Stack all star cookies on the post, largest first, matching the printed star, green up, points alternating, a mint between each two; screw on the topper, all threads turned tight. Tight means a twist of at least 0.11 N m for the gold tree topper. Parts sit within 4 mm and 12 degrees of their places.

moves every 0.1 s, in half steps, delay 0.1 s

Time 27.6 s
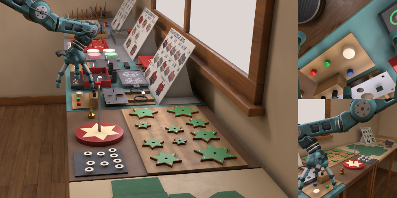C519 R422644713500600500583500556148t500416653i573542653m427542653e390561684

hold
R508494508506496498500
R523486517514490495500
R540472530524482493500
R556458541531472488500
R567442547537464482500
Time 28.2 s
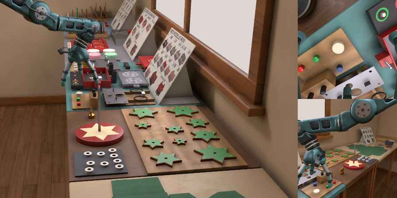C519 R428640718503599512577490562148t500416653i573542653m427542653e390562683

R570430544539458480500
R566424539539454476500
R560420531537450474500
R551420517532448470500
R540420508526448469500
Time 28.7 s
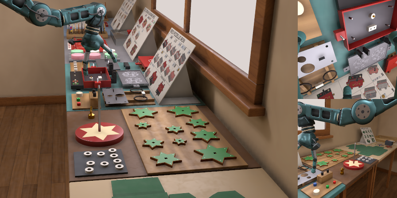C519 R445621729510588547542454578148t500416653i573542653m427542653e392563679

R530428494522446469500
R521434485516444467500
R510446469510444467500
R498454458506444466500
R487468445500444466500
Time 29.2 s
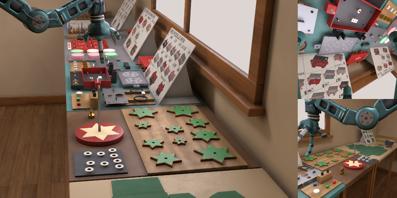C519 R451605727506577563493437578148t500416653i573542653m427542653e391568672

R476480433494444466500
R468494422486444467500
R457508412482444469500
R447518403476444471500
R438524393473446473500
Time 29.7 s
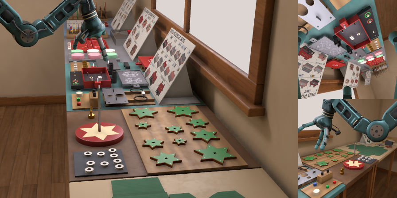C519 R444601709498581559440452564148t500416653i573542653m427542653e383580662

R430528388467448476500
R424532384465450478500
R418530382461452482500
R416524384461456486500
R418516392461460488500
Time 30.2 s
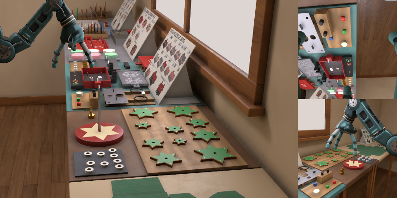C519 R424609676496596528407486534148t500416653i573542653m427542653e364593650

R425510404463466490500
R438504421470472494500
R455502442478480497500
R474500467486488499500
R489500487
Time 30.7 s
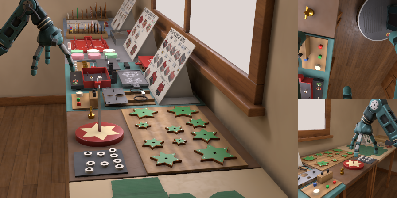C519 R408610655500600503401499513148t500416653i573542653m427542653e345598642

hold
hold
hold
R500500500
B500500498
B500500491
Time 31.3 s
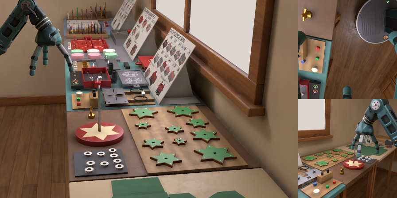C519 R407610653500600500401500511148t500416653i573542653m427542653e344598642

B500500482
B500500472
R500500498 B500500463
B500500454
R500500498 B500500447
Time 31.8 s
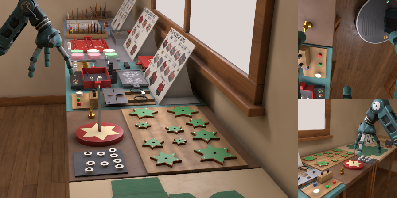C519 R409610647500600500402500518148t500416653i573542653m427542653e345598640

B500500440
B500500434
B500500428
B500500423
B500500419
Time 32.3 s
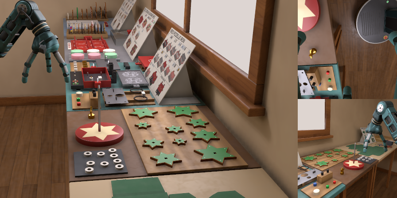C519 R410610626500600500408500539148t500416653i573542653m427542653e347598634

R499500498 B500500416
B500500414
B500500413
B500500413
B500500415
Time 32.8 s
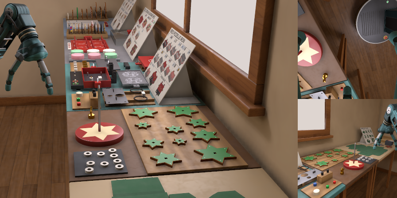C519 R405610596500600500426500567148t500416653i573542653m427542653e347598625

B500500417
B500500420
B500500424
B500500430
B500500437
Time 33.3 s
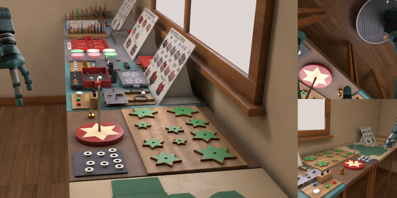C519 R392610573500600500448500585148t500416653i573542653m427542653e345598617

R502500501 B500500443
B500500450
B500500458
B500500467
B500500476
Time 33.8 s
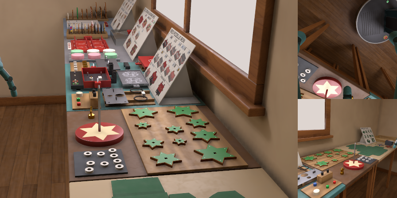C519 R381610560500600500465500594148t500416653i573542653m427542653e342598612

B500500485
R502500501
B507500500
B518500501
R503500499 B531500501
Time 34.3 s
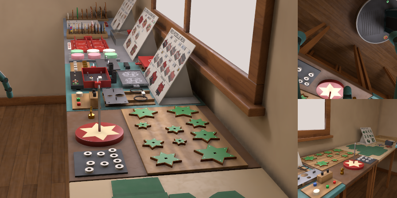C519 R379610557500600500468500595148t500416653i573542653m427542653e342598610

B541500501
B551500501
B559500500
B565500500
B568500500
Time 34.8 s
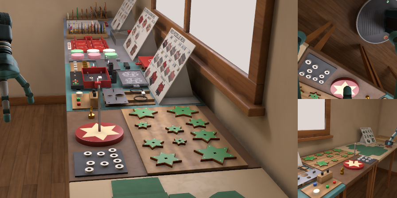C519 R401610544500600500468500595148t500416653i573542653m427542653e361598599

B569500500
B567500500
B563500500
B557500500
B550500500
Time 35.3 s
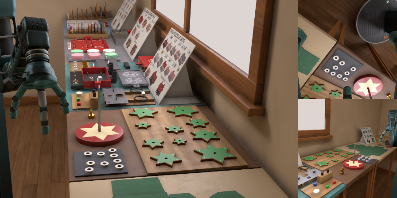C519 R430611526500600500468500595148t500416653i573542653m427542653e390598581

B540500500
R497498503 B529500500
B516500500
B505500503
B500500510
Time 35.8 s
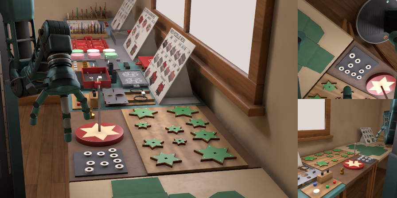C519 R445611518500600501468499595148t500416653i573542653m427542653e407598571

B499500521
B500500534
R504502500 B500500546
B500500556
B500500564
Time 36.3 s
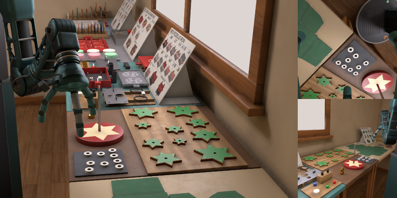C519 R451610526500600500458500591148t500416653i573542653m427542653e408598573

R499498502 B500500571
R498498503 B500500577
B500500580
B500500582
B500500582
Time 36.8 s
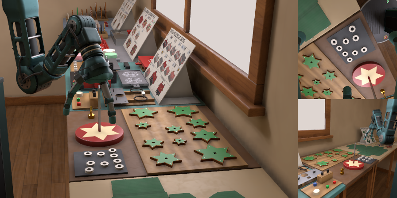C519 R465610546500600500435500576148t500416653i573542653m427542653e411598580

B500500581
B500500576
B500500570
B500500562
B500500554
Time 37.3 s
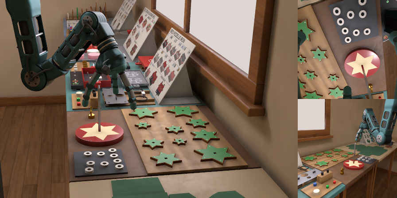C519 R473610568500600500419500558148t500416653i573542653m427542653e412598588

B500500543
R501500497 B500500531
B500500519
hold
R499500498
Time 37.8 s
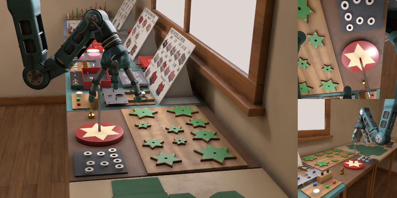C519 R475610581500600500411500545148t500416653i573542653m427542653e412598592

hold
hold
hold
hold
E510501
E535502
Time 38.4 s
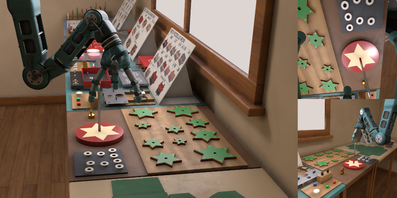C519 R475610580500600500411500546148t500416653i573542653m427542653e412598592

E569504
E599506
E614507
E609507
E585505
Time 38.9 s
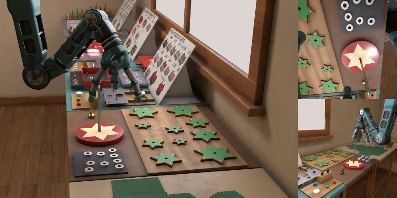C519 R475610580500600500411500546148t500416653i573542653m427542653e412598592

hold
hold
hold
hold
hold
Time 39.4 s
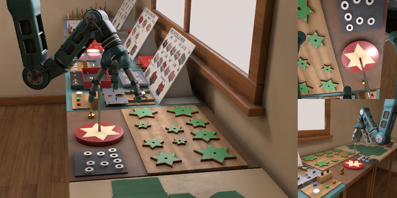C519 R475610580500600500411500546148t500416653i573542653m427542653e412598592

hold
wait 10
R498518498t500504500i496498500m504498500
R497540493t500510500i491495500m508495500
R496568491500502500500t500512500i490494500m510494500
R494584488t500510500i491495500m509495500
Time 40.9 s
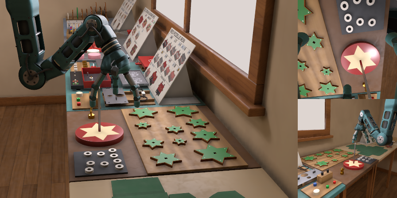C519 R475616579500600500411500546137t500423653i566538653m433538653e409599592

R493602486500502500500t500507500i491495500m509495500
R493608486t500505500i491495500m509495500
R494604488500502498500t500505500i491495500m509495500
R494592488498504498500t500506500i491495500m509495500
R496570491t500507500i490494500m510494500
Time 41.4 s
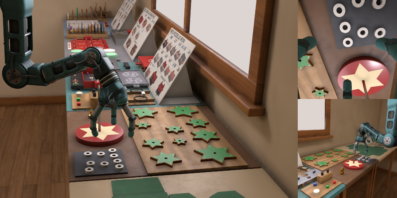C519 R473642576499600501412499547109t500434653i553530653m447531653e395599594

R497548493t500508500i490494500m510494500
R499526496t500508500i490494500m510494500
R498510498500500500500t500508500i490494495m510494495
R500500500t500508500i490494490m510494490
Rt500508500i490494486m510494486
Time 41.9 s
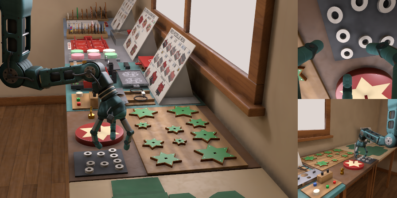C519 R473651575500600500412500548080t500445653i539522652m461523652e393598595

Rt500511494i490494488m510494488
Rt500512490i492495493m508495493
Rt500511488i497498497m503498497
Rt500512489i497498499m503498499
Rt500510493
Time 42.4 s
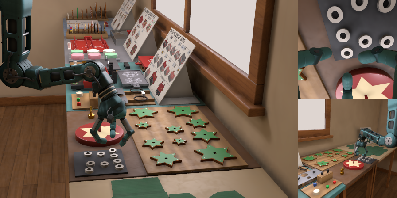C519 R473651575500600500412500548046t500464642i525514636m475514636e393598595

Rt500506500i497498499m503498499
Rt500503502i489493494m511493494
Rt500496501i500500501m500500501
Rt500499497i503502502
Rt500502497i505503503m495503503
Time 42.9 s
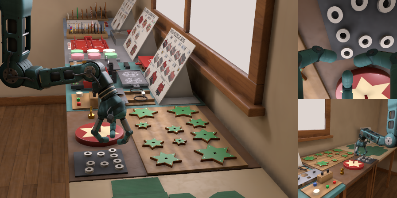C519 R473651575500600500412500548033t500470639i519511635m481511635e393598595

R496500499500506500500i503502501
R489498495500516500500
R477496493500532500500
R465494490500546500500
R454496486500558500500
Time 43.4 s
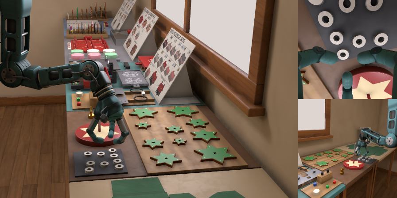C519 R470650574500600500419500558037t500473636i523513637m477513637e391598595

R448498484500564500500
R449500482500566500500
R452502485500562502500
R460504487500554502500
R471504491500540502500
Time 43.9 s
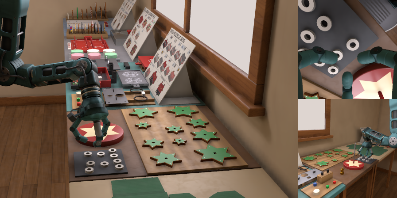C519 R457650570500600501465500594037t500473636i523513637m477513637e386597596

R481504494500526500500
R490502498500512500500
hold
R502500500
hold
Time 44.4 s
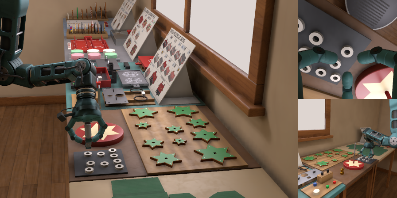C519 R453650569500600500481500598037t500473636i523513637m477513637e385597596

R502508500
R500524500
R498536500
R498540500
R500536500
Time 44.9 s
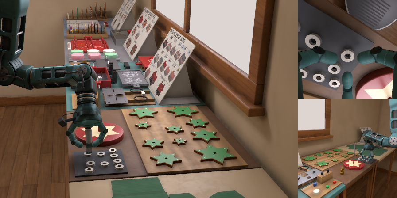C519 R453656569500600500481500598037t500473636i523513637m477513637e385597596

R500530500
R500520500
hold
R500502500
hold
hold
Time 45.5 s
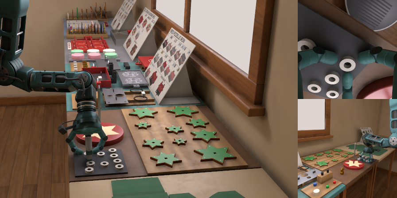C519 R453661569500600500481500598037t500473636i523513636m477513636e385597596

Rt500505500i496498500m504498500
hold
Ri496498500m504498500
Rt500503500i496498500m504498500
Ri496498500m504498500
Rt500503500i496498500m504498500
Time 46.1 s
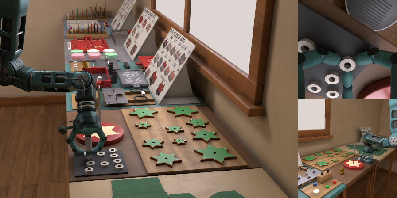C519 R453661569500600500481500598027t500479636i519511636m482511636e385597596

Rt500503500i496498500m504498500
Rt500499500i499500500m501500500
Rt500501499i497498498m503498498
Rt500503497i495497496m505497496
R500496500t500503498
R500486500t500503498i495497497m505497497
R506474501t500503499
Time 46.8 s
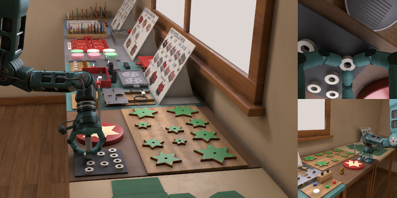C519 R453661569500600500481500598021t500481635i516509636m485509636e385597596

R514468501500498502500
R534464502500496502500
R564462506500492500500
R592458510500488500500
R612454513500486500500
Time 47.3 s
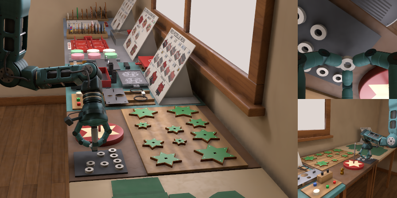C519 R460653569500600500478500598020t500481636i516509636m485509636e391598594

R622452513500484500500
R626450516500482500500
R625448518500482500500
R622448521500482500500
R620448521500480498500
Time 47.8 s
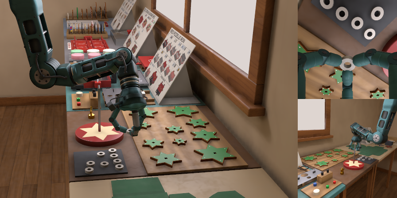C519 R491640573499600500464500593020t500481636i516509636m485509636e421597592

R622448523500480498500
R623448526500480498500
R622450530500478498500
R618450533500476498500
R608454532500476500500
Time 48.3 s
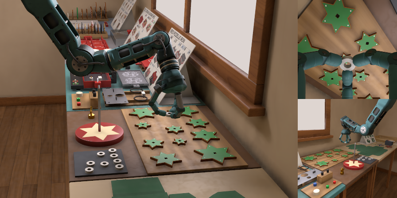C519 R523627580499600500448500585020t500481636i516509636m485509636e450585594

R591460531500478500500
R568470526500482498500
R541480517500488498500
R519492508
hold
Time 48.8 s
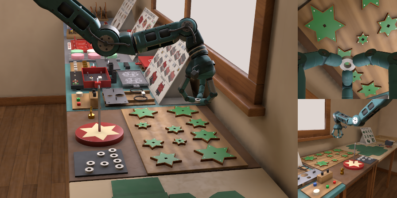C519 R544618587499600500434499575020t500481636i516509636m485509636e467570597

hold
hold
B504500500
B514500500
B527500500
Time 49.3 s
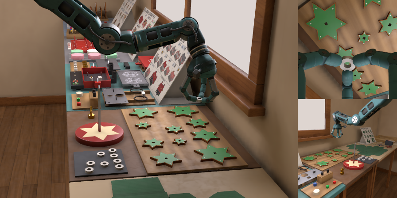C519 R545618587500600500433500574020t500481636i516509636m485509636e468569597

B533500501
B527500501
B513500500
hold
hold
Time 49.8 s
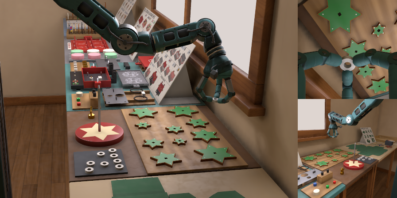C519 R559620591498600500433499574020t500481636i516509636m485509636e480569600

hold
hold
hold
hold
hold
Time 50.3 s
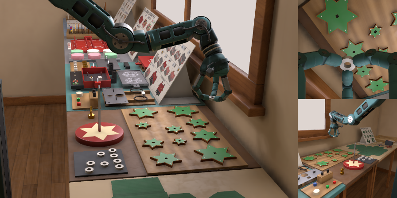C519 R556618590500600500433500574020t500481636i516509636m485509636e479569599

hold
hold
hold
R504508501e500506500
R504524501e500520500
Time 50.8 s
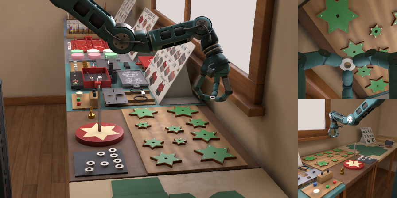C519 R556617590500600500433500574020t500481636i516509636m485509636e479569599

R502538500e500534500
R498548500e500544500
R498552500e500546500
R498550500e500546500
R500544500e500544500
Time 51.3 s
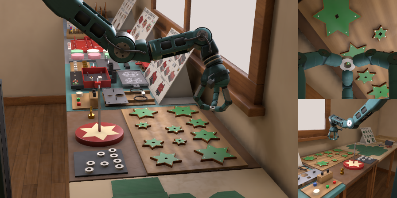C519 R556628590500600500433500574020t500481636i516509636m485509636e479577599

R502542500e500544500
R500540500e500544500
R498530500e502542500
hold
hold
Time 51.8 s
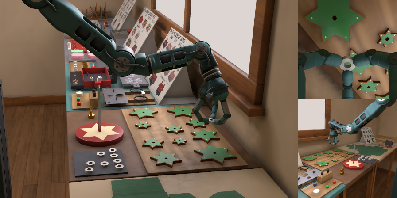C519 R556638590499600500433500574020t500481636i516509636m485509636e479589599

R502498500
hold
hold
R504508480
R507516459
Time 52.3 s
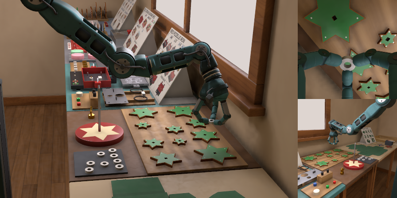C519 R556638590499600500433500574020t500481636i516509636m485509636e480589599

R510530437
R514540429
R512540437
R508532455i496496498
R503518476
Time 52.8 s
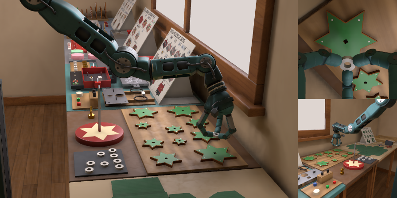C519 R559646576499600500433499574020t500481636i516509636m485509636e482587592

hold
hold
hold
R498516502t500503498i496496497
R496532501i496496497
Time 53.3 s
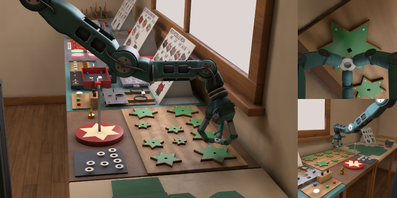C519 R559648573499600500433500574020t500481636i516509636m485509636e482586591

R494540501i496496497
R496538501500502498500i496496498
R498530502i496496498
R498522502i496496498
R500510500i495496497
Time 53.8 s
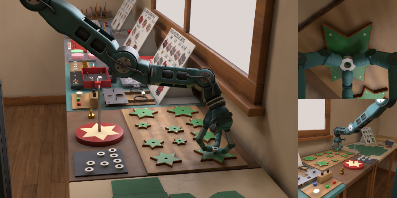C519 R558657573500600500434500575020t500481635i516509636m485509636e482586591

Ri495496497
Ri495496497
Ri495496497
Rt500502499i497497498m503498499
Rt500501500i499499500m501499500
Rt500499500i501500500m499500500
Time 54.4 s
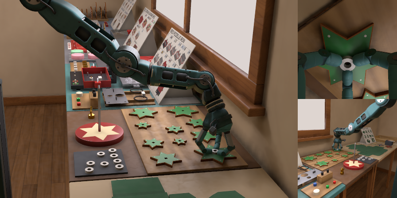C519 R558658573500600500434500575020t500481635i516509636m485509636e482586591

Ri501501500
Rt500498499i502501499m498501499
Rt500497500i502501500
Rt500494500i505503500m494503500
hold
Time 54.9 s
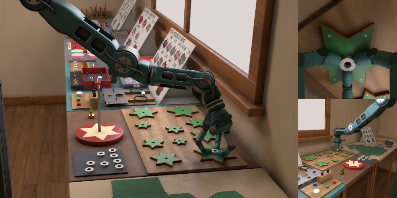C519 R558658573500600500434500575025t500479635i518511636m483510636e482586591

Rt500497501m495503501
Rt500499501i502501500
R500498500
R500488500
R500476500
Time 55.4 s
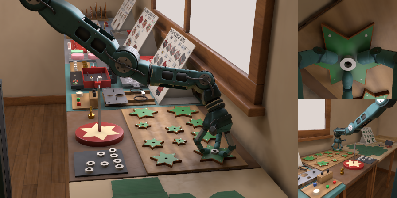C519 R558658573500600500434500575036t500474637i523513636m477513637e482586591

R500464500
R500460500
R500472500
hold
hold
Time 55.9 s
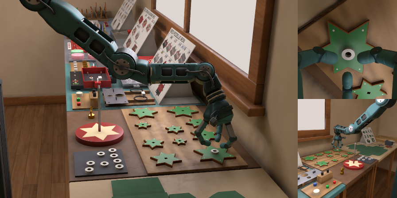C519 R558650573500600500434500575037t500474637i523513636m477513637e481588591

R500500500
hold
Rt500498500i502501500m498501500
R500502500t500493502i507504503m493504503
R500504500t500490507i511506510m489506510
R500504500t500485515i511507514m489507514
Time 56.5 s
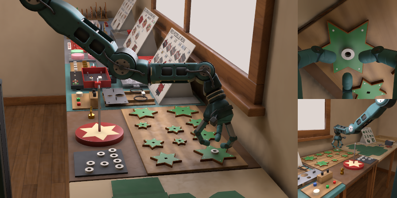C519 R558651573500600500434500575046t500469638i527516638m473516638e481588591

R500504500t500484513i512507511m487507511
R500504500t500485507i513508506m487508506
R500504500i510506503
R500504500
R500506500t500497500
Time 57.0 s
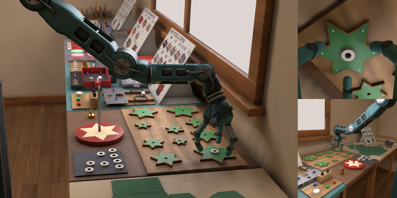C519 R558652573500600500434500575088t500448652i546526652m454526652e481587591

R498510500
R497516497500498500500
R497520497
R498520500
hold
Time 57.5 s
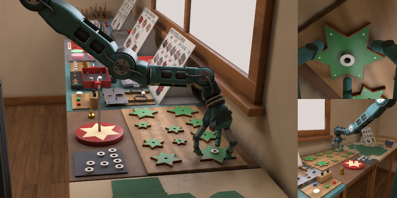C519 R558655573500600500433500574091t500446652i547527653m453527652e481588591

hold
R500502500
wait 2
Rt500503500i498499500m503498500
Rt500505500i496498500m505497500
Rt500505500
Rt500505500i496498500m504497500
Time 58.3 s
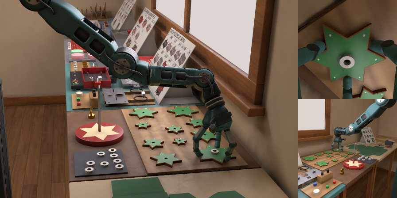C519 R558656573500600500433500574086t500450652i546527652m457525652e481587591

Rt500505500i496497500m504498500
Rt500499500m500500501
Rt500499500i496497500
hold
Rt500503500i498499500m503498500
Rt500507499i494496499m508496498
R500500500t500508499i491495499m510494498
R500490500
R500476502
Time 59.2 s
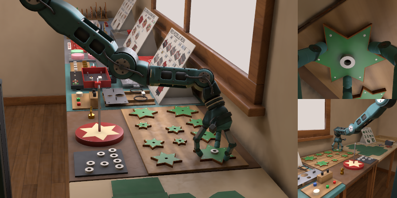C519 R558656573500600500433500574080t500452652i542524652m458524652e481587591

R500462510
R494454525
R491448551
R486448573
R486460573
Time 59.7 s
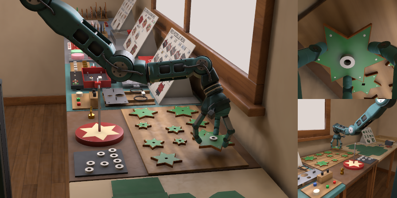C519 R557645580501600500433500574080t500452652i542524652m459524652e479590593

R489474557
R493488531
hold
R500500500
hold
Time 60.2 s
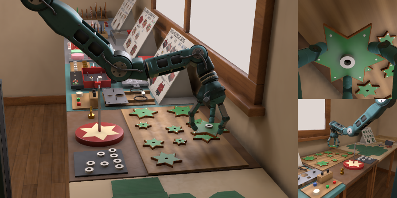C519 R554641590500600500433500574079t500452652i542524652m459524652e477592599

hold
hold
B497500500
B487500500
B472500500
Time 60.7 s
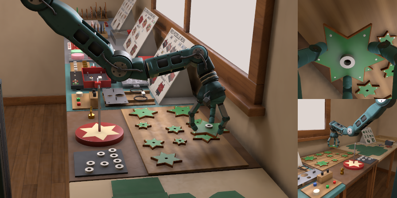C519 R554641590500600500433500574079t500452652i542524652m459524652e477592599

B457500500
B446500500
B439500500
B437500500
B439500499
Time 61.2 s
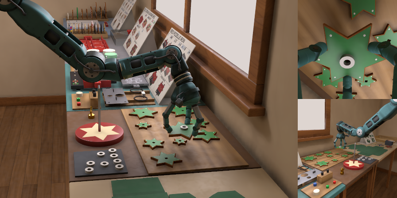C519 R529640584500600500433500574079t500452652i542524652m459524652e456592594

B446500499
B456500500
B470500500
B484500500
hold
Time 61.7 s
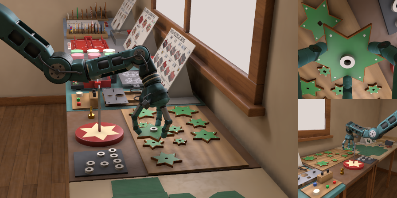C519 R506640578501600501433500574079t500452652i542524652m459524652e431592588

hold
hold
hold
hold
Rm509496499
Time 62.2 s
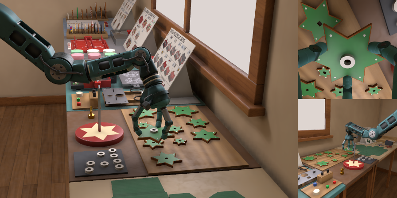C519 R507641579500600500433500574079t500452652i542524652m459524652e429592588

hold
hold
hold
Rm509496499
R499500504500502500500m509496499
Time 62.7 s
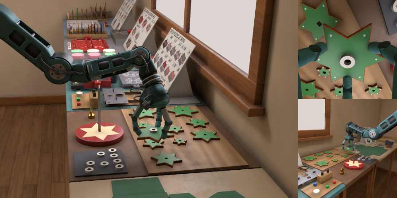C519 R507641579500600500433500574079t500452652i542524652m459524652e429592588

R498506516500506500500m509496499
R501512531500510500500m509496499
R503522544500514500500m509496499
R502528546500516500500m509497499
R501526539500514500500m509497499
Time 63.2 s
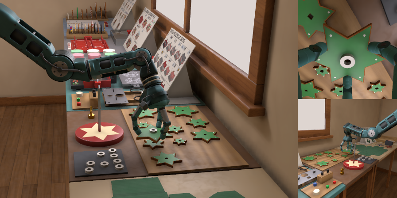C519 R507644585500600501440500580079t500452652i542524652m459524652e430591591

R503518525500510500500m509497499
R501510513m509497499
Rm509497499
Rm509497499
Rm509497499
R498504500m509497499
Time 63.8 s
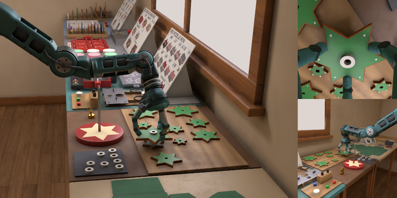C519 R507648590500600500444500583079t500452652i542524652m459524652e432588595

R500516500m509497499
R502528498m509497499
R502528498m509497499
R500522500m509497499
Rm509497499
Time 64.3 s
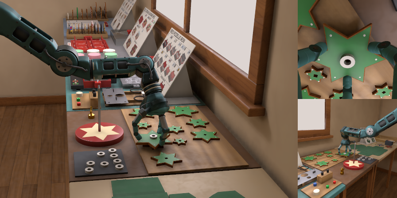C519 R507652590500600501444499583079t500452652i542524652m459524652e433587595

Rm509497499
Ri491496499m509497499
Ri491496499m509497499
Rt500504499i494497499m506498499
Rt500501500i499499500m501500500
R500494500t500499500i501500500m499500500
R500482500t500499500i501501500m499501500
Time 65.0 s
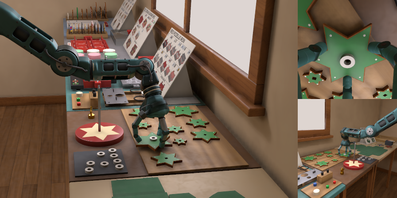C519 R507654590500600500444500583080t500452652i542524652m458524652e433587595

R500472500t500498500i502501500m498501500
R498466500t500497500i502501500m498501500
R498468500t500495500i504502500m496502500
R500480500
hold
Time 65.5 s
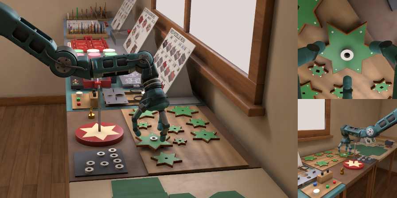C519 R507647590500600500444500583087t500448652i545526652m455526652e432588595

hold
hold
Rt500496500i487493500m487507500
Ri490494503
Ri484491499m488507500
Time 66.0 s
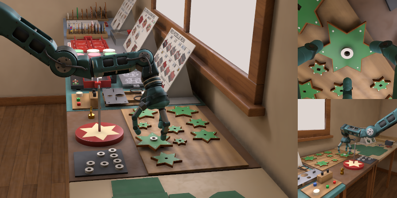C519 R507646590500600500444500583093t500444652i541524653m447530653e432588595

Rt500499500i481489495m491505499
Ri481489495m494504500
Ri482490493
Ri483490491
Ri484491490
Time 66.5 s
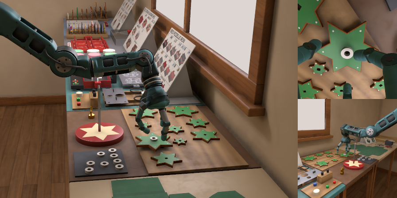C519 R507646590500600500444500583084t500442652i516509647m436537653e432588595

Ri485491489
Ri486492488
Ri487492487
Ri488493486
Ri489494485
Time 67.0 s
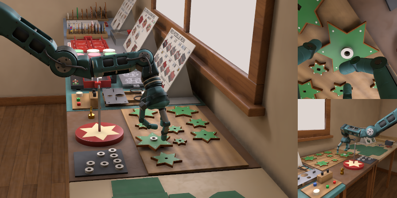C519 R507646590500600500444500583077t500442652i493496629m435537653e432588595

R499502496501492496500i490494484
R495504493504480491500i492495485
R493506486507468487500i495497488
R491508484510458482500i498499490
R492510482511450478500i500500492
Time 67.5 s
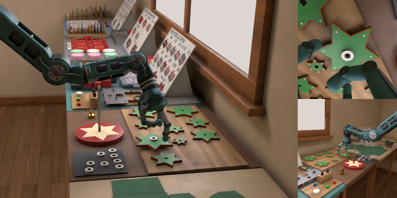C519 R507647588506600504431501573087t500442652i481489608m435537653e427594592

R490512479512448476500i501501493
R492514480511450478500t500502500
R494514482510454482500t500503500
R495512487509464486500t500504499i500500499
R496508489507476489500t500504499
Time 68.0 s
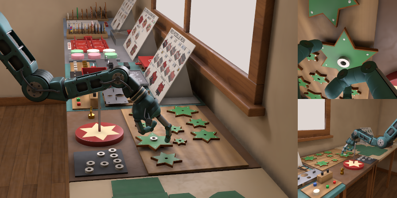C519 R505650584519596520408511538085t500444652i482489599m435537653e413606583

R497504493504488493500t500503499
Rt500503499
Rt500503498
Rt500503498
R500504502t500499499
R502518502500500502500t500499499
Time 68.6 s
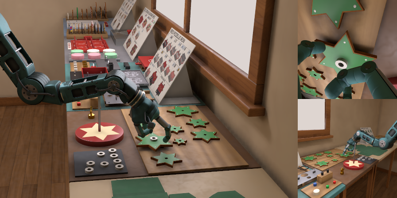C519 R505651583522595524406514531081t500450650i481489599m435537653e410607581

R502532502
R500534500t500500499
R498528500t500500499
R500516500
R500506500
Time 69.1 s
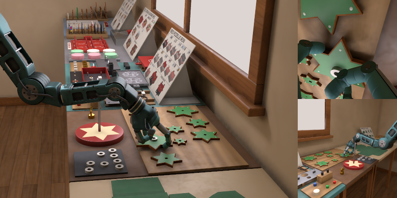C519 R505657583521595523406513531081t500449648i481489599m435537653e410607581

Rt500501499
hold
Rm505497501
Rt500508500m507496501
Rt500508500
Rt500507499m505497500
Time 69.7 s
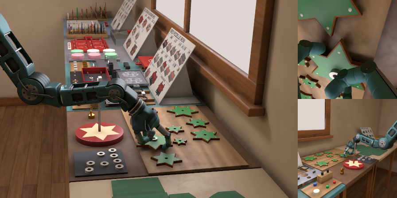C519 R505658583521595523406513531077t500452647i481489599m439535653e410607581

Rm506497500
Rm506496500
hold
Rm505497501
Rm504497501
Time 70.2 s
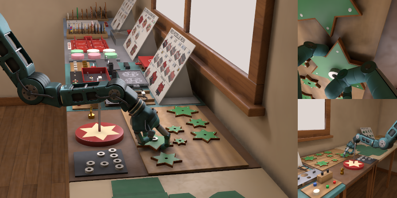C519 R505658583521595523406513531072t500457647i481489599m442534653e410607581

hold
hold
R500486500
R500476500
R500480500
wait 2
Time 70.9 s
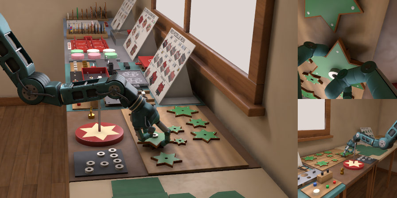C519 R505655583521595523406513531072t500457647i481489599m442534653e410607581

hold
R498476502
R493450505502498502500
R482424508
R469410511500496500500
R460402516500496500500
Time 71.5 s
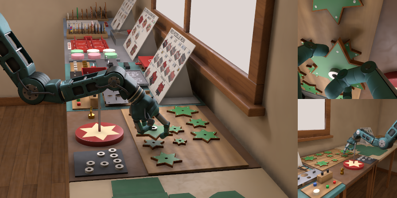C519 R504648584520595524405512530072t500457647i481489599m442534653e411607581

R455400519500494502500
R450404522500494502500
R443408524500494500500
R435416526502492500500
R426426530502492502500
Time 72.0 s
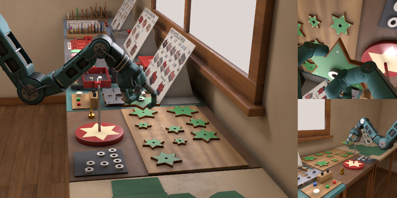C519 R493624588520595524404513526072t500457647i481489599m442534653e409608582

R416442535500492502500
R407460539500490502500
R403484540502488502500
R407502539502490502500
R424512530500492502500
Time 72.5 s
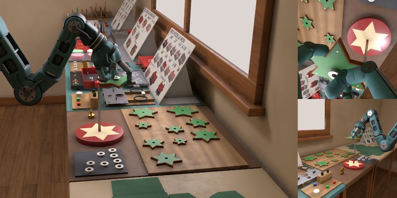C519 R469608598518595526403513518072t500457647i481489599m442534653e405611585

R446514523500494502500
R471510512
hold
hold
hold
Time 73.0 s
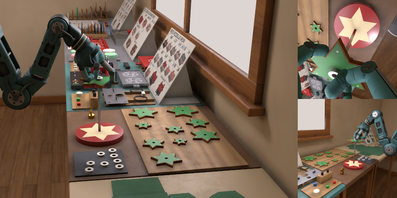C519 R457611603516595527402513514072t500457647i481489599m442534653e396614587

R500506500500498500500
R500512500
R498518500
R500520500
R500522500
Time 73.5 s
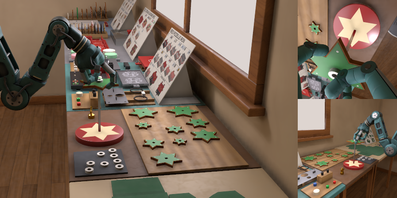C519 R457612603516595527402513513072t500457647i481489599m442534653e394615587

R500520500
R498514500
hold
R500500500
hold
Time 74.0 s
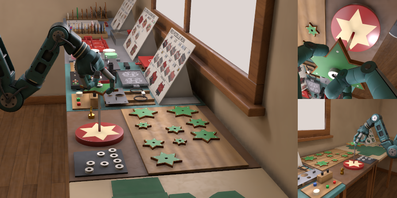C519 R457617603516595527402513513072t500457647i481489599m442534653e389616586

R502502500
R500510500
R500522500
R500534500
R500544500
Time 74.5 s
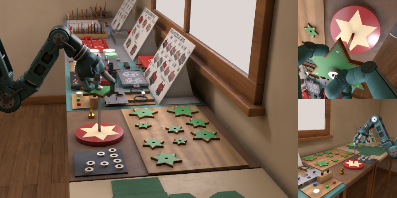C519 R457620603516595527402513513072t500457647i481489599m442534653e388617586

R500562500
R500580500
R500592500
R500594500
R500588500
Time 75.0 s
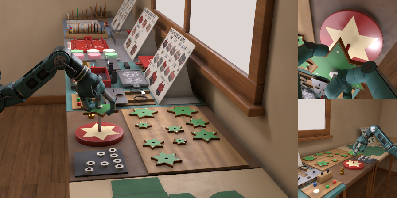C519 R457639603515595527402512513072t500457646i481489599m442534653e375619585

R498580500
R500562500
R500542500
R500520500
hold
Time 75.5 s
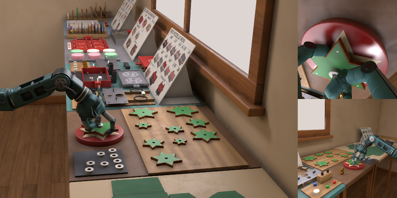C519 R457656603516595527402512513072t500457646i481489599m442534653e367619585

hold
Rt500496499m496502500
Rt500494499
R500500500t500494499m495503500
Rt500496499
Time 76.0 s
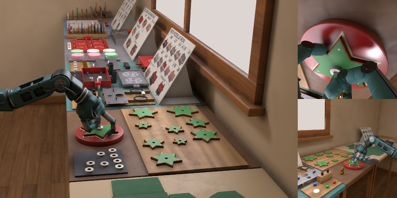C519 R457656603516595527402513513075t500454646i481489599m439535653e367619585

Rt500501499m499501500
Rt500503499m500500499
Rt500504499
Rt500503499
hold
Rt500501500
hold
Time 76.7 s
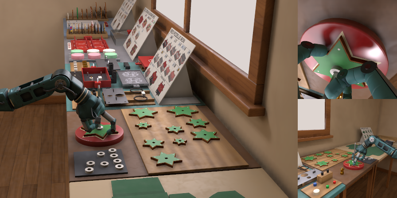C519 R457656603516595527402513513076t500455644i481489599m437536652e367619585

hold
R500484500t500499502
R500466500
R500442500t500499502
R500430500t500499501
R500430500
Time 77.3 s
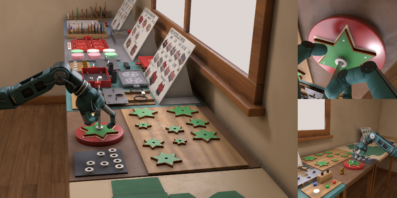C519 R457647603516595527402513513077t500454646i481489599m437536652e368619585

R500444500
R500468500
hold
hold
hold
R487498485497512503500t500519490i522513527m505497500
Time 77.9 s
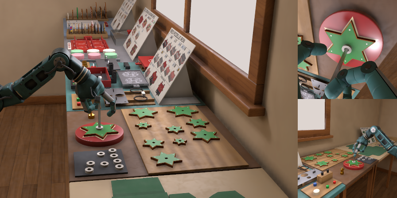C519 R457638603516595527402513513078t500453646i481489599m437536652e374619585

R475496466494524509500i542524537m510494500
R470498442489538514500m511494500
R476504423486548517500t500505498m511494500
R500516410485556519500m511494500
R526530403483558521500t500501500m511494500
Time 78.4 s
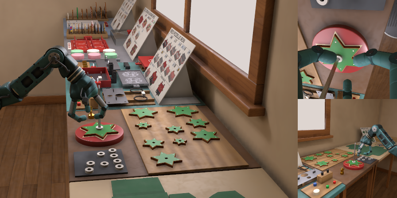C519 R452638592513598517407506536057t500472637i520511635m448530652e373619585

R549544411483554521500m511494500
R557552427486546517500t500498500m510494495
R553546448489534512500t500497500m510494490
R538536466492522506500t500497500m511494485
R522518484495510503500m510494489
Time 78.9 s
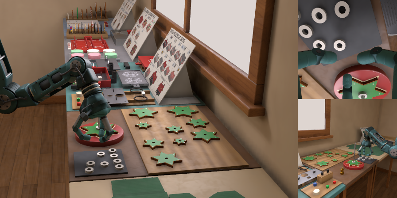C519 R462648571501600502431499572047t500472637i523513636m465520648e388617584

Rm508495494
Rt500501500m503498498
Rm502499499
Rt500502500m501499500
R500502500t500502499i499499499m502499499
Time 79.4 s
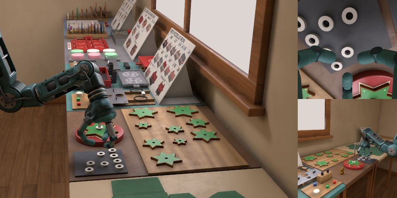C519 R464651569500600500434500575039t500471637i523513636m476514636e391616584

R500516500t500502500i500500501m501500500
R500532502
R498538502
R500538500
R500532500
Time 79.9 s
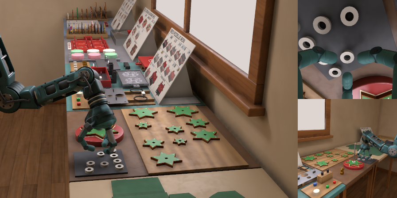C519 R464656569500600500434500575037t500473637i523513637m477513636e389616584

R498526500
R498516500
R500506500
hold
hold
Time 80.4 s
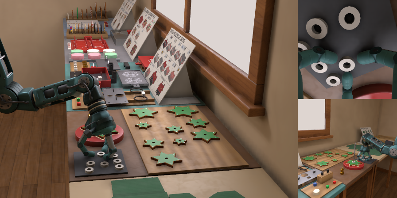C519 R464661569500600500434500575037t500473636i523513636m477513636e388617584

Rt500504500i496497500m504498500
hold
Rt500504500m504498500
Rt500503500i496498500m504498500
Rt500503500i496498500m504498500
Rt500503500i496498500m504498500
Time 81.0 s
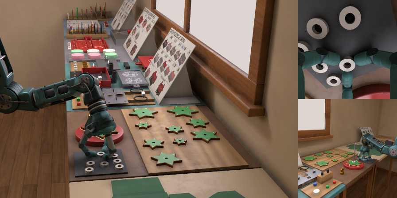C519 R464661569500600500434500575026t500478636i518510636m482511636e388617584

Rt500504500i496498500m504498500
Rt500499500i499500500m501500500
Rt500501499i497498498m503498498
Rt500502497i495497496m505497496
R500498500t500503498
R500488500t500504499m505497498
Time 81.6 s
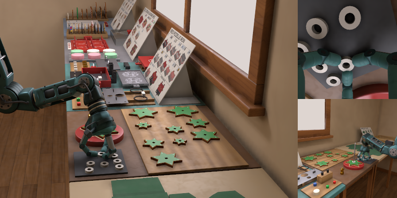C519 R464661569500600500434500575021t500480635i515509635m484509636e388617584

R502476502i496497498
R505468505
R514468520500498500500t500503498
R530470540500496500500
R544470561500494500500
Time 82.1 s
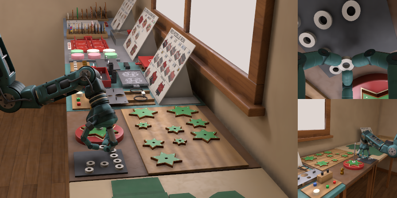C519 R466655572500600500433500574020t500480636i515509636m485509636e390616585

R554466580500490500500
R559462593500488500500
R559460601500488500500
R554462604502488500500
R552462606502486500500
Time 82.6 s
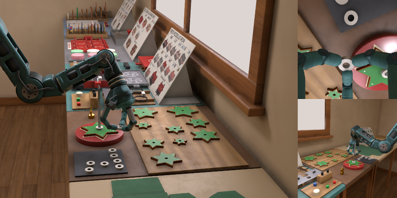C519 R480646594500600499427500568020t500480636i515509636m485509636e404610592

R545464609500486500500
R541464612500486500500
R534466614502484498500
R527468617502484498500
R518474613500484500500
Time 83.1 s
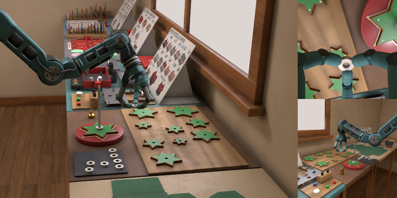C519 R490637620500600500419500559020t500480636i515509636m485509636e418599606

R509478607500486500500
R502484591500488498500
R499488569502490498500
R497492542i496497498m505497497
R498496518
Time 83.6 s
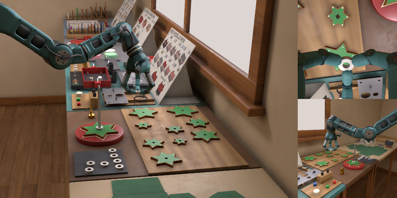C519 R492632646500600500412500548020t500480636i515509636m485509636e422589620

hold
hold
hold
hold
B503500500
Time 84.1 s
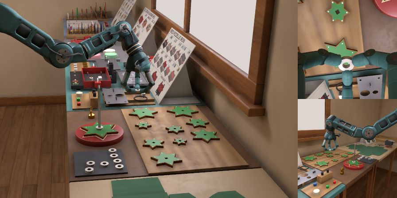C519 R492632647500600500412500548020t500480636i515509636m485509636e422588621

B512500499
B526500498
B541500497
B553500496
B560500495
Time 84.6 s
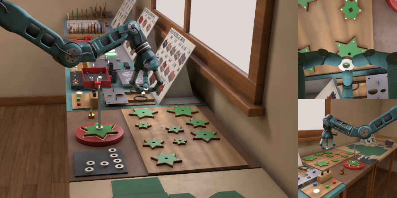C519 R503631649501600501413500549020t500480636i515509636m485509636e431588622

B562500494
Rt500503499i496497498m505496496 B561499494
B555499495
B546500497
B533500500
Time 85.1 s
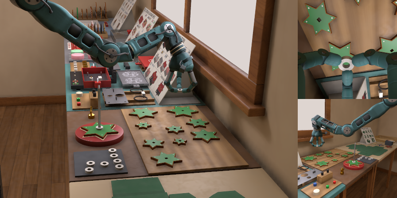C519 R536632653500600500414500551020t500480636i515509636m485509636e462588627

B519500499
Ri496496497m505496496
Ri496496497m505496496
Ri496496497m505496496
Ri496496497m505496496
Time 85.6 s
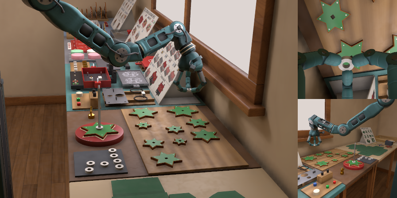C519 R542632654500600500414500551020t500480636i515509636m485509636e472588629

Ri496496497m505496496
Ri496496497m504496496
Ri496496497m504496496
Ri497496497m504496496
Ri497496498m505496497
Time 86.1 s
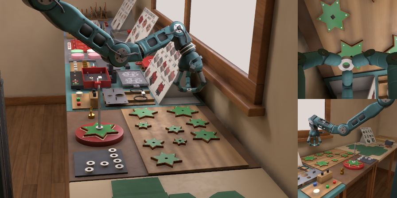C519 R542632654500600500414500551020t500480636i515509636m485509636e472588629

Ri497496498m505496497
R502502500i497496498m505496497
R502512500i497496497m504496496e500510500
R500524500t500503498i497496497m504496496e500524500
R498532500i497496498m504496497e500536500
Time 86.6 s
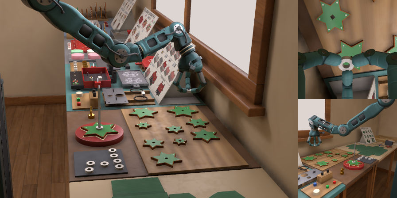C519 R542633654500600500414500551020t500480636i515509636m485509636e472589629

R498530500i497496498m504496497e500532500
R500518500i497496498m504496497e500518500
Ri497496498m504496497
Ri497496498m504496497
Ri497496498m504496497
Ri497496498m504496497
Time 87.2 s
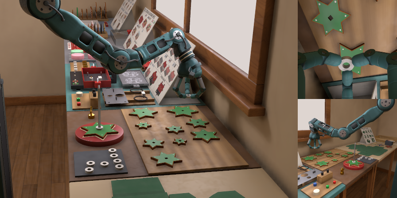C519 R542638654500600500414500551020t500480636i515509636m485509636e472595629

Ri497496498m504496497
R499506514i497496498m504496497
R496516532i497496498m504496497
R494528552i497496498m504496497
R492538560500502500500i497496498m504496497
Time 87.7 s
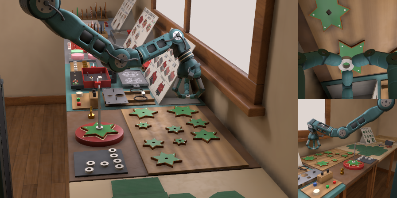C519 R541641658500600500414500551020t500480636i515509636m485509636e472594631

R495538556i497496498m504496497
R496532542i497496498m504496497
R498520522i497496498m504496497
R498508508i497496498m504496497
Ri497496498m504496497
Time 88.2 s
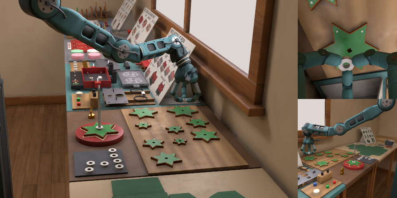C519 R540648669500600500414500551020t500480636i515509636m485509636e472587638

Ri497496498m504496497
Ri497496497m504496497
R498512500i497496497m504496497
R496528499i497496498m504496497
R494538499i497496498m504496497
R492538498i497496498m504496497
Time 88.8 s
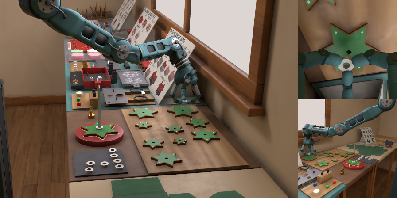C519 R540650669500600501414500551020t500480636i515509636m485509636e472587638

R494532501i497496498m504496497
R498524502i497496498m504496497
R500512500i497496498m504496497
Ri497496498m504496497
Ri497496498m504496497
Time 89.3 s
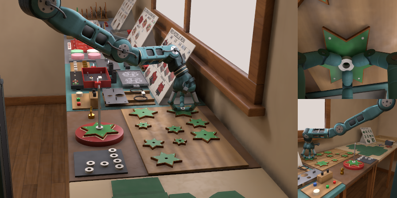C519 R539658669500600500414500551020t500480636i515509636m485509636e472587638

R500500500i497496498m504496497
Ri497496498m504496497
Ri497496498m504496497
Ri497496498m503497498
Rt500501499i499498499m501499499
Rt500499500i501500500m499500500
Rt500499500
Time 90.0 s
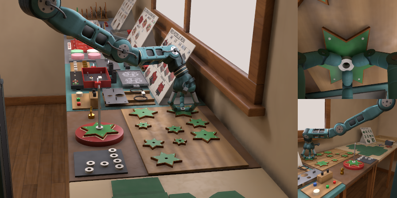C519 R539658669500600500414500551020t500480636i515509636m484509636e472587638

Rt500498500i502501500m499501500
Rt500498500i502501500m498501500
Rt500495500i505503500m495503500
Rt500495500i506503500m494503500
Rt500497500
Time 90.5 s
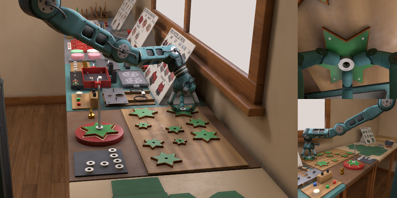C519 R539658669500600500414500551027t500477636i518510636m482511636e472587638

hold
hold
R500490500
R500478500
R500466500
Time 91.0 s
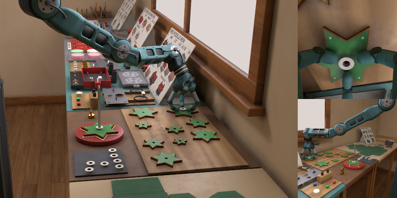C519 R539657669500600500414500551036t500473636i523513636m477513636e472587638

R498460500
R500468500
hold
hold
hold
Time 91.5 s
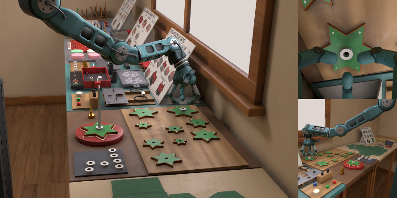C519 R539650669500600500414500551036t500473636i523513636m477513636e471589637

R500502500t500496500i504502500m496502500
R500504500t500492504i509505506m492505506
R500506500t500488510i513507513m487507513
R500506500t500483515i514508514m486508514
R500506498t500484512i513508510m486508510
R500506498t500489506
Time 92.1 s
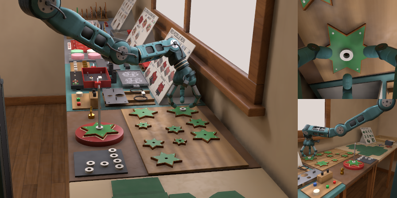C519 R539651669500600500414500551065t500460646i536521648m464521648e471589638

R500512498
R502518498
R502520498
R500518500
R500512500
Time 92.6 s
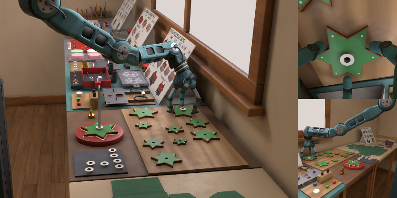C519 R539655668500600500414500551085t500449652i544525653m456526653e472588638

hold
hold
Rt500503500i498499500m502499500
Rt500505500i496498500m504498500
Rt500505500
Rt500505499i496497500m504497500
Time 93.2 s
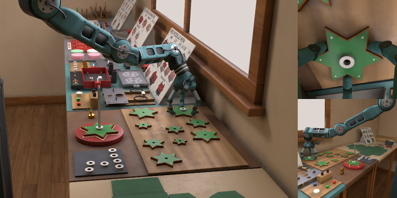C519 R539656668500600500414500551082t500452652i543525653m457525653e472587638

Rt500505497i496497499m504497499
Rt500501499i496497498m501500500
Rt500502501i497498500m503498500
Rt500506501i493496500m508495499
R500498500498500500500t500509499i492495499m510494498
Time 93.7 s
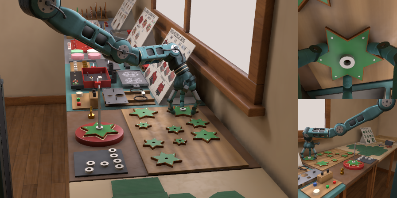C519 R539656668500600501414500551076t500454652i540523652m459523652e472587638

R500492500t500508499i491495499
R500482500
R501470496500498500500
R504458491500494500500m508495499
R511448474500484500500
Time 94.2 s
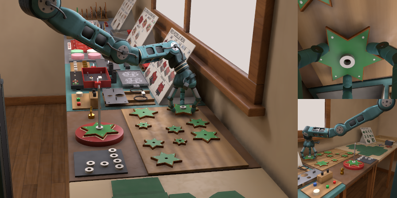C519 R539653668500600500414500551074t500456652i539523652m461523652e472588637

R521442457500474500500
R525444448500470500500
R525448448500470500500
R519460457500474500500
R514474470500482500500
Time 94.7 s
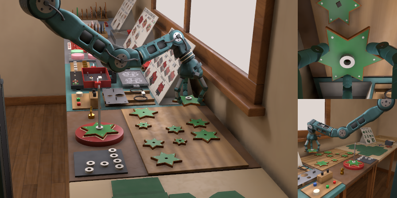C519 R543640659500600500406501535074t500456652i539523652m461523652e472594630

R507488485500490500500
hold
hold
hold
R500494500i492495499m508494499
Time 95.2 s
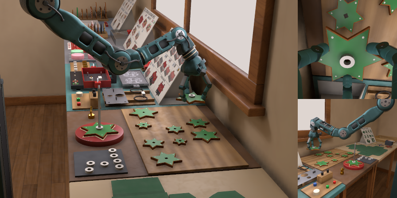C519 R546636654500600500403500523074t500456652i539523652m461523652e473595627

R500482500i492495499m508494499e502482500
R500470500i492495499m508494499e502468500
R500466500i492495499m508494499e500462500
R498478500i492494499m508494499e500476500
Ri492494498m508494498
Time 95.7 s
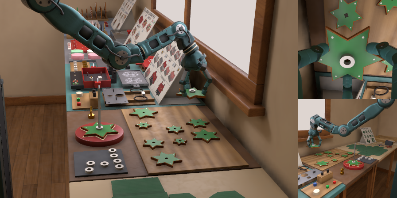C519 R546630654501600500403501523074t500456652i539523653m461523653e473590627

Ri492494498m508494498
Ri493494498m508493498
Ri493494499m508494499
Ri493494499m508493499
Ri493494499m507493499 B497500500
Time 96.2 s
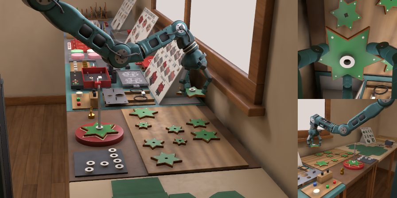C519 R546630654500600500403500523074t500456652i539523652m461523653e473589627

Ri493494499m508493499 B488500500
Ri493494498m507493498 B475500500
R494494499500500500500i493494498m507493498 B461500500
R490492498i493494499m507493498 B449500500
Ri493494499m507493499 B440500501
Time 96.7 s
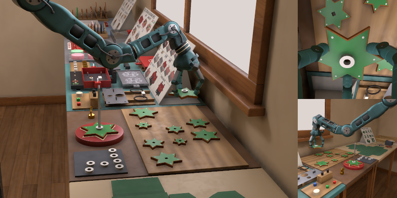C519 R535630652500600500403500523074t500456652i539523652m461523653e464588625

Ri493494499m507493499 B436500501
Ri493494499m507493499 B436500501
Ri493494499m507493499 B439500501
Ri493494499m507493499 B445500501
Ri493494499m507493499 B455500500
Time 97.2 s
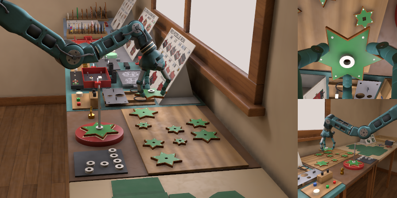C519 R502629646500600500403500523074t500456652i539523652m461523653e433588619

Ri493494499m507493498 B468500500
Ri493494499m507493498 B482500500
Ri493494499m507493498
Ri493494499m507493499
Ri493494499m507493499
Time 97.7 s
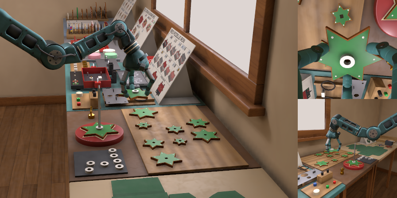C519 R491629643501600500403501523074t500456652i539523652m461523652e418589616

Ri493494499m507493499
Rt500508498i493494498m507493498
Ri493494498m507493498
Ri493494499m507493499
Rt500507499i493494499m507493499
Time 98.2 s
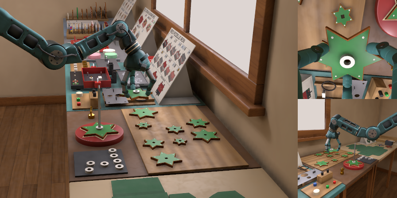C519 R491629643500600500403500523073t500456652i539523652m461523652e418588616

Ri493494499m507493499
Ri493494499m507493498
R498500498t500508499i493494499m507493498
R504508489500494500500i494494499m507493499
R511522478500486500500i494494499m507493499
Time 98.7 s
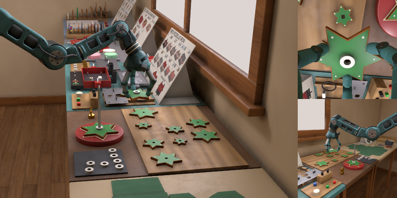C519 R491630643500600500403500523074t500456652i539523652m461523652e418588616

R518540463500478500500i493494499m507493499
R522552453500474500500i494494499m507492499
R522558449500474500500i494494499m507492499
R521556455500476500500i494494499m507492499
R515548464500480500500i494494499m507492498
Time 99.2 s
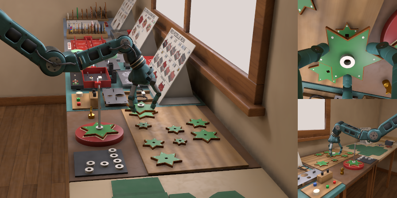C519 R496642633500600499400500503074t500456652i539523652m461523653e418592609

R511534476502486498500i494494499m507492498
R505518487502492498500i494494499m507492498
R501506496i494494499m507493499
Ri494494499m507493499
Ri494494499m507493499
R500502500i494494499m507492498
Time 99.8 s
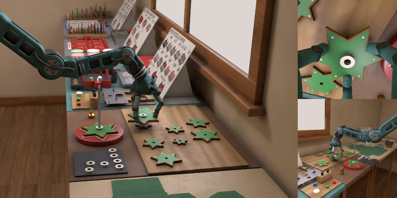C519 R498648629500600500400500494074t500456652i539523652m461523653e418594605

R502514500i494494499m507492498
R504526501i494494499m507492498
R504528503i494494499m507492499
R502520502i494494499m506492499
R500510500i494494499m506492499
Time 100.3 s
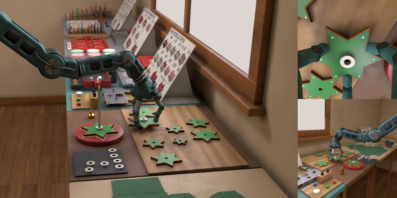C519 R499652629500600500400500494073t500456652i539523652m461523653e419593605

R500504500i494494499m507492498
Ri494494499m507492498
Ri494494499m507492498
R500498500t500506499i496495499m505494499
Rt500502500i498498500m502498500
R500496500t500499500i501500500m499500500
R500484500t500499500i501501500m499501500
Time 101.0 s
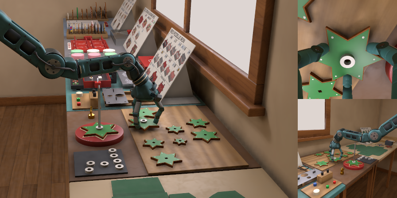C519 R499654629500600500400500494074t500456652i540523652m461523653e419593605

R500472500t500498500i502501500m498501500
R500466500t500497500i503502500m497501500
R498468500t500494500i504502500m496502500
R500478500
hold
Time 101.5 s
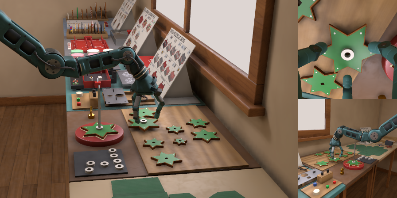C519 R499647629500600500400500494082t500451653i543525653m458524653e419593605

hold
R500500500
Rt500494500i491495500m489506500
Ri489494502m485509500
Rt500495500i485492500m486508500
Ri481489495
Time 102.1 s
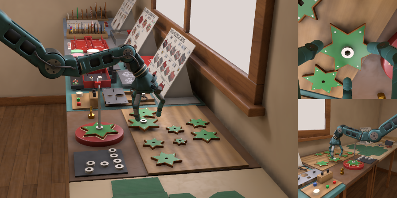C519 R499646629500600500400500494089t500446653i540523653m451528653e419593605

Ri482489494
Ri482490493
Ri483490491
Ri484491490
Ri485491489
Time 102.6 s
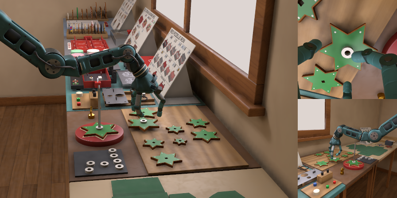C519 R499646629500600500400500494077t500443653i512507646m440535653e419593605

Ri486492487
Ri487492487
Ri488493486
Ri489494485
R500500500498502500500i490494484
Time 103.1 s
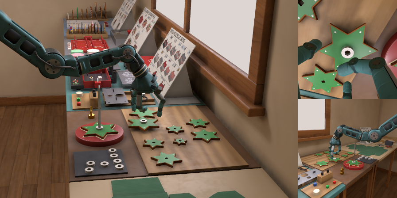C519 R499646629500600500400500494075t500442653i491495627m440535653e419593605

R498500500500510498500i493496486
R496500499503520496500i496498488
R492502498504534493500i499499491
R490504500506546489500i500500492
R488506500507556487500t500501500i501500493
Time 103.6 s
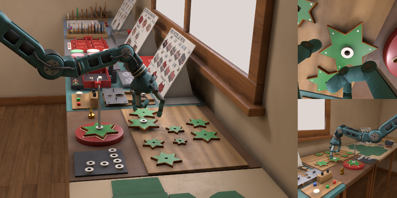C519 R498646629503600501400503508083t500442653i481489606m440535653e417594606

R488506500507560487500t500502500
R488506500507562487500t500503499
R488508500507562487500t500504499
R488508500507562487500t500504499
R487508502507562487500t500504499
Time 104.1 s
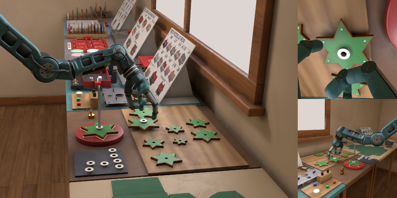C519 R495648629516599503419512557080t500445652i482489599m440535653e412598609

R489508502509560487500t500503498
R489508502509560487500t500503498
R490508500507556487500t500503498
R492506500504550489500t500503498
R492508500504540493500t500503498
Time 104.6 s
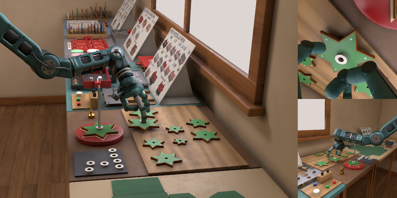C519 R493650628527596498456514589077t500450649i482489599m440535653e412596613

R496504499503528495500
R498502500503514496500t500502498
Rt500502498
hold
hold
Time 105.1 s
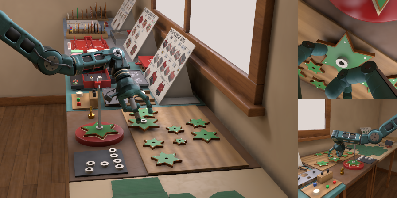C519 R492651628532595493482513598074t500455646i482489599m440535653e414593616

R500518502t500500499
R500532502t500500499
R498536502t500501499
R500528500
R498518500t500501499
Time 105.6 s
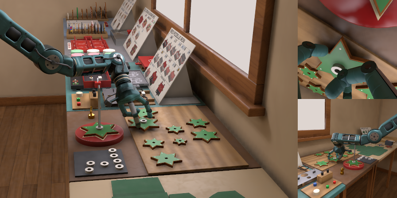C519 R491657629531595493482513597073t500456644i482489599m440535653e414592616

hold
hold
hold
R500500500t500505499m505497500
Rt500508499m508495501
Rm508495501
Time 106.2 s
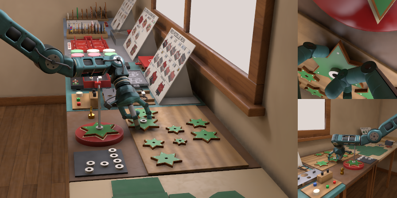C519 R491658629532595494482513597071t500458643i482489599m441534653e415592616

Rt500506499m510494501
Rt500506499
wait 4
R500488500
R500478500
R502480500
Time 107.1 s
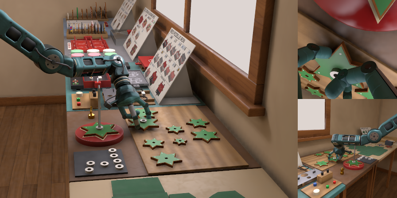C519 R491657629531595493482513597066t500463644i482489599m444532653e414592616

hold
hold
hold
R502478500503500505500
R504454501505498507500
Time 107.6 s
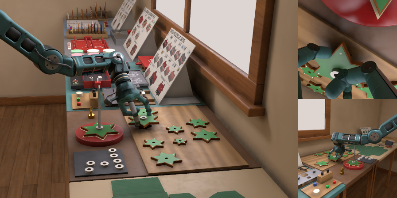C519 R492655629531595494482513597066t500463644i482489599m444532653e414593616

R510426500503492505500
R513414498502486502500
R509402496500482502500
R500400492500480502500
R487402483500476500500
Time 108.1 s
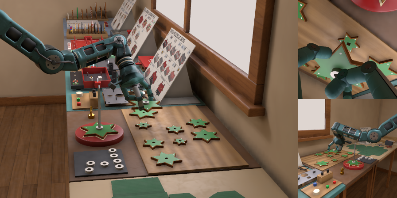C519 R494639629528596498475510596066t500463644i482489599m444532653e416592615

R475408475500474500500
R458416463500472500500
R444428456500472500500
R432444452500470500500
R422458450500468500500
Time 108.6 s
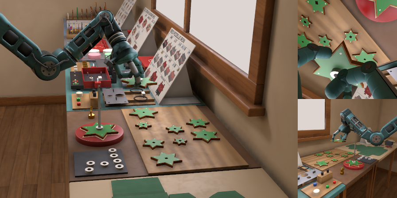C519 R487615623528596504454510588066t500463644i482489599m444532653e412597610

R416474449500468500500
R413488448500468502500
R414502452500468502500
R419510457498468502500
R438514471500474500500
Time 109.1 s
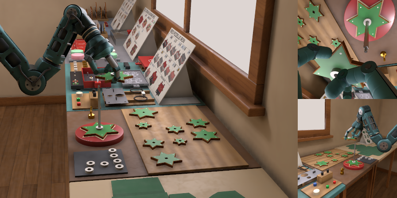C519 R466607610526596512431510572066t500463644i482489599m444532653e401608600

R458512484500480500500
R481508492
R494504499500496502500
hold
hold
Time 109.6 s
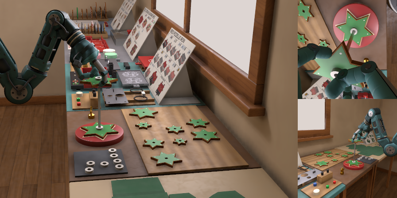C519 R454610604524596516419510558066t500463644i482489599m444532653e393612594

R500504498500500502500
R498510498
R498518498500500502500
R500520500
R500522500
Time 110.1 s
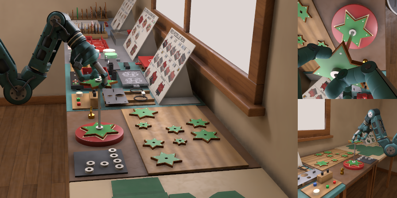C519 R454612604522596516419509558066t500463643i482489599m444532653e392613594

R500522500
R500514500
R500504500
hold
hold
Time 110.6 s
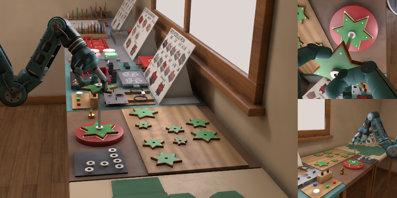C519 R454616604522596516419509558066t500463643i482489599m444532653e389614593

R500510500
R500522500
R500532500
R500538500
R500556500
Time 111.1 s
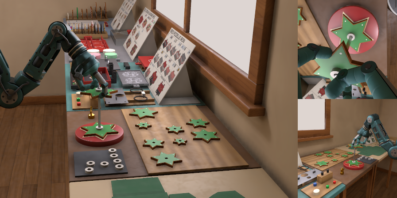C519 R454621604521596516419509558066t500463643i482489599m444532653e386615592

R500574500
R500586500
R500588500
R498584500
R498576500
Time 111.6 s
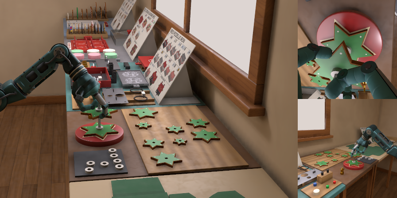C519 R454641604521596516419508558066t500463643i482489599m444532653e374618588

R500558500
R500538500
R500518500
hold
hold
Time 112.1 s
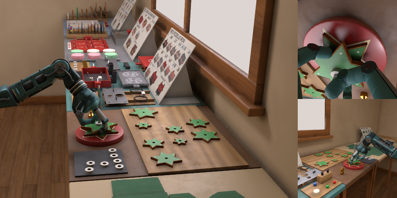C519 R454653604521596516419508558066t500463643i482489599m444532653e368619586

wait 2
Rt500490501m497502500
Rm495503500
Rt500490501
Rm498501499
Rt500500501m501499499
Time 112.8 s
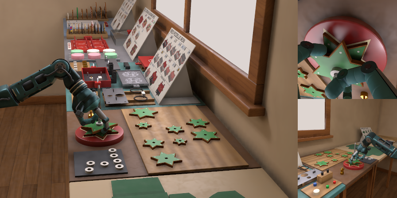C519 R454652604522596516419509558075t500454644i482489599m440535653e368619586

Rt500502500
hold
Rt500502499m501500500
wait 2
R500484500t500499502
R500466500
R500442500
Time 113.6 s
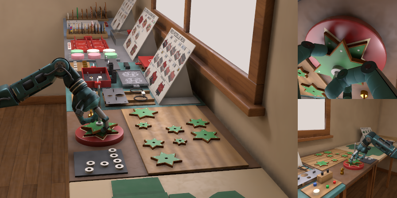C519 R454650604522596516419509558074t500454645i482489599m441534653e368619586

R500430500t500499501
R500432500
R500446500
R500468500
hold
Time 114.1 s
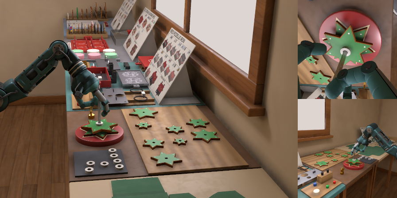C519 R454636604522596516419509558074t500453647i482489599m441534653e375618588

hold
hold
R486498487500500502500t500520490i522513527m505497500
R469498471497500505500i542524537m510495500
R453496450492500509500m510494500
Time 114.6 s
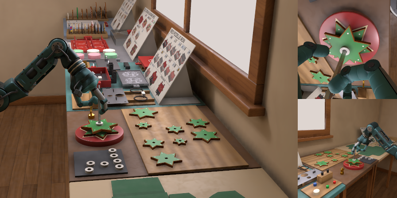C519 R453634603521597515419508558058t500464642i490494614m444532653e375618588

R446496432489498512500t500505497m510494500
R456498416489498516500m510494500
R474502405488498518500m510494499
R502506409486498518500m510494494
R523508417486498518500t500497500m510494489
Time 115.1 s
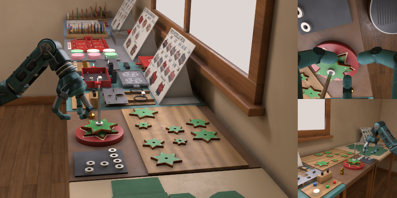C519 R442634582509599507417503556050t500474637i523513636m460523652e371619585

R533508439489500514500m511494486
R531508459492500509500t500497500m510494490
R518504481m505497494
Rt500501500m503498498
Rm503498499
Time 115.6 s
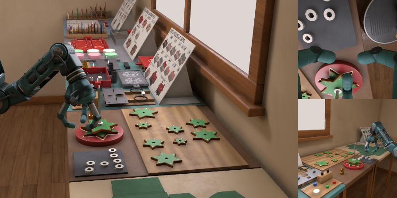C519 R448636570500600500417500556041t500470636i523513636m474515637e381617583

Rt500503500
Rt500503499i498499499m502499499 B501500500
Rt500501500i499499500 B510500500
Ri500500501m500500501 B525500500
Ri501501501m500500501 B540500500
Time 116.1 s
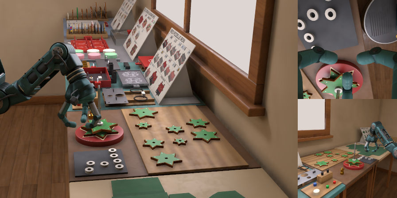C519 R450635571501600500417500556036t500473636i522513636m477513636e382617583

R512506502 B549500500
B549500500
B541500500
B525500500
hold
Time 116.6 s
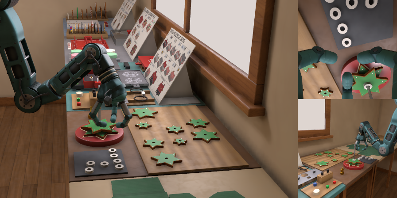C519 R474637576499600500417500556037t500473636i523513637m477513637e403617588

hold
hold
hold
hold
hold
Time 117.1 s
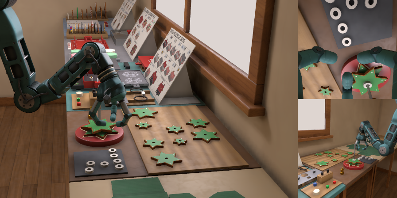C519 R473636576500600500417500556038t500473636i523513637m477513637e405617588

hold
hold
R496514499
R498534500
R498554500
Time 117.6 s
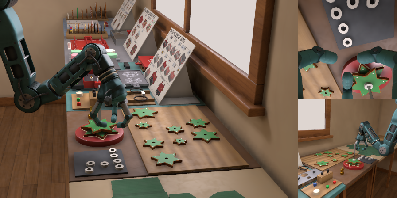C519 R473638576500600500417500556038t500473636i523513637m477513637e405617588

R498560500
R496552499
R498538500
R500522500
hold
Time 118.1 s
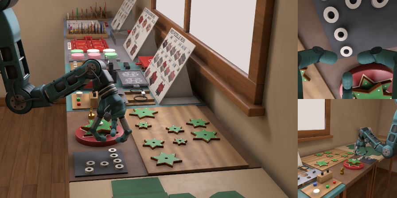C519 R472649575500600500417500556038t500473636i523513637m477513637e398619588

hold
hold
R500514500
R500532500
R500540500
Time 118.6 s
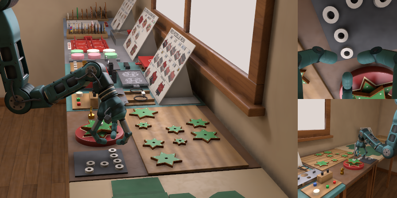C519 R473652576500600500417500556038t500473636i523513637m477513637e397619588

R502538500
R502532500
R500526502
hold
R500504500
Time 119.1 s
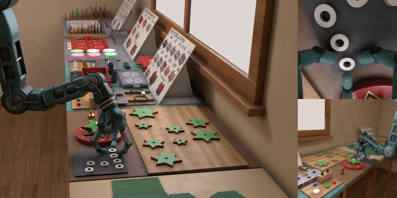C519 R473661576500600500417500556038t500473636i523513637m477513637e394619588

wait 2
Rt500505500i495497500m504497500
hold
Rt500505500m500500499
Rt500503500i495497500m499501499
Rt500503500i495497500
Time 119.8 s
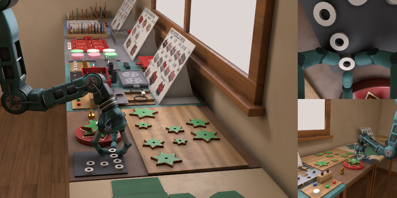C519 R473661576500600500417500556030t500477636i519511637m479512637e394619588

Rt500503500
Rt500499500i499500500m501500500
Rt500501498i497498497m504498498
Rt500502497i495497496m506497497
hold
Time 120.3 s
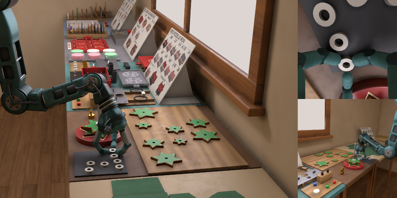C519 R473661576500600500417500556027t500479637i516509637m477513636e394619588

R500496500t500503499i497498499m503498499
R498486500t500502500i499499500m500500501
R500472502500498500500
R503458507500496500500
R507454524500494500500t500503499i497498499m502499500
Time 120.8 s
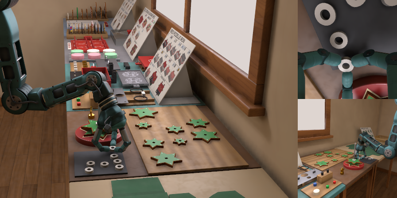C519 R473658576500600500417500555022t500480636i514508636m482510635e395619588

R515458548500490500500
R524464576500488500500i497497498
R531470602500488500500t500504498i496497498
R536478615500488500500i496497498
R537484622502488500500i496497498m502499499
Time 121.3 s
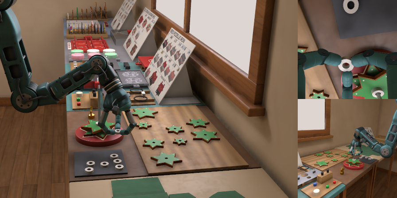C519 R477648590501600500412501548021t500480636i514508636m483510635e402618591

R537488622502490500500
R537492622502492500500i496497497
R535494619500492500500i496497497m502498498
R535496619500490500500i496496497m502498498
R537500622502490500500t500504498i496496497m502498498
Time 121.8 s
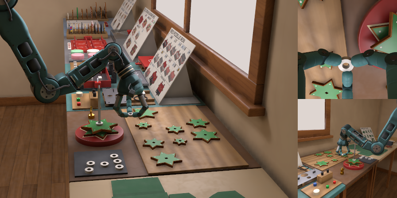C519 R487645622500600499408500540021t500480636i514508636m483510635e415613603

R537502622502490500500i496496497m502498499
R536506615502488498500
R532510604500488498500
R526514587500488498500i496496497m502498498
R518516563502488500500i496496497m502498498
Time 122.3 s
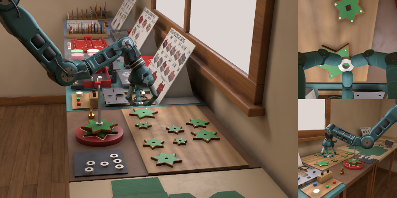C519 R496646652500600499405500531020t500480636i514508636m483510635e427602619

R509516535502490500500i496496497m502498498
R504508513i496496497m502498499
Ri496496497m502497499
Ri496496497m502497499
R500500498i496496497m502497499
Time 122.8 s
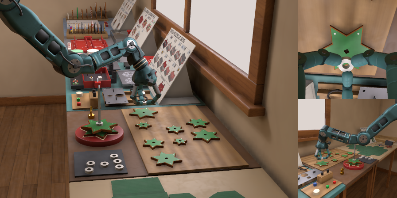C519 R498649661500600500403500525020t500480636i514508636m483510635e430598624

R500508500i496496497m502497498
R500522498i496496497m502497498
R498532498i496496497m502497498
R500536498i497496497m501497498
R500532500t500503498i498497498m500498499
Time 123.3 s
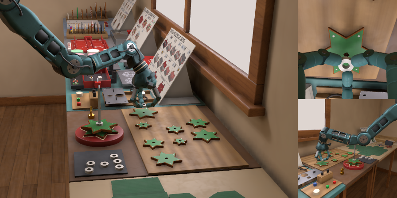C519 R498653661500600500403500525020t500480636i514508636m483510635e430599624

R500524500i498497499m500498500
R500514500i498497499m500498500
Ri498497499m500498500
Ri498497498m500498499
Ri498497498m501498499
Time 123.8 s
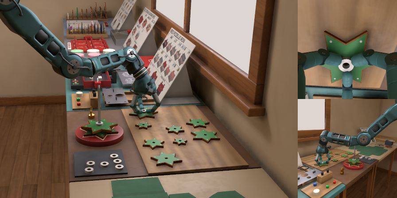C519 R498658661500600500403500525021t500481636i514508637m482510635e430599624

Ri498497498m501498499
Rt500502499i499498499m500499499
Rt500500501i500500501m500500501
Rt500499500i501500500m499501500
Rt500498499i502501500m498501500
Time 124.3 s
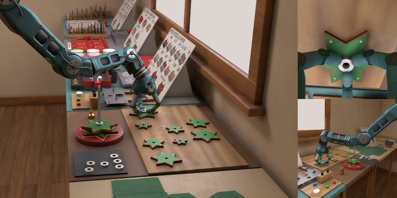C519 R498658661500600500403500525021t500480636i514508637m482510635e430599624

Rt500498499i502501500m498501500
Rt500497500i503502500m497502500
Rt500495500i509505499m495503500
Ri509505499m497502501
Ri506503500
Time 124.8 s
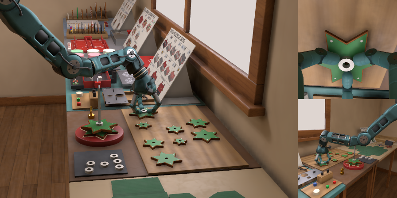C519 R498658661500600500403500525028t500477636i517510637m480512635e430599624

Ri501501500
R500494500
R500484500
R501470494
R502460480
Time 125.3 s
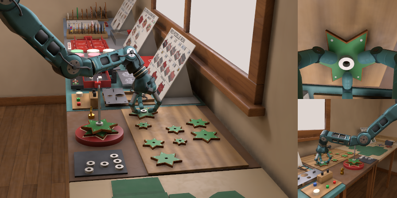C519 R498657661500600500403500525037t500473636i524514636m477513636e429599624

R502464478
R501482486
hold
R502500500500500500500
hold
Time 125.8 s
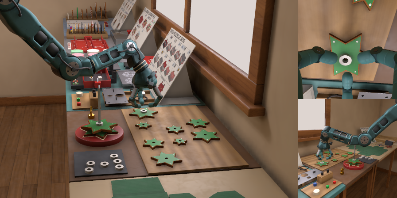C519 R499650657500600500403500525037t500473636i523514636m477513636e429600622

Rt500498503i502501503m498501503
Rt500486511i512507511m488507511
Rt500469516i530517517m470517517
Rt500452513i540523513m460523513
Ri536521505m464521505
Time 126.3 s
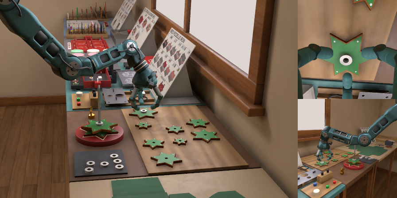C519 R499650657500600500403500525066t500458647i536521648m464521648e429600622

Rt500474500i522513499m477513499
Rt500489498
hold
hold
Rt500510500i496498500m505497500
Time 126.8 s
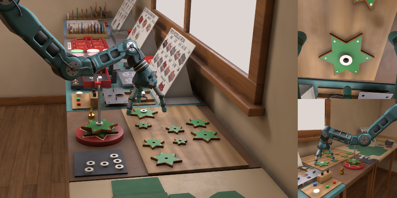C519 R499650657500600500403500525148t500416653i572542653m427542653e429600622

R500502500t500514500i491495500m510494500
Ri490495500m510494500
R500502500t500507499i491495499m509495499
R500502500t500505500i491495499m509495499
Rt500504500i491495499m509495499
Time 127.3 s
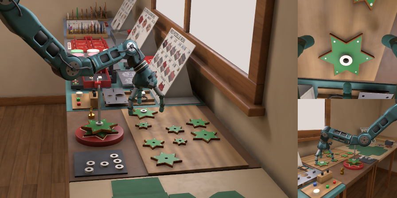C519 R499651657500600500403500525127t500430652i563536653m438536653e429600622

R500502500t500505500i490494500m511494500
Rt500506500i489494500m511493500
R500502500t500508500i489494500m510494500
R500502500t500508500i495497500m505497500
R500504498t500508500i496498500m503498500
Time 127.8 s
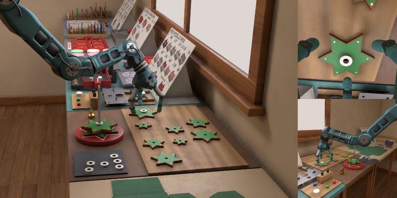C519 R499651658500600500403500525095t500439652i546527652m454526652e429600622

Rt500508500
R500502500t500499500i494497500m506497500
Rt500511499i481489497m518489497
R500502500t500501500i499499500m501500500
R500502502t500503500i505503501m495503501
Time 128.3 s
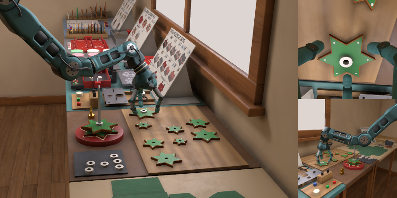C519 R499652657500600500403500525075t500448652i537522652m463521652e429600622

R498508512
R499512524
R498518518i502501500m498501500
R500522508
R500516500
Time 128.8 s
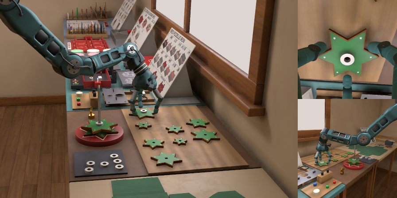C519 R499654661500600500403500525081t500451652i542524653m458524653e430598624

R500506500
hold
hold
Rt500503500i498499500m502499500
Rt500505500i496497500m504497500
Rt500505500
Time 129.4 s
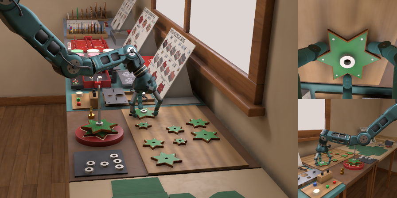C519 R499656661500600500403500525081t500452652i542524653m458524653e430598624

Rt500505500i496497500m504497500
Rt500505500i496497500m504497500
Rt500505500i496497500m504497500
Rt500501500i499500500m501500500
Rt500504499i495497499m505497499
Rt500507498i491495498m510495498
hold
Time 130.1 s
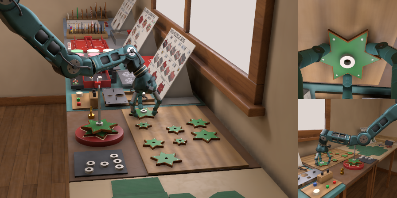C519 R499656661500600500403500525069t500458652i538522652m463522652e430598624

R500500500
R500492500
R500482500
R502464500
R500450500
R500434500
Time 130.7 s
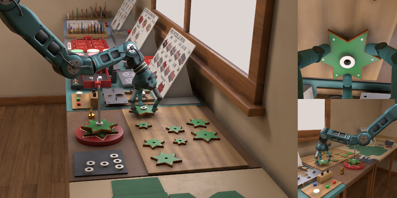C519 R499651661500600500403500525068t500459652i537521652m463521652e430599624

R500426500
R502434500
R500452500
R500474500
hold
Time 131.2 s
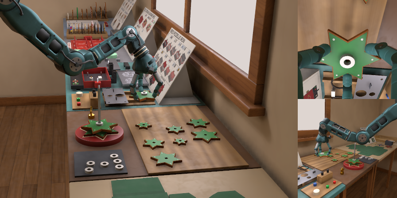C519 R499636661500600500403500525068t500459652i537521652m463521652e431597625

hold
hold
B495500500
B483500500
B467500500
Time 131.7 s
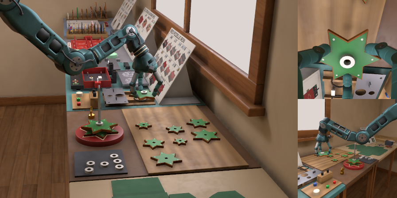C519 R498636661500600500403500525068t500459652i537521652m463521652e431596625

B457500500
B456500500
B466500500
B482500500
hold
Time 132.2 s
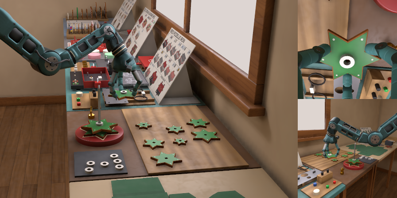C519 R477635656501600500403501525068t500459652i537521652m463521652e413596622

hold
hold
hold
hold
hold
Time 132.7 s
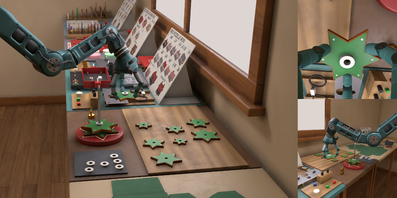C519 R479636657500600500403500525068t500459652i537521652m463521652e412596621

hold
hold
hold
hold
R504496478500508500500
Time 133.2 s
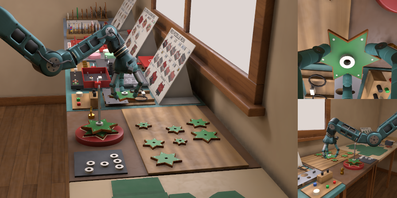C519 R479636657500600500403500525068t500459652i537521652m463521652e412596621

R517498456500516500500i493495499m508494498
R530500433500524500500i493495499m508494498
R537502416500530500500i493495499m508494498
R541504406500534500500i493495499m507494499
R539506406500536500500i493495498m507494498
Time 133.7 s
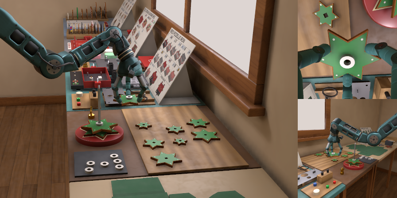C519 R485636642500600500409500542068t500459652i537521652m463521652e415597617

R539510406500536500500i493495498m507494498
R540512404498536500500i493495498m508494498
R542516404498536500500i493495499m507494499
R541520406500534500500i493495499m507494499
R539522408500534500500i493495499m507494498
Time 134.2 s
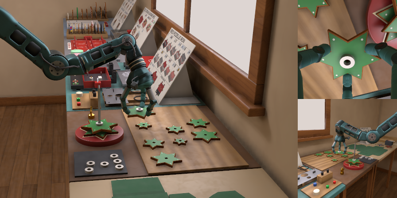C519 R496639617500600500428500569068t500459652i537521652m463521652e422595607

R537524407500534500500i493495499m507494498
R536526411498534500500i493495499m507494498
R535526415498532500500i493495498m507494498
R530522433498526498500i493495498m507494498
R522516453500518498500i493495498m507494498
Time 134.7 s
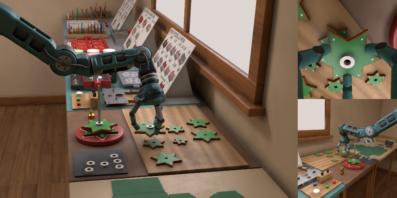C519 R505646594499600500451500587068t500459652i537521652m463521652e431588598

R511508476i493495499m507494499
R502502492i493495499m507494499
Ri493495499m507494499
Ri493494498m507493498
Ri493494498m507493498
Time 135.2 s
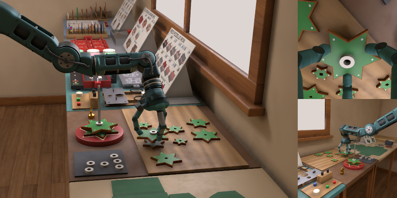C519 R507648590500600500456500590068t500459652i537521652m463521652e434585596

Ri493494498m507493498
R502508498i493494499m507493498
R504522499i493494499m507493498
R504528499i493494499m507493498
R502526498i493494498m507493498
R502518500i493494498m507493498
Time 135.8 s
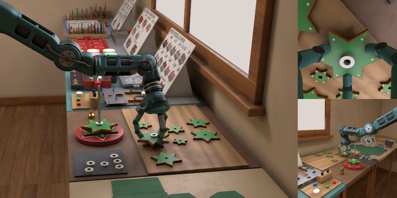C519 R508651590500600500456500590068t500459652i537521652m463521652e435583596

Ri493494498m507493498
Ri493494498m507493498
Ri493494499m507493498
R498500500i493494499m507493498
Ri493494499m507493498
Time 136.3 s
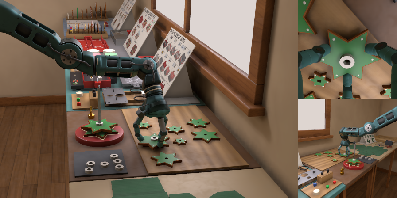C519 R508654590500600500456500590068t500459652i537521652m463521652e436582596

Rt500507499i493494498m507493498
Rt500503499i497497499m503497499
R500498500t500500499i499500500m500500501
R500490500t500499500i501500500m499500500
R500478500t500498500i501501500m499501500
R500468500t500498500i502501500m498501499
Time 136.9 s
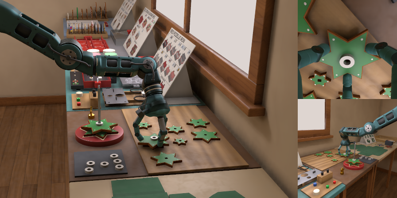C519 R508653590500600500456500590071t500457652i538522653m462522653e436582596

R500464500t500495500i504502500m496502500
R500472500
R500486500
hold
hold
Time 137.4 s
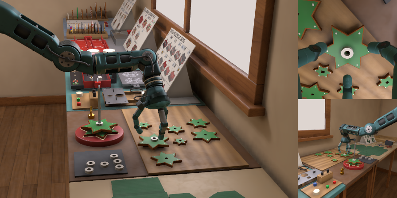C519 R508646590500600500456500590080t500452652i542524652m459524653e435584596

Rt500490501i490494500m490506500
Ri492495503m488507500
Ri484491498
Ri482489495
Ri482489494
Ri483490492
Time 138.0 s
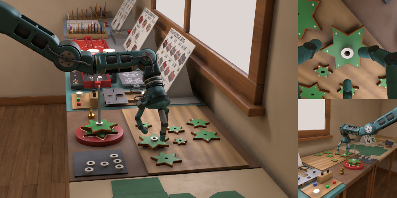C519 R508646590500600500456500590080t500442653i523513650m447531653e435584596

Ri483490491
Ri484491490
Ri485491488
Ri486492487
Ri487493486
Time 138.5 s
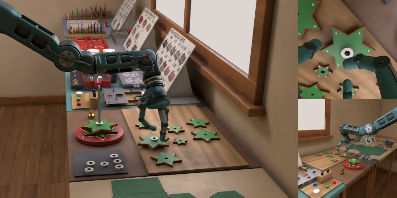C519 R508646590500600500456500590064t500442653i498499636m447531653e435584596

Ri488493485
Ri489494485
R496502497501492496500i491495485
R495504495504482491500i495497488
R490506490507470487500i498499490
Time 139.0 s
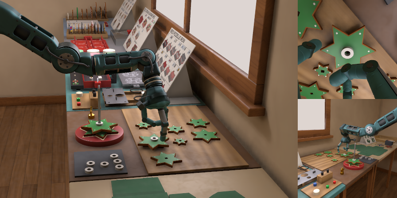C519 R508647590502600501452500588077t500442653i482489614m447531653e434585595

R488506487508462481500i500500492
R486510487511454478500t500501500i500500493
R485514485511450476500t500502499i501500493
R487514485511454478500t500503499
R488512487508460479500t500504499i500500497
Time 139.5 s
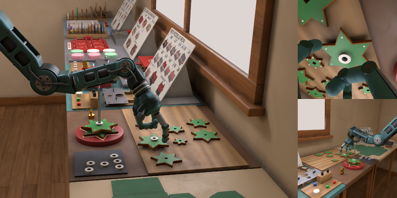C519 R505649587517598512424505564077t500444652i481489601m447531653e418602588

R492510490507468483500t500504499
R495508493506476489500t500504498i500500499
R498504498503488495500t500504498
R498502500t500503498
Rt500503498
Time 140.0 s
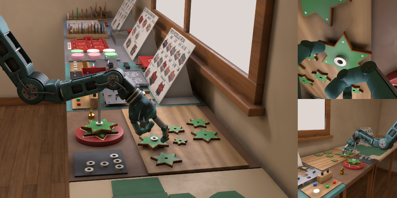C519 R504651585524595521412511547072t500450650i481489599m447531653e409608583

R500500500t500503498
R500502500t500499499
R500516500t500499499
R500530500t500499499
R500536500
R500530500t500501499
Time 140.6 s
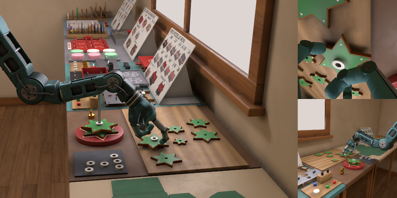C519 R503653585524595521413511547072t500451648i481489599m447531653e409608583

R500518500
Rt500501499
Rt500502499
hold
Rt500502499m509495500
Rt500508499m510494500
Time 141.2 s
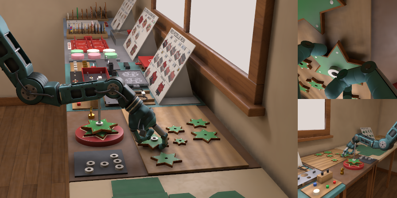C519 R504658585524595521413511547070t500454646i481489599m447531653e408608583

Rt500508499m510494500
Rt500509499m510494500
Rt500509499
Rt500510498
Rt500510498
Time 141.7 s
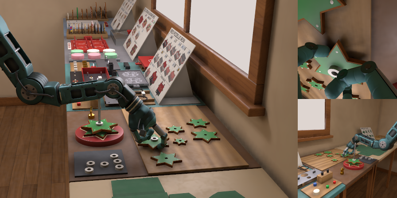C519 R504658585524595521413511547062t500459646i481489599m452528653e408608583

Rt500510498m510494499
hold
hold
R500488500
R500478500
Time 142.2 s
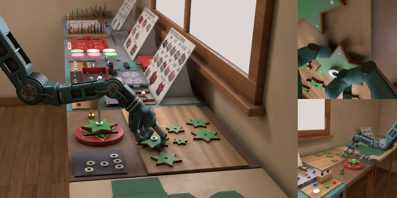C519 R503658585524595521413511547061t500463645i481489599m450529653e408608583

R502480500
R500490500
hold
hold
R498476500500498502500
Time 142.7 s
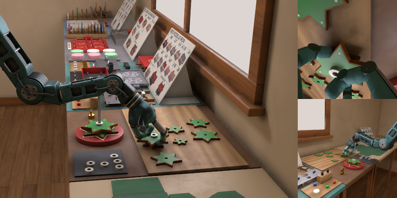C519 R503655585524595521413511547061t500463646i481489599m450529653e409608583

R493452503497498504500
R484424507498496502500
R471410513500492502500
R462402515500490500500
R458402518500490500500
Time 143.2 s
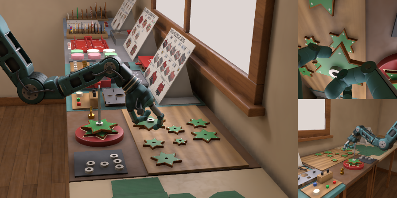C519 R500641586522595521411511545061t500463646i481489599m450529653e409608584

R453406519500490502500
R447408522502488502500
R438414524502484502500
R429424529500482500500
R420440533500482502500
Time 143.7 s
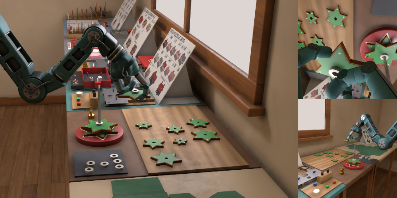C519 R485615592520595523406511534061t500463646i481489599m450529653e410608585

R411458537500480502500
R407482538502478502500
R407500536502478502500
R425512530502482502500
R445516522500486502500
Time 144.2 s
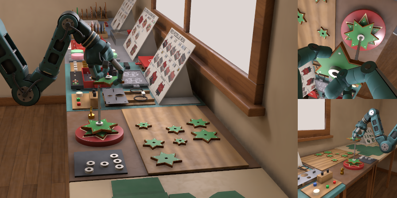C519 R463608601515595526402511517061t500463646i481489599m450529653e403611587

R471512513
hold
hold
hold
R500506498
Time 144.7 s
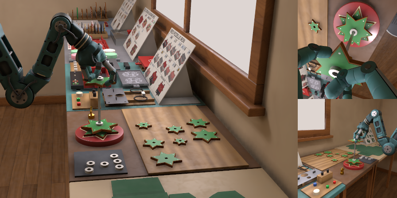C519 R457610604514595526401510513061t500463646i481489599m450529653e398613588

R500512500502500502500
R500518500
R500520500
R500522500
R500520500
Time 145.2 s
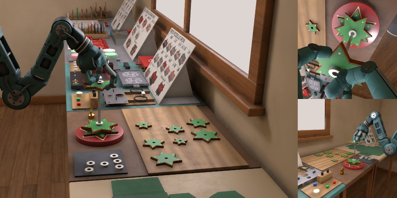C519 R457614603512595527401509513061t500463646i481489599m450529653e395614587

R500512500
R500506500
hold
hold
R500510500
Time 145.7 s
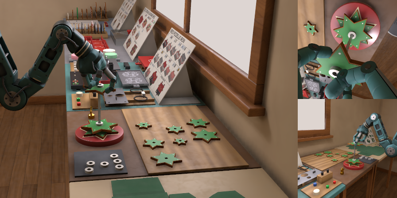C519 R457617604512595527401509513061t500463645i481489599m450529653e392615587

R500524500
R500540500
R500550500
R500570500
R500586500500500498500
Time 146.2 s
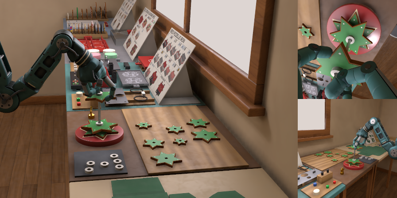C519 R457625604512595527401509512061t500463645i481489599m450529653e386617586

R500594500
R500588500
R500568500
R500546500
R500522500
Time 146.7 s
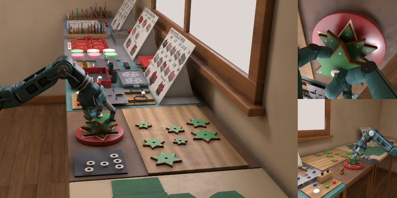C519 R457646604513595527401510512061t500463645i481489599m450529653e373619585

hold
hold
R500500500
Rt500491500m498501500
Rt500492500m496502500
Rt500494499m495503500
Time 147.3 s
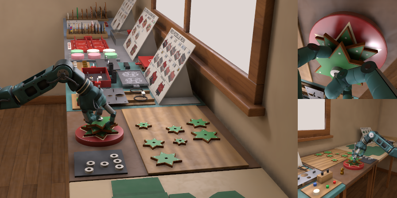C519 R457648604513595527401510512064t500460645i481489599m449529653e371619585

Rt500494498
Rt500496500m499500500
Rt500499501m501499500
Rt500501501
hold
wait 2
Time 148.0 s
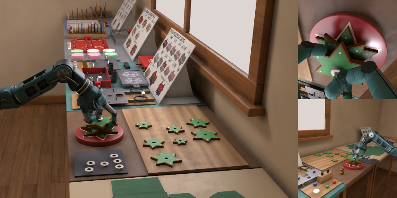C519 R457648604513595527401510512070t500454645i481489599m446531653e371619585

R500484500t500499501
R500464500
R500442500
R500430500
R500430500
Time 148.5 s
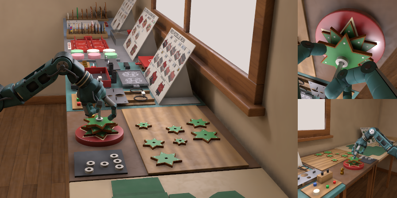C519 R457642604513595527401510513071t500453646i481489599m446531653e374619585

R500444500
R500470500
R500488500
hold
hold
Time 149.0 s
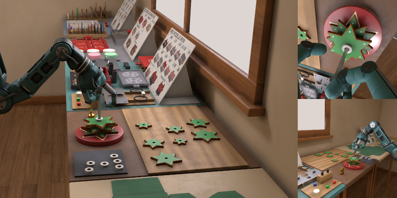C519 R457630604513595527401510513071t500453646i481489599m446531653e381618586

Ri500500501
Rt500496502i505503516m497501500
Rt500485506i524514544m491505501
Rt500471507i560535555m485509500
Rt500472504i581547537m484509499
Rt500480500
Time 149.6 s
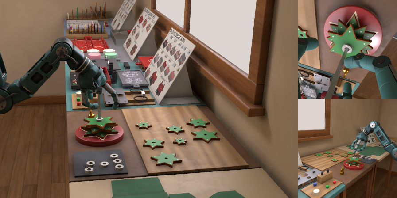C519 R457630604513595527401510512093t500431653i516509651m435538654e381618586

Rt500490499i541524496
hold
hold
R485498491495506503500t500504500i501500499m502499500
R474498476491510506500t500516500i494497499m507496500
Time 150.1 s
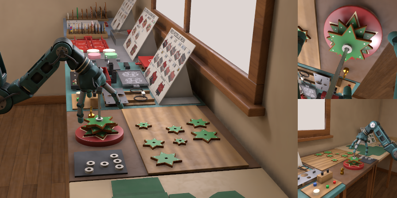C519 R457630604513595527401510512148t500416653i572541653m428542652e381618586

R481500453488514510500t500514500i491495500m511494500
R498504428486518509500i491495500m510494500
R523514407484518511500t500504500i491495500m510494500
R542526394484518511500t500503500i491495500m510494500
R557538397485516511500t500504500i491495500m510494500
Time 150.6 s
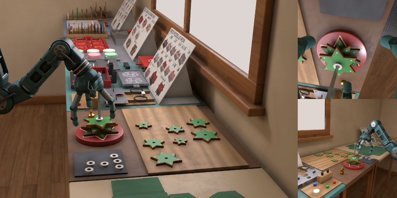C519 R457632586508599514403504526119t500432653i559534653m442533653e383618585

R565550407486516509500t500506500i491495500m510494500
R565560429486516507500t500507500i491495500m510494500
R561566451487514505500t500508500i490494500m510494500
R548560475489510504500t500508500i490494500m510494498
R533546490491506502500t500508500i490494498m510494493
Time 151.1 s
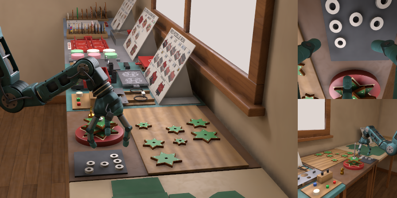C519 R472646567500600503408499538090t500442653i545526653m457525653e394614581

R516526499t500508499i490494492m510494488
Rt500508500i490494488m511494487
Rt500511495i489494487m510494491
Rt500512491i490494491m503498495
Rt500511487i497498495m502499498
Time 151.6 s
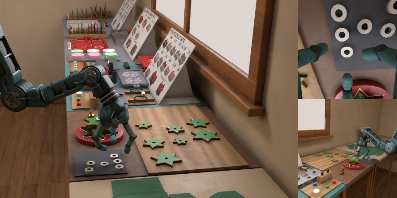C519 R475651566500600500408500540054t500457650i528516640m474515638e397614581

Rt500511488i498499498m502499499
Rt500510493i498499500
Rt500505501i496498499m503498499
R500500500t500503503i488493494m511494494
R500502500t500495502i499500500m501500500
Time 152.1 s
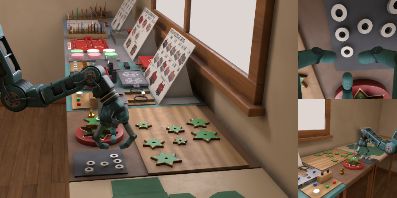C519 R475651566500600500408500540039t500471638i524514637m476514636e397614581

R500506500t500500497
R500508500t500503496i504502503m496502503
R500508500t500504497i503501501m497501501
R500506500
R500506500
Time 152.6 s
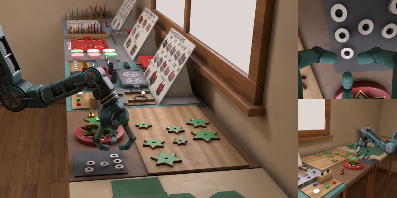C519 R475652566500600500408500540036t500473636i522513636m478513636e396614581

R500506500
R500508500
R500520500
R500532498
R500536498
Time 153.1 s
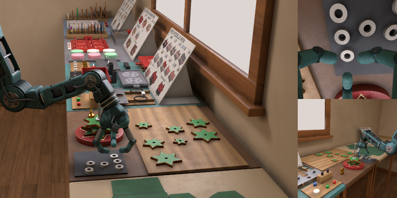C519 R475655566500600500408500540037t500473636i523513637m477513636e396614581

R500532498
R500520500
R500508500
hold
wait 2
R500502500
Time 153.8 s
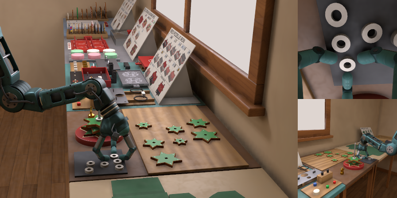C519 R475661566500600500408500540037t500473636i523513636m477513636e395614581

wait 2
Rt500505500i496498500m504498500
hold
Ri496498500
Rt500503500i496498500m504498500
Ri496498501m504498501
Rt500503501i496498501
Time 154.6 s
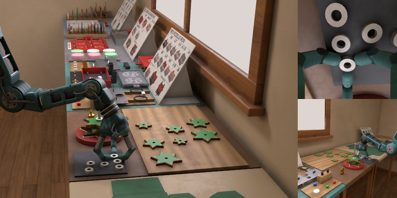C519 R475661566500600500408500540026t500479636i518511636m481511636e395614581

Rt500503500i496498500m504498500
Rt500499500i499500500m501500500
Rt500500499i497498498m503498498
Rt500503497i495497496m505497496
R500496500m505497497
R500484500
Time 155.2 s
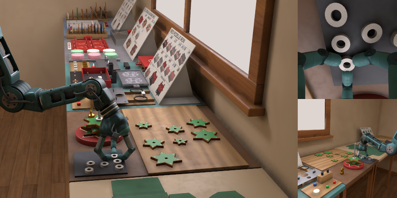C519 R475661566500600500408500540021t500480635i516509636m484509636e395614581

R505472505500504498500t500503499i495497498
R512466513500508500500
R527464530500514500500
R549464553500526500500
R571468573500538500500
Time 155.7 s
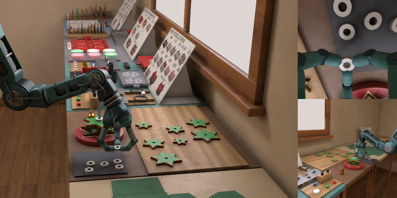C519 R479654570500600500412500547021t500481636i515509636m484509636e398613582

R586472591500546500500
R589480595500548500500
R584490590500546500500
R570498577500540500500
R553502560500530500500
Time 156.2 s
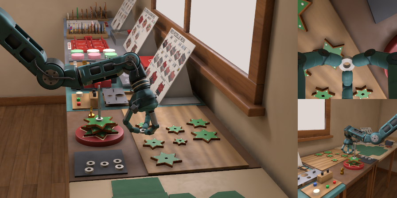C519 R500649592500600500437500577021t500481636i515509636m484509636e422599593

R533504537500520498500
R515504515
hold
hold
R498500500
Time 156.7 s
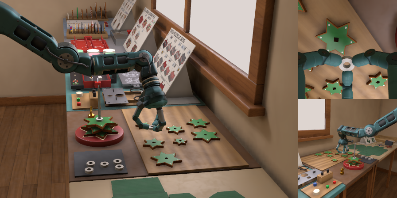C519 R506649599500600500446500584021t500481636i515509636m484509636e432586600

B503500500
B512500500
B526500500
B541500500
B553500499
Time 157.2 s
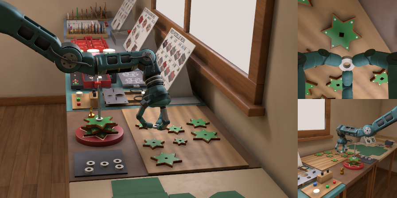C519 R511648600501600500446501584021t500481636i515509636m484509636e436587600

B560500499
B563500499
B561500499
B557500499
B547500500
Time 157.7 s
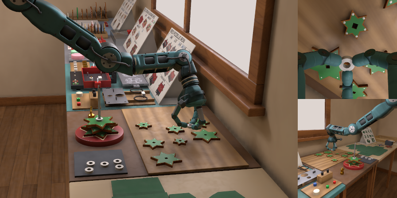C519 R543650606500600500447500585021t500481636i515509636m484509636e466587606

B535500500
B520500500
hold
hold
Ri496496497m504496498
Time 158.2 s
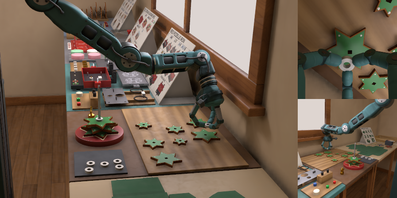C519 R556650608500600500447500585021t500481636i515509636m484509636e482587609

Ri496496497m504496498
Ri496496497m504496498
Ri496496497m504496498
Ri496496497m504496498
Ri496496497m504496498
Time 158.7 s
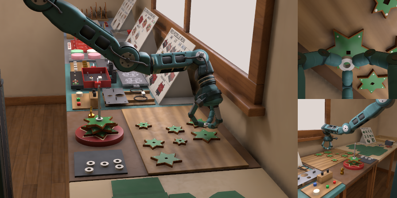C519 R555650608500600500447500585021t500481636i515509636m484509636e481587609

Ri496496497m504496497
Ri496496497m504496497
Ri496496497m504496497
R500502502i496496497m504496497
R497500504i496496497m504496497
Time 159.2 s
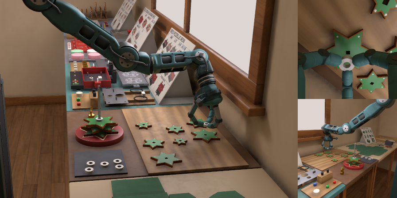C519 R555649608500600500447500585020t500481636i515509636m484509636e481587609

R497500504i496496497m503496497
Ri496496497m503496497
Ri496496497m503496498
Ri496496497m503496498
R500502500i496496497m503496498
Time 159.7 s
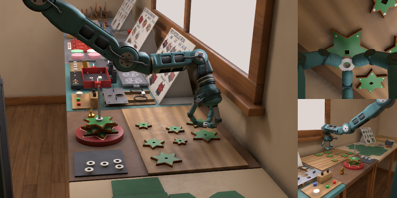C519 R555649609500600500447500585020t500481636i515509636m484509636e481587609

R500512500i496496497m504496497
R500526500i496496497m504496497
R502532502i496496497m504496497
R502534502i496496497m503496498
R500528502i496496497m503496498
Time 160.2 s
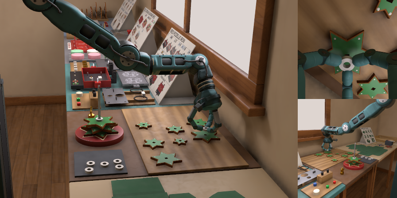C519 R555654609500600500447500585020t500481636i515509636m484509636e482586610

R500520500i496496497m503496498
R500510500500498500500i496496497m503496498
R500504500i496496497m503496497
Ri496496497m503496497
Ri496496497m503496497
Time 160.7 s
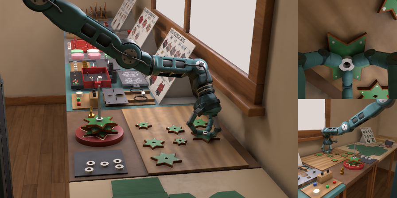C519 R555658609500600500446500584020t500481636i515509636m484509636e483584610

Ri497497497m503497498
Rt500501499i499499499m501499499
Rt500499500i501500500m499500500
hold
Rt500498500i502501500m499501500
Rt500497500i502501500m498501500
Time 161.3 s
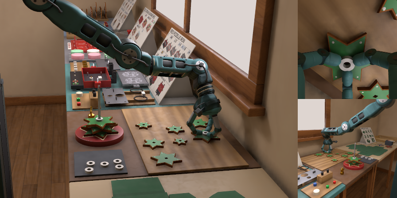C519 R555658609500600500446500584023t500479636i517510636m483510636e483584610

Rt500495500i506503500m495503500
Rt500495500i506503500m494503500
hold
hold
R500498500
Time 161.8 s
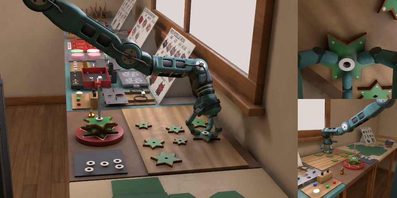C519 R555658609500600500446500584036t500473636i523513636m477513636e483584610

R500490500
R500478500
R492464498
R482458497
R482470497
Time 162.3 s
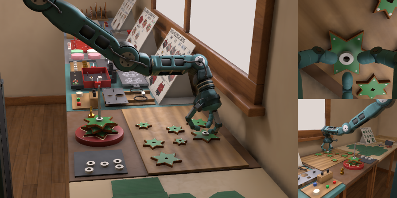C519 R554653609500600500446500584037t500473636i523513636m477513636e481586610

hold
hold
hold
hold
hold
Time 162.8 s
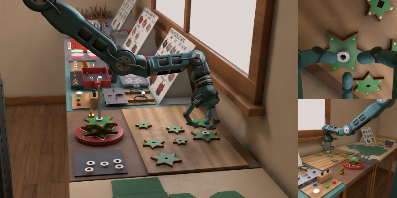C519 R553650609500600500446500584037t500473636i523513636m477513636e478590609

Rt500499502i501501502m499501502
Rt500488510i511506510m489506510
Rt500468517i528516517m472516517
Rt500455514i538522514m462522514
Rt500458506i534520506m466520506
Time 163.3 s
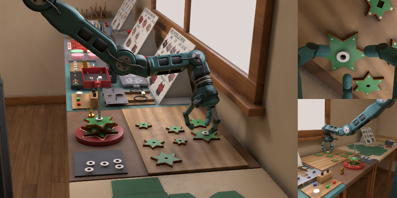C519 R552650609500600500446500584064t500460647i534520647m465520647e479590609

Rt500473499i525514499m475514499
hold
Rt500496499
Ri502501500m498501500
Rt500510500i496497500m505497500
R500502500t500515500i490494500m510494500
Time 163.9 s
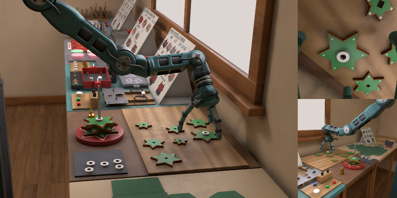C519 R553650609500600500446500584148t500416652i573542652m427542652e479590609

Ri490494500m510494500
R500502500t500507500i490494500m510494500
Rt500504500i490494500m510494500
R500502500t500504500i490494500m510494500
R500502500t500505500i490494500m510494500
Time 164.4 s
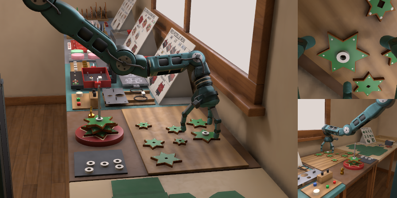C519 R553651609500600500446500584122t500432653i560535653m440535653e479590609

Rt500506500i490494500m510494500
R500502500t500508500i490494500m510494500
Rt500508500i491495500m509495500
R500502500t500508500i496498500m504498500
R500502500t500508500i497498500m503498500
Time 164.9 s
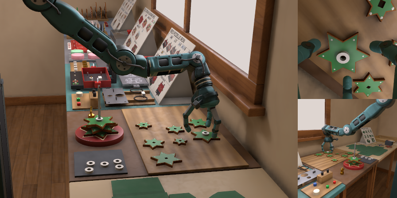C519 R553651609500600500446500584092t500441653i545526653m456526653e479590609

Rt500508500
R500502500t500504500i491495499m509495499
Rt500501500i499499500m501499500
R500502500t500502500
R504504501
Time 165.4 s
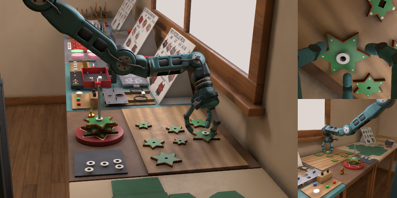C519 R553652609500600500446500584074t500451653i537522652m463522652e479590609

R512510500m498501500
R516514499t500501500
R512520500500502500500
R504520501
hold
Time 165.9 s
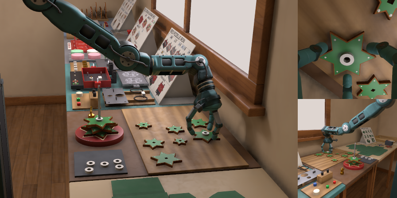C519 R555654609500600500446500584076t500453653i540523653m460523652e482585610

R500502500
hold
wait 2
Rt500502500i499499500m501499500
Rt500505500i496498500m504498500
Rt500505500
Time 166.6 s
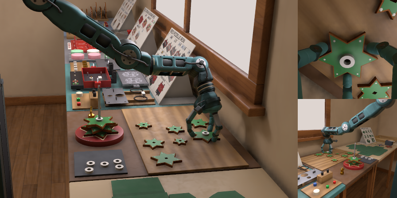C519 R555656609500600500446500584076t500454653i540523653m460523652e483585610

Rt500505500i496497500m504498500
Rt500505500i496497500m504498500
Rt500505500i496497500m504498500
Rt500501500i496497500m501500500
Rt500503499i496498499m504498499
Rt500507498i492495498m508495498
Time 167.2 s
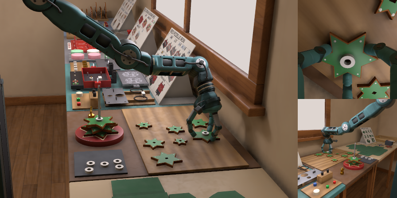C519 R555656609500600500446500584064t500460653i535520653m465520652e483585610

Rt500508498i491495498m509495498
R500500500
R500492500
R500482500
R502466498500494500500
R505454495500488500500
R512444492500478500500
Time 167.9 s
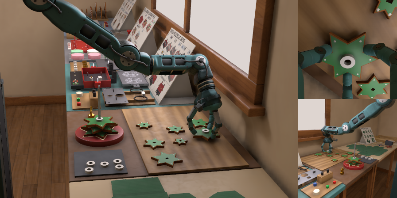C519 R555653609500600500445500584063t500461652i534520652m465520652e482586609

R516438489500468500500
R519438487500462500500
R519442487500462500500
R516452491500468500500
R512464492500476500500
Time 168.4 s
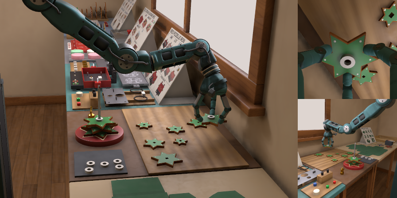C519 R559639606500600500427500568063t500461652i534520652m465520652e481587606

R507480497500486500500
R504492499
hold
hold
hold
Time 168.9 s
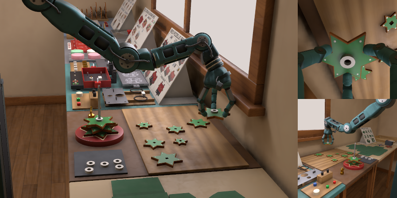C519 R561633605500600500418500557063t500461652i534520652m465520652e482587605

B495500500
B484500500
B469500500
B456500500
B446500500
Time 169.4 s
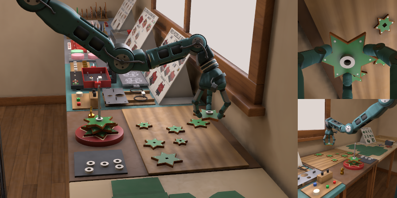C519 R554634604499600500418500557063t500461652i534520652m465520652e476586604

B439500499
B435500499
B435500499
B438500500
B444500500
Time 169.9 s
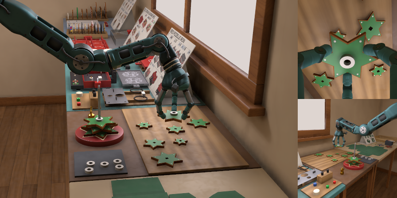C519 R524633598500600500418500557063t500461652i534520652m465520652e446587598

B453500500
B464500500
B477500500
hold
hold
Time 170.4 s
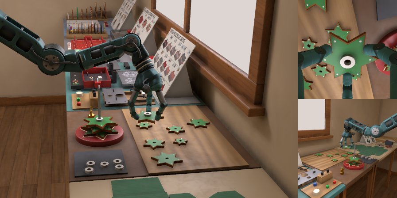C519 R501632593501600500418501557063t500461652i534520652m465520652e424587593

hold
Rm508494498
Rm508494498
Rm507494498
Rm507494498
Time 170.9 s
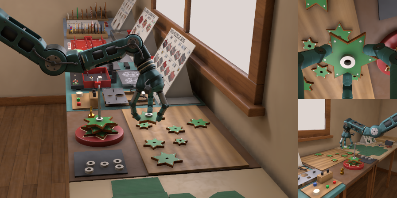C519 R503633593500600500418500557063t500461652i534520652m465520652e424587593

Rm507494498
Rm507494498
Rm507494498
Rm507494498
R500504498500494500500m507494498
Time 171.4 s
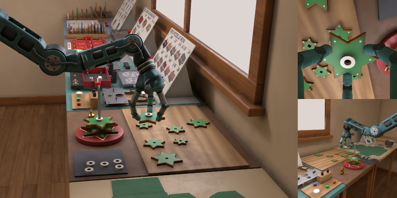C519 R503633593500600500418500557063t500461652i534520652m465520652e424587593

R505514497500486500500m507494498
R509528494500478500500m507494498
R514540491500470500500m507494498
R514546489500464500500m507494498
R514546489500464498500m507494498
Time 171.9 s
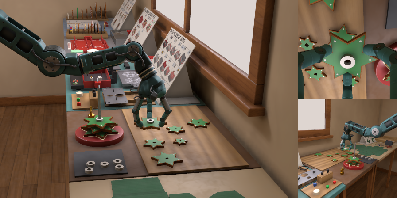C519 R505639592500600500409500541063t500461652i534520652m465520652e424587592

R512540490500468498500m507494498
R510534492500476500500m507494498
R507520497500486500500m507494498
R502508498500494498500m507494498
Rm507494498
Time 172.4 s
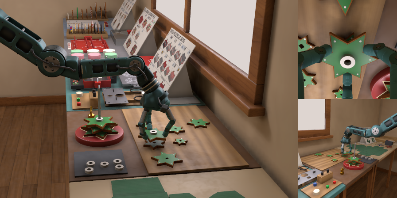C519 R507648590500600500402500520063t500461652i534520652m465520652e424586589

Rm507494498
Rm507494498
R502508500m507494498
R506524501m507494498
R506530501m507494498
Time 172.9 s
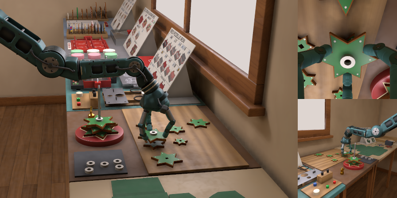C519 R508649590501600500402501520063t500461652i534520652m465520652e424587588

R502526500m507493498
R500516500m507493498
R500506500500498500500i493495498m507493498
Ri493495498m507493498
R500498498i493495498m507493498
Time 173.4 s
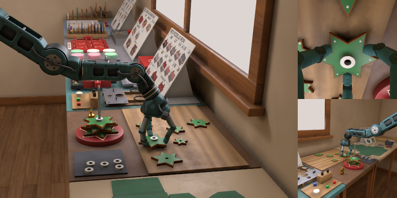C519 R508654590500600500402500519063t500461652i534520652m465520652e426585589

Rm507494498
Rt500503499i497498499m503497499
R500498500t500499500i501500500m499500500
R500490500
R500478500t500498500i501501500m499501500
R498468500t500498500i502501500m498501500
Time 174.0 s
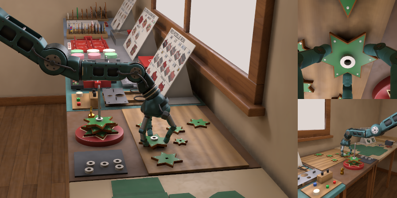C519 R508653590500600500402500519065t500460652i535520652m464521652e426585588

R500464502t500497500i503502500m497502500
R500472502t500496500i503502500m497502500
hold
hold
Rt500499500
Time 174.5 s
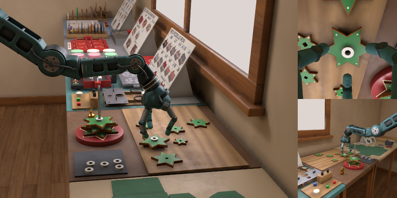C519 R508646590501600500402501519073t500455652i539522652m461522652e425586588

Rt500497500i498499500m497502500
Rt500487500i490494502m491505500
Rt500488500i488493500
Ri482489495
Ri482489493
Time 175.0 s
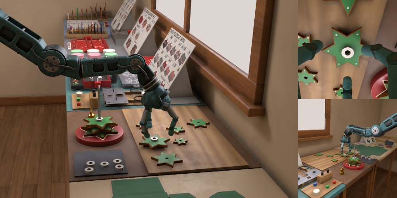C519 R508646590500600500402500519080t500444653i529517653m454527652e425586588

Ri482490492
Ri483490490
Ri484491489
Ri485491488
Ri486492487
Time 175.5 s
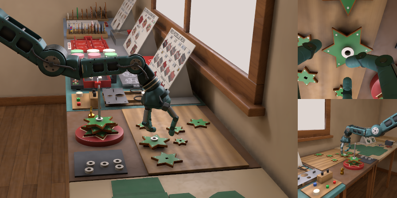C519 R508646590500600500402500519061t500442652i503502639m452527652e425586588

Ri487493486
Ri488493485
Ri490494484
Ri491495484
R496500497504506499500i495497487
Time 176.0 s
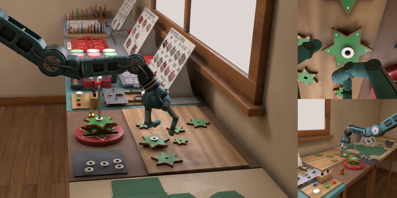C519 R508646590500600500402500519070t500442652i486492619m452527652e425586588

R493502495509514494500i498499490
R489508492514524489500i500500492
R486510489520532483500t500502500i500500493
R482512486522538480500t500503499i500500494
R482516486522540480500t500504499
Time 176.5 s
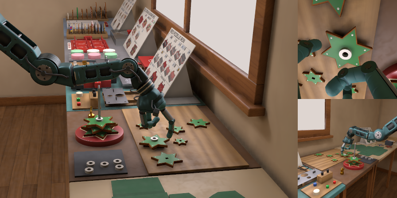C519 R507647589508599509406505534073t500442652i481489603m452527652e419593586

R486516489520534483500t500504499
R489512494514524489500t500504498
R493508497509514494500t500504499
Rt500504498
R500500498500502498500t500503498
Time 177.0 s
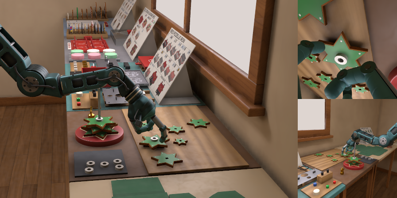C519 R503650587525595520419509558069t500449650i481489599m452527652e409602584

Rt500503498
R500500500t500501498
R500510500t500499499
R502526500t500499499
R502534498t500500499
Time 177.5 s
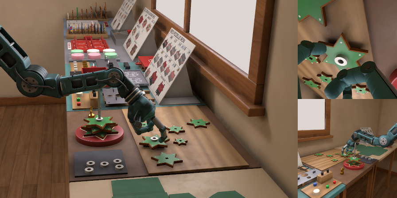C519 R504652587526595520420510559067t500452647i481489599m452527652e409602584

R502532500t500501499
R500522500t500502499
Rt500502499
Rt500502499
Rt500502499
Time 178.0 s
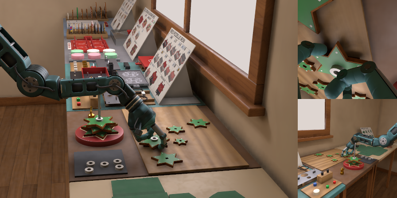C519 R504658586526595520420510559065t500454646i481489599m452527652e409602584

Rt500498500m501499500
Rt500508499m508495500
hold
Rm508496500
Rt500507499m508495500
hold
Rt500508499
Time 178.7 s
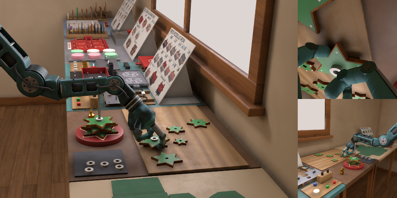C519 R504658586526595520420510559059t500459645i481489599m456525652e409602584

hold
hold
hold
R500488500
R500478500
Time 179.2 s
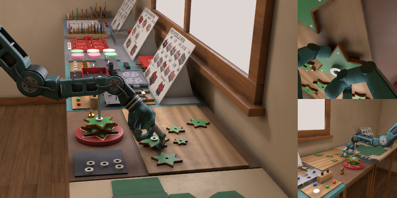C519 R504657586526595520420510559058t500462646i481489599m455526653e409602584

R502480500
R500492500
hold
hold
R498476502499500504500
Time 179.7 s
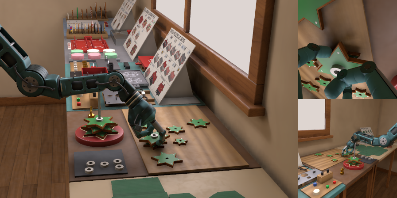C519 R504654586526595520420510559058t500462646i481489599m455526653e409602584

R493448505498500508500
R482420509
R467408512500502502500
R458402516
R453400519
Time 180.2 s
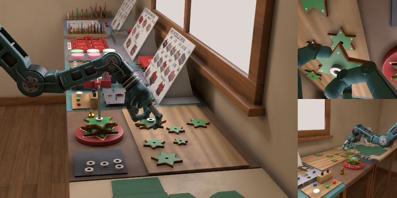C519 R499638588523595519420508560058t500462646i481489599m455526653e409602585

R447404522500502502500
R440410525
R431418527
R422426532500502502500
R412442536
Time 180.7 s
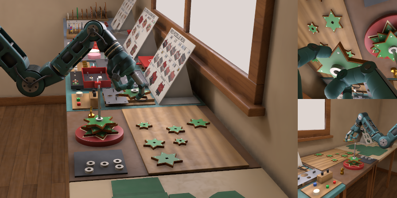C519 R484614594524595518421508561058t500462646i481489599m455526653e407603588

R404460540502502502500
R401484540502502502500
R405502539500504502500
R422514532
R442516523
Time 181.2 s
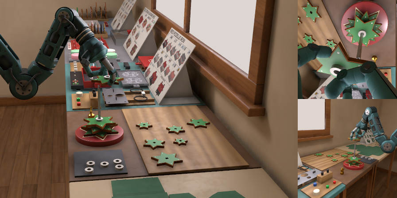C519 R460608604524595518423508563058t500462646i481489599m455526653e398608594

R469510512
hold
hold
hold
hold
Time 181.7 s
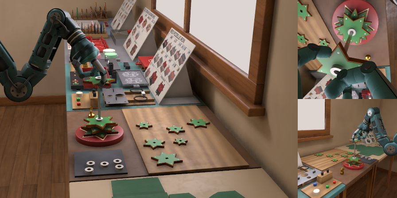C519 R454610606524596517423507563058t500462646i481489599m455526653e393611595

R498506500500500502500
R498514500
R500518500
R500520500502500500500
R500522500
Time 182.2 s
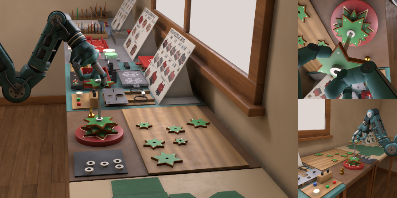C519 R454612606523596517423507563058t500462646i481489599m455526653e391611595

R500522500
R498514500
R500506500
R500500500
hold
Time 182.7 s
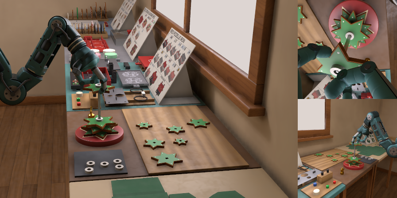C519 R454616606522596518423506563058t500462646i481489599m455526653e388613594

R500500500
R500510500
R500522500
R500534500
R500542500
R500560500
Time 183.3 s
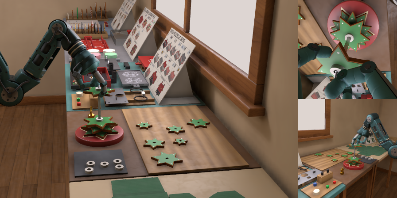C519 R454620606522596518423506563058t500462646i481489599m455526653e385614593

R500574500
R498582500
R498576500
R500558500
R500540500
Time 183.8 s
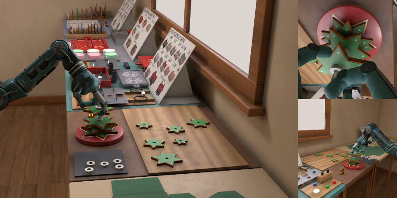C519 R454636606522596518423506563058t500462646i481489599m455526653e374618589

R500520500
hold
hold
Rt500491500m498501500
Rt500492500m496502500
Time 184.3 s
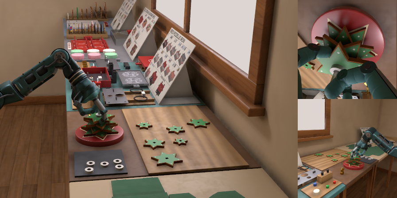C519 R454644606522596518423506563058t500462646i481489599m455526653e371618588

Rt500493499m495503500
Rt500494499
Rt500498500m500500499
Rt500500501m502499500
Rm502499500
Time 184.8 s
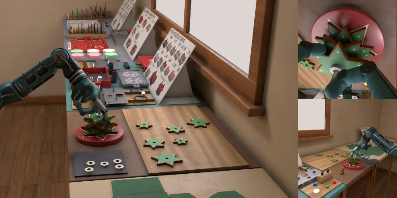C519 R454644606522596518423506563067t500452645i481489599m452528653e371618588

Rt500502500
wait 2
R500484500t500499501
R500466500
R502442500
R500430500t500499501
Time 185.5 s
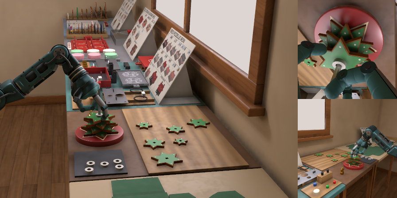C519 R454639606523596518423506563066t500453646i481489599m453527653e373618588

R500432500
R500446500
R500468500
hold
hold
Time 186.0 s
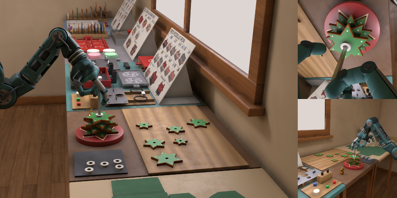C519 R454626606523596518423506563066t500452647i481489599m453527653e381616591

hold
Rt500499501i502501506m499501500
Rt500491503i514508531m493504501
Rt500480506i541524554m483510502
Rt500472505i576544548m478513500
Rt500474502i574543525m482511498
Rt500484499i552530502
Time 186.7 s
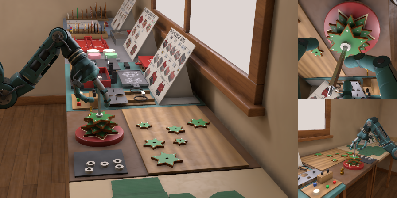C519 R454626606522596518423506563090t500432653i517510652m437536655e381616591

Ri528516494
hold
hold
R489498484498502502500t500510500i496498499m505497500
R479496463495504505500t500515500i490494500m510494500
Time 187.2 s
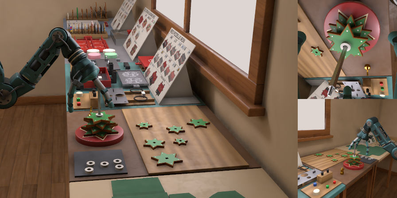C519 R454626606522596518423506563148t500416652i573542653m428542652e381616591

R471498439494506509500m510494500
R469500419494508511500t500507500i491495500m509495500
R475508399491510513500t500504500i491495500m510494500
R485518389489510514500t500504500i491495500m510494500
R501534390491510517500t500505500i491495500m510494500
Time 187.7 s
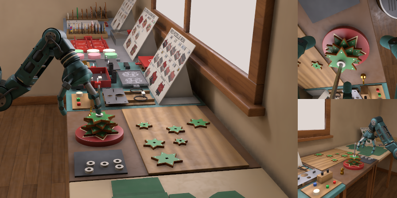C519 R448626589516598512426504568119t500432653i559534653m442534653e379616587

R514546395491510515500t500506500i491495500m510494500
R527558403489510512500t500507500i491495500m510494500
R535566413490508510500t500508500i490494500m510494500
R538570428492506509500t500508500i490494500m510494496
R536566442495506507500t500508500i490494495m510494491
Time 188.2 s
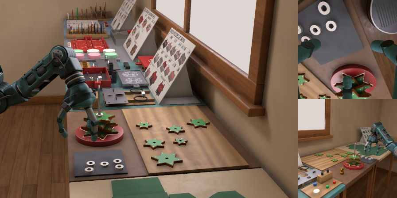C519 R451639563504600504432500573090t500442653i545526653m457525653e381616580

R528552459495504505500t500508500i490494489m510494487
R521538474496502501500t500510498i490494485m510494488
R512520488t500512492i490494488m509495492
Rt500512489i492495494m503498497
Rt500512487i497498498m502499499
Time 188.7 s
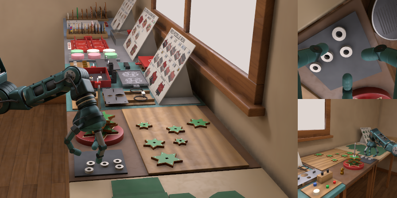C519 R458651553500600501434499575054t500457650i528516638m474515638e385615578

Rt500511491i497499500m502499500
Rt500507497i498499499m502499499
Rt500501503i491495495m509495495
Rt500494503i499500500m501500500
R500500500t500499498
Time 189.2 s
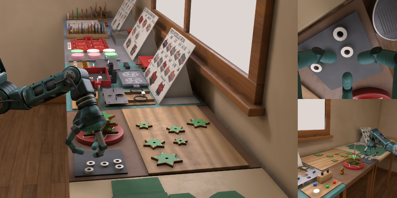C519 R458651553500600500434500575038t500472638i523513636m477514636e385615578

R500502500t500505496i503502502m497501502
R500504500t500505497i502501501m498501501
R500508500
R500518500
R500530500
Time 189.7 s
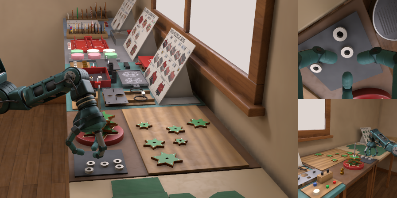C519 R458651553500600500434500575037t500473637i523513636m477513637e384615578

R500536500
R500534498
R500530498
R500524500
hold
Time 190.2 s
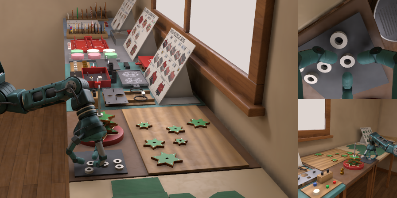C519 R458660552500600500434500575037t500473637i523513636m477513637e383615578

R500504500
hold
hold
Rt500505500i496498500m504497500
hold
Ri496498500m504497500
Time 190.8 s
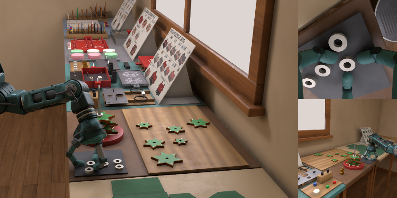C519 R458661552500600500434500575036t500474636i522513636m477513637e382615578

Rt500503500i496498500m504497500
Rt500503500i496498500m504498500
Rt500503500i496498500m504498500
Rt500504500i496498500m504498500
Rt500500499i498499499m502499499
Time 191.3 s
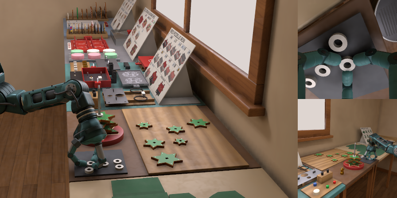C519 R458661552500600500434500575022t500480637i517510637m484509637e382615578

Rt500502498i496498497m504497497
Rt500502497i495497496m505497496
R500496500
R500486500i496498498
R502476500500502500500t500502499
R506468501500506500500
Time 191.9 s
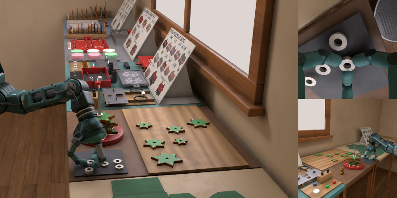C519 R458660552500600500434500575021t500480635i516509636m484509636e382615578

R516468501498516500500
R532472502500530502500
R546476503500544502500
R558476503500554500500
R565478502500560500500
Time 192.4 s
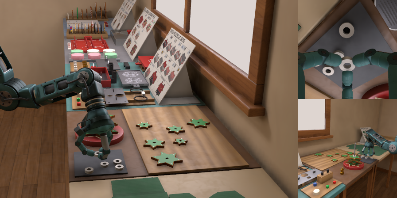C519 R465652553500600500455500589021t500480635i516509636m484509636e392612578

R565480502500562500500
R560486504500560500500
R556492503500556500500
R549494501500546500500
R534498503498534500500
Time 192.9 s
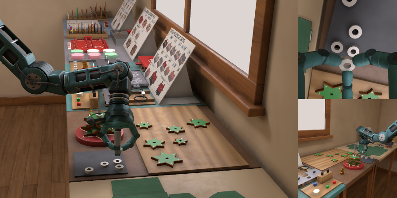C519 R481649554500600500506500600021t500480635i516509636m484509636e414597577

R520500502498520500500
R508500502500508500500
hold
hold
B501500500
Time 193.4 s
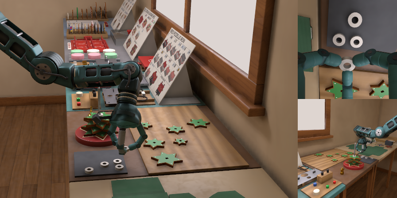C519 R485648554500600500518500598021t500480635i516509636m484509636e422589577

B509500500
B524500500
B540500500
B552500499
B556500499
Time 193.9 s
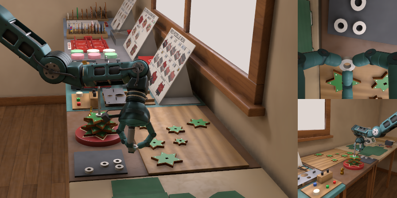C519 R494648556500600500518500598021t500480635i516509636m484509636e430589579

B554500499
B545500500
Rt500502500i496497497m504497498 B531500500
B514500500
hold
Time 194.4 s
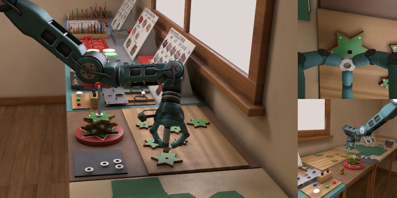C519 R519649560499600500518500598021t500480636i516509636m484509636e455589584

hold
hold
hold
hold
hold
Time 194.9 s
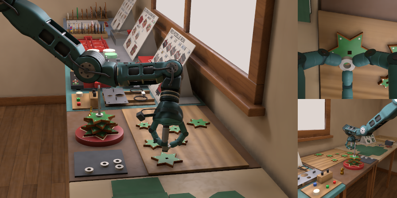C519 R517648560500600500518500598021t500480636i516509636m484509636e455589584

hold
hold
Ri497497497m503497497
Ri497497497m503497497
Ri497497498m503497498
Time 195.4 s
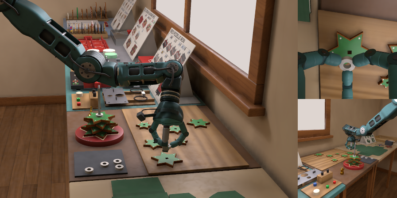C519 R517648560500600500518500598021t500480636i516509635m484509636e455589584

R504500503t500502498i497497498m503497498
R504500503i497497498m503497498
Ri497497498m503497498
Rt500502499i497497498m503497498
Ri497497498m503497498
Ri497497498m503497498
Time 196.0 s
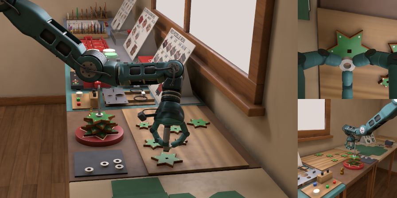C519 R518648560500600500518500598021t500480635i516509635m484509636e456588584

R500502500500492500500i497497498m503496498
R500504502500478500500i497497498m503496498
R500510502500460500500i497497498m503496498
R498514502500446500500i497497498m503496498
R498518502500436500500i497496498m503496498
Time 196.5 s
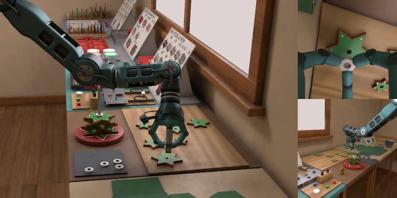C519 R518650561499600500498500600021t500480635i516509635m484509636e453591584

R500518502500432498500i497496498m503496498
R500518502500432498500i497496498m503496498
R498518502500432500500i497496498m503496498
R498518502500436500500i497496498m503496498
R500514502500446500500i497496498m503496498
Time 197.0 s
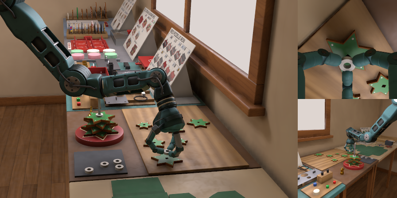C519 R518654561500600500447500585021t500480635i516509635m484509636e443601584

R500514502500460498500i497496498m503496498
R500518502500478498500i497496498m503496498
R498516500500492500500i497496498m503496497
R498508500i497496498m503496497
Ri497496498m503496498
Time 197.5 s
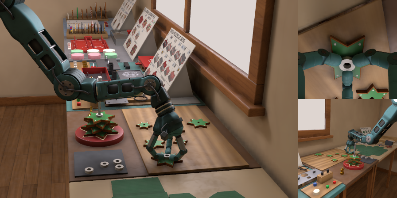C519 R518658562500600500424500564021t500480635i516509635m484509636e439604583

Ri497496498m503496498
Ri497496498m503496498
Rt500501500i499498499m502498499
Rt500499500i499500500m501500500
Ri501500500m499500500
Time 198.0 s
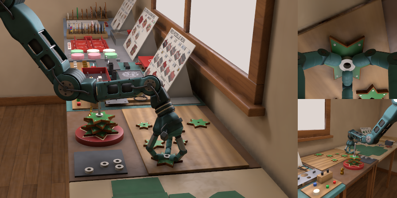C519 R518658562500600500424500565021t500480636i516509636m484509636e439604583

Rt500498500i501501500m498501500
Rt500498500i502501500
Rt500497500i503502500m497501500
Rt500496500i505503500m495503500
Rt500496500m495503500
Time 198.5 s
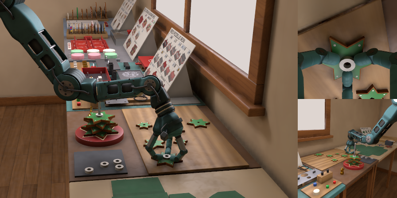C519 R518658562500600500424500565027t500477636i518511636m482510636e439604583

Ri503502500
hold
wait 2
R500494500
R500482500
R500470500
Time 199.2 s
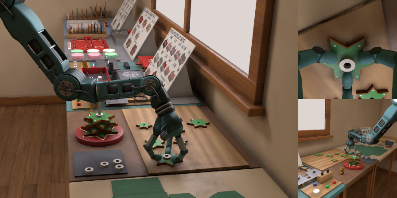C519 R518658562500600500424500565037t500473636i523513636m477513636e439604583

R500458500
R502464500
R502480500
hold
hold
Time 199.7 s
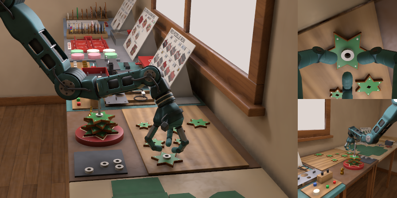C519 R518651562500600500424500565037t500473636i523513636m477513636e440603582

hold
Rt500498503i502501503m498501503
Rt500486511i513507511m487507511
Rt500467517i531518517m469518517
Rt500454513i541523513m459523513
Rt500458505i536521505m464521505
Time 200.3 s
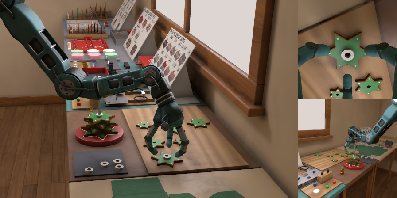C519 R518650562500600500424500565084t500450651i543525651m457525651e440603583

Ri522513499m478513499
hold
Rt500497499
hold
Rt500510500i495497500m505497500
R500502500t500513500i490494500m510495500
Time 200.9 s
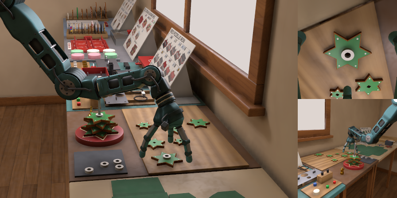C519 R518650562500600500424500565148t500416653i572542653m428542653e440603582

Rt500511500i490494500m510494500
Rt500507499i491495499m509495499
R500502500t500505500i491495500m509495500
Rt500504500i490494500m510495500
R500502500t500505500i490494500m510494500
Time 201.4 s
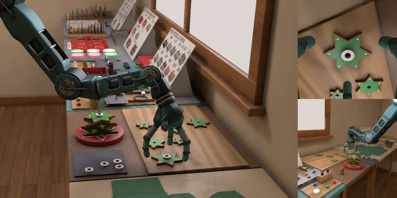C519 R518651562500600500424500565116t500432653i557533653m443533653e440603583

R500502500t500507500i490494500m510494500
Rt500508500i490494500m510494500
Rt500508500i490494500m510494500
R500502500t500508500i491495500m509495500
Rt500508500i496497500m504497500
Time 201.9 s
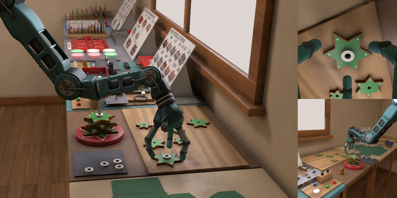C519 R518651562500600500424500565089t500442653i543525653m457525653e440603583

Rt500509500i497498500m503498500
R500502500t500510500
Rt500507499i489493498m512493498
Rt500501500i499500500m501500500
R500502500t500501500i502501500
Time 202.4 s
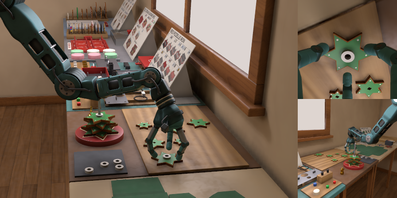C519 R518652562500600500424500565064t500456652i533519652m467519652e440603583

hold
R500506500
R500514502
R499520504
R500520502
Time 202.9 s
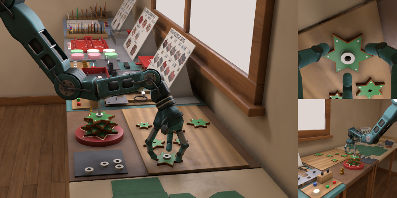C519 R518654562500600500424500565070t500456653i537522652m463521653e440603583

R500514500
R500508500
hold
hold
Rt500505500i496498500m504497500
hold
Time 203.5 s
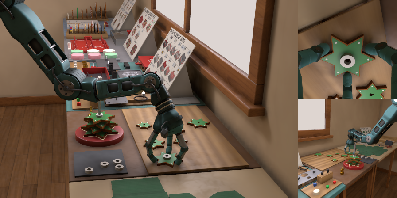C519 R518656562500600500424500565070t500456653i537522652m463521652e439604583

Rt500505500i496498500
Rt500505500i496498500m504497500
Rt500505500i496498500m504497500
Rt500501500i499500500m504497500
Rt500502499i497498499m503498499
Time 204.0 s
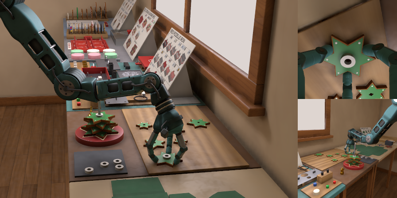C519 R518656562500600500424500565059t500463653i533519653m467519653e439604583

Rt500506498i493496498m507496498
Rt500508498i491495498m509495498
Rm508495498
R498496498i492495498
R498486500
R499470504
R500454512
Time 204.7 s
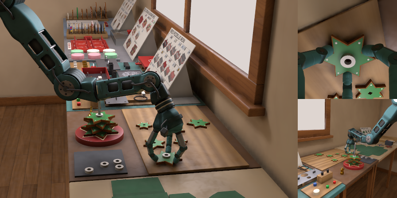C519 R518655562500600500424500565057t500464652i532519652m468519652e439604583

R497436524
R494420542
R490414553
R489414559
R489426555
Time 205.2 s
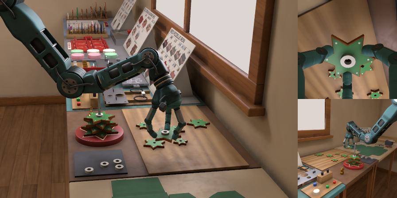C519 R516636571501600499424501565057t500464652i532519652m468519652e441603586

R491444545
R495466527
R498484512
hold
R500502500502500500500
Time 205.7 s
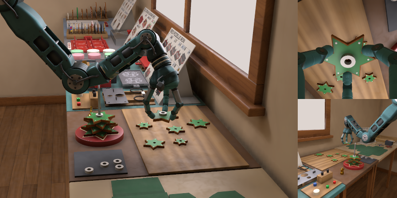C519 R514626579500600499424500565057t500464652i532519652m468519652e443601590

hold
hold
B497500500
B488500500
B474500500
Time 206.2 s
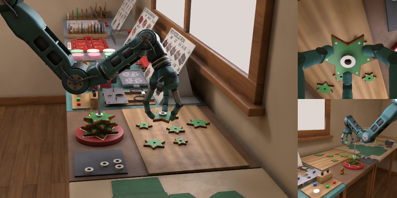C519 R514626579500600500424500565057t500464652i532519652m468519652e443601590

B461500500
B450500500
B441500499
B436500499
B434500499
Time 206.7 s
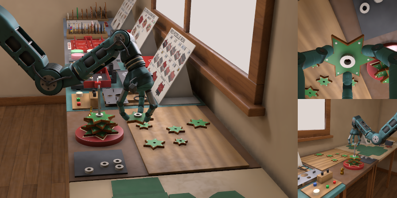C519 R490626574500600500424500565057t500464652i532519652m468519652e423601586

B436500500
B440500500
B448500500
R502500500 B457500500
B469500500
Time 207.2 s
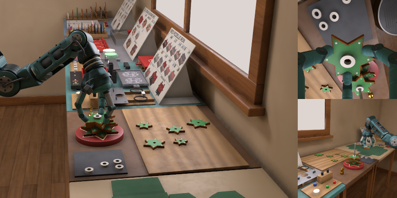C519 R460626568501600500424500565057t500464652i532519652m468519652e392601580

B483500500
hold
hold
hold
hold
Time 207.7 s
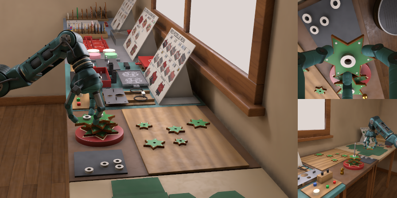C519 R454626567500600500424500565057t500464652i532519652m468519652e383601578

hold
hold
hold
hold
R503484515
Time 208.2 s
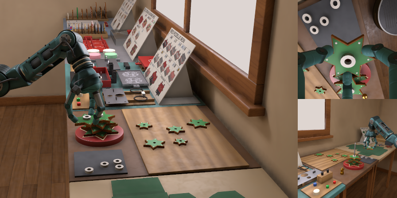C519 R454626567500600500424500565057t500464652i532519652m468519652e383601578

R504466531
R504446552500502500500
R506438566
R510434577500504500500
R511440583
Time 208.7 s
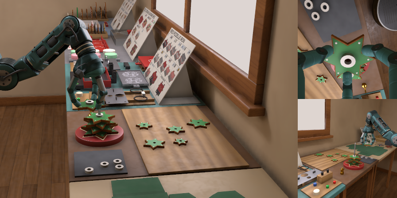C519 R455616577500600500424500566057t500464652i532519652m468519652e388597583

R511448590500504500500
R511458592
R511472594500504500500
R510488587502506500500
R508506567502506500500
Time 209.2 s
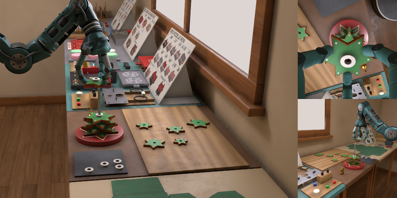C519 R458604602500600500427500568057t500464652i532519652m468519652e395587597

R506520542500504500500i492494498
R503518519500502500500i492494498
Ri492494498
Ri493494498
Ri493494498
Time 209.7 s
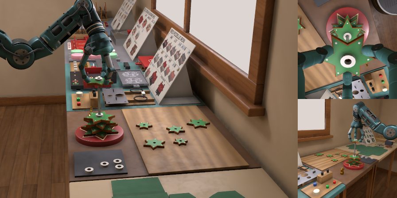C519 R459607610500600500429500570057t500464652i532518652m468519652e394585602

Ri493494498
R500504500i493494498
R500510498500500502500i493494498
R500516498i493494498
R500520498i493494498
R500522500i493494498
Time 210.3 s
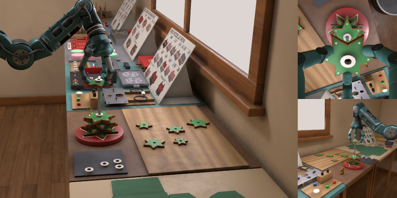C519 R459609609499600500429499570057t500464652i532518652m468519652e394585602

R500522500i493494498
R500514500i493494498
Ri493494498
Ri493494498
Ri493494498
R500502500i493494498
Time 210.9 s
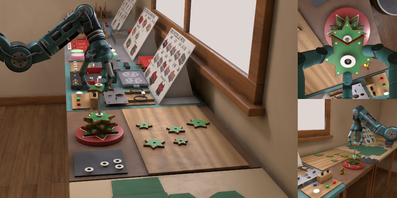C519 R459613609499600500429499570057t500464652i532518652m468519652e393587601

R500512500i493494498
R500526500i493494498
R500542500i493494498
R500556500i493494498
R500570500i493494498
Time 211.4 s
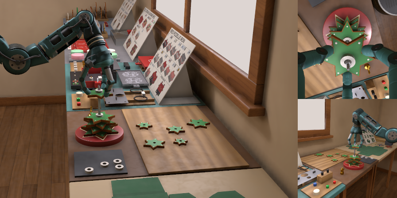C519 R459618609499600500429499570057t500464652i532519652m468519652e392589601

R500580500i493494498
R500570500i493494498
R500550500i493494498
R500524500i493494498
R500510500i493494498
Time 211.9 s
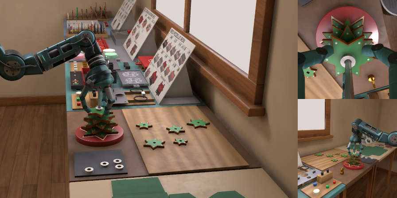C519 R459635609499600500429499570057t500464652i532519652m468519652e387594599

Ri493494498
Ri493494498
Rt500505499i494495499m506496499
R500498500t500502500i498498500m502499500
R500494500t500499500i501500500m499500500
R500482500t500499500i501501500m499501500
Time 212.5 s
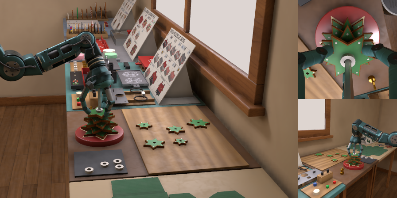C519 R459636609499600500429499570058t500463653i533519653m467519653e387594599

R500464500t500498500i502501500m498501500
R500440500t500498500i502501500m498501500
R500420500t500495500i503502500m497502500
R500404500
R500402500m498501500
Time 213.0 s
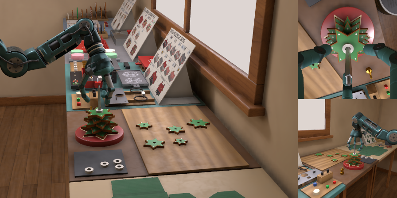C519 R459624609500600500429499570064t500460653i535520653m465520653e390591600

R500418500
R500442500
R500470500
hold
R500500500
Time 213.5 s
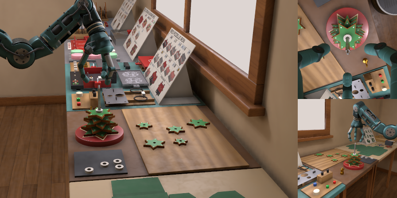C519 R459606610499600500429499570068t500457653i536521653m463521653e395584602

hold
R500498500t500501500i499500500m501500500
R500486500t500504499i495497499m505497499
R500476500t500502500i499499500m501499500
R500470500t500504499i495497499m505497499
R500472500t500499500i501501500m499501500
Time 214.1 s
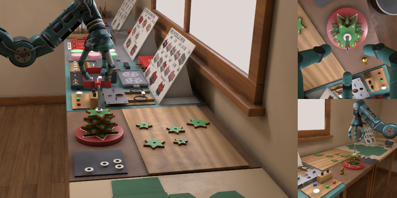C519 R459604610499600500429499570062t500460652i534520652m466520652e396583603

R500482500t500499500
hold
hold
hold
B503500500
B510500500
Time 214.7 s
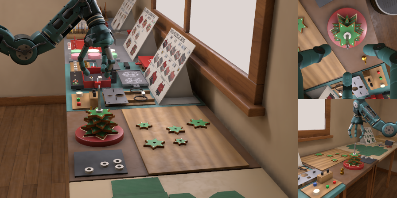C519 R459600610499600500429499570064t500460652i535520652m465520652e397581603

B521500500
B532500500
B543500501
B552500501
B560500501
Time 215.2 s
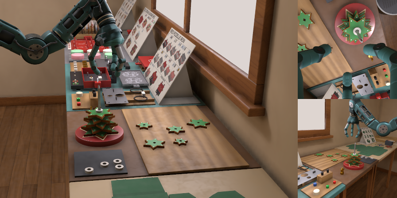C519 R468600611500600500429499570064t500460652i535520652m465520652e409581605

B565500501
B568500501
B570500501
B571500500
B568500500
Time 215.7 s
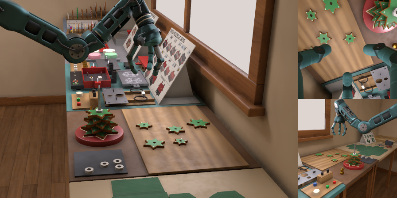C519 R504600619499600500429499570064t500460652i535520652m465520652e442581612

B563500501
B556500501
B549500501
B540500500
B530500500
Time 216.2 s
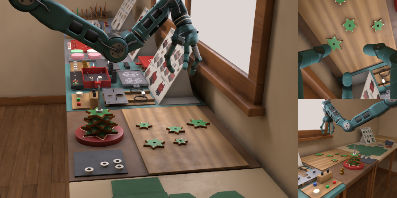C519 R533600625499600500428499570064t500460652i535520652m465520652e473581618

B518500500
B508500500
hold
hold
hold
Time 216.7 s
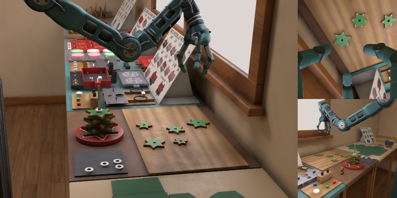C519 R544600627499600500428499570064t500460652i535520652m465520652e481581620

hold
hold
hold
hold
R498502500
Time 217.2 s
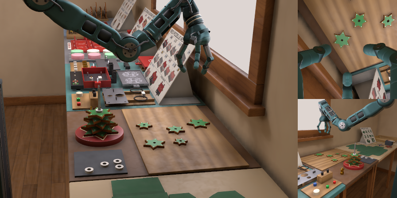C519 R544600627499600500428499570064t500460652i535520652m465520652e481581620

R503520505500494500500
R510546512500488500500
R515576519500482500500
R518598524500478500500
R519614526500474498500
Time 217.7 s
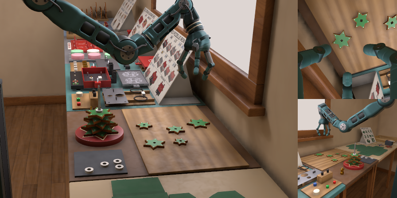C519 R544606629499600500425499566064t500460652i535520652m465520652e479584620

R521620529500472498500
R521616527500472498500
R518606524500476498500
R515582519500482498500
R509558514500488498500
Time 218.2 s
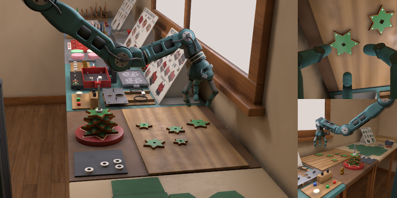C519 R550638636499600500411499545064t500460652i535520652m465520652e474590619

R507530507501492496500
hold
hold
hold
R500516498
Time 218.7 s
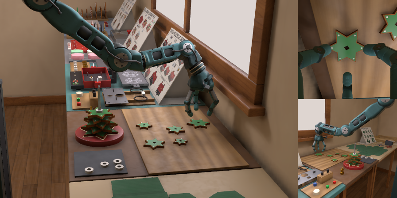C519 R551646638500600500408500539064t500460652i535520652m465520652e474590619

R501532496
R503540496
R502538498502500500500
R502532498
R500526500
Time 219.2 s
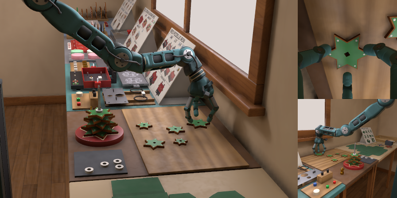C519 R552653637500600500408500539064t500460652i535520652m465520652e475590619

R500512500
hold
hold
Rt500502500i498499500m502499500
Rt500504500i496498500m504498500
Rt500504500
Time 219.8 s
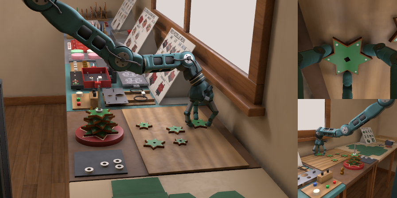C519 R552656637500600501408500539062t500461652i534520652m466520652e475589619

Rt500504500i496498500m504498500
Rt500504500i496498500m503498500
Rt500504500i496498500m503498500
Rt500501500i499499500m501499500
R500502500t500504499i494497498m506497498
R500500500t500506498i492495497m509495497
R500492500
R500482502m507496498
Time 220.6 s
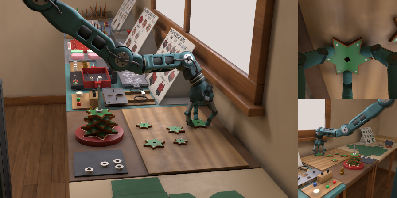C519 R552656637500600501408500539052t500466652i529517652m470517652e475589619

R497474506m507496498
R489472512
R474480529500496500500
R455492550498492502500
R437498571498488502500
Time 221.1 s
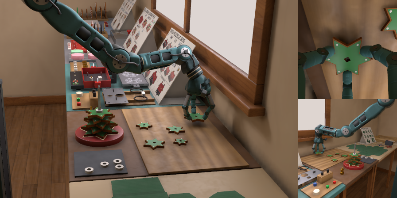C519 R548651641500600501407500538052t500466652i529517652m470517652e472591620

R426498585500484500500
R418498594500482500500
R416496594500480500500
R413496591502476500500
R412498585502472502500
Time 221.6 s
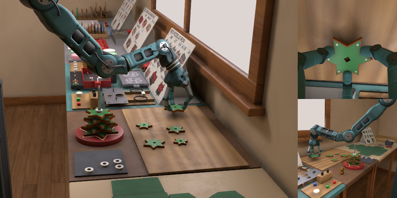C519 R531650661501600500403501525052t500466652i529517652m470517652e460598628

R415498571500468502500
R421498550500464500500
R430502515500460500500
R440502482502460502500
R449502447502462502500
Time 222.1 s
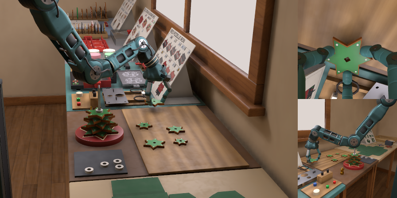C519 R509650677501600500400501495052t500466652i529517652m470517652e447605629

R455504428500466500500
R465504430500474500500
R476502448500484502500
R489502473500492502500
hold
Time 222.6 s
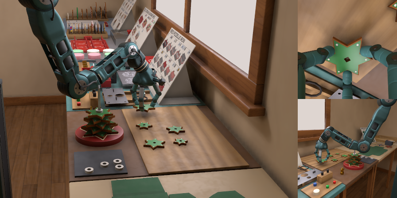C519 R499650662500600500405500469052t500466652i529517652m470517652e436614614

hold
R500500502
R500502500
R500512500
R500524500
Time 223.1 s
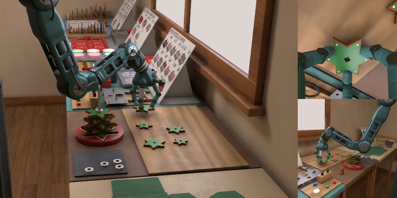C519 R499651661500600500405500468052t500466652i529517652m470517652e435615614

R500526500
R500522500
R500512500
hold
hold
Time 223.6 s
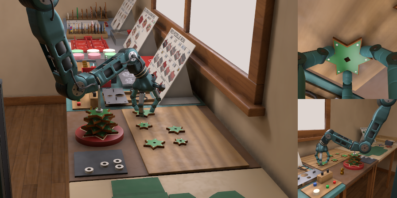C519 R499656661500600500405500468052t500466652i529517652m470517652e434615613

Rt500504499i495497499m505497499
R500496500t500501500i498499500m502499500
R500482500t500499500i501500500m499500500
R500470500500502500500t500499500i501501500m499501500
R500476500500512500500t500498500i502501500m498501500
R500488500500524500500t500497500i502501500m498501500
R500494500500540500500t500496500i504502500m497502500
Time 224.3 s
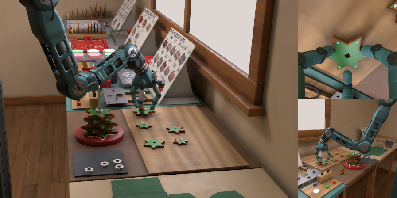C519 R499652661500600500404500471055t500464652i531518652m469518652e435615614

R500496500500552500500m497502500
R500498502500560500500t500498500
R500498502500564500500
R500496500498564500500
R500496500498564500500
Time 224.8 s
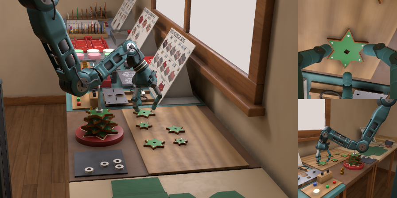C519 R498651661500600501401500517063t500460652i534520652m466520652e437613618

R500496500500558500500
R500496502500552500500
R500498500500540502500
R502498500500528500500
R500500500500516500500
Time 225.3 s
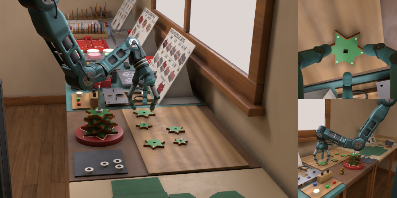C519 R498650661500600500421500561064t500460652i535520652m465520652e441609625

hold
hold
hold
R503514496
R505528493
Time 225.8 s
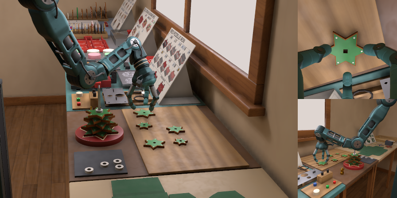C519 R498650661500600500425500567064t500460652i535520652m465520652e442609625

R504534493
R502528498
R500516500
hold
hold
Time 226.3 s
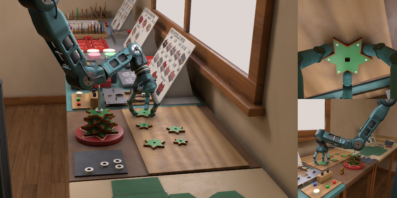C519 R499656660500600500425500566064t500460652i535520652m465520652e442609624

Rt500505500i496498500m504498500
hold
Rt500505500
Rt500505500i496498500m504498500
Rm504498500
Rt500501500i500500501m500500501
Rt500503499i496498499m504498499
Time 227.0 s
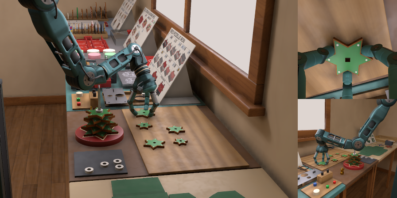C519 R499656660500600500425500566054t500466653i531518652m469518652e442609624

Rt500507497i492495497m508495497
R500496500t500507498
R500484500t500507498i492495498m509495498
R506470499500502500500
R515458497
R534446490500504500500
R559434481500504500500
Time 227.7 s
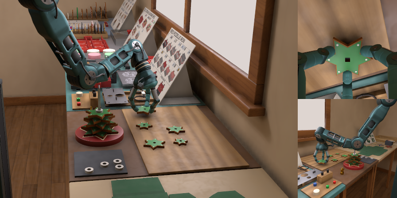C519 R500651660500600500426500567052t500467652i530517652m470517652e443609625

R577422470
R587412462
R587408454500496500500
R582406447500488500500
R574406437498478500500
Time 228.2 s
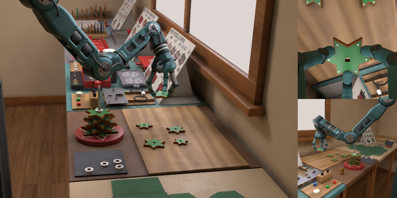C519 R517633653500600500427500568052t500467652i530517652m470517652e458600627

R567406430498470500500
R554408423500460500500
R541416418500452500500
R527432424500454498500
R514454442500462498500
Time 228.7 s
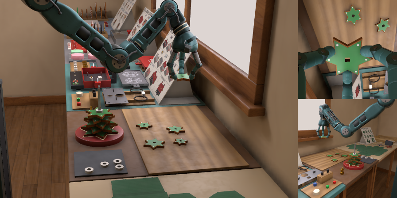C519 R534609636499600500412499547051t500467652i530517652m470517652e472591620

R505474464500476500500
R501488486
R500496498498498500500
hold
R500502502500500500500
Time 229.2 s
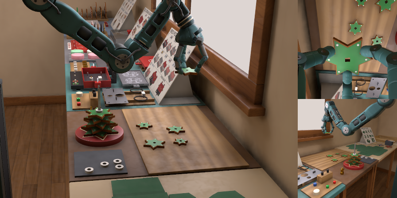C519 R537600625500600500403500526051t500467652i530517652m470517652e476590615

B497500500
B490500500
B478500500
B466500500
B455500500
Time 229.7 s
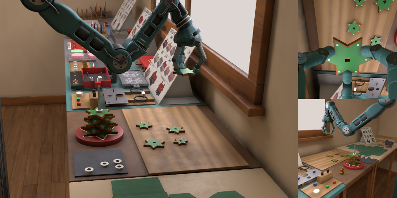C519 R535601625500600500403500525051t500467652i530517652m470517652e472590614

B446500499
B439500499
B434500499
B431500500
B430500500
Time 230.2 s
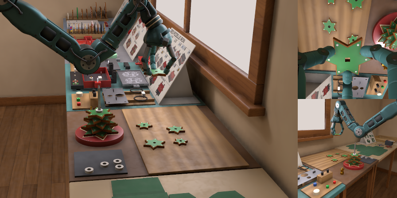C519 R509601619500600500403500526051t500467652i530517652m470517652e444590609

B432500500
B436500500
B441500499
B449500499
B458500500
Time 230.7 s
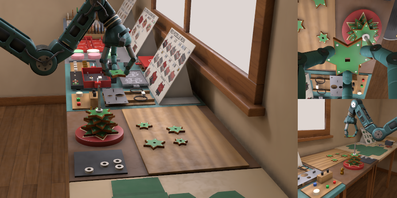C519 R471600612500600500403500526051t500467652i530517652m470517652e411590602

Ri493495498m508494497 B469500500
B481500500
B493500500
Ri493494498m508494497
hold
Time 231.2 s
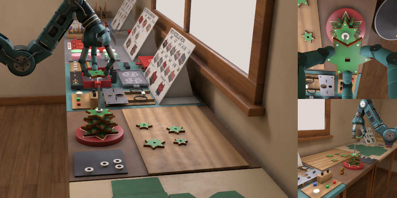C519 R457600609501600500403501526051t500467652i530517652m470517652e397590599

Ri493494498m508494497
Ri493494498m508494497
Ri493494498m508494497
Ri493494498m508494498
Ri493494498m508494498
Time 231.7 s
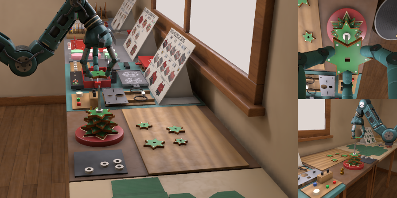C519 R458601609500600500403500526051t500467652i530517652m471517652e397590599

Ri493494498m508494498
Ri493494498m508494497
Ri493494498m508494497
R498506500i493494498m508494497
R502520500i493494498m508494497
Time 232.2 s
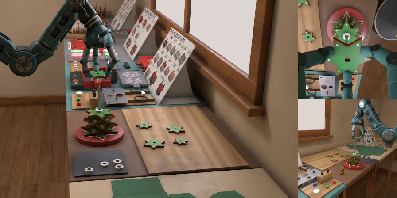C519 R458601609500600500403500526051t500467652i530517652m470517652e397590599

R504530503i493494497m508494497
R504530503t500506499i493494497m507494497
R502520502i493494497m507494497
Ri493494498m507494497
Ri493494498m507494497
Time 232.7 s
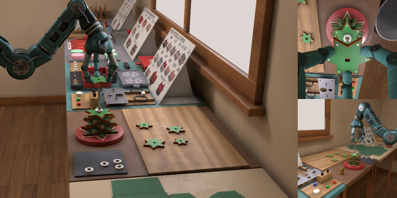C519 R459606610500600500403500526051t500467652i529517652m470517652e395592599

Ri493494498m507494497
R500500500i493494497m507494497
R502504500i493494498m507494498
R502510500498498500500t500507498i493494498m507494498
R502516498i494494498m507494498
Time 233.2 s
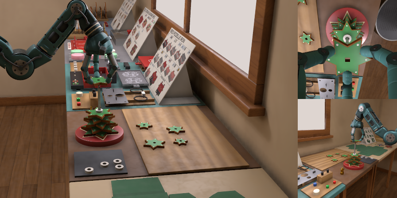C519 R459607610500600500403500526051t500467653i529517652m470517652e395593599

R500518500i493494498m507494498
R500520500i493494498m507494498
R500522500i493494498m507494498
R500518500i493494497m507494497
R500510500i493494497m507494497
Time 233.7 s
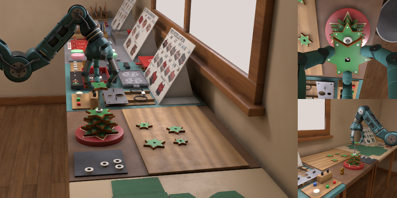C519 R459612610500600499403500525051t500467652i530517652m470517652e393595598

R500502500i493494497m507494497
Ri494494498m507494498
Ri494494498m507494498
R500514500i494494498m507494498
R500536500i494494498m507494498
R500562500i494494498m507494498
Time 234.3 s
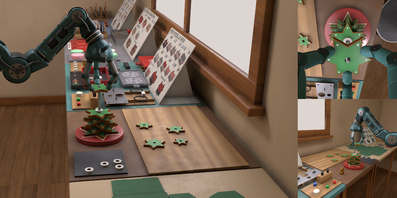C519 R459614610500600499403500525051t500467652i530517652m470517652e392596598

R500578500i494494498m507494498
R500574500i494494498m507494498
R500556500i494494498m507494498
R500532500i494494498m507494498
Ri494494498m507494498
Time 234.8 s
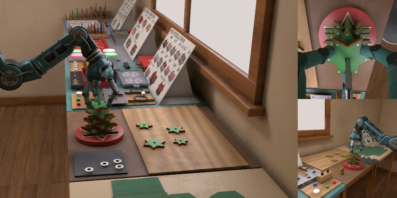C519 R459630610500600499403500525051t500467652i530517652m470517652e386601596

Ri494494498m507494498
Ri494494498m507494498
Ri494494498m506494498
Rt500503499i497497499m503497499
Rt500499500i501500500m499500500
R500488500
R500474500t500498500i501501500m499501500
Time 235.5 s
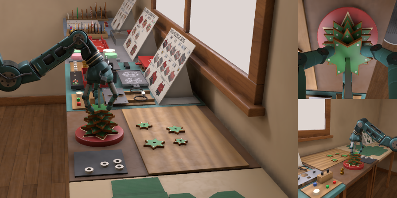C519 R459632610500600499403500525054t500466653i530518652m469518652e385602595

R500456500t500498500i502501500m498501500
R500440500t500497500i503502500m497502500
R500424500t500496500
R500414500
R500422500
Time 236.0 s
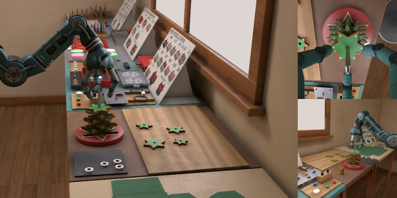C519 R459618610500600499403501525061t500461653i533519652m466519652e389598597

R500438500
R500464500
R500484500i501500500
hold
hold
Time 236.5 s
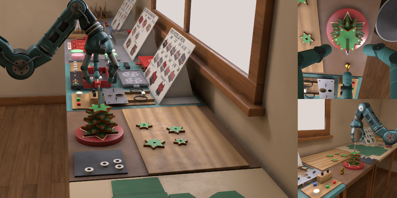C519 R459606610500600499403501525062t500460653i534520652m466520652e395592599

hold
Rt500497501i503502501m497502501
Rt500485503i513507503m487507503
Rt500471503i526515503m474515503
Rt500465500i532519500m467519500
Rt500472497i526515497m473515497
hold
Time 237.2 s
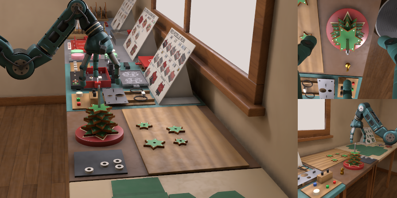C519 R459606610500600499403500525130t500427655i563537655m437537655e395592599

Rt500492498
hold
hold
R491508484500504500500t500513500i495497500m504497500
R481518464500506500500i491495500m509495500
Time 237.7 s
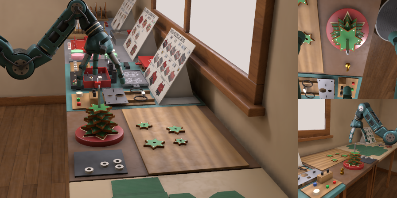C519 R459606610500600499403500525148t500415653i572542653m427542653e395592599

R471530441500508500500t500511500i490494500m510494500
R464538424500510500500t500506499i491495499m509495499
R465550410500514500500t500505500i491495500m509495500
R470558401500516502500t500504500i490494500m510494500
R479562400500516502500t500505500i490494500m510494500
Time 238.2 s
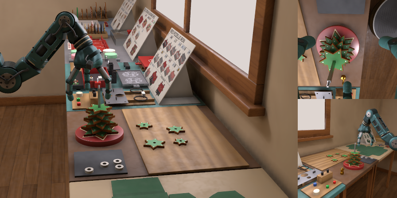C519 R451616591500600499406501534117t500432653i557533653m442533653e387601590

R487566400500514500500t500507500i490494500m510494500
R497570400500514500500t500508500i490494500m510494500
R506572403500516500500t500508500i490494500m510494500
R516574405500516500500t500508499i490494496m510494497
R522574408500514500500t500508499i490494491m510494492
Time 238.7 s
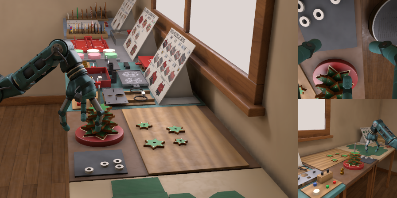C519 R450634566499600500412499547086t500443653i542524652m458524653e378608578

R526568417498512498500t500508500i490494487m510494488
R528560430498510498500t500511498i489494488m511494487
R524548448498508498500t500512493i491495492m510494491
R519532463t500511490i497498497m503498496
R512516482498502498500t500512487i497498499m502499499
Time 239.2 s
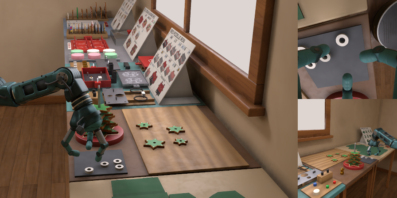C519 R455649548499600500416499555053t500457650i526515638m473515638e378608570

R505506495500502500500t500511491m502499500
Rt500508497i497498499m503498499
Rt500504502i489494494m511493494
R500498500t500496501i499500500m501500500
Rt500499497
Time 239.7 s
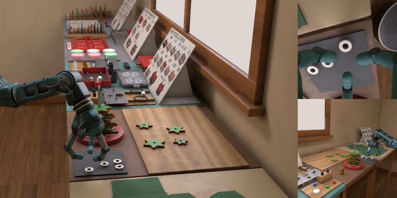C519 R457651546500600500417500556031t500472639i519511634m481511634e379607569

Rt500502497
R500498500
hold
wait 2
R502500492
R503500486
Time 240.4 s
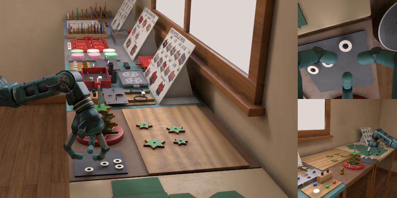C519 R457651546500600500417500556037t500473636i523513636m477513636e380607569

R503500482
R503500484
R502500488
hold
hold
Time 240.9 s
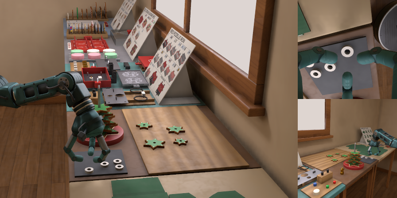C519 R458651543500600500417500556037t500473636i523513636m477513636e381606568

hold
hold
hold
R500502502
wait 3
R498516500
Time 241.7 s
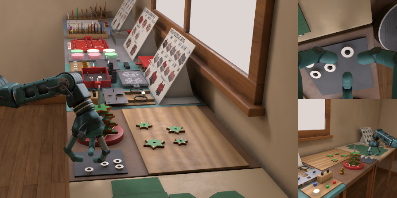C519 R458651543500600500417500556037t500473636i523513636m477513636e380606568

R498532500
R498540498
R500536498
R500532500
R500524500
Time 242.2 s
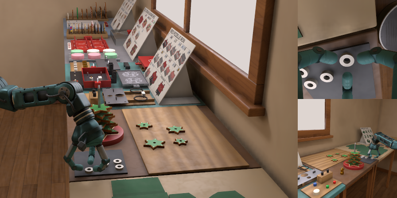C519 R458658542499600500417499556037t500473636i523513636m477513636e379607568

R500514500
hold
hold
Rt500504500i498499500m502499500
Rt500506500i496498500m504498500
hold
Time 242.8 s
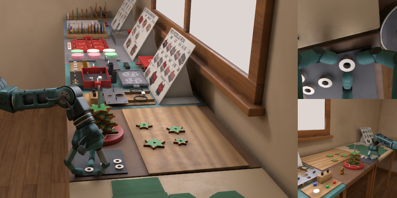C519 R458661542500600500417500556036t500474636i522513636m477513636e379607568

Rt500504500i496498500m504498500
Ri496498500m504498500
Rt500502500i496498500m504498500
Rt500503500i496498500m504498500
Rt500499500i499500500m501500500
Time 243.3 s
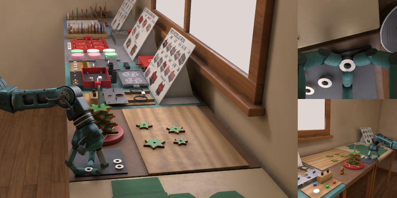C519 R458661542500600500417500556024t500480636i517510636m482510636e379607568

Rt500500499i497498498m503498498
Rt500502497i495497496m505497496
R500500500t500503498m505497497
R502490500i496498498
R502476502
R500460508
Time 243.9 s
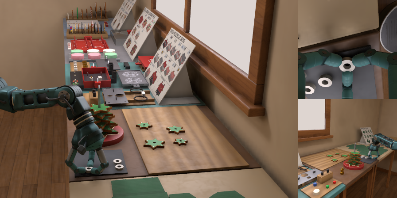C519 R458660542500600500417500556021t500481635i516509635m484509636e379607568

R500446518
R501430539
R503414560
R501404578
R502402586
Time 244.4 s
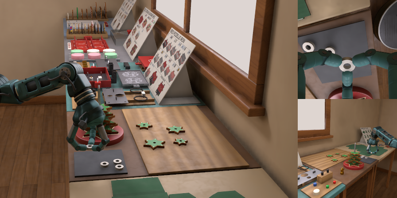C519 R458646550500600500417500556021t500481635i516509636m484509636e381606571

R502404592500500500500
R504408596m504497498
R503416602m504497498
R502424606m504497498
R502432615
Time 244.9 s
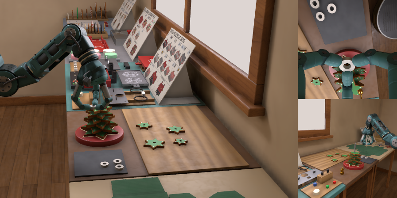C519 R458619576501600500417501556021t500481635i516509636m484509636e389601581

R501444618
R502462616
R502480606
R501502580
R500516551t500501500i496497498
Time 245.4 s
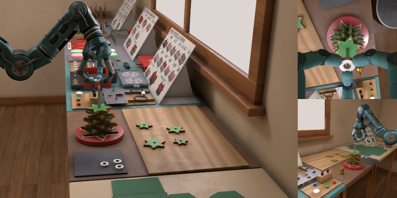C519 R459609603500600499417501556021t500481635i516509636m484509636e395593598

R502514523i496497498m504497497
R501506506m504497497
Rt500502499i497497498m504497497
Ri497497498m503497498
Ri497497498m503497498
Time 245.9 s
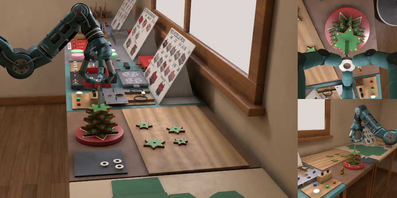C519 R459611610500600500417500556021t500481636i516509636m484509636e394592601

Ri497497498m503497498
R500504500i497497498m503497498
R500510498i497497498m503497498
R500516498i497497498m503497498
R500518498i497497498m503497498
R500520500i497497498m503497498
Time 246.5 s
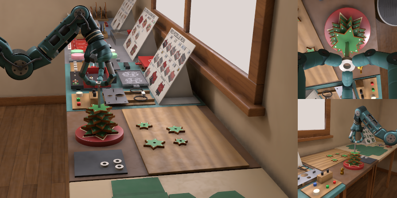C519 R459614610500600500417500556021t500481636i516509636m484509636e393593601

R500524500i497497498m503497498
R500520500i497497498m503497498
Ri497497498m503497498
Ri497497498m503496498
Ri497497498m503496498
Ri497497498m503496498
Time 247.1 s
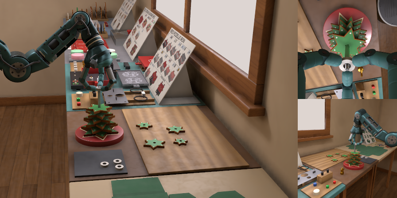C519 R459618609500600500417500556021t500481636i516509636m484509636e392595600

R500510500i497497498m503496498
R500530500i497497498m503496498
R498554500i497497498m503496498
R498568500i497497498m503496498
R500564500i497497498m503496498
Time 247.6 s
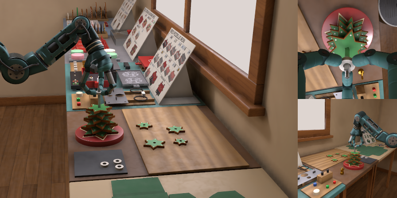C519 R459623609500600500417500556021t500481636i516509636m484509636e390597599

R500552500i497497498m503496498
R500532500i497497498m503496498
Ri497497498m503496498
Ri497497498m503496498
Ri497497498m503496498
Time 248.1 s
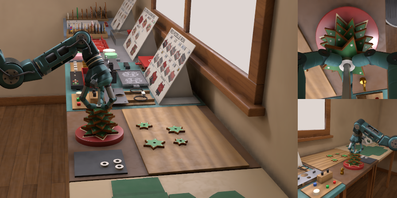C519 R459634610500600500417500556021t500481636i516509636m484509636e386600598

Ri497497498m503496498
Rt500501500i499498499m502498499
Rt500501500i499500500m501500500
R500490500t500499500i501500500m499500500
R500478500t500498500i501501500m498501500
R500460500t500497500i502501500m498501500
R500444500t500497500i503501500m498501500
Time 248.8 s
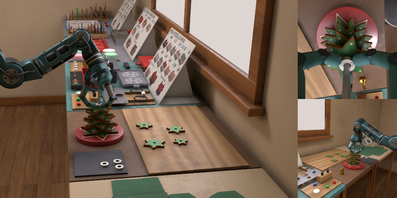C519 R459632610500600500417500556023t500480636i517510636m482510636e387600598

R500428500t500496500i505503500m496502500
R500418500
R500424500t500498500
R500440500t500499500
R500464500
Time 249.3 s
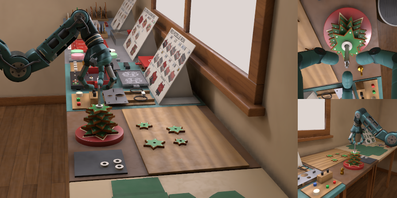C519 R459615609501600500417501556033t500475636i522512636m478512636e392594600

R500484500
hold
hold
hold
R500496500
R500482500e500482500
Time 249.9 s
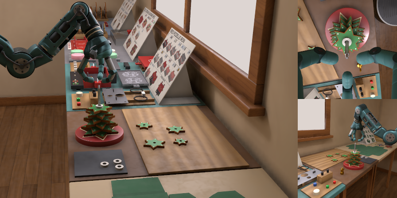C519 R459610610500600500417500556034t500475636i522513636m478513636e394592601

R500464500e500464500
R500452500e500452500
R500452500e500452500
R500458500e498456500
R500474500e498470498
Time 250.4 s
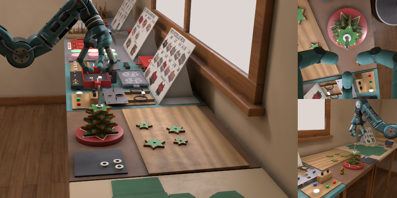C519 R459601610500600500417500556034t500475636i522513636m478513636e395583601

hold
hold
hold
hold
hold
B503500500
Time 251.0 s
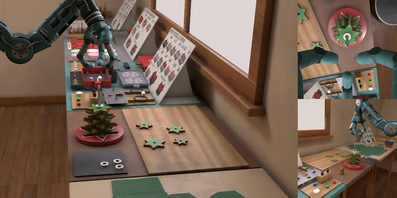C519 R459598610500600500417500556034t500475636i522513636m478513636e394580601

B513500500
B529500500
B543500500
B552500499
B553500499
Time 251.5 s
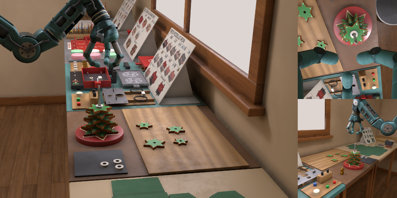C519 R467597611501600500417501556034t500475636i522513636m478513636e404580603

B547500499
B534500500
B517500500
hold
R488492498
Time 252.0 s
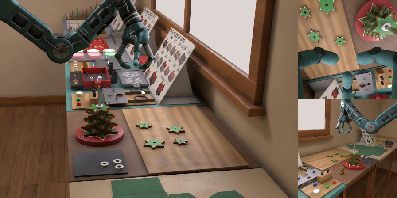C519 R490598616500600500417500556034t500475636i522513636m478513636e425579607

hold
hold
hold
hold
hold
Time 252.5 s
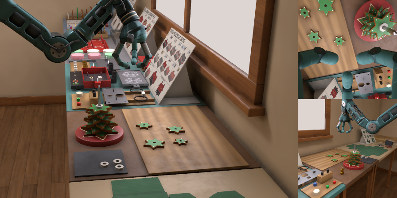C519 R488597615500600500417500556034t500475636i522513636m478513636e424579607

hold
hold
hold
R510520490500494500500t500495500i504502500m496502500
R519542477500488500500t500491502i507504502m492504502
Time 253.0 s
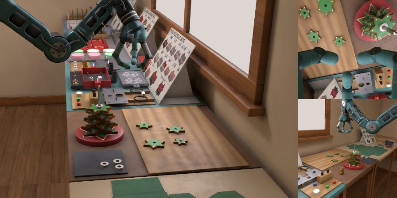C519 R488597615500600500417500556034t500475636i522513636m478513636e424579607

R528566463500480500500
R535582454500474500500t500496502
R541600447500472500500i502501501
R543608445500470500500
R543612445500470498500
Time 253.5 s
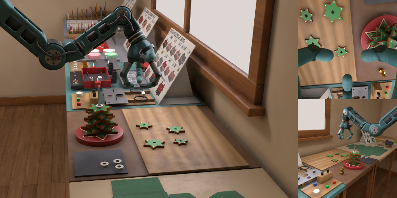C519 R495612607500600499409500542051t500466638i529516638m471517638e422584599

R543612447500472498500
R538608452500474498500
R533596457500476498500
R524576468501482496500
R519552477501488496500
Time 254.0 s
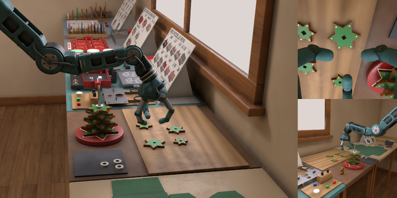C519 R506643593499600500401499517051t500466639i529517638m471517638e423584590

R510526488500494498500
hold
R502500500
hold
hold
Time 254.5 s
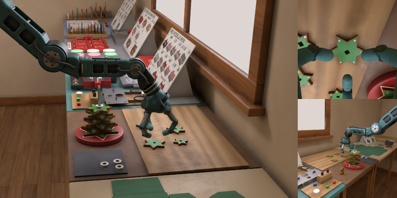C519 R508650590500600500401500512051t500466639i529517638m471517638e426582588

hold
hold
R500516500
R500532500
R500538500
R500536500
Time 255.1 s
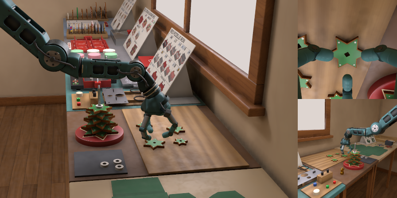C519 R508652590500600500401500512051t500466639i529517638m471517638e426581588

R500532500
R500524500
R500514500
hold
R500500500500498500500
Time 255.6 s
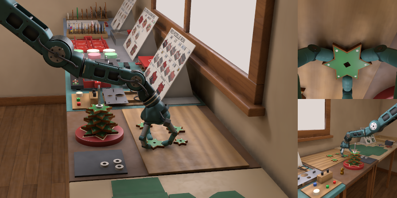C519 R508660590500600500401500512051t500466638i529517638m471517638e429578588

hold
hold
Rt500504498i498499498m503498498
Rt500506498i496498498m505497498
Ri496498498
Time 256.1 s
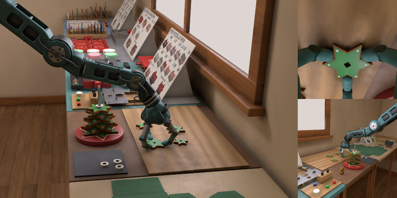C519 R508660590500600500401500511049t500468638i528516638m472516637e430578588

Rt500499500i498499500m501499500
Rt500501499i496497498m504498498
Rt500503499i495497498m505497498
Rt500504498
R500492500
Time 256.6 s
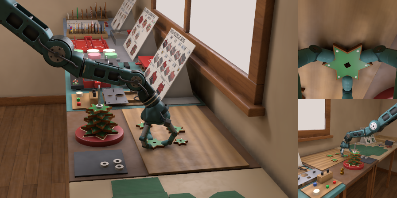C519 R508660590500600500401500511047t500468637i527516637m473516637e430578588

R500482500
R500474500
R500472500
R498482500
R500492500
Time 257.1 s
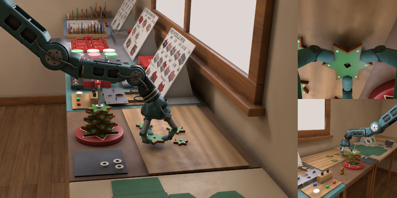C519 R508655590500600500401500511047t500469637i527516637m473516637e427581588

hold
hold
hold
R500498502
R500488502e498490500
R500474500e498474500
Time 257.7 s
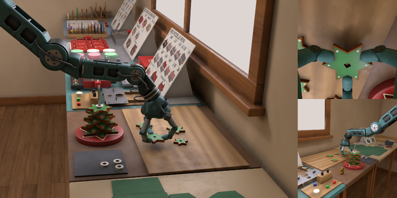C519 R508655590500600500401500511047t500469637i527516637m473516637e427581588

R500458500e498462500
R498452500e498460500
R498452500e498458500
R500464500e502454500
R500480500e502468500
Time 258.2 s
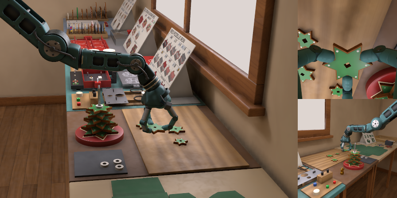C519 R508644590500600500401500511047t500469637i527516637m473516637e426572588

hold
hold
hold
hold
R486486508500504500500
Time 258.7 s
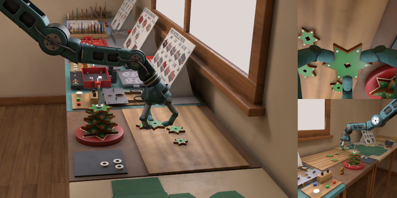C519 R508642590500600500401500511047t500469637i527516637m473516637e427568588

R470468519500506500500
R449450531500510500500
R434434536500512500500
R423424542500516500500
R418418545500520502500
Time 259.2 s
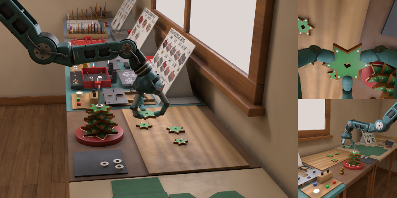C519 R499633595501600500401501517046t500469637i527516637m473516637e416578591

R416418547500524502500
R414420547500528502500
R412428544500536502500
R413440538502542502500
R420466525502546502500
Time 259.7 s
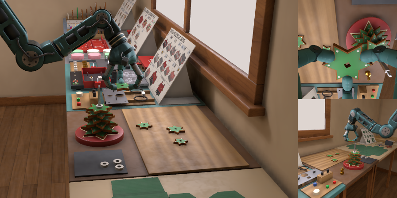C519 R477612607501600500408501539046t500469637i527516637m473516637e404584596

R427492510499546504500
R441510501499538504500
R456516498500528502500
R476512497500516502500
hold
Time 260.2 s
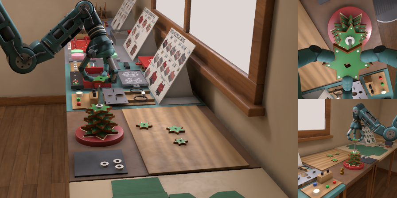C519 R460610610501600500427500568046t500469637i527516637m473516637e396588599

hold
hold
hold
R500508500
R500516500502500502500
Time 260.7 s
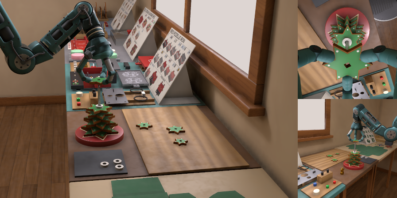C519 R459610610500600500429500570046t500469637i527516637m473516637e396588599

R500520500
R500520498
R500524498
R500524500
hold
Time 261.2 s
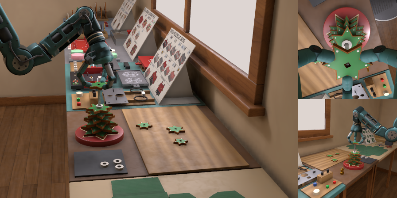C519 R459615610499600501429499570046t500469637i527516637m473516637e394588598

R500504500
R500500500
hold
R500502500
R500518500
R500538500
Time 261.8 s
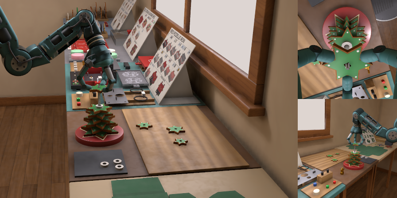C519 R459618610499600501429499570046t500469637i527516637m473516637e393589597

R500554500
R500560500
R500550500
R498536500
R500518500
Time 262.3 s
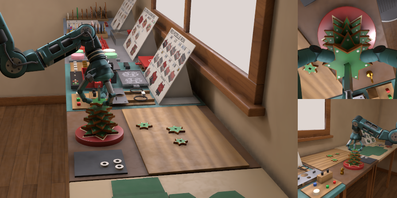C519 R459631610499600501429499570046t500469637i527516637m473516637e389590596

R500506500
hold
Rt500503499i496496498m504496498
Rt500502499i497497499m503497498
Rt500501500i499499500m501499500
R500496500t500500501i501500500m499500500
R500486500t500499501i501501500m499501500
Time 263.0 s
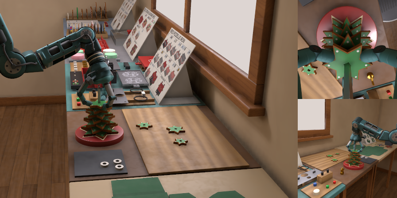C519 R459632610499600501429499570047t500469637i527516637m473516637e389591595

R500472500t500499501i501501500m499501500
R502456500
R500442500
R500432500i501501502m499501502
R500428500i501500501
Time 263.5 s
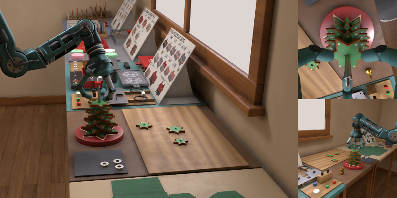C519 R459623610499600501429499570050t500467638i529517638m471517637e391590596

R500438500t500499500
R500456500
R500478500
R500492500
hold
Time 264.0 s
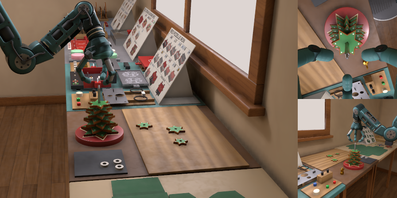C519 R459610610499600501429499570052t500466639i530517639m470517639e396588599

hold
R502482492500488500500t500503498i497498498m503498497
R503466482500478500500t500505498i495497498m505497497
R508464459500476498500
R511478433500480500500i497498499m503498499
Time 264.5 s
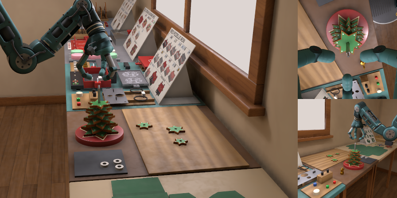C519 R459607608499600501424499565047t500469637i527516637m472516637e397587598

R516506407i497498500m503498500
R519532392498498500500i498499500
R517558389498508498500t500502500
R516572395500514498500t500504499i498499499m502499499
R516584405500518498500t500502500i500500499m501500500
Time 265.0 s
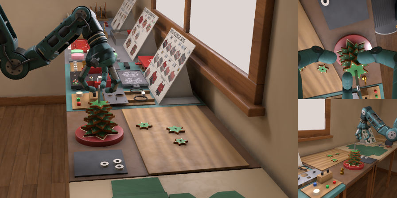C519 R463610585499600500419499559038t500472637i523514637m477513636e395589588

R515592411498520498500i500500499
R514602417498522500500i501500500m499500500
R513604423498524500500
R513602431498522498500
R511592441498520498500
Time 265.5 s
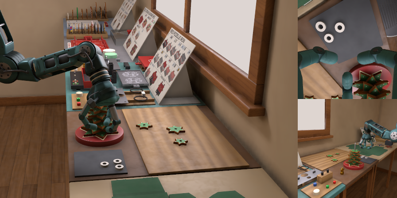C519 R467637560499600501433499574037t500474637i523513636m477513636e391590582

R508574457498516498500
R505552473498512498500
R503528486
hold
hold
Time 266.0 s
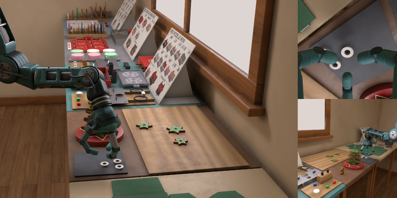C519 R469651552500600501441500581037t500474637i523513636m477513636e394589579

hold
R500516502
R500532502
R500540502
R502536500
R500530500
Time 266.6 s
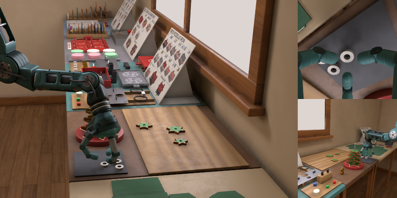C519 R469656552500600500441500580037t500474637i523513636m477513636e394589579

R500524500
R498514500
hold
hold
Rt500499500
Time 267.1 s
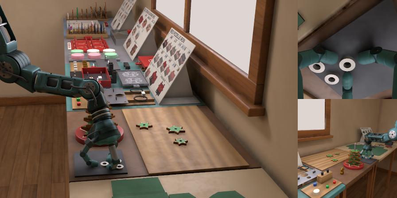C519 R469661552500600500441500580037t500474636i523513636m477513636e395589579

Rt500503500i498499500m502499500
Rt500505500i496498500m504498500
hold
Rt500504500i496498500m504498500
Rt500503500i496498500m504498500
Rt500503500i496498500m504498500
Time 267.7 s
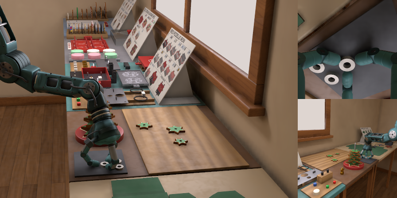C519 R469661552500600500441500580028t500479636i519511636m481511636e395589579

Rt500503500i496498500m504498500
Rt500499500i499500500m501500500
Rt500501498i498499498m503499498
Rt500502497i495497496m505497496
Rt500503498
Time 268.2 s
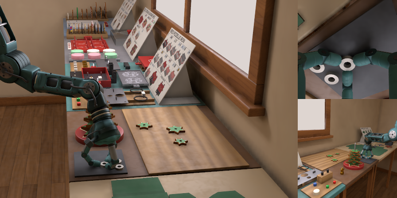C519 R468661552500600500441500580023t500480636i517510636m483510636e395589579

R502492500t500503499i495497498
R502480502m504497498
R499464506
R495450513
R494432529500498500500
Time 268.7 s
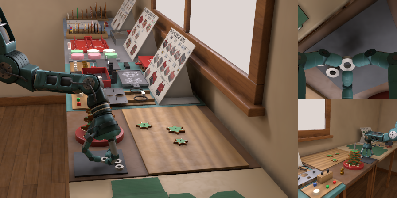C519 R468656553500600500441500581021t500481636i516509636m484509636e394589579

R493418548500496500500
R490408563500494502500
R488404571500494502500
R489404577500492502500
R486408583500492502500
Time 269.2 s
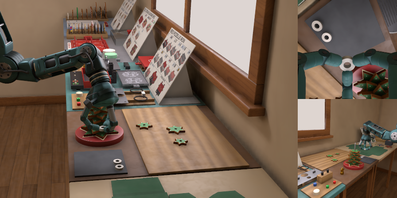C519 R466636565501600499438501578021t500481636i516509636m484509636e390591583

R487412589502492502500
R486418595502492500500
R485428601502490500500
R484440607500488502500
R484460603500486502500
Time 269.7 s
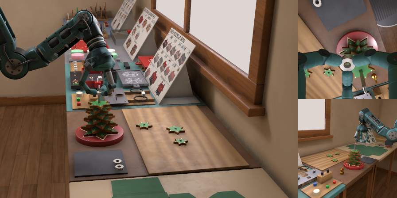C519 R462613591501600500431501573021t500481636i516509636m484509636e394589590

R486480595502484502500
R489502569502484500500
R494514544502486500500
R496516520
hold
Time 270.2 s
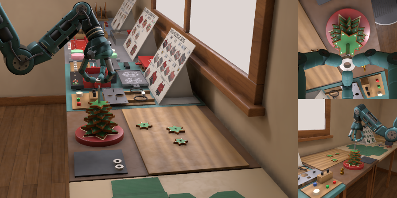C519 R459611610500600500422500563021t500481636i516509636m484509636e394588598

hold
hold
Ri496497497m504497498
hold
R500506500
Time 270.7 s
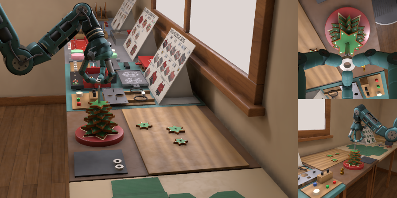C519 R459611610500600500422500563021t500481636i516509636m484509636e394588598

R500512500
R498518502
R500520502
R500522500
R500522500
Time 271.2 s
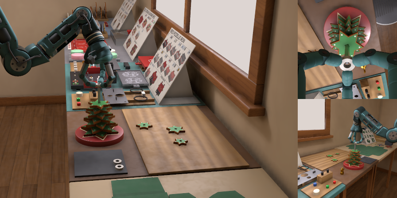C519 R459615610500600500422500563021t500481636i516509636m484509636e393589597

R500514500t500502499i496496497m504496498
R500506500i496496496m504496497
Ri496496496m504496497
Ri496496497m504496497
R500502500i496496497m504496497
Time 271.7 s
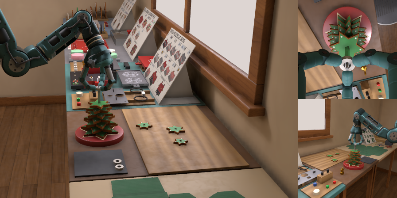C519 R459618610500600500422500563021t500481636i516509635m484509636e391589597

R500516500i496496497m503496498
R500532500i496496497m503496498
R500544500i496496497m503496498
R500550500i496496497m503496497
R498544500i496496497m504496497
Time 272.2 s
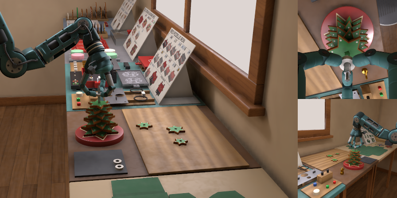C519 R459624610500600500422500563021t500481636i516509635m484509636e390590596

R500532500i496496497m504496497
R500516500i496496497m503496498
Ri496496497m503496498
Ri496496497m503496498
Ri496496497m503496498
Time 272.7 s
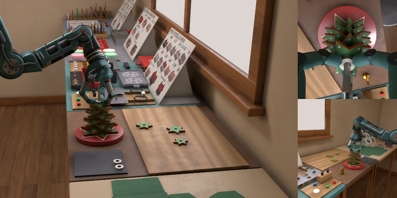C519 R459630610500600500422500563021t500481636i516509635m484509636e387591595

Ri497497498m503497498
Rt500501500i499499500m501499500
R500494500t500499500i501500500m499500500
R500480500t500498500i501501500m499501500
R500462500i502501499m498501499
R500436500t500497500i502501500
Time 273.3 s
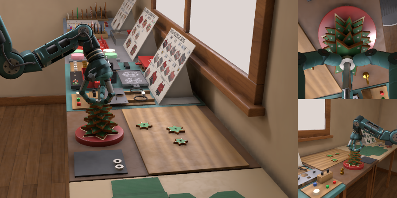C519 R459629610500600500422500563023t500480636i517510636m483510636e388591595

R500418500t500495500i504502500m496502500
R502422500m496502501
R500440500i503502501
R500466500
Rm499501500
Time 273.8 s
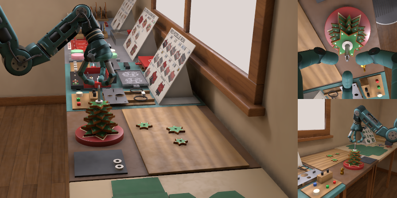C519 R459611610500600500422500563033t500475636i521512636m479512636e394589598

hold
hold
R514498501500502500500t500498500i502501500m498501500
R530494502500504500500t500494500i506504500m494503500
R544496504500508500500
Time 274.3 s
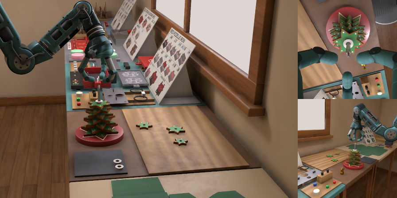C519 R460609610500600500423500564037t500473636i523513637m477513636e395588598

R550500504500510500500
R546504505500510500500
R536504503500508500500
R518502501
hold
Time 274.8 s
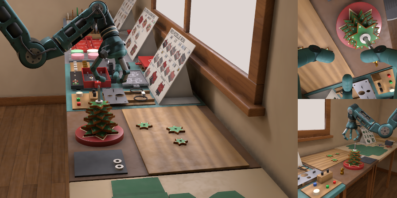C519 R471610611499600500428500569048t500468636i528516637m472516636e404583601

R500500500
hold
B501500500
B508500500
R500500500 B521500500
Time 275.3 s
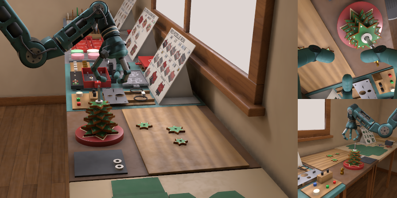C519 R471610611500600500428500569048t500468636i528516637m472516636e405583601

B537500500
B550500499
B558500499
B562500499
B560500499
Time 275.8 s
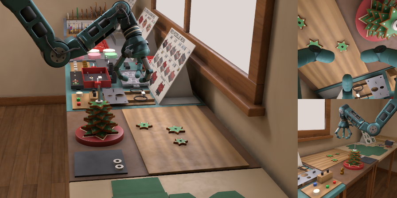C519 R490610615500600500428500569048t500468636i528516637m472516636e424583605

B554500499
B543500499
B529500500
B513500500
hold
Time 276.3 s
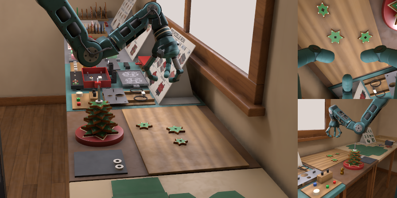C519 R516610619499600500428500570048t500468636i528516637m472516636e449583609

hold
hold
hold
hold
R512522502
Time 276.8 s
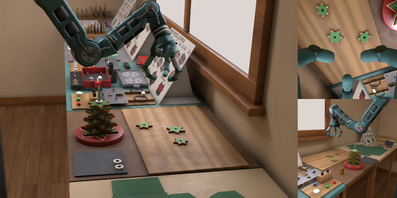C519 R515610619500600500428500570048t500468636i528516637m472516636e449583609

R516542503500502500500
R520566502500506500500
R528584503500506500500
R536600505500506500500
R540608505500506498500
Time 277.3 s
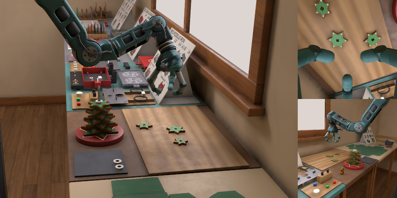C519 R520622620499600500430499572048t500468636i528516637m472516636e450583609

R536606505500506498500
R530594504500506498500
R522570504
R516548503500504498500
R508526501500502498500
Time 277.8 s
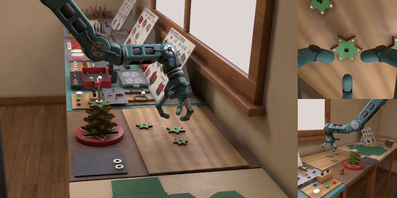C519 R529648621499600500434499575048t500468636i528516637m472516636e456579611

hold
hold
hold
hold
R498516500
R496532497
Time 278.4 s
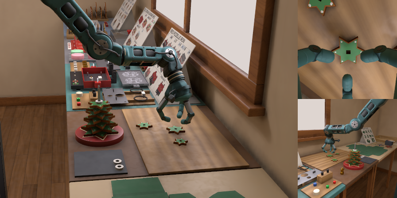C519 R529650621500600500435500576048t500468636i528516637m472516636e458577612

R496540497
R498536500
R500530500
R500524500
R500514500
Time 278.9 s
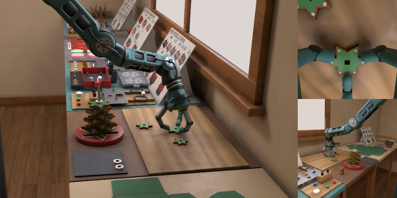C519 R529659621500600500435500576048t500468636i528516637m472516636e461575613

hold
hold
Rt500502500i498499500m502499500
Rt500504500i496498500m504498500
hold
Rt500505500i496498500m504498500
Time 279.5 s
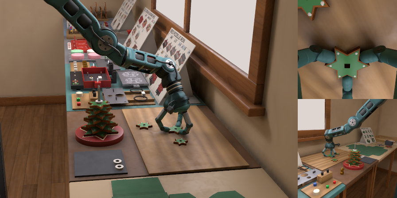C519 R529661621500600500435500576046t500469636i527516636m473516636e462574613

Rt500501499i498499499m502499499
Rt500503499i496498498m504498498
R500500500t500504498i495497497m505497497
R500492500
R500480500
R494464499500498500500
R486452497500494500500
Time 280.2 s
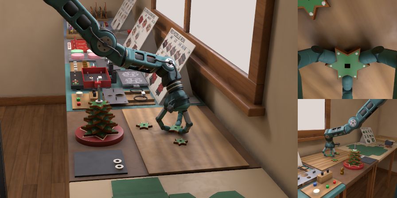C519 R529659621500600500435500576041t500471636i525515636m475515636e460575612

R468442496500488500500
R452432493500484500500
R439420490500478500500
R429410491500472500500
R420406491500470502500
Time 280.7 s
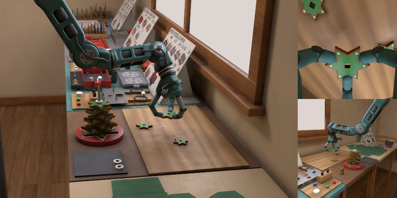C519 R520643619501600500426500568041t500471636i525515636m475515636e445586607

R417404488500468502500
R415406488500468502500
R413410488500466502500
R415416488500468502500
R421426489500470502500
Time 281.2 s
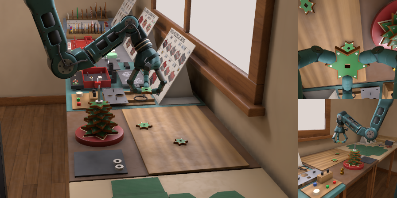C519 R498619616501600500410501545041t500471636i525514636m475515636e428592601

R434442492500474502500
R450458493500480502500
R472476497500488502500
hold
hold
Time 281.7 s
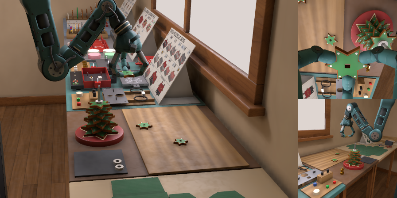C519 R483605614501600500403501526041t500471636i525514636m475515636e422593599

hold
R500500500
B493500500
B480500500
B464500500
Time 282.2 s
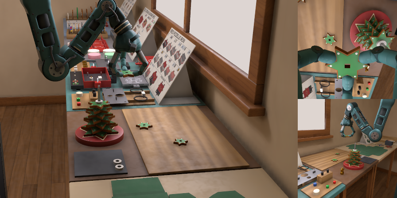C519 R483605614500600500403500525041t500471636i525514636m475515636e422593599

B453500500
B450500500
B457500500
B472500500
hold
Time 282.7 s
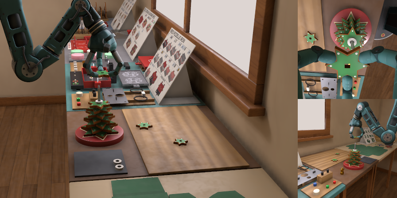C519 R459604610501600500403501525041t500471636i525514636m475515636e401593595

hold
hold
hold
hold
hold
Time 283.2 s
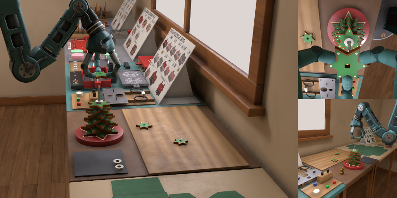C519 R460606610500600500403500525041t500471636i525514636m475515636e398593594

hold
hold
hold
hold
R498512500
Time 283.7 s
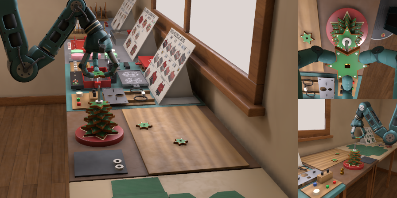C519 R459605610500600500403500525041t500471636i525514636m475515636e398593594

R496524499
R498530500
R502526500
R502518500
hold
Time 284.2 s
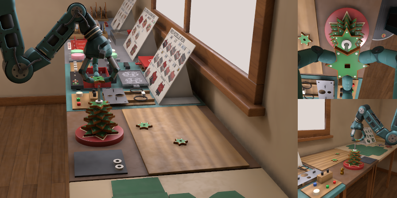C519 R458610609500600500403500525041t500471636i525514636m475515636e395594593

hold
hold
hold
hold
R502500500
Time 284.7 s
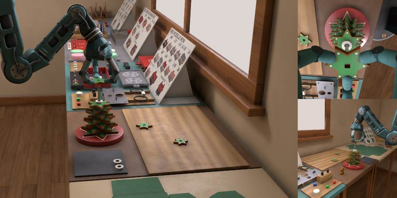C519 R458611610500600500403500525041t500471636i525514636m475515636e394594592

R502498500
R502498500
hold
hold
R500506500
R500514500498500500500
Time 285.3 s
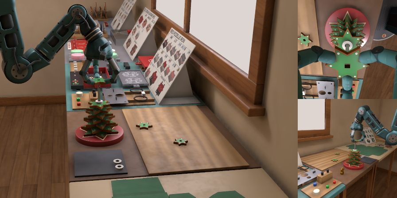C519 R459611610500600500403500525041t500471636i525514636m475515636e394594593

R500520500
R500522500
R500522500t500504497i496498498m504497498
R498522500
R500514500
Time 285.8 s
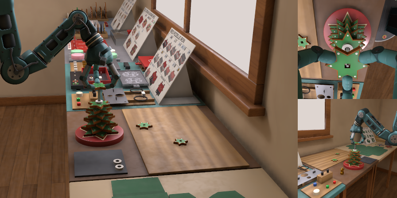C519 R459616610500600499403500525041t500471636i525515636m475515636e392594591

hold
hold
hold
R500512500
R500528500
R498540500
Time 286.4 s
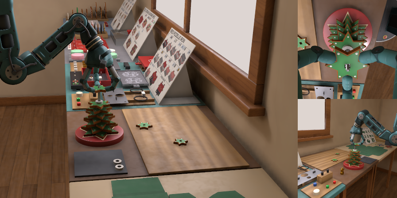C519 R459619610500600499403501525042t500471636i525515636m475515636e390594591

R500542500
R500536500
R500526500
R500514500
hold
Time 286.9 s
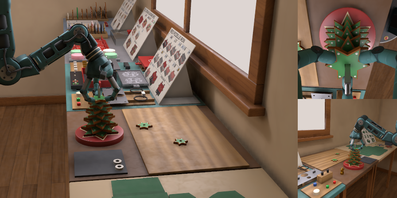C519 R459627610500600499403500525042t500471636i525515636m475515636e386594589

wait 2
Rt500502499i498499499m502498499
R500496500t500501500i499500500m501500500
R500482500t500499500i501500500m499500500
R500464500t500498500i502501500m498501500
R500442500t500498500
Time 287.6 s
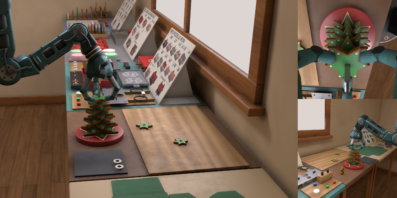C519 R459626610500600499403501525043t500470636i526515636m474515636e386594589

R500428500t500498500
R500430500
R500446500
R500470500m499500500
R500488500i501500500
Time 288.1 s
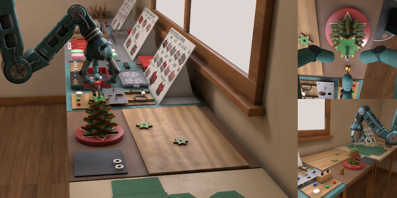C519 R459610610501600499403501525047t500468636i527516636m473516636e394594592

hold
hold
R512486488500502500500t500502500i498499500m502499500
R527472475500506500500t500504500i496498500m504498500
R552476451500508500500
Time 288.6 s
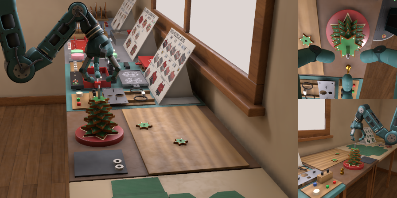C519 R460608608501600499404501526046t500469636i527516636m473516636e396594593

R574492431500508500500t500501500i500500501m501500500
R587506417500506500500t500503499i496498498m504498498
R583516418500506500500t500501500i499499500m501499500
R565520435t500502499i496498498m504498498
R545518456500502498500t500500501i500500501m500500501
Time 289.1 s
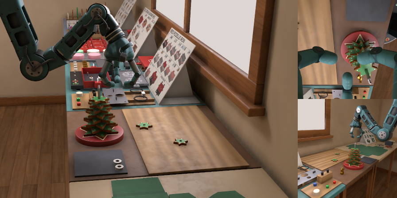C519 R477607592499600500405500532037t500473635i523513635m477513635e410591592

R522512478t500502500i497498499m503498499
Rt500500501i501501501m499501501
hold
Rm498501501
hold
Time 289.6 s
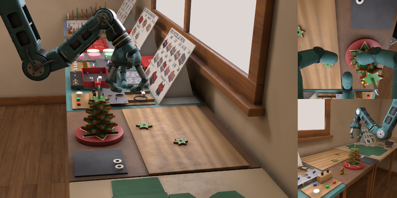C519 R483610586500600500405500532036t500474636i523513636m478513636e412590590

hold
B496500500
B484500500
B467500500
B454500500
B447500500
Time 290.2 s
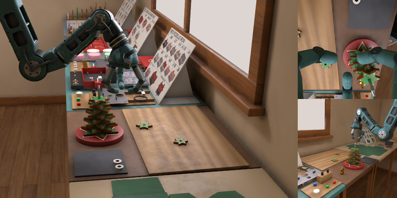C519 R481611585500600500405500533037t500474636i523513636m477513636e406590588

B449500499
B458500499
B474500500
hold
hold
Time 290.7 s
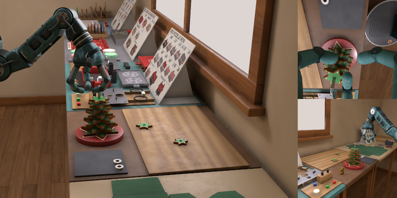C519 R453609580501600500405501533037t500474636i523513636m477513636e384590584

hold
hold
hold
hold
hold
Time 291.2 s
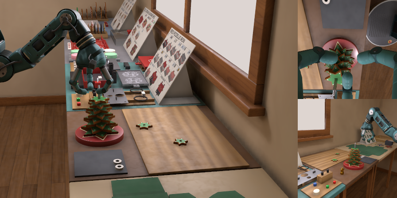C519 R455610580500600500405500533037t500474636i523513636m477513636e384590584

hold
hold
hold
R508512489
R518528479500502500500
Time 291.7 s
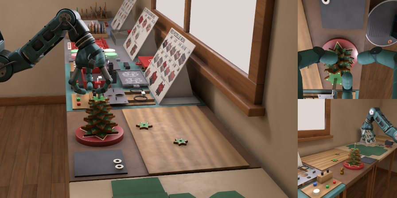C519 R455610580500600500405500533037t500474636i523513636m477513636e384590584

R533548465500504500500
R543562457500504500500
R550576450500504500500
R552584449500506498500
R552590449500506498500
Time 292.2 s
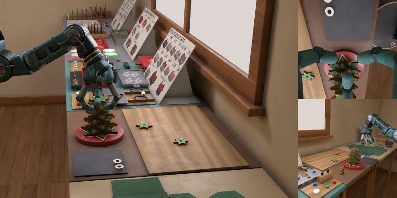C519 R464623572499600500406499535037t500474636i523513636m477513636e386589581

R550592450500506498500
R545586454
R538576460498504498500
R530558471
R522540482
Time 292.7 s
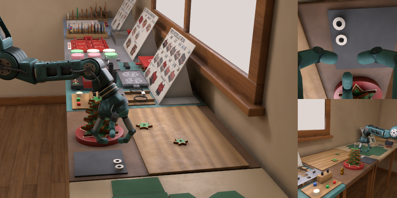C519 R475645559499600500408499539037t500474636i523513636m477513636e395586577

R510520490
hold
R500500500
hold
hold
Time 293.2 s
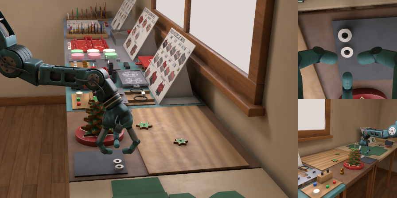C519 R478651557500600500408500540037t500474636i523513636m477513636e398584576

R500516500
R500532500
R500540500
R502536498500502500500
R500532500
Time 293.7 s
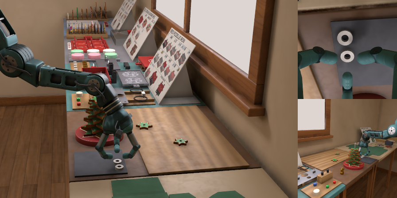C519 R478656557500600500408500540037t500474636i523513636m477513636e399583575

R500524500
R498514500
R500504500
hold
hold
Rt500505500i496498500m504498500
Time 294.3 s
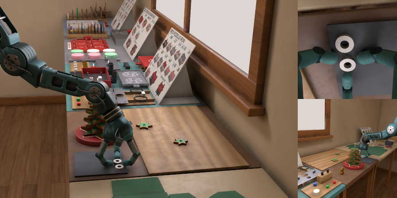C519 R478661557500600500409500541037t500474636i523513636m477513636e401582575

hold
Rt500505500i496498500m504498500
Rt500503500i496498500m504498500
Rt500503500i496498500m504498500
Rt500503500i496498500m504498500
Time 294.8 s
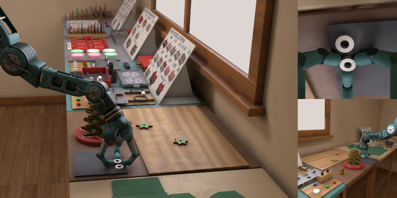C519 R479661557500600500409500541026t500479636i519511636m481511636e401582575

Rt500503500i499499500m504498500
Rt500500499i498499499m502499499
Rt500501498i495497497m504498497
Rt500502497i495497496m504498496
R500494500t500501499i497498498m502499498
R500484500
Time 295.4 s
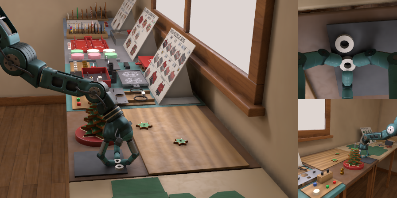C519 R478661557500600500409500541021t500481635i516509636m484509636e401582575

R499474504
R498464512
R496452530
R494442552
R490432575i497498498m503498498
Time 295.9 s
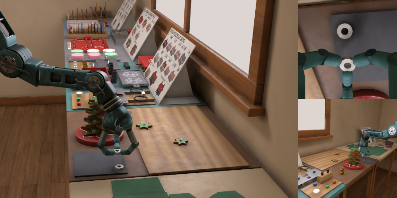C519 R478652561500600500409500541021t500481636i516509636m484509635e398584577

R489424590t500502499
R488418597i496497498m504498498
R486416597i496497498
R486416597i496497498
R486416597
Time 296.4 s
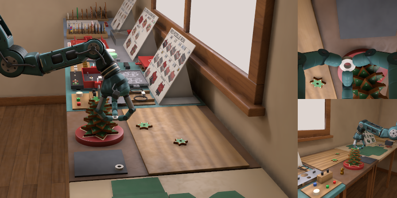C519 R475634582501600499409501541021t500481635i516509636m484509635e393586585

R482418594
R477422591
R467436577i497497497
R456454559i497497497
R451476534i497497497
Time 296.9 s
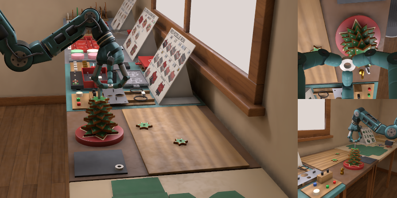C519 R468613606501600500409501541021t500481635i516509635m484509635e395584595

R448490515i497497498m503497498
R461500503i497497498m503497498
R482502499i497497498m503497498
R496502499i497497498m503497498
Ri497497498m503497498
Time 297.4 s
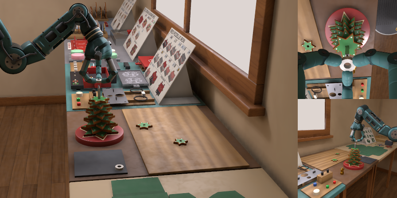C519 R459611609500600500409500541021t500481635i516509635m484509635e390587596

Ri497497498m503497498
Ri497497498m503497498
R500500500i497497498m503497498
R500506500i497497498m503497498
R502514500i497497498m503497498
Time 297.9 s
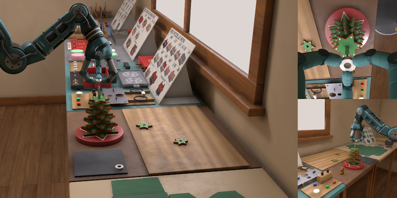C519 R459611610500600500409500541021t500481635i516509635m484509635e390587596

R500520500i497497498m503497498
R500522500i497497498m503497498
R500522500i497497498m503497498
R500520500i497497498m503497498
R500514500i497497498m503497498
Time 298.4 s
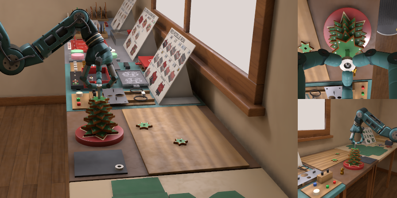C519 R459616610500600500409500541021t500481635i516509635m484509635e388588595

Ri497497498m503497498
Ri497497498m503497498
Ri497497498m503497498
R500502500i497497498m503497498
R500518500i497497498m503497498
R500536500i497497498m503497498
R500542500i497497498m503497498
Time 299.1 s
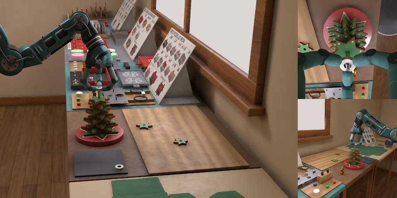C519 R459618610500600500409500541021t500481635i516509635m484509635e387588595

R500536500i497497498m503497498
R500520500i497497498m503497498
Ri497497498m503497498
Ri497497498m503497498
Ri497497498m503497498
Ri498497499m502497499
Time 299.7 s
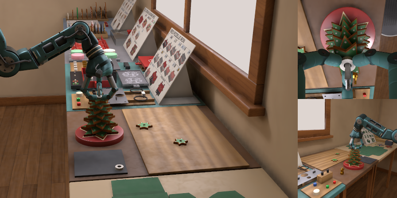C519 R459626610500600500409500541021t500481635i516509635m484509635e385589594

Rt500501500i499499500m501499500
R500496500t500499500i501500500m499500500
R500484500t500498500m499501500
R500468500t500498499i502501499m498501499
R500448500t500497500m498501500
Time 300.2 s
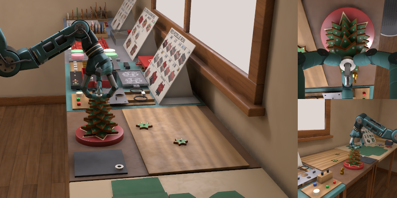C519 R459625610500600500409500541023t500480636i517510636m483510636e385589594

R500436500t500496500i504502500m496502500
R500438500t500496501i504502501
R500452500m497502501
R500474500
hold
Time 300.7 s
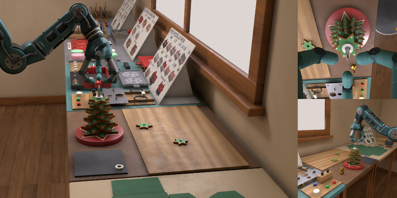C519 R459610610500600500409500541033t500475636i521512636m479512636e390587596

hold
hold
R517496515502504500500t500496500i504502500m496502500
R535492529502508500500
R544496537500510500500
R538504534500510500500
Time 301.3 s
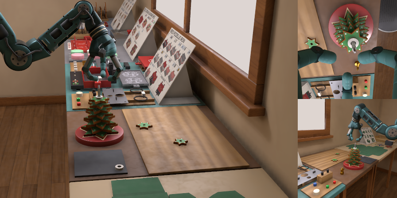C519 R462609612500600501410499543040t500471636i524514636m476514637e394585598

R523506521
hold
hold
hold
R500500500
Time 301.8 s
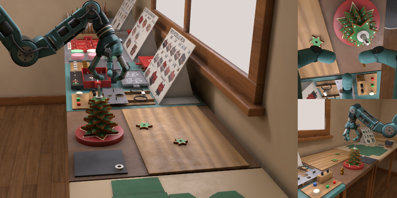C519 R467610617500600501412499547043t500470636i525515636m475515637e398582601

hold
B504500500
B517500500
B533500500
B546500500
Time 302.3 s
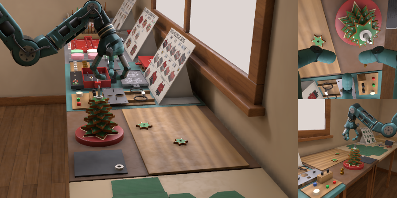C519 R470609617501600501412500547043t500470636i525515636m475515637e400582601

B549500500
B544500499
B531500499
hold
hold
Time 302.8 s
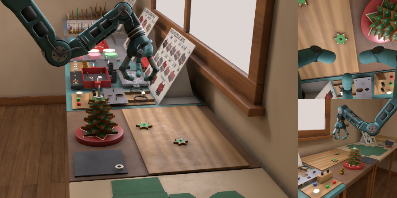C519 R494611622499600501412499547043t500470636i525515636m475515637e422582605

hold
hold
hold
hold
hold
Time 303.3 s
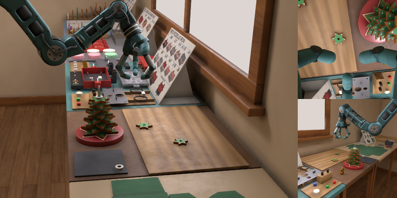C519 R491610621500600501412500547043t500470636i525515636m475515637e422582605

R498498500
hold
hold
R502504500
R507522505
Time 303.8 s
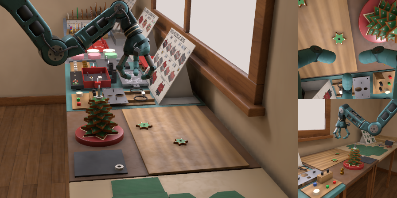C519 R491609621500600501412500547043t500470636i525515636m475515637e422582605

R511542508500502500500
R514566513500504500500
R515584517500506500500
R519600520500506500500
R521608520
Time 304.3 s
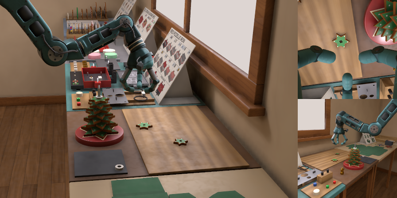C519 R494625624499600501413499550043t500470636i525515636m475515637e421582606

R521606520500504498500
R519594518500504498500
R514570515500504498500
R508548510
R503524505
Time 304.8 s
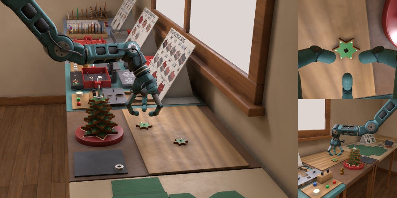C519 R499648628499600500415499553043t500470636i525515636m475515637e425579609

R502508500
hold
hold
R500516498
R500532498500502500500
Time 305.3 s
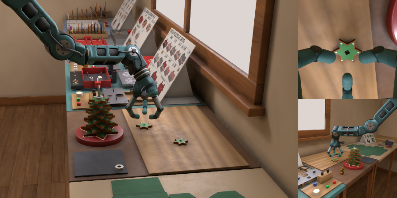C519 R499650629500600501415500553043t500470636i525515636m475515637e426578610

R500538498
R500536498
R500530500
R500524500
R500514500
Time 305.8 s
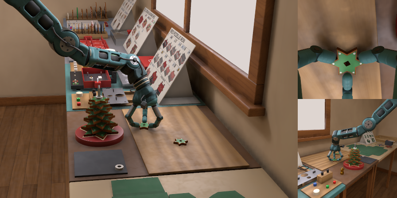C519 R499659628500600500416499554043t500470636i525515636m475515637e430575611

hold
R500500500
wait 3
R500502500
hold
hold
Rt500504500i498499500m502499500
Rt500506500i496498500m504498500
hold
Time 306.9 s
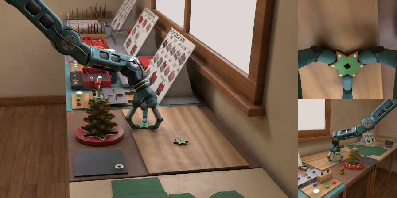C519 R499661628500600501416500554042t500471636i525514636m475514636e431574612

Rt500499500i496498500m501499500
Rt500500499i498499499m502499499
Rt500502498i496498497m505497497
R500500500t500504498
R500490500t500503499
R500478500
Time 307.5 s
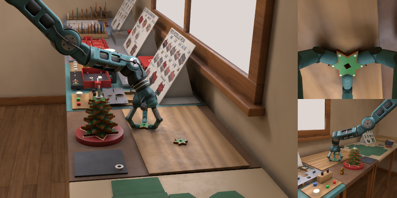C519 R499661628500600501416499554036t500474636i523513636m477513636e431574612

R498458498
R492438497500502500500
R481414492
R469396490500504500500
R458384486500506500500
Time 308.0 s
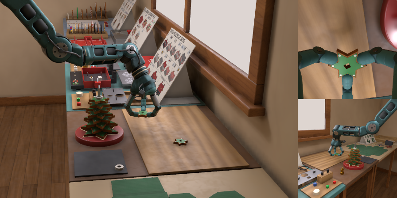C519 R497645627500600501416500554036t500474636i523513636m477513636e424580608

R451382481500508502500
R441386477500508502500
R434394474500510502500
R421408465500512502500
R410426459498512502500
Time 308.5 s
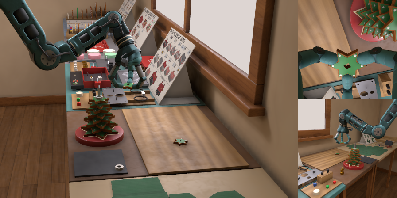C519 R482616621501600501421500561036t500474636i523513636m477513636e415586605

R405458454498514502500
R409486453500514502500
R428506460499514504500
R451514471499510504500
R476512485498506502500
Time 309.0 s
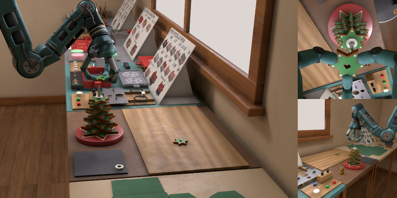C519 R461610611500600501428500570036t500474636i523513636m477513636e402591599

hold
R502502500
hold
hold
R500506500
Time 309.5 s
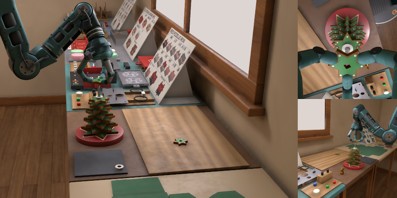C519 R459611609500600500429500571036t500474636i523513636m477513636e399592597

R500514500
R500520500
R500522500
R500522500
R500522500i497497499m504496498
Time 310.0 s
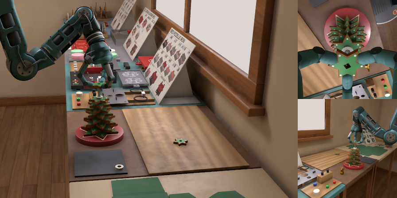C519 R459615609500600500429500571036t500474636i523513636m477513636e397592596

R500514500i497497499m504496498
Ri497497499m504496498
Ri497497498m504496498
Ri497497498m504496498
R500502500i497497498m504496498
R500514500i497497498m504496498
R500528500i497497498m504496497
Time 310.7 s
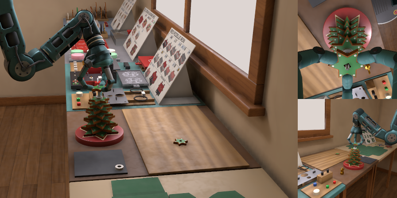C519 R459618609500600500429500571036t500474636i523513636m477513636e396593595

R500532500i497497498m504496497
R500526500i497497498m504496497
R500516500i497497498m504496498
Ri497497498m503496498
Ri497496498m503496498
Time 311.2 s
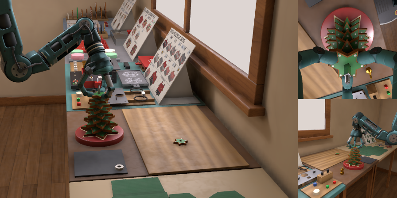C519 R459624609500600500429500571036t500474636i523513636m477513636e393593594

Ri497496498m503496498
Rt500502499i498497499m503497499
Rt500501500i499499500m501499500
R500496500t500499500i501500500m499500500
R500484500t500498500i501501500m499501500
R500472500t500497500i502501500m498501500
R502456500t500497500i502501500m498501500
R500446500t500497500i503501500m497502500
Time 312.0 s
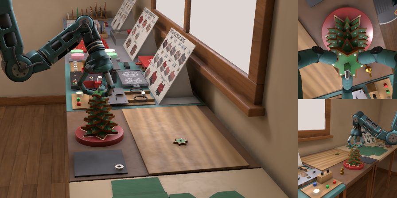C519 R459622609500600500429500571039t500472636i524514636m476514636e394593595

R500448500
R500458500
R500476500
hold
hold
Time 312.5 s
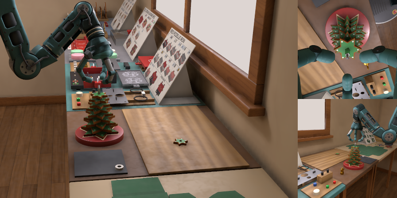C519 R459610610500600500429500571045t500469636i526515636m473516636e399592597

hold
R523490496t500503500i497498500m504498500
R544482492500498500500
R553488477t500503500
R550506460t500502500i498499499m502499499
R543532433t500505498i495497497m505497497
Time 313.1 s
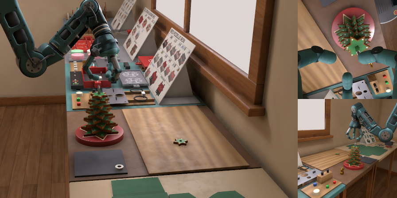C519 R466608607500600500429500570039t500472636i524514636m476514636e405590598

R534554413t500499500i499499500m501499500
R525570399t500502499i496498499m504498499
R522576394500498498500t500499502i502501502m498501502
R518582393t500500501
R517582395t500499501
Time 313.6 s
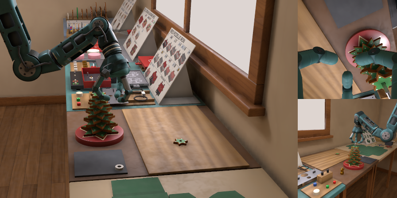C519 R474619588499600500429499570032t500474635i520512635m480512635e403591590

R515584395
R515582395
R514576401
R512570411
R509556430
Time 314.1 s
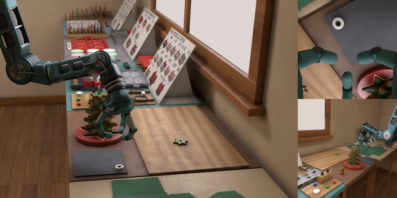C519 R479642559499600501428499569036t500473636i523513636m478513637e402592583

R507538450
R505518474
R499508492
hold
hold
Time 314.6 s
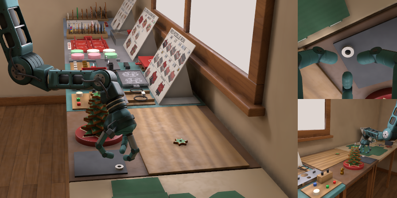C519 R481651548500600501428500569036t500473636i523513636m477513637e405591580

R500514500
R500532500
R500540500
R500538500
R500530500
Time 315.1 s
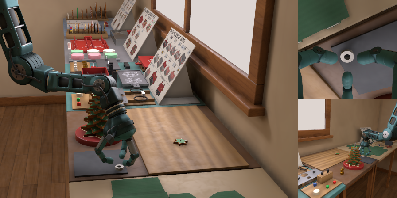C519 R480656548500600500428500569036t500473636i523513636m477513637e405591580

R500524500
R500514500
hold
hold
Rt500504500i498499500m502499500
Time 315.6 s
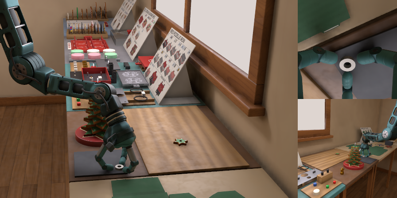C519 R480661548500600500428500569036t500473636i523513636m478513636e406590580

Rt500506500i496498500m504498500
hold
Rt500504500i496498500m504498500
Rt500503500i496498500m504498500
Ri496498500m504498500
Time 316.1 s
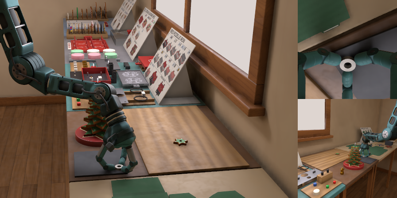C519 R480661548500600500428500569025t500480636i519511636m482511636e406590580

Rt500503500i496498500m504498500
Rt500500499i499499499m502499499
Rt500501498i496498497m504498497
Rt500502497i495497496m505497496
R500498500
R500488500t500502499i496498498m504498498
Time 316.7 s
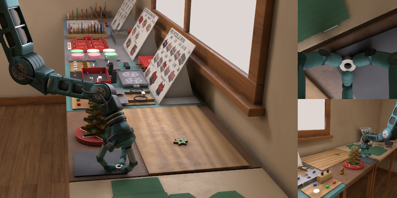C519 R480661548500600500428500569021t500481635i516509636m484509636e406590580

R500478502
R498466510
R498458524500498500500
R493446550
R488438575500496500500
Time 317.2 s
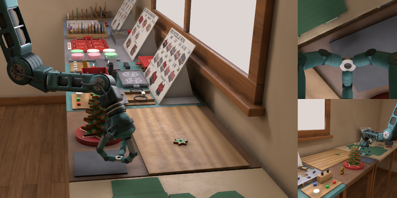C519 R480655550500600500428500569021t500481635i516509636m484509636e404591581

R487428593500496500500
R485424605500494502500
R484420609500494502500
R484420609502492500500
R482420607502492500500i496497498
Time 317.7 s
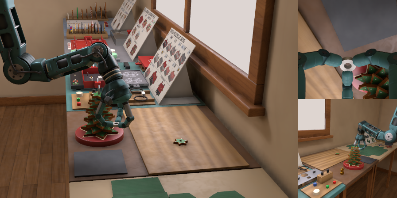C519 R476634576501600499424501565021t500481635i516509636m484509636e398593587

R480420608502492502500i496497498
R476420607502490502500i496497498
R473426603502486502500i497497498
R462444583502484502500i497497498
R452460562500482502500i497497497m504497497
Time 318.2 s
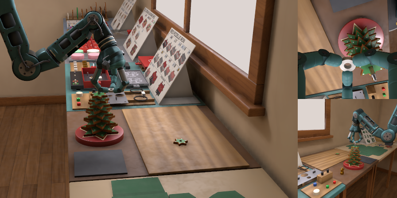C519 R470614603501600500418501558021t500481635i516509636m484509636e401592594

R446480537500482502500i497497497m504497497
R450494517502486500500i497497498
R469502504502492500500i497497498m503497498
Ri497497498m503497498
Ri497497498m503497498
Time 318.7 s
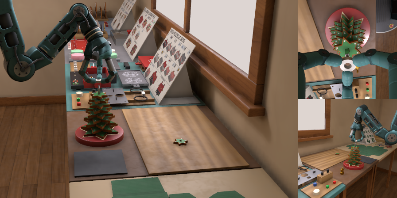C519 R459611610501600500412501548021t500481635i516509635m484509635e396593595

Ri497497498m503497498
Ri497497498m503497498
Ri497497498m503497498
R498502500i497497498m503497498
R500508498i497497498m503497498
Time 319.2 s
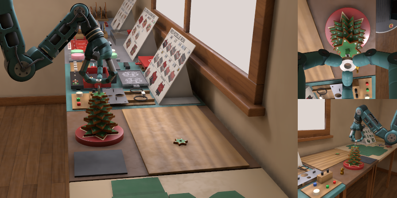C519 R459611610500600500412500548021t500481635i516509635m484509635e396593595

R500516498i497496498m503497498
R500520498i497496498m503497498
R500522500i497496498m503497498
R500524500i497496498m503497498
R500518500i497496498m503497498
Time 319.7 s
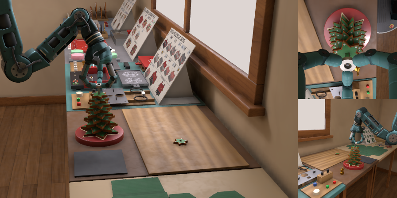C519 R459616609500600500412500548021t500481635i516509636m484509635e394593594

R500510500i497496498m503497498
Ri497496498m503497498
Ri497496498m503497498
Ri497496498m503497498
R500504500i497496498m503496498
R500512500i497496498m503496498
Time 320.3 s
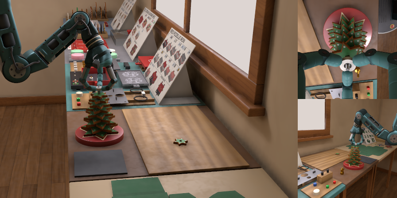C519 R459618609500600500412500548021t500481635i516509636m484509636e392594593

R500520500i497496498m503496498
R500520500i497496498m503496498
R500514500i497496498m503496498
Ri497496498m503496498
Ri497496498m503496498
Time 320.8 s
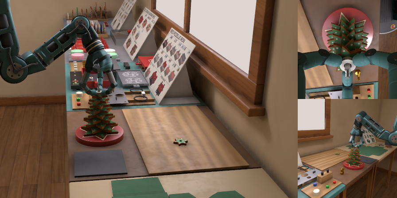C519 R459622609500600500412500548021t500481635i516509636m484509636e391594592

R500500500i497496497m503496497
Ri497496497m503496497
Rt500501500i498498499m502498499
R500498500t500501500i500500501m500500501
R500492500t500499500i501500500m499500500
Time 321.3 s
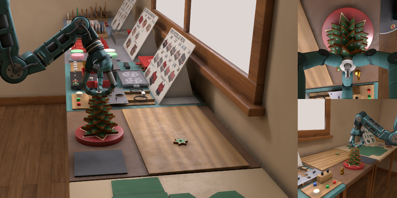C519 R459622609500600500412500548021t500481636i516509636m484509636e390594592

R500480500t500498500i501501500m499501500
R500468500t500497499i502501499m498501499
R500458500t500497500i503501500m497501500
R500456500t500496500i504502500m496503500
R500460500t500496501
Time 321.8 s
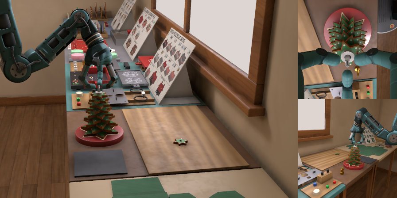C519 R459616609500600500412500548027t500478635i519511636m482511636e393593593

R500472500
Ri501501500
hold
hold
hold
R516498491500510500500t500499500i502501500m498501500
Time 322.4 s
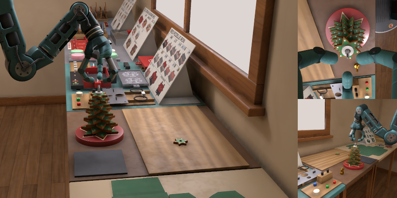C519 R459610609500600500412500548034t500474636i522513636m478513636e396593595

R534498482500522500500
R558502470500536500500
R575510459500546502500
R586528451500552500500
R588548451500552500500
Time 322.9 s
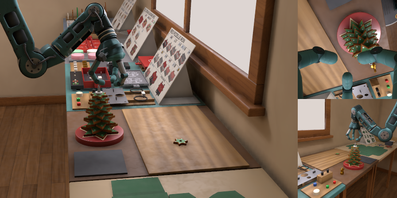C519 R469610604500600500426500567038t500473636i524514636m477514636e406590597

R579570456500548500500
R570584460498542498500
R559598466498536498500
R552602473498532498500
R540600479500526498500
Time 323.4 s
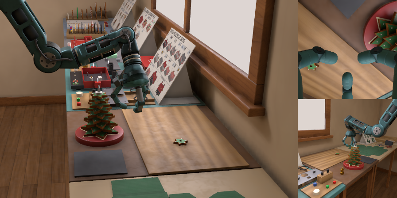C519 R490631592499600500461499592038t500473636i524514636m476514636e419585596

R532590483500520498500
R522572490500514498500
R514550492498510498500
R507524497
R502508500500502498500
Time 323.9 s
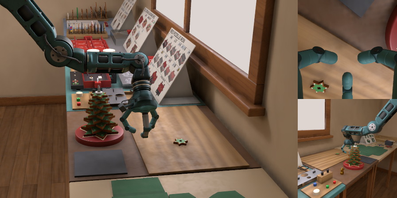C519 R497650588499600500475500597038t500473636i524514636m476514636e428580595

hold
R498500500
B501500500
B509500500
B523500500
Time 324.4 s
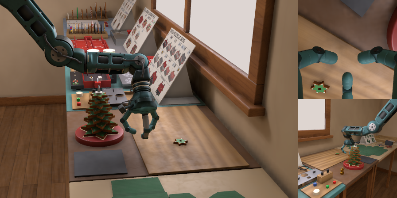C519 R497650588500600500475500597038t500473636i524514636m476514636e429580595

B539500500
B551500500
B557500501
B554500501
B546500501
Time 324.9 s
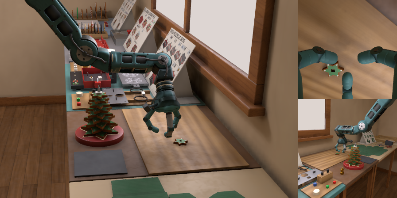C519 R520651593500600500475500597038t500473636i524514636m476514636e448580599

B533500500
B517500500
hold
hold
hold
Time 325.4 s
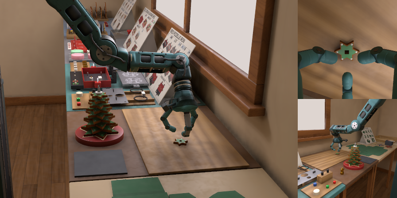C519 R531650595500600500475500597038t500473636i524514636m476514636e463579602

hold
hold
R508504500
R507502497
R505500497
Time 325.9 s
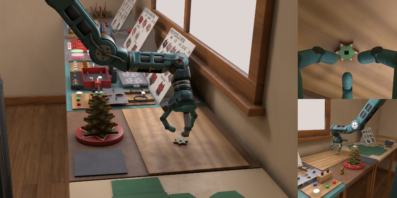C519 R532651595500600500475500597038t500473636i524514636m476514636e463579602

hold
hold
hold
R500516502
R498530502
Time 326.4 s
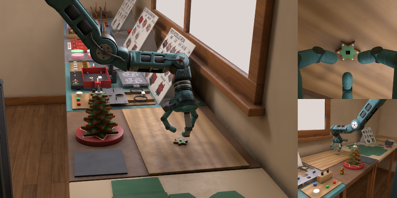C519 R532651595500600500475500597038t500473636i524514636m476514636e464579602

R496538499
R498536500
R498532500
R502524500
R502512500
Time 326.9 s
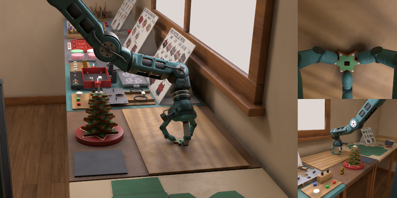C519 R531660595500600500475500597038t500473636i524514636m476514636e467577602

R500504500
hold
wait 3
R498502500
hold
Rt500500501
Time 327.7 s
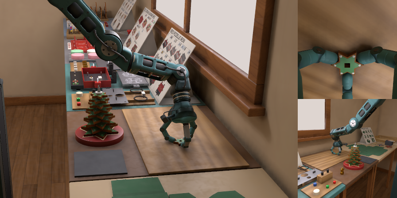C519 R532661595500600500475500597038t500473636i524514636m476514636e468576602

Ri500500501
Rm500500501
hold
hold
Rt500499500
R498504500
hold
hold
Rt500505500i496497500m505497500
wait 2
Rt500499500i499500500m501500500
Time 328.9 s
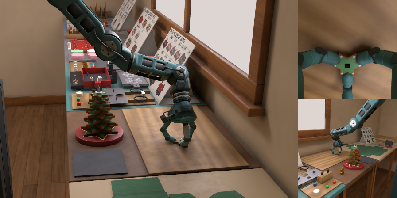C519 R531661595500600500475500597031t500476637i521512637m479512637e467576602

Rt500501499i497498498m503498498
Rt500502498i495497497m505497497
R500498500t500503498
R500488500
R498472502500498500500
R489456504500492500500
R473444511500484500500
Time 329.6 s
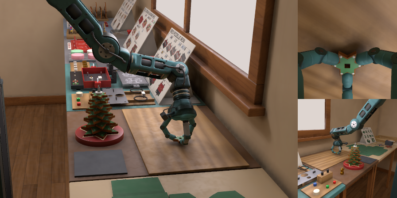C519 R531657595500600500474500597031t500476636i520512636m480512636e465577602

R456434518500474500500
R441424523500464500500
R429414529500456500500
R421406532500450502500
R416406533500446502500
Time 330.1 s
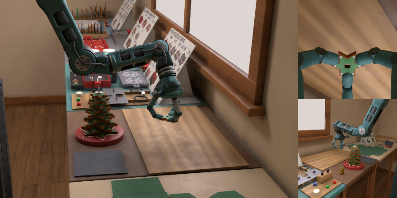C519 R519640600501600500451500587031t500476636i520512636m480512636e446588601

R412406534500444502500
R409410538500442502500
R409414538500442502500
R412422536500444502500
R421434532502450502500
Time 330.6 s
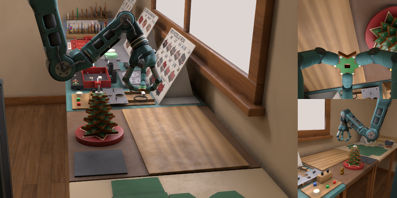C519 R495614610501600499413501550031t500476636i520512636m480512636e429593599

R440450525502460502500
R460468517502472502500
R480484508500486502500
hold
hold
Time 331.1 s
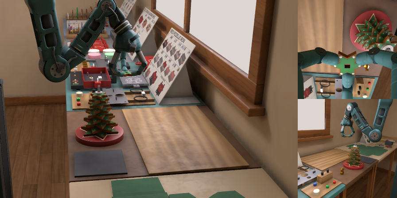C519 R483605614500600499403500526031t500476636i520512636m480512636e423594598

hold
hold
B498500500
B487500500
B472500500
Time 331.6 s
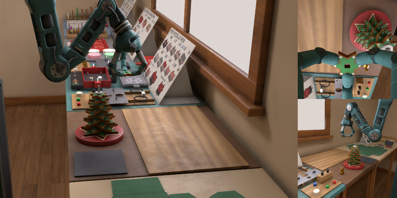C519 R483605614500600500403500526031t500476636i520512636m480512636e424594598

B457500500
B450500500
B452500500
B463500500
B480500500
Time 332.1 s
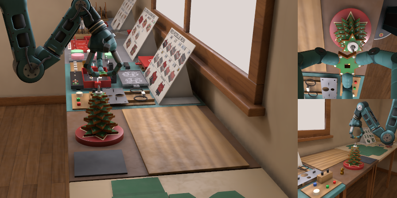C519 R459604610500600500403501526031t500476636i520512636m480512636e404594595

hold
hold
hold
hold
hold
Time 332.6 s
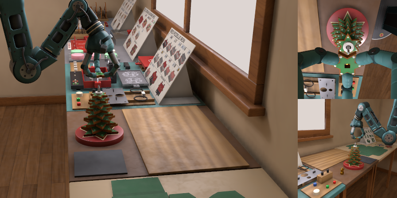C519 R459605610499600500403500526031t500476636i520512636m480512636e399594594

hold
hold
hold
hold
hold
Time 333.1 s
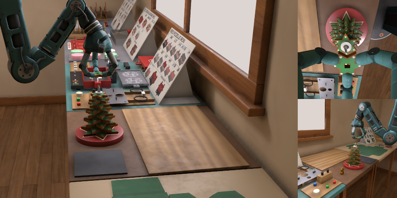C519 R458605610500600500403500526031t500476636i520512636m480512636e399594594

R498510500
R500524500
R502530500
R504528501
R502516500
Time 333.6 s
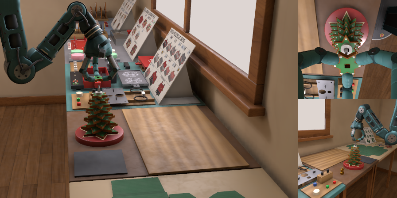C519 R458610610500600500403500526031t500476636i520512636m480512636e397594592

R500506500t500502499i496496497m505496497
hold
hold
R500506498502500500500
R500514498
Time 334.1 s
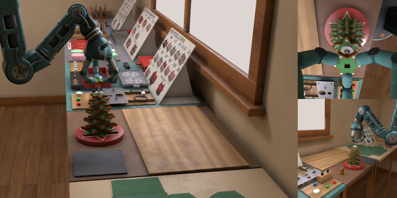C519 R459611610500600500403500526031t500476636i520512636m480512636e395594592

R500520500502500498500
R500520500
R500522500i496496498m504496497
R500522500i496496498m504496497
Ri496496497m504496497
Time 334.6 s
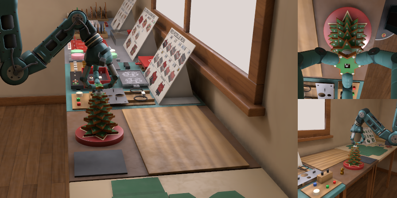C519 R459616609500600501403500526031t500476636i520512636m480512636e392594590

R500504500i496496497m504496497
Ri496496497m504496497
Ri496496497m504496497
R500502500i496496497m504496497
R500508500i496496497m504496497
R500516500i496496497m504496497
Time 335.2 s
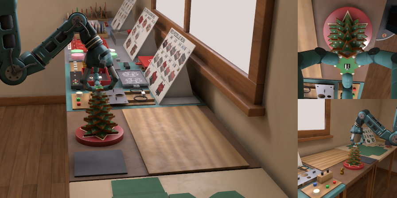C519 R459618610501600501403500526031t500476636i520512636m480512636e390594590

Ri496496497m504496497
R500504500i496496497m504496497
R500500500i496496497m504496497
Ri496496497m504496497
Ri497497498m503497498
R500498500t500501500i499499500m501499500
R500494500t500499500i501500500m499500500
R500480500t500498500i501501500m499501500
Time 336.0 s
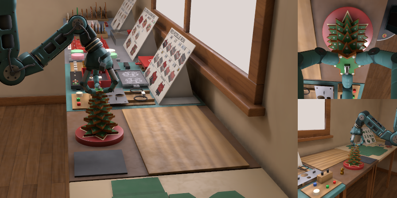C519 R459620610501600501403500526031t500476636i520512636m480512636e389594589

R500466500t500498500i502501500m498501500
R500456500t500497500i503501500m498501500
R500456500m497502500
R500470500i502501500
hold
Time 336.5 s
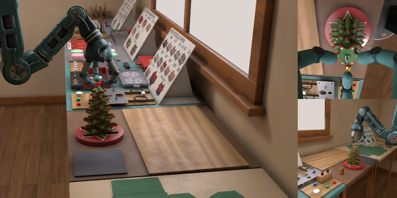C519 R459611610501600501403501526037t500473636i523513636m477513636e394594591

R500498500500500502500
hold
hold
R494502521t500497500i502501500m498501500
R488504544t500494502i505503502m495503502
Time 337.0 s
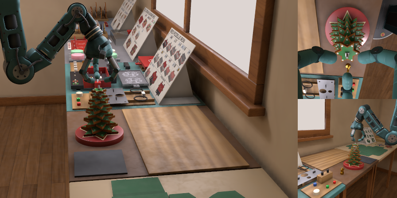C519 R459610610500600501403500526039t500472636i524514636m476514636e396594592

R480518572
R475536591t500497502
R471558600
R471572598500500500500
R474584593
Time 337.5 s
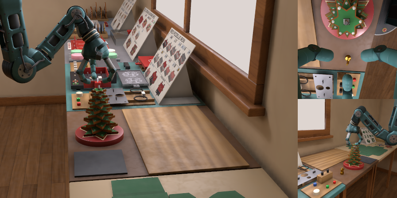C519 R453617628500600500403500526051t500466638i529517638m471517638e395594594

R476590585500500500500
R478590573
R482586564
R487568548
R492550531
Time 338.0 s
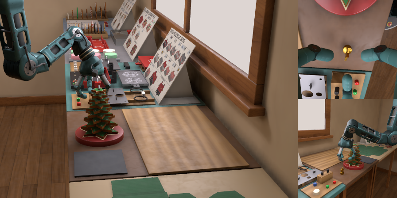C519 R447639649500600499403500526051t500466639i529517638m471517638e396594599

R495526515
hold
hold
hold
hold
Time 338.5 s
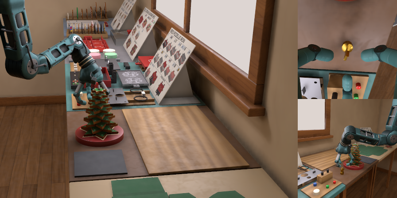C519 R446646653500600500403500526051t500466639i529517638m471517638e396593601

hold
R502500500
hold
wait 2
R500516500
R500534498
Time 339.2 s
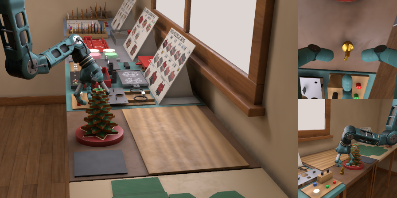C519 R446646653500600500403500526051t500466639i529517638m471517638e396593601

R498550498
R500552500
R500546500
R500536500
R500528500
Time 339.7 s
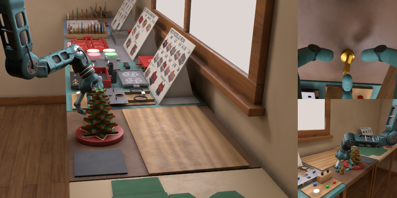C519 R446657653500600500403500526051t500466639i529517638m471517638e397593601

R500522500
R500512500
hold
R500500500
hold
Rt500504498i498499498m503499498
Rt500509498i493496498m507496498
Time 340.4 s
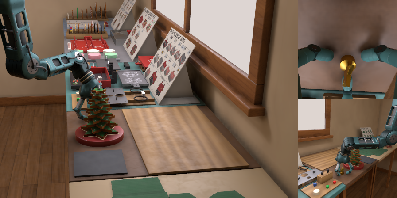C519 R446662653500600500403500526051t500466639i529517638m471517638e397593601

Rt500512499i490494499m510494499
Ri490494500m510494500
Rt500507500i495497500m505497500
Ri496498499m505497499
Rt500501498i498499498m502499498
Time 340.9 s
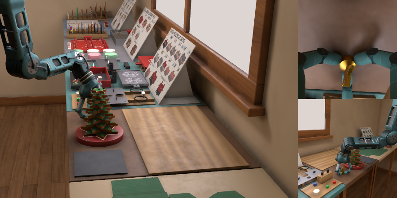C519 R446662653500600500403500526026t500479637i518511637m481511637e397593601

Rt500502497i495497496m505497496
Rt500505496i492495495m507496495
hold
R500498500t500505498m507496497
R500490502
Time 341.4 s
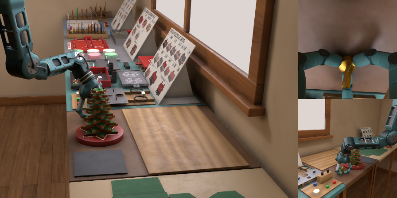C519 R446662653500600500403500526022t500481635i516509635m483510635e397593601

R500478502t500503499i496498498m504498498
R499460506
R497448507
R499444508
R500452502
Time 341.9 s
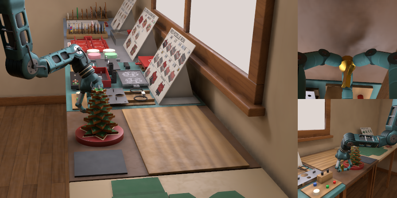C519 R446654654500600500403500526022t500481636i517510636m483510635e397593601

R500472500
R500490500t500504498i495496497m505496497
Ri494496496m506496496
R500500500i494496496
Ri494496496
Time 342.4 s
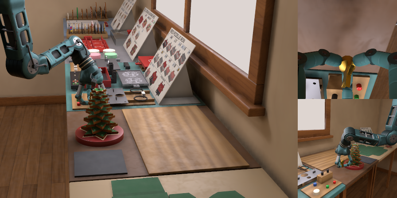C519 R446648654500600500403500526022t500481636i516510636m483510635e397593601

Rm505496497
B497500500
B487500500
B473500500
B459500499
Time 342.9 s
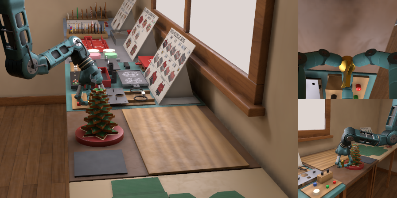C519 R445648654500600500403500526021t500481636i516509635m483510635e395593601

B448500499
B440500499
B436500499
B436500499
B439500499
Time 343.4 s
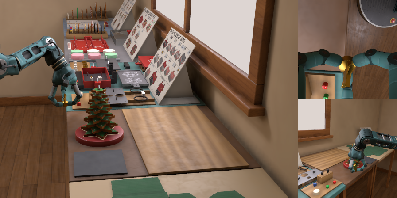C519 R418648649500600500403500526021t500481636i516509635m483510635e369593596

B446500499
B456500499
Rt500504497i494495496m505496497 B470500500
Ri495495496m505496497 B484500500
Ri495495496m505496497
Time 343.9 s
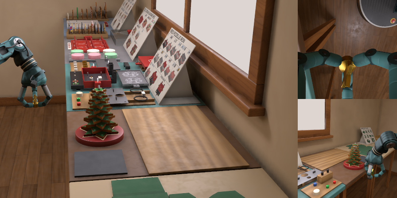C519 R392647644501600500403501526021t500481636i516509635m483510635e343593591

Ri494495496m505495497
Rt500505498i494495496m506495497
Rt500503499i497496498m503497499
Ri497496498m503497499
Ri497496498m503496498
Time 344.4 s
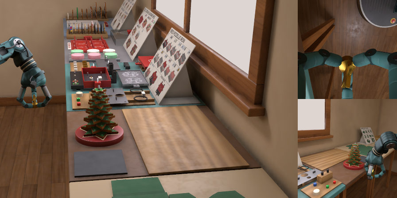C519 R393648644500600500403500526021t500482635i516509635m483510635e343593591

Ri497496497m503496497
Ri497496498m503497498
Ri497497498m503497498
Rt500502498i497497498m502497498
R503496496i497496497m502497498
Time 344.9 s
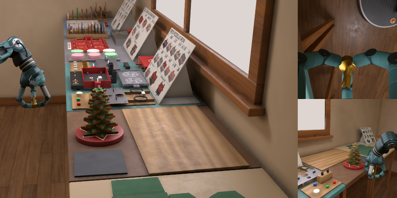C519 R392648644500600500403500526022t500481636i517510636m483510636e342593591

R518486489i497496497m503497498
R540472479500498500500t500503499i497496497m503496498
R569456468i497496498m503496498
R587444457500496500500i497496498m503496498
R599434449500496500500t500503498i497496497m503496497
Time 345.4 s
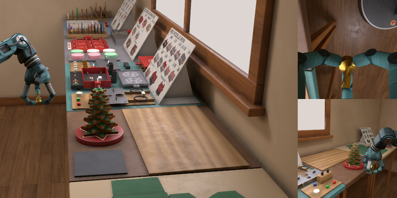C519 R400643640500600500403500525022t500481636i516509635m483510636e344593591

R603432446500494500500i496496497m503496498
R605430446500494498500i496496497m503496498
R605430446498494498500i497496497m503496498
R605430446498494500500i496496497m504496497
R605434446498492500500i497496498m503496498
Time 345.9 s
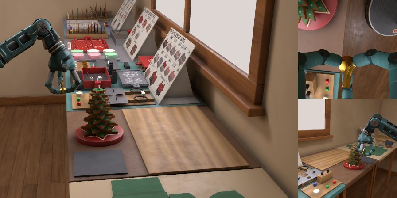C519 R426625626500600501402500521022t500481635i516509635m483510635e358590594

R605434446500490498500i497496498m503496498
R599438447500488498500i497496498m503496498
R588450453500486500500i497496497m503496498
R572468462498484500500i497496497m503496498
R545494478500482500500i496495497m504495497
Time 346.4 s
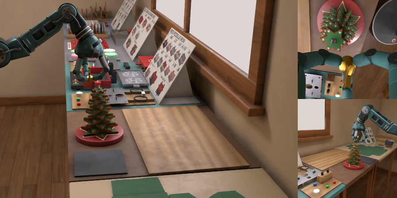C519 R452609613500600500401500511022t500481635i517510635m483510635e379581595

R522514490500484498500i496495497m504495497
R507514497500490498500t500504498i496496497m504495497
Ri497496498m503496498
Ri497496498m503496498
Ri497496498m503496498
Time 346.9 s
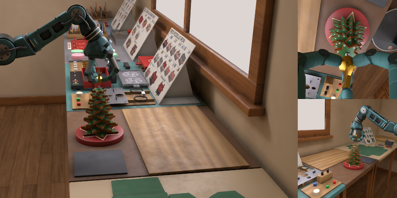C519 R459610610500600500400500500022t500481635i516510635m483510635e383579593

R500502500i497496497m503496498
R500508500i497496497m503496498
R500514500t500503499i497496498m503496498
R500516500i497496498m503496498
R500514500i497496498m503496498
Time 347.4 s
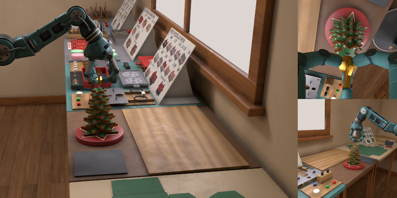C519 R459611610500600500400500500022t500482635i517510635m483510635e383579593

R500510498t500503498i497495497m503496498
R500508498i497496497m503496498
R500504500i497496498m503496498
Ri497496498m503496498
Ri497496498m503496498
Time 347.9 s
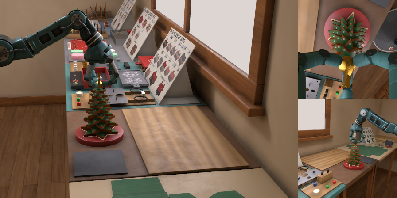C519 R459614609500600500400500501022t500481636i517510635m483510636e382580592

Ri497495497m503496498
R500500500i497495497m503496498
R500504500i497495497m503496498
R500508500500506500500i497495498m503496498
R500506500500534500500i497495498m503496498
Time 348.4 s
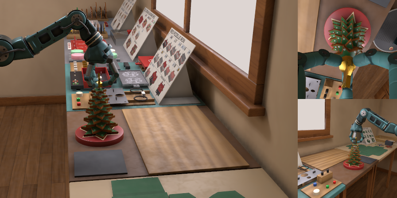C519 R459614610500600500400500500022t500481636i517510635m483510636e382580592

R500502500500564500500i497496498m503495498
R500502500500578500500i497496498m503495497
R500502500500582500500i497496498m503495497
R500500498500582500500t500504498i496495497m504495496
R500500498500582500500i497495498m504495497
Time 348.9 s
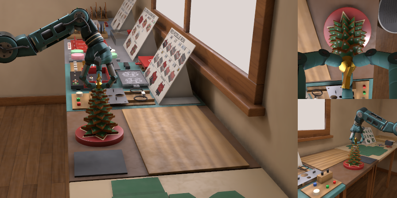C519 R459615610500600500413500549022t500482635i516509635m483510636e384577597

R500500500500580500500i496495497m505494496
R500500500500580500500t500504498i495494497m506494496
R500500500500580500500i495494497m506493496
R500500498500574502500i495494497m506493496
R500500498500546502500i495494497m506493496
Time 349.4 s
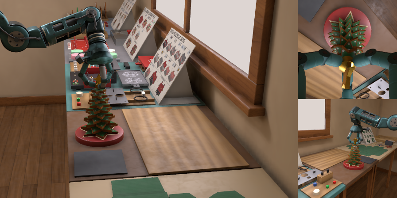C519 R459615610501600500468500595021t500482635i516509635m483510636e392569602

Ri495494497m506493496
Ri495494497m505494496
Ri496494497m505494496
Rt500503498i497496498m504496497
Rt500501499i499499499m501499499
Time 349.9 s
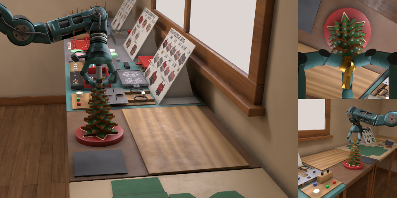C519 R459615610500600500487500599021t500482635i516509635m483510636e396565603

R500496498t500499500i501500500m499500500
R498488500500500498500t500498500
R500478500t500498500i501501500m499501500
R500474500t500497500i502501500m499501499
R500474500t500494500i506503500m496502499
R498484500t500493501i506503501m495503499
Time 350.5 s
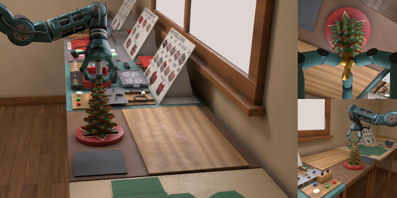C519 R459612610500600500488500599027t500479636i518510636m479512637e396565603

Rm496503499
Rm497502499
Rm499500500
Rt500496500i504502500m498501500
R500500500t500493505i509505507m494504507
Rt500488512i512507513m489506514
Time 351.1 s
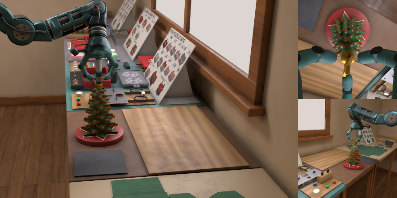C519 R459610609500600500488500599042t500471636i524514636m474515636e396565603

Rt500484515i515508514m490506513
Rt500482510i515509509m485508509
Rt500481504i515509504m485509504
Rt500482501i515509501m483510502
Rt500482499i516509500m484509500
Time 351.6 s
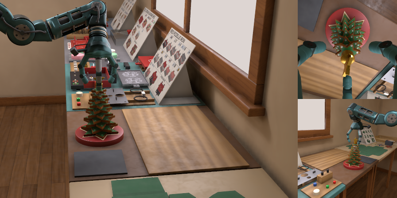C519 R459610609500600500487500599089t500447653i546526652m455526652e396565603

Rt500482500i516509500m484509500
Rt500482500i516509500m484509500
R492496497500490500500t500487500i513507500m487508500
R483494495500478500500t500493500
R470490495500464500500t500497500
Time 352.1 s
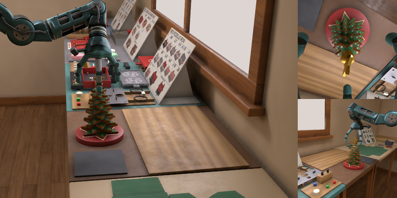C519 R458609609500600500485500599146t500419653i570541653m430541653e395565603

R463486493500450500500
R459484489500442500500
R459486482500442500500
R463490471500450500500
R467496457500462502500
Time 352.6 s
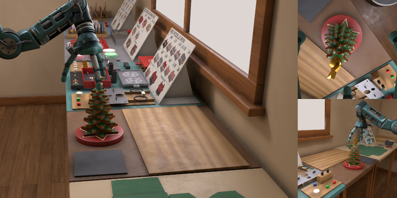C519 R449606607501600500445500584148t500415653i573542653m427542653e384577599

R474500451
R482504452500500500500
R509504471500506500500
R538502493
R551500499
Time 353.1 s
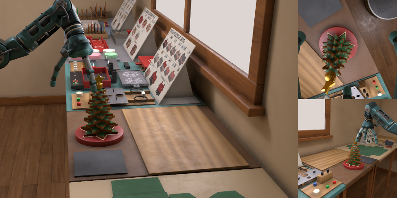C519 R444606596500600500433500574148t500416653i573542653m427542653e378582592

R549500489
R538500481
R528498479
R520498477
R515498474
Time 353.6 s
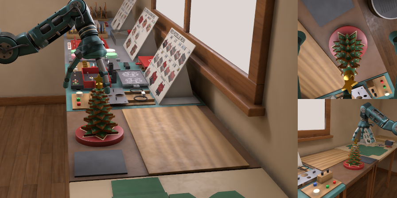C519 R455606593500600500434500575148t500416653i573542653m426543652e386577592

R505500472
R498502469m502499501
R487502471m503498501
R478500476
R472500485m504498502
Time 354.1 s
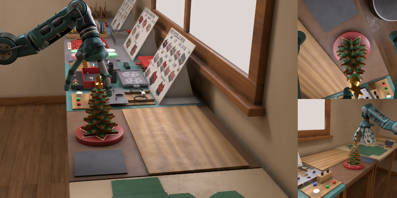C519 R456606587500600500434500575148t500415653i573542653m425543652e386577589

R469500492m503498501
R469498502
R471500513
R478500522
R483500527
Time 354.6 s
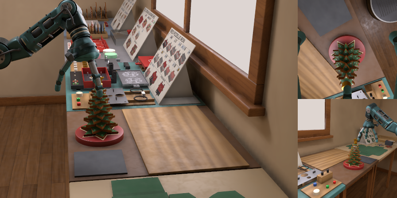C519 R450606585500600500434500575148t500415653i573542653m429541653e381581588

R495498530m498501500
R502500531m497502499
R511500528
R520500526m496502498
R527500517m495503498
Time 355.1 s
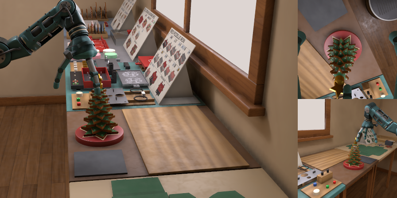C519 R448606592500600500434500575148t500416653i573542653m431540654e380581591

R531500510m495503498
R531500498m495503498
R528500489
R524500480
R517500473500502500500
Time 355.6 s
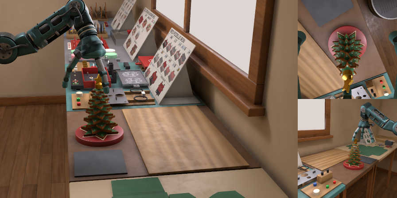C519 R455606594500600500433500575148t500416653i573542653m425543652e386577592

R510500469
R499500469m502499501
R489500472m504498502
R480500474m505497502
R475500481
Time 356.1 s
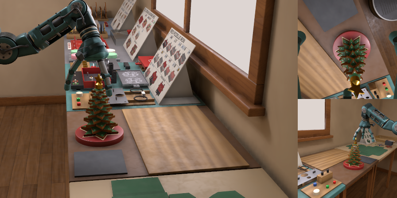C519 R456606587500600500434500575148t500416653i573542653m423545650e386577589

R469500490m506497503
R469500501
R470500511m504498502
R476500520
R481500525
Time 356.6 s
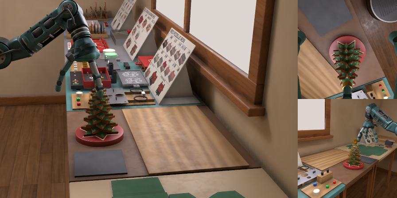C519 R450606585500600500434500576148t500415653i573542653m429541653e381581588

R491500529
R499500530m498501499
R509500530m496502498
R517500528m495503498
R525500519m494504497
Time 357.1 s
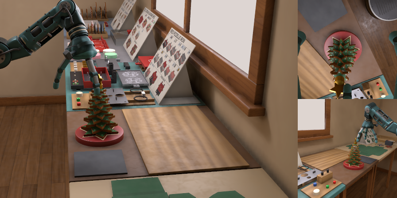C519 R447606591500600500434500575148t500416653i573542653m432539655e380581591

R528500511m494504497
R532498502m494503497
R530498491
R526500482
R521500475
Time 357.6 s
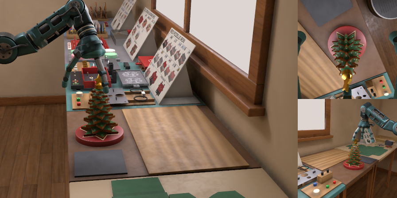C519 R454606595500600500434500575148t500416653i573542653m426543652e386577592

R512500470m501500501
R502500468
R491500470m504498502
R482500474m505497503
R475500479m506496503
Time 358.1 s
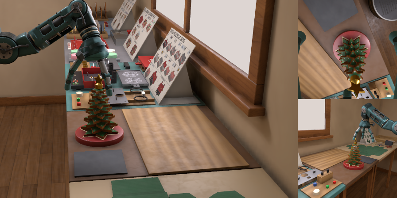C519 R457606587500600500434500575148t500415653i573542653m422545650e387577589

R472502487m506496503
R470500499m506496503
R468500506
R478500508
hold
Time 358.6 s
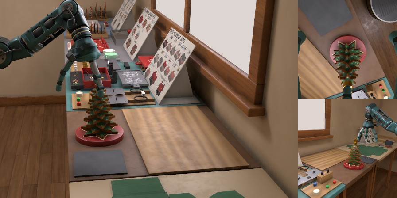C519 R451606585500600500435500576148t500415653i573542653m428542653e382581588

R495500485
R492500464m498501499
R494500466
R497500483m497501499
Rm498501499
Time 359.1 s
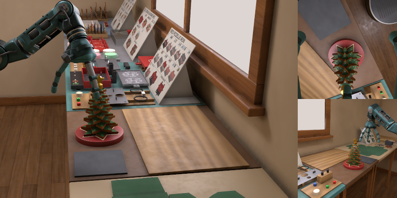C519 R448606581500600500434500575148t500416653i573542653m429541654e380582585

hold
hold
hold
R496498499500486500500t500504500i496498500m504498500
R491498502500472500500t500510500i491495500m509495500
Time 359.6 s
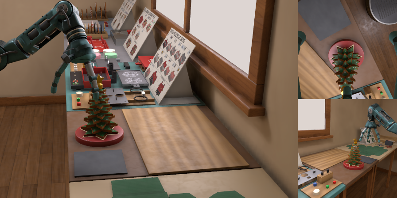C519 R447606580500600500434500575148t500416653i573542653m427542653e380582585

R487500518500454500500t500511500i490494500m510494500
R489500541500442500500t500510499i491495499m509495499
R503500572500434500500t500507499i491495499m509495499
R523500596500434500500t500505500i491495500m509495500
R544500602500440500500t500505500i490494500m510494500
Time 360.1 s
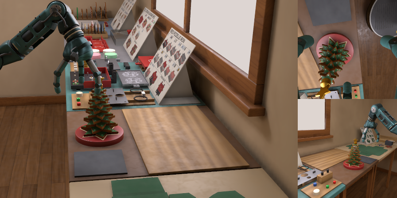C519 R445606585500600500412500548124t500429653i561535653m439535653e375584586

R558500594502448498500t500506500i489494500m511494500
R554500571502462498500t500508500i490494500m510494500
R542498546502474500500t500509500i490494500m510494500
R524498523t500509500i490494497m510494497
Rt500508500i490494493m510494493
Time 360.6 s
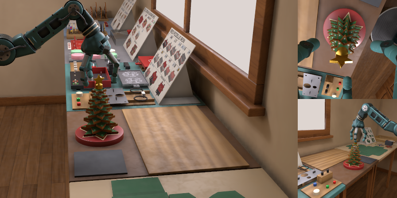C519 R458606609499600499400499502092t500441652i544526652m456526652e384578593

R500500498500500498500t500508500i490494489m510494489
Rt500509500i489494487m511494487
Rt500512494i496498493m504498493
R500500500t500512490i497498495m503498495
Rt500511487i498499498m502499498
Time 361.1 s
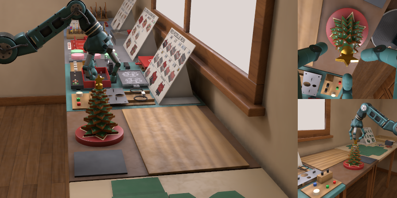C519 R459606610500600500400500500057t500455651i528516638m472516638e384578593

Rt500510491i498499498m501499498
Rt500510498i491495495m509495495
Rt500497503i499499500m501499500
Rt500499497
Rt500500496i502501502m498501502
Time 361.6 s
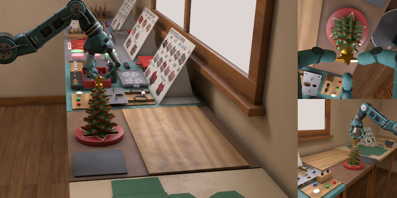C519 R459606610500600500400500500039t500471640i523513634m477514634e384578593

R500504500t500506495i493496496m507496496
R500506500t500501499i501501500m499501500
R500508500t500503498i497499499m503499499
R500506500t500499500i504503502m496503502
R500506500
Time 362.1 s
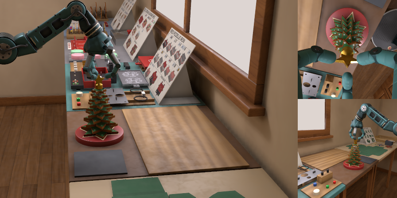C519 R459607610500600500400500500038t500471636i523513635m477513635e384578593

R500506500
R500508500
R500510500
R500520500
R500530500
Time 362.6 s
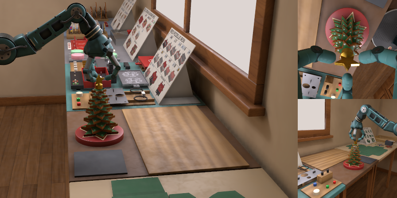C519 R459609610500600500400500500042t500471636i525515636m475515636e383579593

R500534498
R500528498
R500516500
hold
hold
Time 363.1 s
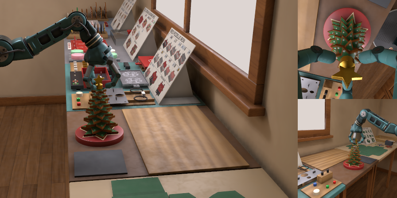C519 R459616609500600500400500500042t500471636i525515636m475515636e381580592

Rt500502500
Rt500506500i496498500m504498500
hold
hold
Rt500503500i496498500m504498500
Ri496498500m504498500
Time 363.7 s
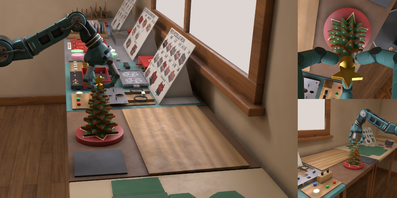C519 R459616610500600500400500500034t500476636i522513636m478513636e381580592

Rt500502500i496498500m504498500
Rt500503500i496498500m504498500
Rt500503500i496498500m504498500
Rt500503500i496498500m500500501
Rt500501500i501500500
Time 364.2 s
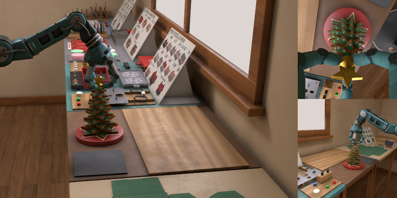C519 R459616610500600500400500500024t500479636i517510636m482510636e381580592

Rt500504497i494496495m507496495
R500500500t500508495i489493492m513492491
R500502500t500508494i488493491m513492490
R500502500t500507495i489494493m512493492
R500502500500520500500
R500502500502548500500
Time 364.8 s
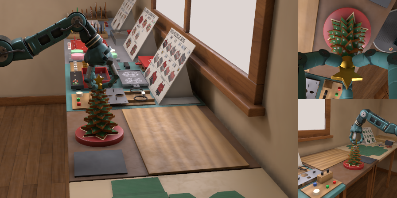C519 R459616610500600500400500500020t500482635i516509635m484509636e381580592

R500502500500570500500
R500502500500576500500
R500502500500576500500t500508495i487493492m514492491
R500502500500576500500t500509494i486492490m515491489
R500502500500578500500t500508495i487493492m514492491
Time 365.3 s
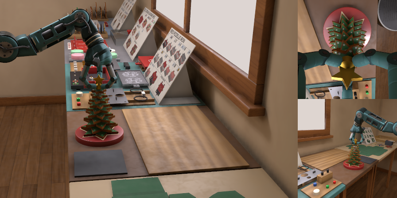C519 R459616610500600500415500553020t500482635i516509635m484509636e384577597

R500502500500576500500t500509494i486492490m515491489
R500502498500558500500t500511493i484491488m517490487
R500502498500528500500
Rt500509494i486492490m515491489
Rt500511493i484491489m517490488
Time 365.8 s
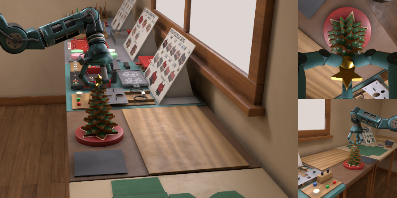C519 R459616610500600500454500589020t500482635i516509635m484509636e390571601

Rt500510493i485492489m516491488
R500500498t500505497i492496495m508495495
Rt500499500i499500500m501500500
R500498498i501500500m499500500
Rt500498500i502501500m498501500
R500498500500476500500t500498500i502501500m498501500
R500498500500436500500t500497500i503502500m498501500
R500498500500408500500t500491500i508505500m493504500
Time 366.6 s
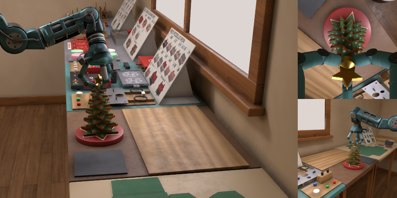C519 R459616610500600500449500586025t500479636i518510636m481511636e390572601

R500500500500398500500
R500500500500398500500t500494501i505503501
R500500498500398498500
R500500498500422498500
R500500498500462498500
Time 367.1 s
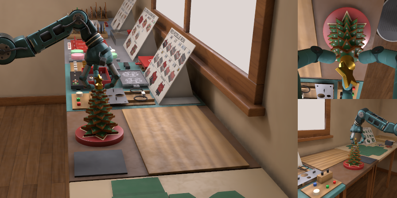C519 R459616610500600500401500517042t500470636i525514636m475515636e382579594

hold
hold
hold
R500500500
hold
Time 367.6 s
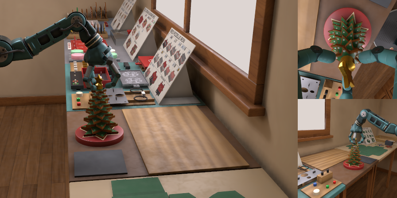C519 R459616609500600500400500500043t500470637i525515636m475515636e381580592

R498500500
hold
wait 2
Rt500505500i497498500m503498500
Rt500507500i496497500m504498500
Rm504498500
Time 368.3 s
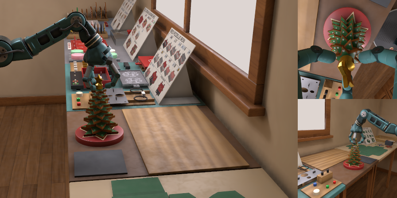C519 R459616609500600500400500500041t500471637i525514637m475514636e381580592

Rt500504500i496497500m504498500
Ri496497500m504498500
Rt500503500i496497500m504498500
Rt500503500i496497500m504498500
Rt500504500i496497500m504498500
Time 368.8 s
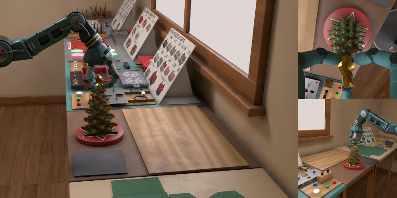C519 R459616609500600500400500500027t500478637i518511637m481511636e381580592

Rt500499499i496497500m502499500
Rt500502497i496498497m504498497
Rt500507495i490494492m510494493
Rt500510494i488493490m513493491
Rm512493492
R500500500t500508496i489493492
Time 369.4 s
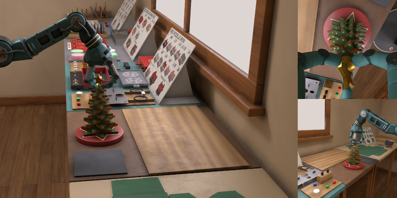C519 R459616609500600500400500500020t500481635i515509636m484509636e381580592

R500502500500504500500
R500502500500522500500
R500502500500538502500
R500502500500548502500
R500502500500550500500
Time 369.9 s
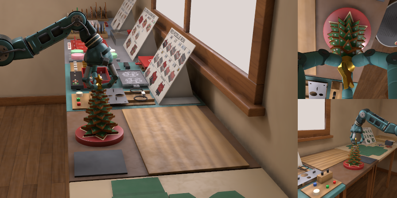C519 R459616609500600500402500518020t500481636i515509636m484509636e382580593

R500502500500550500500t500509495i487492491m513492491
R500502500500550500500t500509494i486492489m514492489
R500502500500550500500t500510494i485491489m515491489
R500502500500550500500t500511493i484490487m516491487
R500502500500550500500
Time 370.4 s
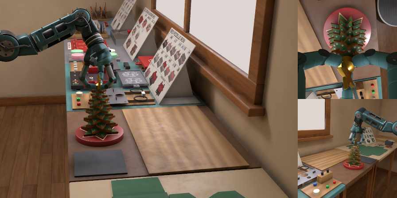C519 R459616610500600500417500555020t500481635i515509636m484509636e384577597

R500502500500550500500
R500502500502550500500
R500502498502546500500
R500502498500530502500
hold
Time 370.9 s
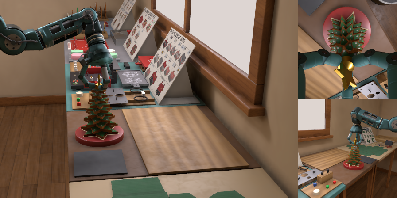C519 R458616610500600501450500586020t500481636i515509635m484509635e389572600

hold
R501500496i485491489m515491489
Rt500506497i492495495m508495495
R501498496t500499500i499500500m501500500
R501496496i501500500m499500500
R501490496t500498500i502501500m498501500
R500476498500490498500i502501500m498501500
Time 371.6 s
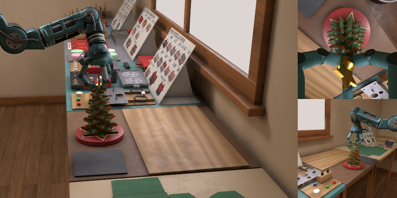C519 R458616610499600500452500588023t500479637i516509636m483510636e390571601

R502458498500478498500t500497499i503502499m498501499
R500440500500466500500t500491499i509505500m493504500
R498428502500460500500t500486502i512507503m490506503
R490428500500464500500t500489502m491505503
R483434495500470500500t500496502
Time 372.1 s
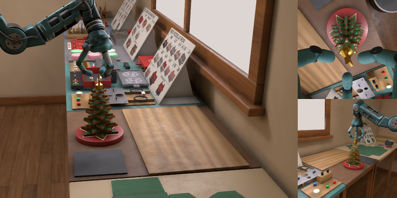C519 R459604609500600500434500575041t500469637i524514636m476514636e390572600

R471434493500472500500t500501501
R465434492500474500500t500502500
R467444492500478502500
R477458494500484502500
R488478498
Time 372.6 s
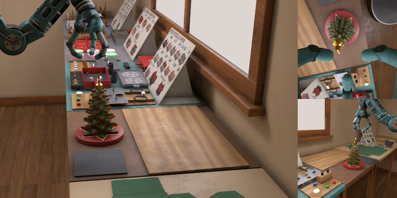C519 R452588608500600500418500557051t500466639i529517639m471517638e390572600

R496492499
hold
R502500500500500500500
hold
R500500500
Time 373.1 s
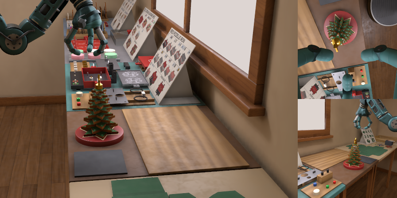C519 R450585607500600500416500554051t500466638i529517639m471517638e390572600

hold
hold
hold
hold
hold
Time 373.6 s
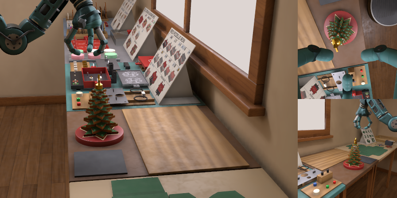C519 R450585607500600500416500554051t500466638i529517639m471517638e390572600

hold
hold
hold
hold
hold
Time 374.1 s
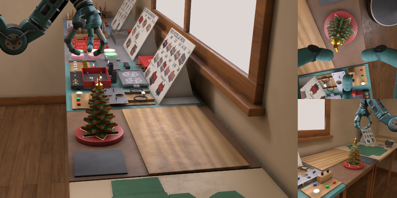C519 R450585607500600500416500554051t500466638i529517639m471517638e390572600

done
